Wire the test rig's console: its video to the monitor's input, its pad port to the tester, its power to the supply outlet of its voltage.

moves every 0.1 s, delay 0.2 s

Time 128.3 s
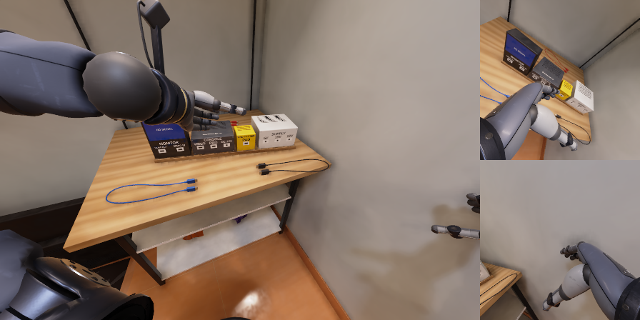C538 R616575296477554581587474542096t515488623i521606624m504606625r487607622l472604602e600629212 L495539342581538545557468424096t515512623i521394624m504394625r487393622l472396602e397503278 E523538

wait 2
Li501500500r500511501l500502501
Li502500500m501500500r500542494l502524507
Li502500500m502500500r502563467l506554496
Lr503551448l507561468
Ll505539455
Ll501511465
Ll500499484
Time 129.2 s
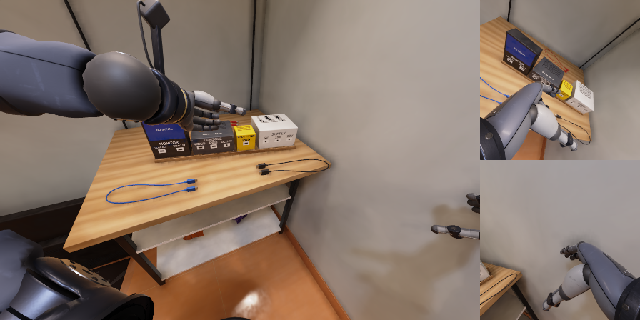C538 R616575296477554581587474542096t515488623i521606624m504606625r487607622l472604602e600629212 L495539342581538545557468424096t515512623i523395624m506394625r489457591l477450598e397503278 E523538

Lt500499500i501502501m500501500r500499495l500499494
R494504503499499501500 Lt500491501i500512501m500509500
R485511509497497503500 Lt500489501i500514501m500512500
R474519516494495504500 Lt500485501i500512500m500512500
R465525521492493506500 Lt500487500i500510499m500512500
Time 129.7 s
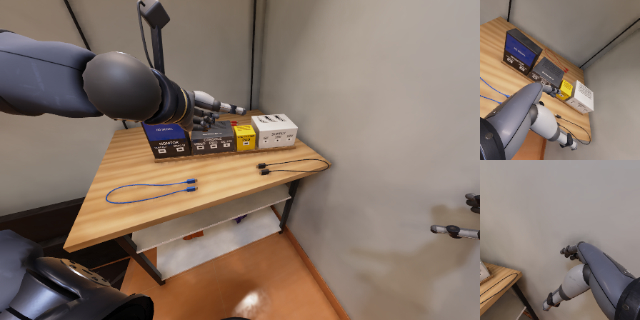C538 R615576297476554581587475542096t515488623i521606624m504606625r487607622l472604602e599630213 L495539342581538545557468424096t515510624i524399626m506396625r490460567l478461561e397503278 E523538

R459529524491492507500 Lt500487500i500511500m500512500
R457531525491492507500 Lt500486500i500512500m501512500
R457532522490492507500 Lt500487500i500512500m501512500
R457532519490492507500 Lt500490500i500512500m500512500
R456533514491492508500 Lt500491500i500505500m500511500
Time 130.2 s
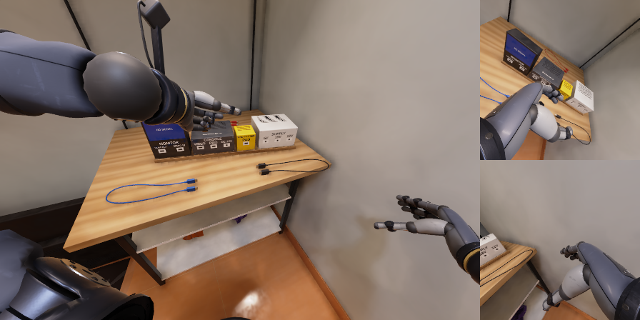C538 R595590308460561568583492556096t515488623i521606624m504606625r487607622l472604602e594632219 L495539342581538545557468424055t515488624i523419625m506417625r490460566l478461560e397503278 E523538

R455534508491491508500 Lt500498500i500505500m500505500
R456536501491491507500 Lt500497500i500502500m500503500
R457536495491492507500 Lt500498499m500502499l500500499
R458536489490492507500 Lt501490498i500505499m500506498r500500498l501499498
R459536483490492507500 Lt500496499i500503499m500502499r500500499l500500499
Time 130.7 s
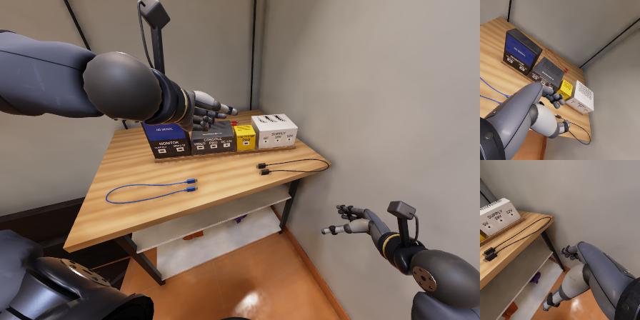C538 R567612314440565547571516569096t515488623i521606624m504606625r487607622l472604602e580638219 L495539342581538545557468424031t515477624i523431625m506430625r490460566l478461560e397503277 E523538

R460535479491492508500e496502473 Lt501490498i500506499m500505499r500500498l500500498
R461535478491492508500e503500472 Lt499504501i500497500m500497501r500500501l500500501
R467531480492493506500e496500478 Li500496501
R475523485494494504500
R485514491496496503500 Lt500503501
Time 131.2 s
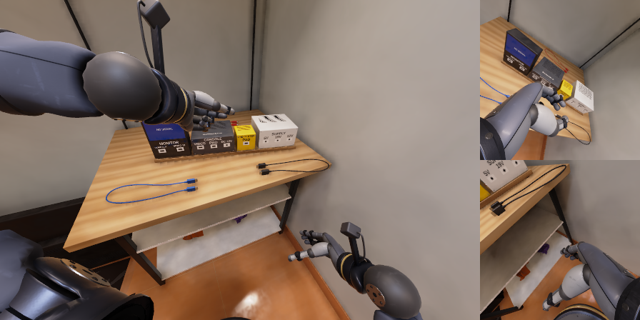C538 R545630304426562527557537573096t515488623i521606624m504606625r487607622l472604602e576639208 L495539342581538545557468424018t516468623i523435624m506435624r490460565l478461558e397503278 E523538

hold
hold
hold
hold
R500498500 L500498500
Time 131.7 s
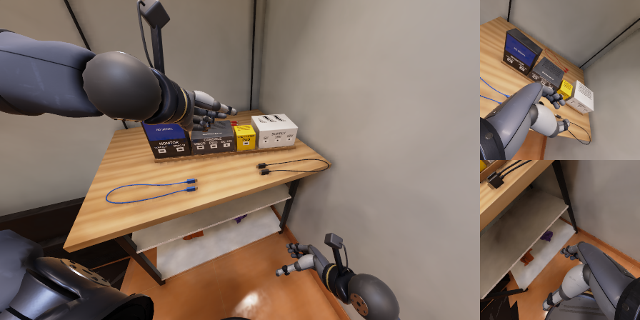C538 R538636299422560519551544574096t515488623i521606624m504606625r487607622l472604602e573640203 L495539342581538545557468424029t515475625i523431625m506431625r490460566l479461560e397503278 E523538

R500495500e499495500 L500495500e500494500
R500490500e499488500 L500490500e500489500
R500485500e500483499 L500485499e500484501
R500481500e500481500 L500481499e500481500
R500476500e500480502 L500476500e500479499
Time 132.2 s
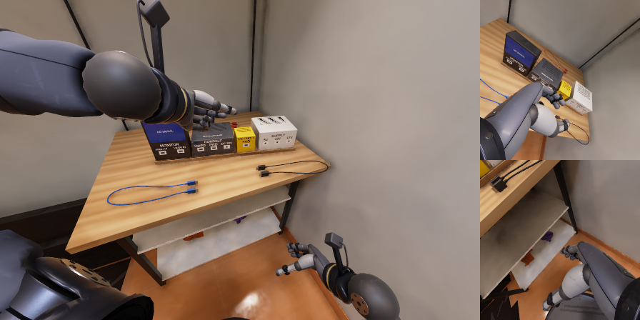C538 R538636299422560519551544574096t515488623i521606624m504606625r487607622l472604602e573640204 L495539342581538545557468424029t515475625i523431625m506431625r490460566l479461560e397503277 E523538

R500474500e500480504 L500474500e500479498
R500477500e500480502 L500477500e500480499
R500480500e500480500 L500480500e500480500
R500481500e500480500 L500480500e500480500
R500480500e501480500 L500480500e500480500
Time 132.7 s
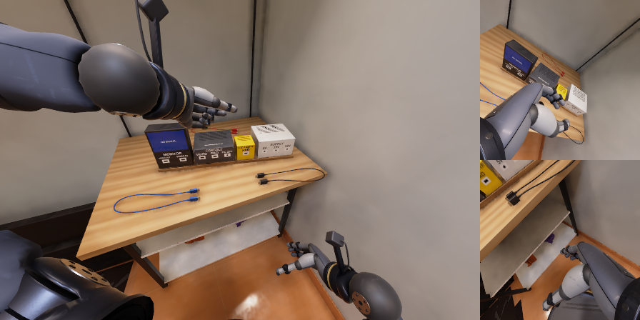C538 R538635299422560519551544574096t515488623i521606624m504606625r487607622l472604602e573641205 L495537342581538545557468424029t515475625i523431625m506431625r490460566l479461560e397504277 E523538

R500481500e500480499 L500481500e500480501
R500480500e500480500 L500480500e500480500
R500481500e500480500 L500481500e500480500
R500480500e500480500 L500480500e500480500
R500479500e500480500 L500479500e500480500
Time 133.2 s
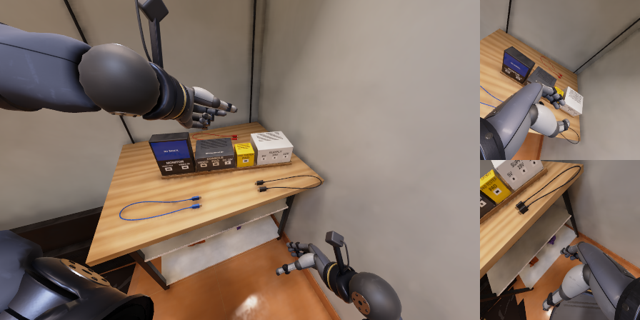C538 R538635299422560519551544574096t515488623i521606624m504606625r487607622l472604602e573641205 L495537342581538545557468424029t515475625i523431625m506431625r490460566l479461560e397504277 E523538

R500479500e500480501 L500479500e500480500
R500481500e500480499 L500481499e500480500
R500481500e500480499 L500481499e500480501
R500480499e500480500 L500480500e500480500
R500481499e500480500 L500481500e500480500
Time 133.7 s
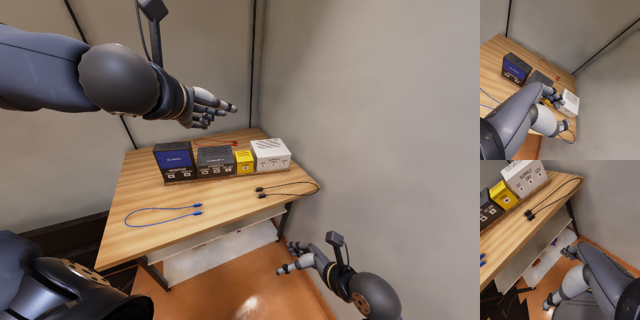C538 R538635299422560519551544574096t515488623i521606624m504606625r487607622l472604602e573640205 L495537342581538545557468424029t515475625i523431625m506431625r490460566l479461560e397503277 E523538

R500480500e500480500 L500480500e500480500
R500480500e500480500 L500480500e500480501
R500480500e500480500 L500480500e500480500
R500482500e500480499 L500482500e500480501
R500486500e499480496 L500486500e500480502
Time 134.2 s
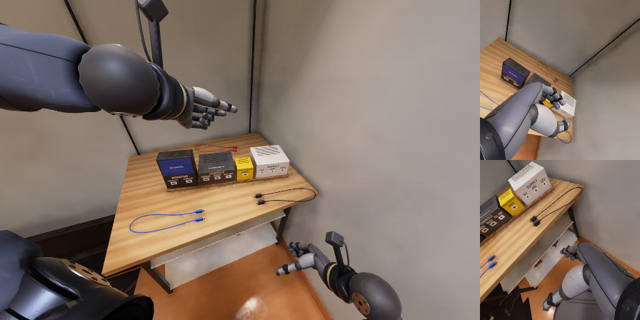C538 R538635299422560519551544574096t515488623i521606624m504606625r487607622l472604602e573640205 L495537342581538545557468424029t515475625i523431625m506431625r490460566l479461560e397503277 E523538

R500491500e499485496 L500491500e500486502
hold
L500499500
hold
hold
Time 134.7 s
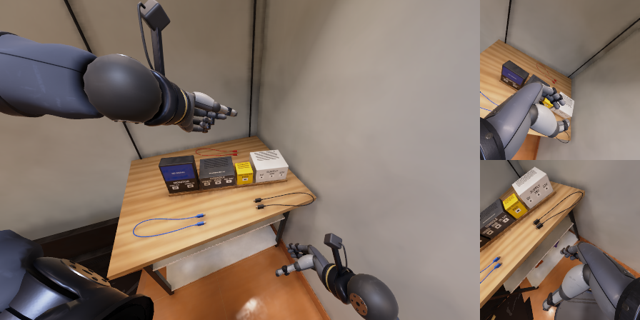C538 R538637299422560519551544574096t515488623i521606624m504606625r487607622l472604602e573640203 L495539342581538545557468424029t515475625i523431625m506431625r490460566l479461560e397503278 E523538

hold
B503500498
B512500491
B525500481
R502501503 B538499472
L505503507 B549498464
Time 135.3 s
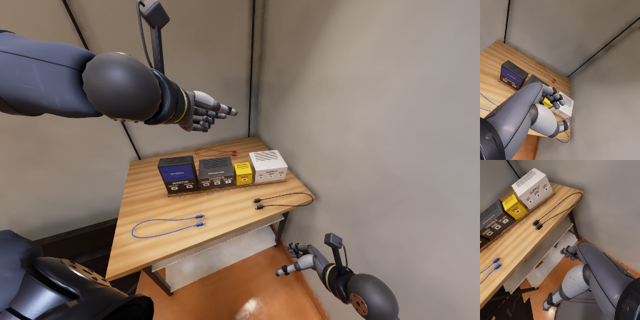C538 R538636300422560519551543574096t515488623i521606624m504606625r487607622l472604602e575640206 L495538342581537545557469424029t515475625i523431625m506431625r490460566l479461560e399503282 E523538

R503501503 B556498460
B558498459
B558498458
B554498460
B547498466
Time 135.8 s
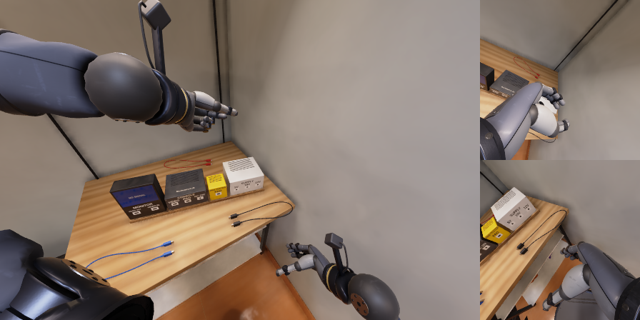C538 R538636299422560519551544574096t515488623i521606624m504606625r487607622l472604602e573640203 L496539342581538545557468424029t515475625i523431625m506431625r490460566l479461560e397503277 E523538

B536499474
B524499484
L496497494 B510500493
L496497494
hold
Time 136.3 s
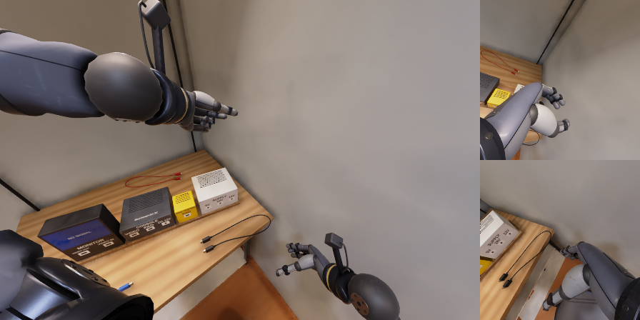C539 R538637299422560518551544574096t515488623i521606624m504606625r487607622l472604602e572639202 L496539342581538545557468424029t515475625i523431625m506431625r490460566l479461560e396502276 E523538

R499500499
hold
hold
hold
hold
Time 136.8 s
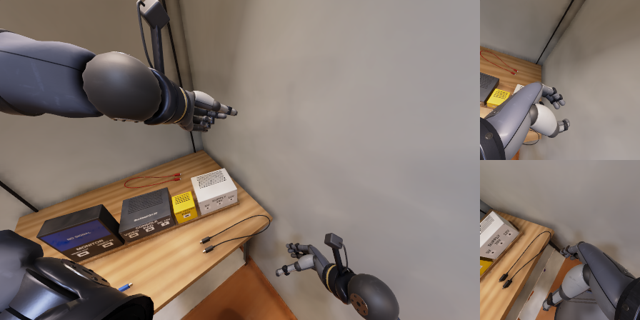C538 R538637299422560519551544574096t515488623i521606624m504606625r487607622l472604602e573640203 L495539342581538545557468424029t515475625i523431625m506431625r490460566l479461560e397503277 E523538

hold
L500501500499500499500
L501503501496499497500
L500505501493498493500e498502500
L500506500489498488500e496505500
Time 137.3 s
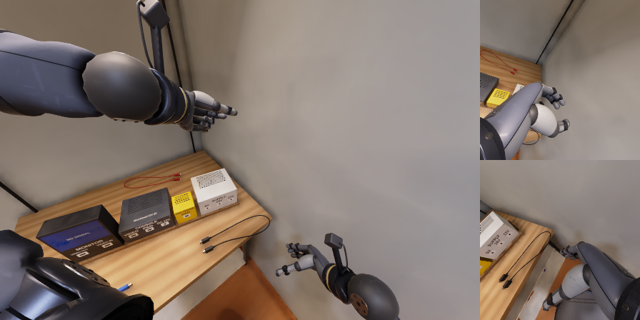C538 R538637299422560519551544574096t515488623i521606624m504606625r487607622l472604602e573640203 L495539342581538545557468424029t515475625i523431625m506431625r490460566l479461560e397503278 E523538

L500507500485497484500e493507501
L501508501481495480500e493509502
L502508501478494476500e492511502
L503506502475493472500e490513503
L502503503472491468500e489514503
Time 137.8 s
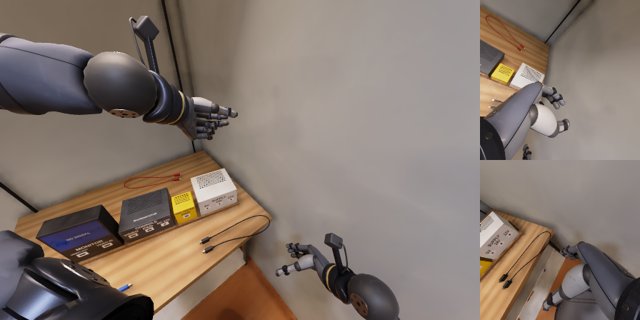C538 R538636299422560519551544574096t515488623i521606624m504606625r487607622l472604602e573640203 L496543343587524542546432443029t515475625i523431625m506431625r490460566l479461560e393507278 E523538

L501500506469489464500e489516504
L501497509467487461500e489518504
L498493514465485459500e489520505
L494490520463483456500e488521505
L489489526462481454500e489522505
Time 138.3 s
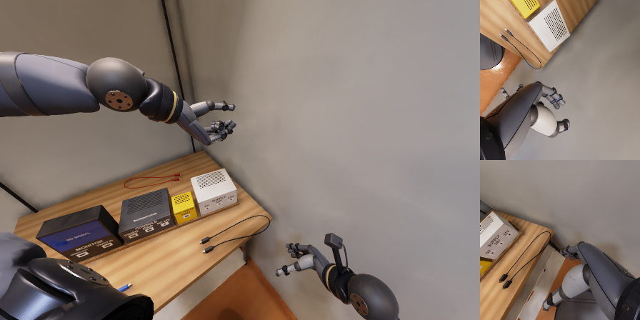C538 R538637299422560519551544574096t515488623i521606624m504606625r487607622l472604602e573640203 L497541347583493556491400500029t515475625i523431625m506431625r490460566l479461560e387516281 E523538

L482491532461480453500e490524506
L475495538461479453500e490524506
L469502542460477453500
L464510544460475453500
L459519544462474454500
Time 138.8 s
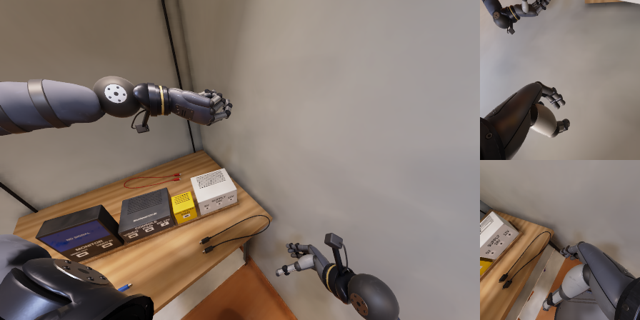C538 R538637299422560519551544574096t515488623i521606624m504606625r487607622l472604602e573640203 L487537363547489588419455538029t515475625i523431625m506431625r490460566l479461560e383526283 E523538

L456529542463474456500
L455539537464474459500e495524505
L457547531465474462500e496523505
L460552524467474465500e498519505
L464554516469475469500e499518505
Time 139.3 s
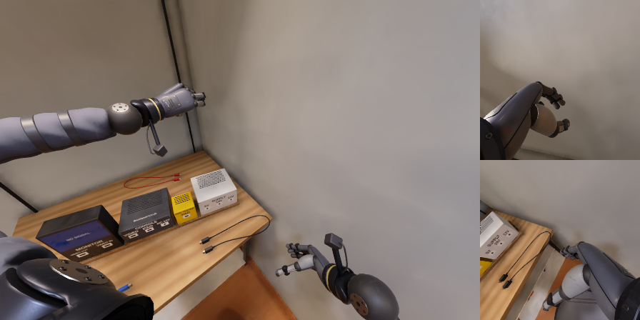C538 R538637299422560519551544574096t515488623i521606624m504606625r487607622l472604602e573640203 L461555389508544590419555480029t515475625i523431625m506431625r490460566l479461560e379542287 E523538

L470555509472476473500
L475552503475478477500
L479549499477480481500
L484542496480483484500
L489536494484486487500
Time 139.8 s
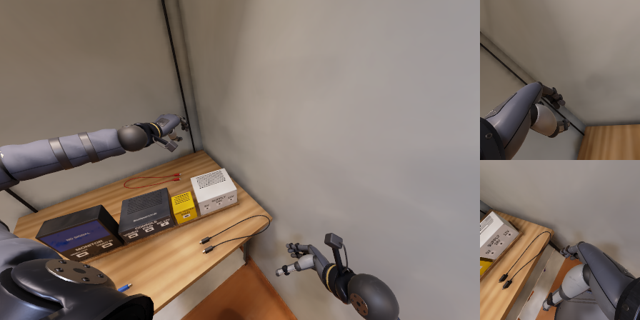C538 R538637299422560519551544574096t515488623i521606624m504606625r487607622l472604602e573640203 L443587394509582557476557421029t515475625i523431625m506431625r490460566l479461560e379551289 E523538

L491528494488489491500
L494519495491492494500
L497510497494496497500
L500503498498499499500
L501500499
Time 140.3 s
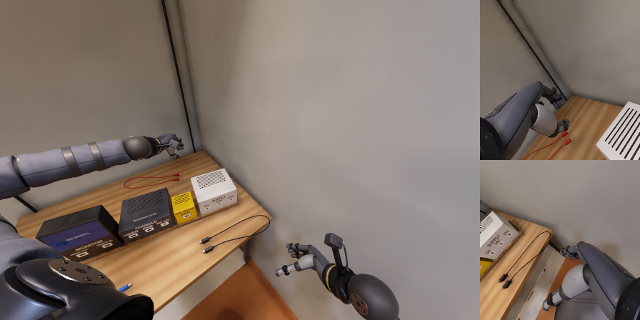C538 R538637299422560519551544574096t515488623i521606624m504606625r487607622l472604602e573640203 L438603391516592537505536407029t515475625i523431625m506431625r490460566l479461560e379555290 E523538

hold
hold
L495509504498498500500
L489520509496497500500
L484531515494495501500
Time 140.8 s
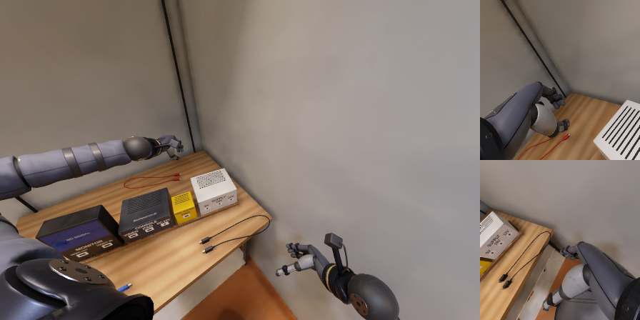C538 R538637299422560519551544574096t515488623i521606624m504606625r487607622l472604602e573640203 L438604391516592536506536407029t515475625i523431625m506431625r490460566l479461560e379556291 E523538

L479539519492494501500e507538510
L478543520492494501500e511538512
L478542520492493501500e514536513
L478543519492493501500
L479543519492493502500
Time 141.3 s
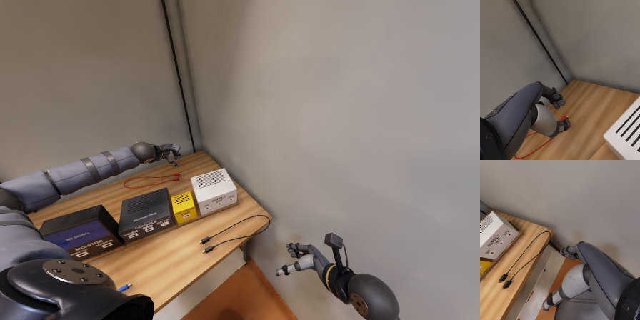C538 R538636299422560519551544574096t515488623i521606624m504606625r487607622l472604602e573640203 L429622399513596526514524404029t515475625i523431625m506431625r490460566l479461560e382571295 E523538

L481545517492493502500
L484545514493494501500
L491537509495496501500
L497527503
L499514500
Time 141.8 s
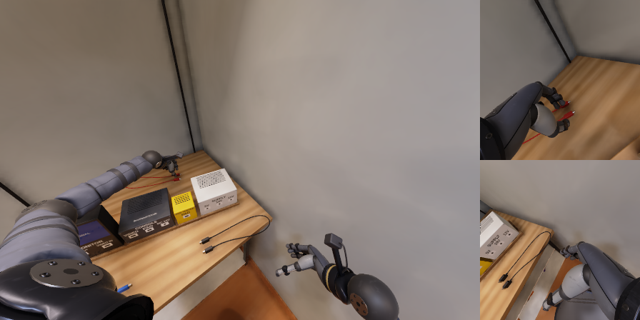C538 R538637299422560519551544574096t515488623i521606624m504606625r487607622l472604602e573640203 L417649408509599510526508404029t515475625i523431625m506431625r490460566l479461560e395591304 E523538

L499504499500499500500
hold
hold
hold
hold
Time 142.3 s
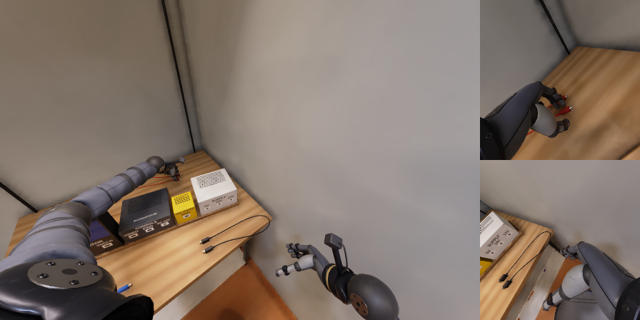C538 R538637299422560519551544574096t515488623i521606624m504606625r487607622l472604602e573640203 L417654409508599509528507404029t515475625i523431625m506431625r490460566l479461560e397593305 E523538

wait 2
L491508507501501500500
L483516514
L489518510
L497516504
L500513500
L501509500
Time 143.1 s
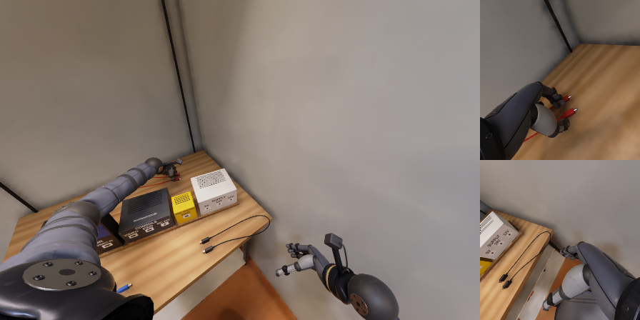C538 R538637299422560519551544574096t515488623i521606624m504606625r487607622l472604602e573640203 L412660413509599510527507404029t515475625i523431625m506431625r490460566l479461560e401596307 E523538

hold
L500506500
hold
Lt501501500
hold
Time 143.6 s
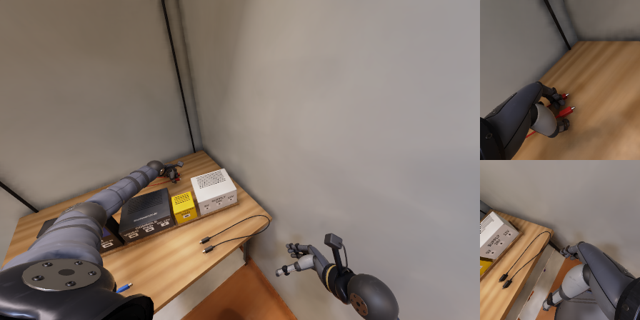C538 R538637300422560519551544574096t515488623i521606624m504606625r487607622l472604602e573640204 L412663413508599510527508404029t515475624i523431625m506431625r490460566l479461560e402597308 E523538

L500502499
L501498499
L501499500
L500500500
hold
hold
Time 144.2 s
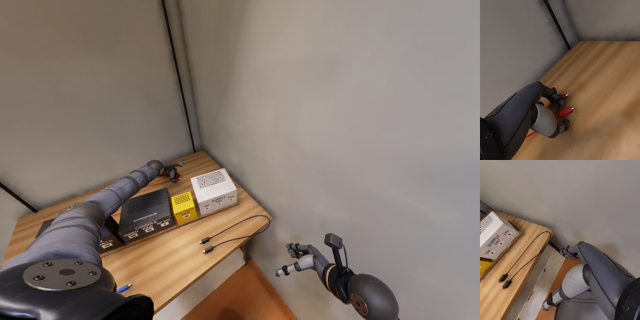C538 R538637299422560519551544574096t515488623i521606624m504606625r487607622l472604602e573640203 L413662413508599510527507404029t515475624i523431625m506431625r490460566l479461560e402597307 E523538

L500501500t500496500i500504500m500503500
Lt500495500i500505500m500504500
Li500505500m500504500
Lt500496500i500505500m500504500
Lt499496500i500505500m500504500
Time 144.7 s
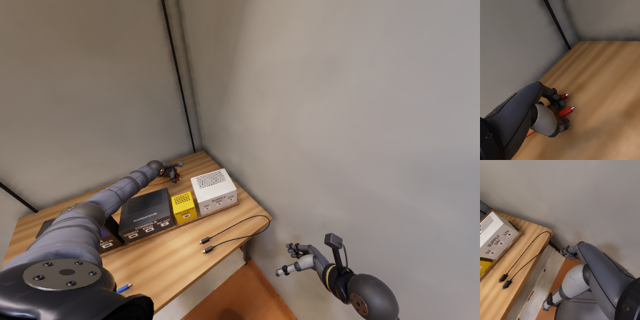C538 R538637299422560519551544574096t515488623i521606624m504606625r487607622l472604602e573640203 L412663413508599510527507404023t515472624i523435625m506434625r490460566l479461560e402597307 E523538

Lt499496500i500505500m500504500
Lt500496500i500506500m500504500
Lt500496500i500506500m500504500
Lt500495500i500506500m500504500
Lt500500499i500501499m500505500
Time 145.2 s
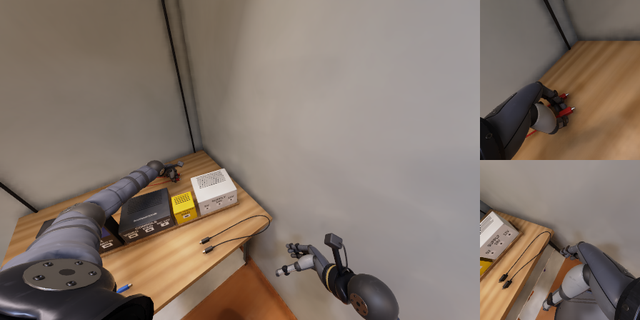C538 R538637299422560519551544574096t515488623i521606624m504606625r487607622l472604602e573640203 L412663413508599510527507404012t515467624i524441626m506439625r490460566l479461560e402597307 E523538

Lt500495498i499504498m500501499
Lt501486495i498508497m499504497r500500498l500500498
Lt502477492i498511496m499507496r500500497
Lt503476491i498512495m499509495l501500497
Lr500500497
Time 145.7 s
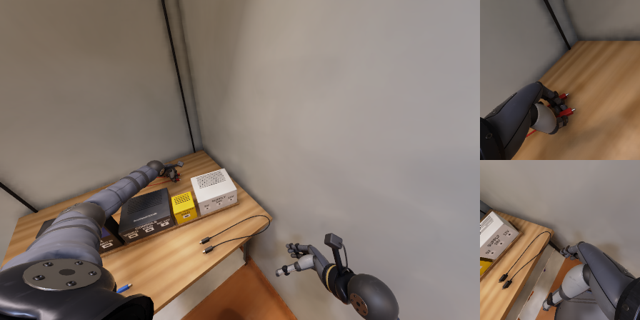C538 R538637299422560519551544574096t515488623i521606624m504606625r487607622l472604602e573640203 L412663413508599510527507404008t514466624i524444626m506442625r490460565l479461559e402597307 E523538

Lt503481493i497510496m500508496r500500497l501499498
Lt503485495i497509497m500506498r500500497l501500498
Lr500500497l500500498
Lr500500497l500500498
L500498500m500507497l500500498
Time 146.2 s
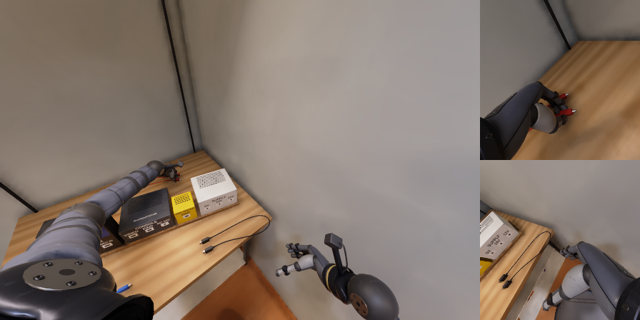C538 R538637299422560519551544574096t515488623i521606624m504606625r487607622l472604602e573640203 L412663413508599510527508404006t514465624i524445626m506442625r490460561l479460555e402597307 E523538

L500487500498496497500t504485495r500499498l500499498
L501474499496491493500
L510461493494486488500e488483499
L520454484493482485500r499499499l500499499
L528455477492480484500t503484495i497510496
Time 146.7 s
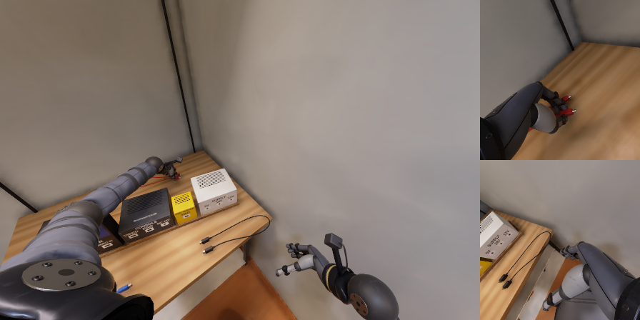C538 R538637299422560519551544574096t515488623i521606624m504606625r487607622l472604602e573640203 L413655412515599507536501407006t515465624i524445626m506442625r491459558l479459552e399593307 E523538

L533460474492480484500t504481493i497511495m499508496l500499499
L537466472491480484500t504479492i497513495m499509496r500499499
L540471470491480483500t504478492m500510496
L542477467491480483500i497513495r500499499
L544483465491480483500
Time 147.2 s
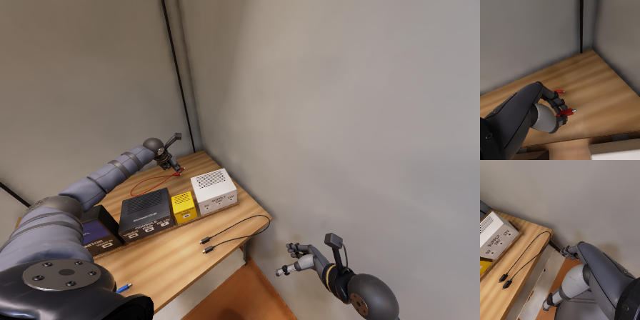C538 R538637299422560519551544574096t515488623i521606624m504606625r487607622l472604602e573640203 L429634400539592504562477425006t514465624i524445626m505443624r490458557l478458551e394587305 E523538

L546489464492481483500e499503497
L547494464492481483500e501507497
L547497463491480483500e504512498
L548500463491480483500e507516498
L548502463491480483500
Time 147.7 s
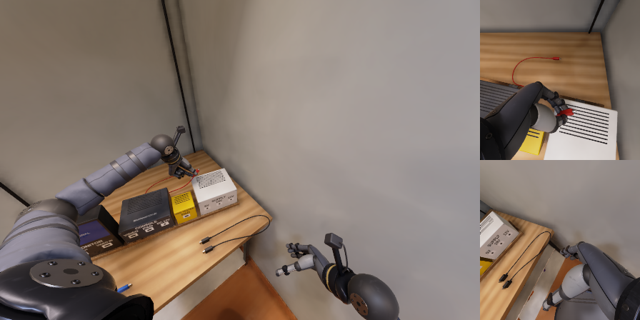C538 R538637299422560519551544574096t515488623i521606624m504606625r487607622l472604602e573640203 L454625381563576511573446458006t515464624i525445626m507442625r490457556l478458551e392588303 E523538

L549503462491481483500
L548505462492481483500t504482493i497511495m499509495
L546507465492481484500t505480492i496513495m499510495
L540512470493483486500t505478492e526540489
L532515476494486488500t504481493i497511495m499508496e540557475
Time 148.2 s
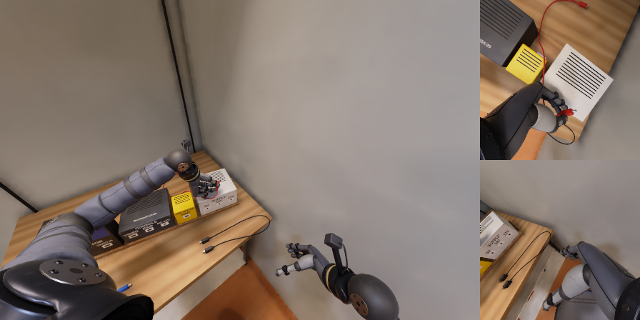C538 R538637299422560519551544574096t515488623i521606624m504606625r487607622l472604602e573640203 L484626359578555530558419498006t515465624i525445626m507443625r490457556l478458551e401604300 E523538

L527519480495488489500t503485495i498510496m499506497e553565461
L520533486496489491500t504484494i498511496e553558449
L513548492496491493500t502480493m500508497e547544444
L505546499498495496500t502478492i497513495m500509496e537529453
L499535503500498499500t502477491m499510496e528516469
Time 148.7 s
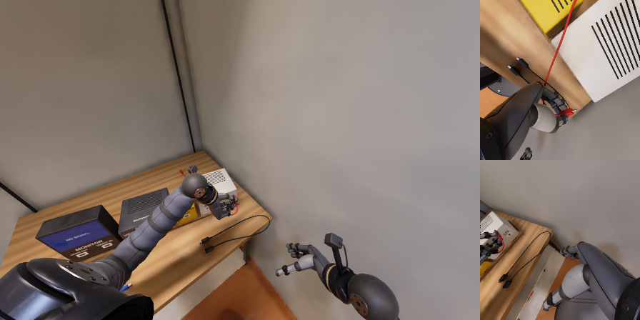C538 R538637299422560519551544574096t515488623i521606624m504606625r487607622l472604602e573640203 L499638349579542545537409519006t515465624i524444626m506443625r490457556l478458551e426634278 E523538

L498519503i497513495e515507485
Lt503480492i497512495m499509496
Lt503482494i498511496
L500500500t503484494i498510496m500507496
hold
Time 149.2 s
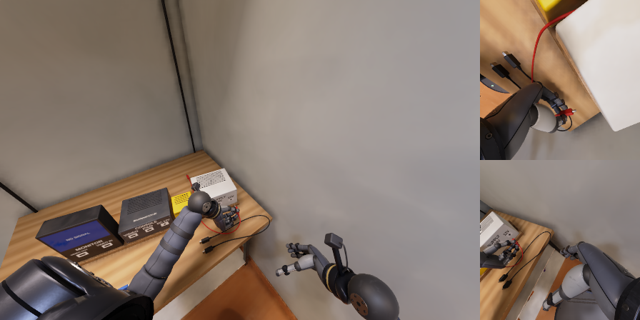C538 R538637299422560519551544574096t515488623i521606624m504606625r487607622l472604602e573640203 L499651349578541547535409521005t514464624i524445626m505443625r490457556l478458551e433638269 E523538

Lm500507497
hold
hold
L498500506494498497500
L496500511489496494500
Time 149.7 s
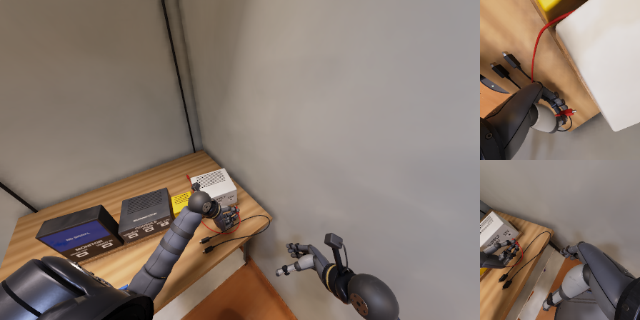C538 R538637299422560519551544574096t515488623i521606624m504606625r487607622l472604602e573640203 L499651349578541547535409521006t514465624i525445626m506443625r490457556l478458551e433638269 E523538

L495500513487496492500
L495500512488496493500
L497499507493498496500
hold
L500500500
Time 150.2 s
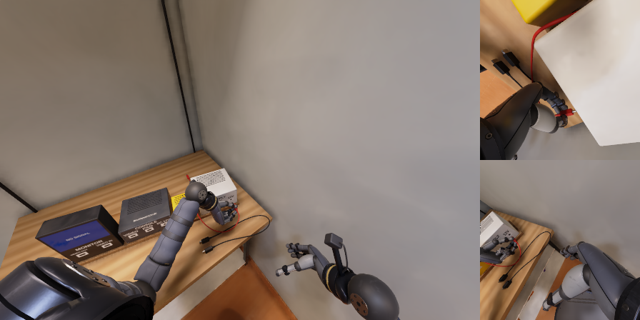C538 R538637299422560519551544574096t515488623i521606624m504606625r487607622l472604602e573640203 L497651355580541544523412541006t514465624i525445626m506443625r490457556l478458551e437637276 E523538

hold
hold
hold
hold
L497499505499499500500
L494499511498499500500
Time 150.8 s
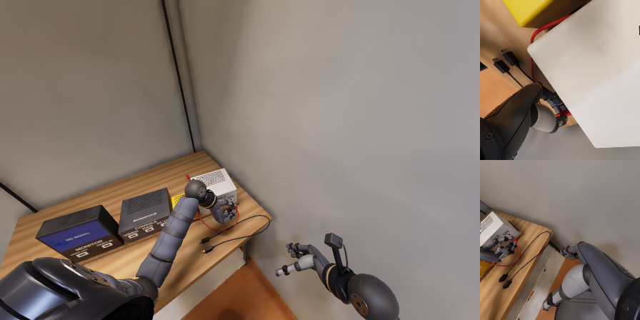C538 R538637299422560519551544574096t515488623i521606624m504606625r487607622l472604602e573640203 L497651355580541544523412541006t514465624i525445626m506443625r490457556l478458551e437637276 E523538

L495500511
L497500507
L497499505
L497498506
Lt503481493i497511496m500509496
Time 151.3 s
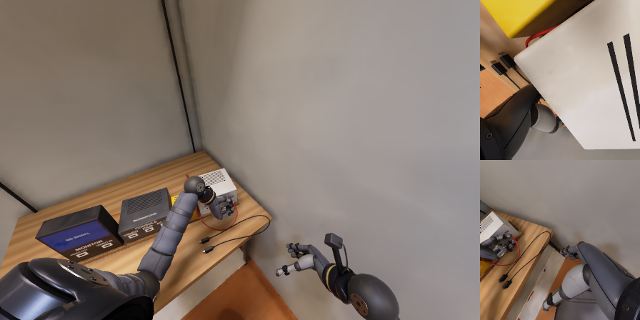C538 R538637299422560519551544574096t515488623i521606624m504606625r487607622l472604602e573640203 L495651359580542543523413543006t514464624i525445626m506442625r490457556l478458551e437636280 E523538

Lt504479492i496513495m500510495
Lt504477492i496514495m500511495
hold
L498499505t505474489i496516493m499514493
L498499506t506468485i495520491m499517491
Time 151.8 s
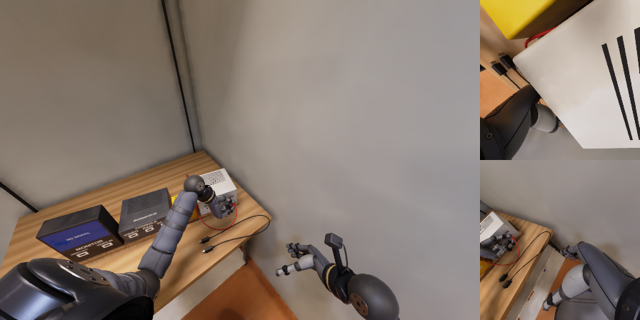C538 R538637299422560519551544574096t515488623i521606624m504606625r487607622l472604602e573640204 L494651360580542543523413543005t514463624i524444626m506442625r490457556l478458551e437636281 E523538

L498499508t506467484i496521490
Lm499518491
Li491519491m496518490
L498497507
Lt508467483m494520489
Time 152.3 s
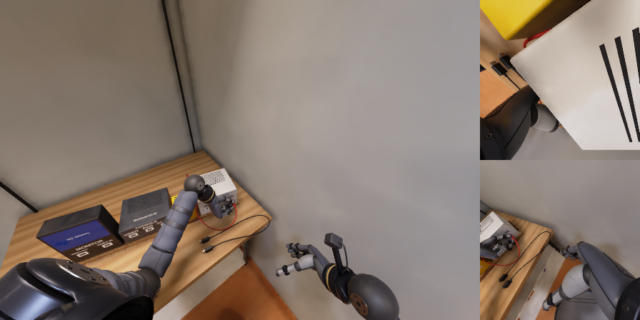C538 R538636300422560519551544574096t515488623i521606624m504606625r487607622l472604602e573640204 L494651361580542543523413544005t513463624i524445626m511441626r490457556l478458551e437636282 E523538

L498498505t510465481m495521488
L498496507t511463480i490519491m495522488
L497495509t512463479i490519490m496523487
L497496509i490520490
hold
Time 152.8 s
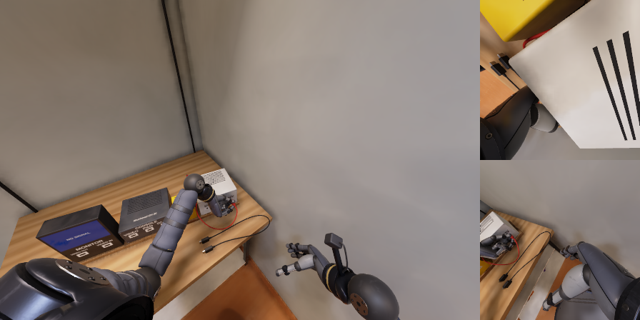C538 R538636300422560519551544574096t515488623i521606624m504606625r487607622l472604602e573640204 L494651361580542542523413544004t511463624i528446626m507441626r490457556l478458551e437636282 E523538

Lt509463480m497521489
L497498508
hold
L499498503
L500499499
L501499499
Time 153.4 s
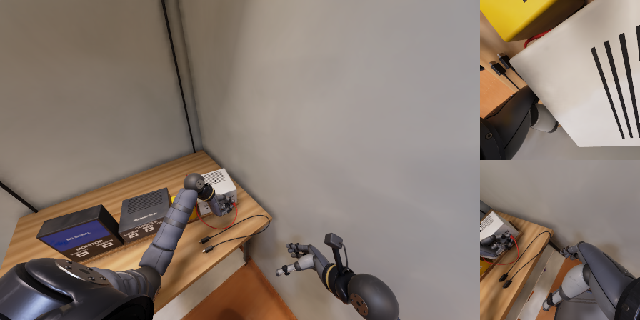C538 R538636300422560519551544574096t515488623i521606624m504606625r487607622l472604602e573640204 L494650362579542543523413544004t510462623i525444626m508441626r490457556l478458551e437636282 E523538

hold
hold
hold
Lt507472487i495517493m497516492
Lt502490497i498506498m499506498
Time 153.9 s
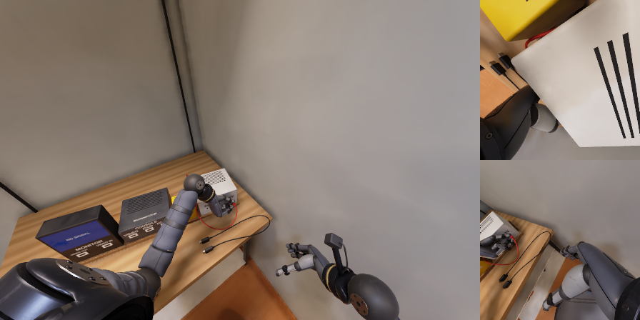C538 R538637299422560519551544574096t515488623i521606624m504606625r487607622l472604602e573640203 L494650361580542544523413543005t511462623i526444626m509441626r490457556l478458551e438636281 E523538

Lt500501500i500499500m500499500
Lt500502500i499498500m500498500
L500500500t500503499i499497499m500497499
Lt500504499i499497499m500496499
Lt502509500i500490498m499493499r500500503l501502502
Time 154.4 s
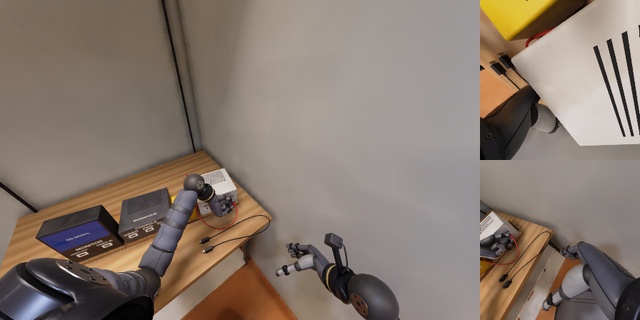C538 R538637299422560519551544574096t515488623i521606624m504606625r487607622l472604602e573640203 L494650361580542544522412543011t511465624i526441627m509438626r490457556l478458551e438636281 E523538

Lt503507501i499492499m498496500r500501504l500501503
Li499496500m498499500r500502507l501502506
Lt502501501r500501504l500501505
L500500500501500501500r500500504l500500502
L500501499505502502500t502500500r500500502l500500502
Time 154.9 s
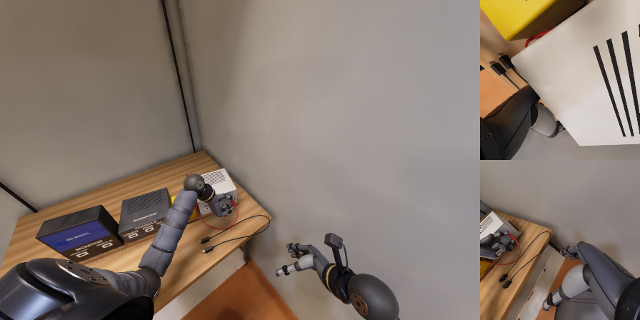C538 R538637299422560519551544574096t515488623i521606624m504606625r487607622l472604602e573640203 L494650361580542544523412543025t514473624i524433625m507433625r490459562l479460556e438636281 E523538

L501502497510503502500r500500502
L501502497512503503500t500499500r500500502
L501502497513503503500l500500501
L501502497513504503500r500501501
L501502497512504503500
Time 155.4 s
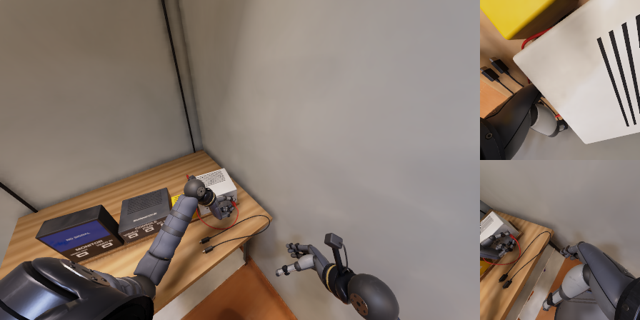C538 R538637299422560519551544574096t515488623i521606624m504606625r487607622l472604602e573640203 L495651360580538546528408528024t515472624i524434625m507434625r490459565l478461559e435637277 E523538

L500501499507502501500
L500500500502500500500
hold
Lt500496500i500505500m500504500
Lt500495500m500505500
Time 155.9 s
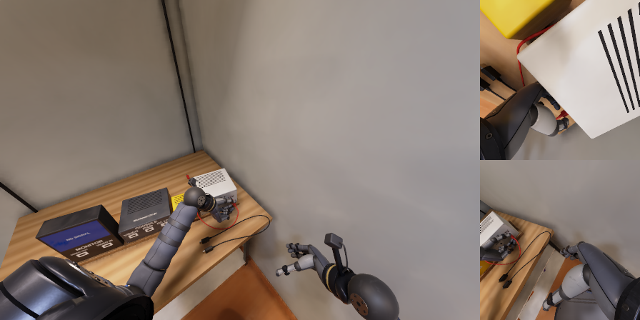C538 R538637299422560519551544574096t515488623i521606624m504606625r487607622l472604602e573640203 L495651360581534548531406514023t515472624i524434625m507434625r490460566l478461559e433637272 E523538

Li499506500m500505500
Lt500496500i499506500m500505500
Lt500496500i500506500m500505500
Lt500496500i500506500m500505500
Lt500501500i500501499m500505500
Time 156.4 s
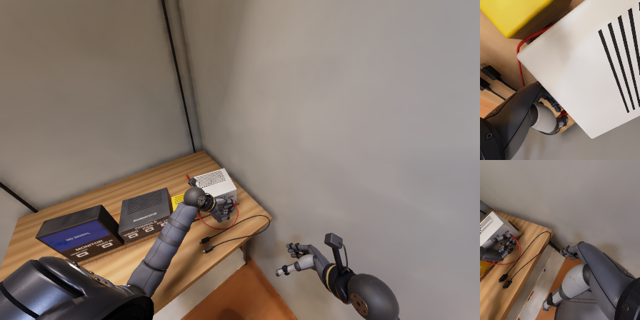C538 R538637299422560519551544574096t515488623i521606624m504606625r487607622l472604602e573640203 L495651360581534548531406514011t515467624i524441626m507440625r490460566l478461559e433637272 E523538

Lt500495498i499504498m500502499
Lt501485495i498508497m499505497r500500498l501500499
Lt502477492i498511496m499507495r500500497l501500497
Lt502482494i498510497m499506497r500500497
Lt502484495r500500497
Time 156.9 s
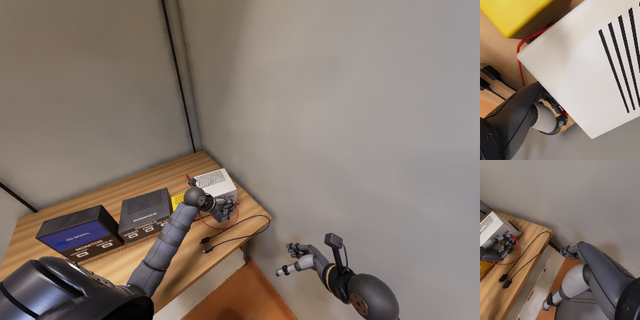C538 R538637299422560519551544574096t515488623i521606624m504606625r487607622l472604602e573640203 L495651360581534548531406514007t515465624i524443626m506444625r490460564l479460558e433637272 E523538

Lt502482494i498511496m500507497r500500497l501499498
Lt502484494l501499498
Lt502482493i498512495m500508496r500500497l500500498
L499499501t503476490i497515494m499511495l500500498
L498498503t504469485i496518492m499514492r500499497l500500498
L497497506i495519492l500499498
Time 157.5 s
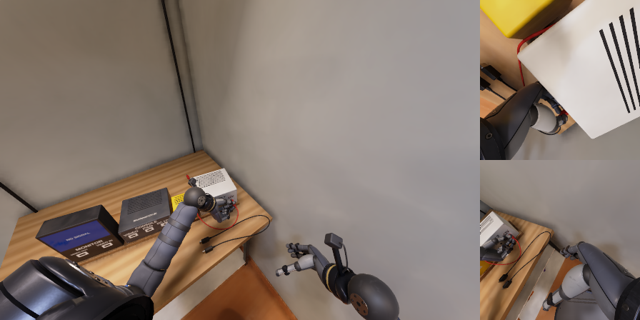C538 R538637299422560519551544574096t515488623i521606624m504606625r487607622l472604602e573640203 L495651359581534548531406514006t515464624i525443626m506444625r490460559l479460554e433637272 E523538

Lt504469485
L497497506r499499499l500499499
L497498506
hold
Lt504467483i496521491m497516492r500499499
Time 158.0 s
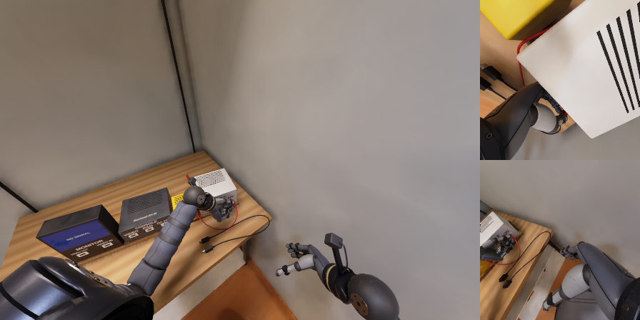C538 R538636300422560519551544574096t515488623i521606624m504606625r487607622l472604602e573640204 L495651360581534547531406515006t515463624i523442626m508443625r490459557l478459552e432637273 E523538

L497498507t505465482i496522490m497517491
L496497509r500498499
L496496509t506464481i492522490m501516491
hold
hold
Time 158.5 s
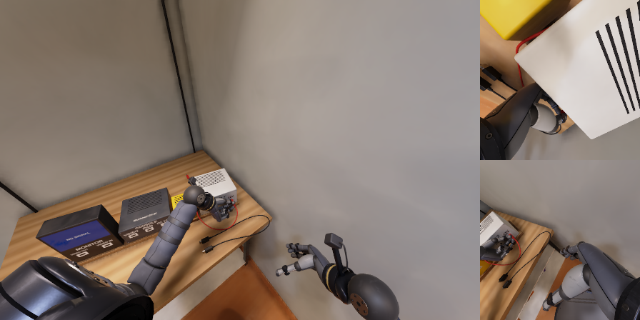C538 R538636300422560519551544574096t515488623i521606624m504606625r487607622l472604602e573640204 L494651360581535547531406515003t515462623i526442626m506445624r490457556l478458551e432637274 E523538

hold
L495496510t506464480i493525489m500518490
L494495512t506463479
hold
L495496511
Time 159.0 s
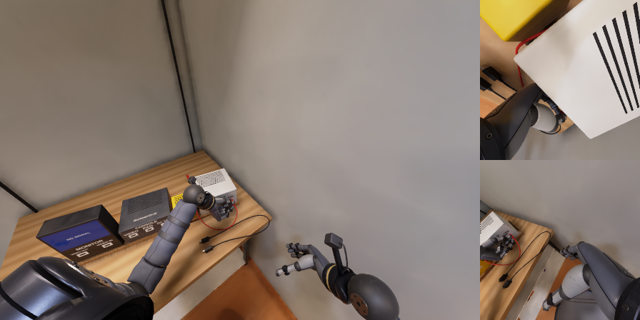C538 R538636300422560519551544574096t515488623i521606624m504606625r487607622l472604602e573640204 L494651361581535546531406515003t514461623i526441627m505445624r490457556l478458551e432637274 E523538

hold
hold
hold
hold
L499498500
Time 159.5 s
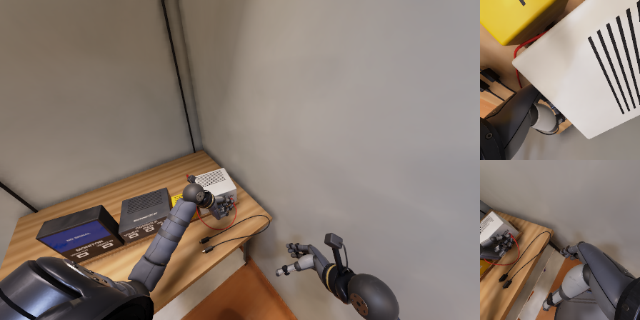C538 R538637299422560519551544574096t515488623i521606624m504606625r487607622l472604602e573640204 L493650362581535547531406515003t514461623i526440627m505445624r490457556l478458551e432637275 E523538

L501500495
L502500495
hold
hold
Lt505463479
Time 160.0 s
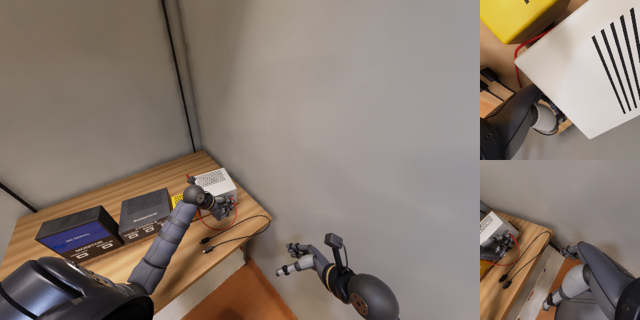C538 R538637299422560519551544574096t515488623i521606624m504606625r487607622l472604602e573640203 L494651361581534548531406514003t516461623i527441627m505445624r490457556l478458551e433637272 E523538

Lt503474487i494518492m500511494r500501502l500501501
Lt500496497i497504497m501497499r500501504l501502503
Lt499512501i498492499m501487501r500504507l501502507
Lt499515501i498491498m501485501r500502507
Lt499516502i498491499r500501505
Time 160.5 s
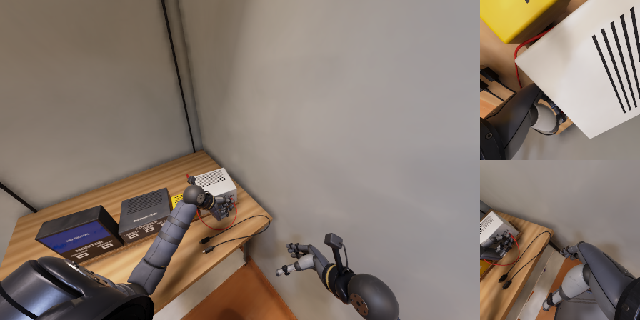C538 R538637299422560519551544574096t515488623i521606624m504606625r487607622l472604602e573640203 L494651361581534548531406514006t516462623i526439626m506444624r490458559l479460553e433637273 E523538

Lt500507500i499496499m500496500r500499503l500500502
Lt500501500i500499500r500500502
L499500499
L493497495
L486494490e486498492
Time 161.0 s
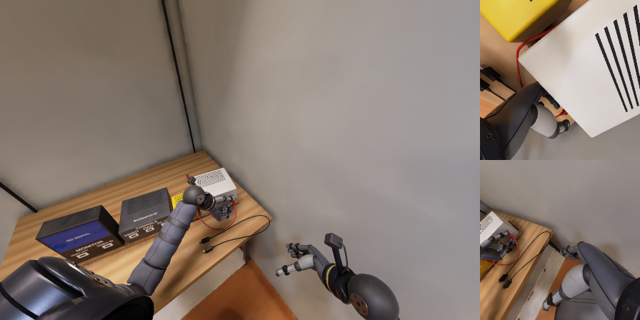C538 R538637299422560519551544574096t515488623i521606624m504606625r487607622l472604602e573640203 L494650360581534548531406514031t515476624i524431625m506430625r490460566l479461559e433637272 E523538

L482491481e481497484
L481490474
L489493482
L497497494
hold
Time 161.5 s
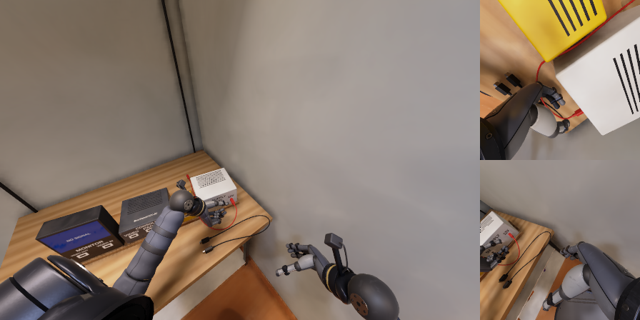C538 R538637299422560519551544574096t515488623i521606624m504606625r487607622l472604602e573640203 L486647352581534548531406514030t515476624i524431625m506431625r490460566l479461559e426636266 E523538

hold
hold
L500500500
L501498499
L503489496
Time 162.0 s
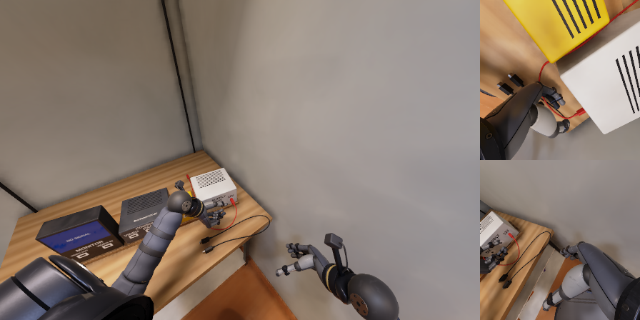C538 R538637299422560519551544574096t515488623i521606624m504606625r487607622l472604602e573640203 L486646351581534548531406514030t515476624i524431625m506431625r490460566l479461559e425636264 E523538

L506480492501501501500
L513480488504508505500
L520485485508516510500
L524490485510519512500
L526494485510519513500
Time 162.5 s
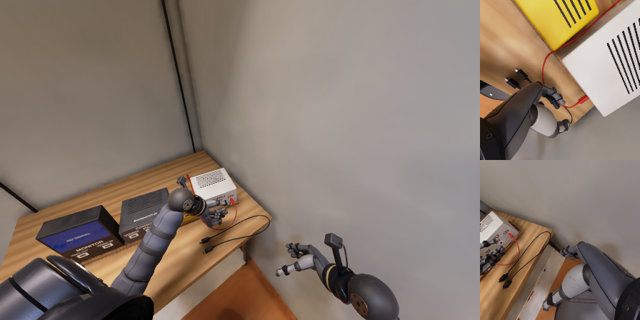C538 R538637299422560519551544574096t515488623i521606624m504606625r487607622l472604602e573640203 L490639347583537543537408507030t515476624i524431625m506431625r490460566l479461559e425636267 E523538

L526495485510520513500
L526496485510520512500e499494522
L527497485510520512500
L527497484510519513500
L527497484510519513500
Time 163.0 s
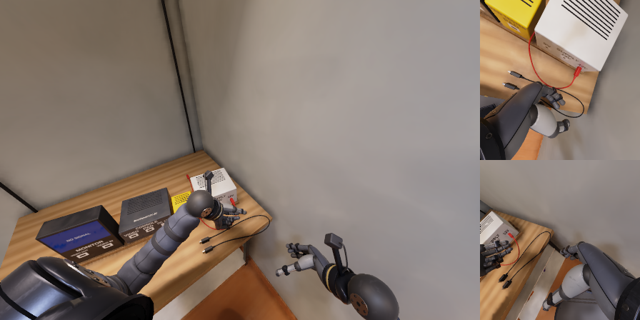C538 R538637299422560519551544574096t515488623i521606624m504606625r487607622l472604602e573640203 L506636336583553518556423468030t515476624i524431625m506431625r490460566l479461559e424632280 E523538

L526497485509519512500
L521497488507516509500
L515498491505511507500
L508499495503506504500
hold
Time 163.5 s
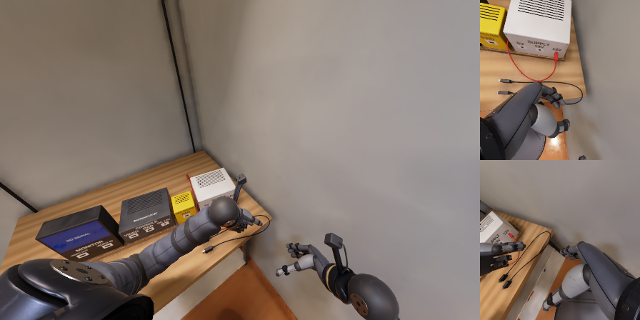C538 R538637299422560519551544574096t515488623i521606624m504606625r487607622l472604602e573640203 L518636328574567503555442440030t515476624i524431625m506431625r490460566l479461559e432631290 E523538

L500500500
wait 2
B500500504
B501500510
B501500517
B501500523
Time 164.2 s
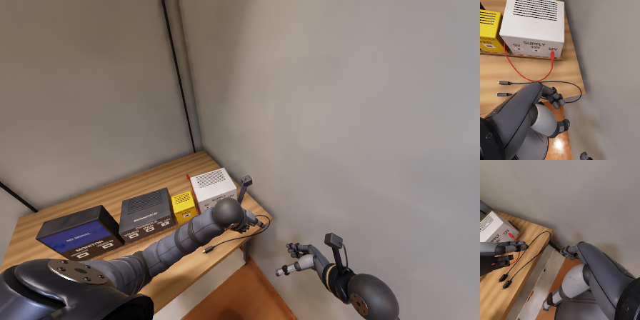C538 R538637299422560519551544574096t515488623i521606624m504606625r487607622l472604602e573640204 L519636328573568502554443438030t515476624i524431625m506431625r490460566l479461559e432631290 E523538

L499500500 B501500530
R499500500 B502500537
B502500542
B503500547
B503500553
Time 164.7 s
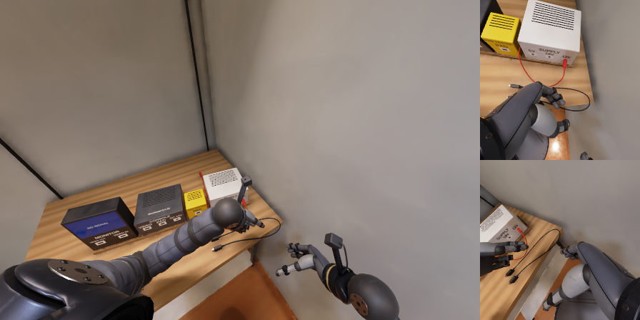C538 R538637299422560519551544574096t515488623i521606624m504606625r487607622l472604602e573640204 L519636328573568502554443438030t515476624i524431625m506431625r490460566l479461559e432631291 E523538

L499500500500499500500 B503500559
B503500563
B503500567
B503500570
B504500574
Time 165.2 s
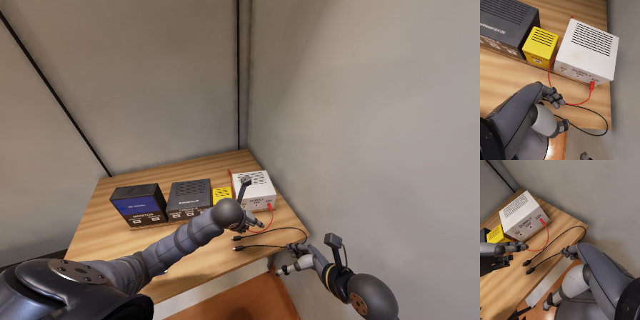C538 R538637299422560519551544574096t515488623i521606624m504606625r487607622l472604602e573640203 L518636328573568502555443439030t515476624i524431625m506431625r490460566l479461559e432631290 E523538

R499500500 B504500576
B504500579
B504500581
B504500582
B504500582
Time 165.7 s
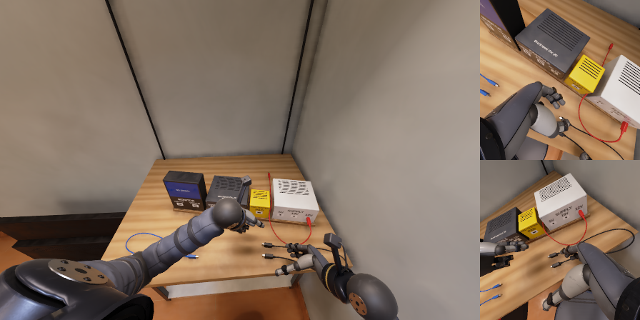C538 R538637299422560519551544574096t515488623i521606624m504606625r487607622l472604602e573640206 L518636328573568502555443439030t515476624i524431625m506431625r490460566l479461559e430631288 E523538

B505500582
B505500582
B504500581
B504500579
B504500577
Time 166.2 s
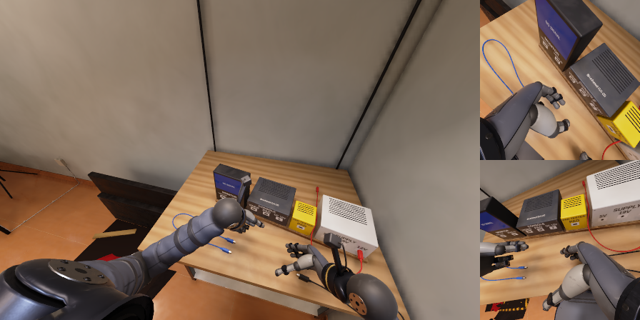C538 R537637299422560519551544574096t515488623i521606624m504606625r487607622l472604602e573640206 L518636328573568502555443439030t515476624i524431625m506431625r490460566l479461559e430631288 E523538

B504500574
B504500571
B503500567
B503500563
B503500558
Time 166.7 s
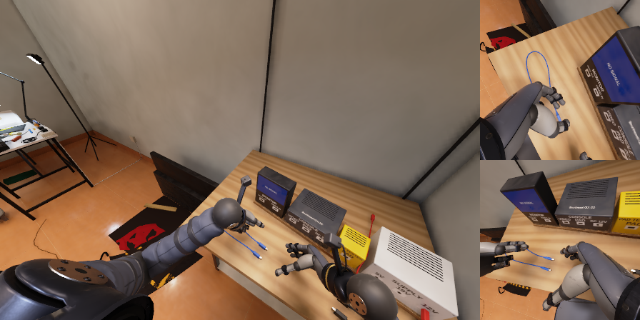C538 R538637299422560519551544574096t515488623i521606624m504606625r487607622l472604602e573640203 L518636328573568502555443439030t515476624i524431625m506431625r490460566l479461559e432631290 E523538

B503500552
R501500500 B503500547
B503500541
L501500500 B502500536
B501500529
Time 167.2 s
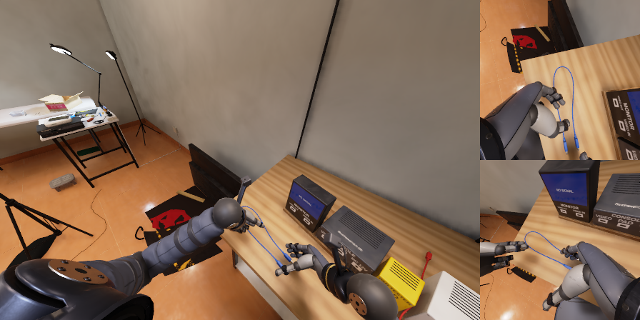C538 R538637299422560519551544574096t515488623i521606624m504606625r487607622l472604602e573640203 L518636328573568502555443439030t515476624i524431625m506431625r490460566l479461559e432631290 E523538

B501500523
B501500516
R501500499 L501500500500501500500 B501500509
hold
R501500500
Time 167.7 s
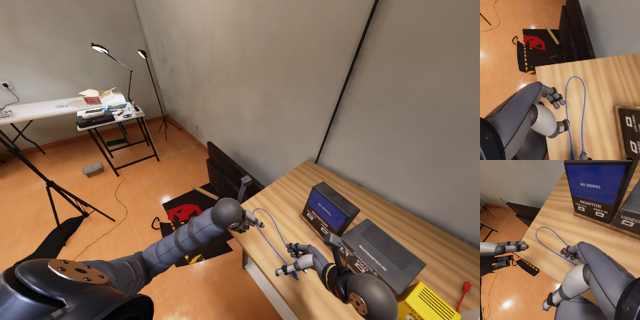C538 R538637299422560519551544574096t515488623i521606624m504606625r487607622l472604602e573640203 L519636328573568502555443439030t515476624i524431625m506431625r490460566l479461559e432631290 E523538

hold
hold
hold
E490501
E468504
E438508
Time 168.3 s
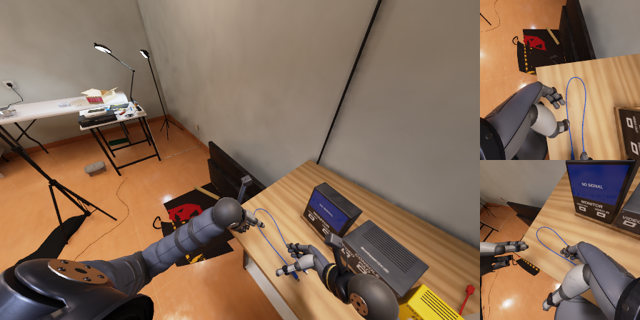C538 R538637299422560518551544574096t515488623i521606624m504606625r487607622l472604602e573640203 L519636328573568502554443438030t515476624i524431625m506431625r490460566l479461559e432631290 E523538

E406512
E379515
E360517
E351518
E352518
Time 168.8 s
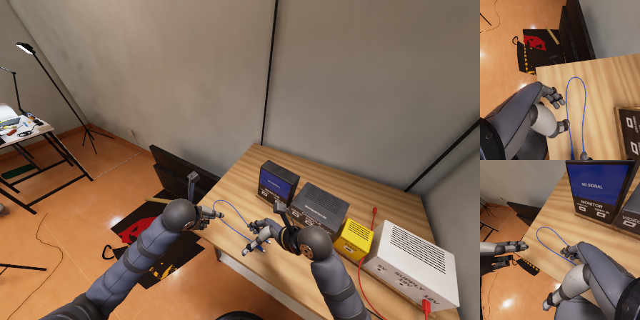C542 R498635308423560477507544590096t515488623i521606624m504606625r487607622l472604602e576638242 L467634323563568538578443474030t515476624i524431625m506431625r490460566l479461559e411629247 E493542

E365516
E387514
E417510
E451506
hold
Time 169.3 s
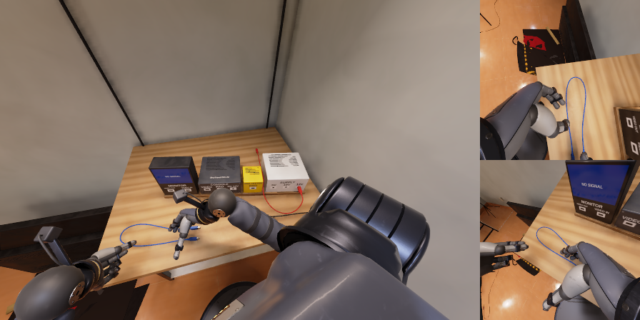C547 R448633287456560433448544573096t515488623i521606624m504606625r487607622l472604602e550636287 L414632278523568570577443530030t515476624i524431625m506431625r490460566l479461559e420628184 E453546

hold
hold
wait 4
Rr500499500
Ri501500500m501500500r500480501l501492504
Ri502500500m502500500r501448487l503463506
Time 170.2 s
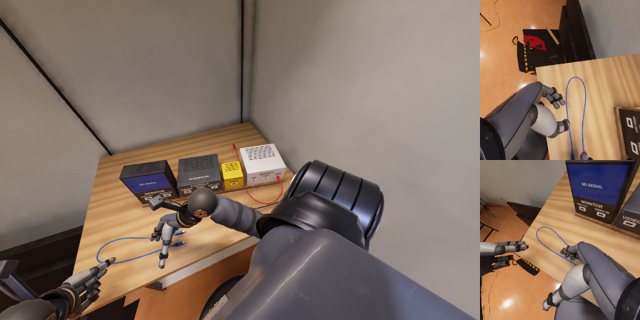C547 R443633282461560430442544569096t515488623i521606624m504606625r487606622l472604602e545636291 L411632271518568571574443536030t515476624i524431625m506431625r490460566l479461559e424627178 E448547

Ri502500500r502437457l507439486
Rr502458447l506447460
Rr502486461l505473456
Rr501499487l501496474
Rr500500498l500500491
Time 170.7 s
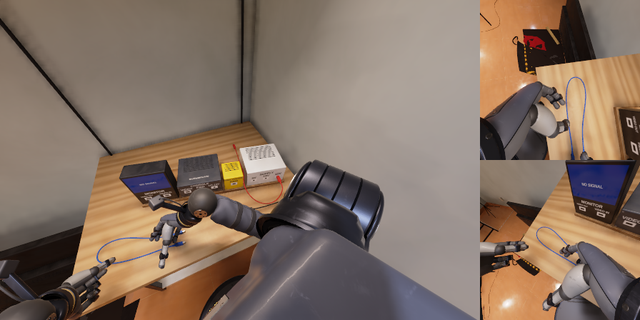C547 R443633282461560430442544569096t515488623i523606624m506606625r490540571l479538572e545636291 L411632271518568571574443536030t515476624i524431625m506431625r490460566l479461559e424627178 E448547

R501499502500501500500t500504501i500493501m500496500r500501497l500501495
R504497512501504498500t500512501i500485501m500488500
R509493524502508495500i501486501m500488500
R514489539502514492500t500513500i501489500m500488500r500500499l500500499
R517486550503518489500t500512500i500489500m500488500
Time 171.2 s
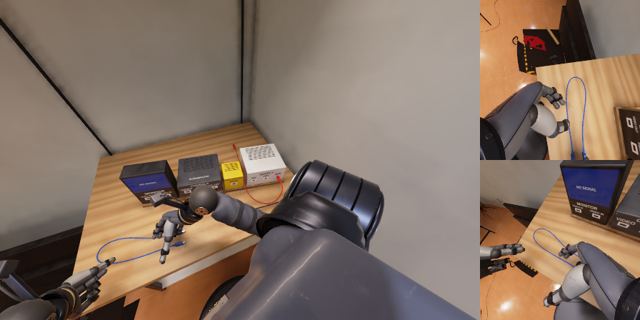C547 R445632288459562433448545573081t515498624i523592626m506596625r490541566l479539560e545636292 L411632271518568571574443536030t515476624i524431625m506431625r490460566l479461559e424627178 E448547

R519485554504520488500t500513500i500489500m500488500
R519486555504520488500t500513500i500489500m501488500e488492530
R519487555503520489500t500512500i500488500m501488500e498483547
R519489556503520489500t500510500i500493500m500488500e509472561
R519491557504519488500t500508500i500494500m500495500e515463562
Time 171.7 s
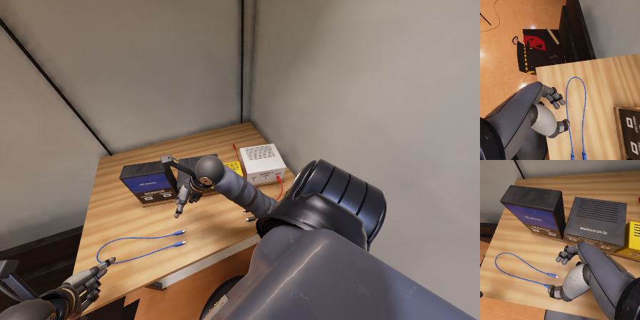C547 R455625318452575454489547588045t515516624i524575626m507578625r490540566l479539560e541631309 L411632271518568571574443536030t515476624i524431625m506431625r490460566l479461559e424627178 E448547

R519493556504519488500t500502500m500495500e517457557
R519494556504520489500t500503500e518454550
R518496556504520489500i500497499m500497499e516452543
R518497556503520489500t501510498i499494498m500495498r500500498l500500498e512451537
R518499556503520489500t500501500i499500500m500499500r499500500l501500500e508453531
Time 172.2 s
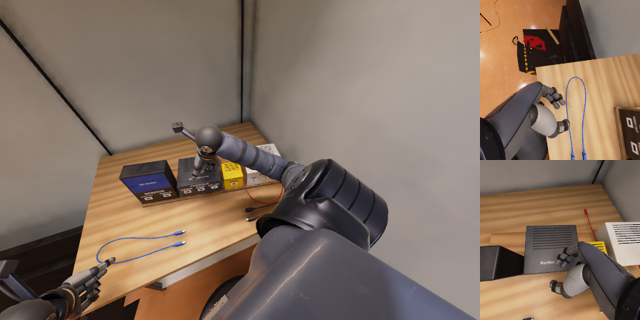C547 R465621347456586475528539588031t515523624i524569626m507569625r490540566l479539560e548613334 L411632271518568571574443536030t515476624i524431625m506431625r490460566l479461559e424627178 E448547

R518500556504519488500i500502501m500501501r500500501e503457525
R518501556504519488500r500500501l500500501e497462520
R517503556504520489500e490475513
R517507556504520489500e483490507
R516512555504520489500e477499504
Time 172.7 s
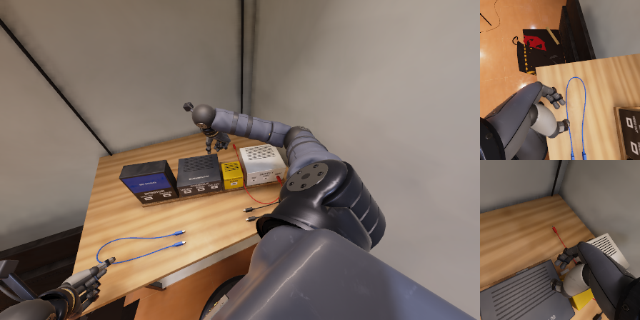C547 R477622382473596497569522569029t515525624i524569626m507569625r490540566l479539560e550586351 L411632271518568571574443536030t515476624i524431625m506431625r490460566l479461559e424627178 E448547

R515517553504519489500e471503503
R514523549504518489500e467504502
R512527545504518489500e461503500
R509528537503514491500
R506529530502510494500
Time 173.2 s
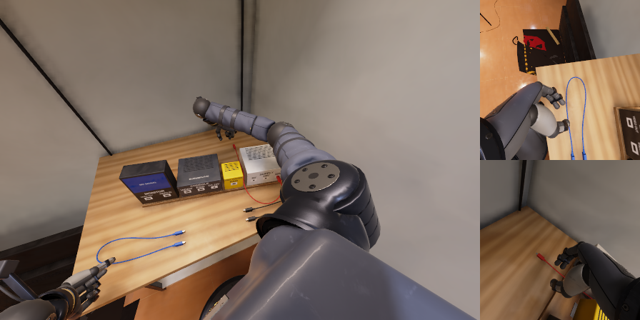C547 R487632412495599509592501539029t515525624i524569626m507569625r490540566l478539560e533586353 L411632271517568571574443536030t515476624i524431625m506431625r490460566l479461559e424627178 E448547

R507530526503509495500
R504530516502505497500
R500530506
R499522500
hold
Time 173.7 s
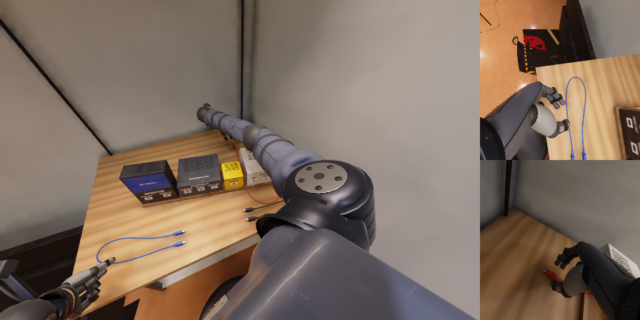C547 R491648424504599511596493526029t515525624i524569626m507569625r490540566l478539560e515587350 L411632271518568571574443536030t515476624i524431625m506431625r490460566l479461559e424627178 E448547

hold
hold
hold
hold
hold
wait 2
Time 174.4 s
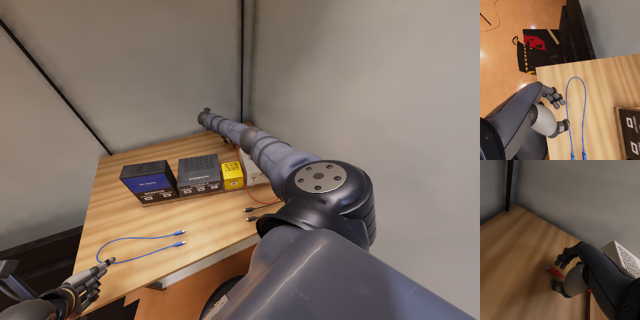C547 R491650424504599512596493526029t515525624i524569626m507569625r490540566l478539560e515588350 L411632271518568571574443536030t515476624i524431625m506431625r490460566l479461559e424627178 E448547

R499500500
hold
R499500500
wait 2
R510508496500500499500
R519516493
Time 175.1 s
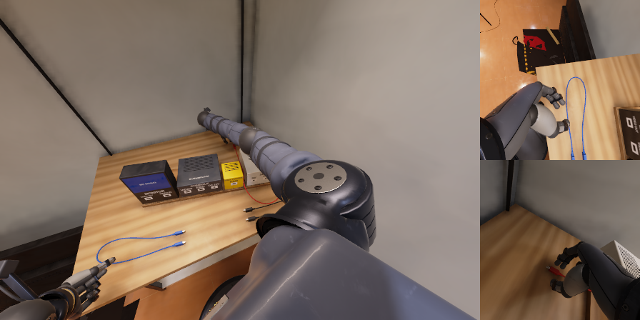C547 R491651424504599512596493526029t515525624i524569626m507569625r490540566l478539560e514588350 L411632271518568571574443536030t515476624i524431625m506431625r490460566l479461559e424627178 E448547

R516518496
R506516499
R500513500
R498510500
hold
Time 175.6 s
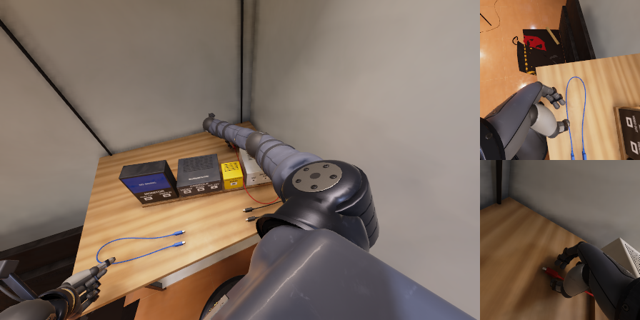C547 R496659422504599512596493526029t515525624i524569626m507569625r490540566l478539560e518592349 L410632271517568571574443536030t515476624i524431625m506431625r490460566l479461559e424627178 E448547

hold
Rt500497501
Rt500496501
R501505500t501496501
R501503500t501495501
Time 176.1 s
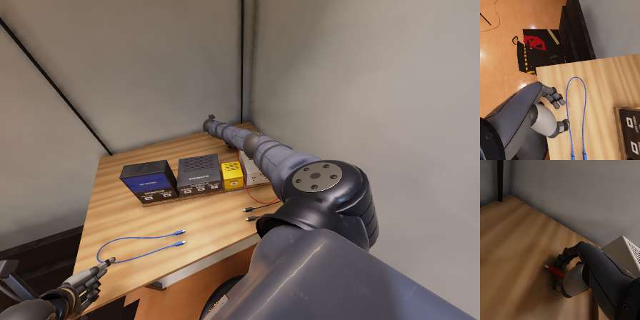C547 R496659422504599512596493526027t514527624i524569626m507569625r490540566l478539560e518593349 L411632271518568571574443536030t515476624i524431625m506431625r490460566l479461559e424627178 E448547

R501502500t501501501i500495500m500496500
R500501501t500503501i500494500m500495500
Rt500504500i500494500m500495500
Rt501506500i500494500m500495500
Rt501506500i500494500m500495500
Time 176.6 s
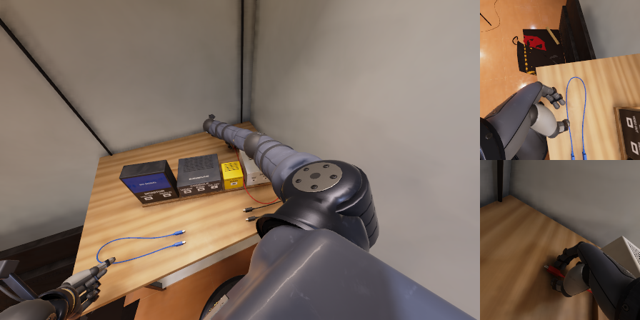C547 R496659422504599512596493526023t514527625i524565626m507566625r490540566l478539560e518592349 L411632271518568571574443536030t515476624i524431625m506431625r490460566l479461559e424627178 E448547

Rt501505500i500493500m500495500
Rt500506500i500493500m500494500
Rt500506500i500493500m500494500
Rt500502499i500499499m500494500
Rt501508497i499494497m500497498
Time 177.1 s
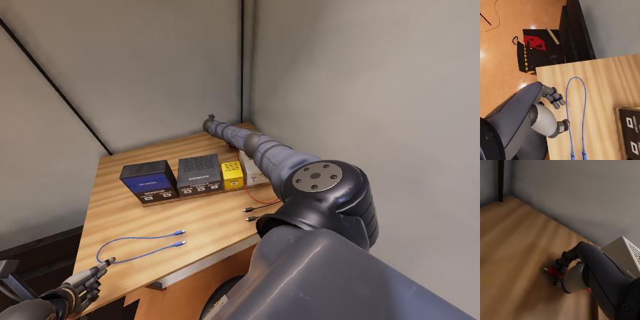C547 R496659422504599512596493526009t515533625i524556627m507557626r490540566l478539560e518592349 L411632271518568571574443536030t515476624i524431625m506431625r490460566l479461559e424627178 E448547

Rt502517494i498491496m499494496r500500497l501500498
Rt503526490i497488495m499492494
Rt503526490i497488495m499491495r500500497l501500497
Ri496487495r500500497l501500497
Rt503524491r500500497
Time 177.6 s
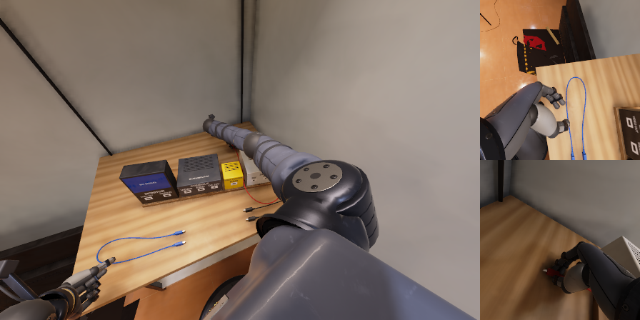C547 R496659422504599512596493526006t515534624i525554626m506555625r490540564l479539558e518592349 L411632271518568571574443536030t515476624i524431625m506431625r490460566l479461559e424627178 E448547

Rm499490495r500500497l501500498
Rr500500497l500500498
R501499500501500500500
R501488499502500500500r500501497l500500498
R501474499504500501500t502517494i498489496m500493497l500501498
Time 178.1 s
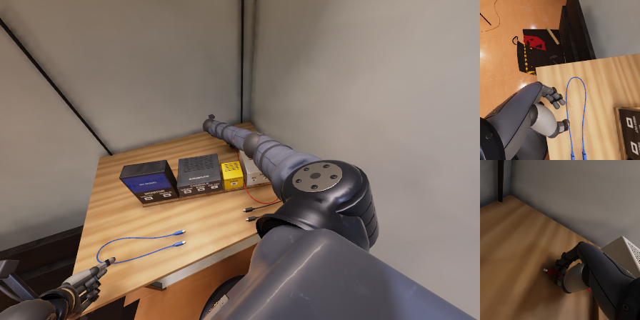C547 R496659422504599512596493526005t514535624i524555626m506555625r490540559l479539554e518593349 L411632271518568571574443536030t515476624i524431625m506431625r490460566l479461559e424627178 E448547

R500459499509500503500e533491509
R500448498514500504500t503521493i498488495m500491496r499501499l500501499e538488509
R500443496516500504500t503523491i497487494m499490495l500501499e535487507
R501444497517500504500t503524491i496486495m499489495r500502499e529486505
R500453498514500504500i496487495l500501499
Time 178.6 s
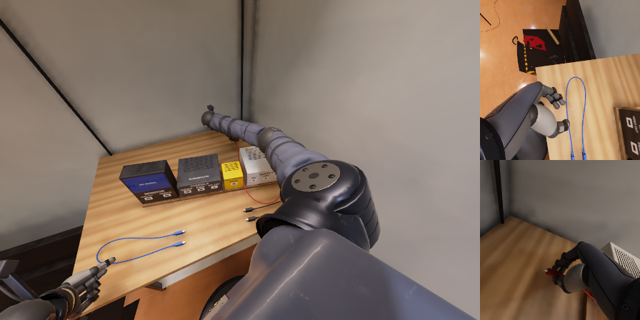C547 R496642422501597526596492525006t514535624i524554626m506556625r490541557l479540552e532589352 L411632271518568571574443536030t515476624i524431625m506431625r490460566l479461559e424627178 E448547

R500466499510500503500
R500482500506500502500
hold
R501500500t503519494i498489496m500492496
Rt503518494
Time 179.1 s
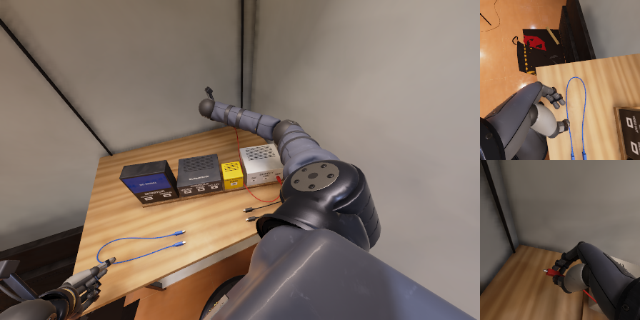C547 R496620422495588547597493524005t513535624i524554626m506556625r490543556l478542551e543584353 L411632271518568571574443536030t515476624i524431625m506431625r490460566l479461559e424627178 E448547

hold
R500499500t503519494 L500498500
R499494500e499493501 L500494500e500495500
R499488500e499486501 L500488500e500488500
R501482500e499482500 L500482500e500482500
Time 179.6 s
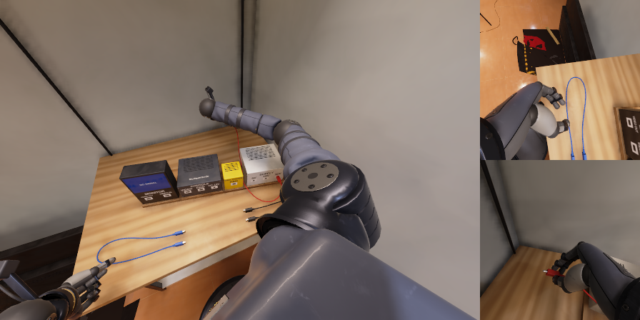C547 R496620422495588547597493524005t513534625i525553626m506556625r490543556l478542551e543583354 L411632271518568571574443536030t515476624i524431625m506431625r490460566l479461559e424627178 E448547

R501477499e499480500 L500478499e500479501
R500473499e499477501 L500474499e499478503
R500475500e499477501 L500475500e498479503
R500480500e499480500 L500480500e500480500
R500482500e499481500 L500482500e501480499
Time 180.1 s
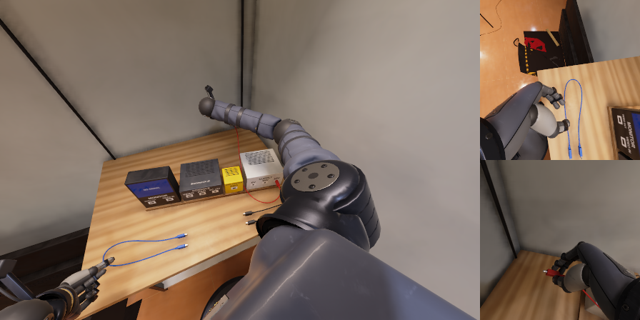C547 R496618422495588547597493523005t513534625i525553626m506556625r490543556l478542551e543582354 L410630271518568571574443536030t515476624i524431625m506431625r490460566l479461559e423626179 E448547

R500481500e499480500 L500481500e500480499
R500479500e499480500 L500479500e500480500
R500479500e499479500 L500479500e500480500
R500480500e499479500 L500480500e500480500
R500480500e499480500 L500481500e500480499
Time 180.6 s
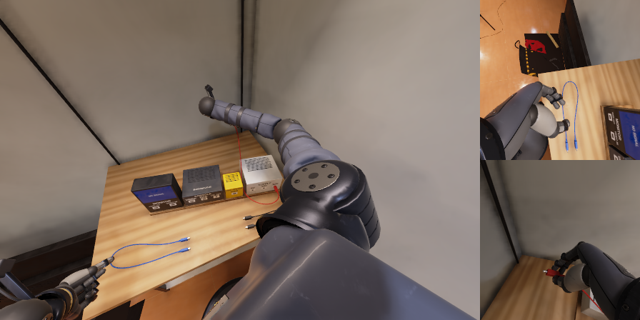C547 R496618422495588547597493523005t513534625i525553626m506556625r490543556l478542551e543584354 L411631271518568571574443536030t515476624i524431625m506431625r490460566l479461559e424627179 E448547

R500480499e499480500 L500480499e500480499
R500480499e499480500 L500480499e500480500
R500479500e499480500 L500480500e500480500
R500479500e499479500 L500480500e500480500
R500482500e499480500 L500481500e501480499
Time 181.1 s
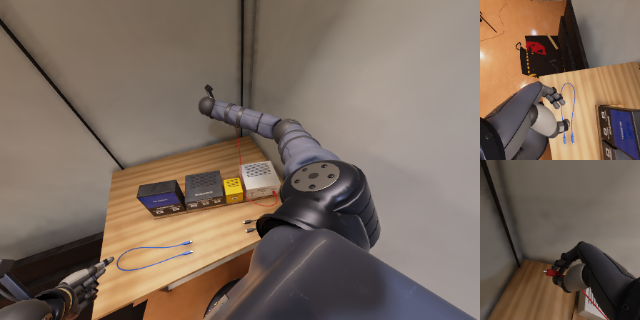C547 R496618422495588547597493523005t513534625i525553626m506556625r490543556l478542551e543583354 L411631271518568571574443536030t515476624i524431625m506431625r490460566l479461559e424627179 E448547

R500486500e499481499 L500486500e502480496
R500491500e499488499 L500492500e502486497
Re500496500
L500499500
R500499500
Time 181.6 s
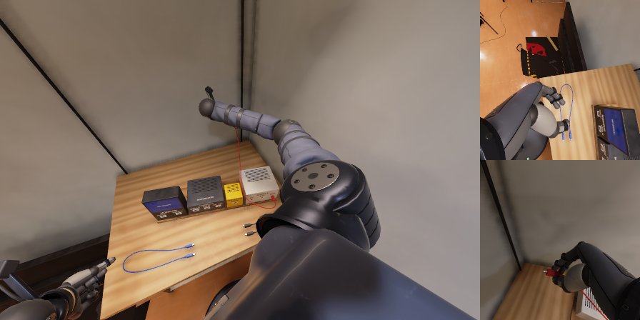C547 R496620422495588547597493523005t513534625i525553626m506556625r490543556l478542551e542584354 L410633271518568571574443536030t515476624i524431625m506431625r490460566l479461559e424628178 E448547

hold
hold
B499500503
B492500515
B481499532
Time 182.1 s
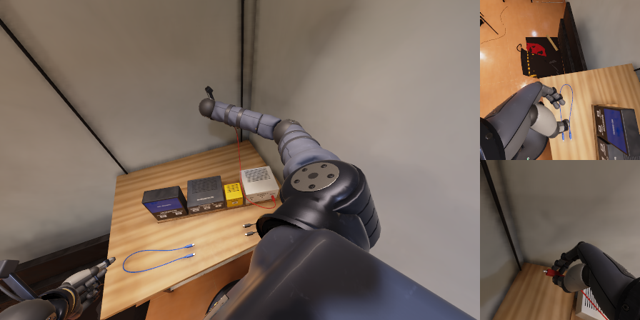C547 R496620422495588547597493524005t513534625i525553626m506556625r490543556l478542551e543584353 L411632271518568571574443536030t515476624i524431625m506431625r490460566l479461559e424627178 E448547

R500498497 L501499496 B472499546
B470499549
R502496496 B474499542
B483500528
L499501505
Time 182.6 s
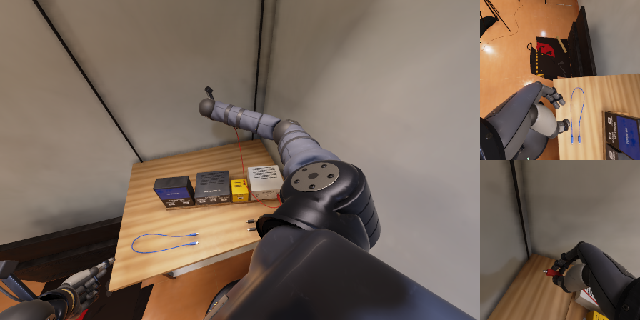C547 R496619422495588548597493523005t513534625i525553626m506556625r490543556l478542551e541584354 L410632271518568571574443536030t515476624i524431625m506431625r490460566l479461559e426627176 E448547

R499505507 L498502508
hold
hold
hold
hold
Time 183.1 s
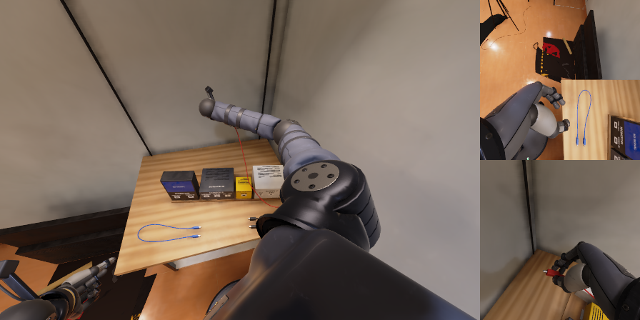C548 R496621421495588547597493524005t513534625i525553626m506556625r490543556l478542551e543584352 L411632271518568571574443536030t515476624i524431625m506431625r490460566l479461559e425627176 E448547

hold
hold
hold
hold
hold
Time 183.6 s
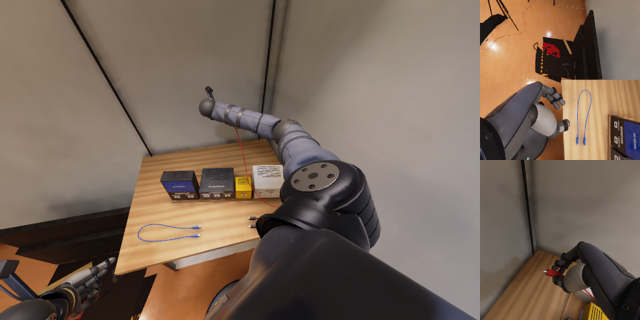C547 R496620422495588547597493524005t513534625i525553626m506556625r490543556l478542551e543584353 L411632271518568571574443536030t515476624i524431625m506431625r490460566l479461559e424627178 E448547

R500506487498500504500 L510506504499503496500
R499515476496500509500 L521515512497506491500
R500521462494500513500 L533524520496509486500
R500522450492500516500t504522493i496489496m500491496 L542530526495511483500
R499519443491500518500t504524491i496488495m499490495e536501490 L546532527494512481500e514507526
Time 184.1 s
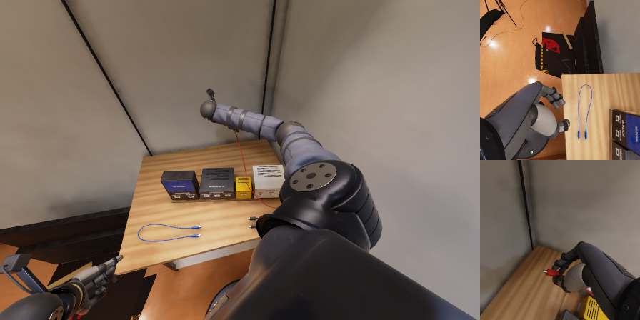C547 R495624415487589544597503524005t513534625i525553626m506556625r490543556l478542551e550586352 L418637275528568568570437533030t515476624i524431625m506431625r490460566l479461559e428630183 E448547

R498514441491500518500t504526490i496486494m499488494e534495491 L545531526494513481500
R498510448491500516500 L538527522495511484500e508503522
R498507457492500513500 L531523518496509487500e497498516
R498506461493500512500e520504489 L528521517497508488500e488493514
R497509459493500513500e518526478 L529523518496508487500e486491517
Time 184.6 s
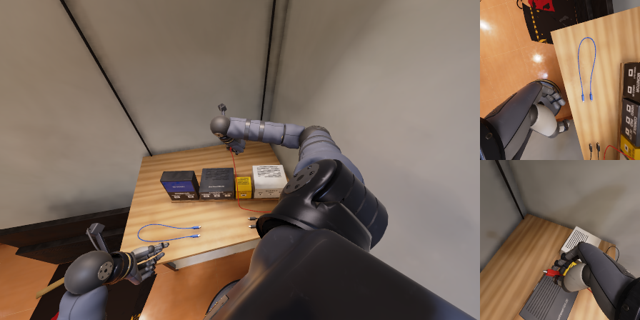C547 R493633385459586531591536521005t513535625i526553626m506556626r490543556l478542551e567585346 L442653288563559551553420527030t515476624i524431625m506431625r490460566l479461559e432632196 E448547

R498512455493500514500e517540468 L532525519496509486500e495494523
R499514453493500514500e518542461 L536527521496510485500e508498529
R500522451492500516500e521539454 L541530524495511484500
R499533452491501518500e522542440 L542530525495511483500
R499544459491501518500e516548421 L535525520496509486500e511491538
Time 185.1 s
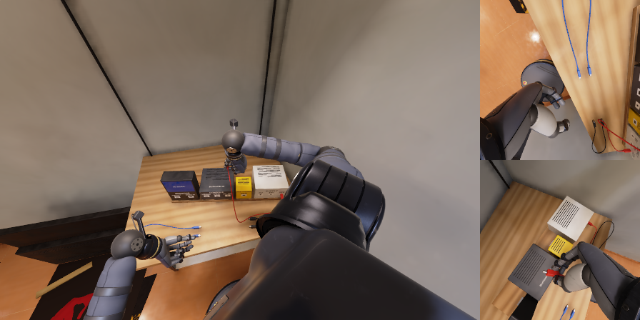C547 R491639360438575520578561514005t513535625i526553626m506556626r490543556l478542551e578603328 L462667298585542533534410526030t515476624i524431625m506431625r490460566l479461559e433629211 E448547

R500553469492500518500e506546409 L523518513497506491500e501488528
R501560479492500518500e500532417 L509509505e499493514
R500564487492500517500
R500565494493500514500
R500560500495500511500 L499501501
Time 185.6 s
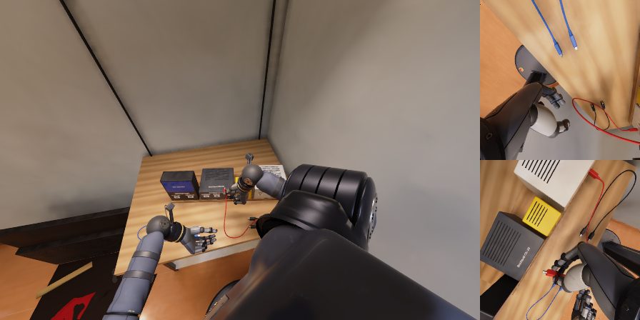C547 R490666342415552510552585501005t513535625i526553626m506556626r490543556l478542551e581623287 L476676306594526520520406528030t515476624i524431625m506431625r490460566l479461559e436626223 E448547

R500548504
R500532506499500501500
R499514503
R499503500
hold
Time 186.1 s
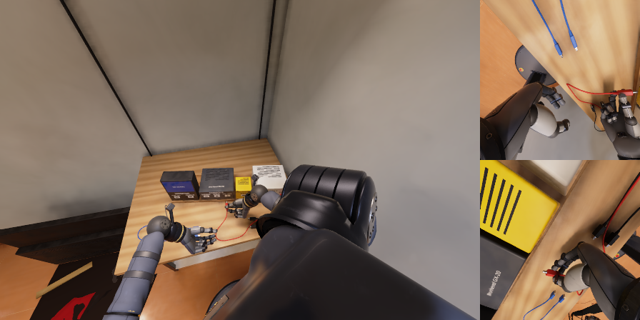C547 R490690342409540508540591496005t513535625i526553626m506556626r490543556l478542551e577626283 L476676305594527520521406528030t515476624i524431625m506431625r490460566l479461559e436625222 E448547

hold
hold
hold
hold
hold
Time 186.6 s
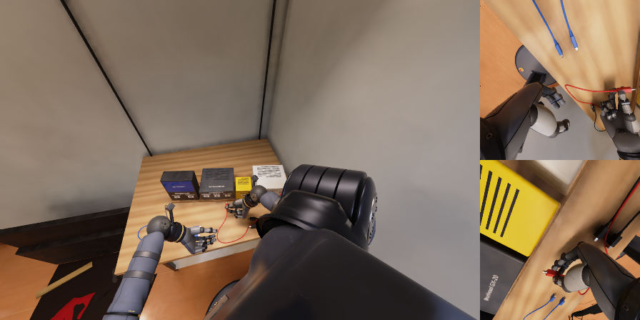C547 R490691342409541508541591496005t513535625i526553626m506556626r490543556l478542551e577626284 L476676306594527520521406528030t515476624i524431625m506431625r490460566l479461559e436625223 E448547

hold
hold
R501500500
hold
hold
R501500505493502501500
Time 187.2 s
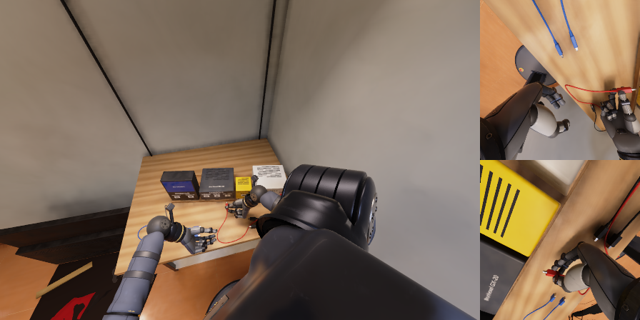C547 R490691342409541508541591496005t513535625i526553626m506556626r490543556l478542551e577626284 L476676306594527520521406528030t515476624i524431625m506431625r490460566l479461559e436625223 E448547

R501500510486503502500
R501500513483504503500
R501500512484504503500
R501499507490502502500
R501499502
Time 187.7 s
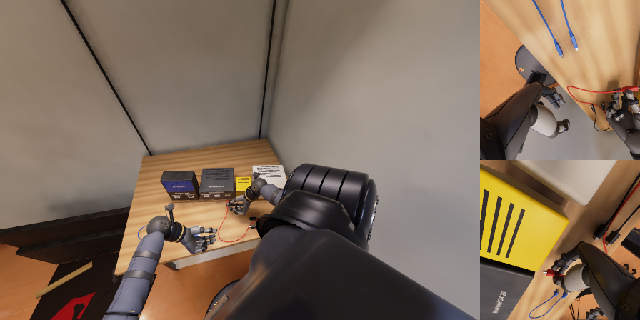C547 R490691347408539504537590475005t513535625i526553626m506556626r490543556l478542551e575626290 L476676306594527520521406528030t515476624i524431625m506431625r490460566l479461559e436626223 E448547

hold
hold
hold
hold
hold
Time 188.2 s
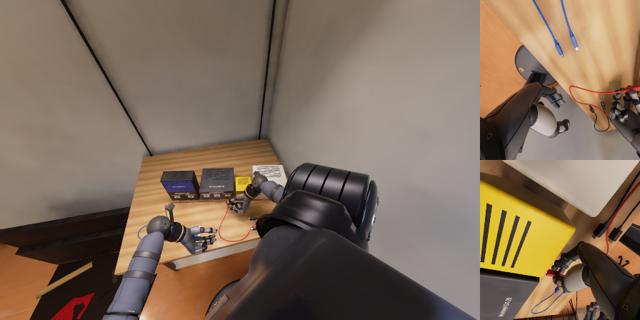C547 R491691348408538503535589470005t513535625i526553626m506556626r490543556l478542551e573626293 L476676306594527520521406528030t515476624i524431625m506431625r490460566l479461559e436626223 E448547

hold
R499500506500499500500
R499500513
R499500512
R500500508 L500500500
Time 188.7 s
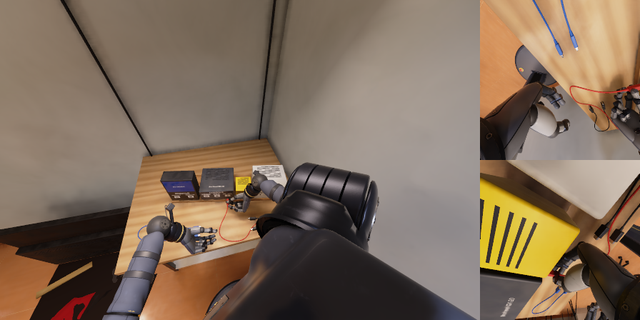C547 R490691351407538502536589470005t513535625i526553626m506556626r490543556l478542551e572626296 L476676306594527520521406528030t515476624i524431625m506431625r490460566l479461559e436626223 E448547

R500500506
R499499507
R499498507
hold
hold
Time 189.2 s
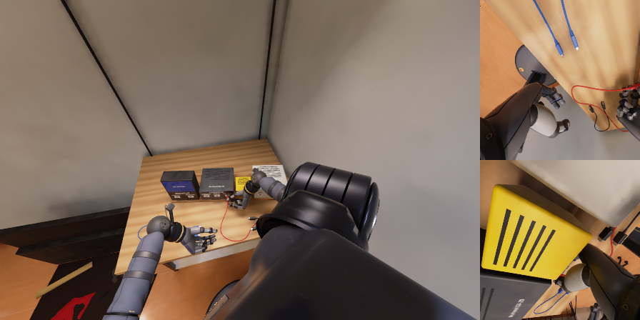C547 R490691353408538501536588470004t512535625i526553626m506556626r490543556l478542551e571626298 L476676306594527520521406528030t515476624i524431625m506431625r490460566l479461559e436626223 E448547

hold
R499498507
R499497509t507534484i494483492m499483491r499500500
Rt508536482i493482491m499482490
R499498507501501501500i494481491
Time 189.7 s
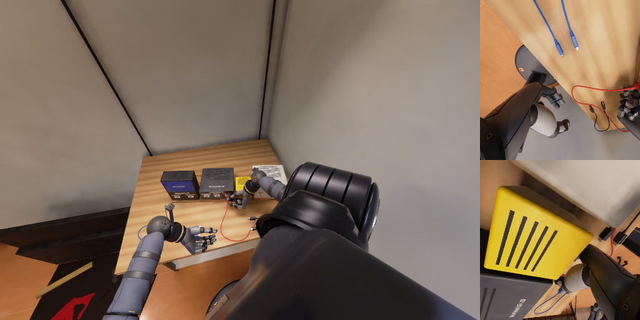C547 R490691354408538501536588470004t511535625i525553626m506557626r490543556l478542551e571626299 L476676306594527520521406528030t515476624i524431625m506431625r490460566l479461559e436626223 E448547

Ri495480491
hold
R499498506t510538481m502480489
R499498509t510539479i491480490
R499497511t510540479i491479490m501479488
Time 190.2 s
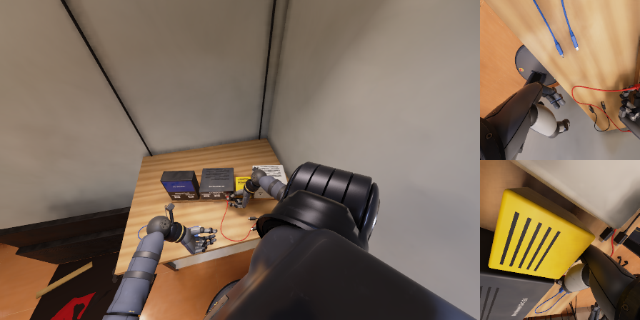C547 R490691354407538501536588470003t510536624i527552626m503557626r490543556l478542551e571626299 L476676306594527520521406528030t515476624i524431625m506431625r490460566l479461559e436626223 E448547

R498496512m499477487
hold
hold
R497493513
R496491515t511537478i490476488m498473485
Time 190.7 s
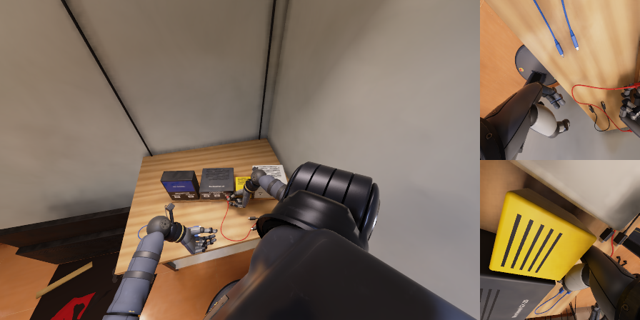C547 R490691355408539501536588469002t509541623i527554627m507561627r490543556l478542551e570626300 L476676306594527520521406528030t515476624i524431625m506431625r490460566l479461559e436626223 E448547

Rt511537478i490475488
R496493515m498472485
hold
hold
R496492516t512538477i490472486m499471484
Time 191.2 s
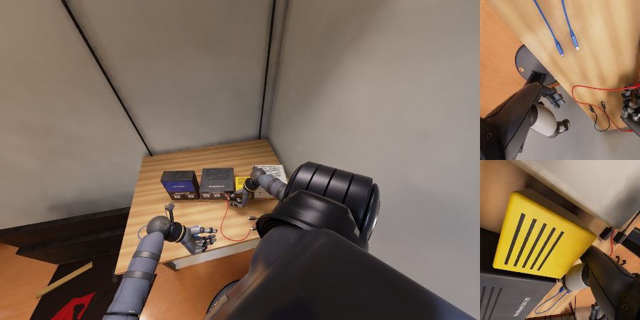C547 R490690355408539501537588469002t509542622i527556627m505562627r490543556l478542551e570626301 L476676306594527520521406528030t515476624i524431625m506431625r490460566l479461559e436626224 E448547

R495491518
R495491519
hold
hold
R498498507m499470484
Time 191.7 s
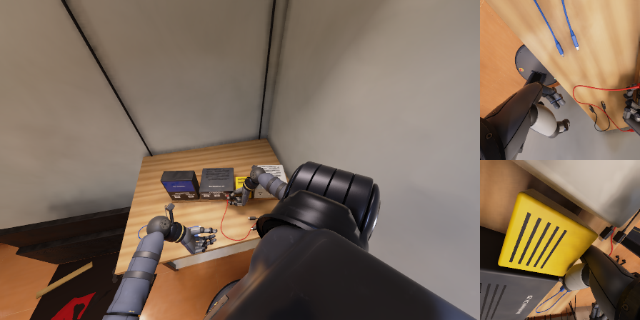C547 R489690356408539500537587468002t509543622i527558628m505562628r490543556l478542551e569626302 L476676306594527520521406528030t515476624i524431625m506431625r490460566l479461559e436626224 E448547

R500501500e506499495
R500501499
Rt511539476
hold
hold
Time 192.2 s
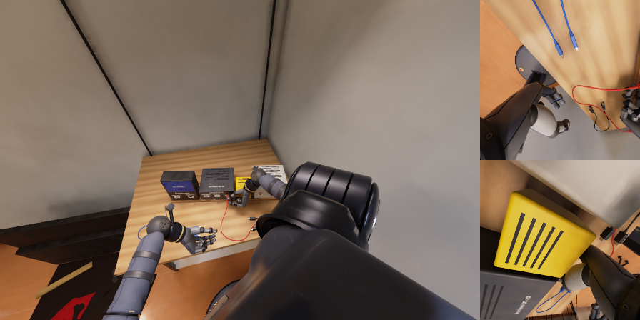C547 R490690354408538502536588470002t510542623i527557627m506561628r490543556l478542551e571626299 L476676305594527520521406528030t515476624i524431625m506431625r490460566l479461559e436626222 E448547

Rt509535479i491474488m498474485l500500501
Rt507516492i495488495m499487492r500499502l501499503
Rt505492501i498506499m500503497r500498505l501498507
Rt505484501i499514499m500508498r500498509l501498505
Rt504482502i498514498m500509499
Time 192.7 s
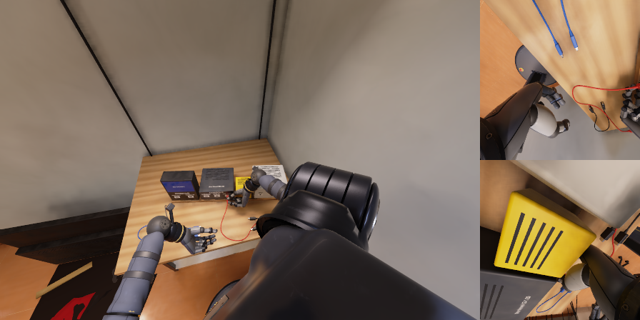C547 R490690355407538502535589470004t511540623i526557627m506561627r490542557l478541553e571626299 L476676305594527520521406528030t515476624i524431625m506431625r490460566l479461559e436626223 E448547

Ri498509498m500508499l500500502
Rt500496500i499501499m500503500r500500502
Rm500499500l500500502
R505499499t500502500
R512495499l501500501
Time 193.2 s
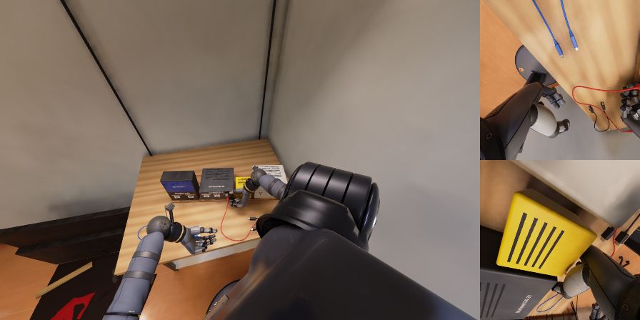C547 R490690355407537502535589470032t515523624i524570625m506571625r490540566l478539558e571626299 L476676305594527520521406528030t515476624i524431625m506431625r490460566l479461559e436626222 E448547

R520490496
R527486489
R523487488
R511493493
hold
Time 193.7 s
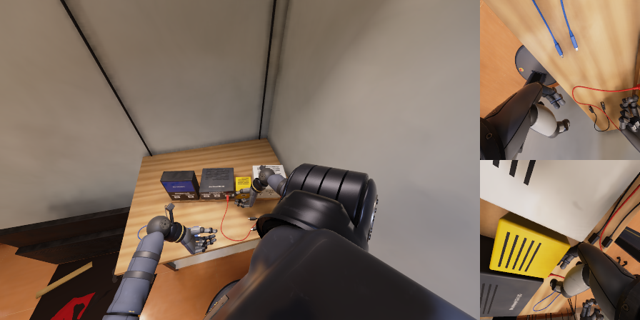C547 R500685351407538502535589470029t515525624i524569625m506569625r490540566l479539559e580621294 L476676305594527520521406528030t515476624i524431625m506431625r490460566l479461559e436626223 E448547

hold
hold
hold
hold
hold
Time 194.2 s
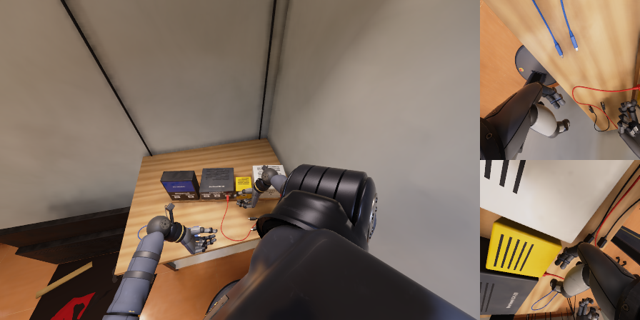C547 R501684351407538502535589470029t515525624i524569625m506569625r490540566l479539559e581621294 L476676305594527520521406528030t515476624i524431625m506431625r490460566l479461559e437626222 E448547

R498489493 L489495494t500498500i500502500m500502500e485496495
R494477485500499500500 L476488488t501490498i499503500m500504499r500500499e474494487
R483471472502497501500 L463480480501500506500t500499500i500502500m500502500r500499500
R473471462506494503500 L454475473503500512500t501489497i499505499m500505498r500500499l500500499
R469473459511489506500 L451472470505500518500t499504501i500500501m500499501r500500501l500500501
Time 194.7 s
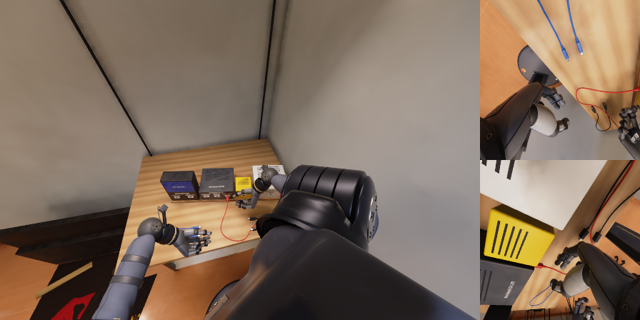C547 R497676344407537501535589472029t515525624i524569625m506569625r490540566l479539559e584620290 L466671300593531520525407528022t516470623i523433625m506433625r490460566l479461559e427624216 E448547

R469475461516484509500 L452472471505499522500i500499501
R469477462518481511500 L453472473505499524500l500500501
R469479463519480511500 L454473473506499524500
R468479463519480510500 L454473472506500523500
R468478463519481510500 L453473472505500523500e475478468
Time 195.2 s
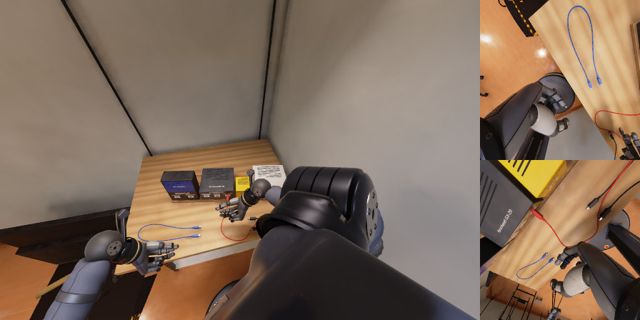C547 R481663324405526484525597505029t515525624i524569625m506569625r490540566l479539559e585620283 L441658287575560526557420520025t515473624i523433626m506433625r490460567l478461560e413619201 E448547

R467477463518481511500 L453473472505499524500e477477468
R467477462518481510500 L454473472506499524500e482478466
R468477463519481510500 L455474472506499524500e486478464
R468477463519480510500 L454475472505499524500e490477463
R467477462518480510500 L454475472505499524500
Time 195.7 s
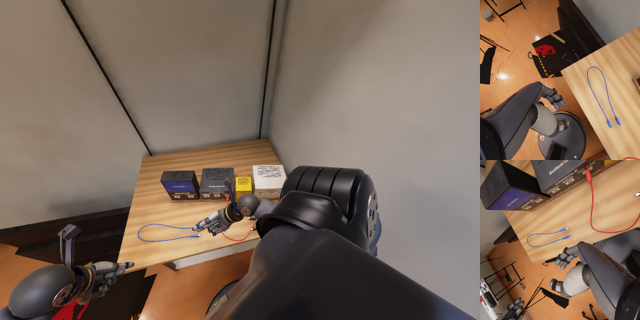C547 R463650302412519457498590544029t515525624i524569625m506569625r490540566l479539559e582623281 L413644271541584536587452514026t515474624i523433626m506433625r490460567l478461560e400607182 E448547

R467477462518481510500 L454475472506499524500
R467477462518481510500e471515511 L454476472506499524500
R468477464518482510500e468514514 L456477473505499523500
R474481471515485508500e471511511 L464481478504499519500
R482487479510489506500 L475487485504499513500
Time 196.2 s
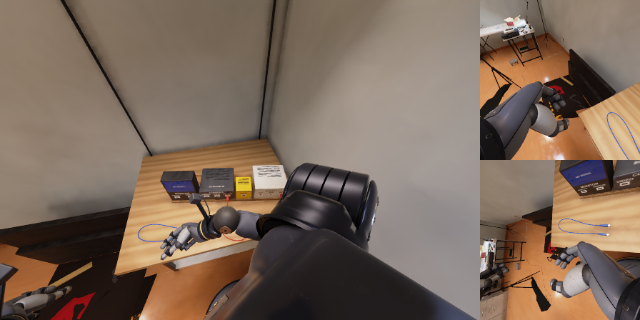C547 R445638280428523434461565565029t515525624i524569625m506569625r490540566l479539559e569630285 L386630256499589546599495513026t515474624i523433626m506433625r490460567l478461560e397595160 E448547

R491494490505494503500 L488493492502499507500
R498498498
L500500501
L500501501500500500500
L500500500
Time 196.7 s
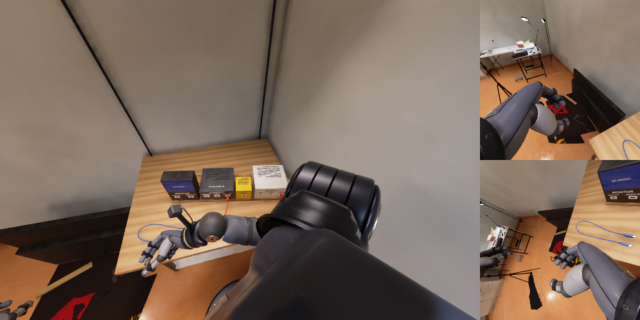C547 R439633272436528428448553567029t515525624i524569625m506569625r490540566l479539559e559633289 L376625251484585549598511514026t515474624i523433626m506433625r490460567l478461560e398588150 E448547

hold
B500500496
B500500490
B501500483
B501500477
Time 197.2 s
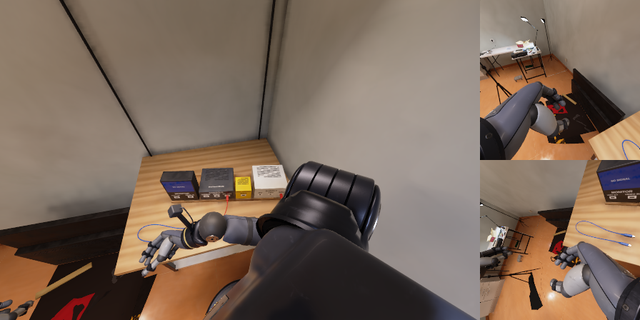C547 R439633272436528428448553567029t515525624i524569625m506569625r490540566l479539559e559633289 L376625251484585549598511514026t515474624i523433626m506433625r490460567l478461560e398588151 E448547

B501500470
L500500501 B502500464
L501500501 B503500458
R501500501 B502500452
B502500447
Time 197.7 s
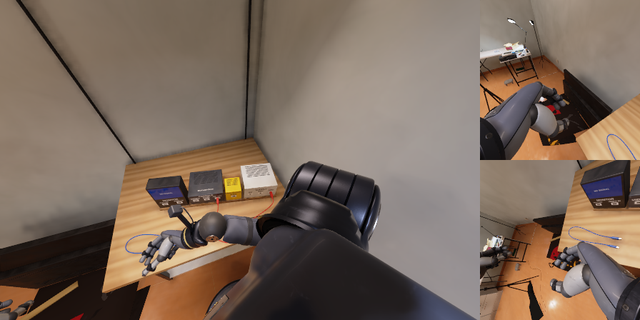C547 R439633272436528428448553567029t515525624i524569625m506569625r490540566l479539559e558633289 L376625251484585549598511514026t515474624i523433626m506433625r490460567l478461560e399588149 E448547

L501500501 B503500443
B504500438
B504500433
B503500429
L500499501500501500500 B504500425
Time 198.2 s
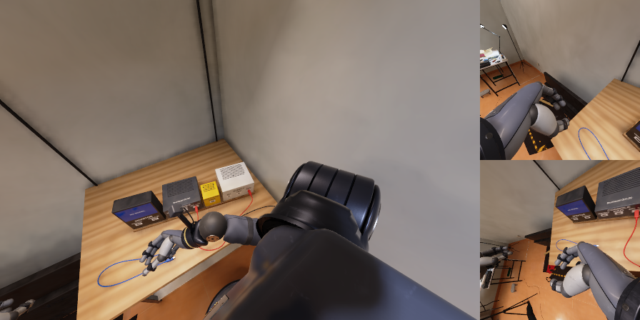C547 R439633273436528428448553567029t515525624i524569625m506569625r490540566l479539559e560633289 L376625251484585549598511514026t515474624i523433626m506433625r490460567l478461560e398589151 E448547

B504500423
B504500420
B504500418
B505500417
B505500417
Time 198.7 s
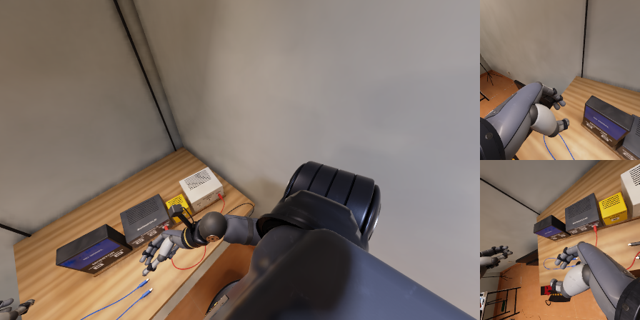C547 R439633273436528428448553567029t515525624i524569625m506569625r490540566l479539559e560633289 L376625251484585549599511513026t515474624i523433626m506433625r490460567l478461560e398588151 E448547

B504500416
B504500416
R501499500 B505500417
L501500500 B505500419
B504500421
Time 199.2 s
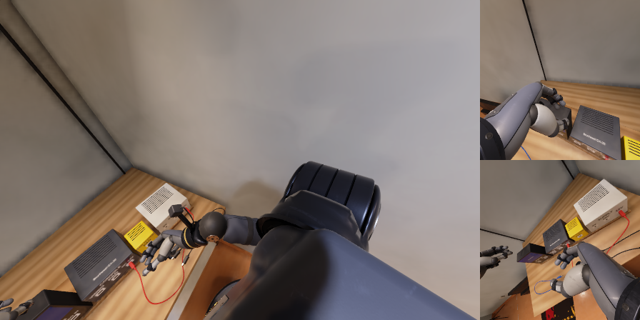C547 R439633273436528428448553567029t515525624i524569625m506569625r490540566l479539559e559633289 L376625251484585549599511513026t515474624i523433626m506433625r490460567l478461560e398588151 E448547

B504500424
B504500427
B504500430
B503500434
B503500439
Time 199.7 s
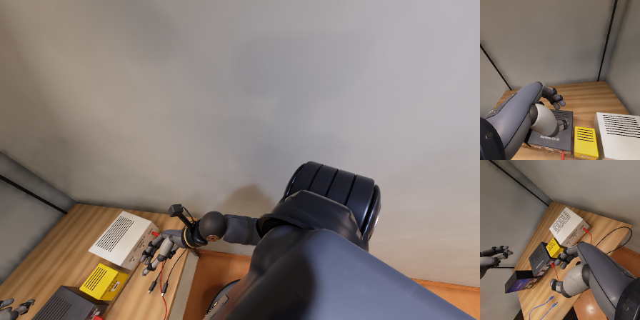C547 R439633273436528428448553567029t515525624i524569625m506569625r490540566l479539559e558633290 L376625251484585549599511513026t515474624i523433626m506433625r490460567l478461560e400588147 E448547

B503500445
B503501450
L500500499 B503501455
B503501461
B502501467
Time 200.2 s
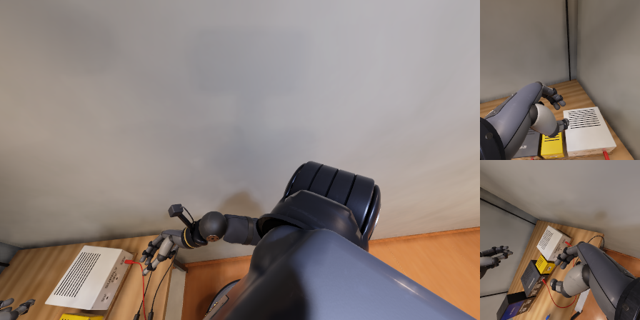C547 R439633273436528428448553567029t515525624i524569625m506569625r490540566l479539559e559633289 L376625251484585549599511513026t515474624i523433626m506433625r490460567l478461560e398588150 E448547

R500500499 L500500499 B501501474
R500500499 B501501481
B501501488
R499500499 L500499498500499500500 B501501494
L499500499 B498501498
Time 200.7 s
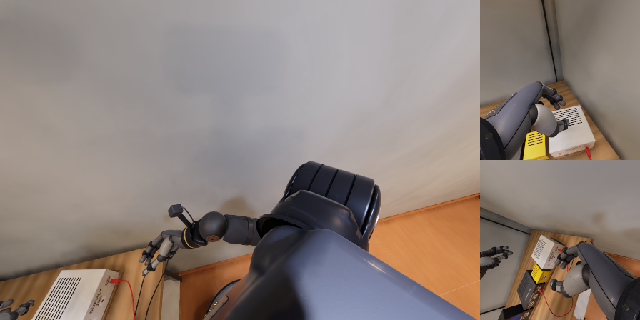C547 R439633272436527428448553567029t515525624i524569625m506569625r490540566l479539559e559633289 L376625251484585549599511513026t515474624i523433626m506433625r490460567l478461560e398588150 E448547

B490501500
B479501502
B469500506
B460500510
B452499509
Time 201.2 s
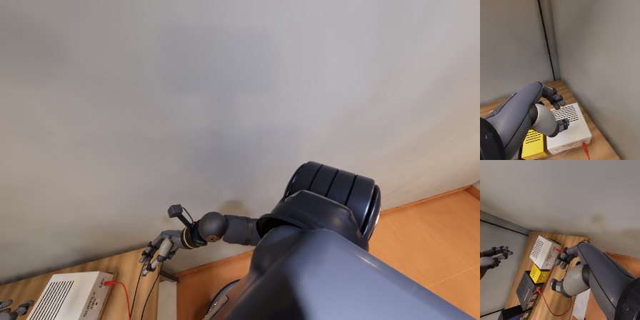C548 R439633272436527428448553567029t515525624i524569625m506569625r490540566l479539559e560633287 L376626250484586549598510514026t515474624i523433626m506433625r490460567l478461560e399588149 E448547

B445499508
B440499506
B437499505
B435498504
B434498503
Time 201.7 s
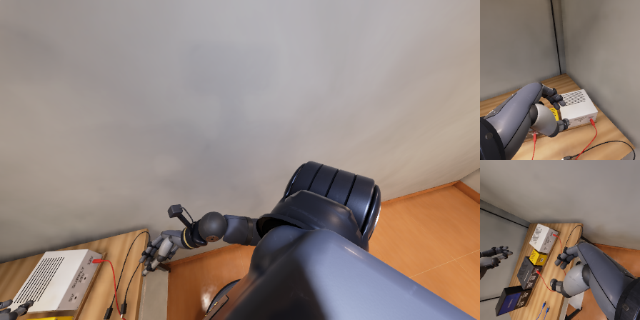C547 R439633272436528428448553567029t515525624i524569625m506569625r490540566l479539559e557633291 L376626251484586549598511514026t515474624i523433626m506433625r490460567l478461560e396588152 E448547

B435498501
L500500500 B439498499
B444498498
B449499497
B456499496
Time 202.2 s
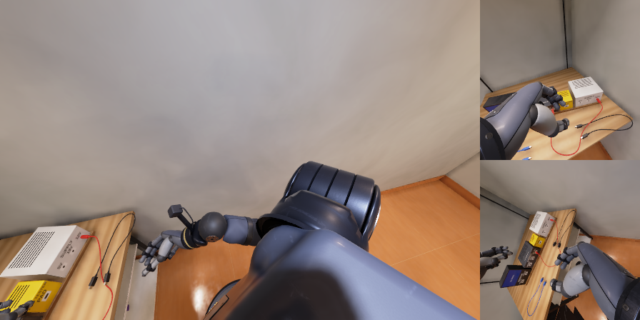C547 R438633273436528428448553567029t515525624i524569625m506569625r490540566l479539559e556633291 L376625251483585549598511514026t515474624i523433626m506433625r490460567l478461560e395588153 E448547

B465499497
B475499497
B485499497
hold
hold
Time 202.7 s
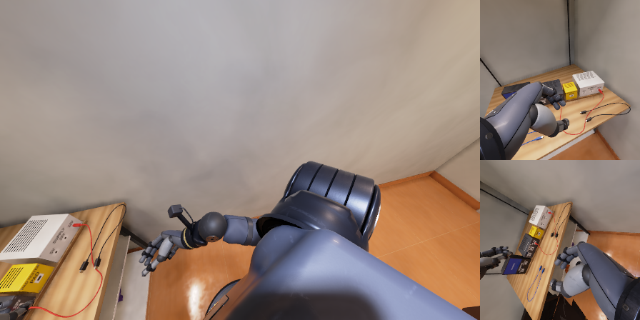C547 R438633273436528428448553567029t515525624i524569625m506569625r490540566l479539559e557633290 L375625251483585549598511514026t515474624i523433626m506433625r490460567l478461560e397588152 E448547

hold
hold
hold
hold
hold
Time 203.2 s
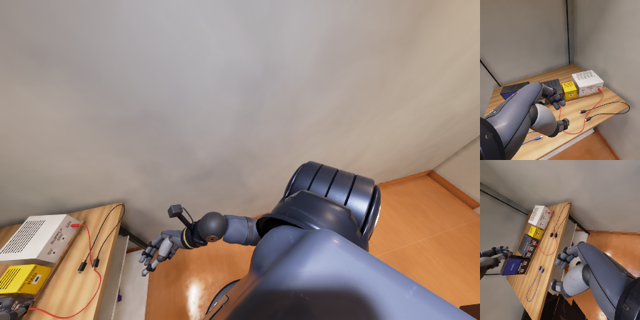C547 R439633272436528428448553567029t515525624i524569625m506569625r490540566l479539559e559633288 L376625251484586549598511514026t515474624i523433626m506433625r490460567l478461560e398588150 E448547

hold
hold
hold
B500500500
R501503500e500504500 L501503500e500504500
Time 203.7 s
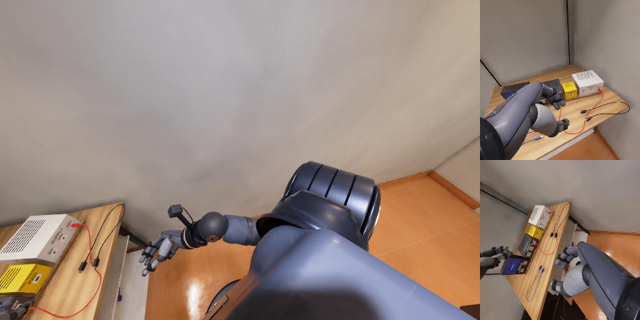C547 R439633272436528428448553567029t515525624i524569625m506569625r490540566l479539559e559633288 L376625251484586549598511514026t515474624i523433626m506433625r490460567l478461560e398588150 E448547

R500509500e500509500 L500509500e500509500
R500515500e500515500 L500515500e500515500
R500520500e500519500 L500520500e500519500
R500525500e501521500 L500525500e501522500
R500525500e501520499 L500525500e501523500
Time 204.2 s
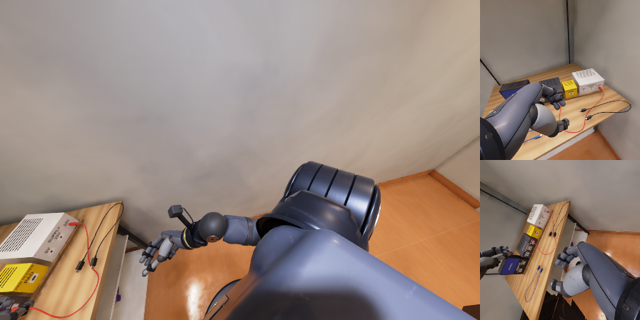C547 R439633272436528428448553567029t515525624i524569625m506569625r490540566l479539559e559632288 L376626251484586549598511514026t515474624i523433626m506433625r490460567l478461560e398587150 E448547

R500522500e501520499 L500522500e501521500
R500520500e500520500 L500520500e500520500
R500520500e500520500 L500519500e500520500
R500520500e500520500 L500520500e500520500
R500520500e500520500 L500520500e500520500
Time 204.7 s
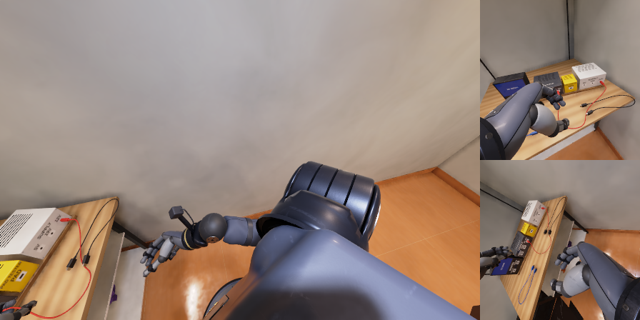C547 R439635272436528428448553567029t515525624i524569625m506569625r490540566l479539559e560633288 L376627251484585549598511514026t515474624i523433626m506433625r490460567l478461560e399589150 E448547

R500518500e499520500 L500518500e500520500
R500518500e499520500 L500518500e500519500
R500520500e500520500 L501520500e500520500
R500520500e500520500 L500520500e500520500
R500518500e500520500 L500519500e500519500
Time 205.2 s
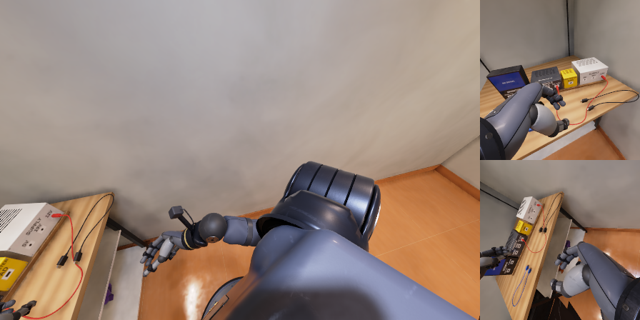C547 R439635272436528428448553567029t515525624i524569625m506569625r490540566l479539559e560632288 L376627251484585549598511514026t515474624i523433626m506433625r490460567l478461560e399588150 E448547

R500518500e500520500 L500519500e500519500
R500519500e500520500 L500519500e500520500
R500518500e500520501 L500517500e499519500
R500512500e498519501 L500512500e498516501
R501506500e499511500 L500506500e499509500
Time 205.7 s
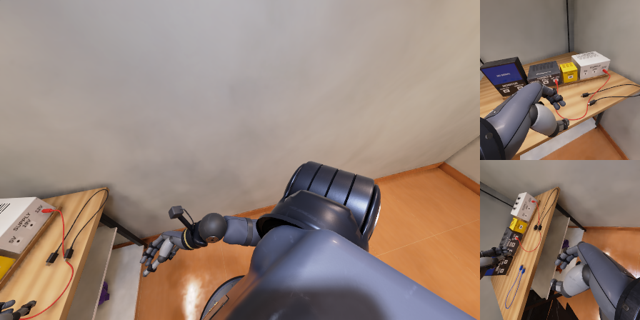C547 R439635272436527428448553567029t515525624i524569625m506569625r490540566l479539559e560632288 L376627251484585549598511514026t515474624i523433626m506433625r490460567l478461560e399588150 E448547

hold
hold
R500501500 L501501500
hold
hold
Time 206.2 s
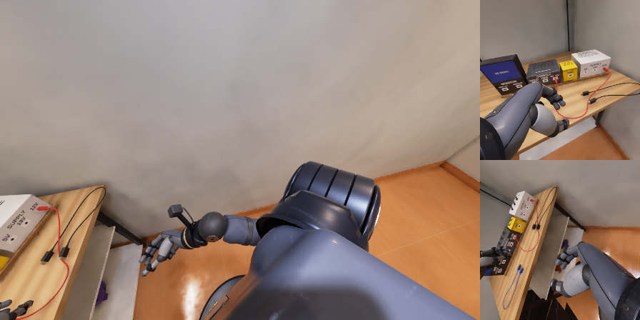C547 R439633272436528428448553567029t515525624i524569625m506569625r490540566l479539559e559633289 L376625251484585549598511514026t515474624i523433626m506433625r490460567l478461560e398588150 E448547

E507500
E526499
E553497
E584495
E612494
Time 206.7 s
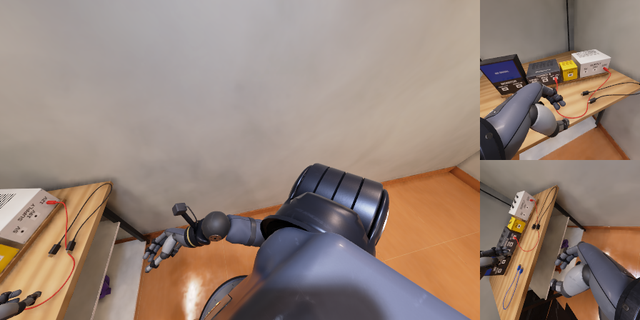C547 R443633278429528435455553572029t515525624i524569625m506569625r490540566l479539559e565633283 L378626263488585551599511505026t515474624i523433626m506433625r490460567l478461560e391589161 E454547

E635493
E651492
E659492
E659492
E652492
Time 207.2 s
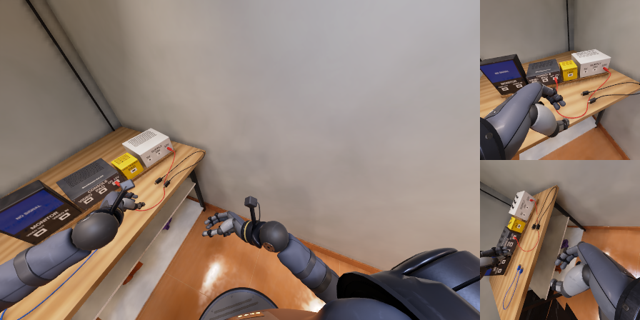C545 R484634304404528490506553585029t515525624i524569625m506569625r490540566l479539559e584634235 L423626330521585548582511444026t515474624i523433626m506433625r490460567l478461560e372589240 E490545

E637492
E615494
E586495
E554497
hold
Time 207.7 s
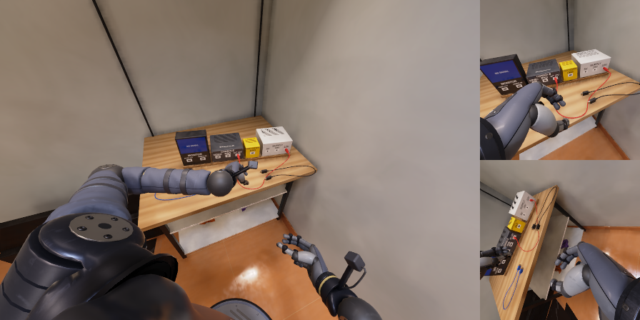C543 R544635294427528562566553554029t515525624i524569625m506569625r490540566l479539559e563635174 L521627356549585518517511402026t515474624i523433626m506433625r490460567l478461560e421590331 E537542

hold
hold
hold
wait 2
L489504503501500501500
L476509507502500501500
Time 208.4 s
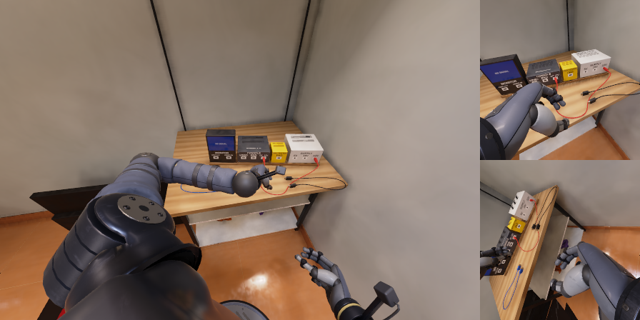C542 R550635290433528569570553547029t515525624i524569625m506569625r490540566l479539559e558635168 L533627354550585513507511401026t515474624i523433626m506433625r490460567l478461560e431590338 E542542

L462515511503501502500
L452518513504501503500
L448520514505501503500
L449522514505501503500
L452526514504500503500
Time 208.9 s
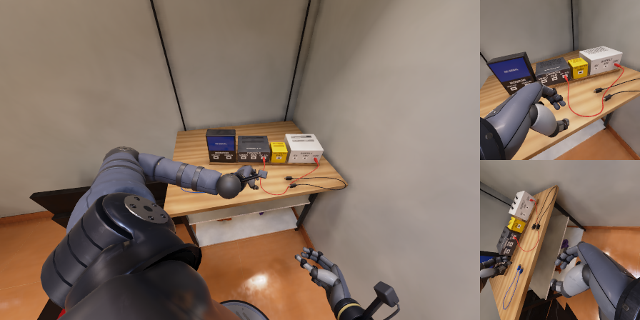C542 R550635290433528569570553547029t515525624i524569625m506569625r490540566l479539559e558635168 L515635359547586517506517402026t515474624i523433626m506433625r490460567l478461560e414576332 E542542

L458530512504500503500
L474531508503501502500
L490528503
L499516500501500501500
L501505499
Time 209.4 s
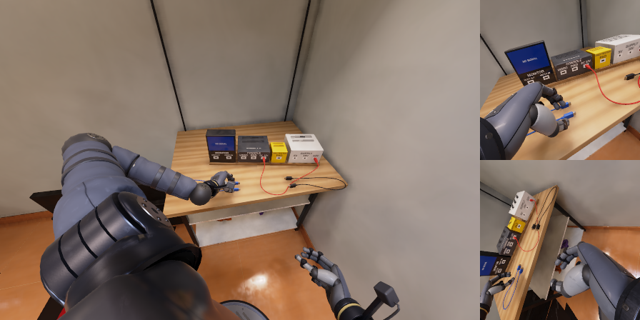C542 R550635290433528569570553547029t515525624i524569625m506569625r490540566l479539559e558635168 L494650366544587523503524403026t515474624i523433626m506433625r490460567l478461560e408569329 E542542

hold
hold
hold
hold
hold
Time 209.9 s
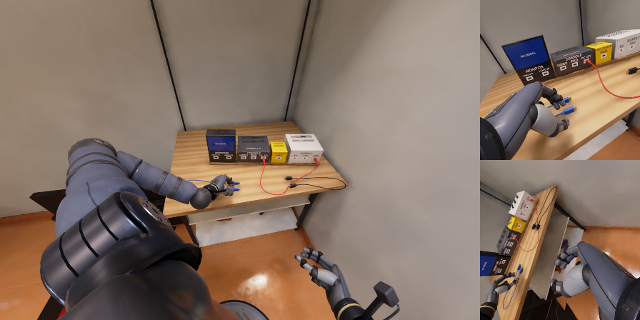C542 R550635290433528569570553547029t515525624i524569625m506569625r490540566l479539559e558635168 L494653366543587524503525403026t515474624i523433626m506433625r490460567l478461560e409571329 E542542

L502507512499499500500
L504514522
L504516518
L504515508
L502511502
L501506499
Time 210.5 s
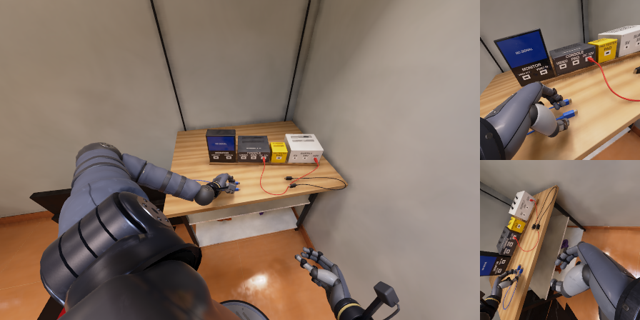C542 R550635290433528569570553547029t515525624i524569625m506569625r490540566l479539559e558635168 L495658372543587523504523403026t515474624i523433626m506433625r490460567l478461560e410575330 E542542

hold
L500503500
Lt499496501i500505500m500505500
Li500506500
Lt499495500i500506500m500506500
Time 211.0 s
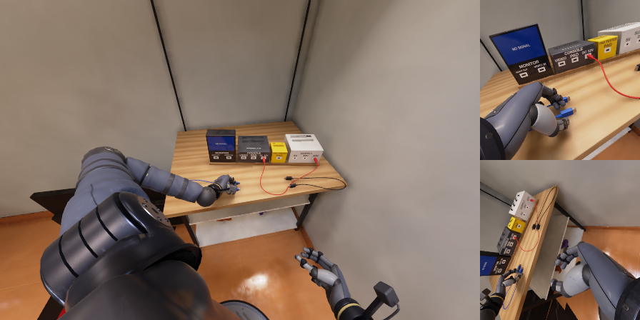C542 R550635290433527569570553547029t515525624i524569625m506569625r490540566l479539559e558635168 L496660373543587523504524403024t516472624i523433626m506433626r490460567l478461560e411578330 E542542

Lt499494500i500507500m500506500
Lt499495500i500506500m500506500
Lt498496500i500507500m500506500
Lt498500499i500502499m500506499
Lm500506500
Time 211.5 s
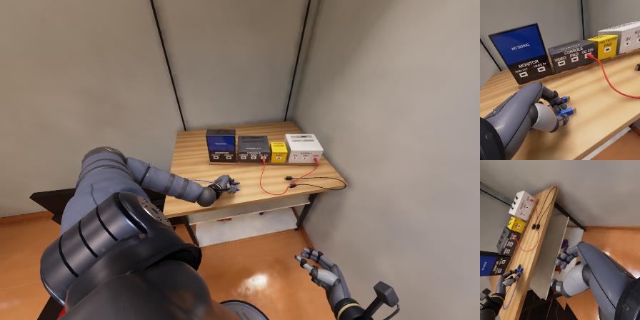C542 R550635290433528569570553547029t515525624i524569625m506569625r490540566l479539559e558635168 L496661372543587523504524403007t517465625i524442626m506442626r490460567l478461560e411578330 E542542

Lt499493498i499506498m500502499r500500499l501500499
Lt500483495i498510497m500505497r500500497l501500497
Lt501475491i497513496m499508495
Lt501475490i497513495m499510494r500500497l501500497
Lr500500497l501500497
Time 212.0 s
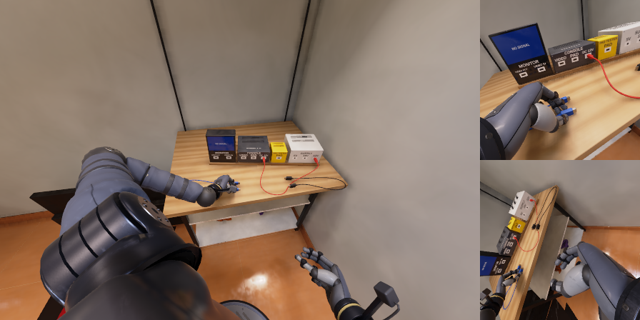C542 R550635290433528569570553547029t515525624i524569625m506569625r490540566l479539559e558635168 L496661372543587523504524403004t516464624i524444626m507445625r490460565l479461558e411578330 E542542

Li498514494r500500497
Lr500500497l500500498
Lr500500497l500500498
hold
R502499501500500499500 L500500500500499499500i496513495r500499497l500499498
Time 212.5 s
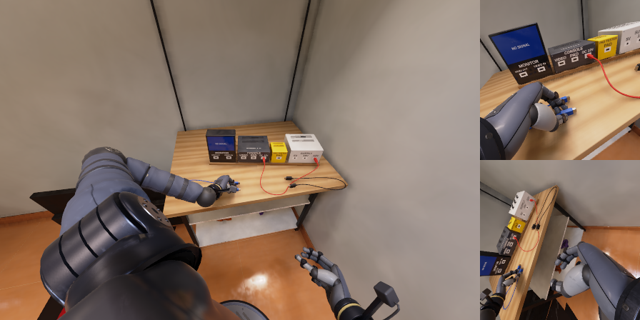C542 R550635290433528569570553547029t515525624i524569625m506569625r490540566l479539559e558635168 L496661372543587523504524403003t516463624i525445626m506445625r490460560l479461554e411578330 E542542

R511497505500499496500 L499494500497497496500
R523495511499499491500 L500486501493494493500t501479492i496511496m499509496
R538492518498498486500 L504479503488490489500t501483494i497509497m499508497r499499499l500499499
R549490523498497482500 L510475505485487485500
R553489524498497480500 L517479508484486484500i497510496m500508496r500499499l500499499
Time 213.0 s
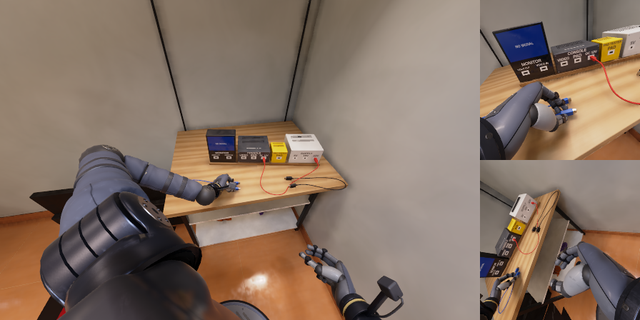C542 R557634293435535568575546548029t515525624i524569625m506569625r490540566l479539559e567636175 L496657373548585520513515402003t515463624i525445626m506445625r490459557l479460552e410574330 E542542

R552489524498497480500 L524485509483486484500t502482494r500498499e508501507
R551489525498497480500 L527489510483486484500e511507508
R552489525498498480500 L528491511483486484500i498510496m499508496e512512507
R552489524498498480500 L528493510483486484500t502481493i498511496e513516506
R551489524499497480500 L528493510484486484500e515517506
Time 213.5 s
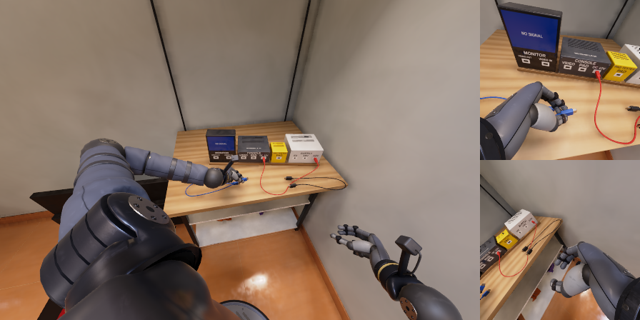C542 R584629305447557562583521551029t515525624i524569625m506569625r490540566l479539559e585631188 L507647376567573511536481409003t515464625i524446626m507445625r490457556l478459551e413574332 E542542

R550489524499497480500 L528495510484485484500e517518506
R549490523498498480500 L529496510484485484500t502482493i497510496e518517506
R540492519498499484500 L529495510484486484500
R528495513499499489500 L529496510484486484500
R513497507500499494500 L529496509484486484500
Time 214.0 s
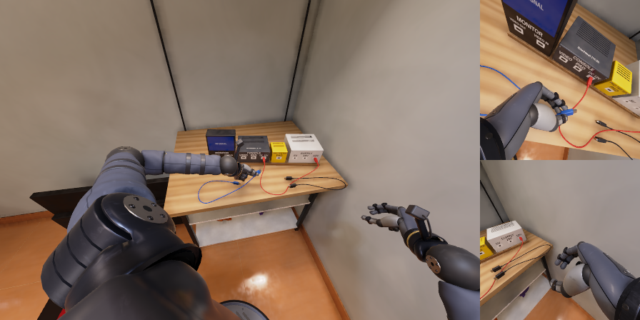C542 R616623319472577557582488556029t515525624i524569625m506569625r490540566l479539559e603618203 L525643382585551512546438436003t515464625i524446626m506445626r490457556l478459551e424585336 E542542

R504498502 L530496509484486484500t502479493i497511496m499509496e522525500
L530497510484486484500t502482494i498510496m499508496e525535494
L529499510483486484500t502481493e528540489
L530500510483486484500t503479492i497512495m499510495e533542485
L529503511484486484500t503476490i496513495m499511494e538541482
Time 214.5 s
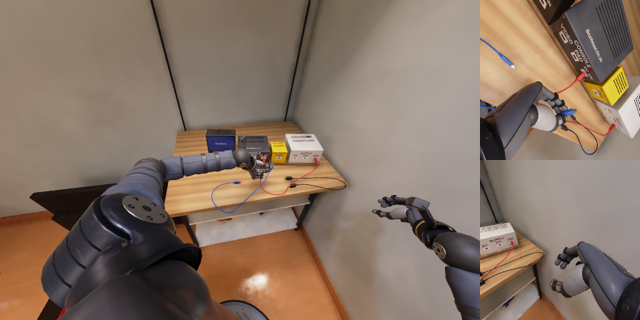C542 R622622322477579556580483557029t515525624i524569625m506569625r490540566l479539559e604617205 L542640388593528524535410473003t515464625i524446626m506445626r490457556l478459551e437601335 E542542

L525510513485486485500t503475490e539536480
L520518515487487487500m500511494e539530480
L512523515492492492500e530520485
L504524512e517509493
L500515507
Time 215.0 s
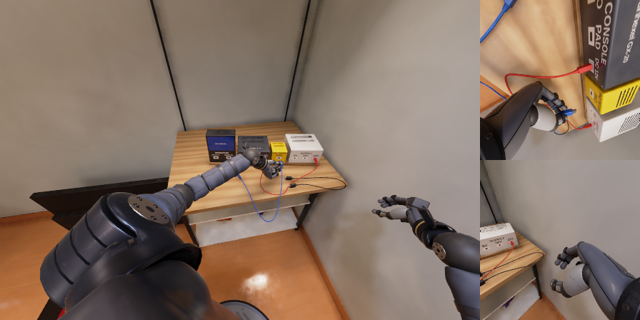C542 R622622322477579556581483557029t515525624i524569625m506569625r490540566l479539559e604617205 L555644396591513540512401505003t514463625i523446626m505445625r490457556l478459551e454617326 E542542

Lt503479492i498512495m500510495
Lt502482494i498510496m500508496
R500500499 Li498510496
hold
hold
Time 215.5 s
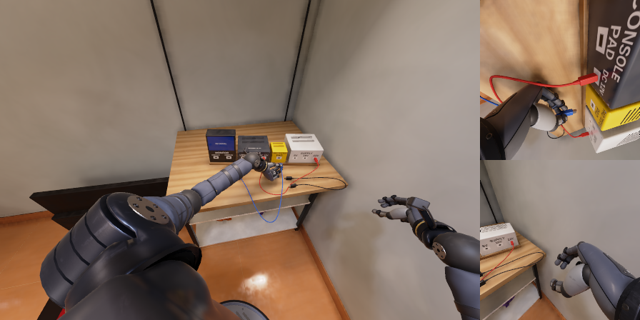C542 R622622322477579556580483557029t515525624i524569625m506569625r490540566l479539559e604617205 L556651399590512542510401507003t514463625i524446626m506445625r490457556l478459551e459619325 E542542

hold
L500500506499499496500
L500500512497497493500
L500501514496496492500
L500501514496497493500
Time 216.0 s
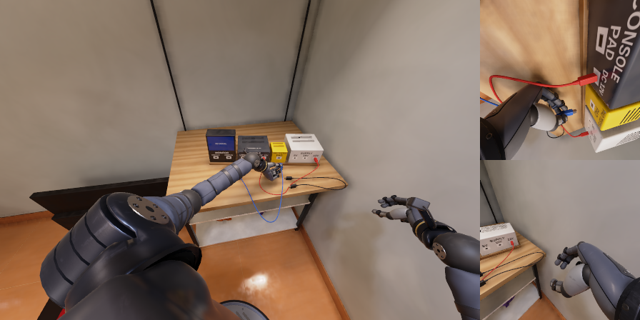C542 R622622322477579556580483557029t515525624i524569625m506569625r490540566l479539559e604617205 L556651401590509543506401509003t514464625i524446626m506445625r490457556l478459551e460619325 E542542

L500500513498498496500
L500499511
L500500506
L500500502
hold
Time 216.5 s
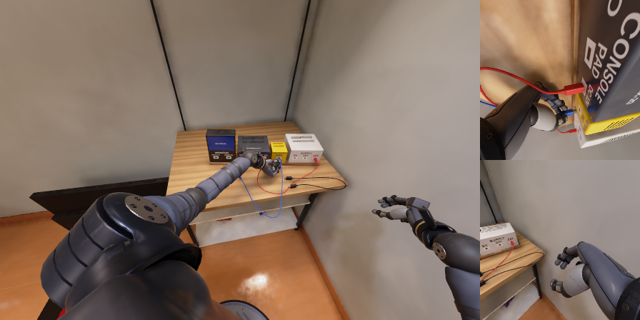C542 R621622322477579556581483557029t515525624i524569625m506569625r490540566l479539559e604617205 L556651408589504546497401513003t514464625i524446626m506445625r490457556l478459551e464618326 E542542

hold
hold
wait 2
L500500503
L500500506
L501499507
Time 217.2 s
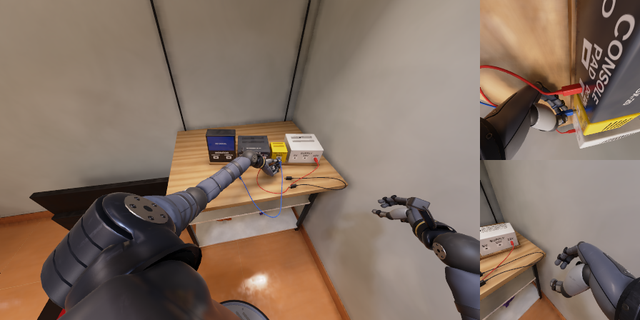C542 R622622322477579556580483557029t515525624i524569625m506569625r490540566l479539559e604617205 L556651408588504547498401513003t514464625i524446626m506445625r490457556l478459551e464618326 E542542

L501499507t503480493
Lt504478491i498511495m500510495
Lt505476490i498512495m500511494
L500499505t505475490i497513495m499512494
hold
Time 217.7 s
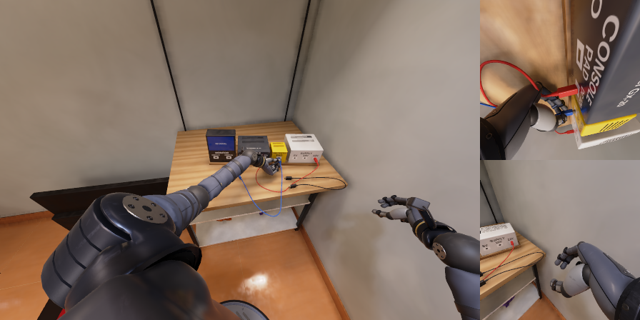C542 R622622322477579557580483557029t515525624i524569625m506569625r490540566l479539559e604617205 L557651410589504546498401513003t514463625i524446626m507445625r490457556l478459551e466617328 E542542

hold
L501497507t506472488i496514494m499514493
L501496509t507466483i495518492m500517491
Lt508465482i495519491m500518490
Lt507465482i494518491
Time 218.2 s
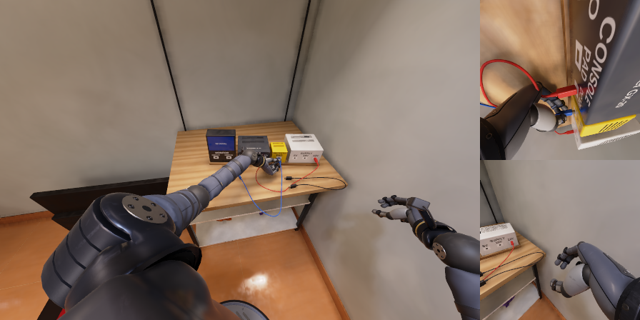C542 R622622322477579557580483557029t515525624i524569625m506569625r490540566l479539559e604617205 L557651411589504546498401513002t512462624i525446626m503445625r490457556l478459551e466617328 E542542

Lt507467483i492517492
hold
hold
hold
L501491511t506467482i490518491m499522488
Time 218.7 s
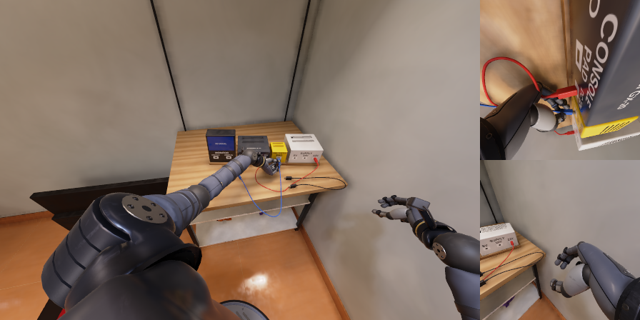C542 R621622322477579557580483557029t515525624i524569625m506569625r490540566l479539559e604617205 L557651410589505546498401514000t514459623i530446626m506442626r490457556l478459551e466617328 E542542

L501489513t506465481i489519491
Lt507466480i491522489m499523487
L501492511i495525488
hold
hold
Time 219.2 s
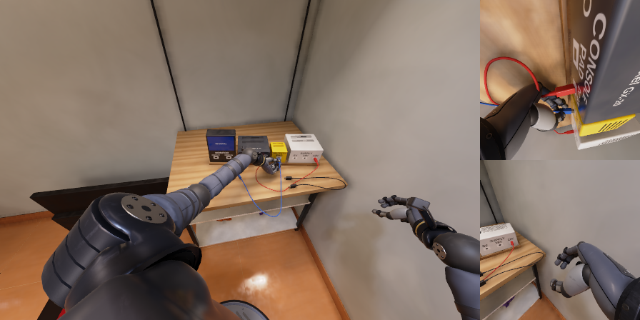C542 R621622322477579557581483557029t515525624i524569625m506569625r490540566l479539559e604617205 L557651411589506545499401515000t514457623i526443627m505441626r490457556l478459551e467616329 E542542

L500490514t507466480m499524487
L500488516t507465479i492526488
hold
hold
hold
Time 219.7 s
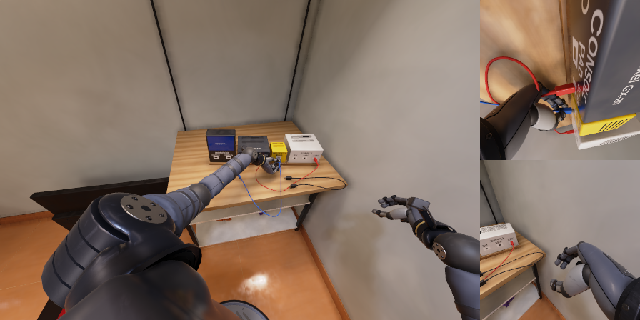C542 R621622322477579557581483557029t515525624i524569625m506569625r490540566l479539559e604617206 L557650411589506545499401515000t515456622i527442627m505441626r490457556l478459551e467616329 E542542

L500488516t506464477i490528487m499526486
L500487518
L500488517
hold
L499490516503499498500
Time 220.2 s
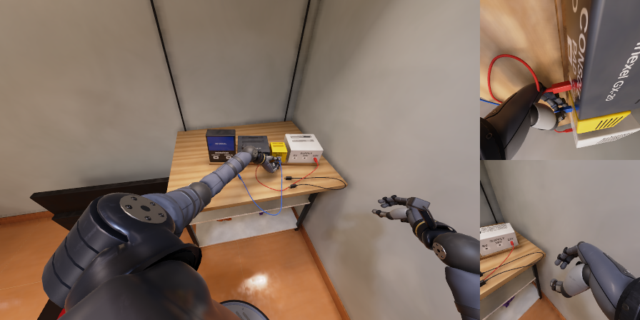C542 R621622322477579557581483557029t515525624i524569625m506569625r490540566l479539559e604617206 L557649412589506545499401516000t516456622i527441628m505442626r490457556l478459551e468615330 E542542

hold
L499491514t506463477i490530486m499525485
L499496506
L500500498
L500501497t505463476i490530486
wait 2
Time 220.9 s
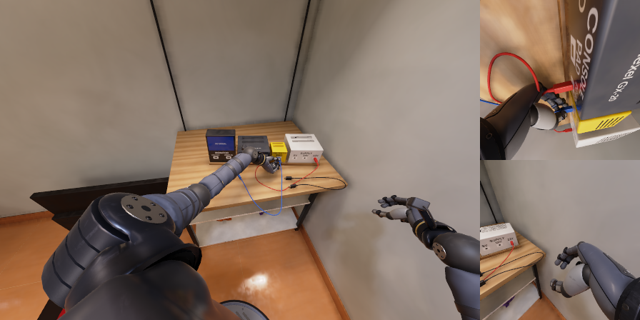C542 R621622322477579556581483557029t515525624i524569625m506569625r490540566l479539559e604617205 L557649411588505547498401514000t517457623i528441627m506443626r490457556l478459551e466616328 E542542

hold
L501499499t504464478i491528487m498522487
Lt502471484i492525490m498518490r500499499
L500500501t502472485i493524490
L500500504
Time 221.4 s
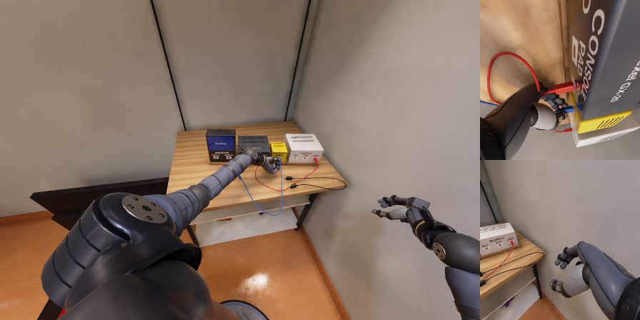C542 R621622322477579556581483557029t515525624i524569625m506569625r490540566l479539559e604617205 L557649410588504547497401513000t517457623i527441627m506444626r490457556l478459551e466617327 E542542

L499500507t501467482i493526489m496519490
L499500509t502463478i498529487m496520488
L499500507t503460474i496531485m496522486
L499500504t503460475
L499500503
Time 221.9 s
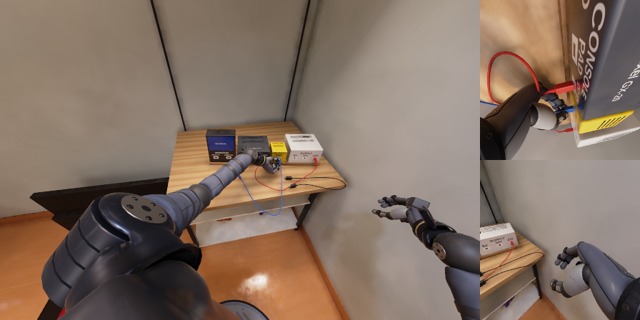C542 R622622322477579557580482557029t515525624i524569625m506569625r490540566l479539559e604617206 L558649411589504546497401514000t519458623i524442628m506446626r490456555l478459551e467617329 E542542

hold
hold
L499500503i492530486r500501500
Lt501472485i495521491m499513491r500502502l500501501
Lt497496497i498504496m500498497r500504504l501502505
Lt496513501i499493498m499487500r500501506l501503506
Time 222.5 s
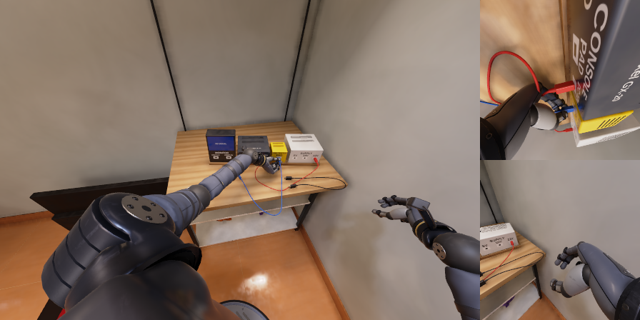C542 R621622322477579557581483557029t515525624i524569625m506569625r490540566l479539559e604617205 L557649411588504547497401514000t519458623i525442628m506447626r490457555l478459551e467617328 E542542

Lt495517501i500491498m498485501r500502505l501501507
Lt496518502i499491499m499485502r500500503l500500504
L499501501t499508501i500496500m500494501r500500502l500500503
Lt500501500m500499500r500500502
L499501500i500501500m500502500r500500502
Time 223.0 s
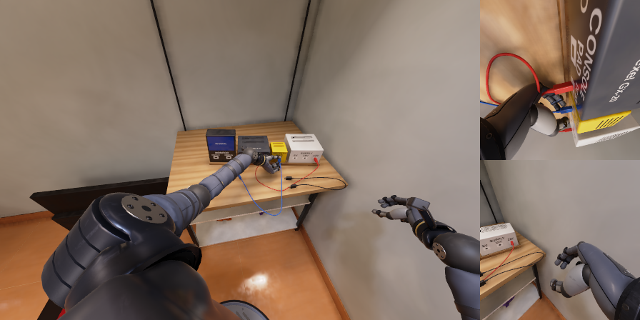C542 R622622322477579556580483557029t515525624i524569625m506569625r490540566l479539559e604617205 L557649411588504547497401513026t515473624i524433625m506432625r490460562l479461558e467617328 E542542

L492500497i500501500r500500502
L485500492r500500502
L479499481
L479497473e464508486
L486497482
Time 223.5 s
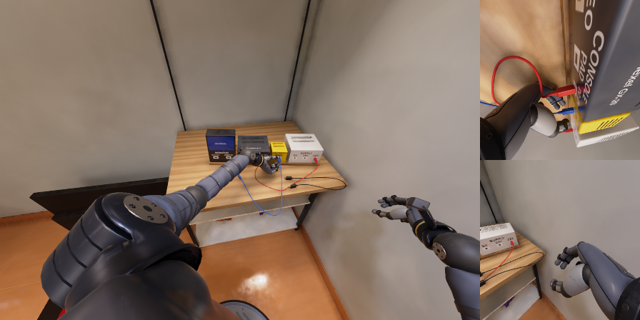C542 R621622322477579556580483557029t515525624i524569625m506569625r490540566l479539559e604617204 L553649408588504547497401513027t515474624i524433625m506432626r490460566l479461560e459619325 E542542

L496499494
hold
hold
hold
hold
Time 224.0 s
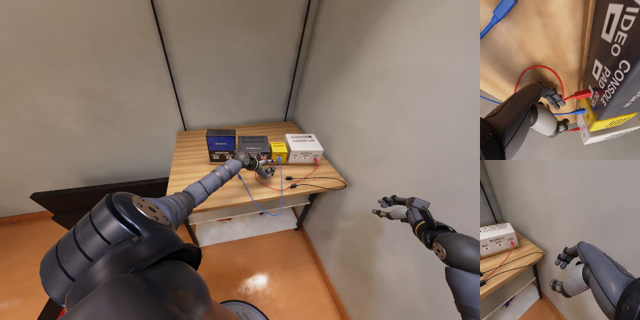C542 R621623322477579556581483557029t515525624i524569625m506569625r490540566l479539559e604617204 L548649402588504546497401513027t515474624i524433625m506432626r490460566l479461560e453620323 E542542

R506501491500501500500t500501500i500498500m500499500 L500488497
R514503482500504500500t500509498i499497499m500497499r500500499 L502477492501500501500
R517503476498512499500t500501500i500499500m500499500r501500500e498503484 L511472481505503508500e503503497
R516502474496521499500t501510498i499496500m500496499r500500499l500500499e492508491 L521473470510507515500e519510491
R517502474496526499500t500496501i500500501m500501501r500500501l500500501e488511498 L528480465513508518500e532515486
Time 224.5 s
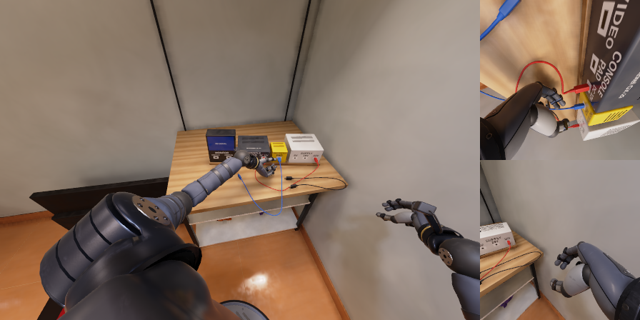C542 R626623316481580557583483552023t515529624i523567625m506567624r490540566l479539559e604618199 L549642399589505546500401512027t515474624i524433625m506432626r490460566l479461560e452620322 E542542

R517503475496527498500r499500500e487511502 L533489463513508519500e540516483
R517503476496526498500t499494501l500500501e488509505 L535493462513508519500e545514480
R517503476496526499500e490507508 L535494463513507518500e546511478
R517503475496526499500 L528495469511506515500e538507482
R516503476496527498500r501500500 L520496478508504511500
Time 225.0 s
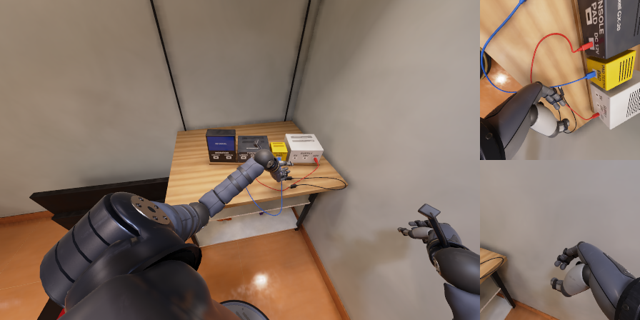C542 R636625302510584554598483509026t515527624i523567625m506568625r490540566l478539560e598623200 L565635379590526536533407485027t515474624i524433625m506432626r490460566l479461560e474628312 E542542

R516503477496527498500 L510498490504502506500
R516503478496526498500 L503500498
R517503477495526499500 L500501500
R517503477495525499500e500496517
R514502482497521499500e502495513
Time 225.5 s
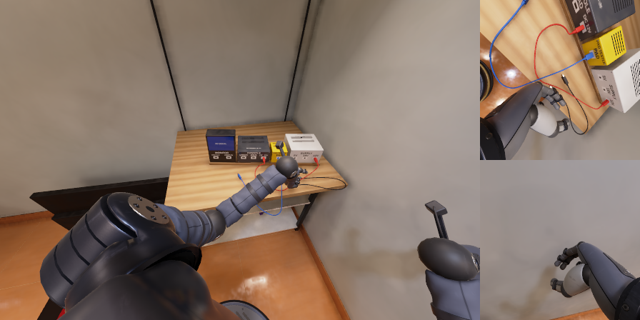C542 R646627288535586536590479462026t515526624i523567625m506568625r490540566l478539560e594624208 L572634371587535534545414474027t515474624i524433625m506432626r490460566l479461560e480628310 E542542

R510502487498515499500
R505501494498508499500
hold
hold
hold
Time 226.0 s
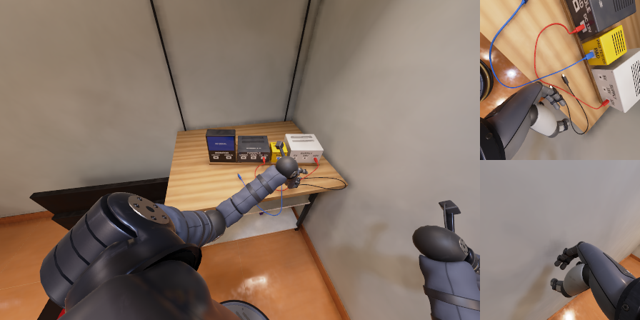C542 R652628280545587520575475439026t515526624i523567625m506568625r490540566l478539560e595623212 L572634371587535534545414474027t515474624i524433625m506432626r490460566l479461560e480628310 E542542

B500500502
B500500507
B500500516
B500500525
L498500501 B500500533
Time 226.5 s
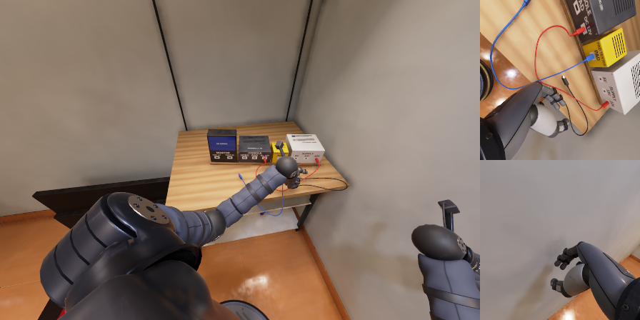C542 R652628280545587520576475439026t515526624i523567625m506568625r490540566l478539560e595623212 L572634371587535534545414474027t515474624i524433625m506432626r490460566l479461560e480628311 E542542

R499500501 B500500540
B500500547
B500500554
L499500500 B500500559
R499499501 B500500564
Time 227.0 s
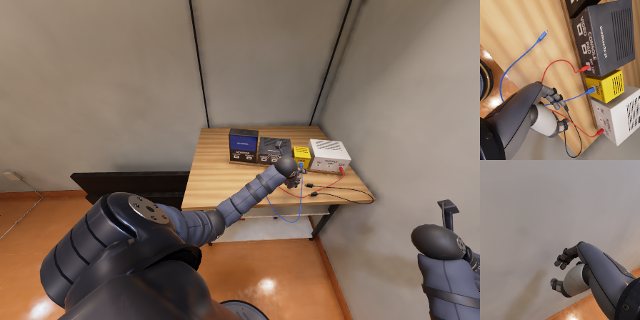C542 R652628280545587520576475439026t515526624i523567625m506568625r490540566l478539560e594623211 L572634371587535534545414474027t515474624i524433625m506432626r490460566l479461560e482628311 E542542

B500500569
L499499500 B500500574
B500500576
L499500500 B500500578
B500500580
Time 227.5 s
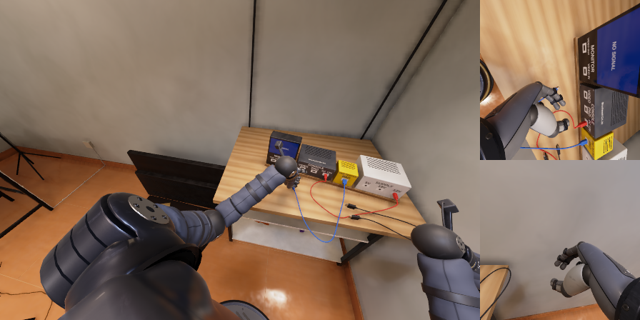C542 R652628280545587520576475439026t515526624i523567625m506568625r490540566l478539560e595623213 L572634371587535534545414474027t515474624i524433625m506432626r490460566l479461560e480628310 E542542

R500500500 B500500581
R500500500500499500500 B500500580
B500500579
B500500577
B500500574
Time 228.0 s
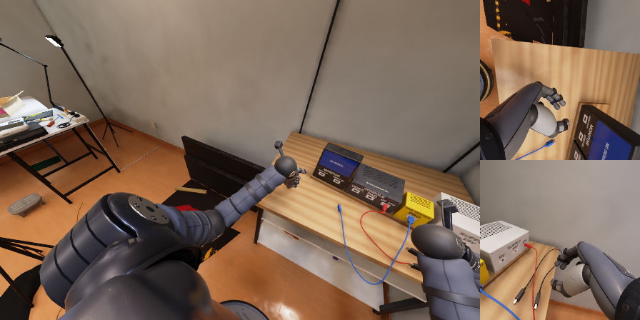C542 R652628280545587520576475440026t515526624i523567625m506568625r490540566l478539560e594623210 L571634371587535534545414474027t515474624i524433625m506432626r490460566l479461560e482628311 E542542

B500500570
B500500566
B500500561
B500500554
B500500548
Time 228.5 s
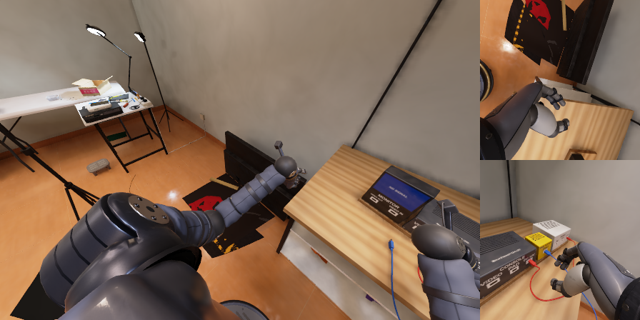C542 R652628280545587520576475440026t515526624i523567625m506568625r490540566l478539560e595623213 L572634371587535534545414474027t515474624i524433625m506432626r490460566l479461560e480628310 E542542

R500500499 L501500499 B500500541
B500500534
B500500526
R501500498 L501499500 B500500518
R501500498500501500500 L502499499 B500500509
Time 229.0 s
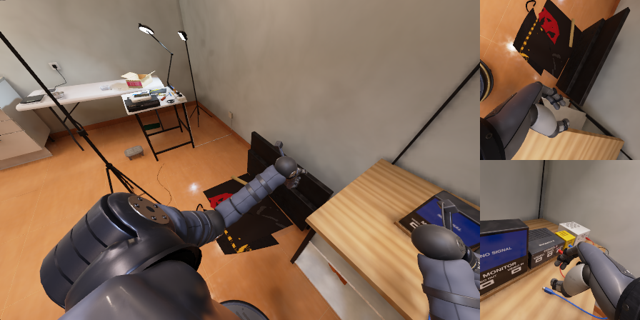C542 R652628280545587520576475440026t515526624i523567625m506568625r490540566l478539560e595623212 L572634371587535534545414474027t515474624i524433625m506432626r490460566l479461560e480628310 E542542

hold
hold
hold
hold
E499500
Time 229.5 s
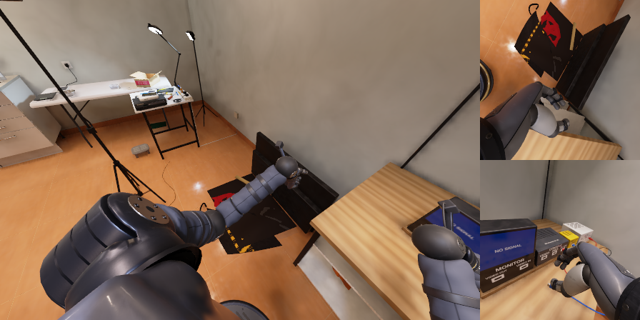C542 R652628280545587520575475439026t515526624i523567625m506568625r490540566l478539560e595623213 L572634371587535534545414474027t515474624i524433625m506432626r490460566l479461560e480628310 E542542

E488500
E466500
E436500
E406500
E380500
E360500
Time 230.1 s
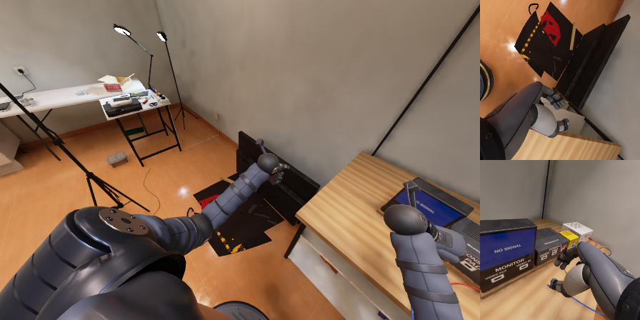C542 R636628313539587530587475458026t515526624i523567625m506568625r490540566l478539560e596623234 L537634383577535553549414485027t515474624i524433625m506432626r490460566l479461560e462628303 E529542

E347500
E342500
E346500
E358500
E377500
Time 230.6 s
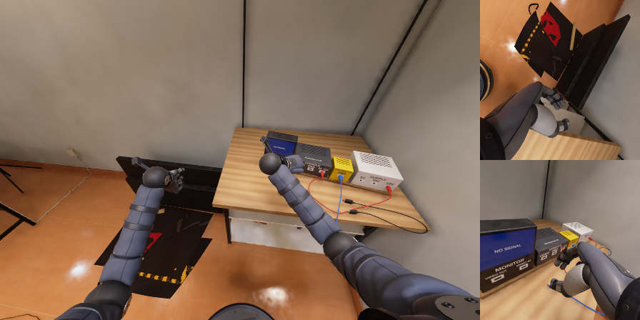C542 R545628381509587548593475528026t515526624i523567625m506568625r490540566l478539560e568623295 L425634366521535591547414522027t515474624i524433625m506432626r490460566l479461560e423628256 E487542

E404500
E435500
hold
hold
hold
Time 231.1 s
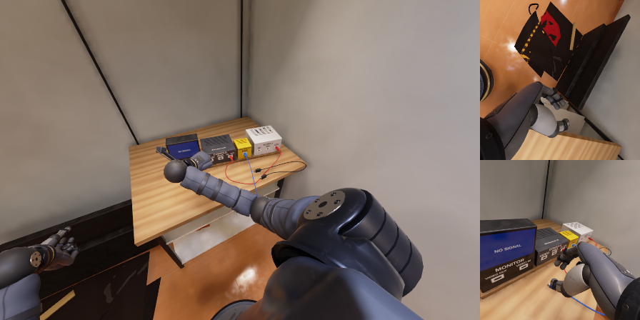C542 R456628379481587545563475574026t515526624i523567625m506568625r490540566l478539560e521623320 L363634302468535588527414544027t515474624i524433625m506432626r490460566l479461560e421628208 E454542

hold
hold
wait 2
R504511501
R508525503500501500500
R511540504
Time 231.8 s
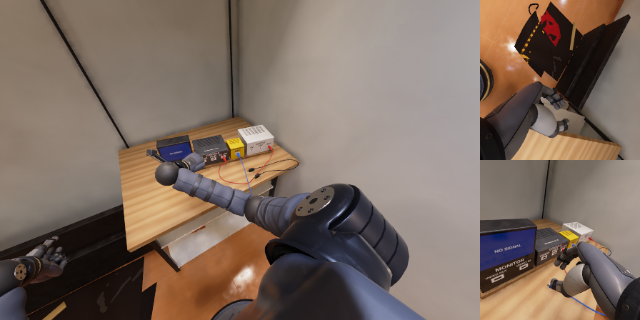C542 R451628378480587545561475576026t515526624i523567625m506568625r490540566l478539560e519623320 L360634298466535587526414545027t515474624i524433625m506432626r490460566l479461560e421628206 E452542

R511548504500502501500
R508543502e511508491
R503531500e506504495
R500516499
hold
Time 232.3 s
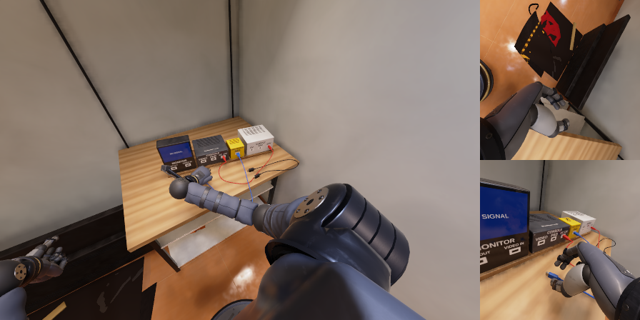C542 R456651380480587545563476574026t515526624i523567625m506568625r490540566l478539560e526628315 L360634298466535587526414545027t515474624i524433625m506432626r490460566l479461560e421628206 E452542

hold
hold
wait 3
R508507507500504500500
R515515513499507500500
R511518511499505500500
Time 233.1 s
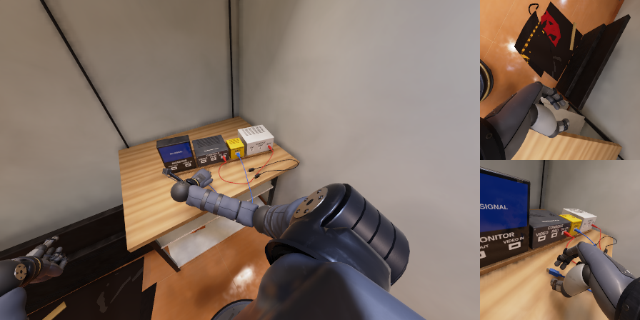C542 R456653380481587545563476574026t515526624i523567625m506568625r490540566l478539560e526628314 L360634298466535587526414545027t515474624i524433625m506432626r490460566l479461560e421628206 E452542

R503516506
R499511502
R499506501
hold
hold
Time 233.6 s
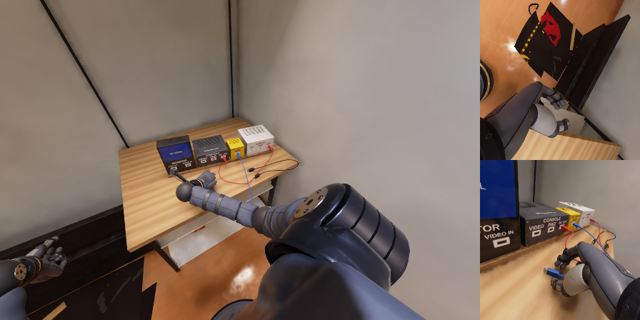C542 R460660384483587546567476570025t515527624i523567625m506568625r490540566l478539560e526629314 L360634298466535587526414545027t515474624i524433625m506432626r490460566l479461560e421628206 E452542

Rt500502501i500496500m500496500
Rt500503501i500495500m500495500
Rt499503500i500495500m500495500
Rt499504500i500495500m500495500
Rt499504500i500495500m500495500
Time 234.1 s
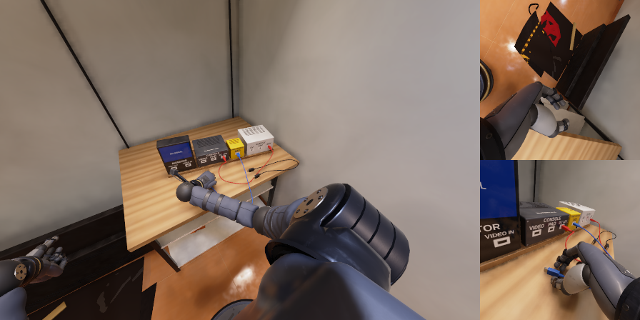C542 R460660384483587546567477570018t516530625i523563626m506564625r490540566l478539560e526629314 L360634298466535587526414545027t515474624i524433625m506432626r490460566l479461560e421628206 E452542

Ri500494500m500495500
Rt498504500i500494500m500495500
Rt498504500i500494500m500495500
Rt498499500i500499500m500495500
Rt498502499i500496499m500499499
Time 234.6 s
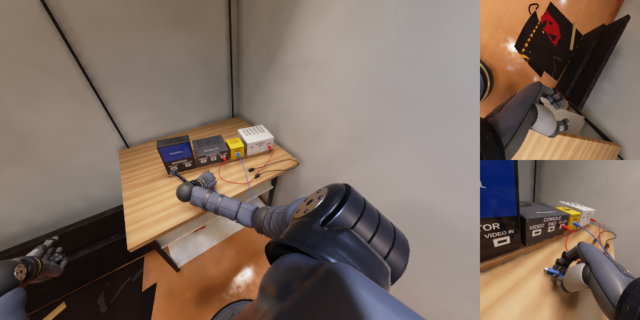C542 R460661384483587546567477570006t517535625i524556626m506556626r490540566l478539560e526629314 L360634298466535587526414545027t515474624i524433625m506432626r490460566l479461560e421628206 E452542

Rt499511496i499493497m500496497r500500498l500500498
R500502500500500499500t500520493i498489496m500493496r500500497
Rt501525491i497487495m499490495l501500497
Rt501523491r500500497
R501501500r500500497l501501497
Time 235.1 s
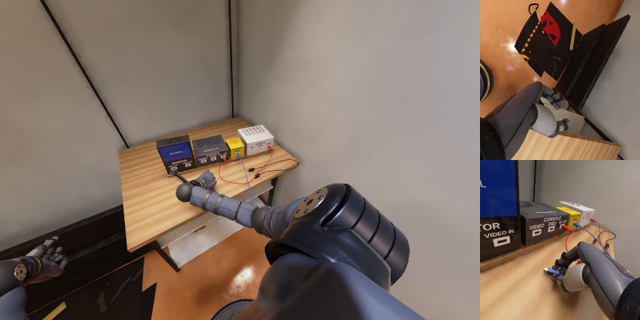C542 R460661384484587546567476570003t517537624i525555626m506555625r491540564l479539558e525629314 L360634298466535587526414545027t515474624i524433625m506432626r490460566l479461560e421628206 E452542

Rt501523491m500489495
Rr500500497l500500498
R501500500500500500500l500500498 L501500501500501500500
R501497501497501504500i496486494r499500497l500500498 L508499503498505502500
R502491501493503509500t501520492i496488495m498490495l500501498 L516497506496509505500
R503484501489505515500t500517494i497490496m499492496r500501498l500501498e505499503 L524495510495515508500
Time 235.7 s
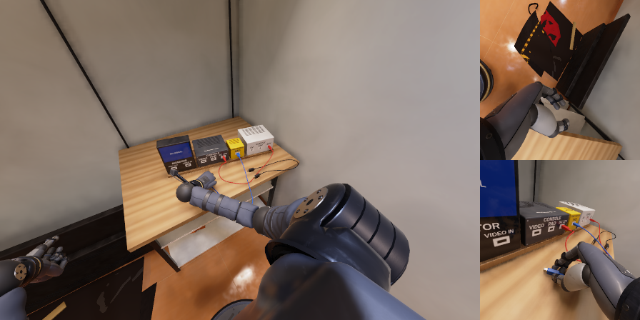C542 R460661384483588545568477570003t517537624i525555626m507555625r491540559l479540554e526629314 L361634298467535587527415545027t515474624i524433625m506432626r490460566l479461560e421628206 E452542

R503481502487506520500m499492496 L531494513493520510500
R505480504486506521500r500501499l500501499 L535493514492522511500
R508481504485505521500r499501499l500501499 L535493515493522511500e492496497
R511483506485505521500 L534494515493522511500
R514485507485506521500 L534493515492522511500
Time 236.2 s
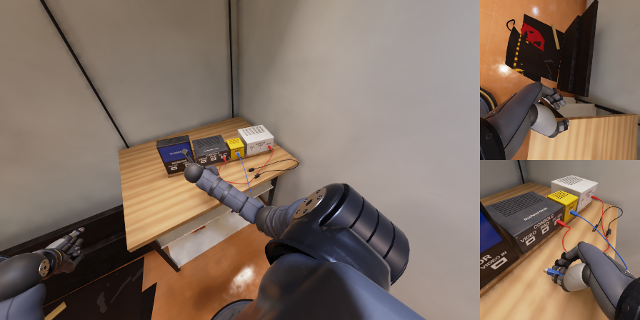C542 R461652385457586528575517563003t516536625i524554626m506555625r490541557l478541551e528629314 L378631304490543590555427540027t515474624i524433625m506432626r490460566l479461560e420628204 E452542

R515487508485506521500r500502499 L535493515492522511500
R516489508486506521500e507501499 L535493516493522511500
R517491509486506521500 L535493516493522511500
R518491509485506521500 L535492516492522511500e490489514
R518493509485506521500 L535493516492522511500e490488516
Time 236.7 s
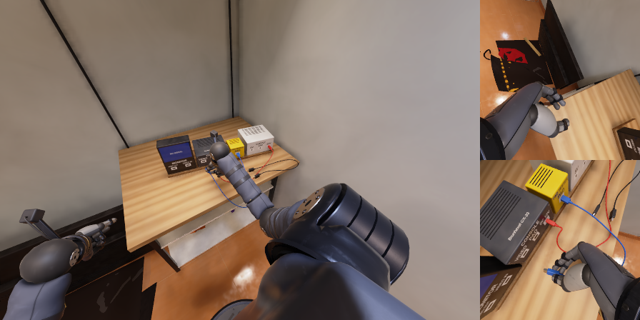C542 R469643389424564512563566542003t516536625i524554626m506555625r490543556l478542551e532630313 L400628313518557580584449517027t515474624i524433625m506432626r490460566l479461560e415624207 E452542

R517496511485506520500 L533493515493521510500e493489518
R515503512485506520500 L527495512494517508500e496491516
R512508513486506521500 L520496509496512506500e497493513
R506515511486506521500t501520493i497489496m499491496 L510498505498506503500
R500519509486506520500t501519493i497490496m499492496 L503499501
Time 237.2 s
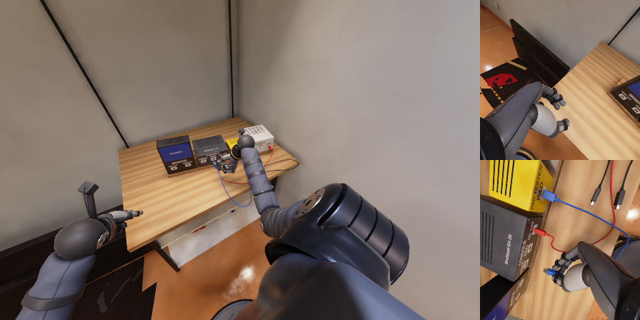C542 R476641394407535508536592515003t516536625i524554626m506555625r490543556l478542551e532630313 L416625319531570564593465493027t515474624i524433625m506432626r490460566l479461560e412619215 E452542

R497521508491504513500t501521492i497489495m499491495
R497520508496502506500t501517494i497490496m500492496 L500500500500500500500
R499512505
hold
R500500500
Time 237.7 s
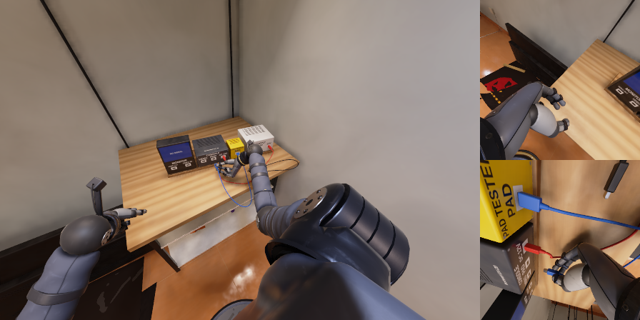C542 R476650399401511510511599497003t516536625i524554626m506555625r490543556l478542551e529629314 L418625320532572562594467490027t515474624i524433625m506432626r490460566l479461560e412618217 E452542

R500500499
hold
hold
hold
R495502513497497506500
R491503524494495512500
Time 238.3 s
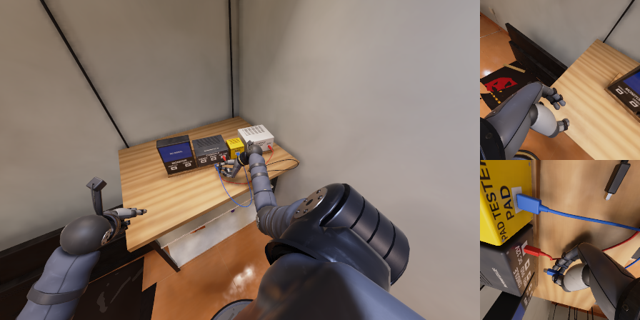C542 R476650399401512511512599497003t516536625i523554626m506555625r490543556l478542551e528629314 L418625320532572562594467490027t515474624i524433625m506432626r490460566l479461560e412618217 E452542

R492502522496497508500t501519493i498489496m499491496
R495501513499499502500t502521492i498488495m499490495
R498499505t501519493i498489496m499491496
R500499501t501518494m500492496 L500499498
Ri497490496
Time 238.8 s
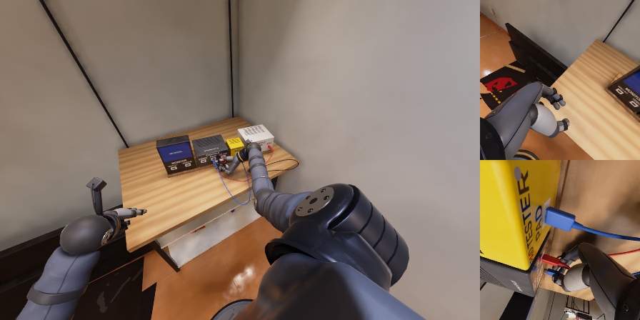C542 R473651407400501505501600492003t516536625i524554626m506555625r490543556l478542551e527621325 L418625320532572562594467490027t515474624i524433625m506432626r490460566l479461560e411618216 E452542

hold
hold
hold
hold
hold
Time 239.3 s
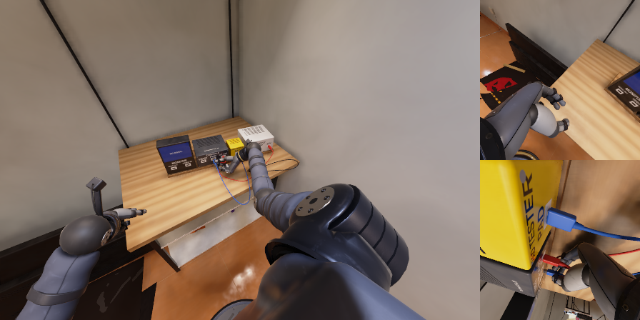C542 R473651408400501505501600492003t515536625i524553626m507555625r490543556l478542551e527620326 L418625320532572562594467490027t515474624i524433625m506432626r490460566l479461560e411618217 E452542

hold
R499500500
R498500500
hold
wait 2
R500500500498501500500
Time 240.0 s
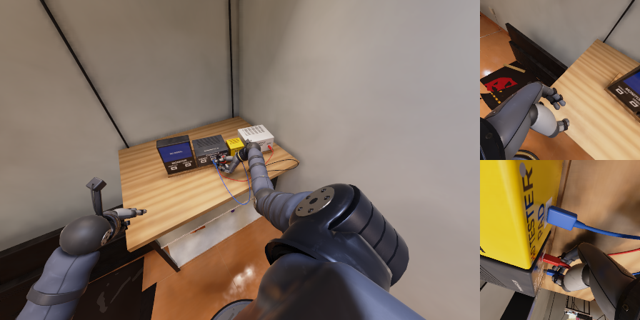C542 R472651408400501505501600492003t515536625i524553626m507555625r490543556l478542551e527620326 L418625320532572562594467490027t515474624i524433625m506432626r490460566l479461560e412618217 E452542

R500500501497501500500
R499500502
R499500504
R498499506500501499500
R498498507t502520493i497490496m498491496
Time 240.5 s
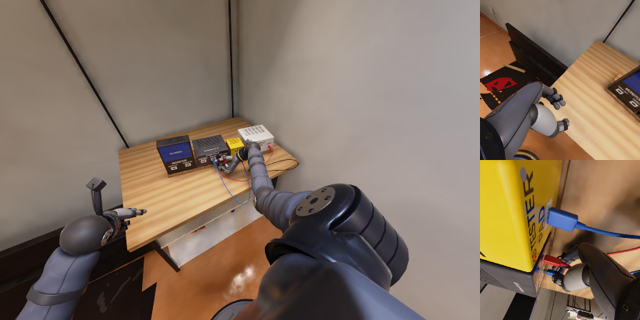C542 R472651409400502506501599489003t515536625i524553626m507555625r490543556l478542551e526619328 L418625320532572562594467490027t515474624i524433625m506432626r490460566l479461560e411618217 E452542

Rt503522492i497489496m498490496
R496499505t503524491i497488496m499489495 L498501501
Rt504525490i497487495m500488495
Rm500488494
Rt505528488i497486493m499486493
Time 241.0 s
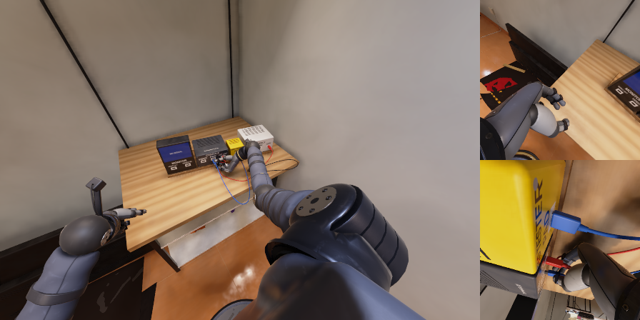C542 R472651410400503506502599489003t513536625i523553626m506555625r490543556l478542551e526618329 L417625320532572562594467490027t515474624i524433625m506432626r490460566l479461560e411618217 E452542

R496498503t505530487i498485493
R497499503m498485493
R498500503500500501500
Rm497485492
Rt507531487m497484492 L501500501
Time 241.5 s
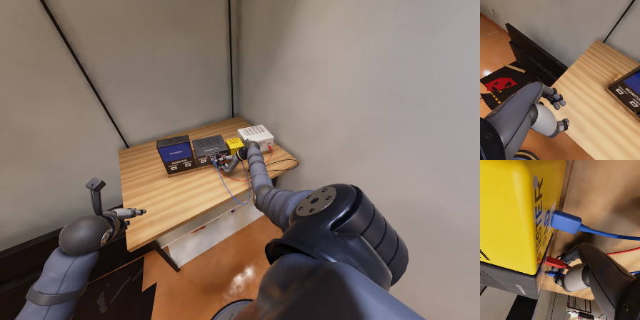C542 R472652410400503507502599489002t512536625i526551625m508556626r490543556l478542551e526618329 L417625320532572562594467490027t515474624i524433625m506432626r490460566l479461560e411618217 E452542

R497498502
R497498503
R497498504
L499501500
hold
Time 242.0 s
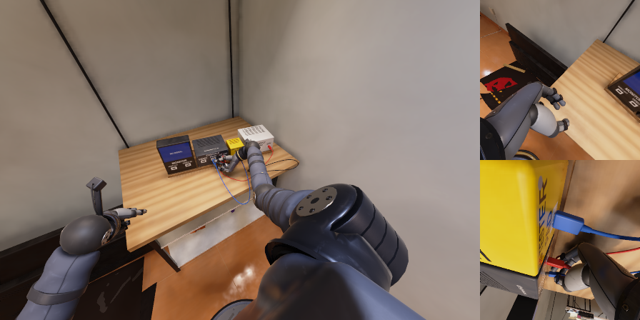C542 R472651410400502506502599488002t510536624i526550625m503556626r490543556l478542551e526618329 L418625320532572562594467490027t515474624i524433625m506432626r490460566l479461560e411618217 E452542

hold
hold
R499499500 L503503514499501501500
R501499496 L506507529498502503500
R502500493 L510510541498502505500
R503500492t507523491i495491496m503488494 L512511549498502506500
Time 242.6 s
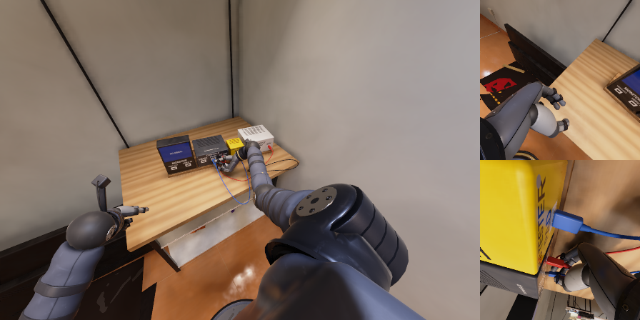C542 R472651410400502507501599489002t510536624i526551625m503556626r490543556l478542551e526618329 L419626325532573561594468489027t515474624i524433625m506432626r490460566l479461560e412618219 E452542

R503500494 L514512552497503507500e512477544
L515512552497503507500e505465544
R500500500 L513512552498503507500e508459545
L512512551498503506500e517457546
L510510542498502505500e522461541
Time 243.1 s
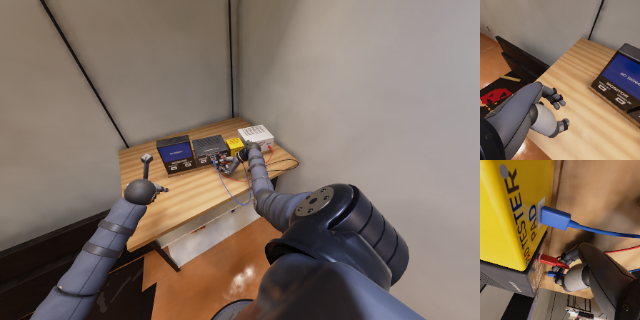C542 R473651407400502507501599489003t512536625i525552625m507556626r490543556l478542551e527621325 L427634354525580555597480485027t515474624i524433625m506432626r490460566l479461560e420602246 E452542

L507506532498501504500e525469531
L503502517e516482517
L501500505500500501500
hold
hold
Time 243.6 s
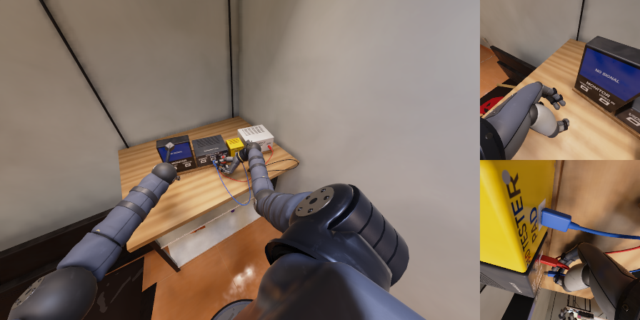C542 R473651407400502507501599489003t512536625i525552625m507556626r490543556l478542551e526621325 L430637368522583552597485483027t515474624i524433625m506432626r490460566l479461560e429589259 E452542

hold
hold
R500500501495501498500
R499500503490502497500
R498499503492502498500
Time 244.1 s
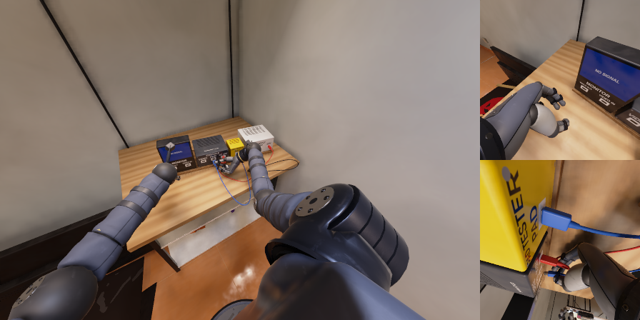C542 R473651407400502507502599488003t512536625i525552625m507556626r490543556l478542551e527621325 L430637369521583552597485483027t515474624i524433625m506432626r490460566l479461560e429589260 E452542

R499500502
hold
R500499500
hold
hold
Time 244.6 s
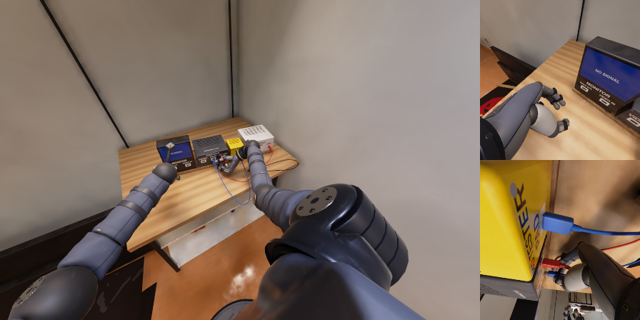C542 R473651408401505509504598479003t512536625i525552625m507556626r490543556l478542551e526618329 L430637369521583552597485483027t515474624i524433625m506432626r490460566l479461560e429589260 E452542

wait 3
R499500502t505522492
R498500505t505521492i497490496m499488494
R498499506t505520493m499489495
R498499506i497491497
Rt505522492i496490496m498488494
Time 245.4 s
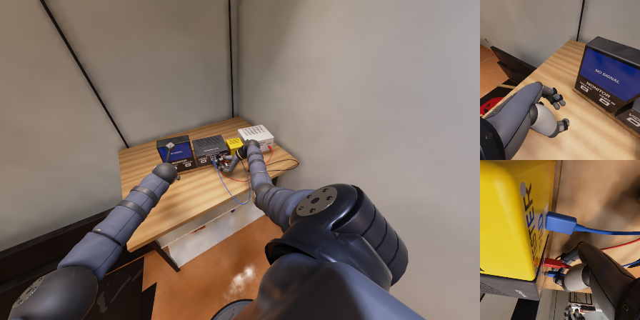C542 R472652410401506508504598479003t512536625i525551625m507556626r490543556l478542551e526616331 L430637369521583552597485483027t515474624i524433625m506432626r490460566l479461560e429589260 E452542

R498498504t506524491i496489496m498486494
R497499503t506526490i496488495m498485493 L498501500
hold
R497498503t508529487i496486493m499483491
R496497505t509535483i495483492m500480489 L500500500
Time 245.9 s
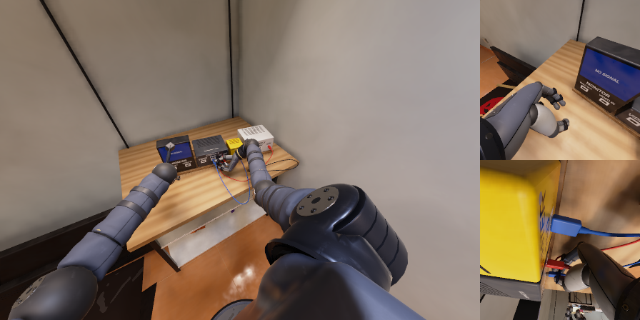C542 R472652411401506508504598479002t510537624i524552626m506557627r490543556l478542551e526615332 L430637369521583552597485483027t515474624i524433625m506432626r490460566l479461560e429589260 E452542

R495497507t509536483i495483492
Rt510536482
hold
hold
R496495508t511538480i495480490m500477487
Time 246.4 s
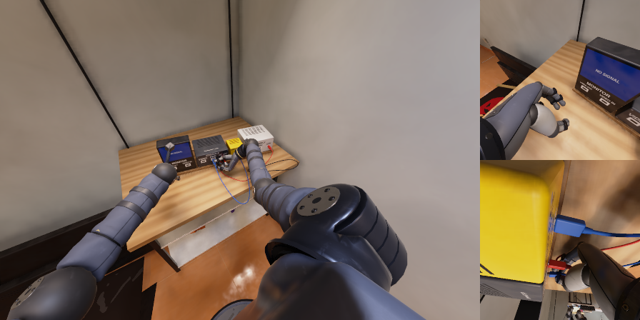C542 R471652411401506508504598478001t508538624i523552626m505558627r490543556l478542551e525614333 L430637369521583552597485483027t515474624i524433625m506432626r490460566l479461560e429589260 E452542

R495494510t512539479i495479489m500476486
R495494509m499476486
Ri494480490
hold
R497494507 L500501501
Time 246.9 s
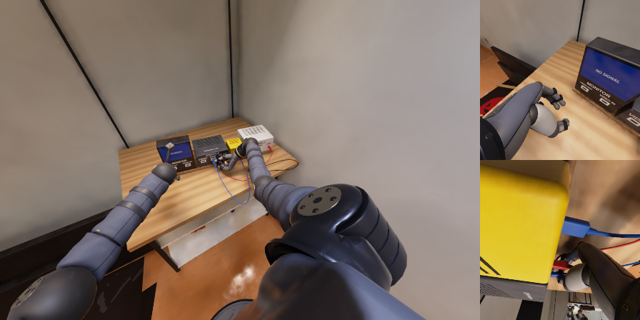C542 R471652412401507508505597478000t505540623i524551626m506558627r490543556l478542551e525612334 L429637369521583552597485483027t515474624i524433625m506432626r490460566l479461560e429589260 E452542

Rt515540476i493477488m497474484
R496493506t516543473i493475487m497472483
R496491506 L499501501
R496491506t516543473i492475486
R496490506m497471482
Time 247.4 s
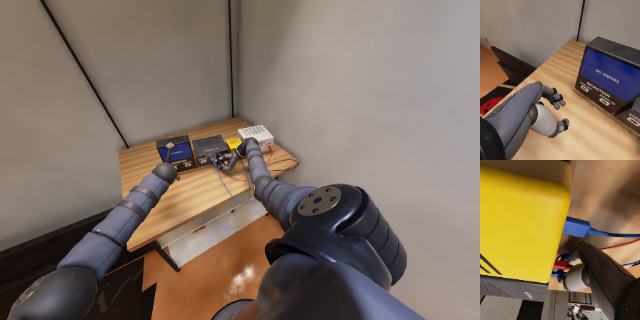C542 R471651412401507508505597477000t505541622i524552626m507559627r490543556l478542551e525612334 L430637369521583552597485483027t515474624i524433625m506432626r490460566l479461560e429589260 E452542

hold
hold
R498495502t515540476i492475487m497471483
R500498499t515536480i493478489m497474485
R500499499t512527487i495485493m498481489r500499502l500499501
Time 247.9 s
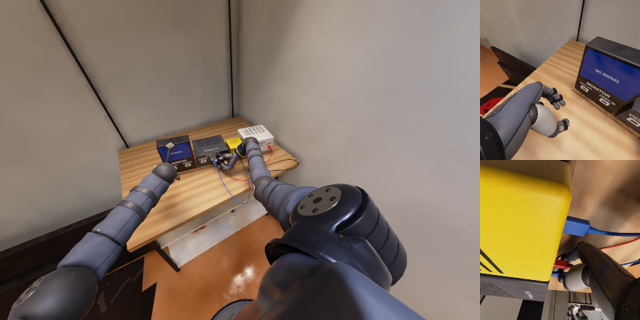C542 R472651412401507508505597477000t506542622i525552626m507559627r490543556l478542551e525613333 L430637368521583552597485483027t515474624i524433625m506432626r490460566l479461560e429589260 E452542

Rt510506498i499500498m499495495r500498506l501499503
Rt509490501i501512500m499504497r500497507l501497506
Rt509488502i501513500m499505498r500498507l501498507
R500500500t507488501i500511499m499505499
Rt502494501i499507499
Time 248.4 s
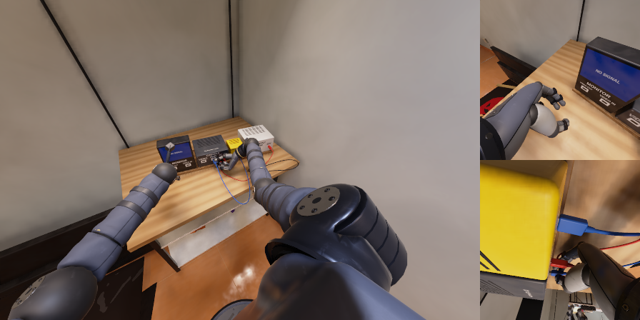C542 R472651412401505509504598479013t514534624i524561626m507562625r490540563l479539557e526614333 L430637369521583552597485483027t515474624i524433625m506432626r490460566l479461560e429589260 E452542

Rt500499500m499501500r500500502l500500501
R500500499501500500500t499501500m500500501l500500501
R500500497506500501500i500501500m500499501
R499500495511501502500i500499500
R500500493513501502500i500498500
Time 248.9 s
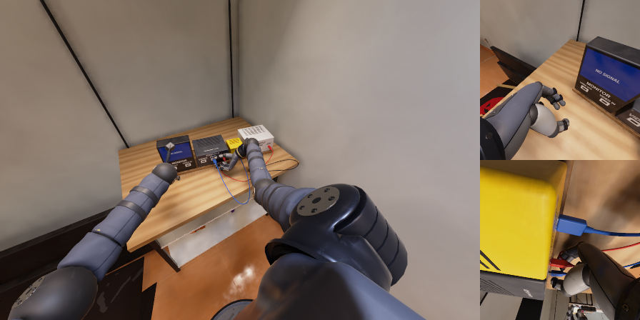C542 R472651412401505509503598483023t515529624i523568625m506565625r490540566l479539560e526616331 L430637369521583552597485483027t515474624i524433625m506432626r490460566l479461560e429589260 E452542

R501499494513501502500
R501499496508500502500i500498501
R500500499
hold
Rt500503500i500496500m500495500
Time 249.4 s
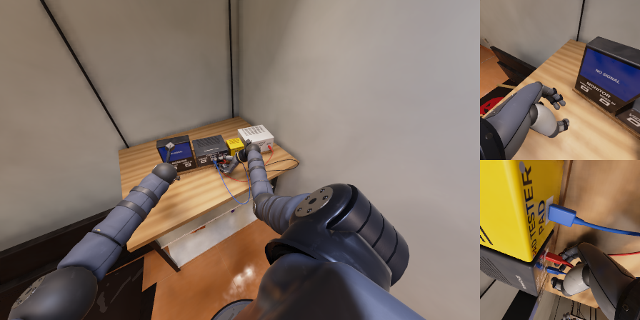C542 R472650409401500510500600500021t515529624i523566625m506564625r490540566l479539560e526623323 L430637369521583552597485483027t515474624i524433625m506432626r490460566l479461560e429589260 E452542

Rt500504500i500494500
Rt500504500i500494500m500494500
Rt500504500i500494500m500494500
Rt500504500i500494499m500494499
Rt500504500i500494499m500500499
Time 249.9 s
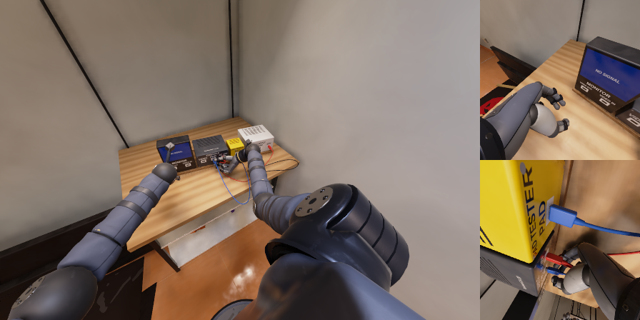C542 R472651409401500510500600500011t515533624i523559626m506559626r490540566l479539560e526623323 L430637369521583552597485483027t515474624i524433625m506432626r490460566l479461560e429589260 E452542

Rt499500500i500497500m500500499
Rt500508497i499495498m500495498r500500499l500500499
Rt501517494i498491496m499490496r500500497l501500497
Rm499491497
Rr500500497l501501497
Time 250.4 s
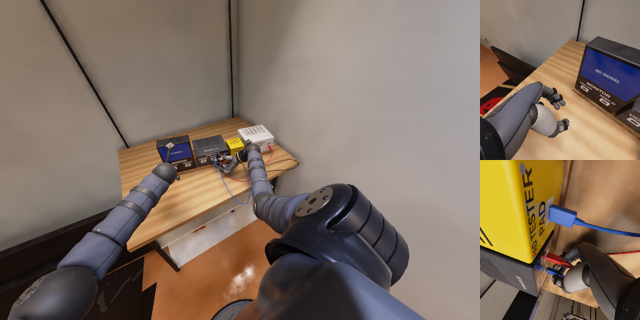C542 R472651409401500510500600500004t515535624i524555625m506554625r490540565l479539559e526622323 L430637368521583552597485483027t515474624i524433625m506432626r490460566l479461560e429589260 E452542

Rr500500497l501500497
Rt502516494i498491497m500492496r500500497
Rt502517494r500500497l500500498
Rr500501497l500500498
Rt502522491i498488495m499490495l500500498
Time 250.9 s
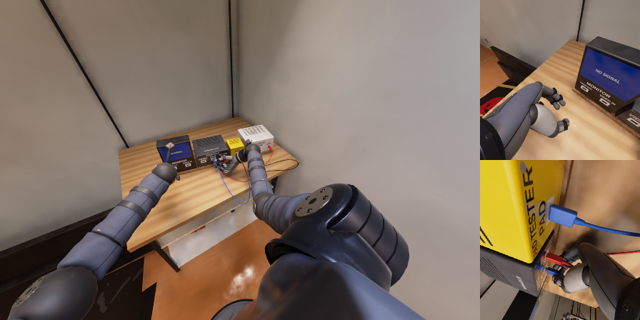C542 R472651409401500510500600499003t515536624i524555625m506554625r490540561l479539555e526622323 L430637369521583552597485483027t515474624i524433625m506432626r490460566l479461560e429589260 E452542

R499498503t503528488i497485494m499487493r500501498l500501498
R498497505t503529487i497485493m499486493r500501498
R498497506501501500500t504532485i496483493m498484492
Rt504533484r499501499l500501499
Rt504534484r499501499
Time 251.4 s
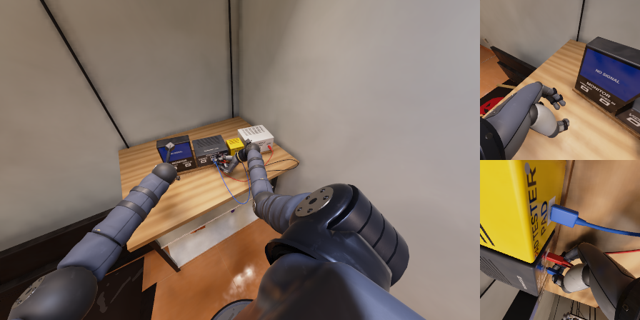C542 R472651410400501510500600499003t515535624i525554625m508553625r490541557l479540552e526622324 L430637369521583552597485483027t515474624i524433625m506432626r490460566l479461560e429589260 E452542

R497497504m500485492l500501499
hold
hold
R496495508 L499501500
R495494510t504536481i492480491m498483490r500501500
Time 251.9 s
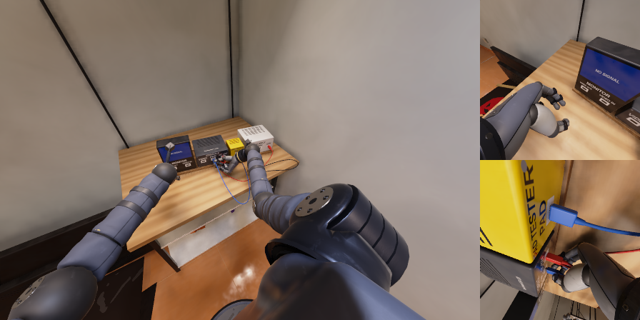C542 R471651410401501510501600499001t516538624i527555626m506551625r490542556l478542551e525622324 L430637369521583552597485483027t515474624i524433625m506432626r490460566l479461560e429589260 E452542

Rt504537480
Ri492478490m498482489
Ri495477489 L500501502
R499497508 L500501502
hold
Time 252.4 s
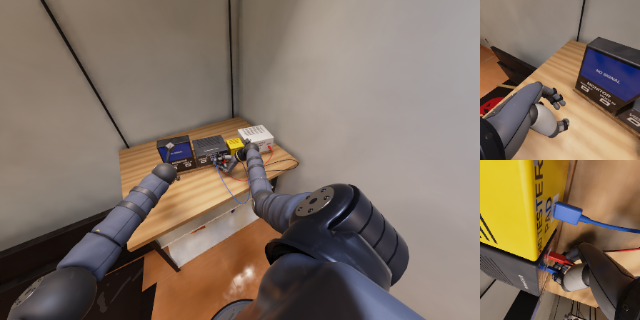C542 R471650411400501510501600499000t517539624i526556627m506551625r490543556l478542551e525621325 L430637369521583552597485483027t515474624i524433625m506432626r490460566l479461560e429589260 E452542

hold
R498495511t503537479i493476489m498481488
R498493514t503538479
Rt504538478
Ri494475488
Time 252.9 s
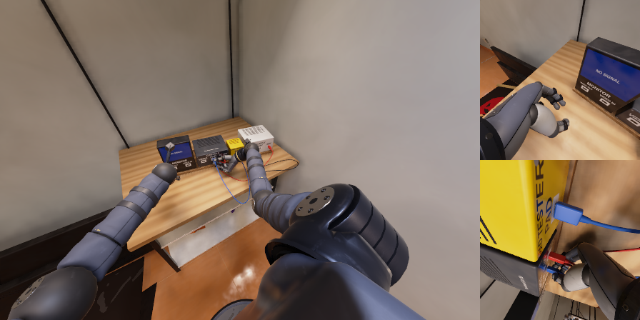C542 R471650411400501509501600498000t517539623i524557627m506552625r490543556l478542551e525621327 L430637369521583552597485483027t515474624i524433625m506432626r490460566l479461560e429589261 E452542

hold
hold
R499497505
R501499498
R501500497
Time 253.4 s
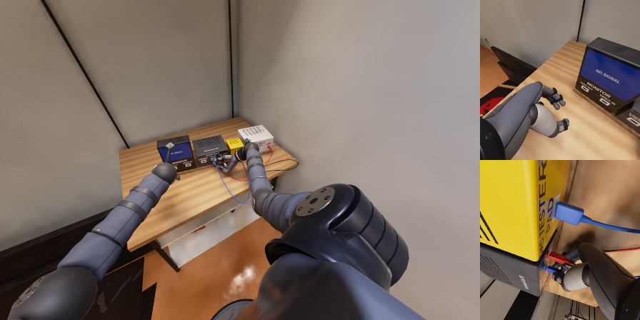C542 R471650411400501510501600499000t517540623i525557627m506552625r490543556l478542551e525621327 L430637369521583552597485483027t515474624i524433625m506432626r490460566l479461560e429589261 E452542

hold
R500499498
hold
hold
R499500501
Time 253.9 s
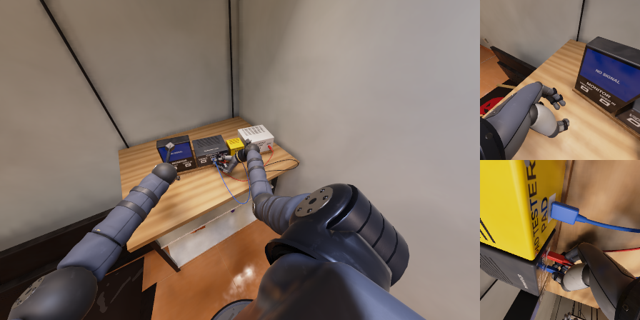C542 R471650409401500511500600500000t518540623i525557627m506551625r490543556l478542551e525623323 L430637368521583552597485483027t515474624i524433625m506432626r490460566l479461560e429589260 E452542

R498500504
R497499506
R497499506
R498499504
R499499501
L499501501
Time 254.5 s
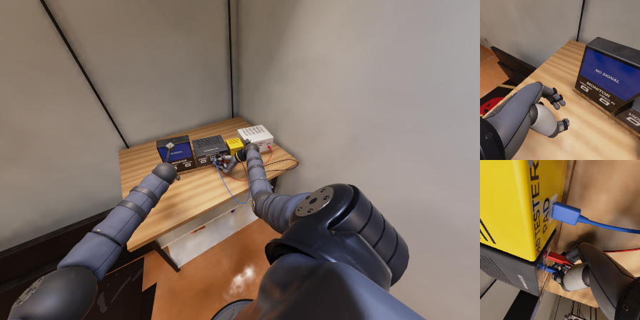C542 R470650410401500510500600499000t518540624i525557627m506551625r490543556l478542551e525622325 L430637369521583552597485483027t515474624i524433625m506432626r490460566l479461560e429589260 E452542

hold
hold
Rt502534482i494477490m499484490l500500501
Rt500517492i497490495m500496495r500500503l501499503
R499500501t498495500i500506499m501511500r500498508l501498507
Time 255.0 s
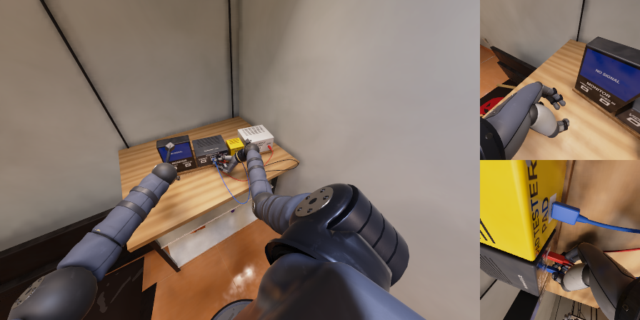C542 R471650410401500511500600500000t518540623i525557627m506551625r490543556l478542551e525622324 L430637369521583552597485483027t515474624i524433625m506432626r490460566l479461560e429589260 E452542

R499500501t497487501i500511499m501516500r500499506l500498505
Rt497484501i500510499m500517501r500499503
Rt498489501i499508499m500512501r500500502l500500502
Rt499496500i499505499m500503500r500500502
Rr500500502
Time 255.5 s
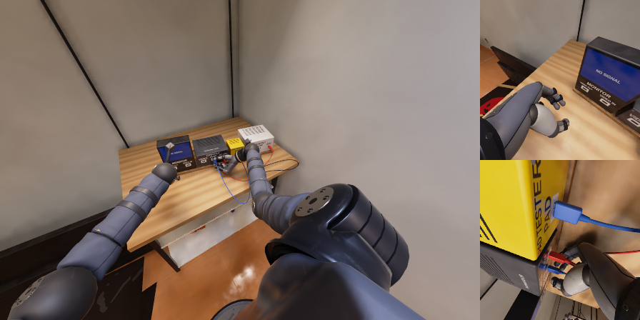C542 R471650410401500511500600500025t515527624i524567625m506567625r490541563l478539557e525622324 L430637368521583552597485483027t515474624i524433625m506432626r490460566l479461560e429589260 E452542

R505500499t500501500l501500501
R513500499i500499500r500499501
R522500494i500497501m500500501
R530500486r500499501l500500501
R525500485
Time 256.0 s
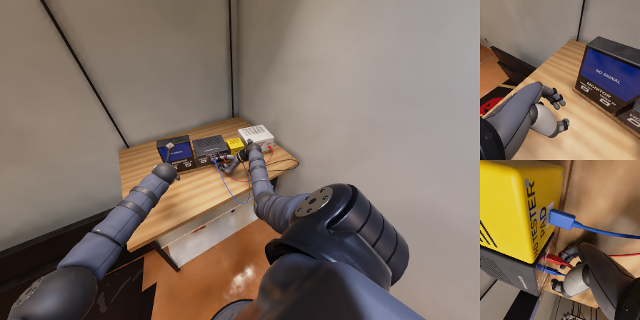C542 R475650410401500511500600500028t515526624i523570625m506568625r490541565l479539559e527623323 L430637368522583552597485483027t515474624i524433625m506432626r490460566l479461560e429589260 E452542

R512500492
Ri501499500 L500500500
Rm500499500
hold
R500499500
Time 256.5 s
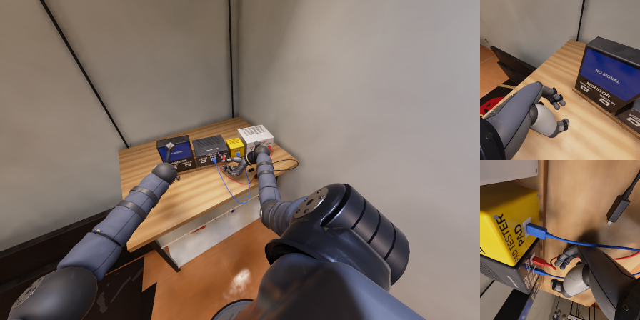C542 R483650405401500511500600500027t515526624i524567626m506568626r490540566l478539560e532627318 L430637368521583552597485483027t515474624i524433625m506432626r490460566l479461560e430589260 E452542

hold
hold
R506495490t500499500i500501500m500501500
R512489481501499500500
R514482481508494498500
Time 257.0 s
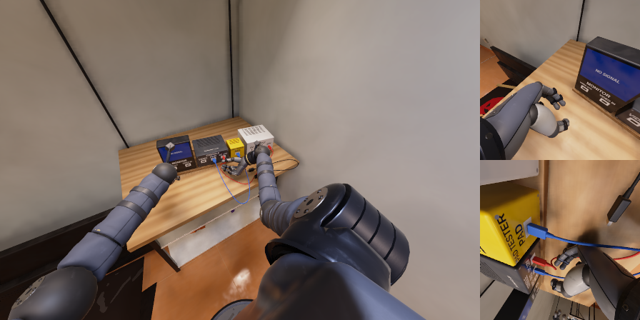C542 R484649403401500511500600500026t515526624i524567626m506567626r490540566l478539560e532628316 L430637368522583552597485483027t515474624i524433625m506432626r490460566l479461560e430589259 E452542

R513476488515489496500
R511475495519486495500
R510478498521485495500
R514480499522485495500
R517482498522484495500
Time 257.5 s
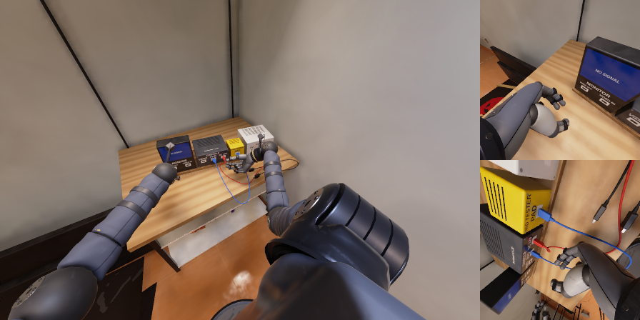C542 R490639397400506495505597524028t515525624i524568626m506568626r490540566l478539560e538630314 L430637369522583552597485483027t515474624i524433625m506432626r490460566l479461560e429589260 E452542

R520487498521484495500
R522491499521485495500
R523496499522485495500
R523498499522485495500
R523500499522485495500
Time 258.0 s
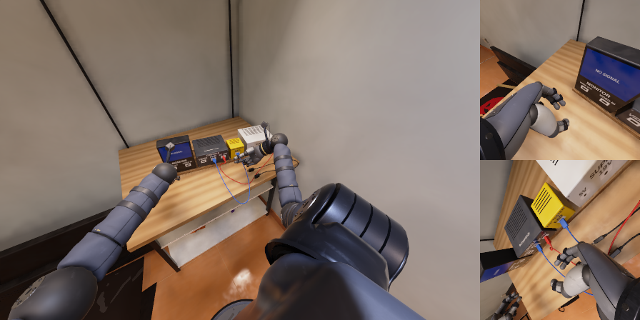C542 R501632395407524472501578562028t515525624i524568626m506568626r490540566l478539560e549627316 L430637368521583552597485483027t515474624i524433625m506432626r490460566l479461560e429589260 E452542

R523501499522485494500
R523502499521485494500
R522503499521485495500
R522504498522485495500
R522505497522485494500
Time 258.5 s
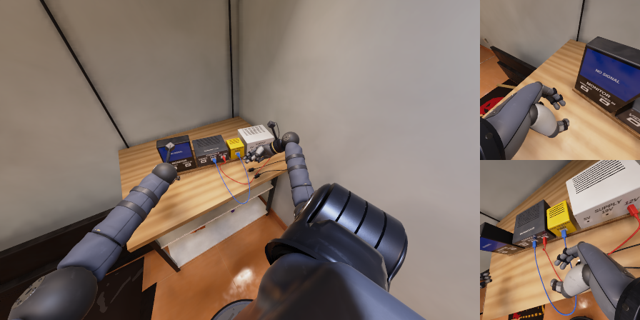C542 R516634394423550461483543589028t515525624i524568626m506568626r490540566l478539560e561624315 L430637368521583552597485483027t515474624i524433625m506432626r490460566l479461560e429589260 E452542

R521507497522485494500
R520508498522485495500
R519510497521484495500
R518513497521485494500
R515516497522485494500
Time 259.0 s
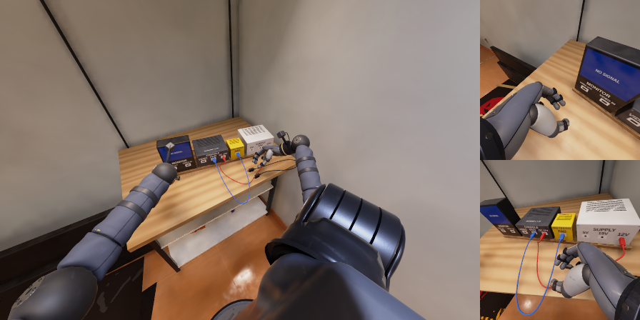C542 R528639393441573467459508591028t515525624i524568626m506568626r490540566l478539560e569624311 L430637368521583552597485483027t515474624i524433625m506432626r490460566l479461560e429589260 E452542

R511519496521486495500
R506522498513491497500
R501523499506495498500
R499515500
hold
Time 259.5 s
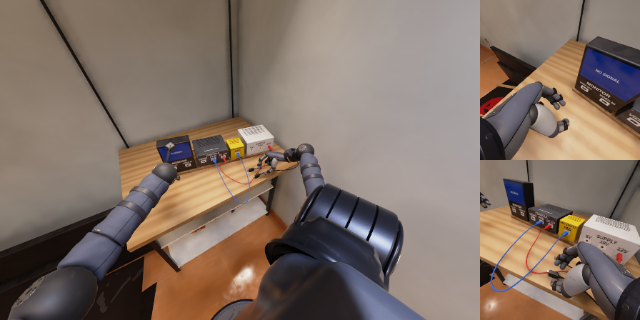C542 R533651393453586480441486580028t515525624i524568626m506568626r490540566l478539560e570625307 L430637369521583552597485483027t515474624i524433625m506432626r490460566l479461560e429589260 E452542

hold
hold
hold
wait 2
R496507507500503500500t500501500i499498500m500498499
R492515513500505500500t501507499i499496499m500496499r500500499l500500499
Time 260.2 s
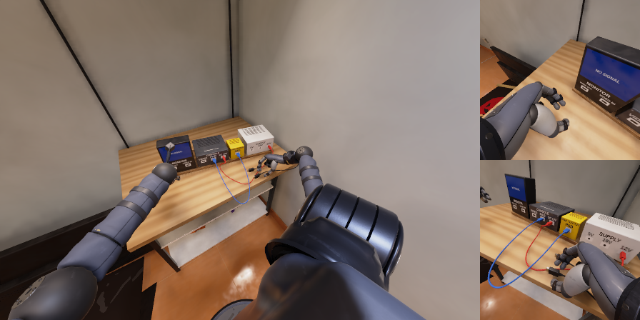C542 R533652392453586480441486579028t515525624i524568626m506568626r490540566l478539560e570626307 L430637368521583552597485483027t515474624i524433625m506432626r490460566l479461560e429589260 E452542

R492518508500504500500t500503500i500496500m500496500r500501500l501500500
R495517501t501505499i500497499m500498499
R497512498t501512497i499493499m500494498r500501498l500500498
R499506499t500503500i500496500m500496500r500499500l500499500
R500503500t499500501r500499501
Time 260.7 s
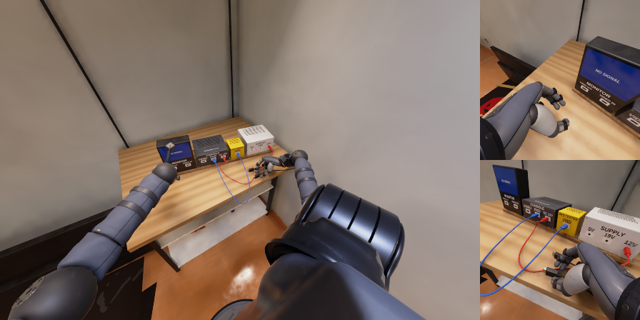C542 R530660396452586482445486582018t515530624i524563625m506564625r490541566l479539560e566627307 L430637368521583552597485483027t515474624i524433625m506432626r490460566l479461560e429589260 E452542

Rt499493502i501503501m500498502l500500501
R499501500m500496501
hold
Rm500495500
Rm500494500
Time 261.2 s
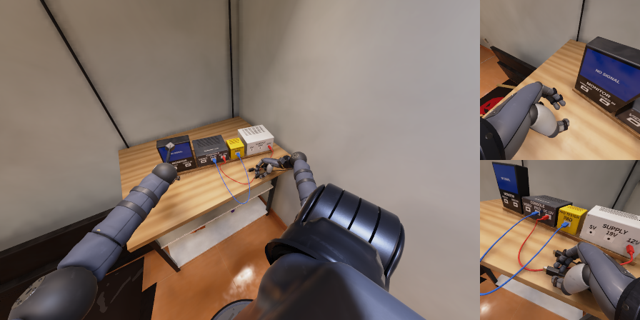C542 R530661396452586483445486582015t515531624i524563626m506558625r490540566l478539559e566627308 L430637369521583552597485483027t515474624i524433625m506432626r490460566l479461560e429589260 E452542

hold
R500502499t501506499i499496499m499497498r500500499
Rt501515496i499491498m499494496r500500497l501500498
Rt502523492i498488496m499491494
R501501500i499490497m499489495r500500497l501500497
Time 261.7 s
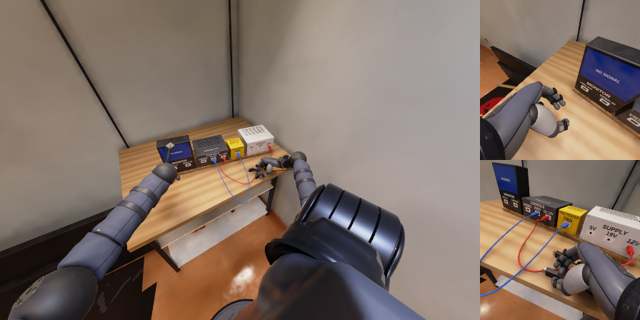C542 R530661396452586483445486582011t515531624i524561625m506554625r490540566l478539559e566627308 L430637369521583552597485483027t515474624i524433625m506432626r490460566l479461560e429589260 E452542

Rt501519493m499489494r500500497
Rr500500497l501500498
Rr500500497l500500498
Ri498493497m499489495r500500497l500500498
hold
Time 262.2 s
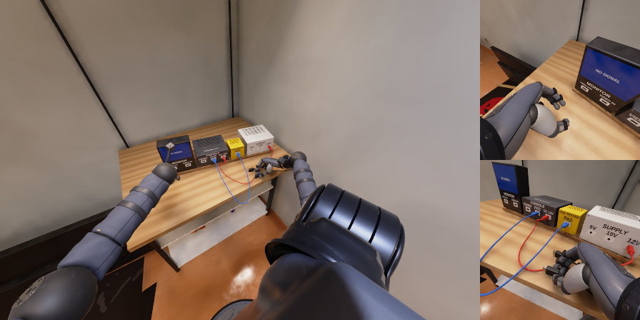C542 R530661396452586483445486582005t516535623i524557625m506553624r490540561l479539556e566627308 L430637369521583552597485483027t515474624i524433625m506432626r490460566l479461560e429589260 E452542

R500501499r500501497l500501498
hold
R501494500496502501500
R501483500491506503500r500501499l500501499
R493472500486511505500t501516495i499494498m500492496l500501499
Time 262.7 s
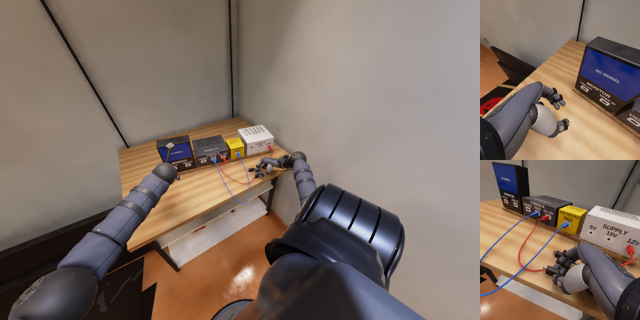C542 R530661396452586483445486582005t516535623i523557624m506553625r490540558l479540553e566627308 L430637369521583552597485483027t515474624i524433625m506432626r490460566l479461560e429589260 E452542

R483467497481515506500t501514496m500493497r499501499l500501499
R473470495479517506500t501515495r499501499l500501499
R466478494478517506500t501517494i499493498m500491496r499502499e482506502
R462485494477517507500t502519493i499492497m499490495
R461489493477518507500t502520493
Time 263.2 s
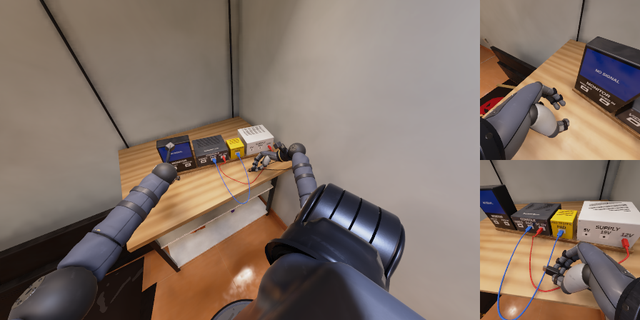C542 R521645394437572471469511594005t516535624i523557625m506553625r490542556l478542551e562628309 L430637369521583552597485483027t515474624i524433625m506432626r490460566l479461560e429589260 E452542

R461492492478518507500t501519493
R461494492478517507500t502521492i498491497m500488494
R461496492478517507500t501517494i498492497m501490495
R461497492478517506500t501514495i499493498m500492496
R460497491477517506500m499491496
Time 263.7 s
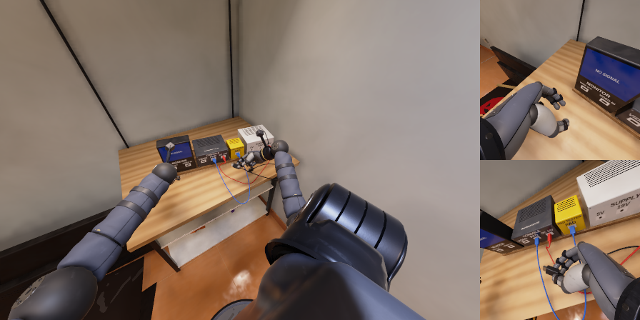C542 R498640391419549469496549587004t516536624i523558625m506553625r490543556l478542551e548632308 L430637369521583552597485483027t515474624i524433625m506432626r490460566l479461560e429589260 E452542

R461498491477518507500
R461498491478518507500
R460499491478517506500e480501494
R459500491478517506500e494500498
R461501491478517507500e499500499
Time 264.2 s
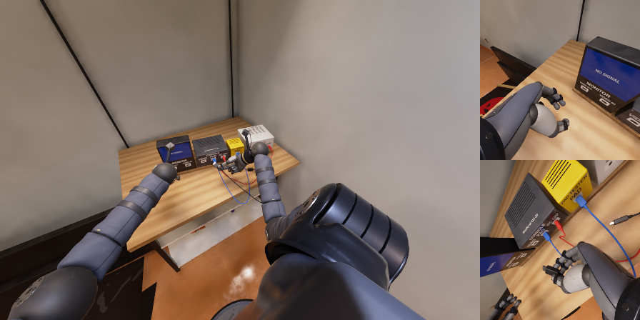C542 R478638387406528481511579561004t517536624i524557625m506553626r490543556l478542551e533634306 L430637368521583552597485483027t515474624i524433625m506432626r490460566l479461560e429589260 E452542

R461503491478518507500e498500501
R460505492478518506500t500517494i498492497m500490495e496499502
R460512495479516506500t500515495m500491495e495497505
R462519500481514506500t500518494i498491497m499490495e492496507
R473525505488510504500t501520493i498490497m499488494e490497505
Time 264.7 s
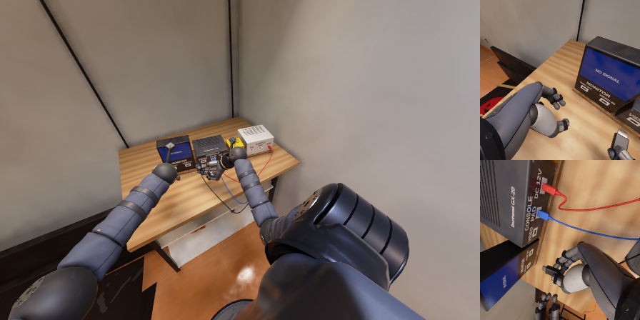C542 R453639383401512508513598515004t517536624i523557625m506553626r490543556l478542551e530633306 L430637368521583552597485483027t515474624i524433625m506432626r490460566l479461560e429589260 E452542

R487528510t501522491i498490496
R497520508m499487493
R500507503500500500500t500523491i499489496
R501501501t500518493i499492497m497489494
Rt499516495i499493498m498490495
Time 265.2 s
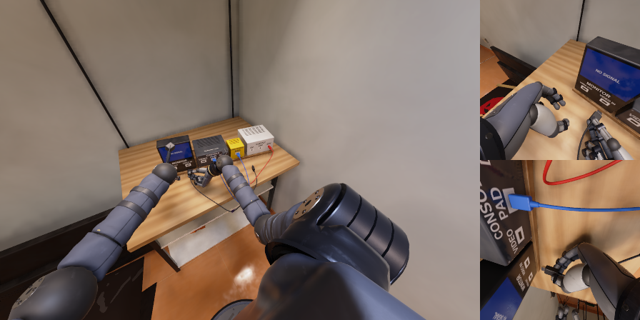C542 R443651386402509517509600499004t518536624i523556625m508553626r490543556l478542551e527632308 L430637368521583552597485483027t515474624i524433625m506432626r490460566l479461560e430589260 E452542

hold
R500499500
Ri499492497
hold
hold
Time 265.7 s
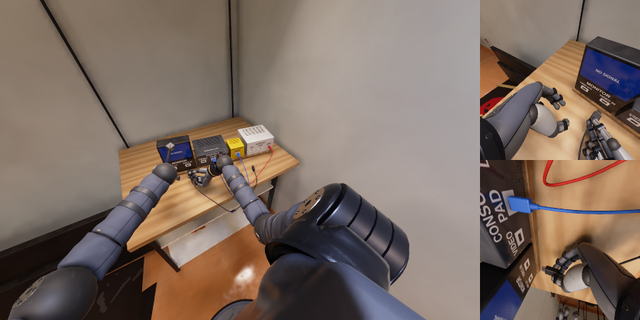C542 R443651386402509517509600499004t517535624i523557625m506553626r490543556l478542551e527632308 L430637368521583552597485483027t515474624i524433625m506432626r490460566l479461560e429589260 E452542

R496500511500498500500
R492500520501497501500
R493500519t500518493i498492497m499489494
R496500513t500517494m499489495
R498499506
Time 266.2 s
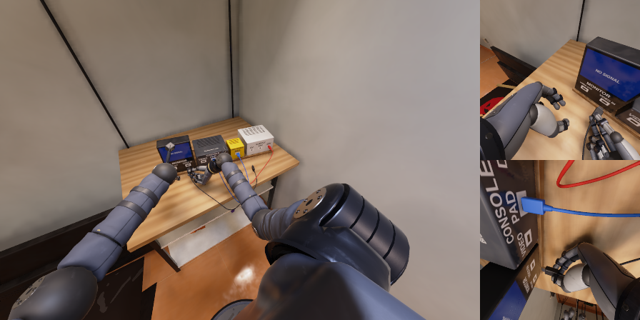C542 R441651391401508515508600500004t517535625i524556625m506553626r490543556l478542551e524629313 L430637369521583552597485483027t515474624i524433625m506432626r490460566l479461560e429589260 E452542

R499499501
hold
hold
hold
hold
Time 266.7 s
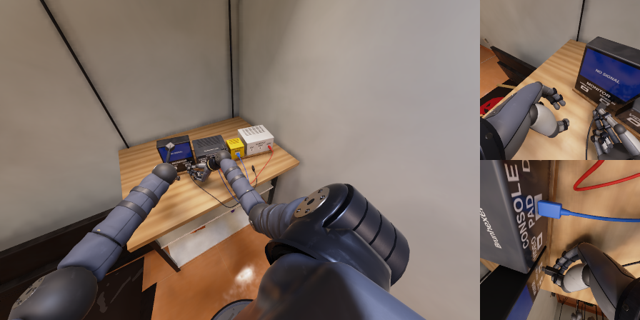C542 R440651394401508515508600500004t517535624i523556625m507553627r490543556l478542551e522627316 L430637369521583552597485483027t515474624i524433625m506432626r490460566l479461560e429589260 E452542

hold
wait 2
R500501500
R499501502
R498500504
R498499506
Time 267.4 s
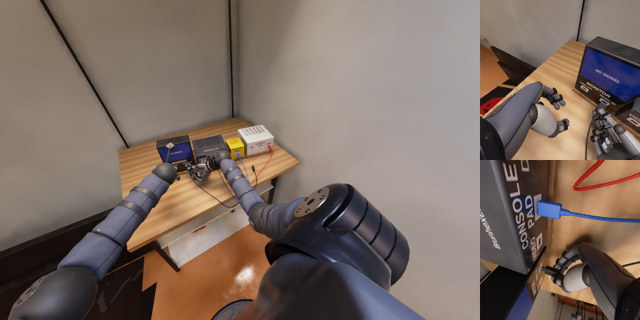C542 R440651394401508515508600500004t517535624i523556625m507553627r490543556l478542551e522627315 L430637368521583552597485483027t515474624i524433625m506432626r490460566l479461560e429589260 E452542

R498498506
R498499505t500518493
R499499504t501520493i499491497m499488494
Rt501523491i498490496m499486493
Ri498489496
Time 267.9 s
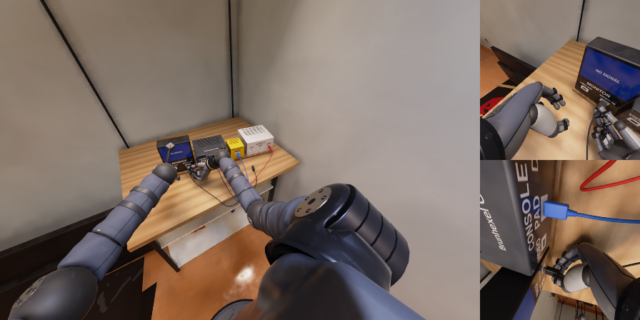C542 R439651397401508514508600500004t516535624i523556625m507553627r490543556l478542551e521626318 L430637369521583552597485483027t515474624i524433625m506432626r490460566l479461560e429589260 E452542

Rt501526489i498488495m496485491
R499496506t503534484i497484493m495481489
R498495509t503535483
Rt503535483m496480489
R498496507m497480488
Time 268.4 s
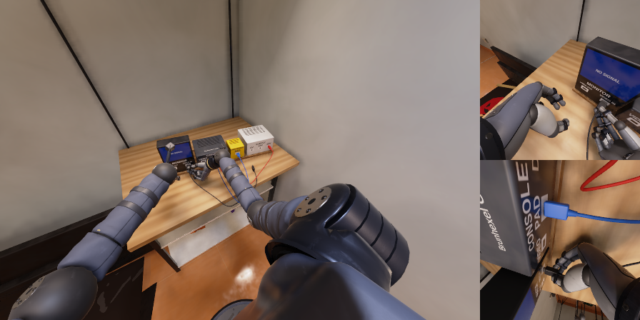C542 R439651397401509514509600499003t516536624i523555625m507553627r490543556l478542551e521625319 L430637369521583552597485483027t515474624i524433625m506432626r490460566l479461560e429589260 E452542

hold
hold
R498496507
R497495510t504539479i496481491m497478486
hold
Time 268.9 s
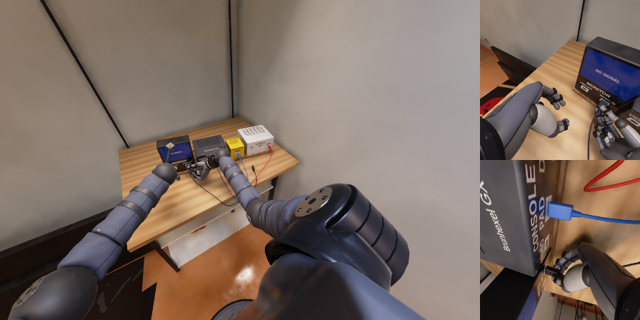C542 R438651398401509514509600499003t516536624i523556625m507553627r490543556l478542551e520625319 L430637369521583552597485483027t515474624i524433625m506432626r490460566l479461560e429589260 E452542

Rm497477486
R497494509t505540478i490483492
R497494509502501501500
R496495508i494480491
Rt506541477i502479490m498476485
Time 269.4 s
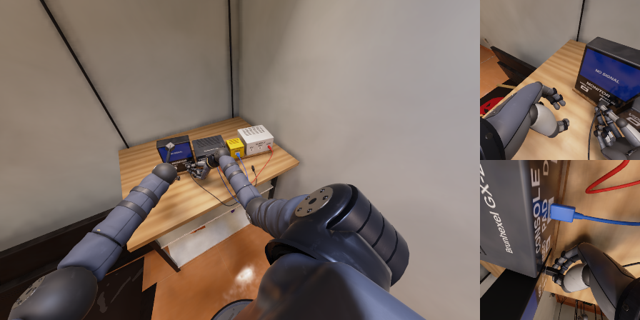C542 R439651398401509513509600499003t515536624i520556625m506553627r490543556l478542551e520624320 L430637369521583552597485483027t515474624i524433625m506432626r490460566l479461560e429589260 E452542

R495494510i502478490 L499501501
R494494513
R494493513
R494493513
hold
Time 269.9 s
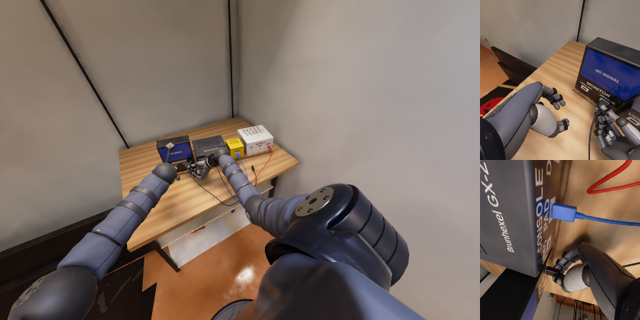C542 R438651399401510513509600499003t515537624i522556625m506553627r490543556l478542551e519623321 L430637369521583552597485483027t515474624i524433625m506432626r490460566l479461560e429589261 E452542

hold
R496494510
hold
hold
R500497501 L500501501
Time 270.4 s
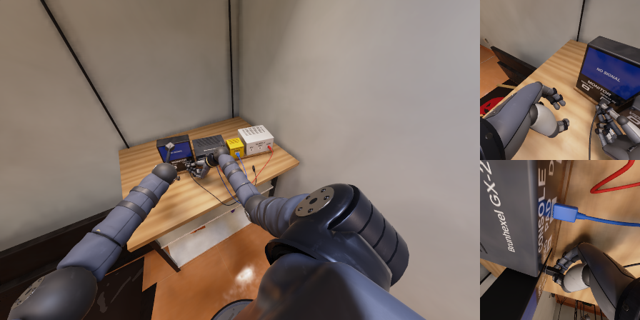C542 R438651400401509513509600499003t515537624i522556626m506553627r490543556l478542551e519623321 L430637369521583552597485483027t515474624i524433625m506432626r490460566l479461560e429589260 E452542

R502500494
R503500493
R502500494
hold
hold
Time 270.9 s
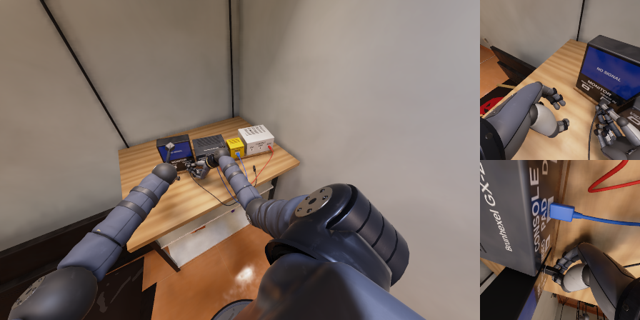C542 R438651398401508515508600500003t517537624i522556626m506553627r490543556l478542551e520624318 L430638368522583552597485483027t515474624i524433625m506432626r490460566l479461560e430589259 E452542

hold
Rt502530485i499485493m498484489r500499502l500499501
Rt500508496i501500498m500502496r500499503l501498505
Rt498491500i501511500m500514498r500498508
Rt497488501i500511500m499515499r500499505
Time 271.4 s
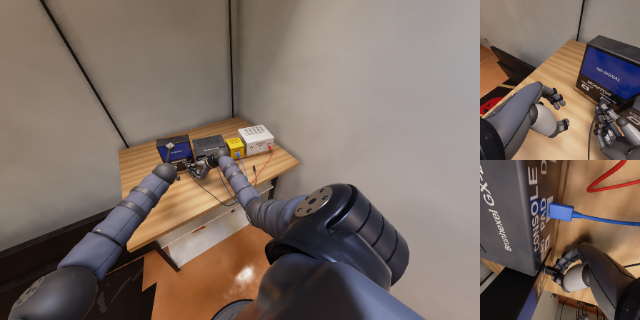C542 R438651398401508515508600500004t517537624i524558626m507554626r490542558l478541553e520624318 L430637368522583552597485483027t515474624i524433625m506432626r490460566l479461560e430589259 E452542

R502501498t497486501i500511500m499514500l500500502
Rt499493500i500504500m500505500r500500502l500500502
Rt500498500
R501500499t500501500i500499500m500498500r500500502l500500502
R509499498i500499500r500500502
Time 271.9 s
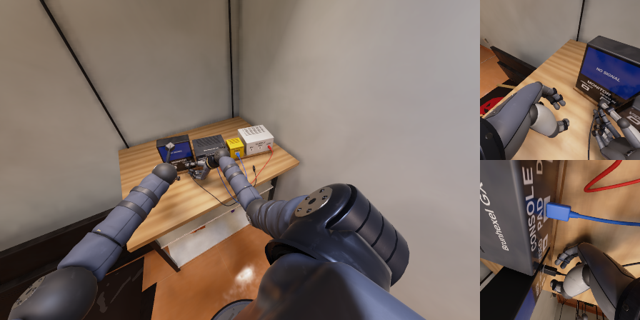C542 R439651398401508515508600500030t515524624i524569625m507570625r490541564l478540557e520625318 L430637368521583552597485483027t515474624i524433625m506432626r490460566l479461560e429589260 E452542

R518498496t500501500
R526497490
R529498484l501499501
R518498488
R505499495
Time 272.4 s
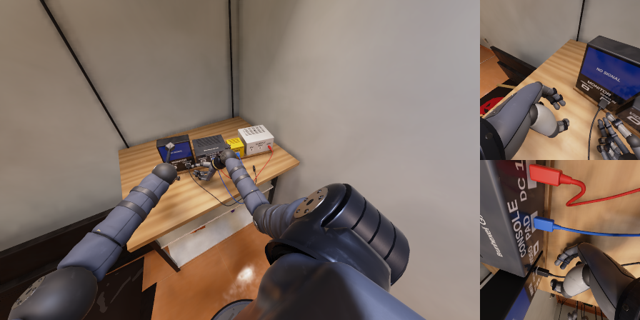C542 R447650394401508515508600500028t515525624i524568625m506568625r490541566l478540559e526628315 L430637368522583552597485483027t515474624i524433625m506432626r490460566l479461560e429589260 E452542

hold
hold
hold
hold
hold
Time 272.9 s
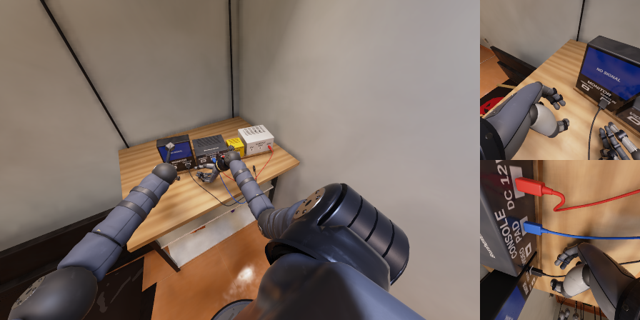C542 R450650392401508515508600500028t515525624i524568625m506568625r490541566l479539560e530630312 L430637368522583552597485483027t515474624i524433625m506432626r490460566l479461560e430589260 E452542

hold
R501487498502500502500
R504474495506500503500 L500500500
R513467494513502500500
R523466496519504495500
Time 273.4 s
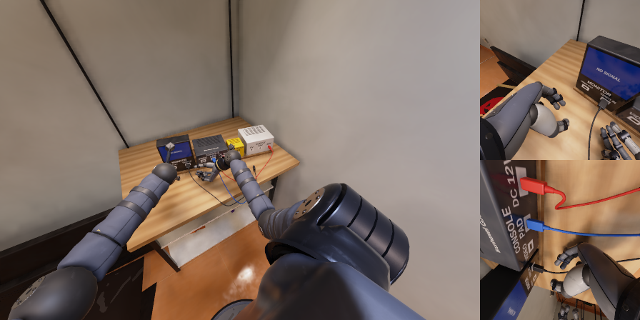C542 R451644391401505515506600504028t515525624i524568625m506568625r490541566l479539560e531631311 L430637368521583552597485483027t515474624i524433625m506432626r490460566l479461560e430589259 E452542

R532475501521506489500
R537486505520509484500
R539494507520512482500
R539498507520513481500e523504485
R539500506517514479500e517502489
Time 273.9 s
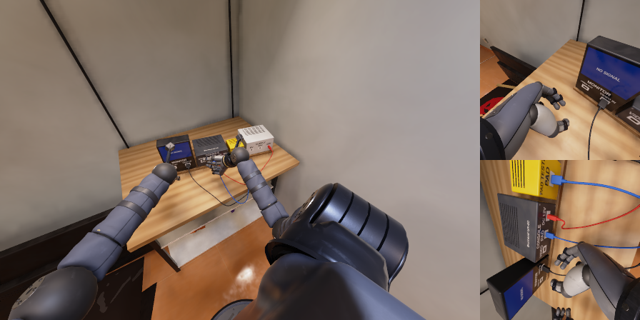C542 R469633393408520533532587538028t515525624i524568625m506568625r490541566l479539560e544634304 L430637368522583552597485483027t515474624i524433625m506432626r490460566l479461560e429589260 E452542

R539500506513516477500e509501494
R538502508509517475500e503500500
R537505508506517473500e500498505
R536506509499516471500e496494516
R536507509492515469500e492490527
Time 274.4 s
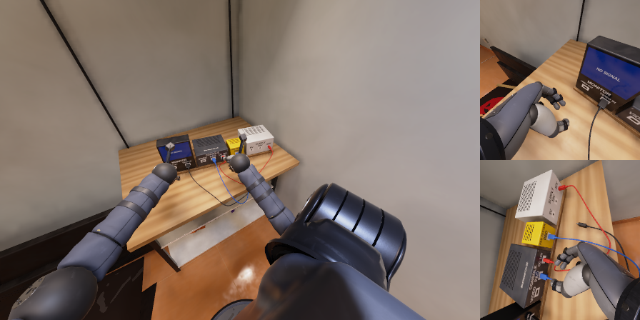C542 R492635397437545563576552539028t515525624i524568625m506568625r490541566l479539560e549634302 L430637368521583552597485483027t515474624i524433625m506432626r490460566l479461560e429589260 E452542

R536509510489513467500e491487531
R534512511488511467500e493486530
R532516510488510469500e495486526
R529521509489508472500
R518525506491504482500
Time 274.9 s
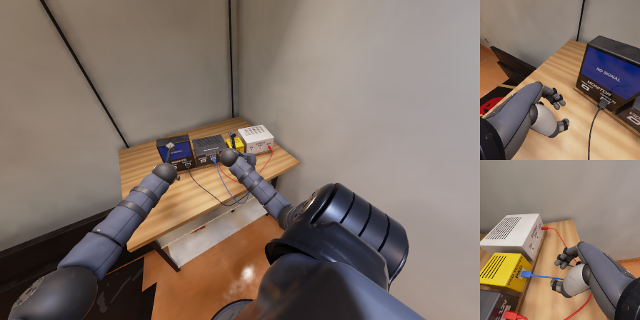C542 R513642403491580560599502513028t515525624i524568625m506568625r490541566l479539560e547627316 L430637368521583552597485483027t515474624i524433625m506432626r490460566l479461560e429589260 E452542

R507525502493501493500
R501516499496500498500
R500505499
hold
hold
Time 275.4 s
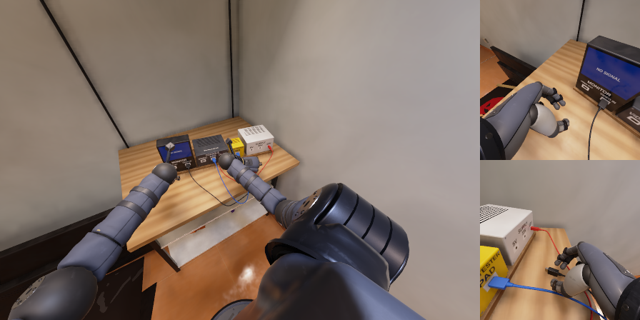C542 R519652404507586551598486510028t515525624i524568625m506568625r490541566l479539560e545626318 L430637368521583552597485483027t515474624i524433625m506432626r490460566l479461560e429589260 E452542

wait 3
R509508500
R518517501
R514519503
R505516504500500501500
R500511503
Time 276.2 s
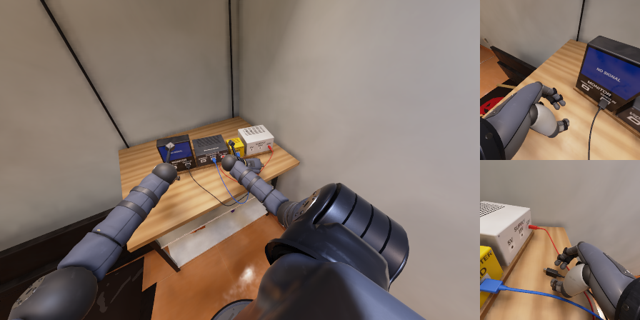C542 R523656404507586551598486510028t515525624i524568625m506568625r490541566l479539560e547627317 L430637369522583552597485483027t515474624i524433625m506432626r490460566l479461560e430589260 E452542

R499506501
hold
hold
Rt500503500i500496500m500497500
Ri500495500m500496500
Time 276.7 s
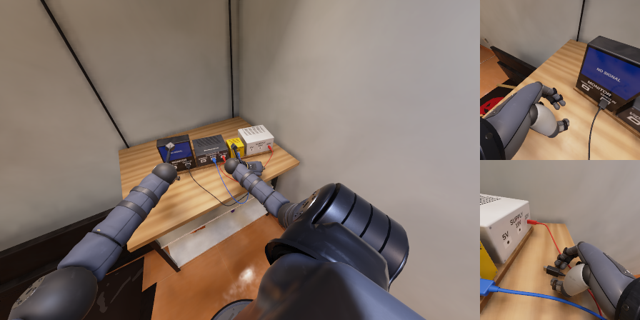C542 R524661406506586551599487510027t515526624i524568625m506568625r490541566l479539560e547627316 L430637369521583552597485483027t515474624i524433625m506432626r490460566l479461560e430589260 E452542

Rt499504500i500495500m500496500
Rt499503500i500495500m500496500
Rt499503500i500495500m500496500
Rt499503500i500495500m500496500
Rt499504500i500494500m500496500
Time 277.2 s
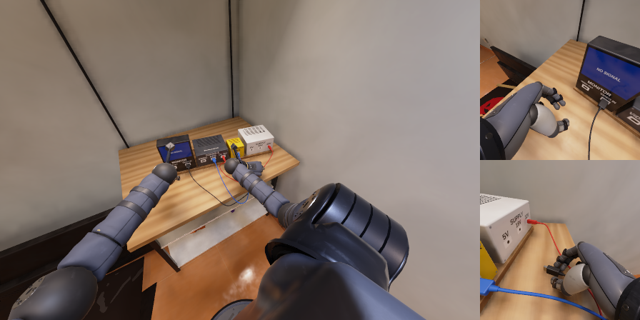C542 R524661405506586551599487510017t516530624i524562625m506563625r490541566l479539560e547627316 L430637369521583552597485483027t515474624i524433625m506432626r490460566l479461560e429589260 E452542

Rt499504500i500494500m500496500
Rt500504500i500494500m500495500
Rt500499500i499499499m500495500
Ri499500499m500495500
Rm500495500
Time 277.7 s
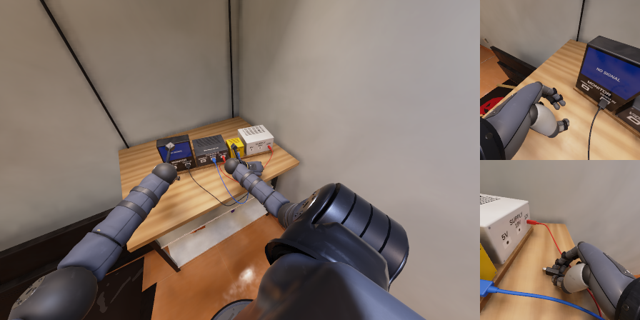C542 R524661405506586551599487510009t515533625i525556626m507559625r490541566l479539560e547627316 L430637369521583552597485483027t515474624i524433625m506432626r490460566l479461560e429589260 E452542

R499502500m500494500 L499500500
Rt500503500i500499500m499499500
Rt501512497i499495498m499496497r500500499l500500499
R498503500499500500500t502520494i498491497m499492495r500500497l501500497
Rt502523491i498489495m499489494
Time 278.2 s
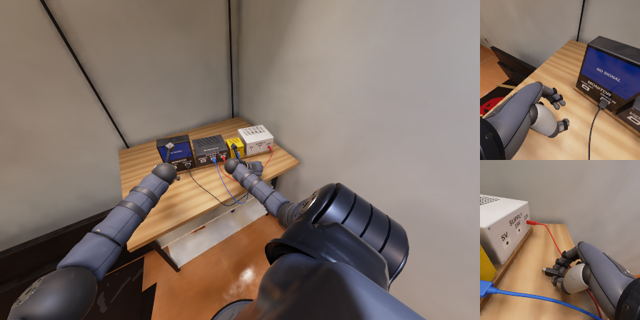C542 R524660406507586551599486510008t515532625i524556626m507555626r490541566l479539560e547627317 L430637369521583552597485483027t515474624i524433625m506432626r490460566l479461560e429589260 E452542

R500502499t502521492r500500497l501501497 L501500500
Rt502522492i498488496m499489495r500500497l501500497
Rl500500498
Rt503522491r500500497l500500498
R500499500500500501500t502523491i497488495m498488495l500500498
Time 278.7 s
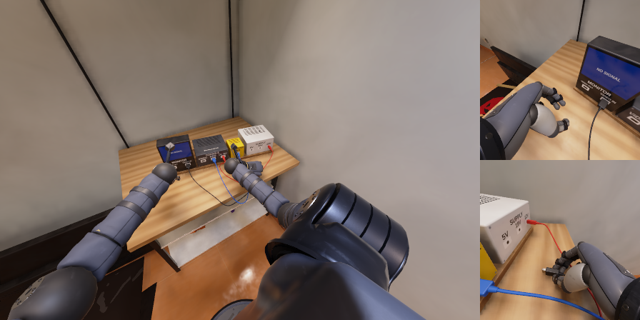C542 R524661405507586551599486510004t515536624i524555625m507555625r490540561l479539555e547627316 L430637368521583552597485483027t515474624i524433625m506432626r490460566l479461560e429589260 E452542

R500487501498499506500e508497503
R500471501497499512500t502520493i497489496m499489495r500501497l500501498
R495457498495498519500t502518494i497491497m500491496
R487452495494498525500t502517494i498491497
R472459492493498527500t502519493i498490496m498490495r500501499l500501499e485498506
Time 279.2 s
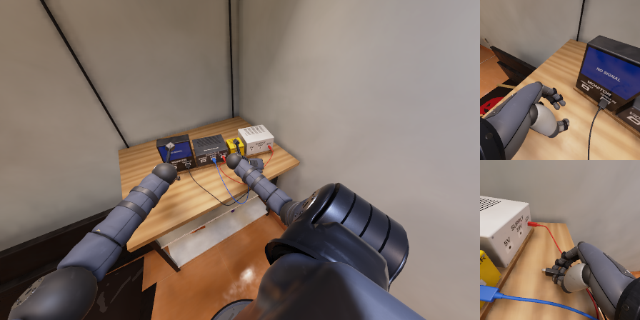C542 R524655405498587549599496511004t515535624i524555626m506554626r490540559l479540553e549626317 L430637368522583552597485483027t515474624i524433625m506432626r490460566l479461560e429589259 E452542

R460472488493497528500t502521493i498489496m498489495e476500504
R457484488493497528500t503523491i497488495m499488494r500501499
R459493489493497527500t503525491r500501499
R461498489493498527500t502518494i497491497m500491496 L500500500
R461501489493498527500
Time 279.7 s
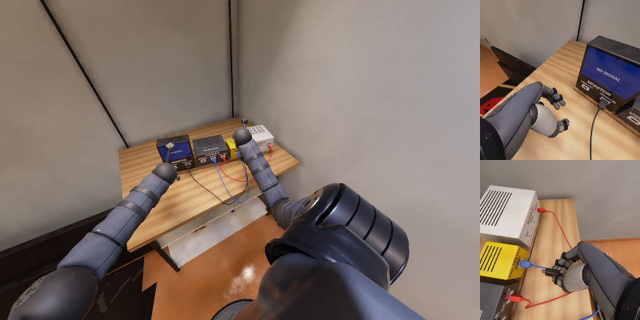C542 R506636400452579537587547513004t515535625i524554626m506554626r490542556l478541551e541627318 L430637368521583552597485483027t515474624i524433625m506432626r490460566l479461560e429589260 E452542

R460504489493497528500m498490495
R460506489493497528500t502519494i498490496e485506485
R460508489494498527500e500506488
R460511491494498527500t502520493i498489496e509507490
R461520495493497526500t503523491m500489494e507506491
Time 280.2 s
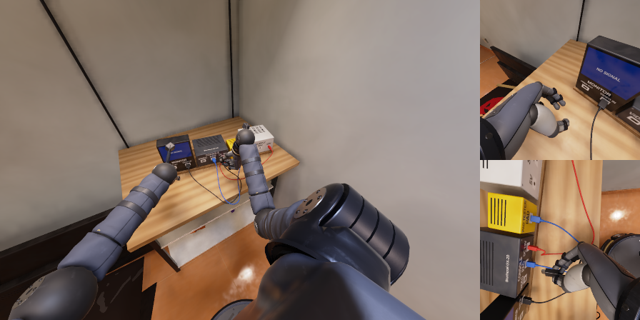C542 R480636393413543524546589506004t514535625i524554626m506554626r490543556l478541551e527631310 L430637369522583552597485483027t515474624i524433625m506432626r490460566l479461560e430589260 E452542

R465529500494498524500t503525491i497488495m499487494e505503494
R477533506496499515500t503526490i497487495m499487493e503501498
R492531509
R499519506
R500507502
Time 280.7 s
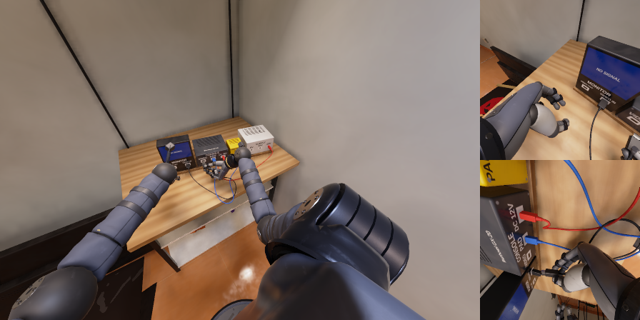C542 R462648393402508519508600498004t514535625i525553626m506554626r490543556l478541551e529632308 L430637368521583552597485483027t515474624i524433625m506432626r490460566l479461560e430589260 E452542

Rt503523492i496489496m498488494
Rt503520493i496491496m498489495r499501500
hold
hold
hold
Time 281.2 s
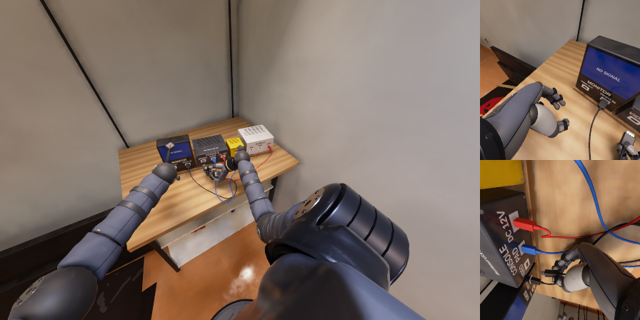C542 R462651394402509519509600498004t514534625i524553626m508554626r490543556l478541551e529632309 L430637369521583552597485483027t515474624i524433625m506432626r490460566l479461560e429589260 E452542

R499500503495501502500
R497500507491502503500
R496501509489503504500
R497501508489503504500
R497501508489503504500
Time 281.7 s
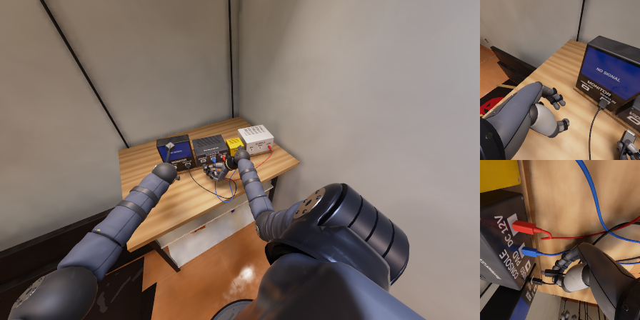C542 R461651396402508520506599489004t514534625i524553626m507554626r490543556l478541551e526630312 L430637369521583552597485483027t515474624i524433625m506432626r490460566l479461560e429589260 E452542

R497500508490502504500
R496500509494501502500
R496500509
R498500506
hold
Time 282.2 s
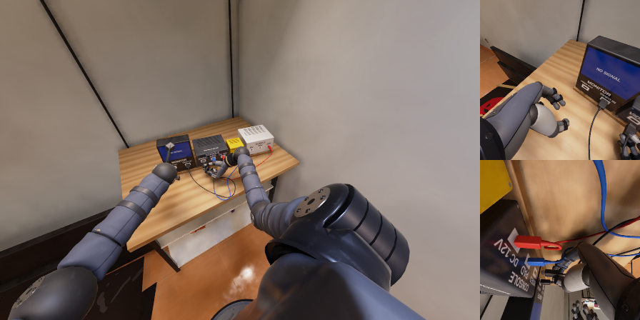C542 R459651401403505522499596473004t514534625i524553626m507554626r490543556l478541551e524626318 L430637369521583552597485483027t515474624i524433625m506432626r490460566l479461560e429589260 E452542

hold
hold
hold
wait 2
R499498500
R499498501
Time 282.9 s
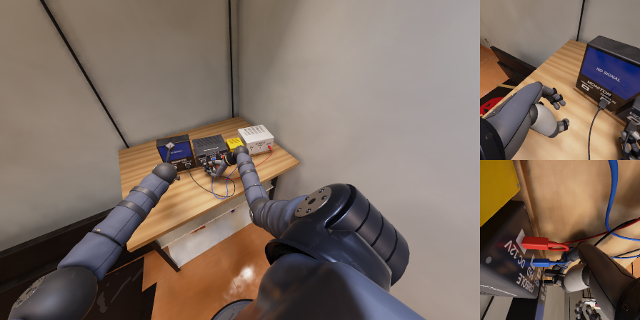C542 R459651402403505523499596473004t514534625i524553626m507554626r490543556l478541551e523625319 L430637369521583552597485483027t515474624i524433625m506432626r490460566l479461560e429589260 E452542

R498499503
R498499505
R498499506
R498499506t503521493i498489496m498488494
Rt503523492i498488496m498487494
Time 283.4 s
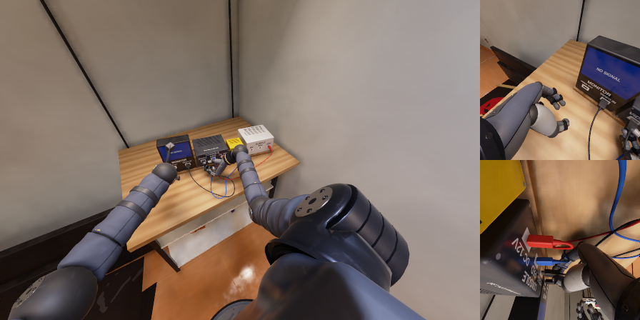C542 R458651404403505522499596473004t514535625i523553626m507554627r490543556l478541551e522624321 L430637369521583552597485483027t515474624i524433625m506432626r490460566l479461560e429589260 E452542

Rt504526490i497487495m498486493
hold
Rt504526490
R498498504t505530487i496485493m497484491
R498497506t506536483i495482492m497481489
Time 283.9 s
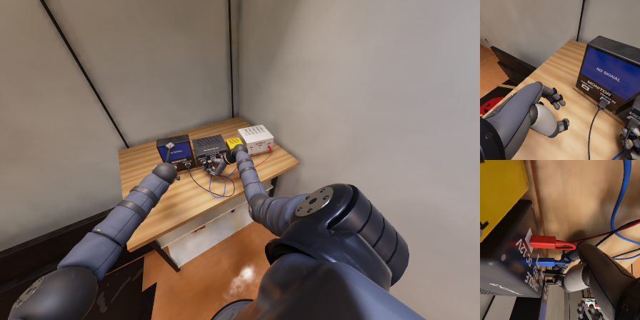C542 R458651404403506522499596473004t513535625i524553626m507554627r489543556l478541551e522623322 L430637369521583552597485483027t515474624i524433625m506432626r490460566l479461560e429589260 E452542

R497496508t506537482i495481491m496480489
Rt506538482
R498497507m497480488
hold
hold
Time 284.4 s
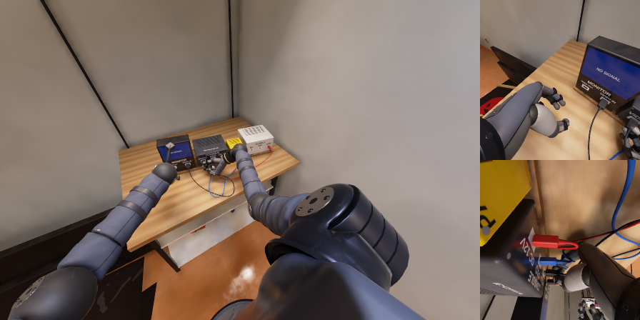C542 R457651405403506522500596472003t512536625i523553626m506555627r489543556l478541551e522622323 L430637369521583552597485483027t515474624i524433625m506432626r490460566l479461560e429589260 E452542

R497496509t508539480i495479490m498478487
R497495511t508541478i495478489m498477486
R497495510
hold
hold
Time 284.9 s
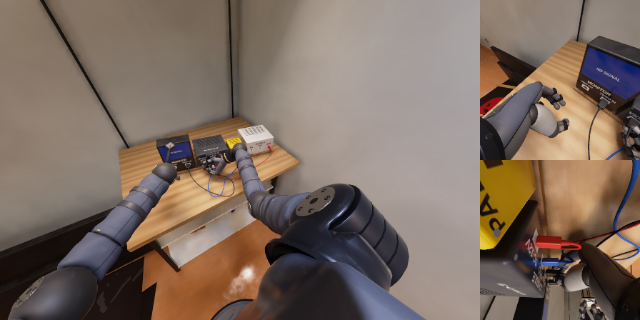C542 R457651406403506522500596472002t512536624i525553626m506555627r489543556l478541551e521621324 L430637369521583552597485483027t515474624i524433625m506432626r490460566l479461560e429589260 E452542

R495494511t509542476i493477488m498475485
R494493513t509543476
R494493513
L498502502
hold
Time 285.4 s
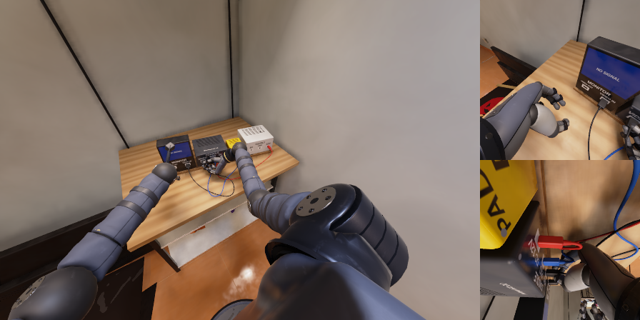C542 R457651407402507521501596471002t512537624i525554626m506555627r489543556l478541551e521620326 L430637369521583552597485483027t515474624i524433625m506432626r490460566l479461560e429589261 E452542

hold
R497497504
R499500497
R500500497
L501500500
hold
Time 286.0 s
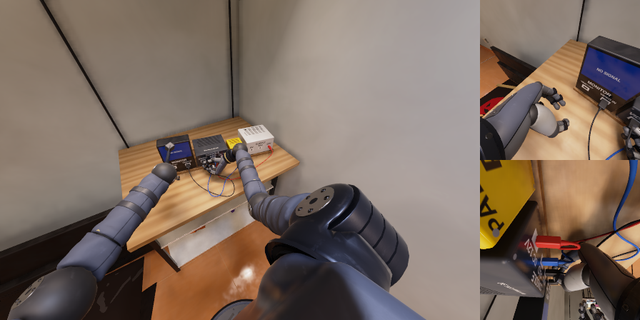C542 R458651405403506522499596473002t513537624i525554626m506555627r489543556l478541551e522622322 L430637368521583552597485483027t515474624i524433625m506432626r490460566l479461560e429589259 E452542

hold
R498500501
R497500504
R497500506
R497500506
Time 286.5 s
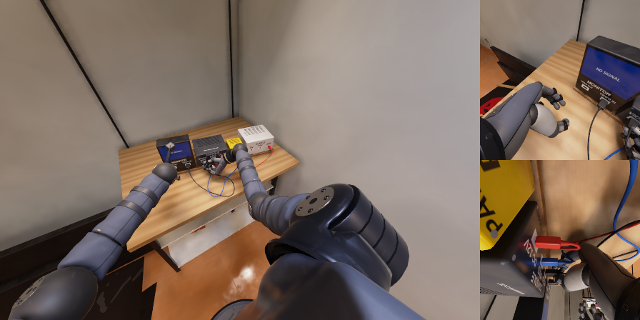C542 R458651406403506522499596473002t513537624i525553626m506555627r489543556l478541551e522622323 L430637369521583552597485483027t515474624i524433625m506432626r490460566l479461560e429589260 E452542

R498500504
R499499501
L499501501
hold
hold
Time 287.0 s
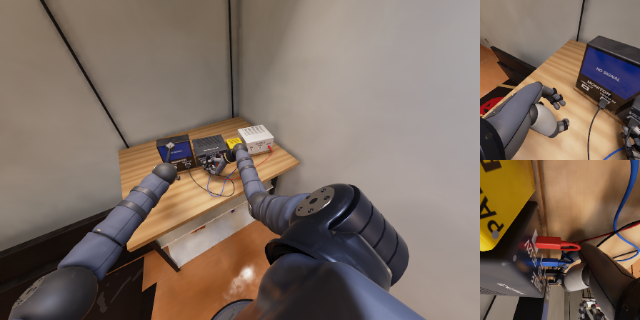C542 R458651406403506522500596473002t512537624i525553626m506555627r489543556l478541551e522622323 L430637369521583552597485483027t515474624i524433625m506432626r490460566l479461560e429589260 E452542

Rt508539479i494480490m498478486
Rt505520491i497493496m499492493r500500503l501499503
Rt503497499i499508499m500507497r501496506l501498507
R499500501t502488500i501515500m500513498r501496507l500499505
Rt503486500i501514499m500513499r500498506l500499503
Rt501489501i499512500r500501504l500500502
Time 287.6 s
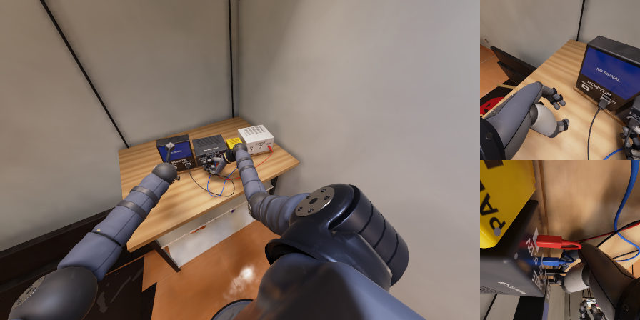C542 R457650406403505522499596473012t514534624i524561625m506561624r490540562l478540556e522622323 L430637369521583552597485483027t515474624i524433625m506432626r490460566l479461560e429589260 E452542

Rt500496501i498507499m500502501r500501504
Rt500500501r500501503
R504500499t500502500l501500501
R512499497i500499500m500499500
R521498491
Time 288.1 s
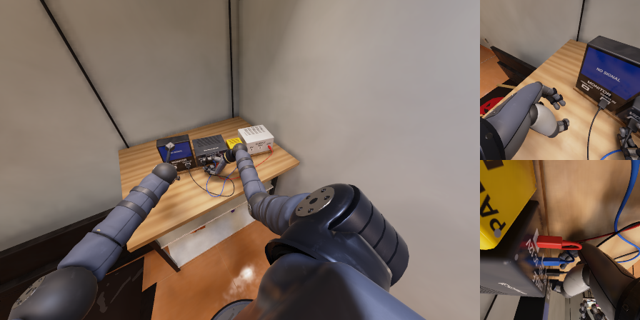C542 R458651406403505523499596473032t515524625i523573625m506569626r490540567l478540558e522622323 L430637369521583552597485483027t515474624i524433625m506432626r490460566l479461560e429589260 E452542

R528496483i501497501l500500501
R524495483i501497501r500500499
R511497491
Ri500498500
R499500500
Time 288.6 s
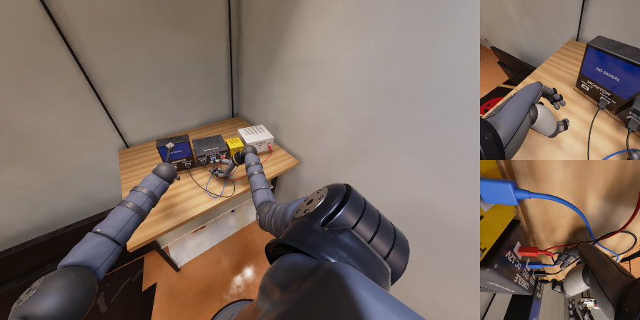C542 R469649400403505523499596473029t515526624i524570626m506568625r490541567l479539560e528627317 L430637369521583552597485483027t515474624i524433625m506432626r490460566l479461560e429589260 E452542

hold
hold
hold
hold
hold
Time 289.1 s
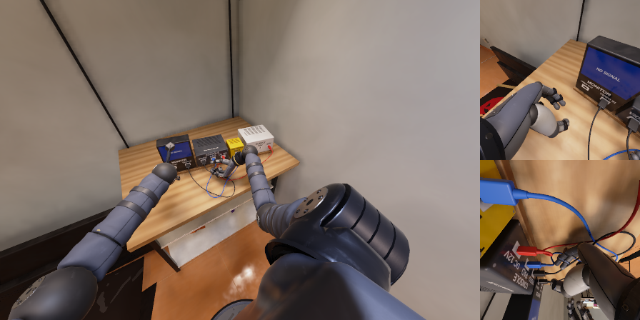C542 R469649400403505523499596473028t515526624i524569626m506568625r490541566l479539560e529628316 L430637369521583552597485483027t515474624i524433625m506432626r490460566l479461560e429589260 E452542

Re485499498
Re469496496
R499500500e463493496
R499500500e463491498
Re464488500
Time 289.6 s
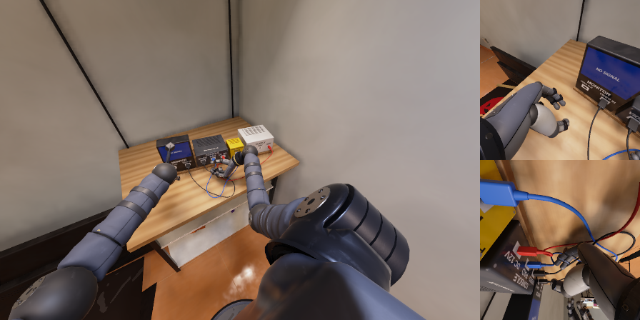C542 R469649400403505523499596473028t515526624i524569626m506568625r490541566l479539560e518626315 L430637369521583552597485483027t515474624i524433625m506432626r490460566l479461560e429589260 E452542

Re466485501
Re468482503
Re470480505
Re473478506
Re475476508
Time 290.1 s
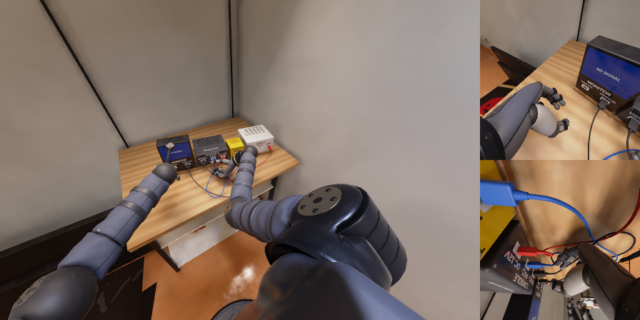C542 R469649400403505522499596473028t515526624i524569626m506568625r490541566l479539560e503620316 L430637368521583552597485483027t515474624i524433625m506432626r490460566l479461560e429589260 E452542

Re477475509
Re480474510
Re483472512
Re486470513
Re488469514
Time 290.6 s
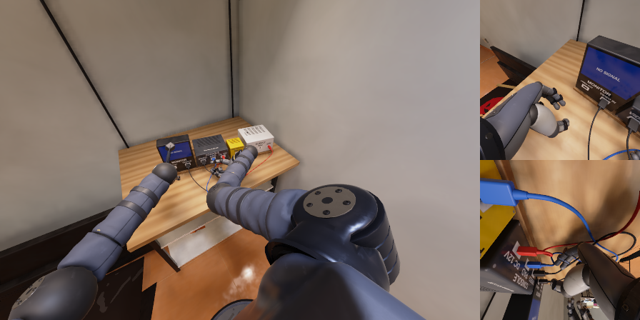C542 R469649400403505523498596473028t515526624i524568626m506568625r490541566l479539560e488603322 L430637368521583552597485483027t515474624i524433625m506432626r490460566l479461560e429589260 E452542

Re491469515
Re495468516
Re499467518
Re502468518
R502494498501500500500t500494500i500506500m500506500e500473512 L500498495
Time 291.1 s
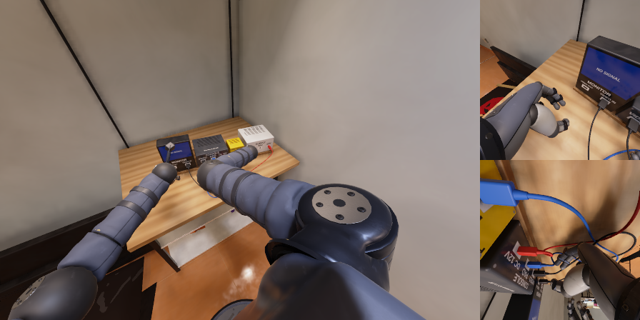C542 R469649400403505523498596473028t515526624i524568626m506568625r490541566l479539560e484589328 L430637368521583552597485483027t515474624i524433625m506432626r490460566l479461560e429589260 E452542

R506483495505500502500e495480503 L500494485e479499489
R511470491513501503500e488478496 L500491472e464494482
R516460488522502502500m500502500e482473490 L500487459e456493475
R520459482524503497500t500499500e480464488 L500486452e458497470
R524465473520506491500e481453486 L501485451e465500469
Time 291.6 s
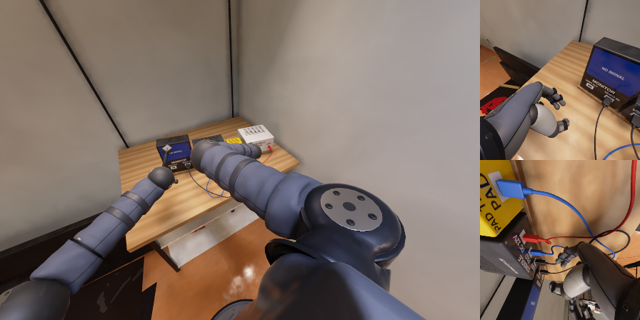C542 R473637396403497524495600493039t515520624i524574626m506574626r490541566l479539560e480571331 L430633357521583552598486483027t515474624i524433625m506432626r490460566l479461560e416587252 E452542

R523474472508507485500e485448485 L501486458e473500473
R518482476493505482500e489449485 L501489468
R514486481484504481500e495451486 L501493480
R513488484482504480500e499453486
R514490485482504479500e502458486 L500500499
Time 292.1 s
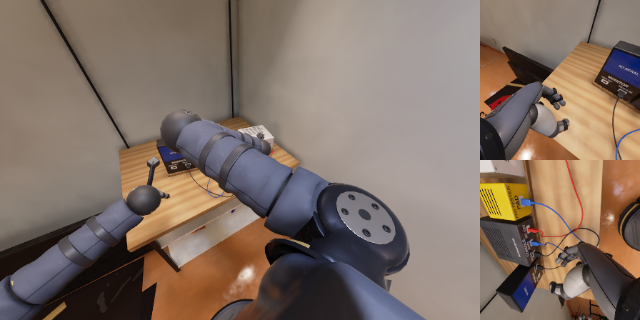C542 R484624384408522533522597497040t515519624i524574626m506575626r490541566l479539560e473545324 L430628337521583552598485483027t515474624i524433625m506432626r490460566l479461560e402588240 E452542

R516491486482503479500e504466489
R517493487482502480500e505474492
R517494488482502480500e505481495
R518498491485502480500e503489497
R519504496489501481500e502498501
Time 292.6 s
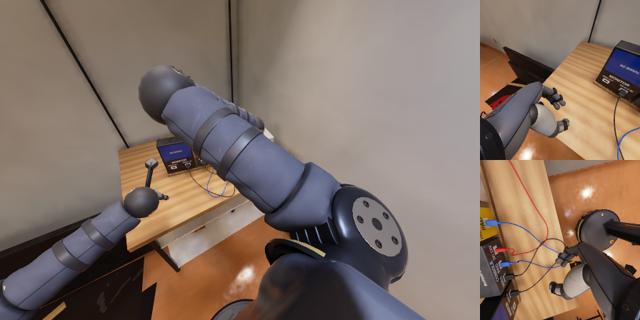C542 R493621374426564522555576465040t515519624i524574626m506575626r490541566l479539560e474527318 L430627337521583552597485483027t515474624i524433625m506432626r490460566l479461560e402588239 E452542

R515506499493500487500e501503504
R507503500497500494500e501502503
Re500501501
hold
L500499500
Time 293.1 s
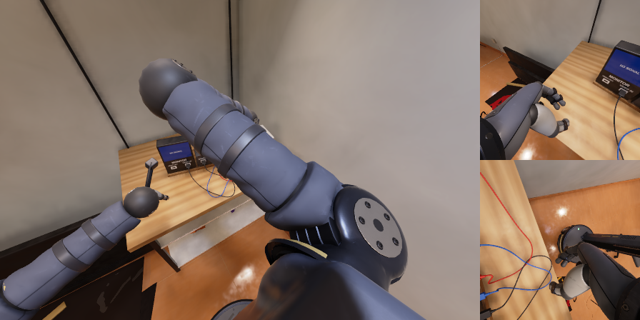C542 R500623372440579514568559457040t515519624i524574626m506575626r490541566l479539560e475527318 L430628337521583552597485483027t515474624i524433625m506432626r490460566l479461560e402588239 E452542

R500500500
hold
hold
hold
hold
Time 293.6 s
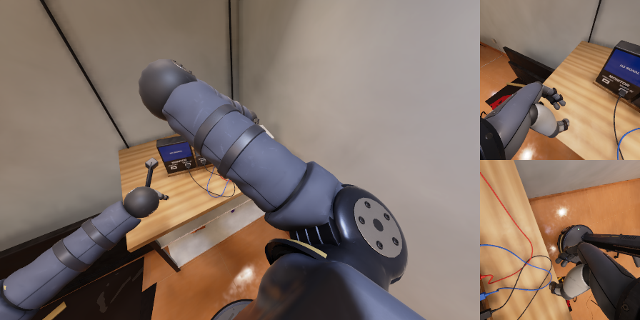C542 R500624372440579514568559457040t515519624i524574626m506575626r490541566l479539560e475527318 L430627337521583552597485483027t515474624i524433625m506432626r490460566l479461560e402588239 E452542

hold
hold
hold
hold
hold
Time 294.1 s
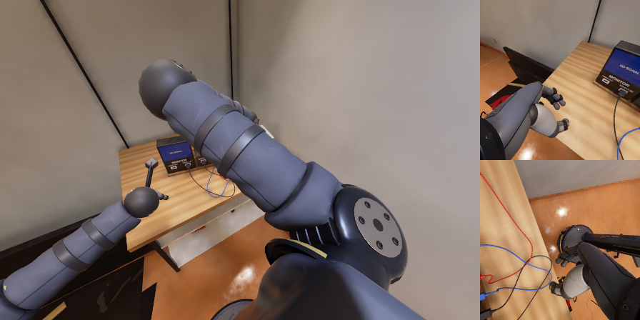C542 R500624372440579514568559457040t515519624i524574626m506575626r490541566l479539560e475527318 L430627337521583552597485483027t515474624i524433625m506432626r490460566l479461560e402588239 E452542

done
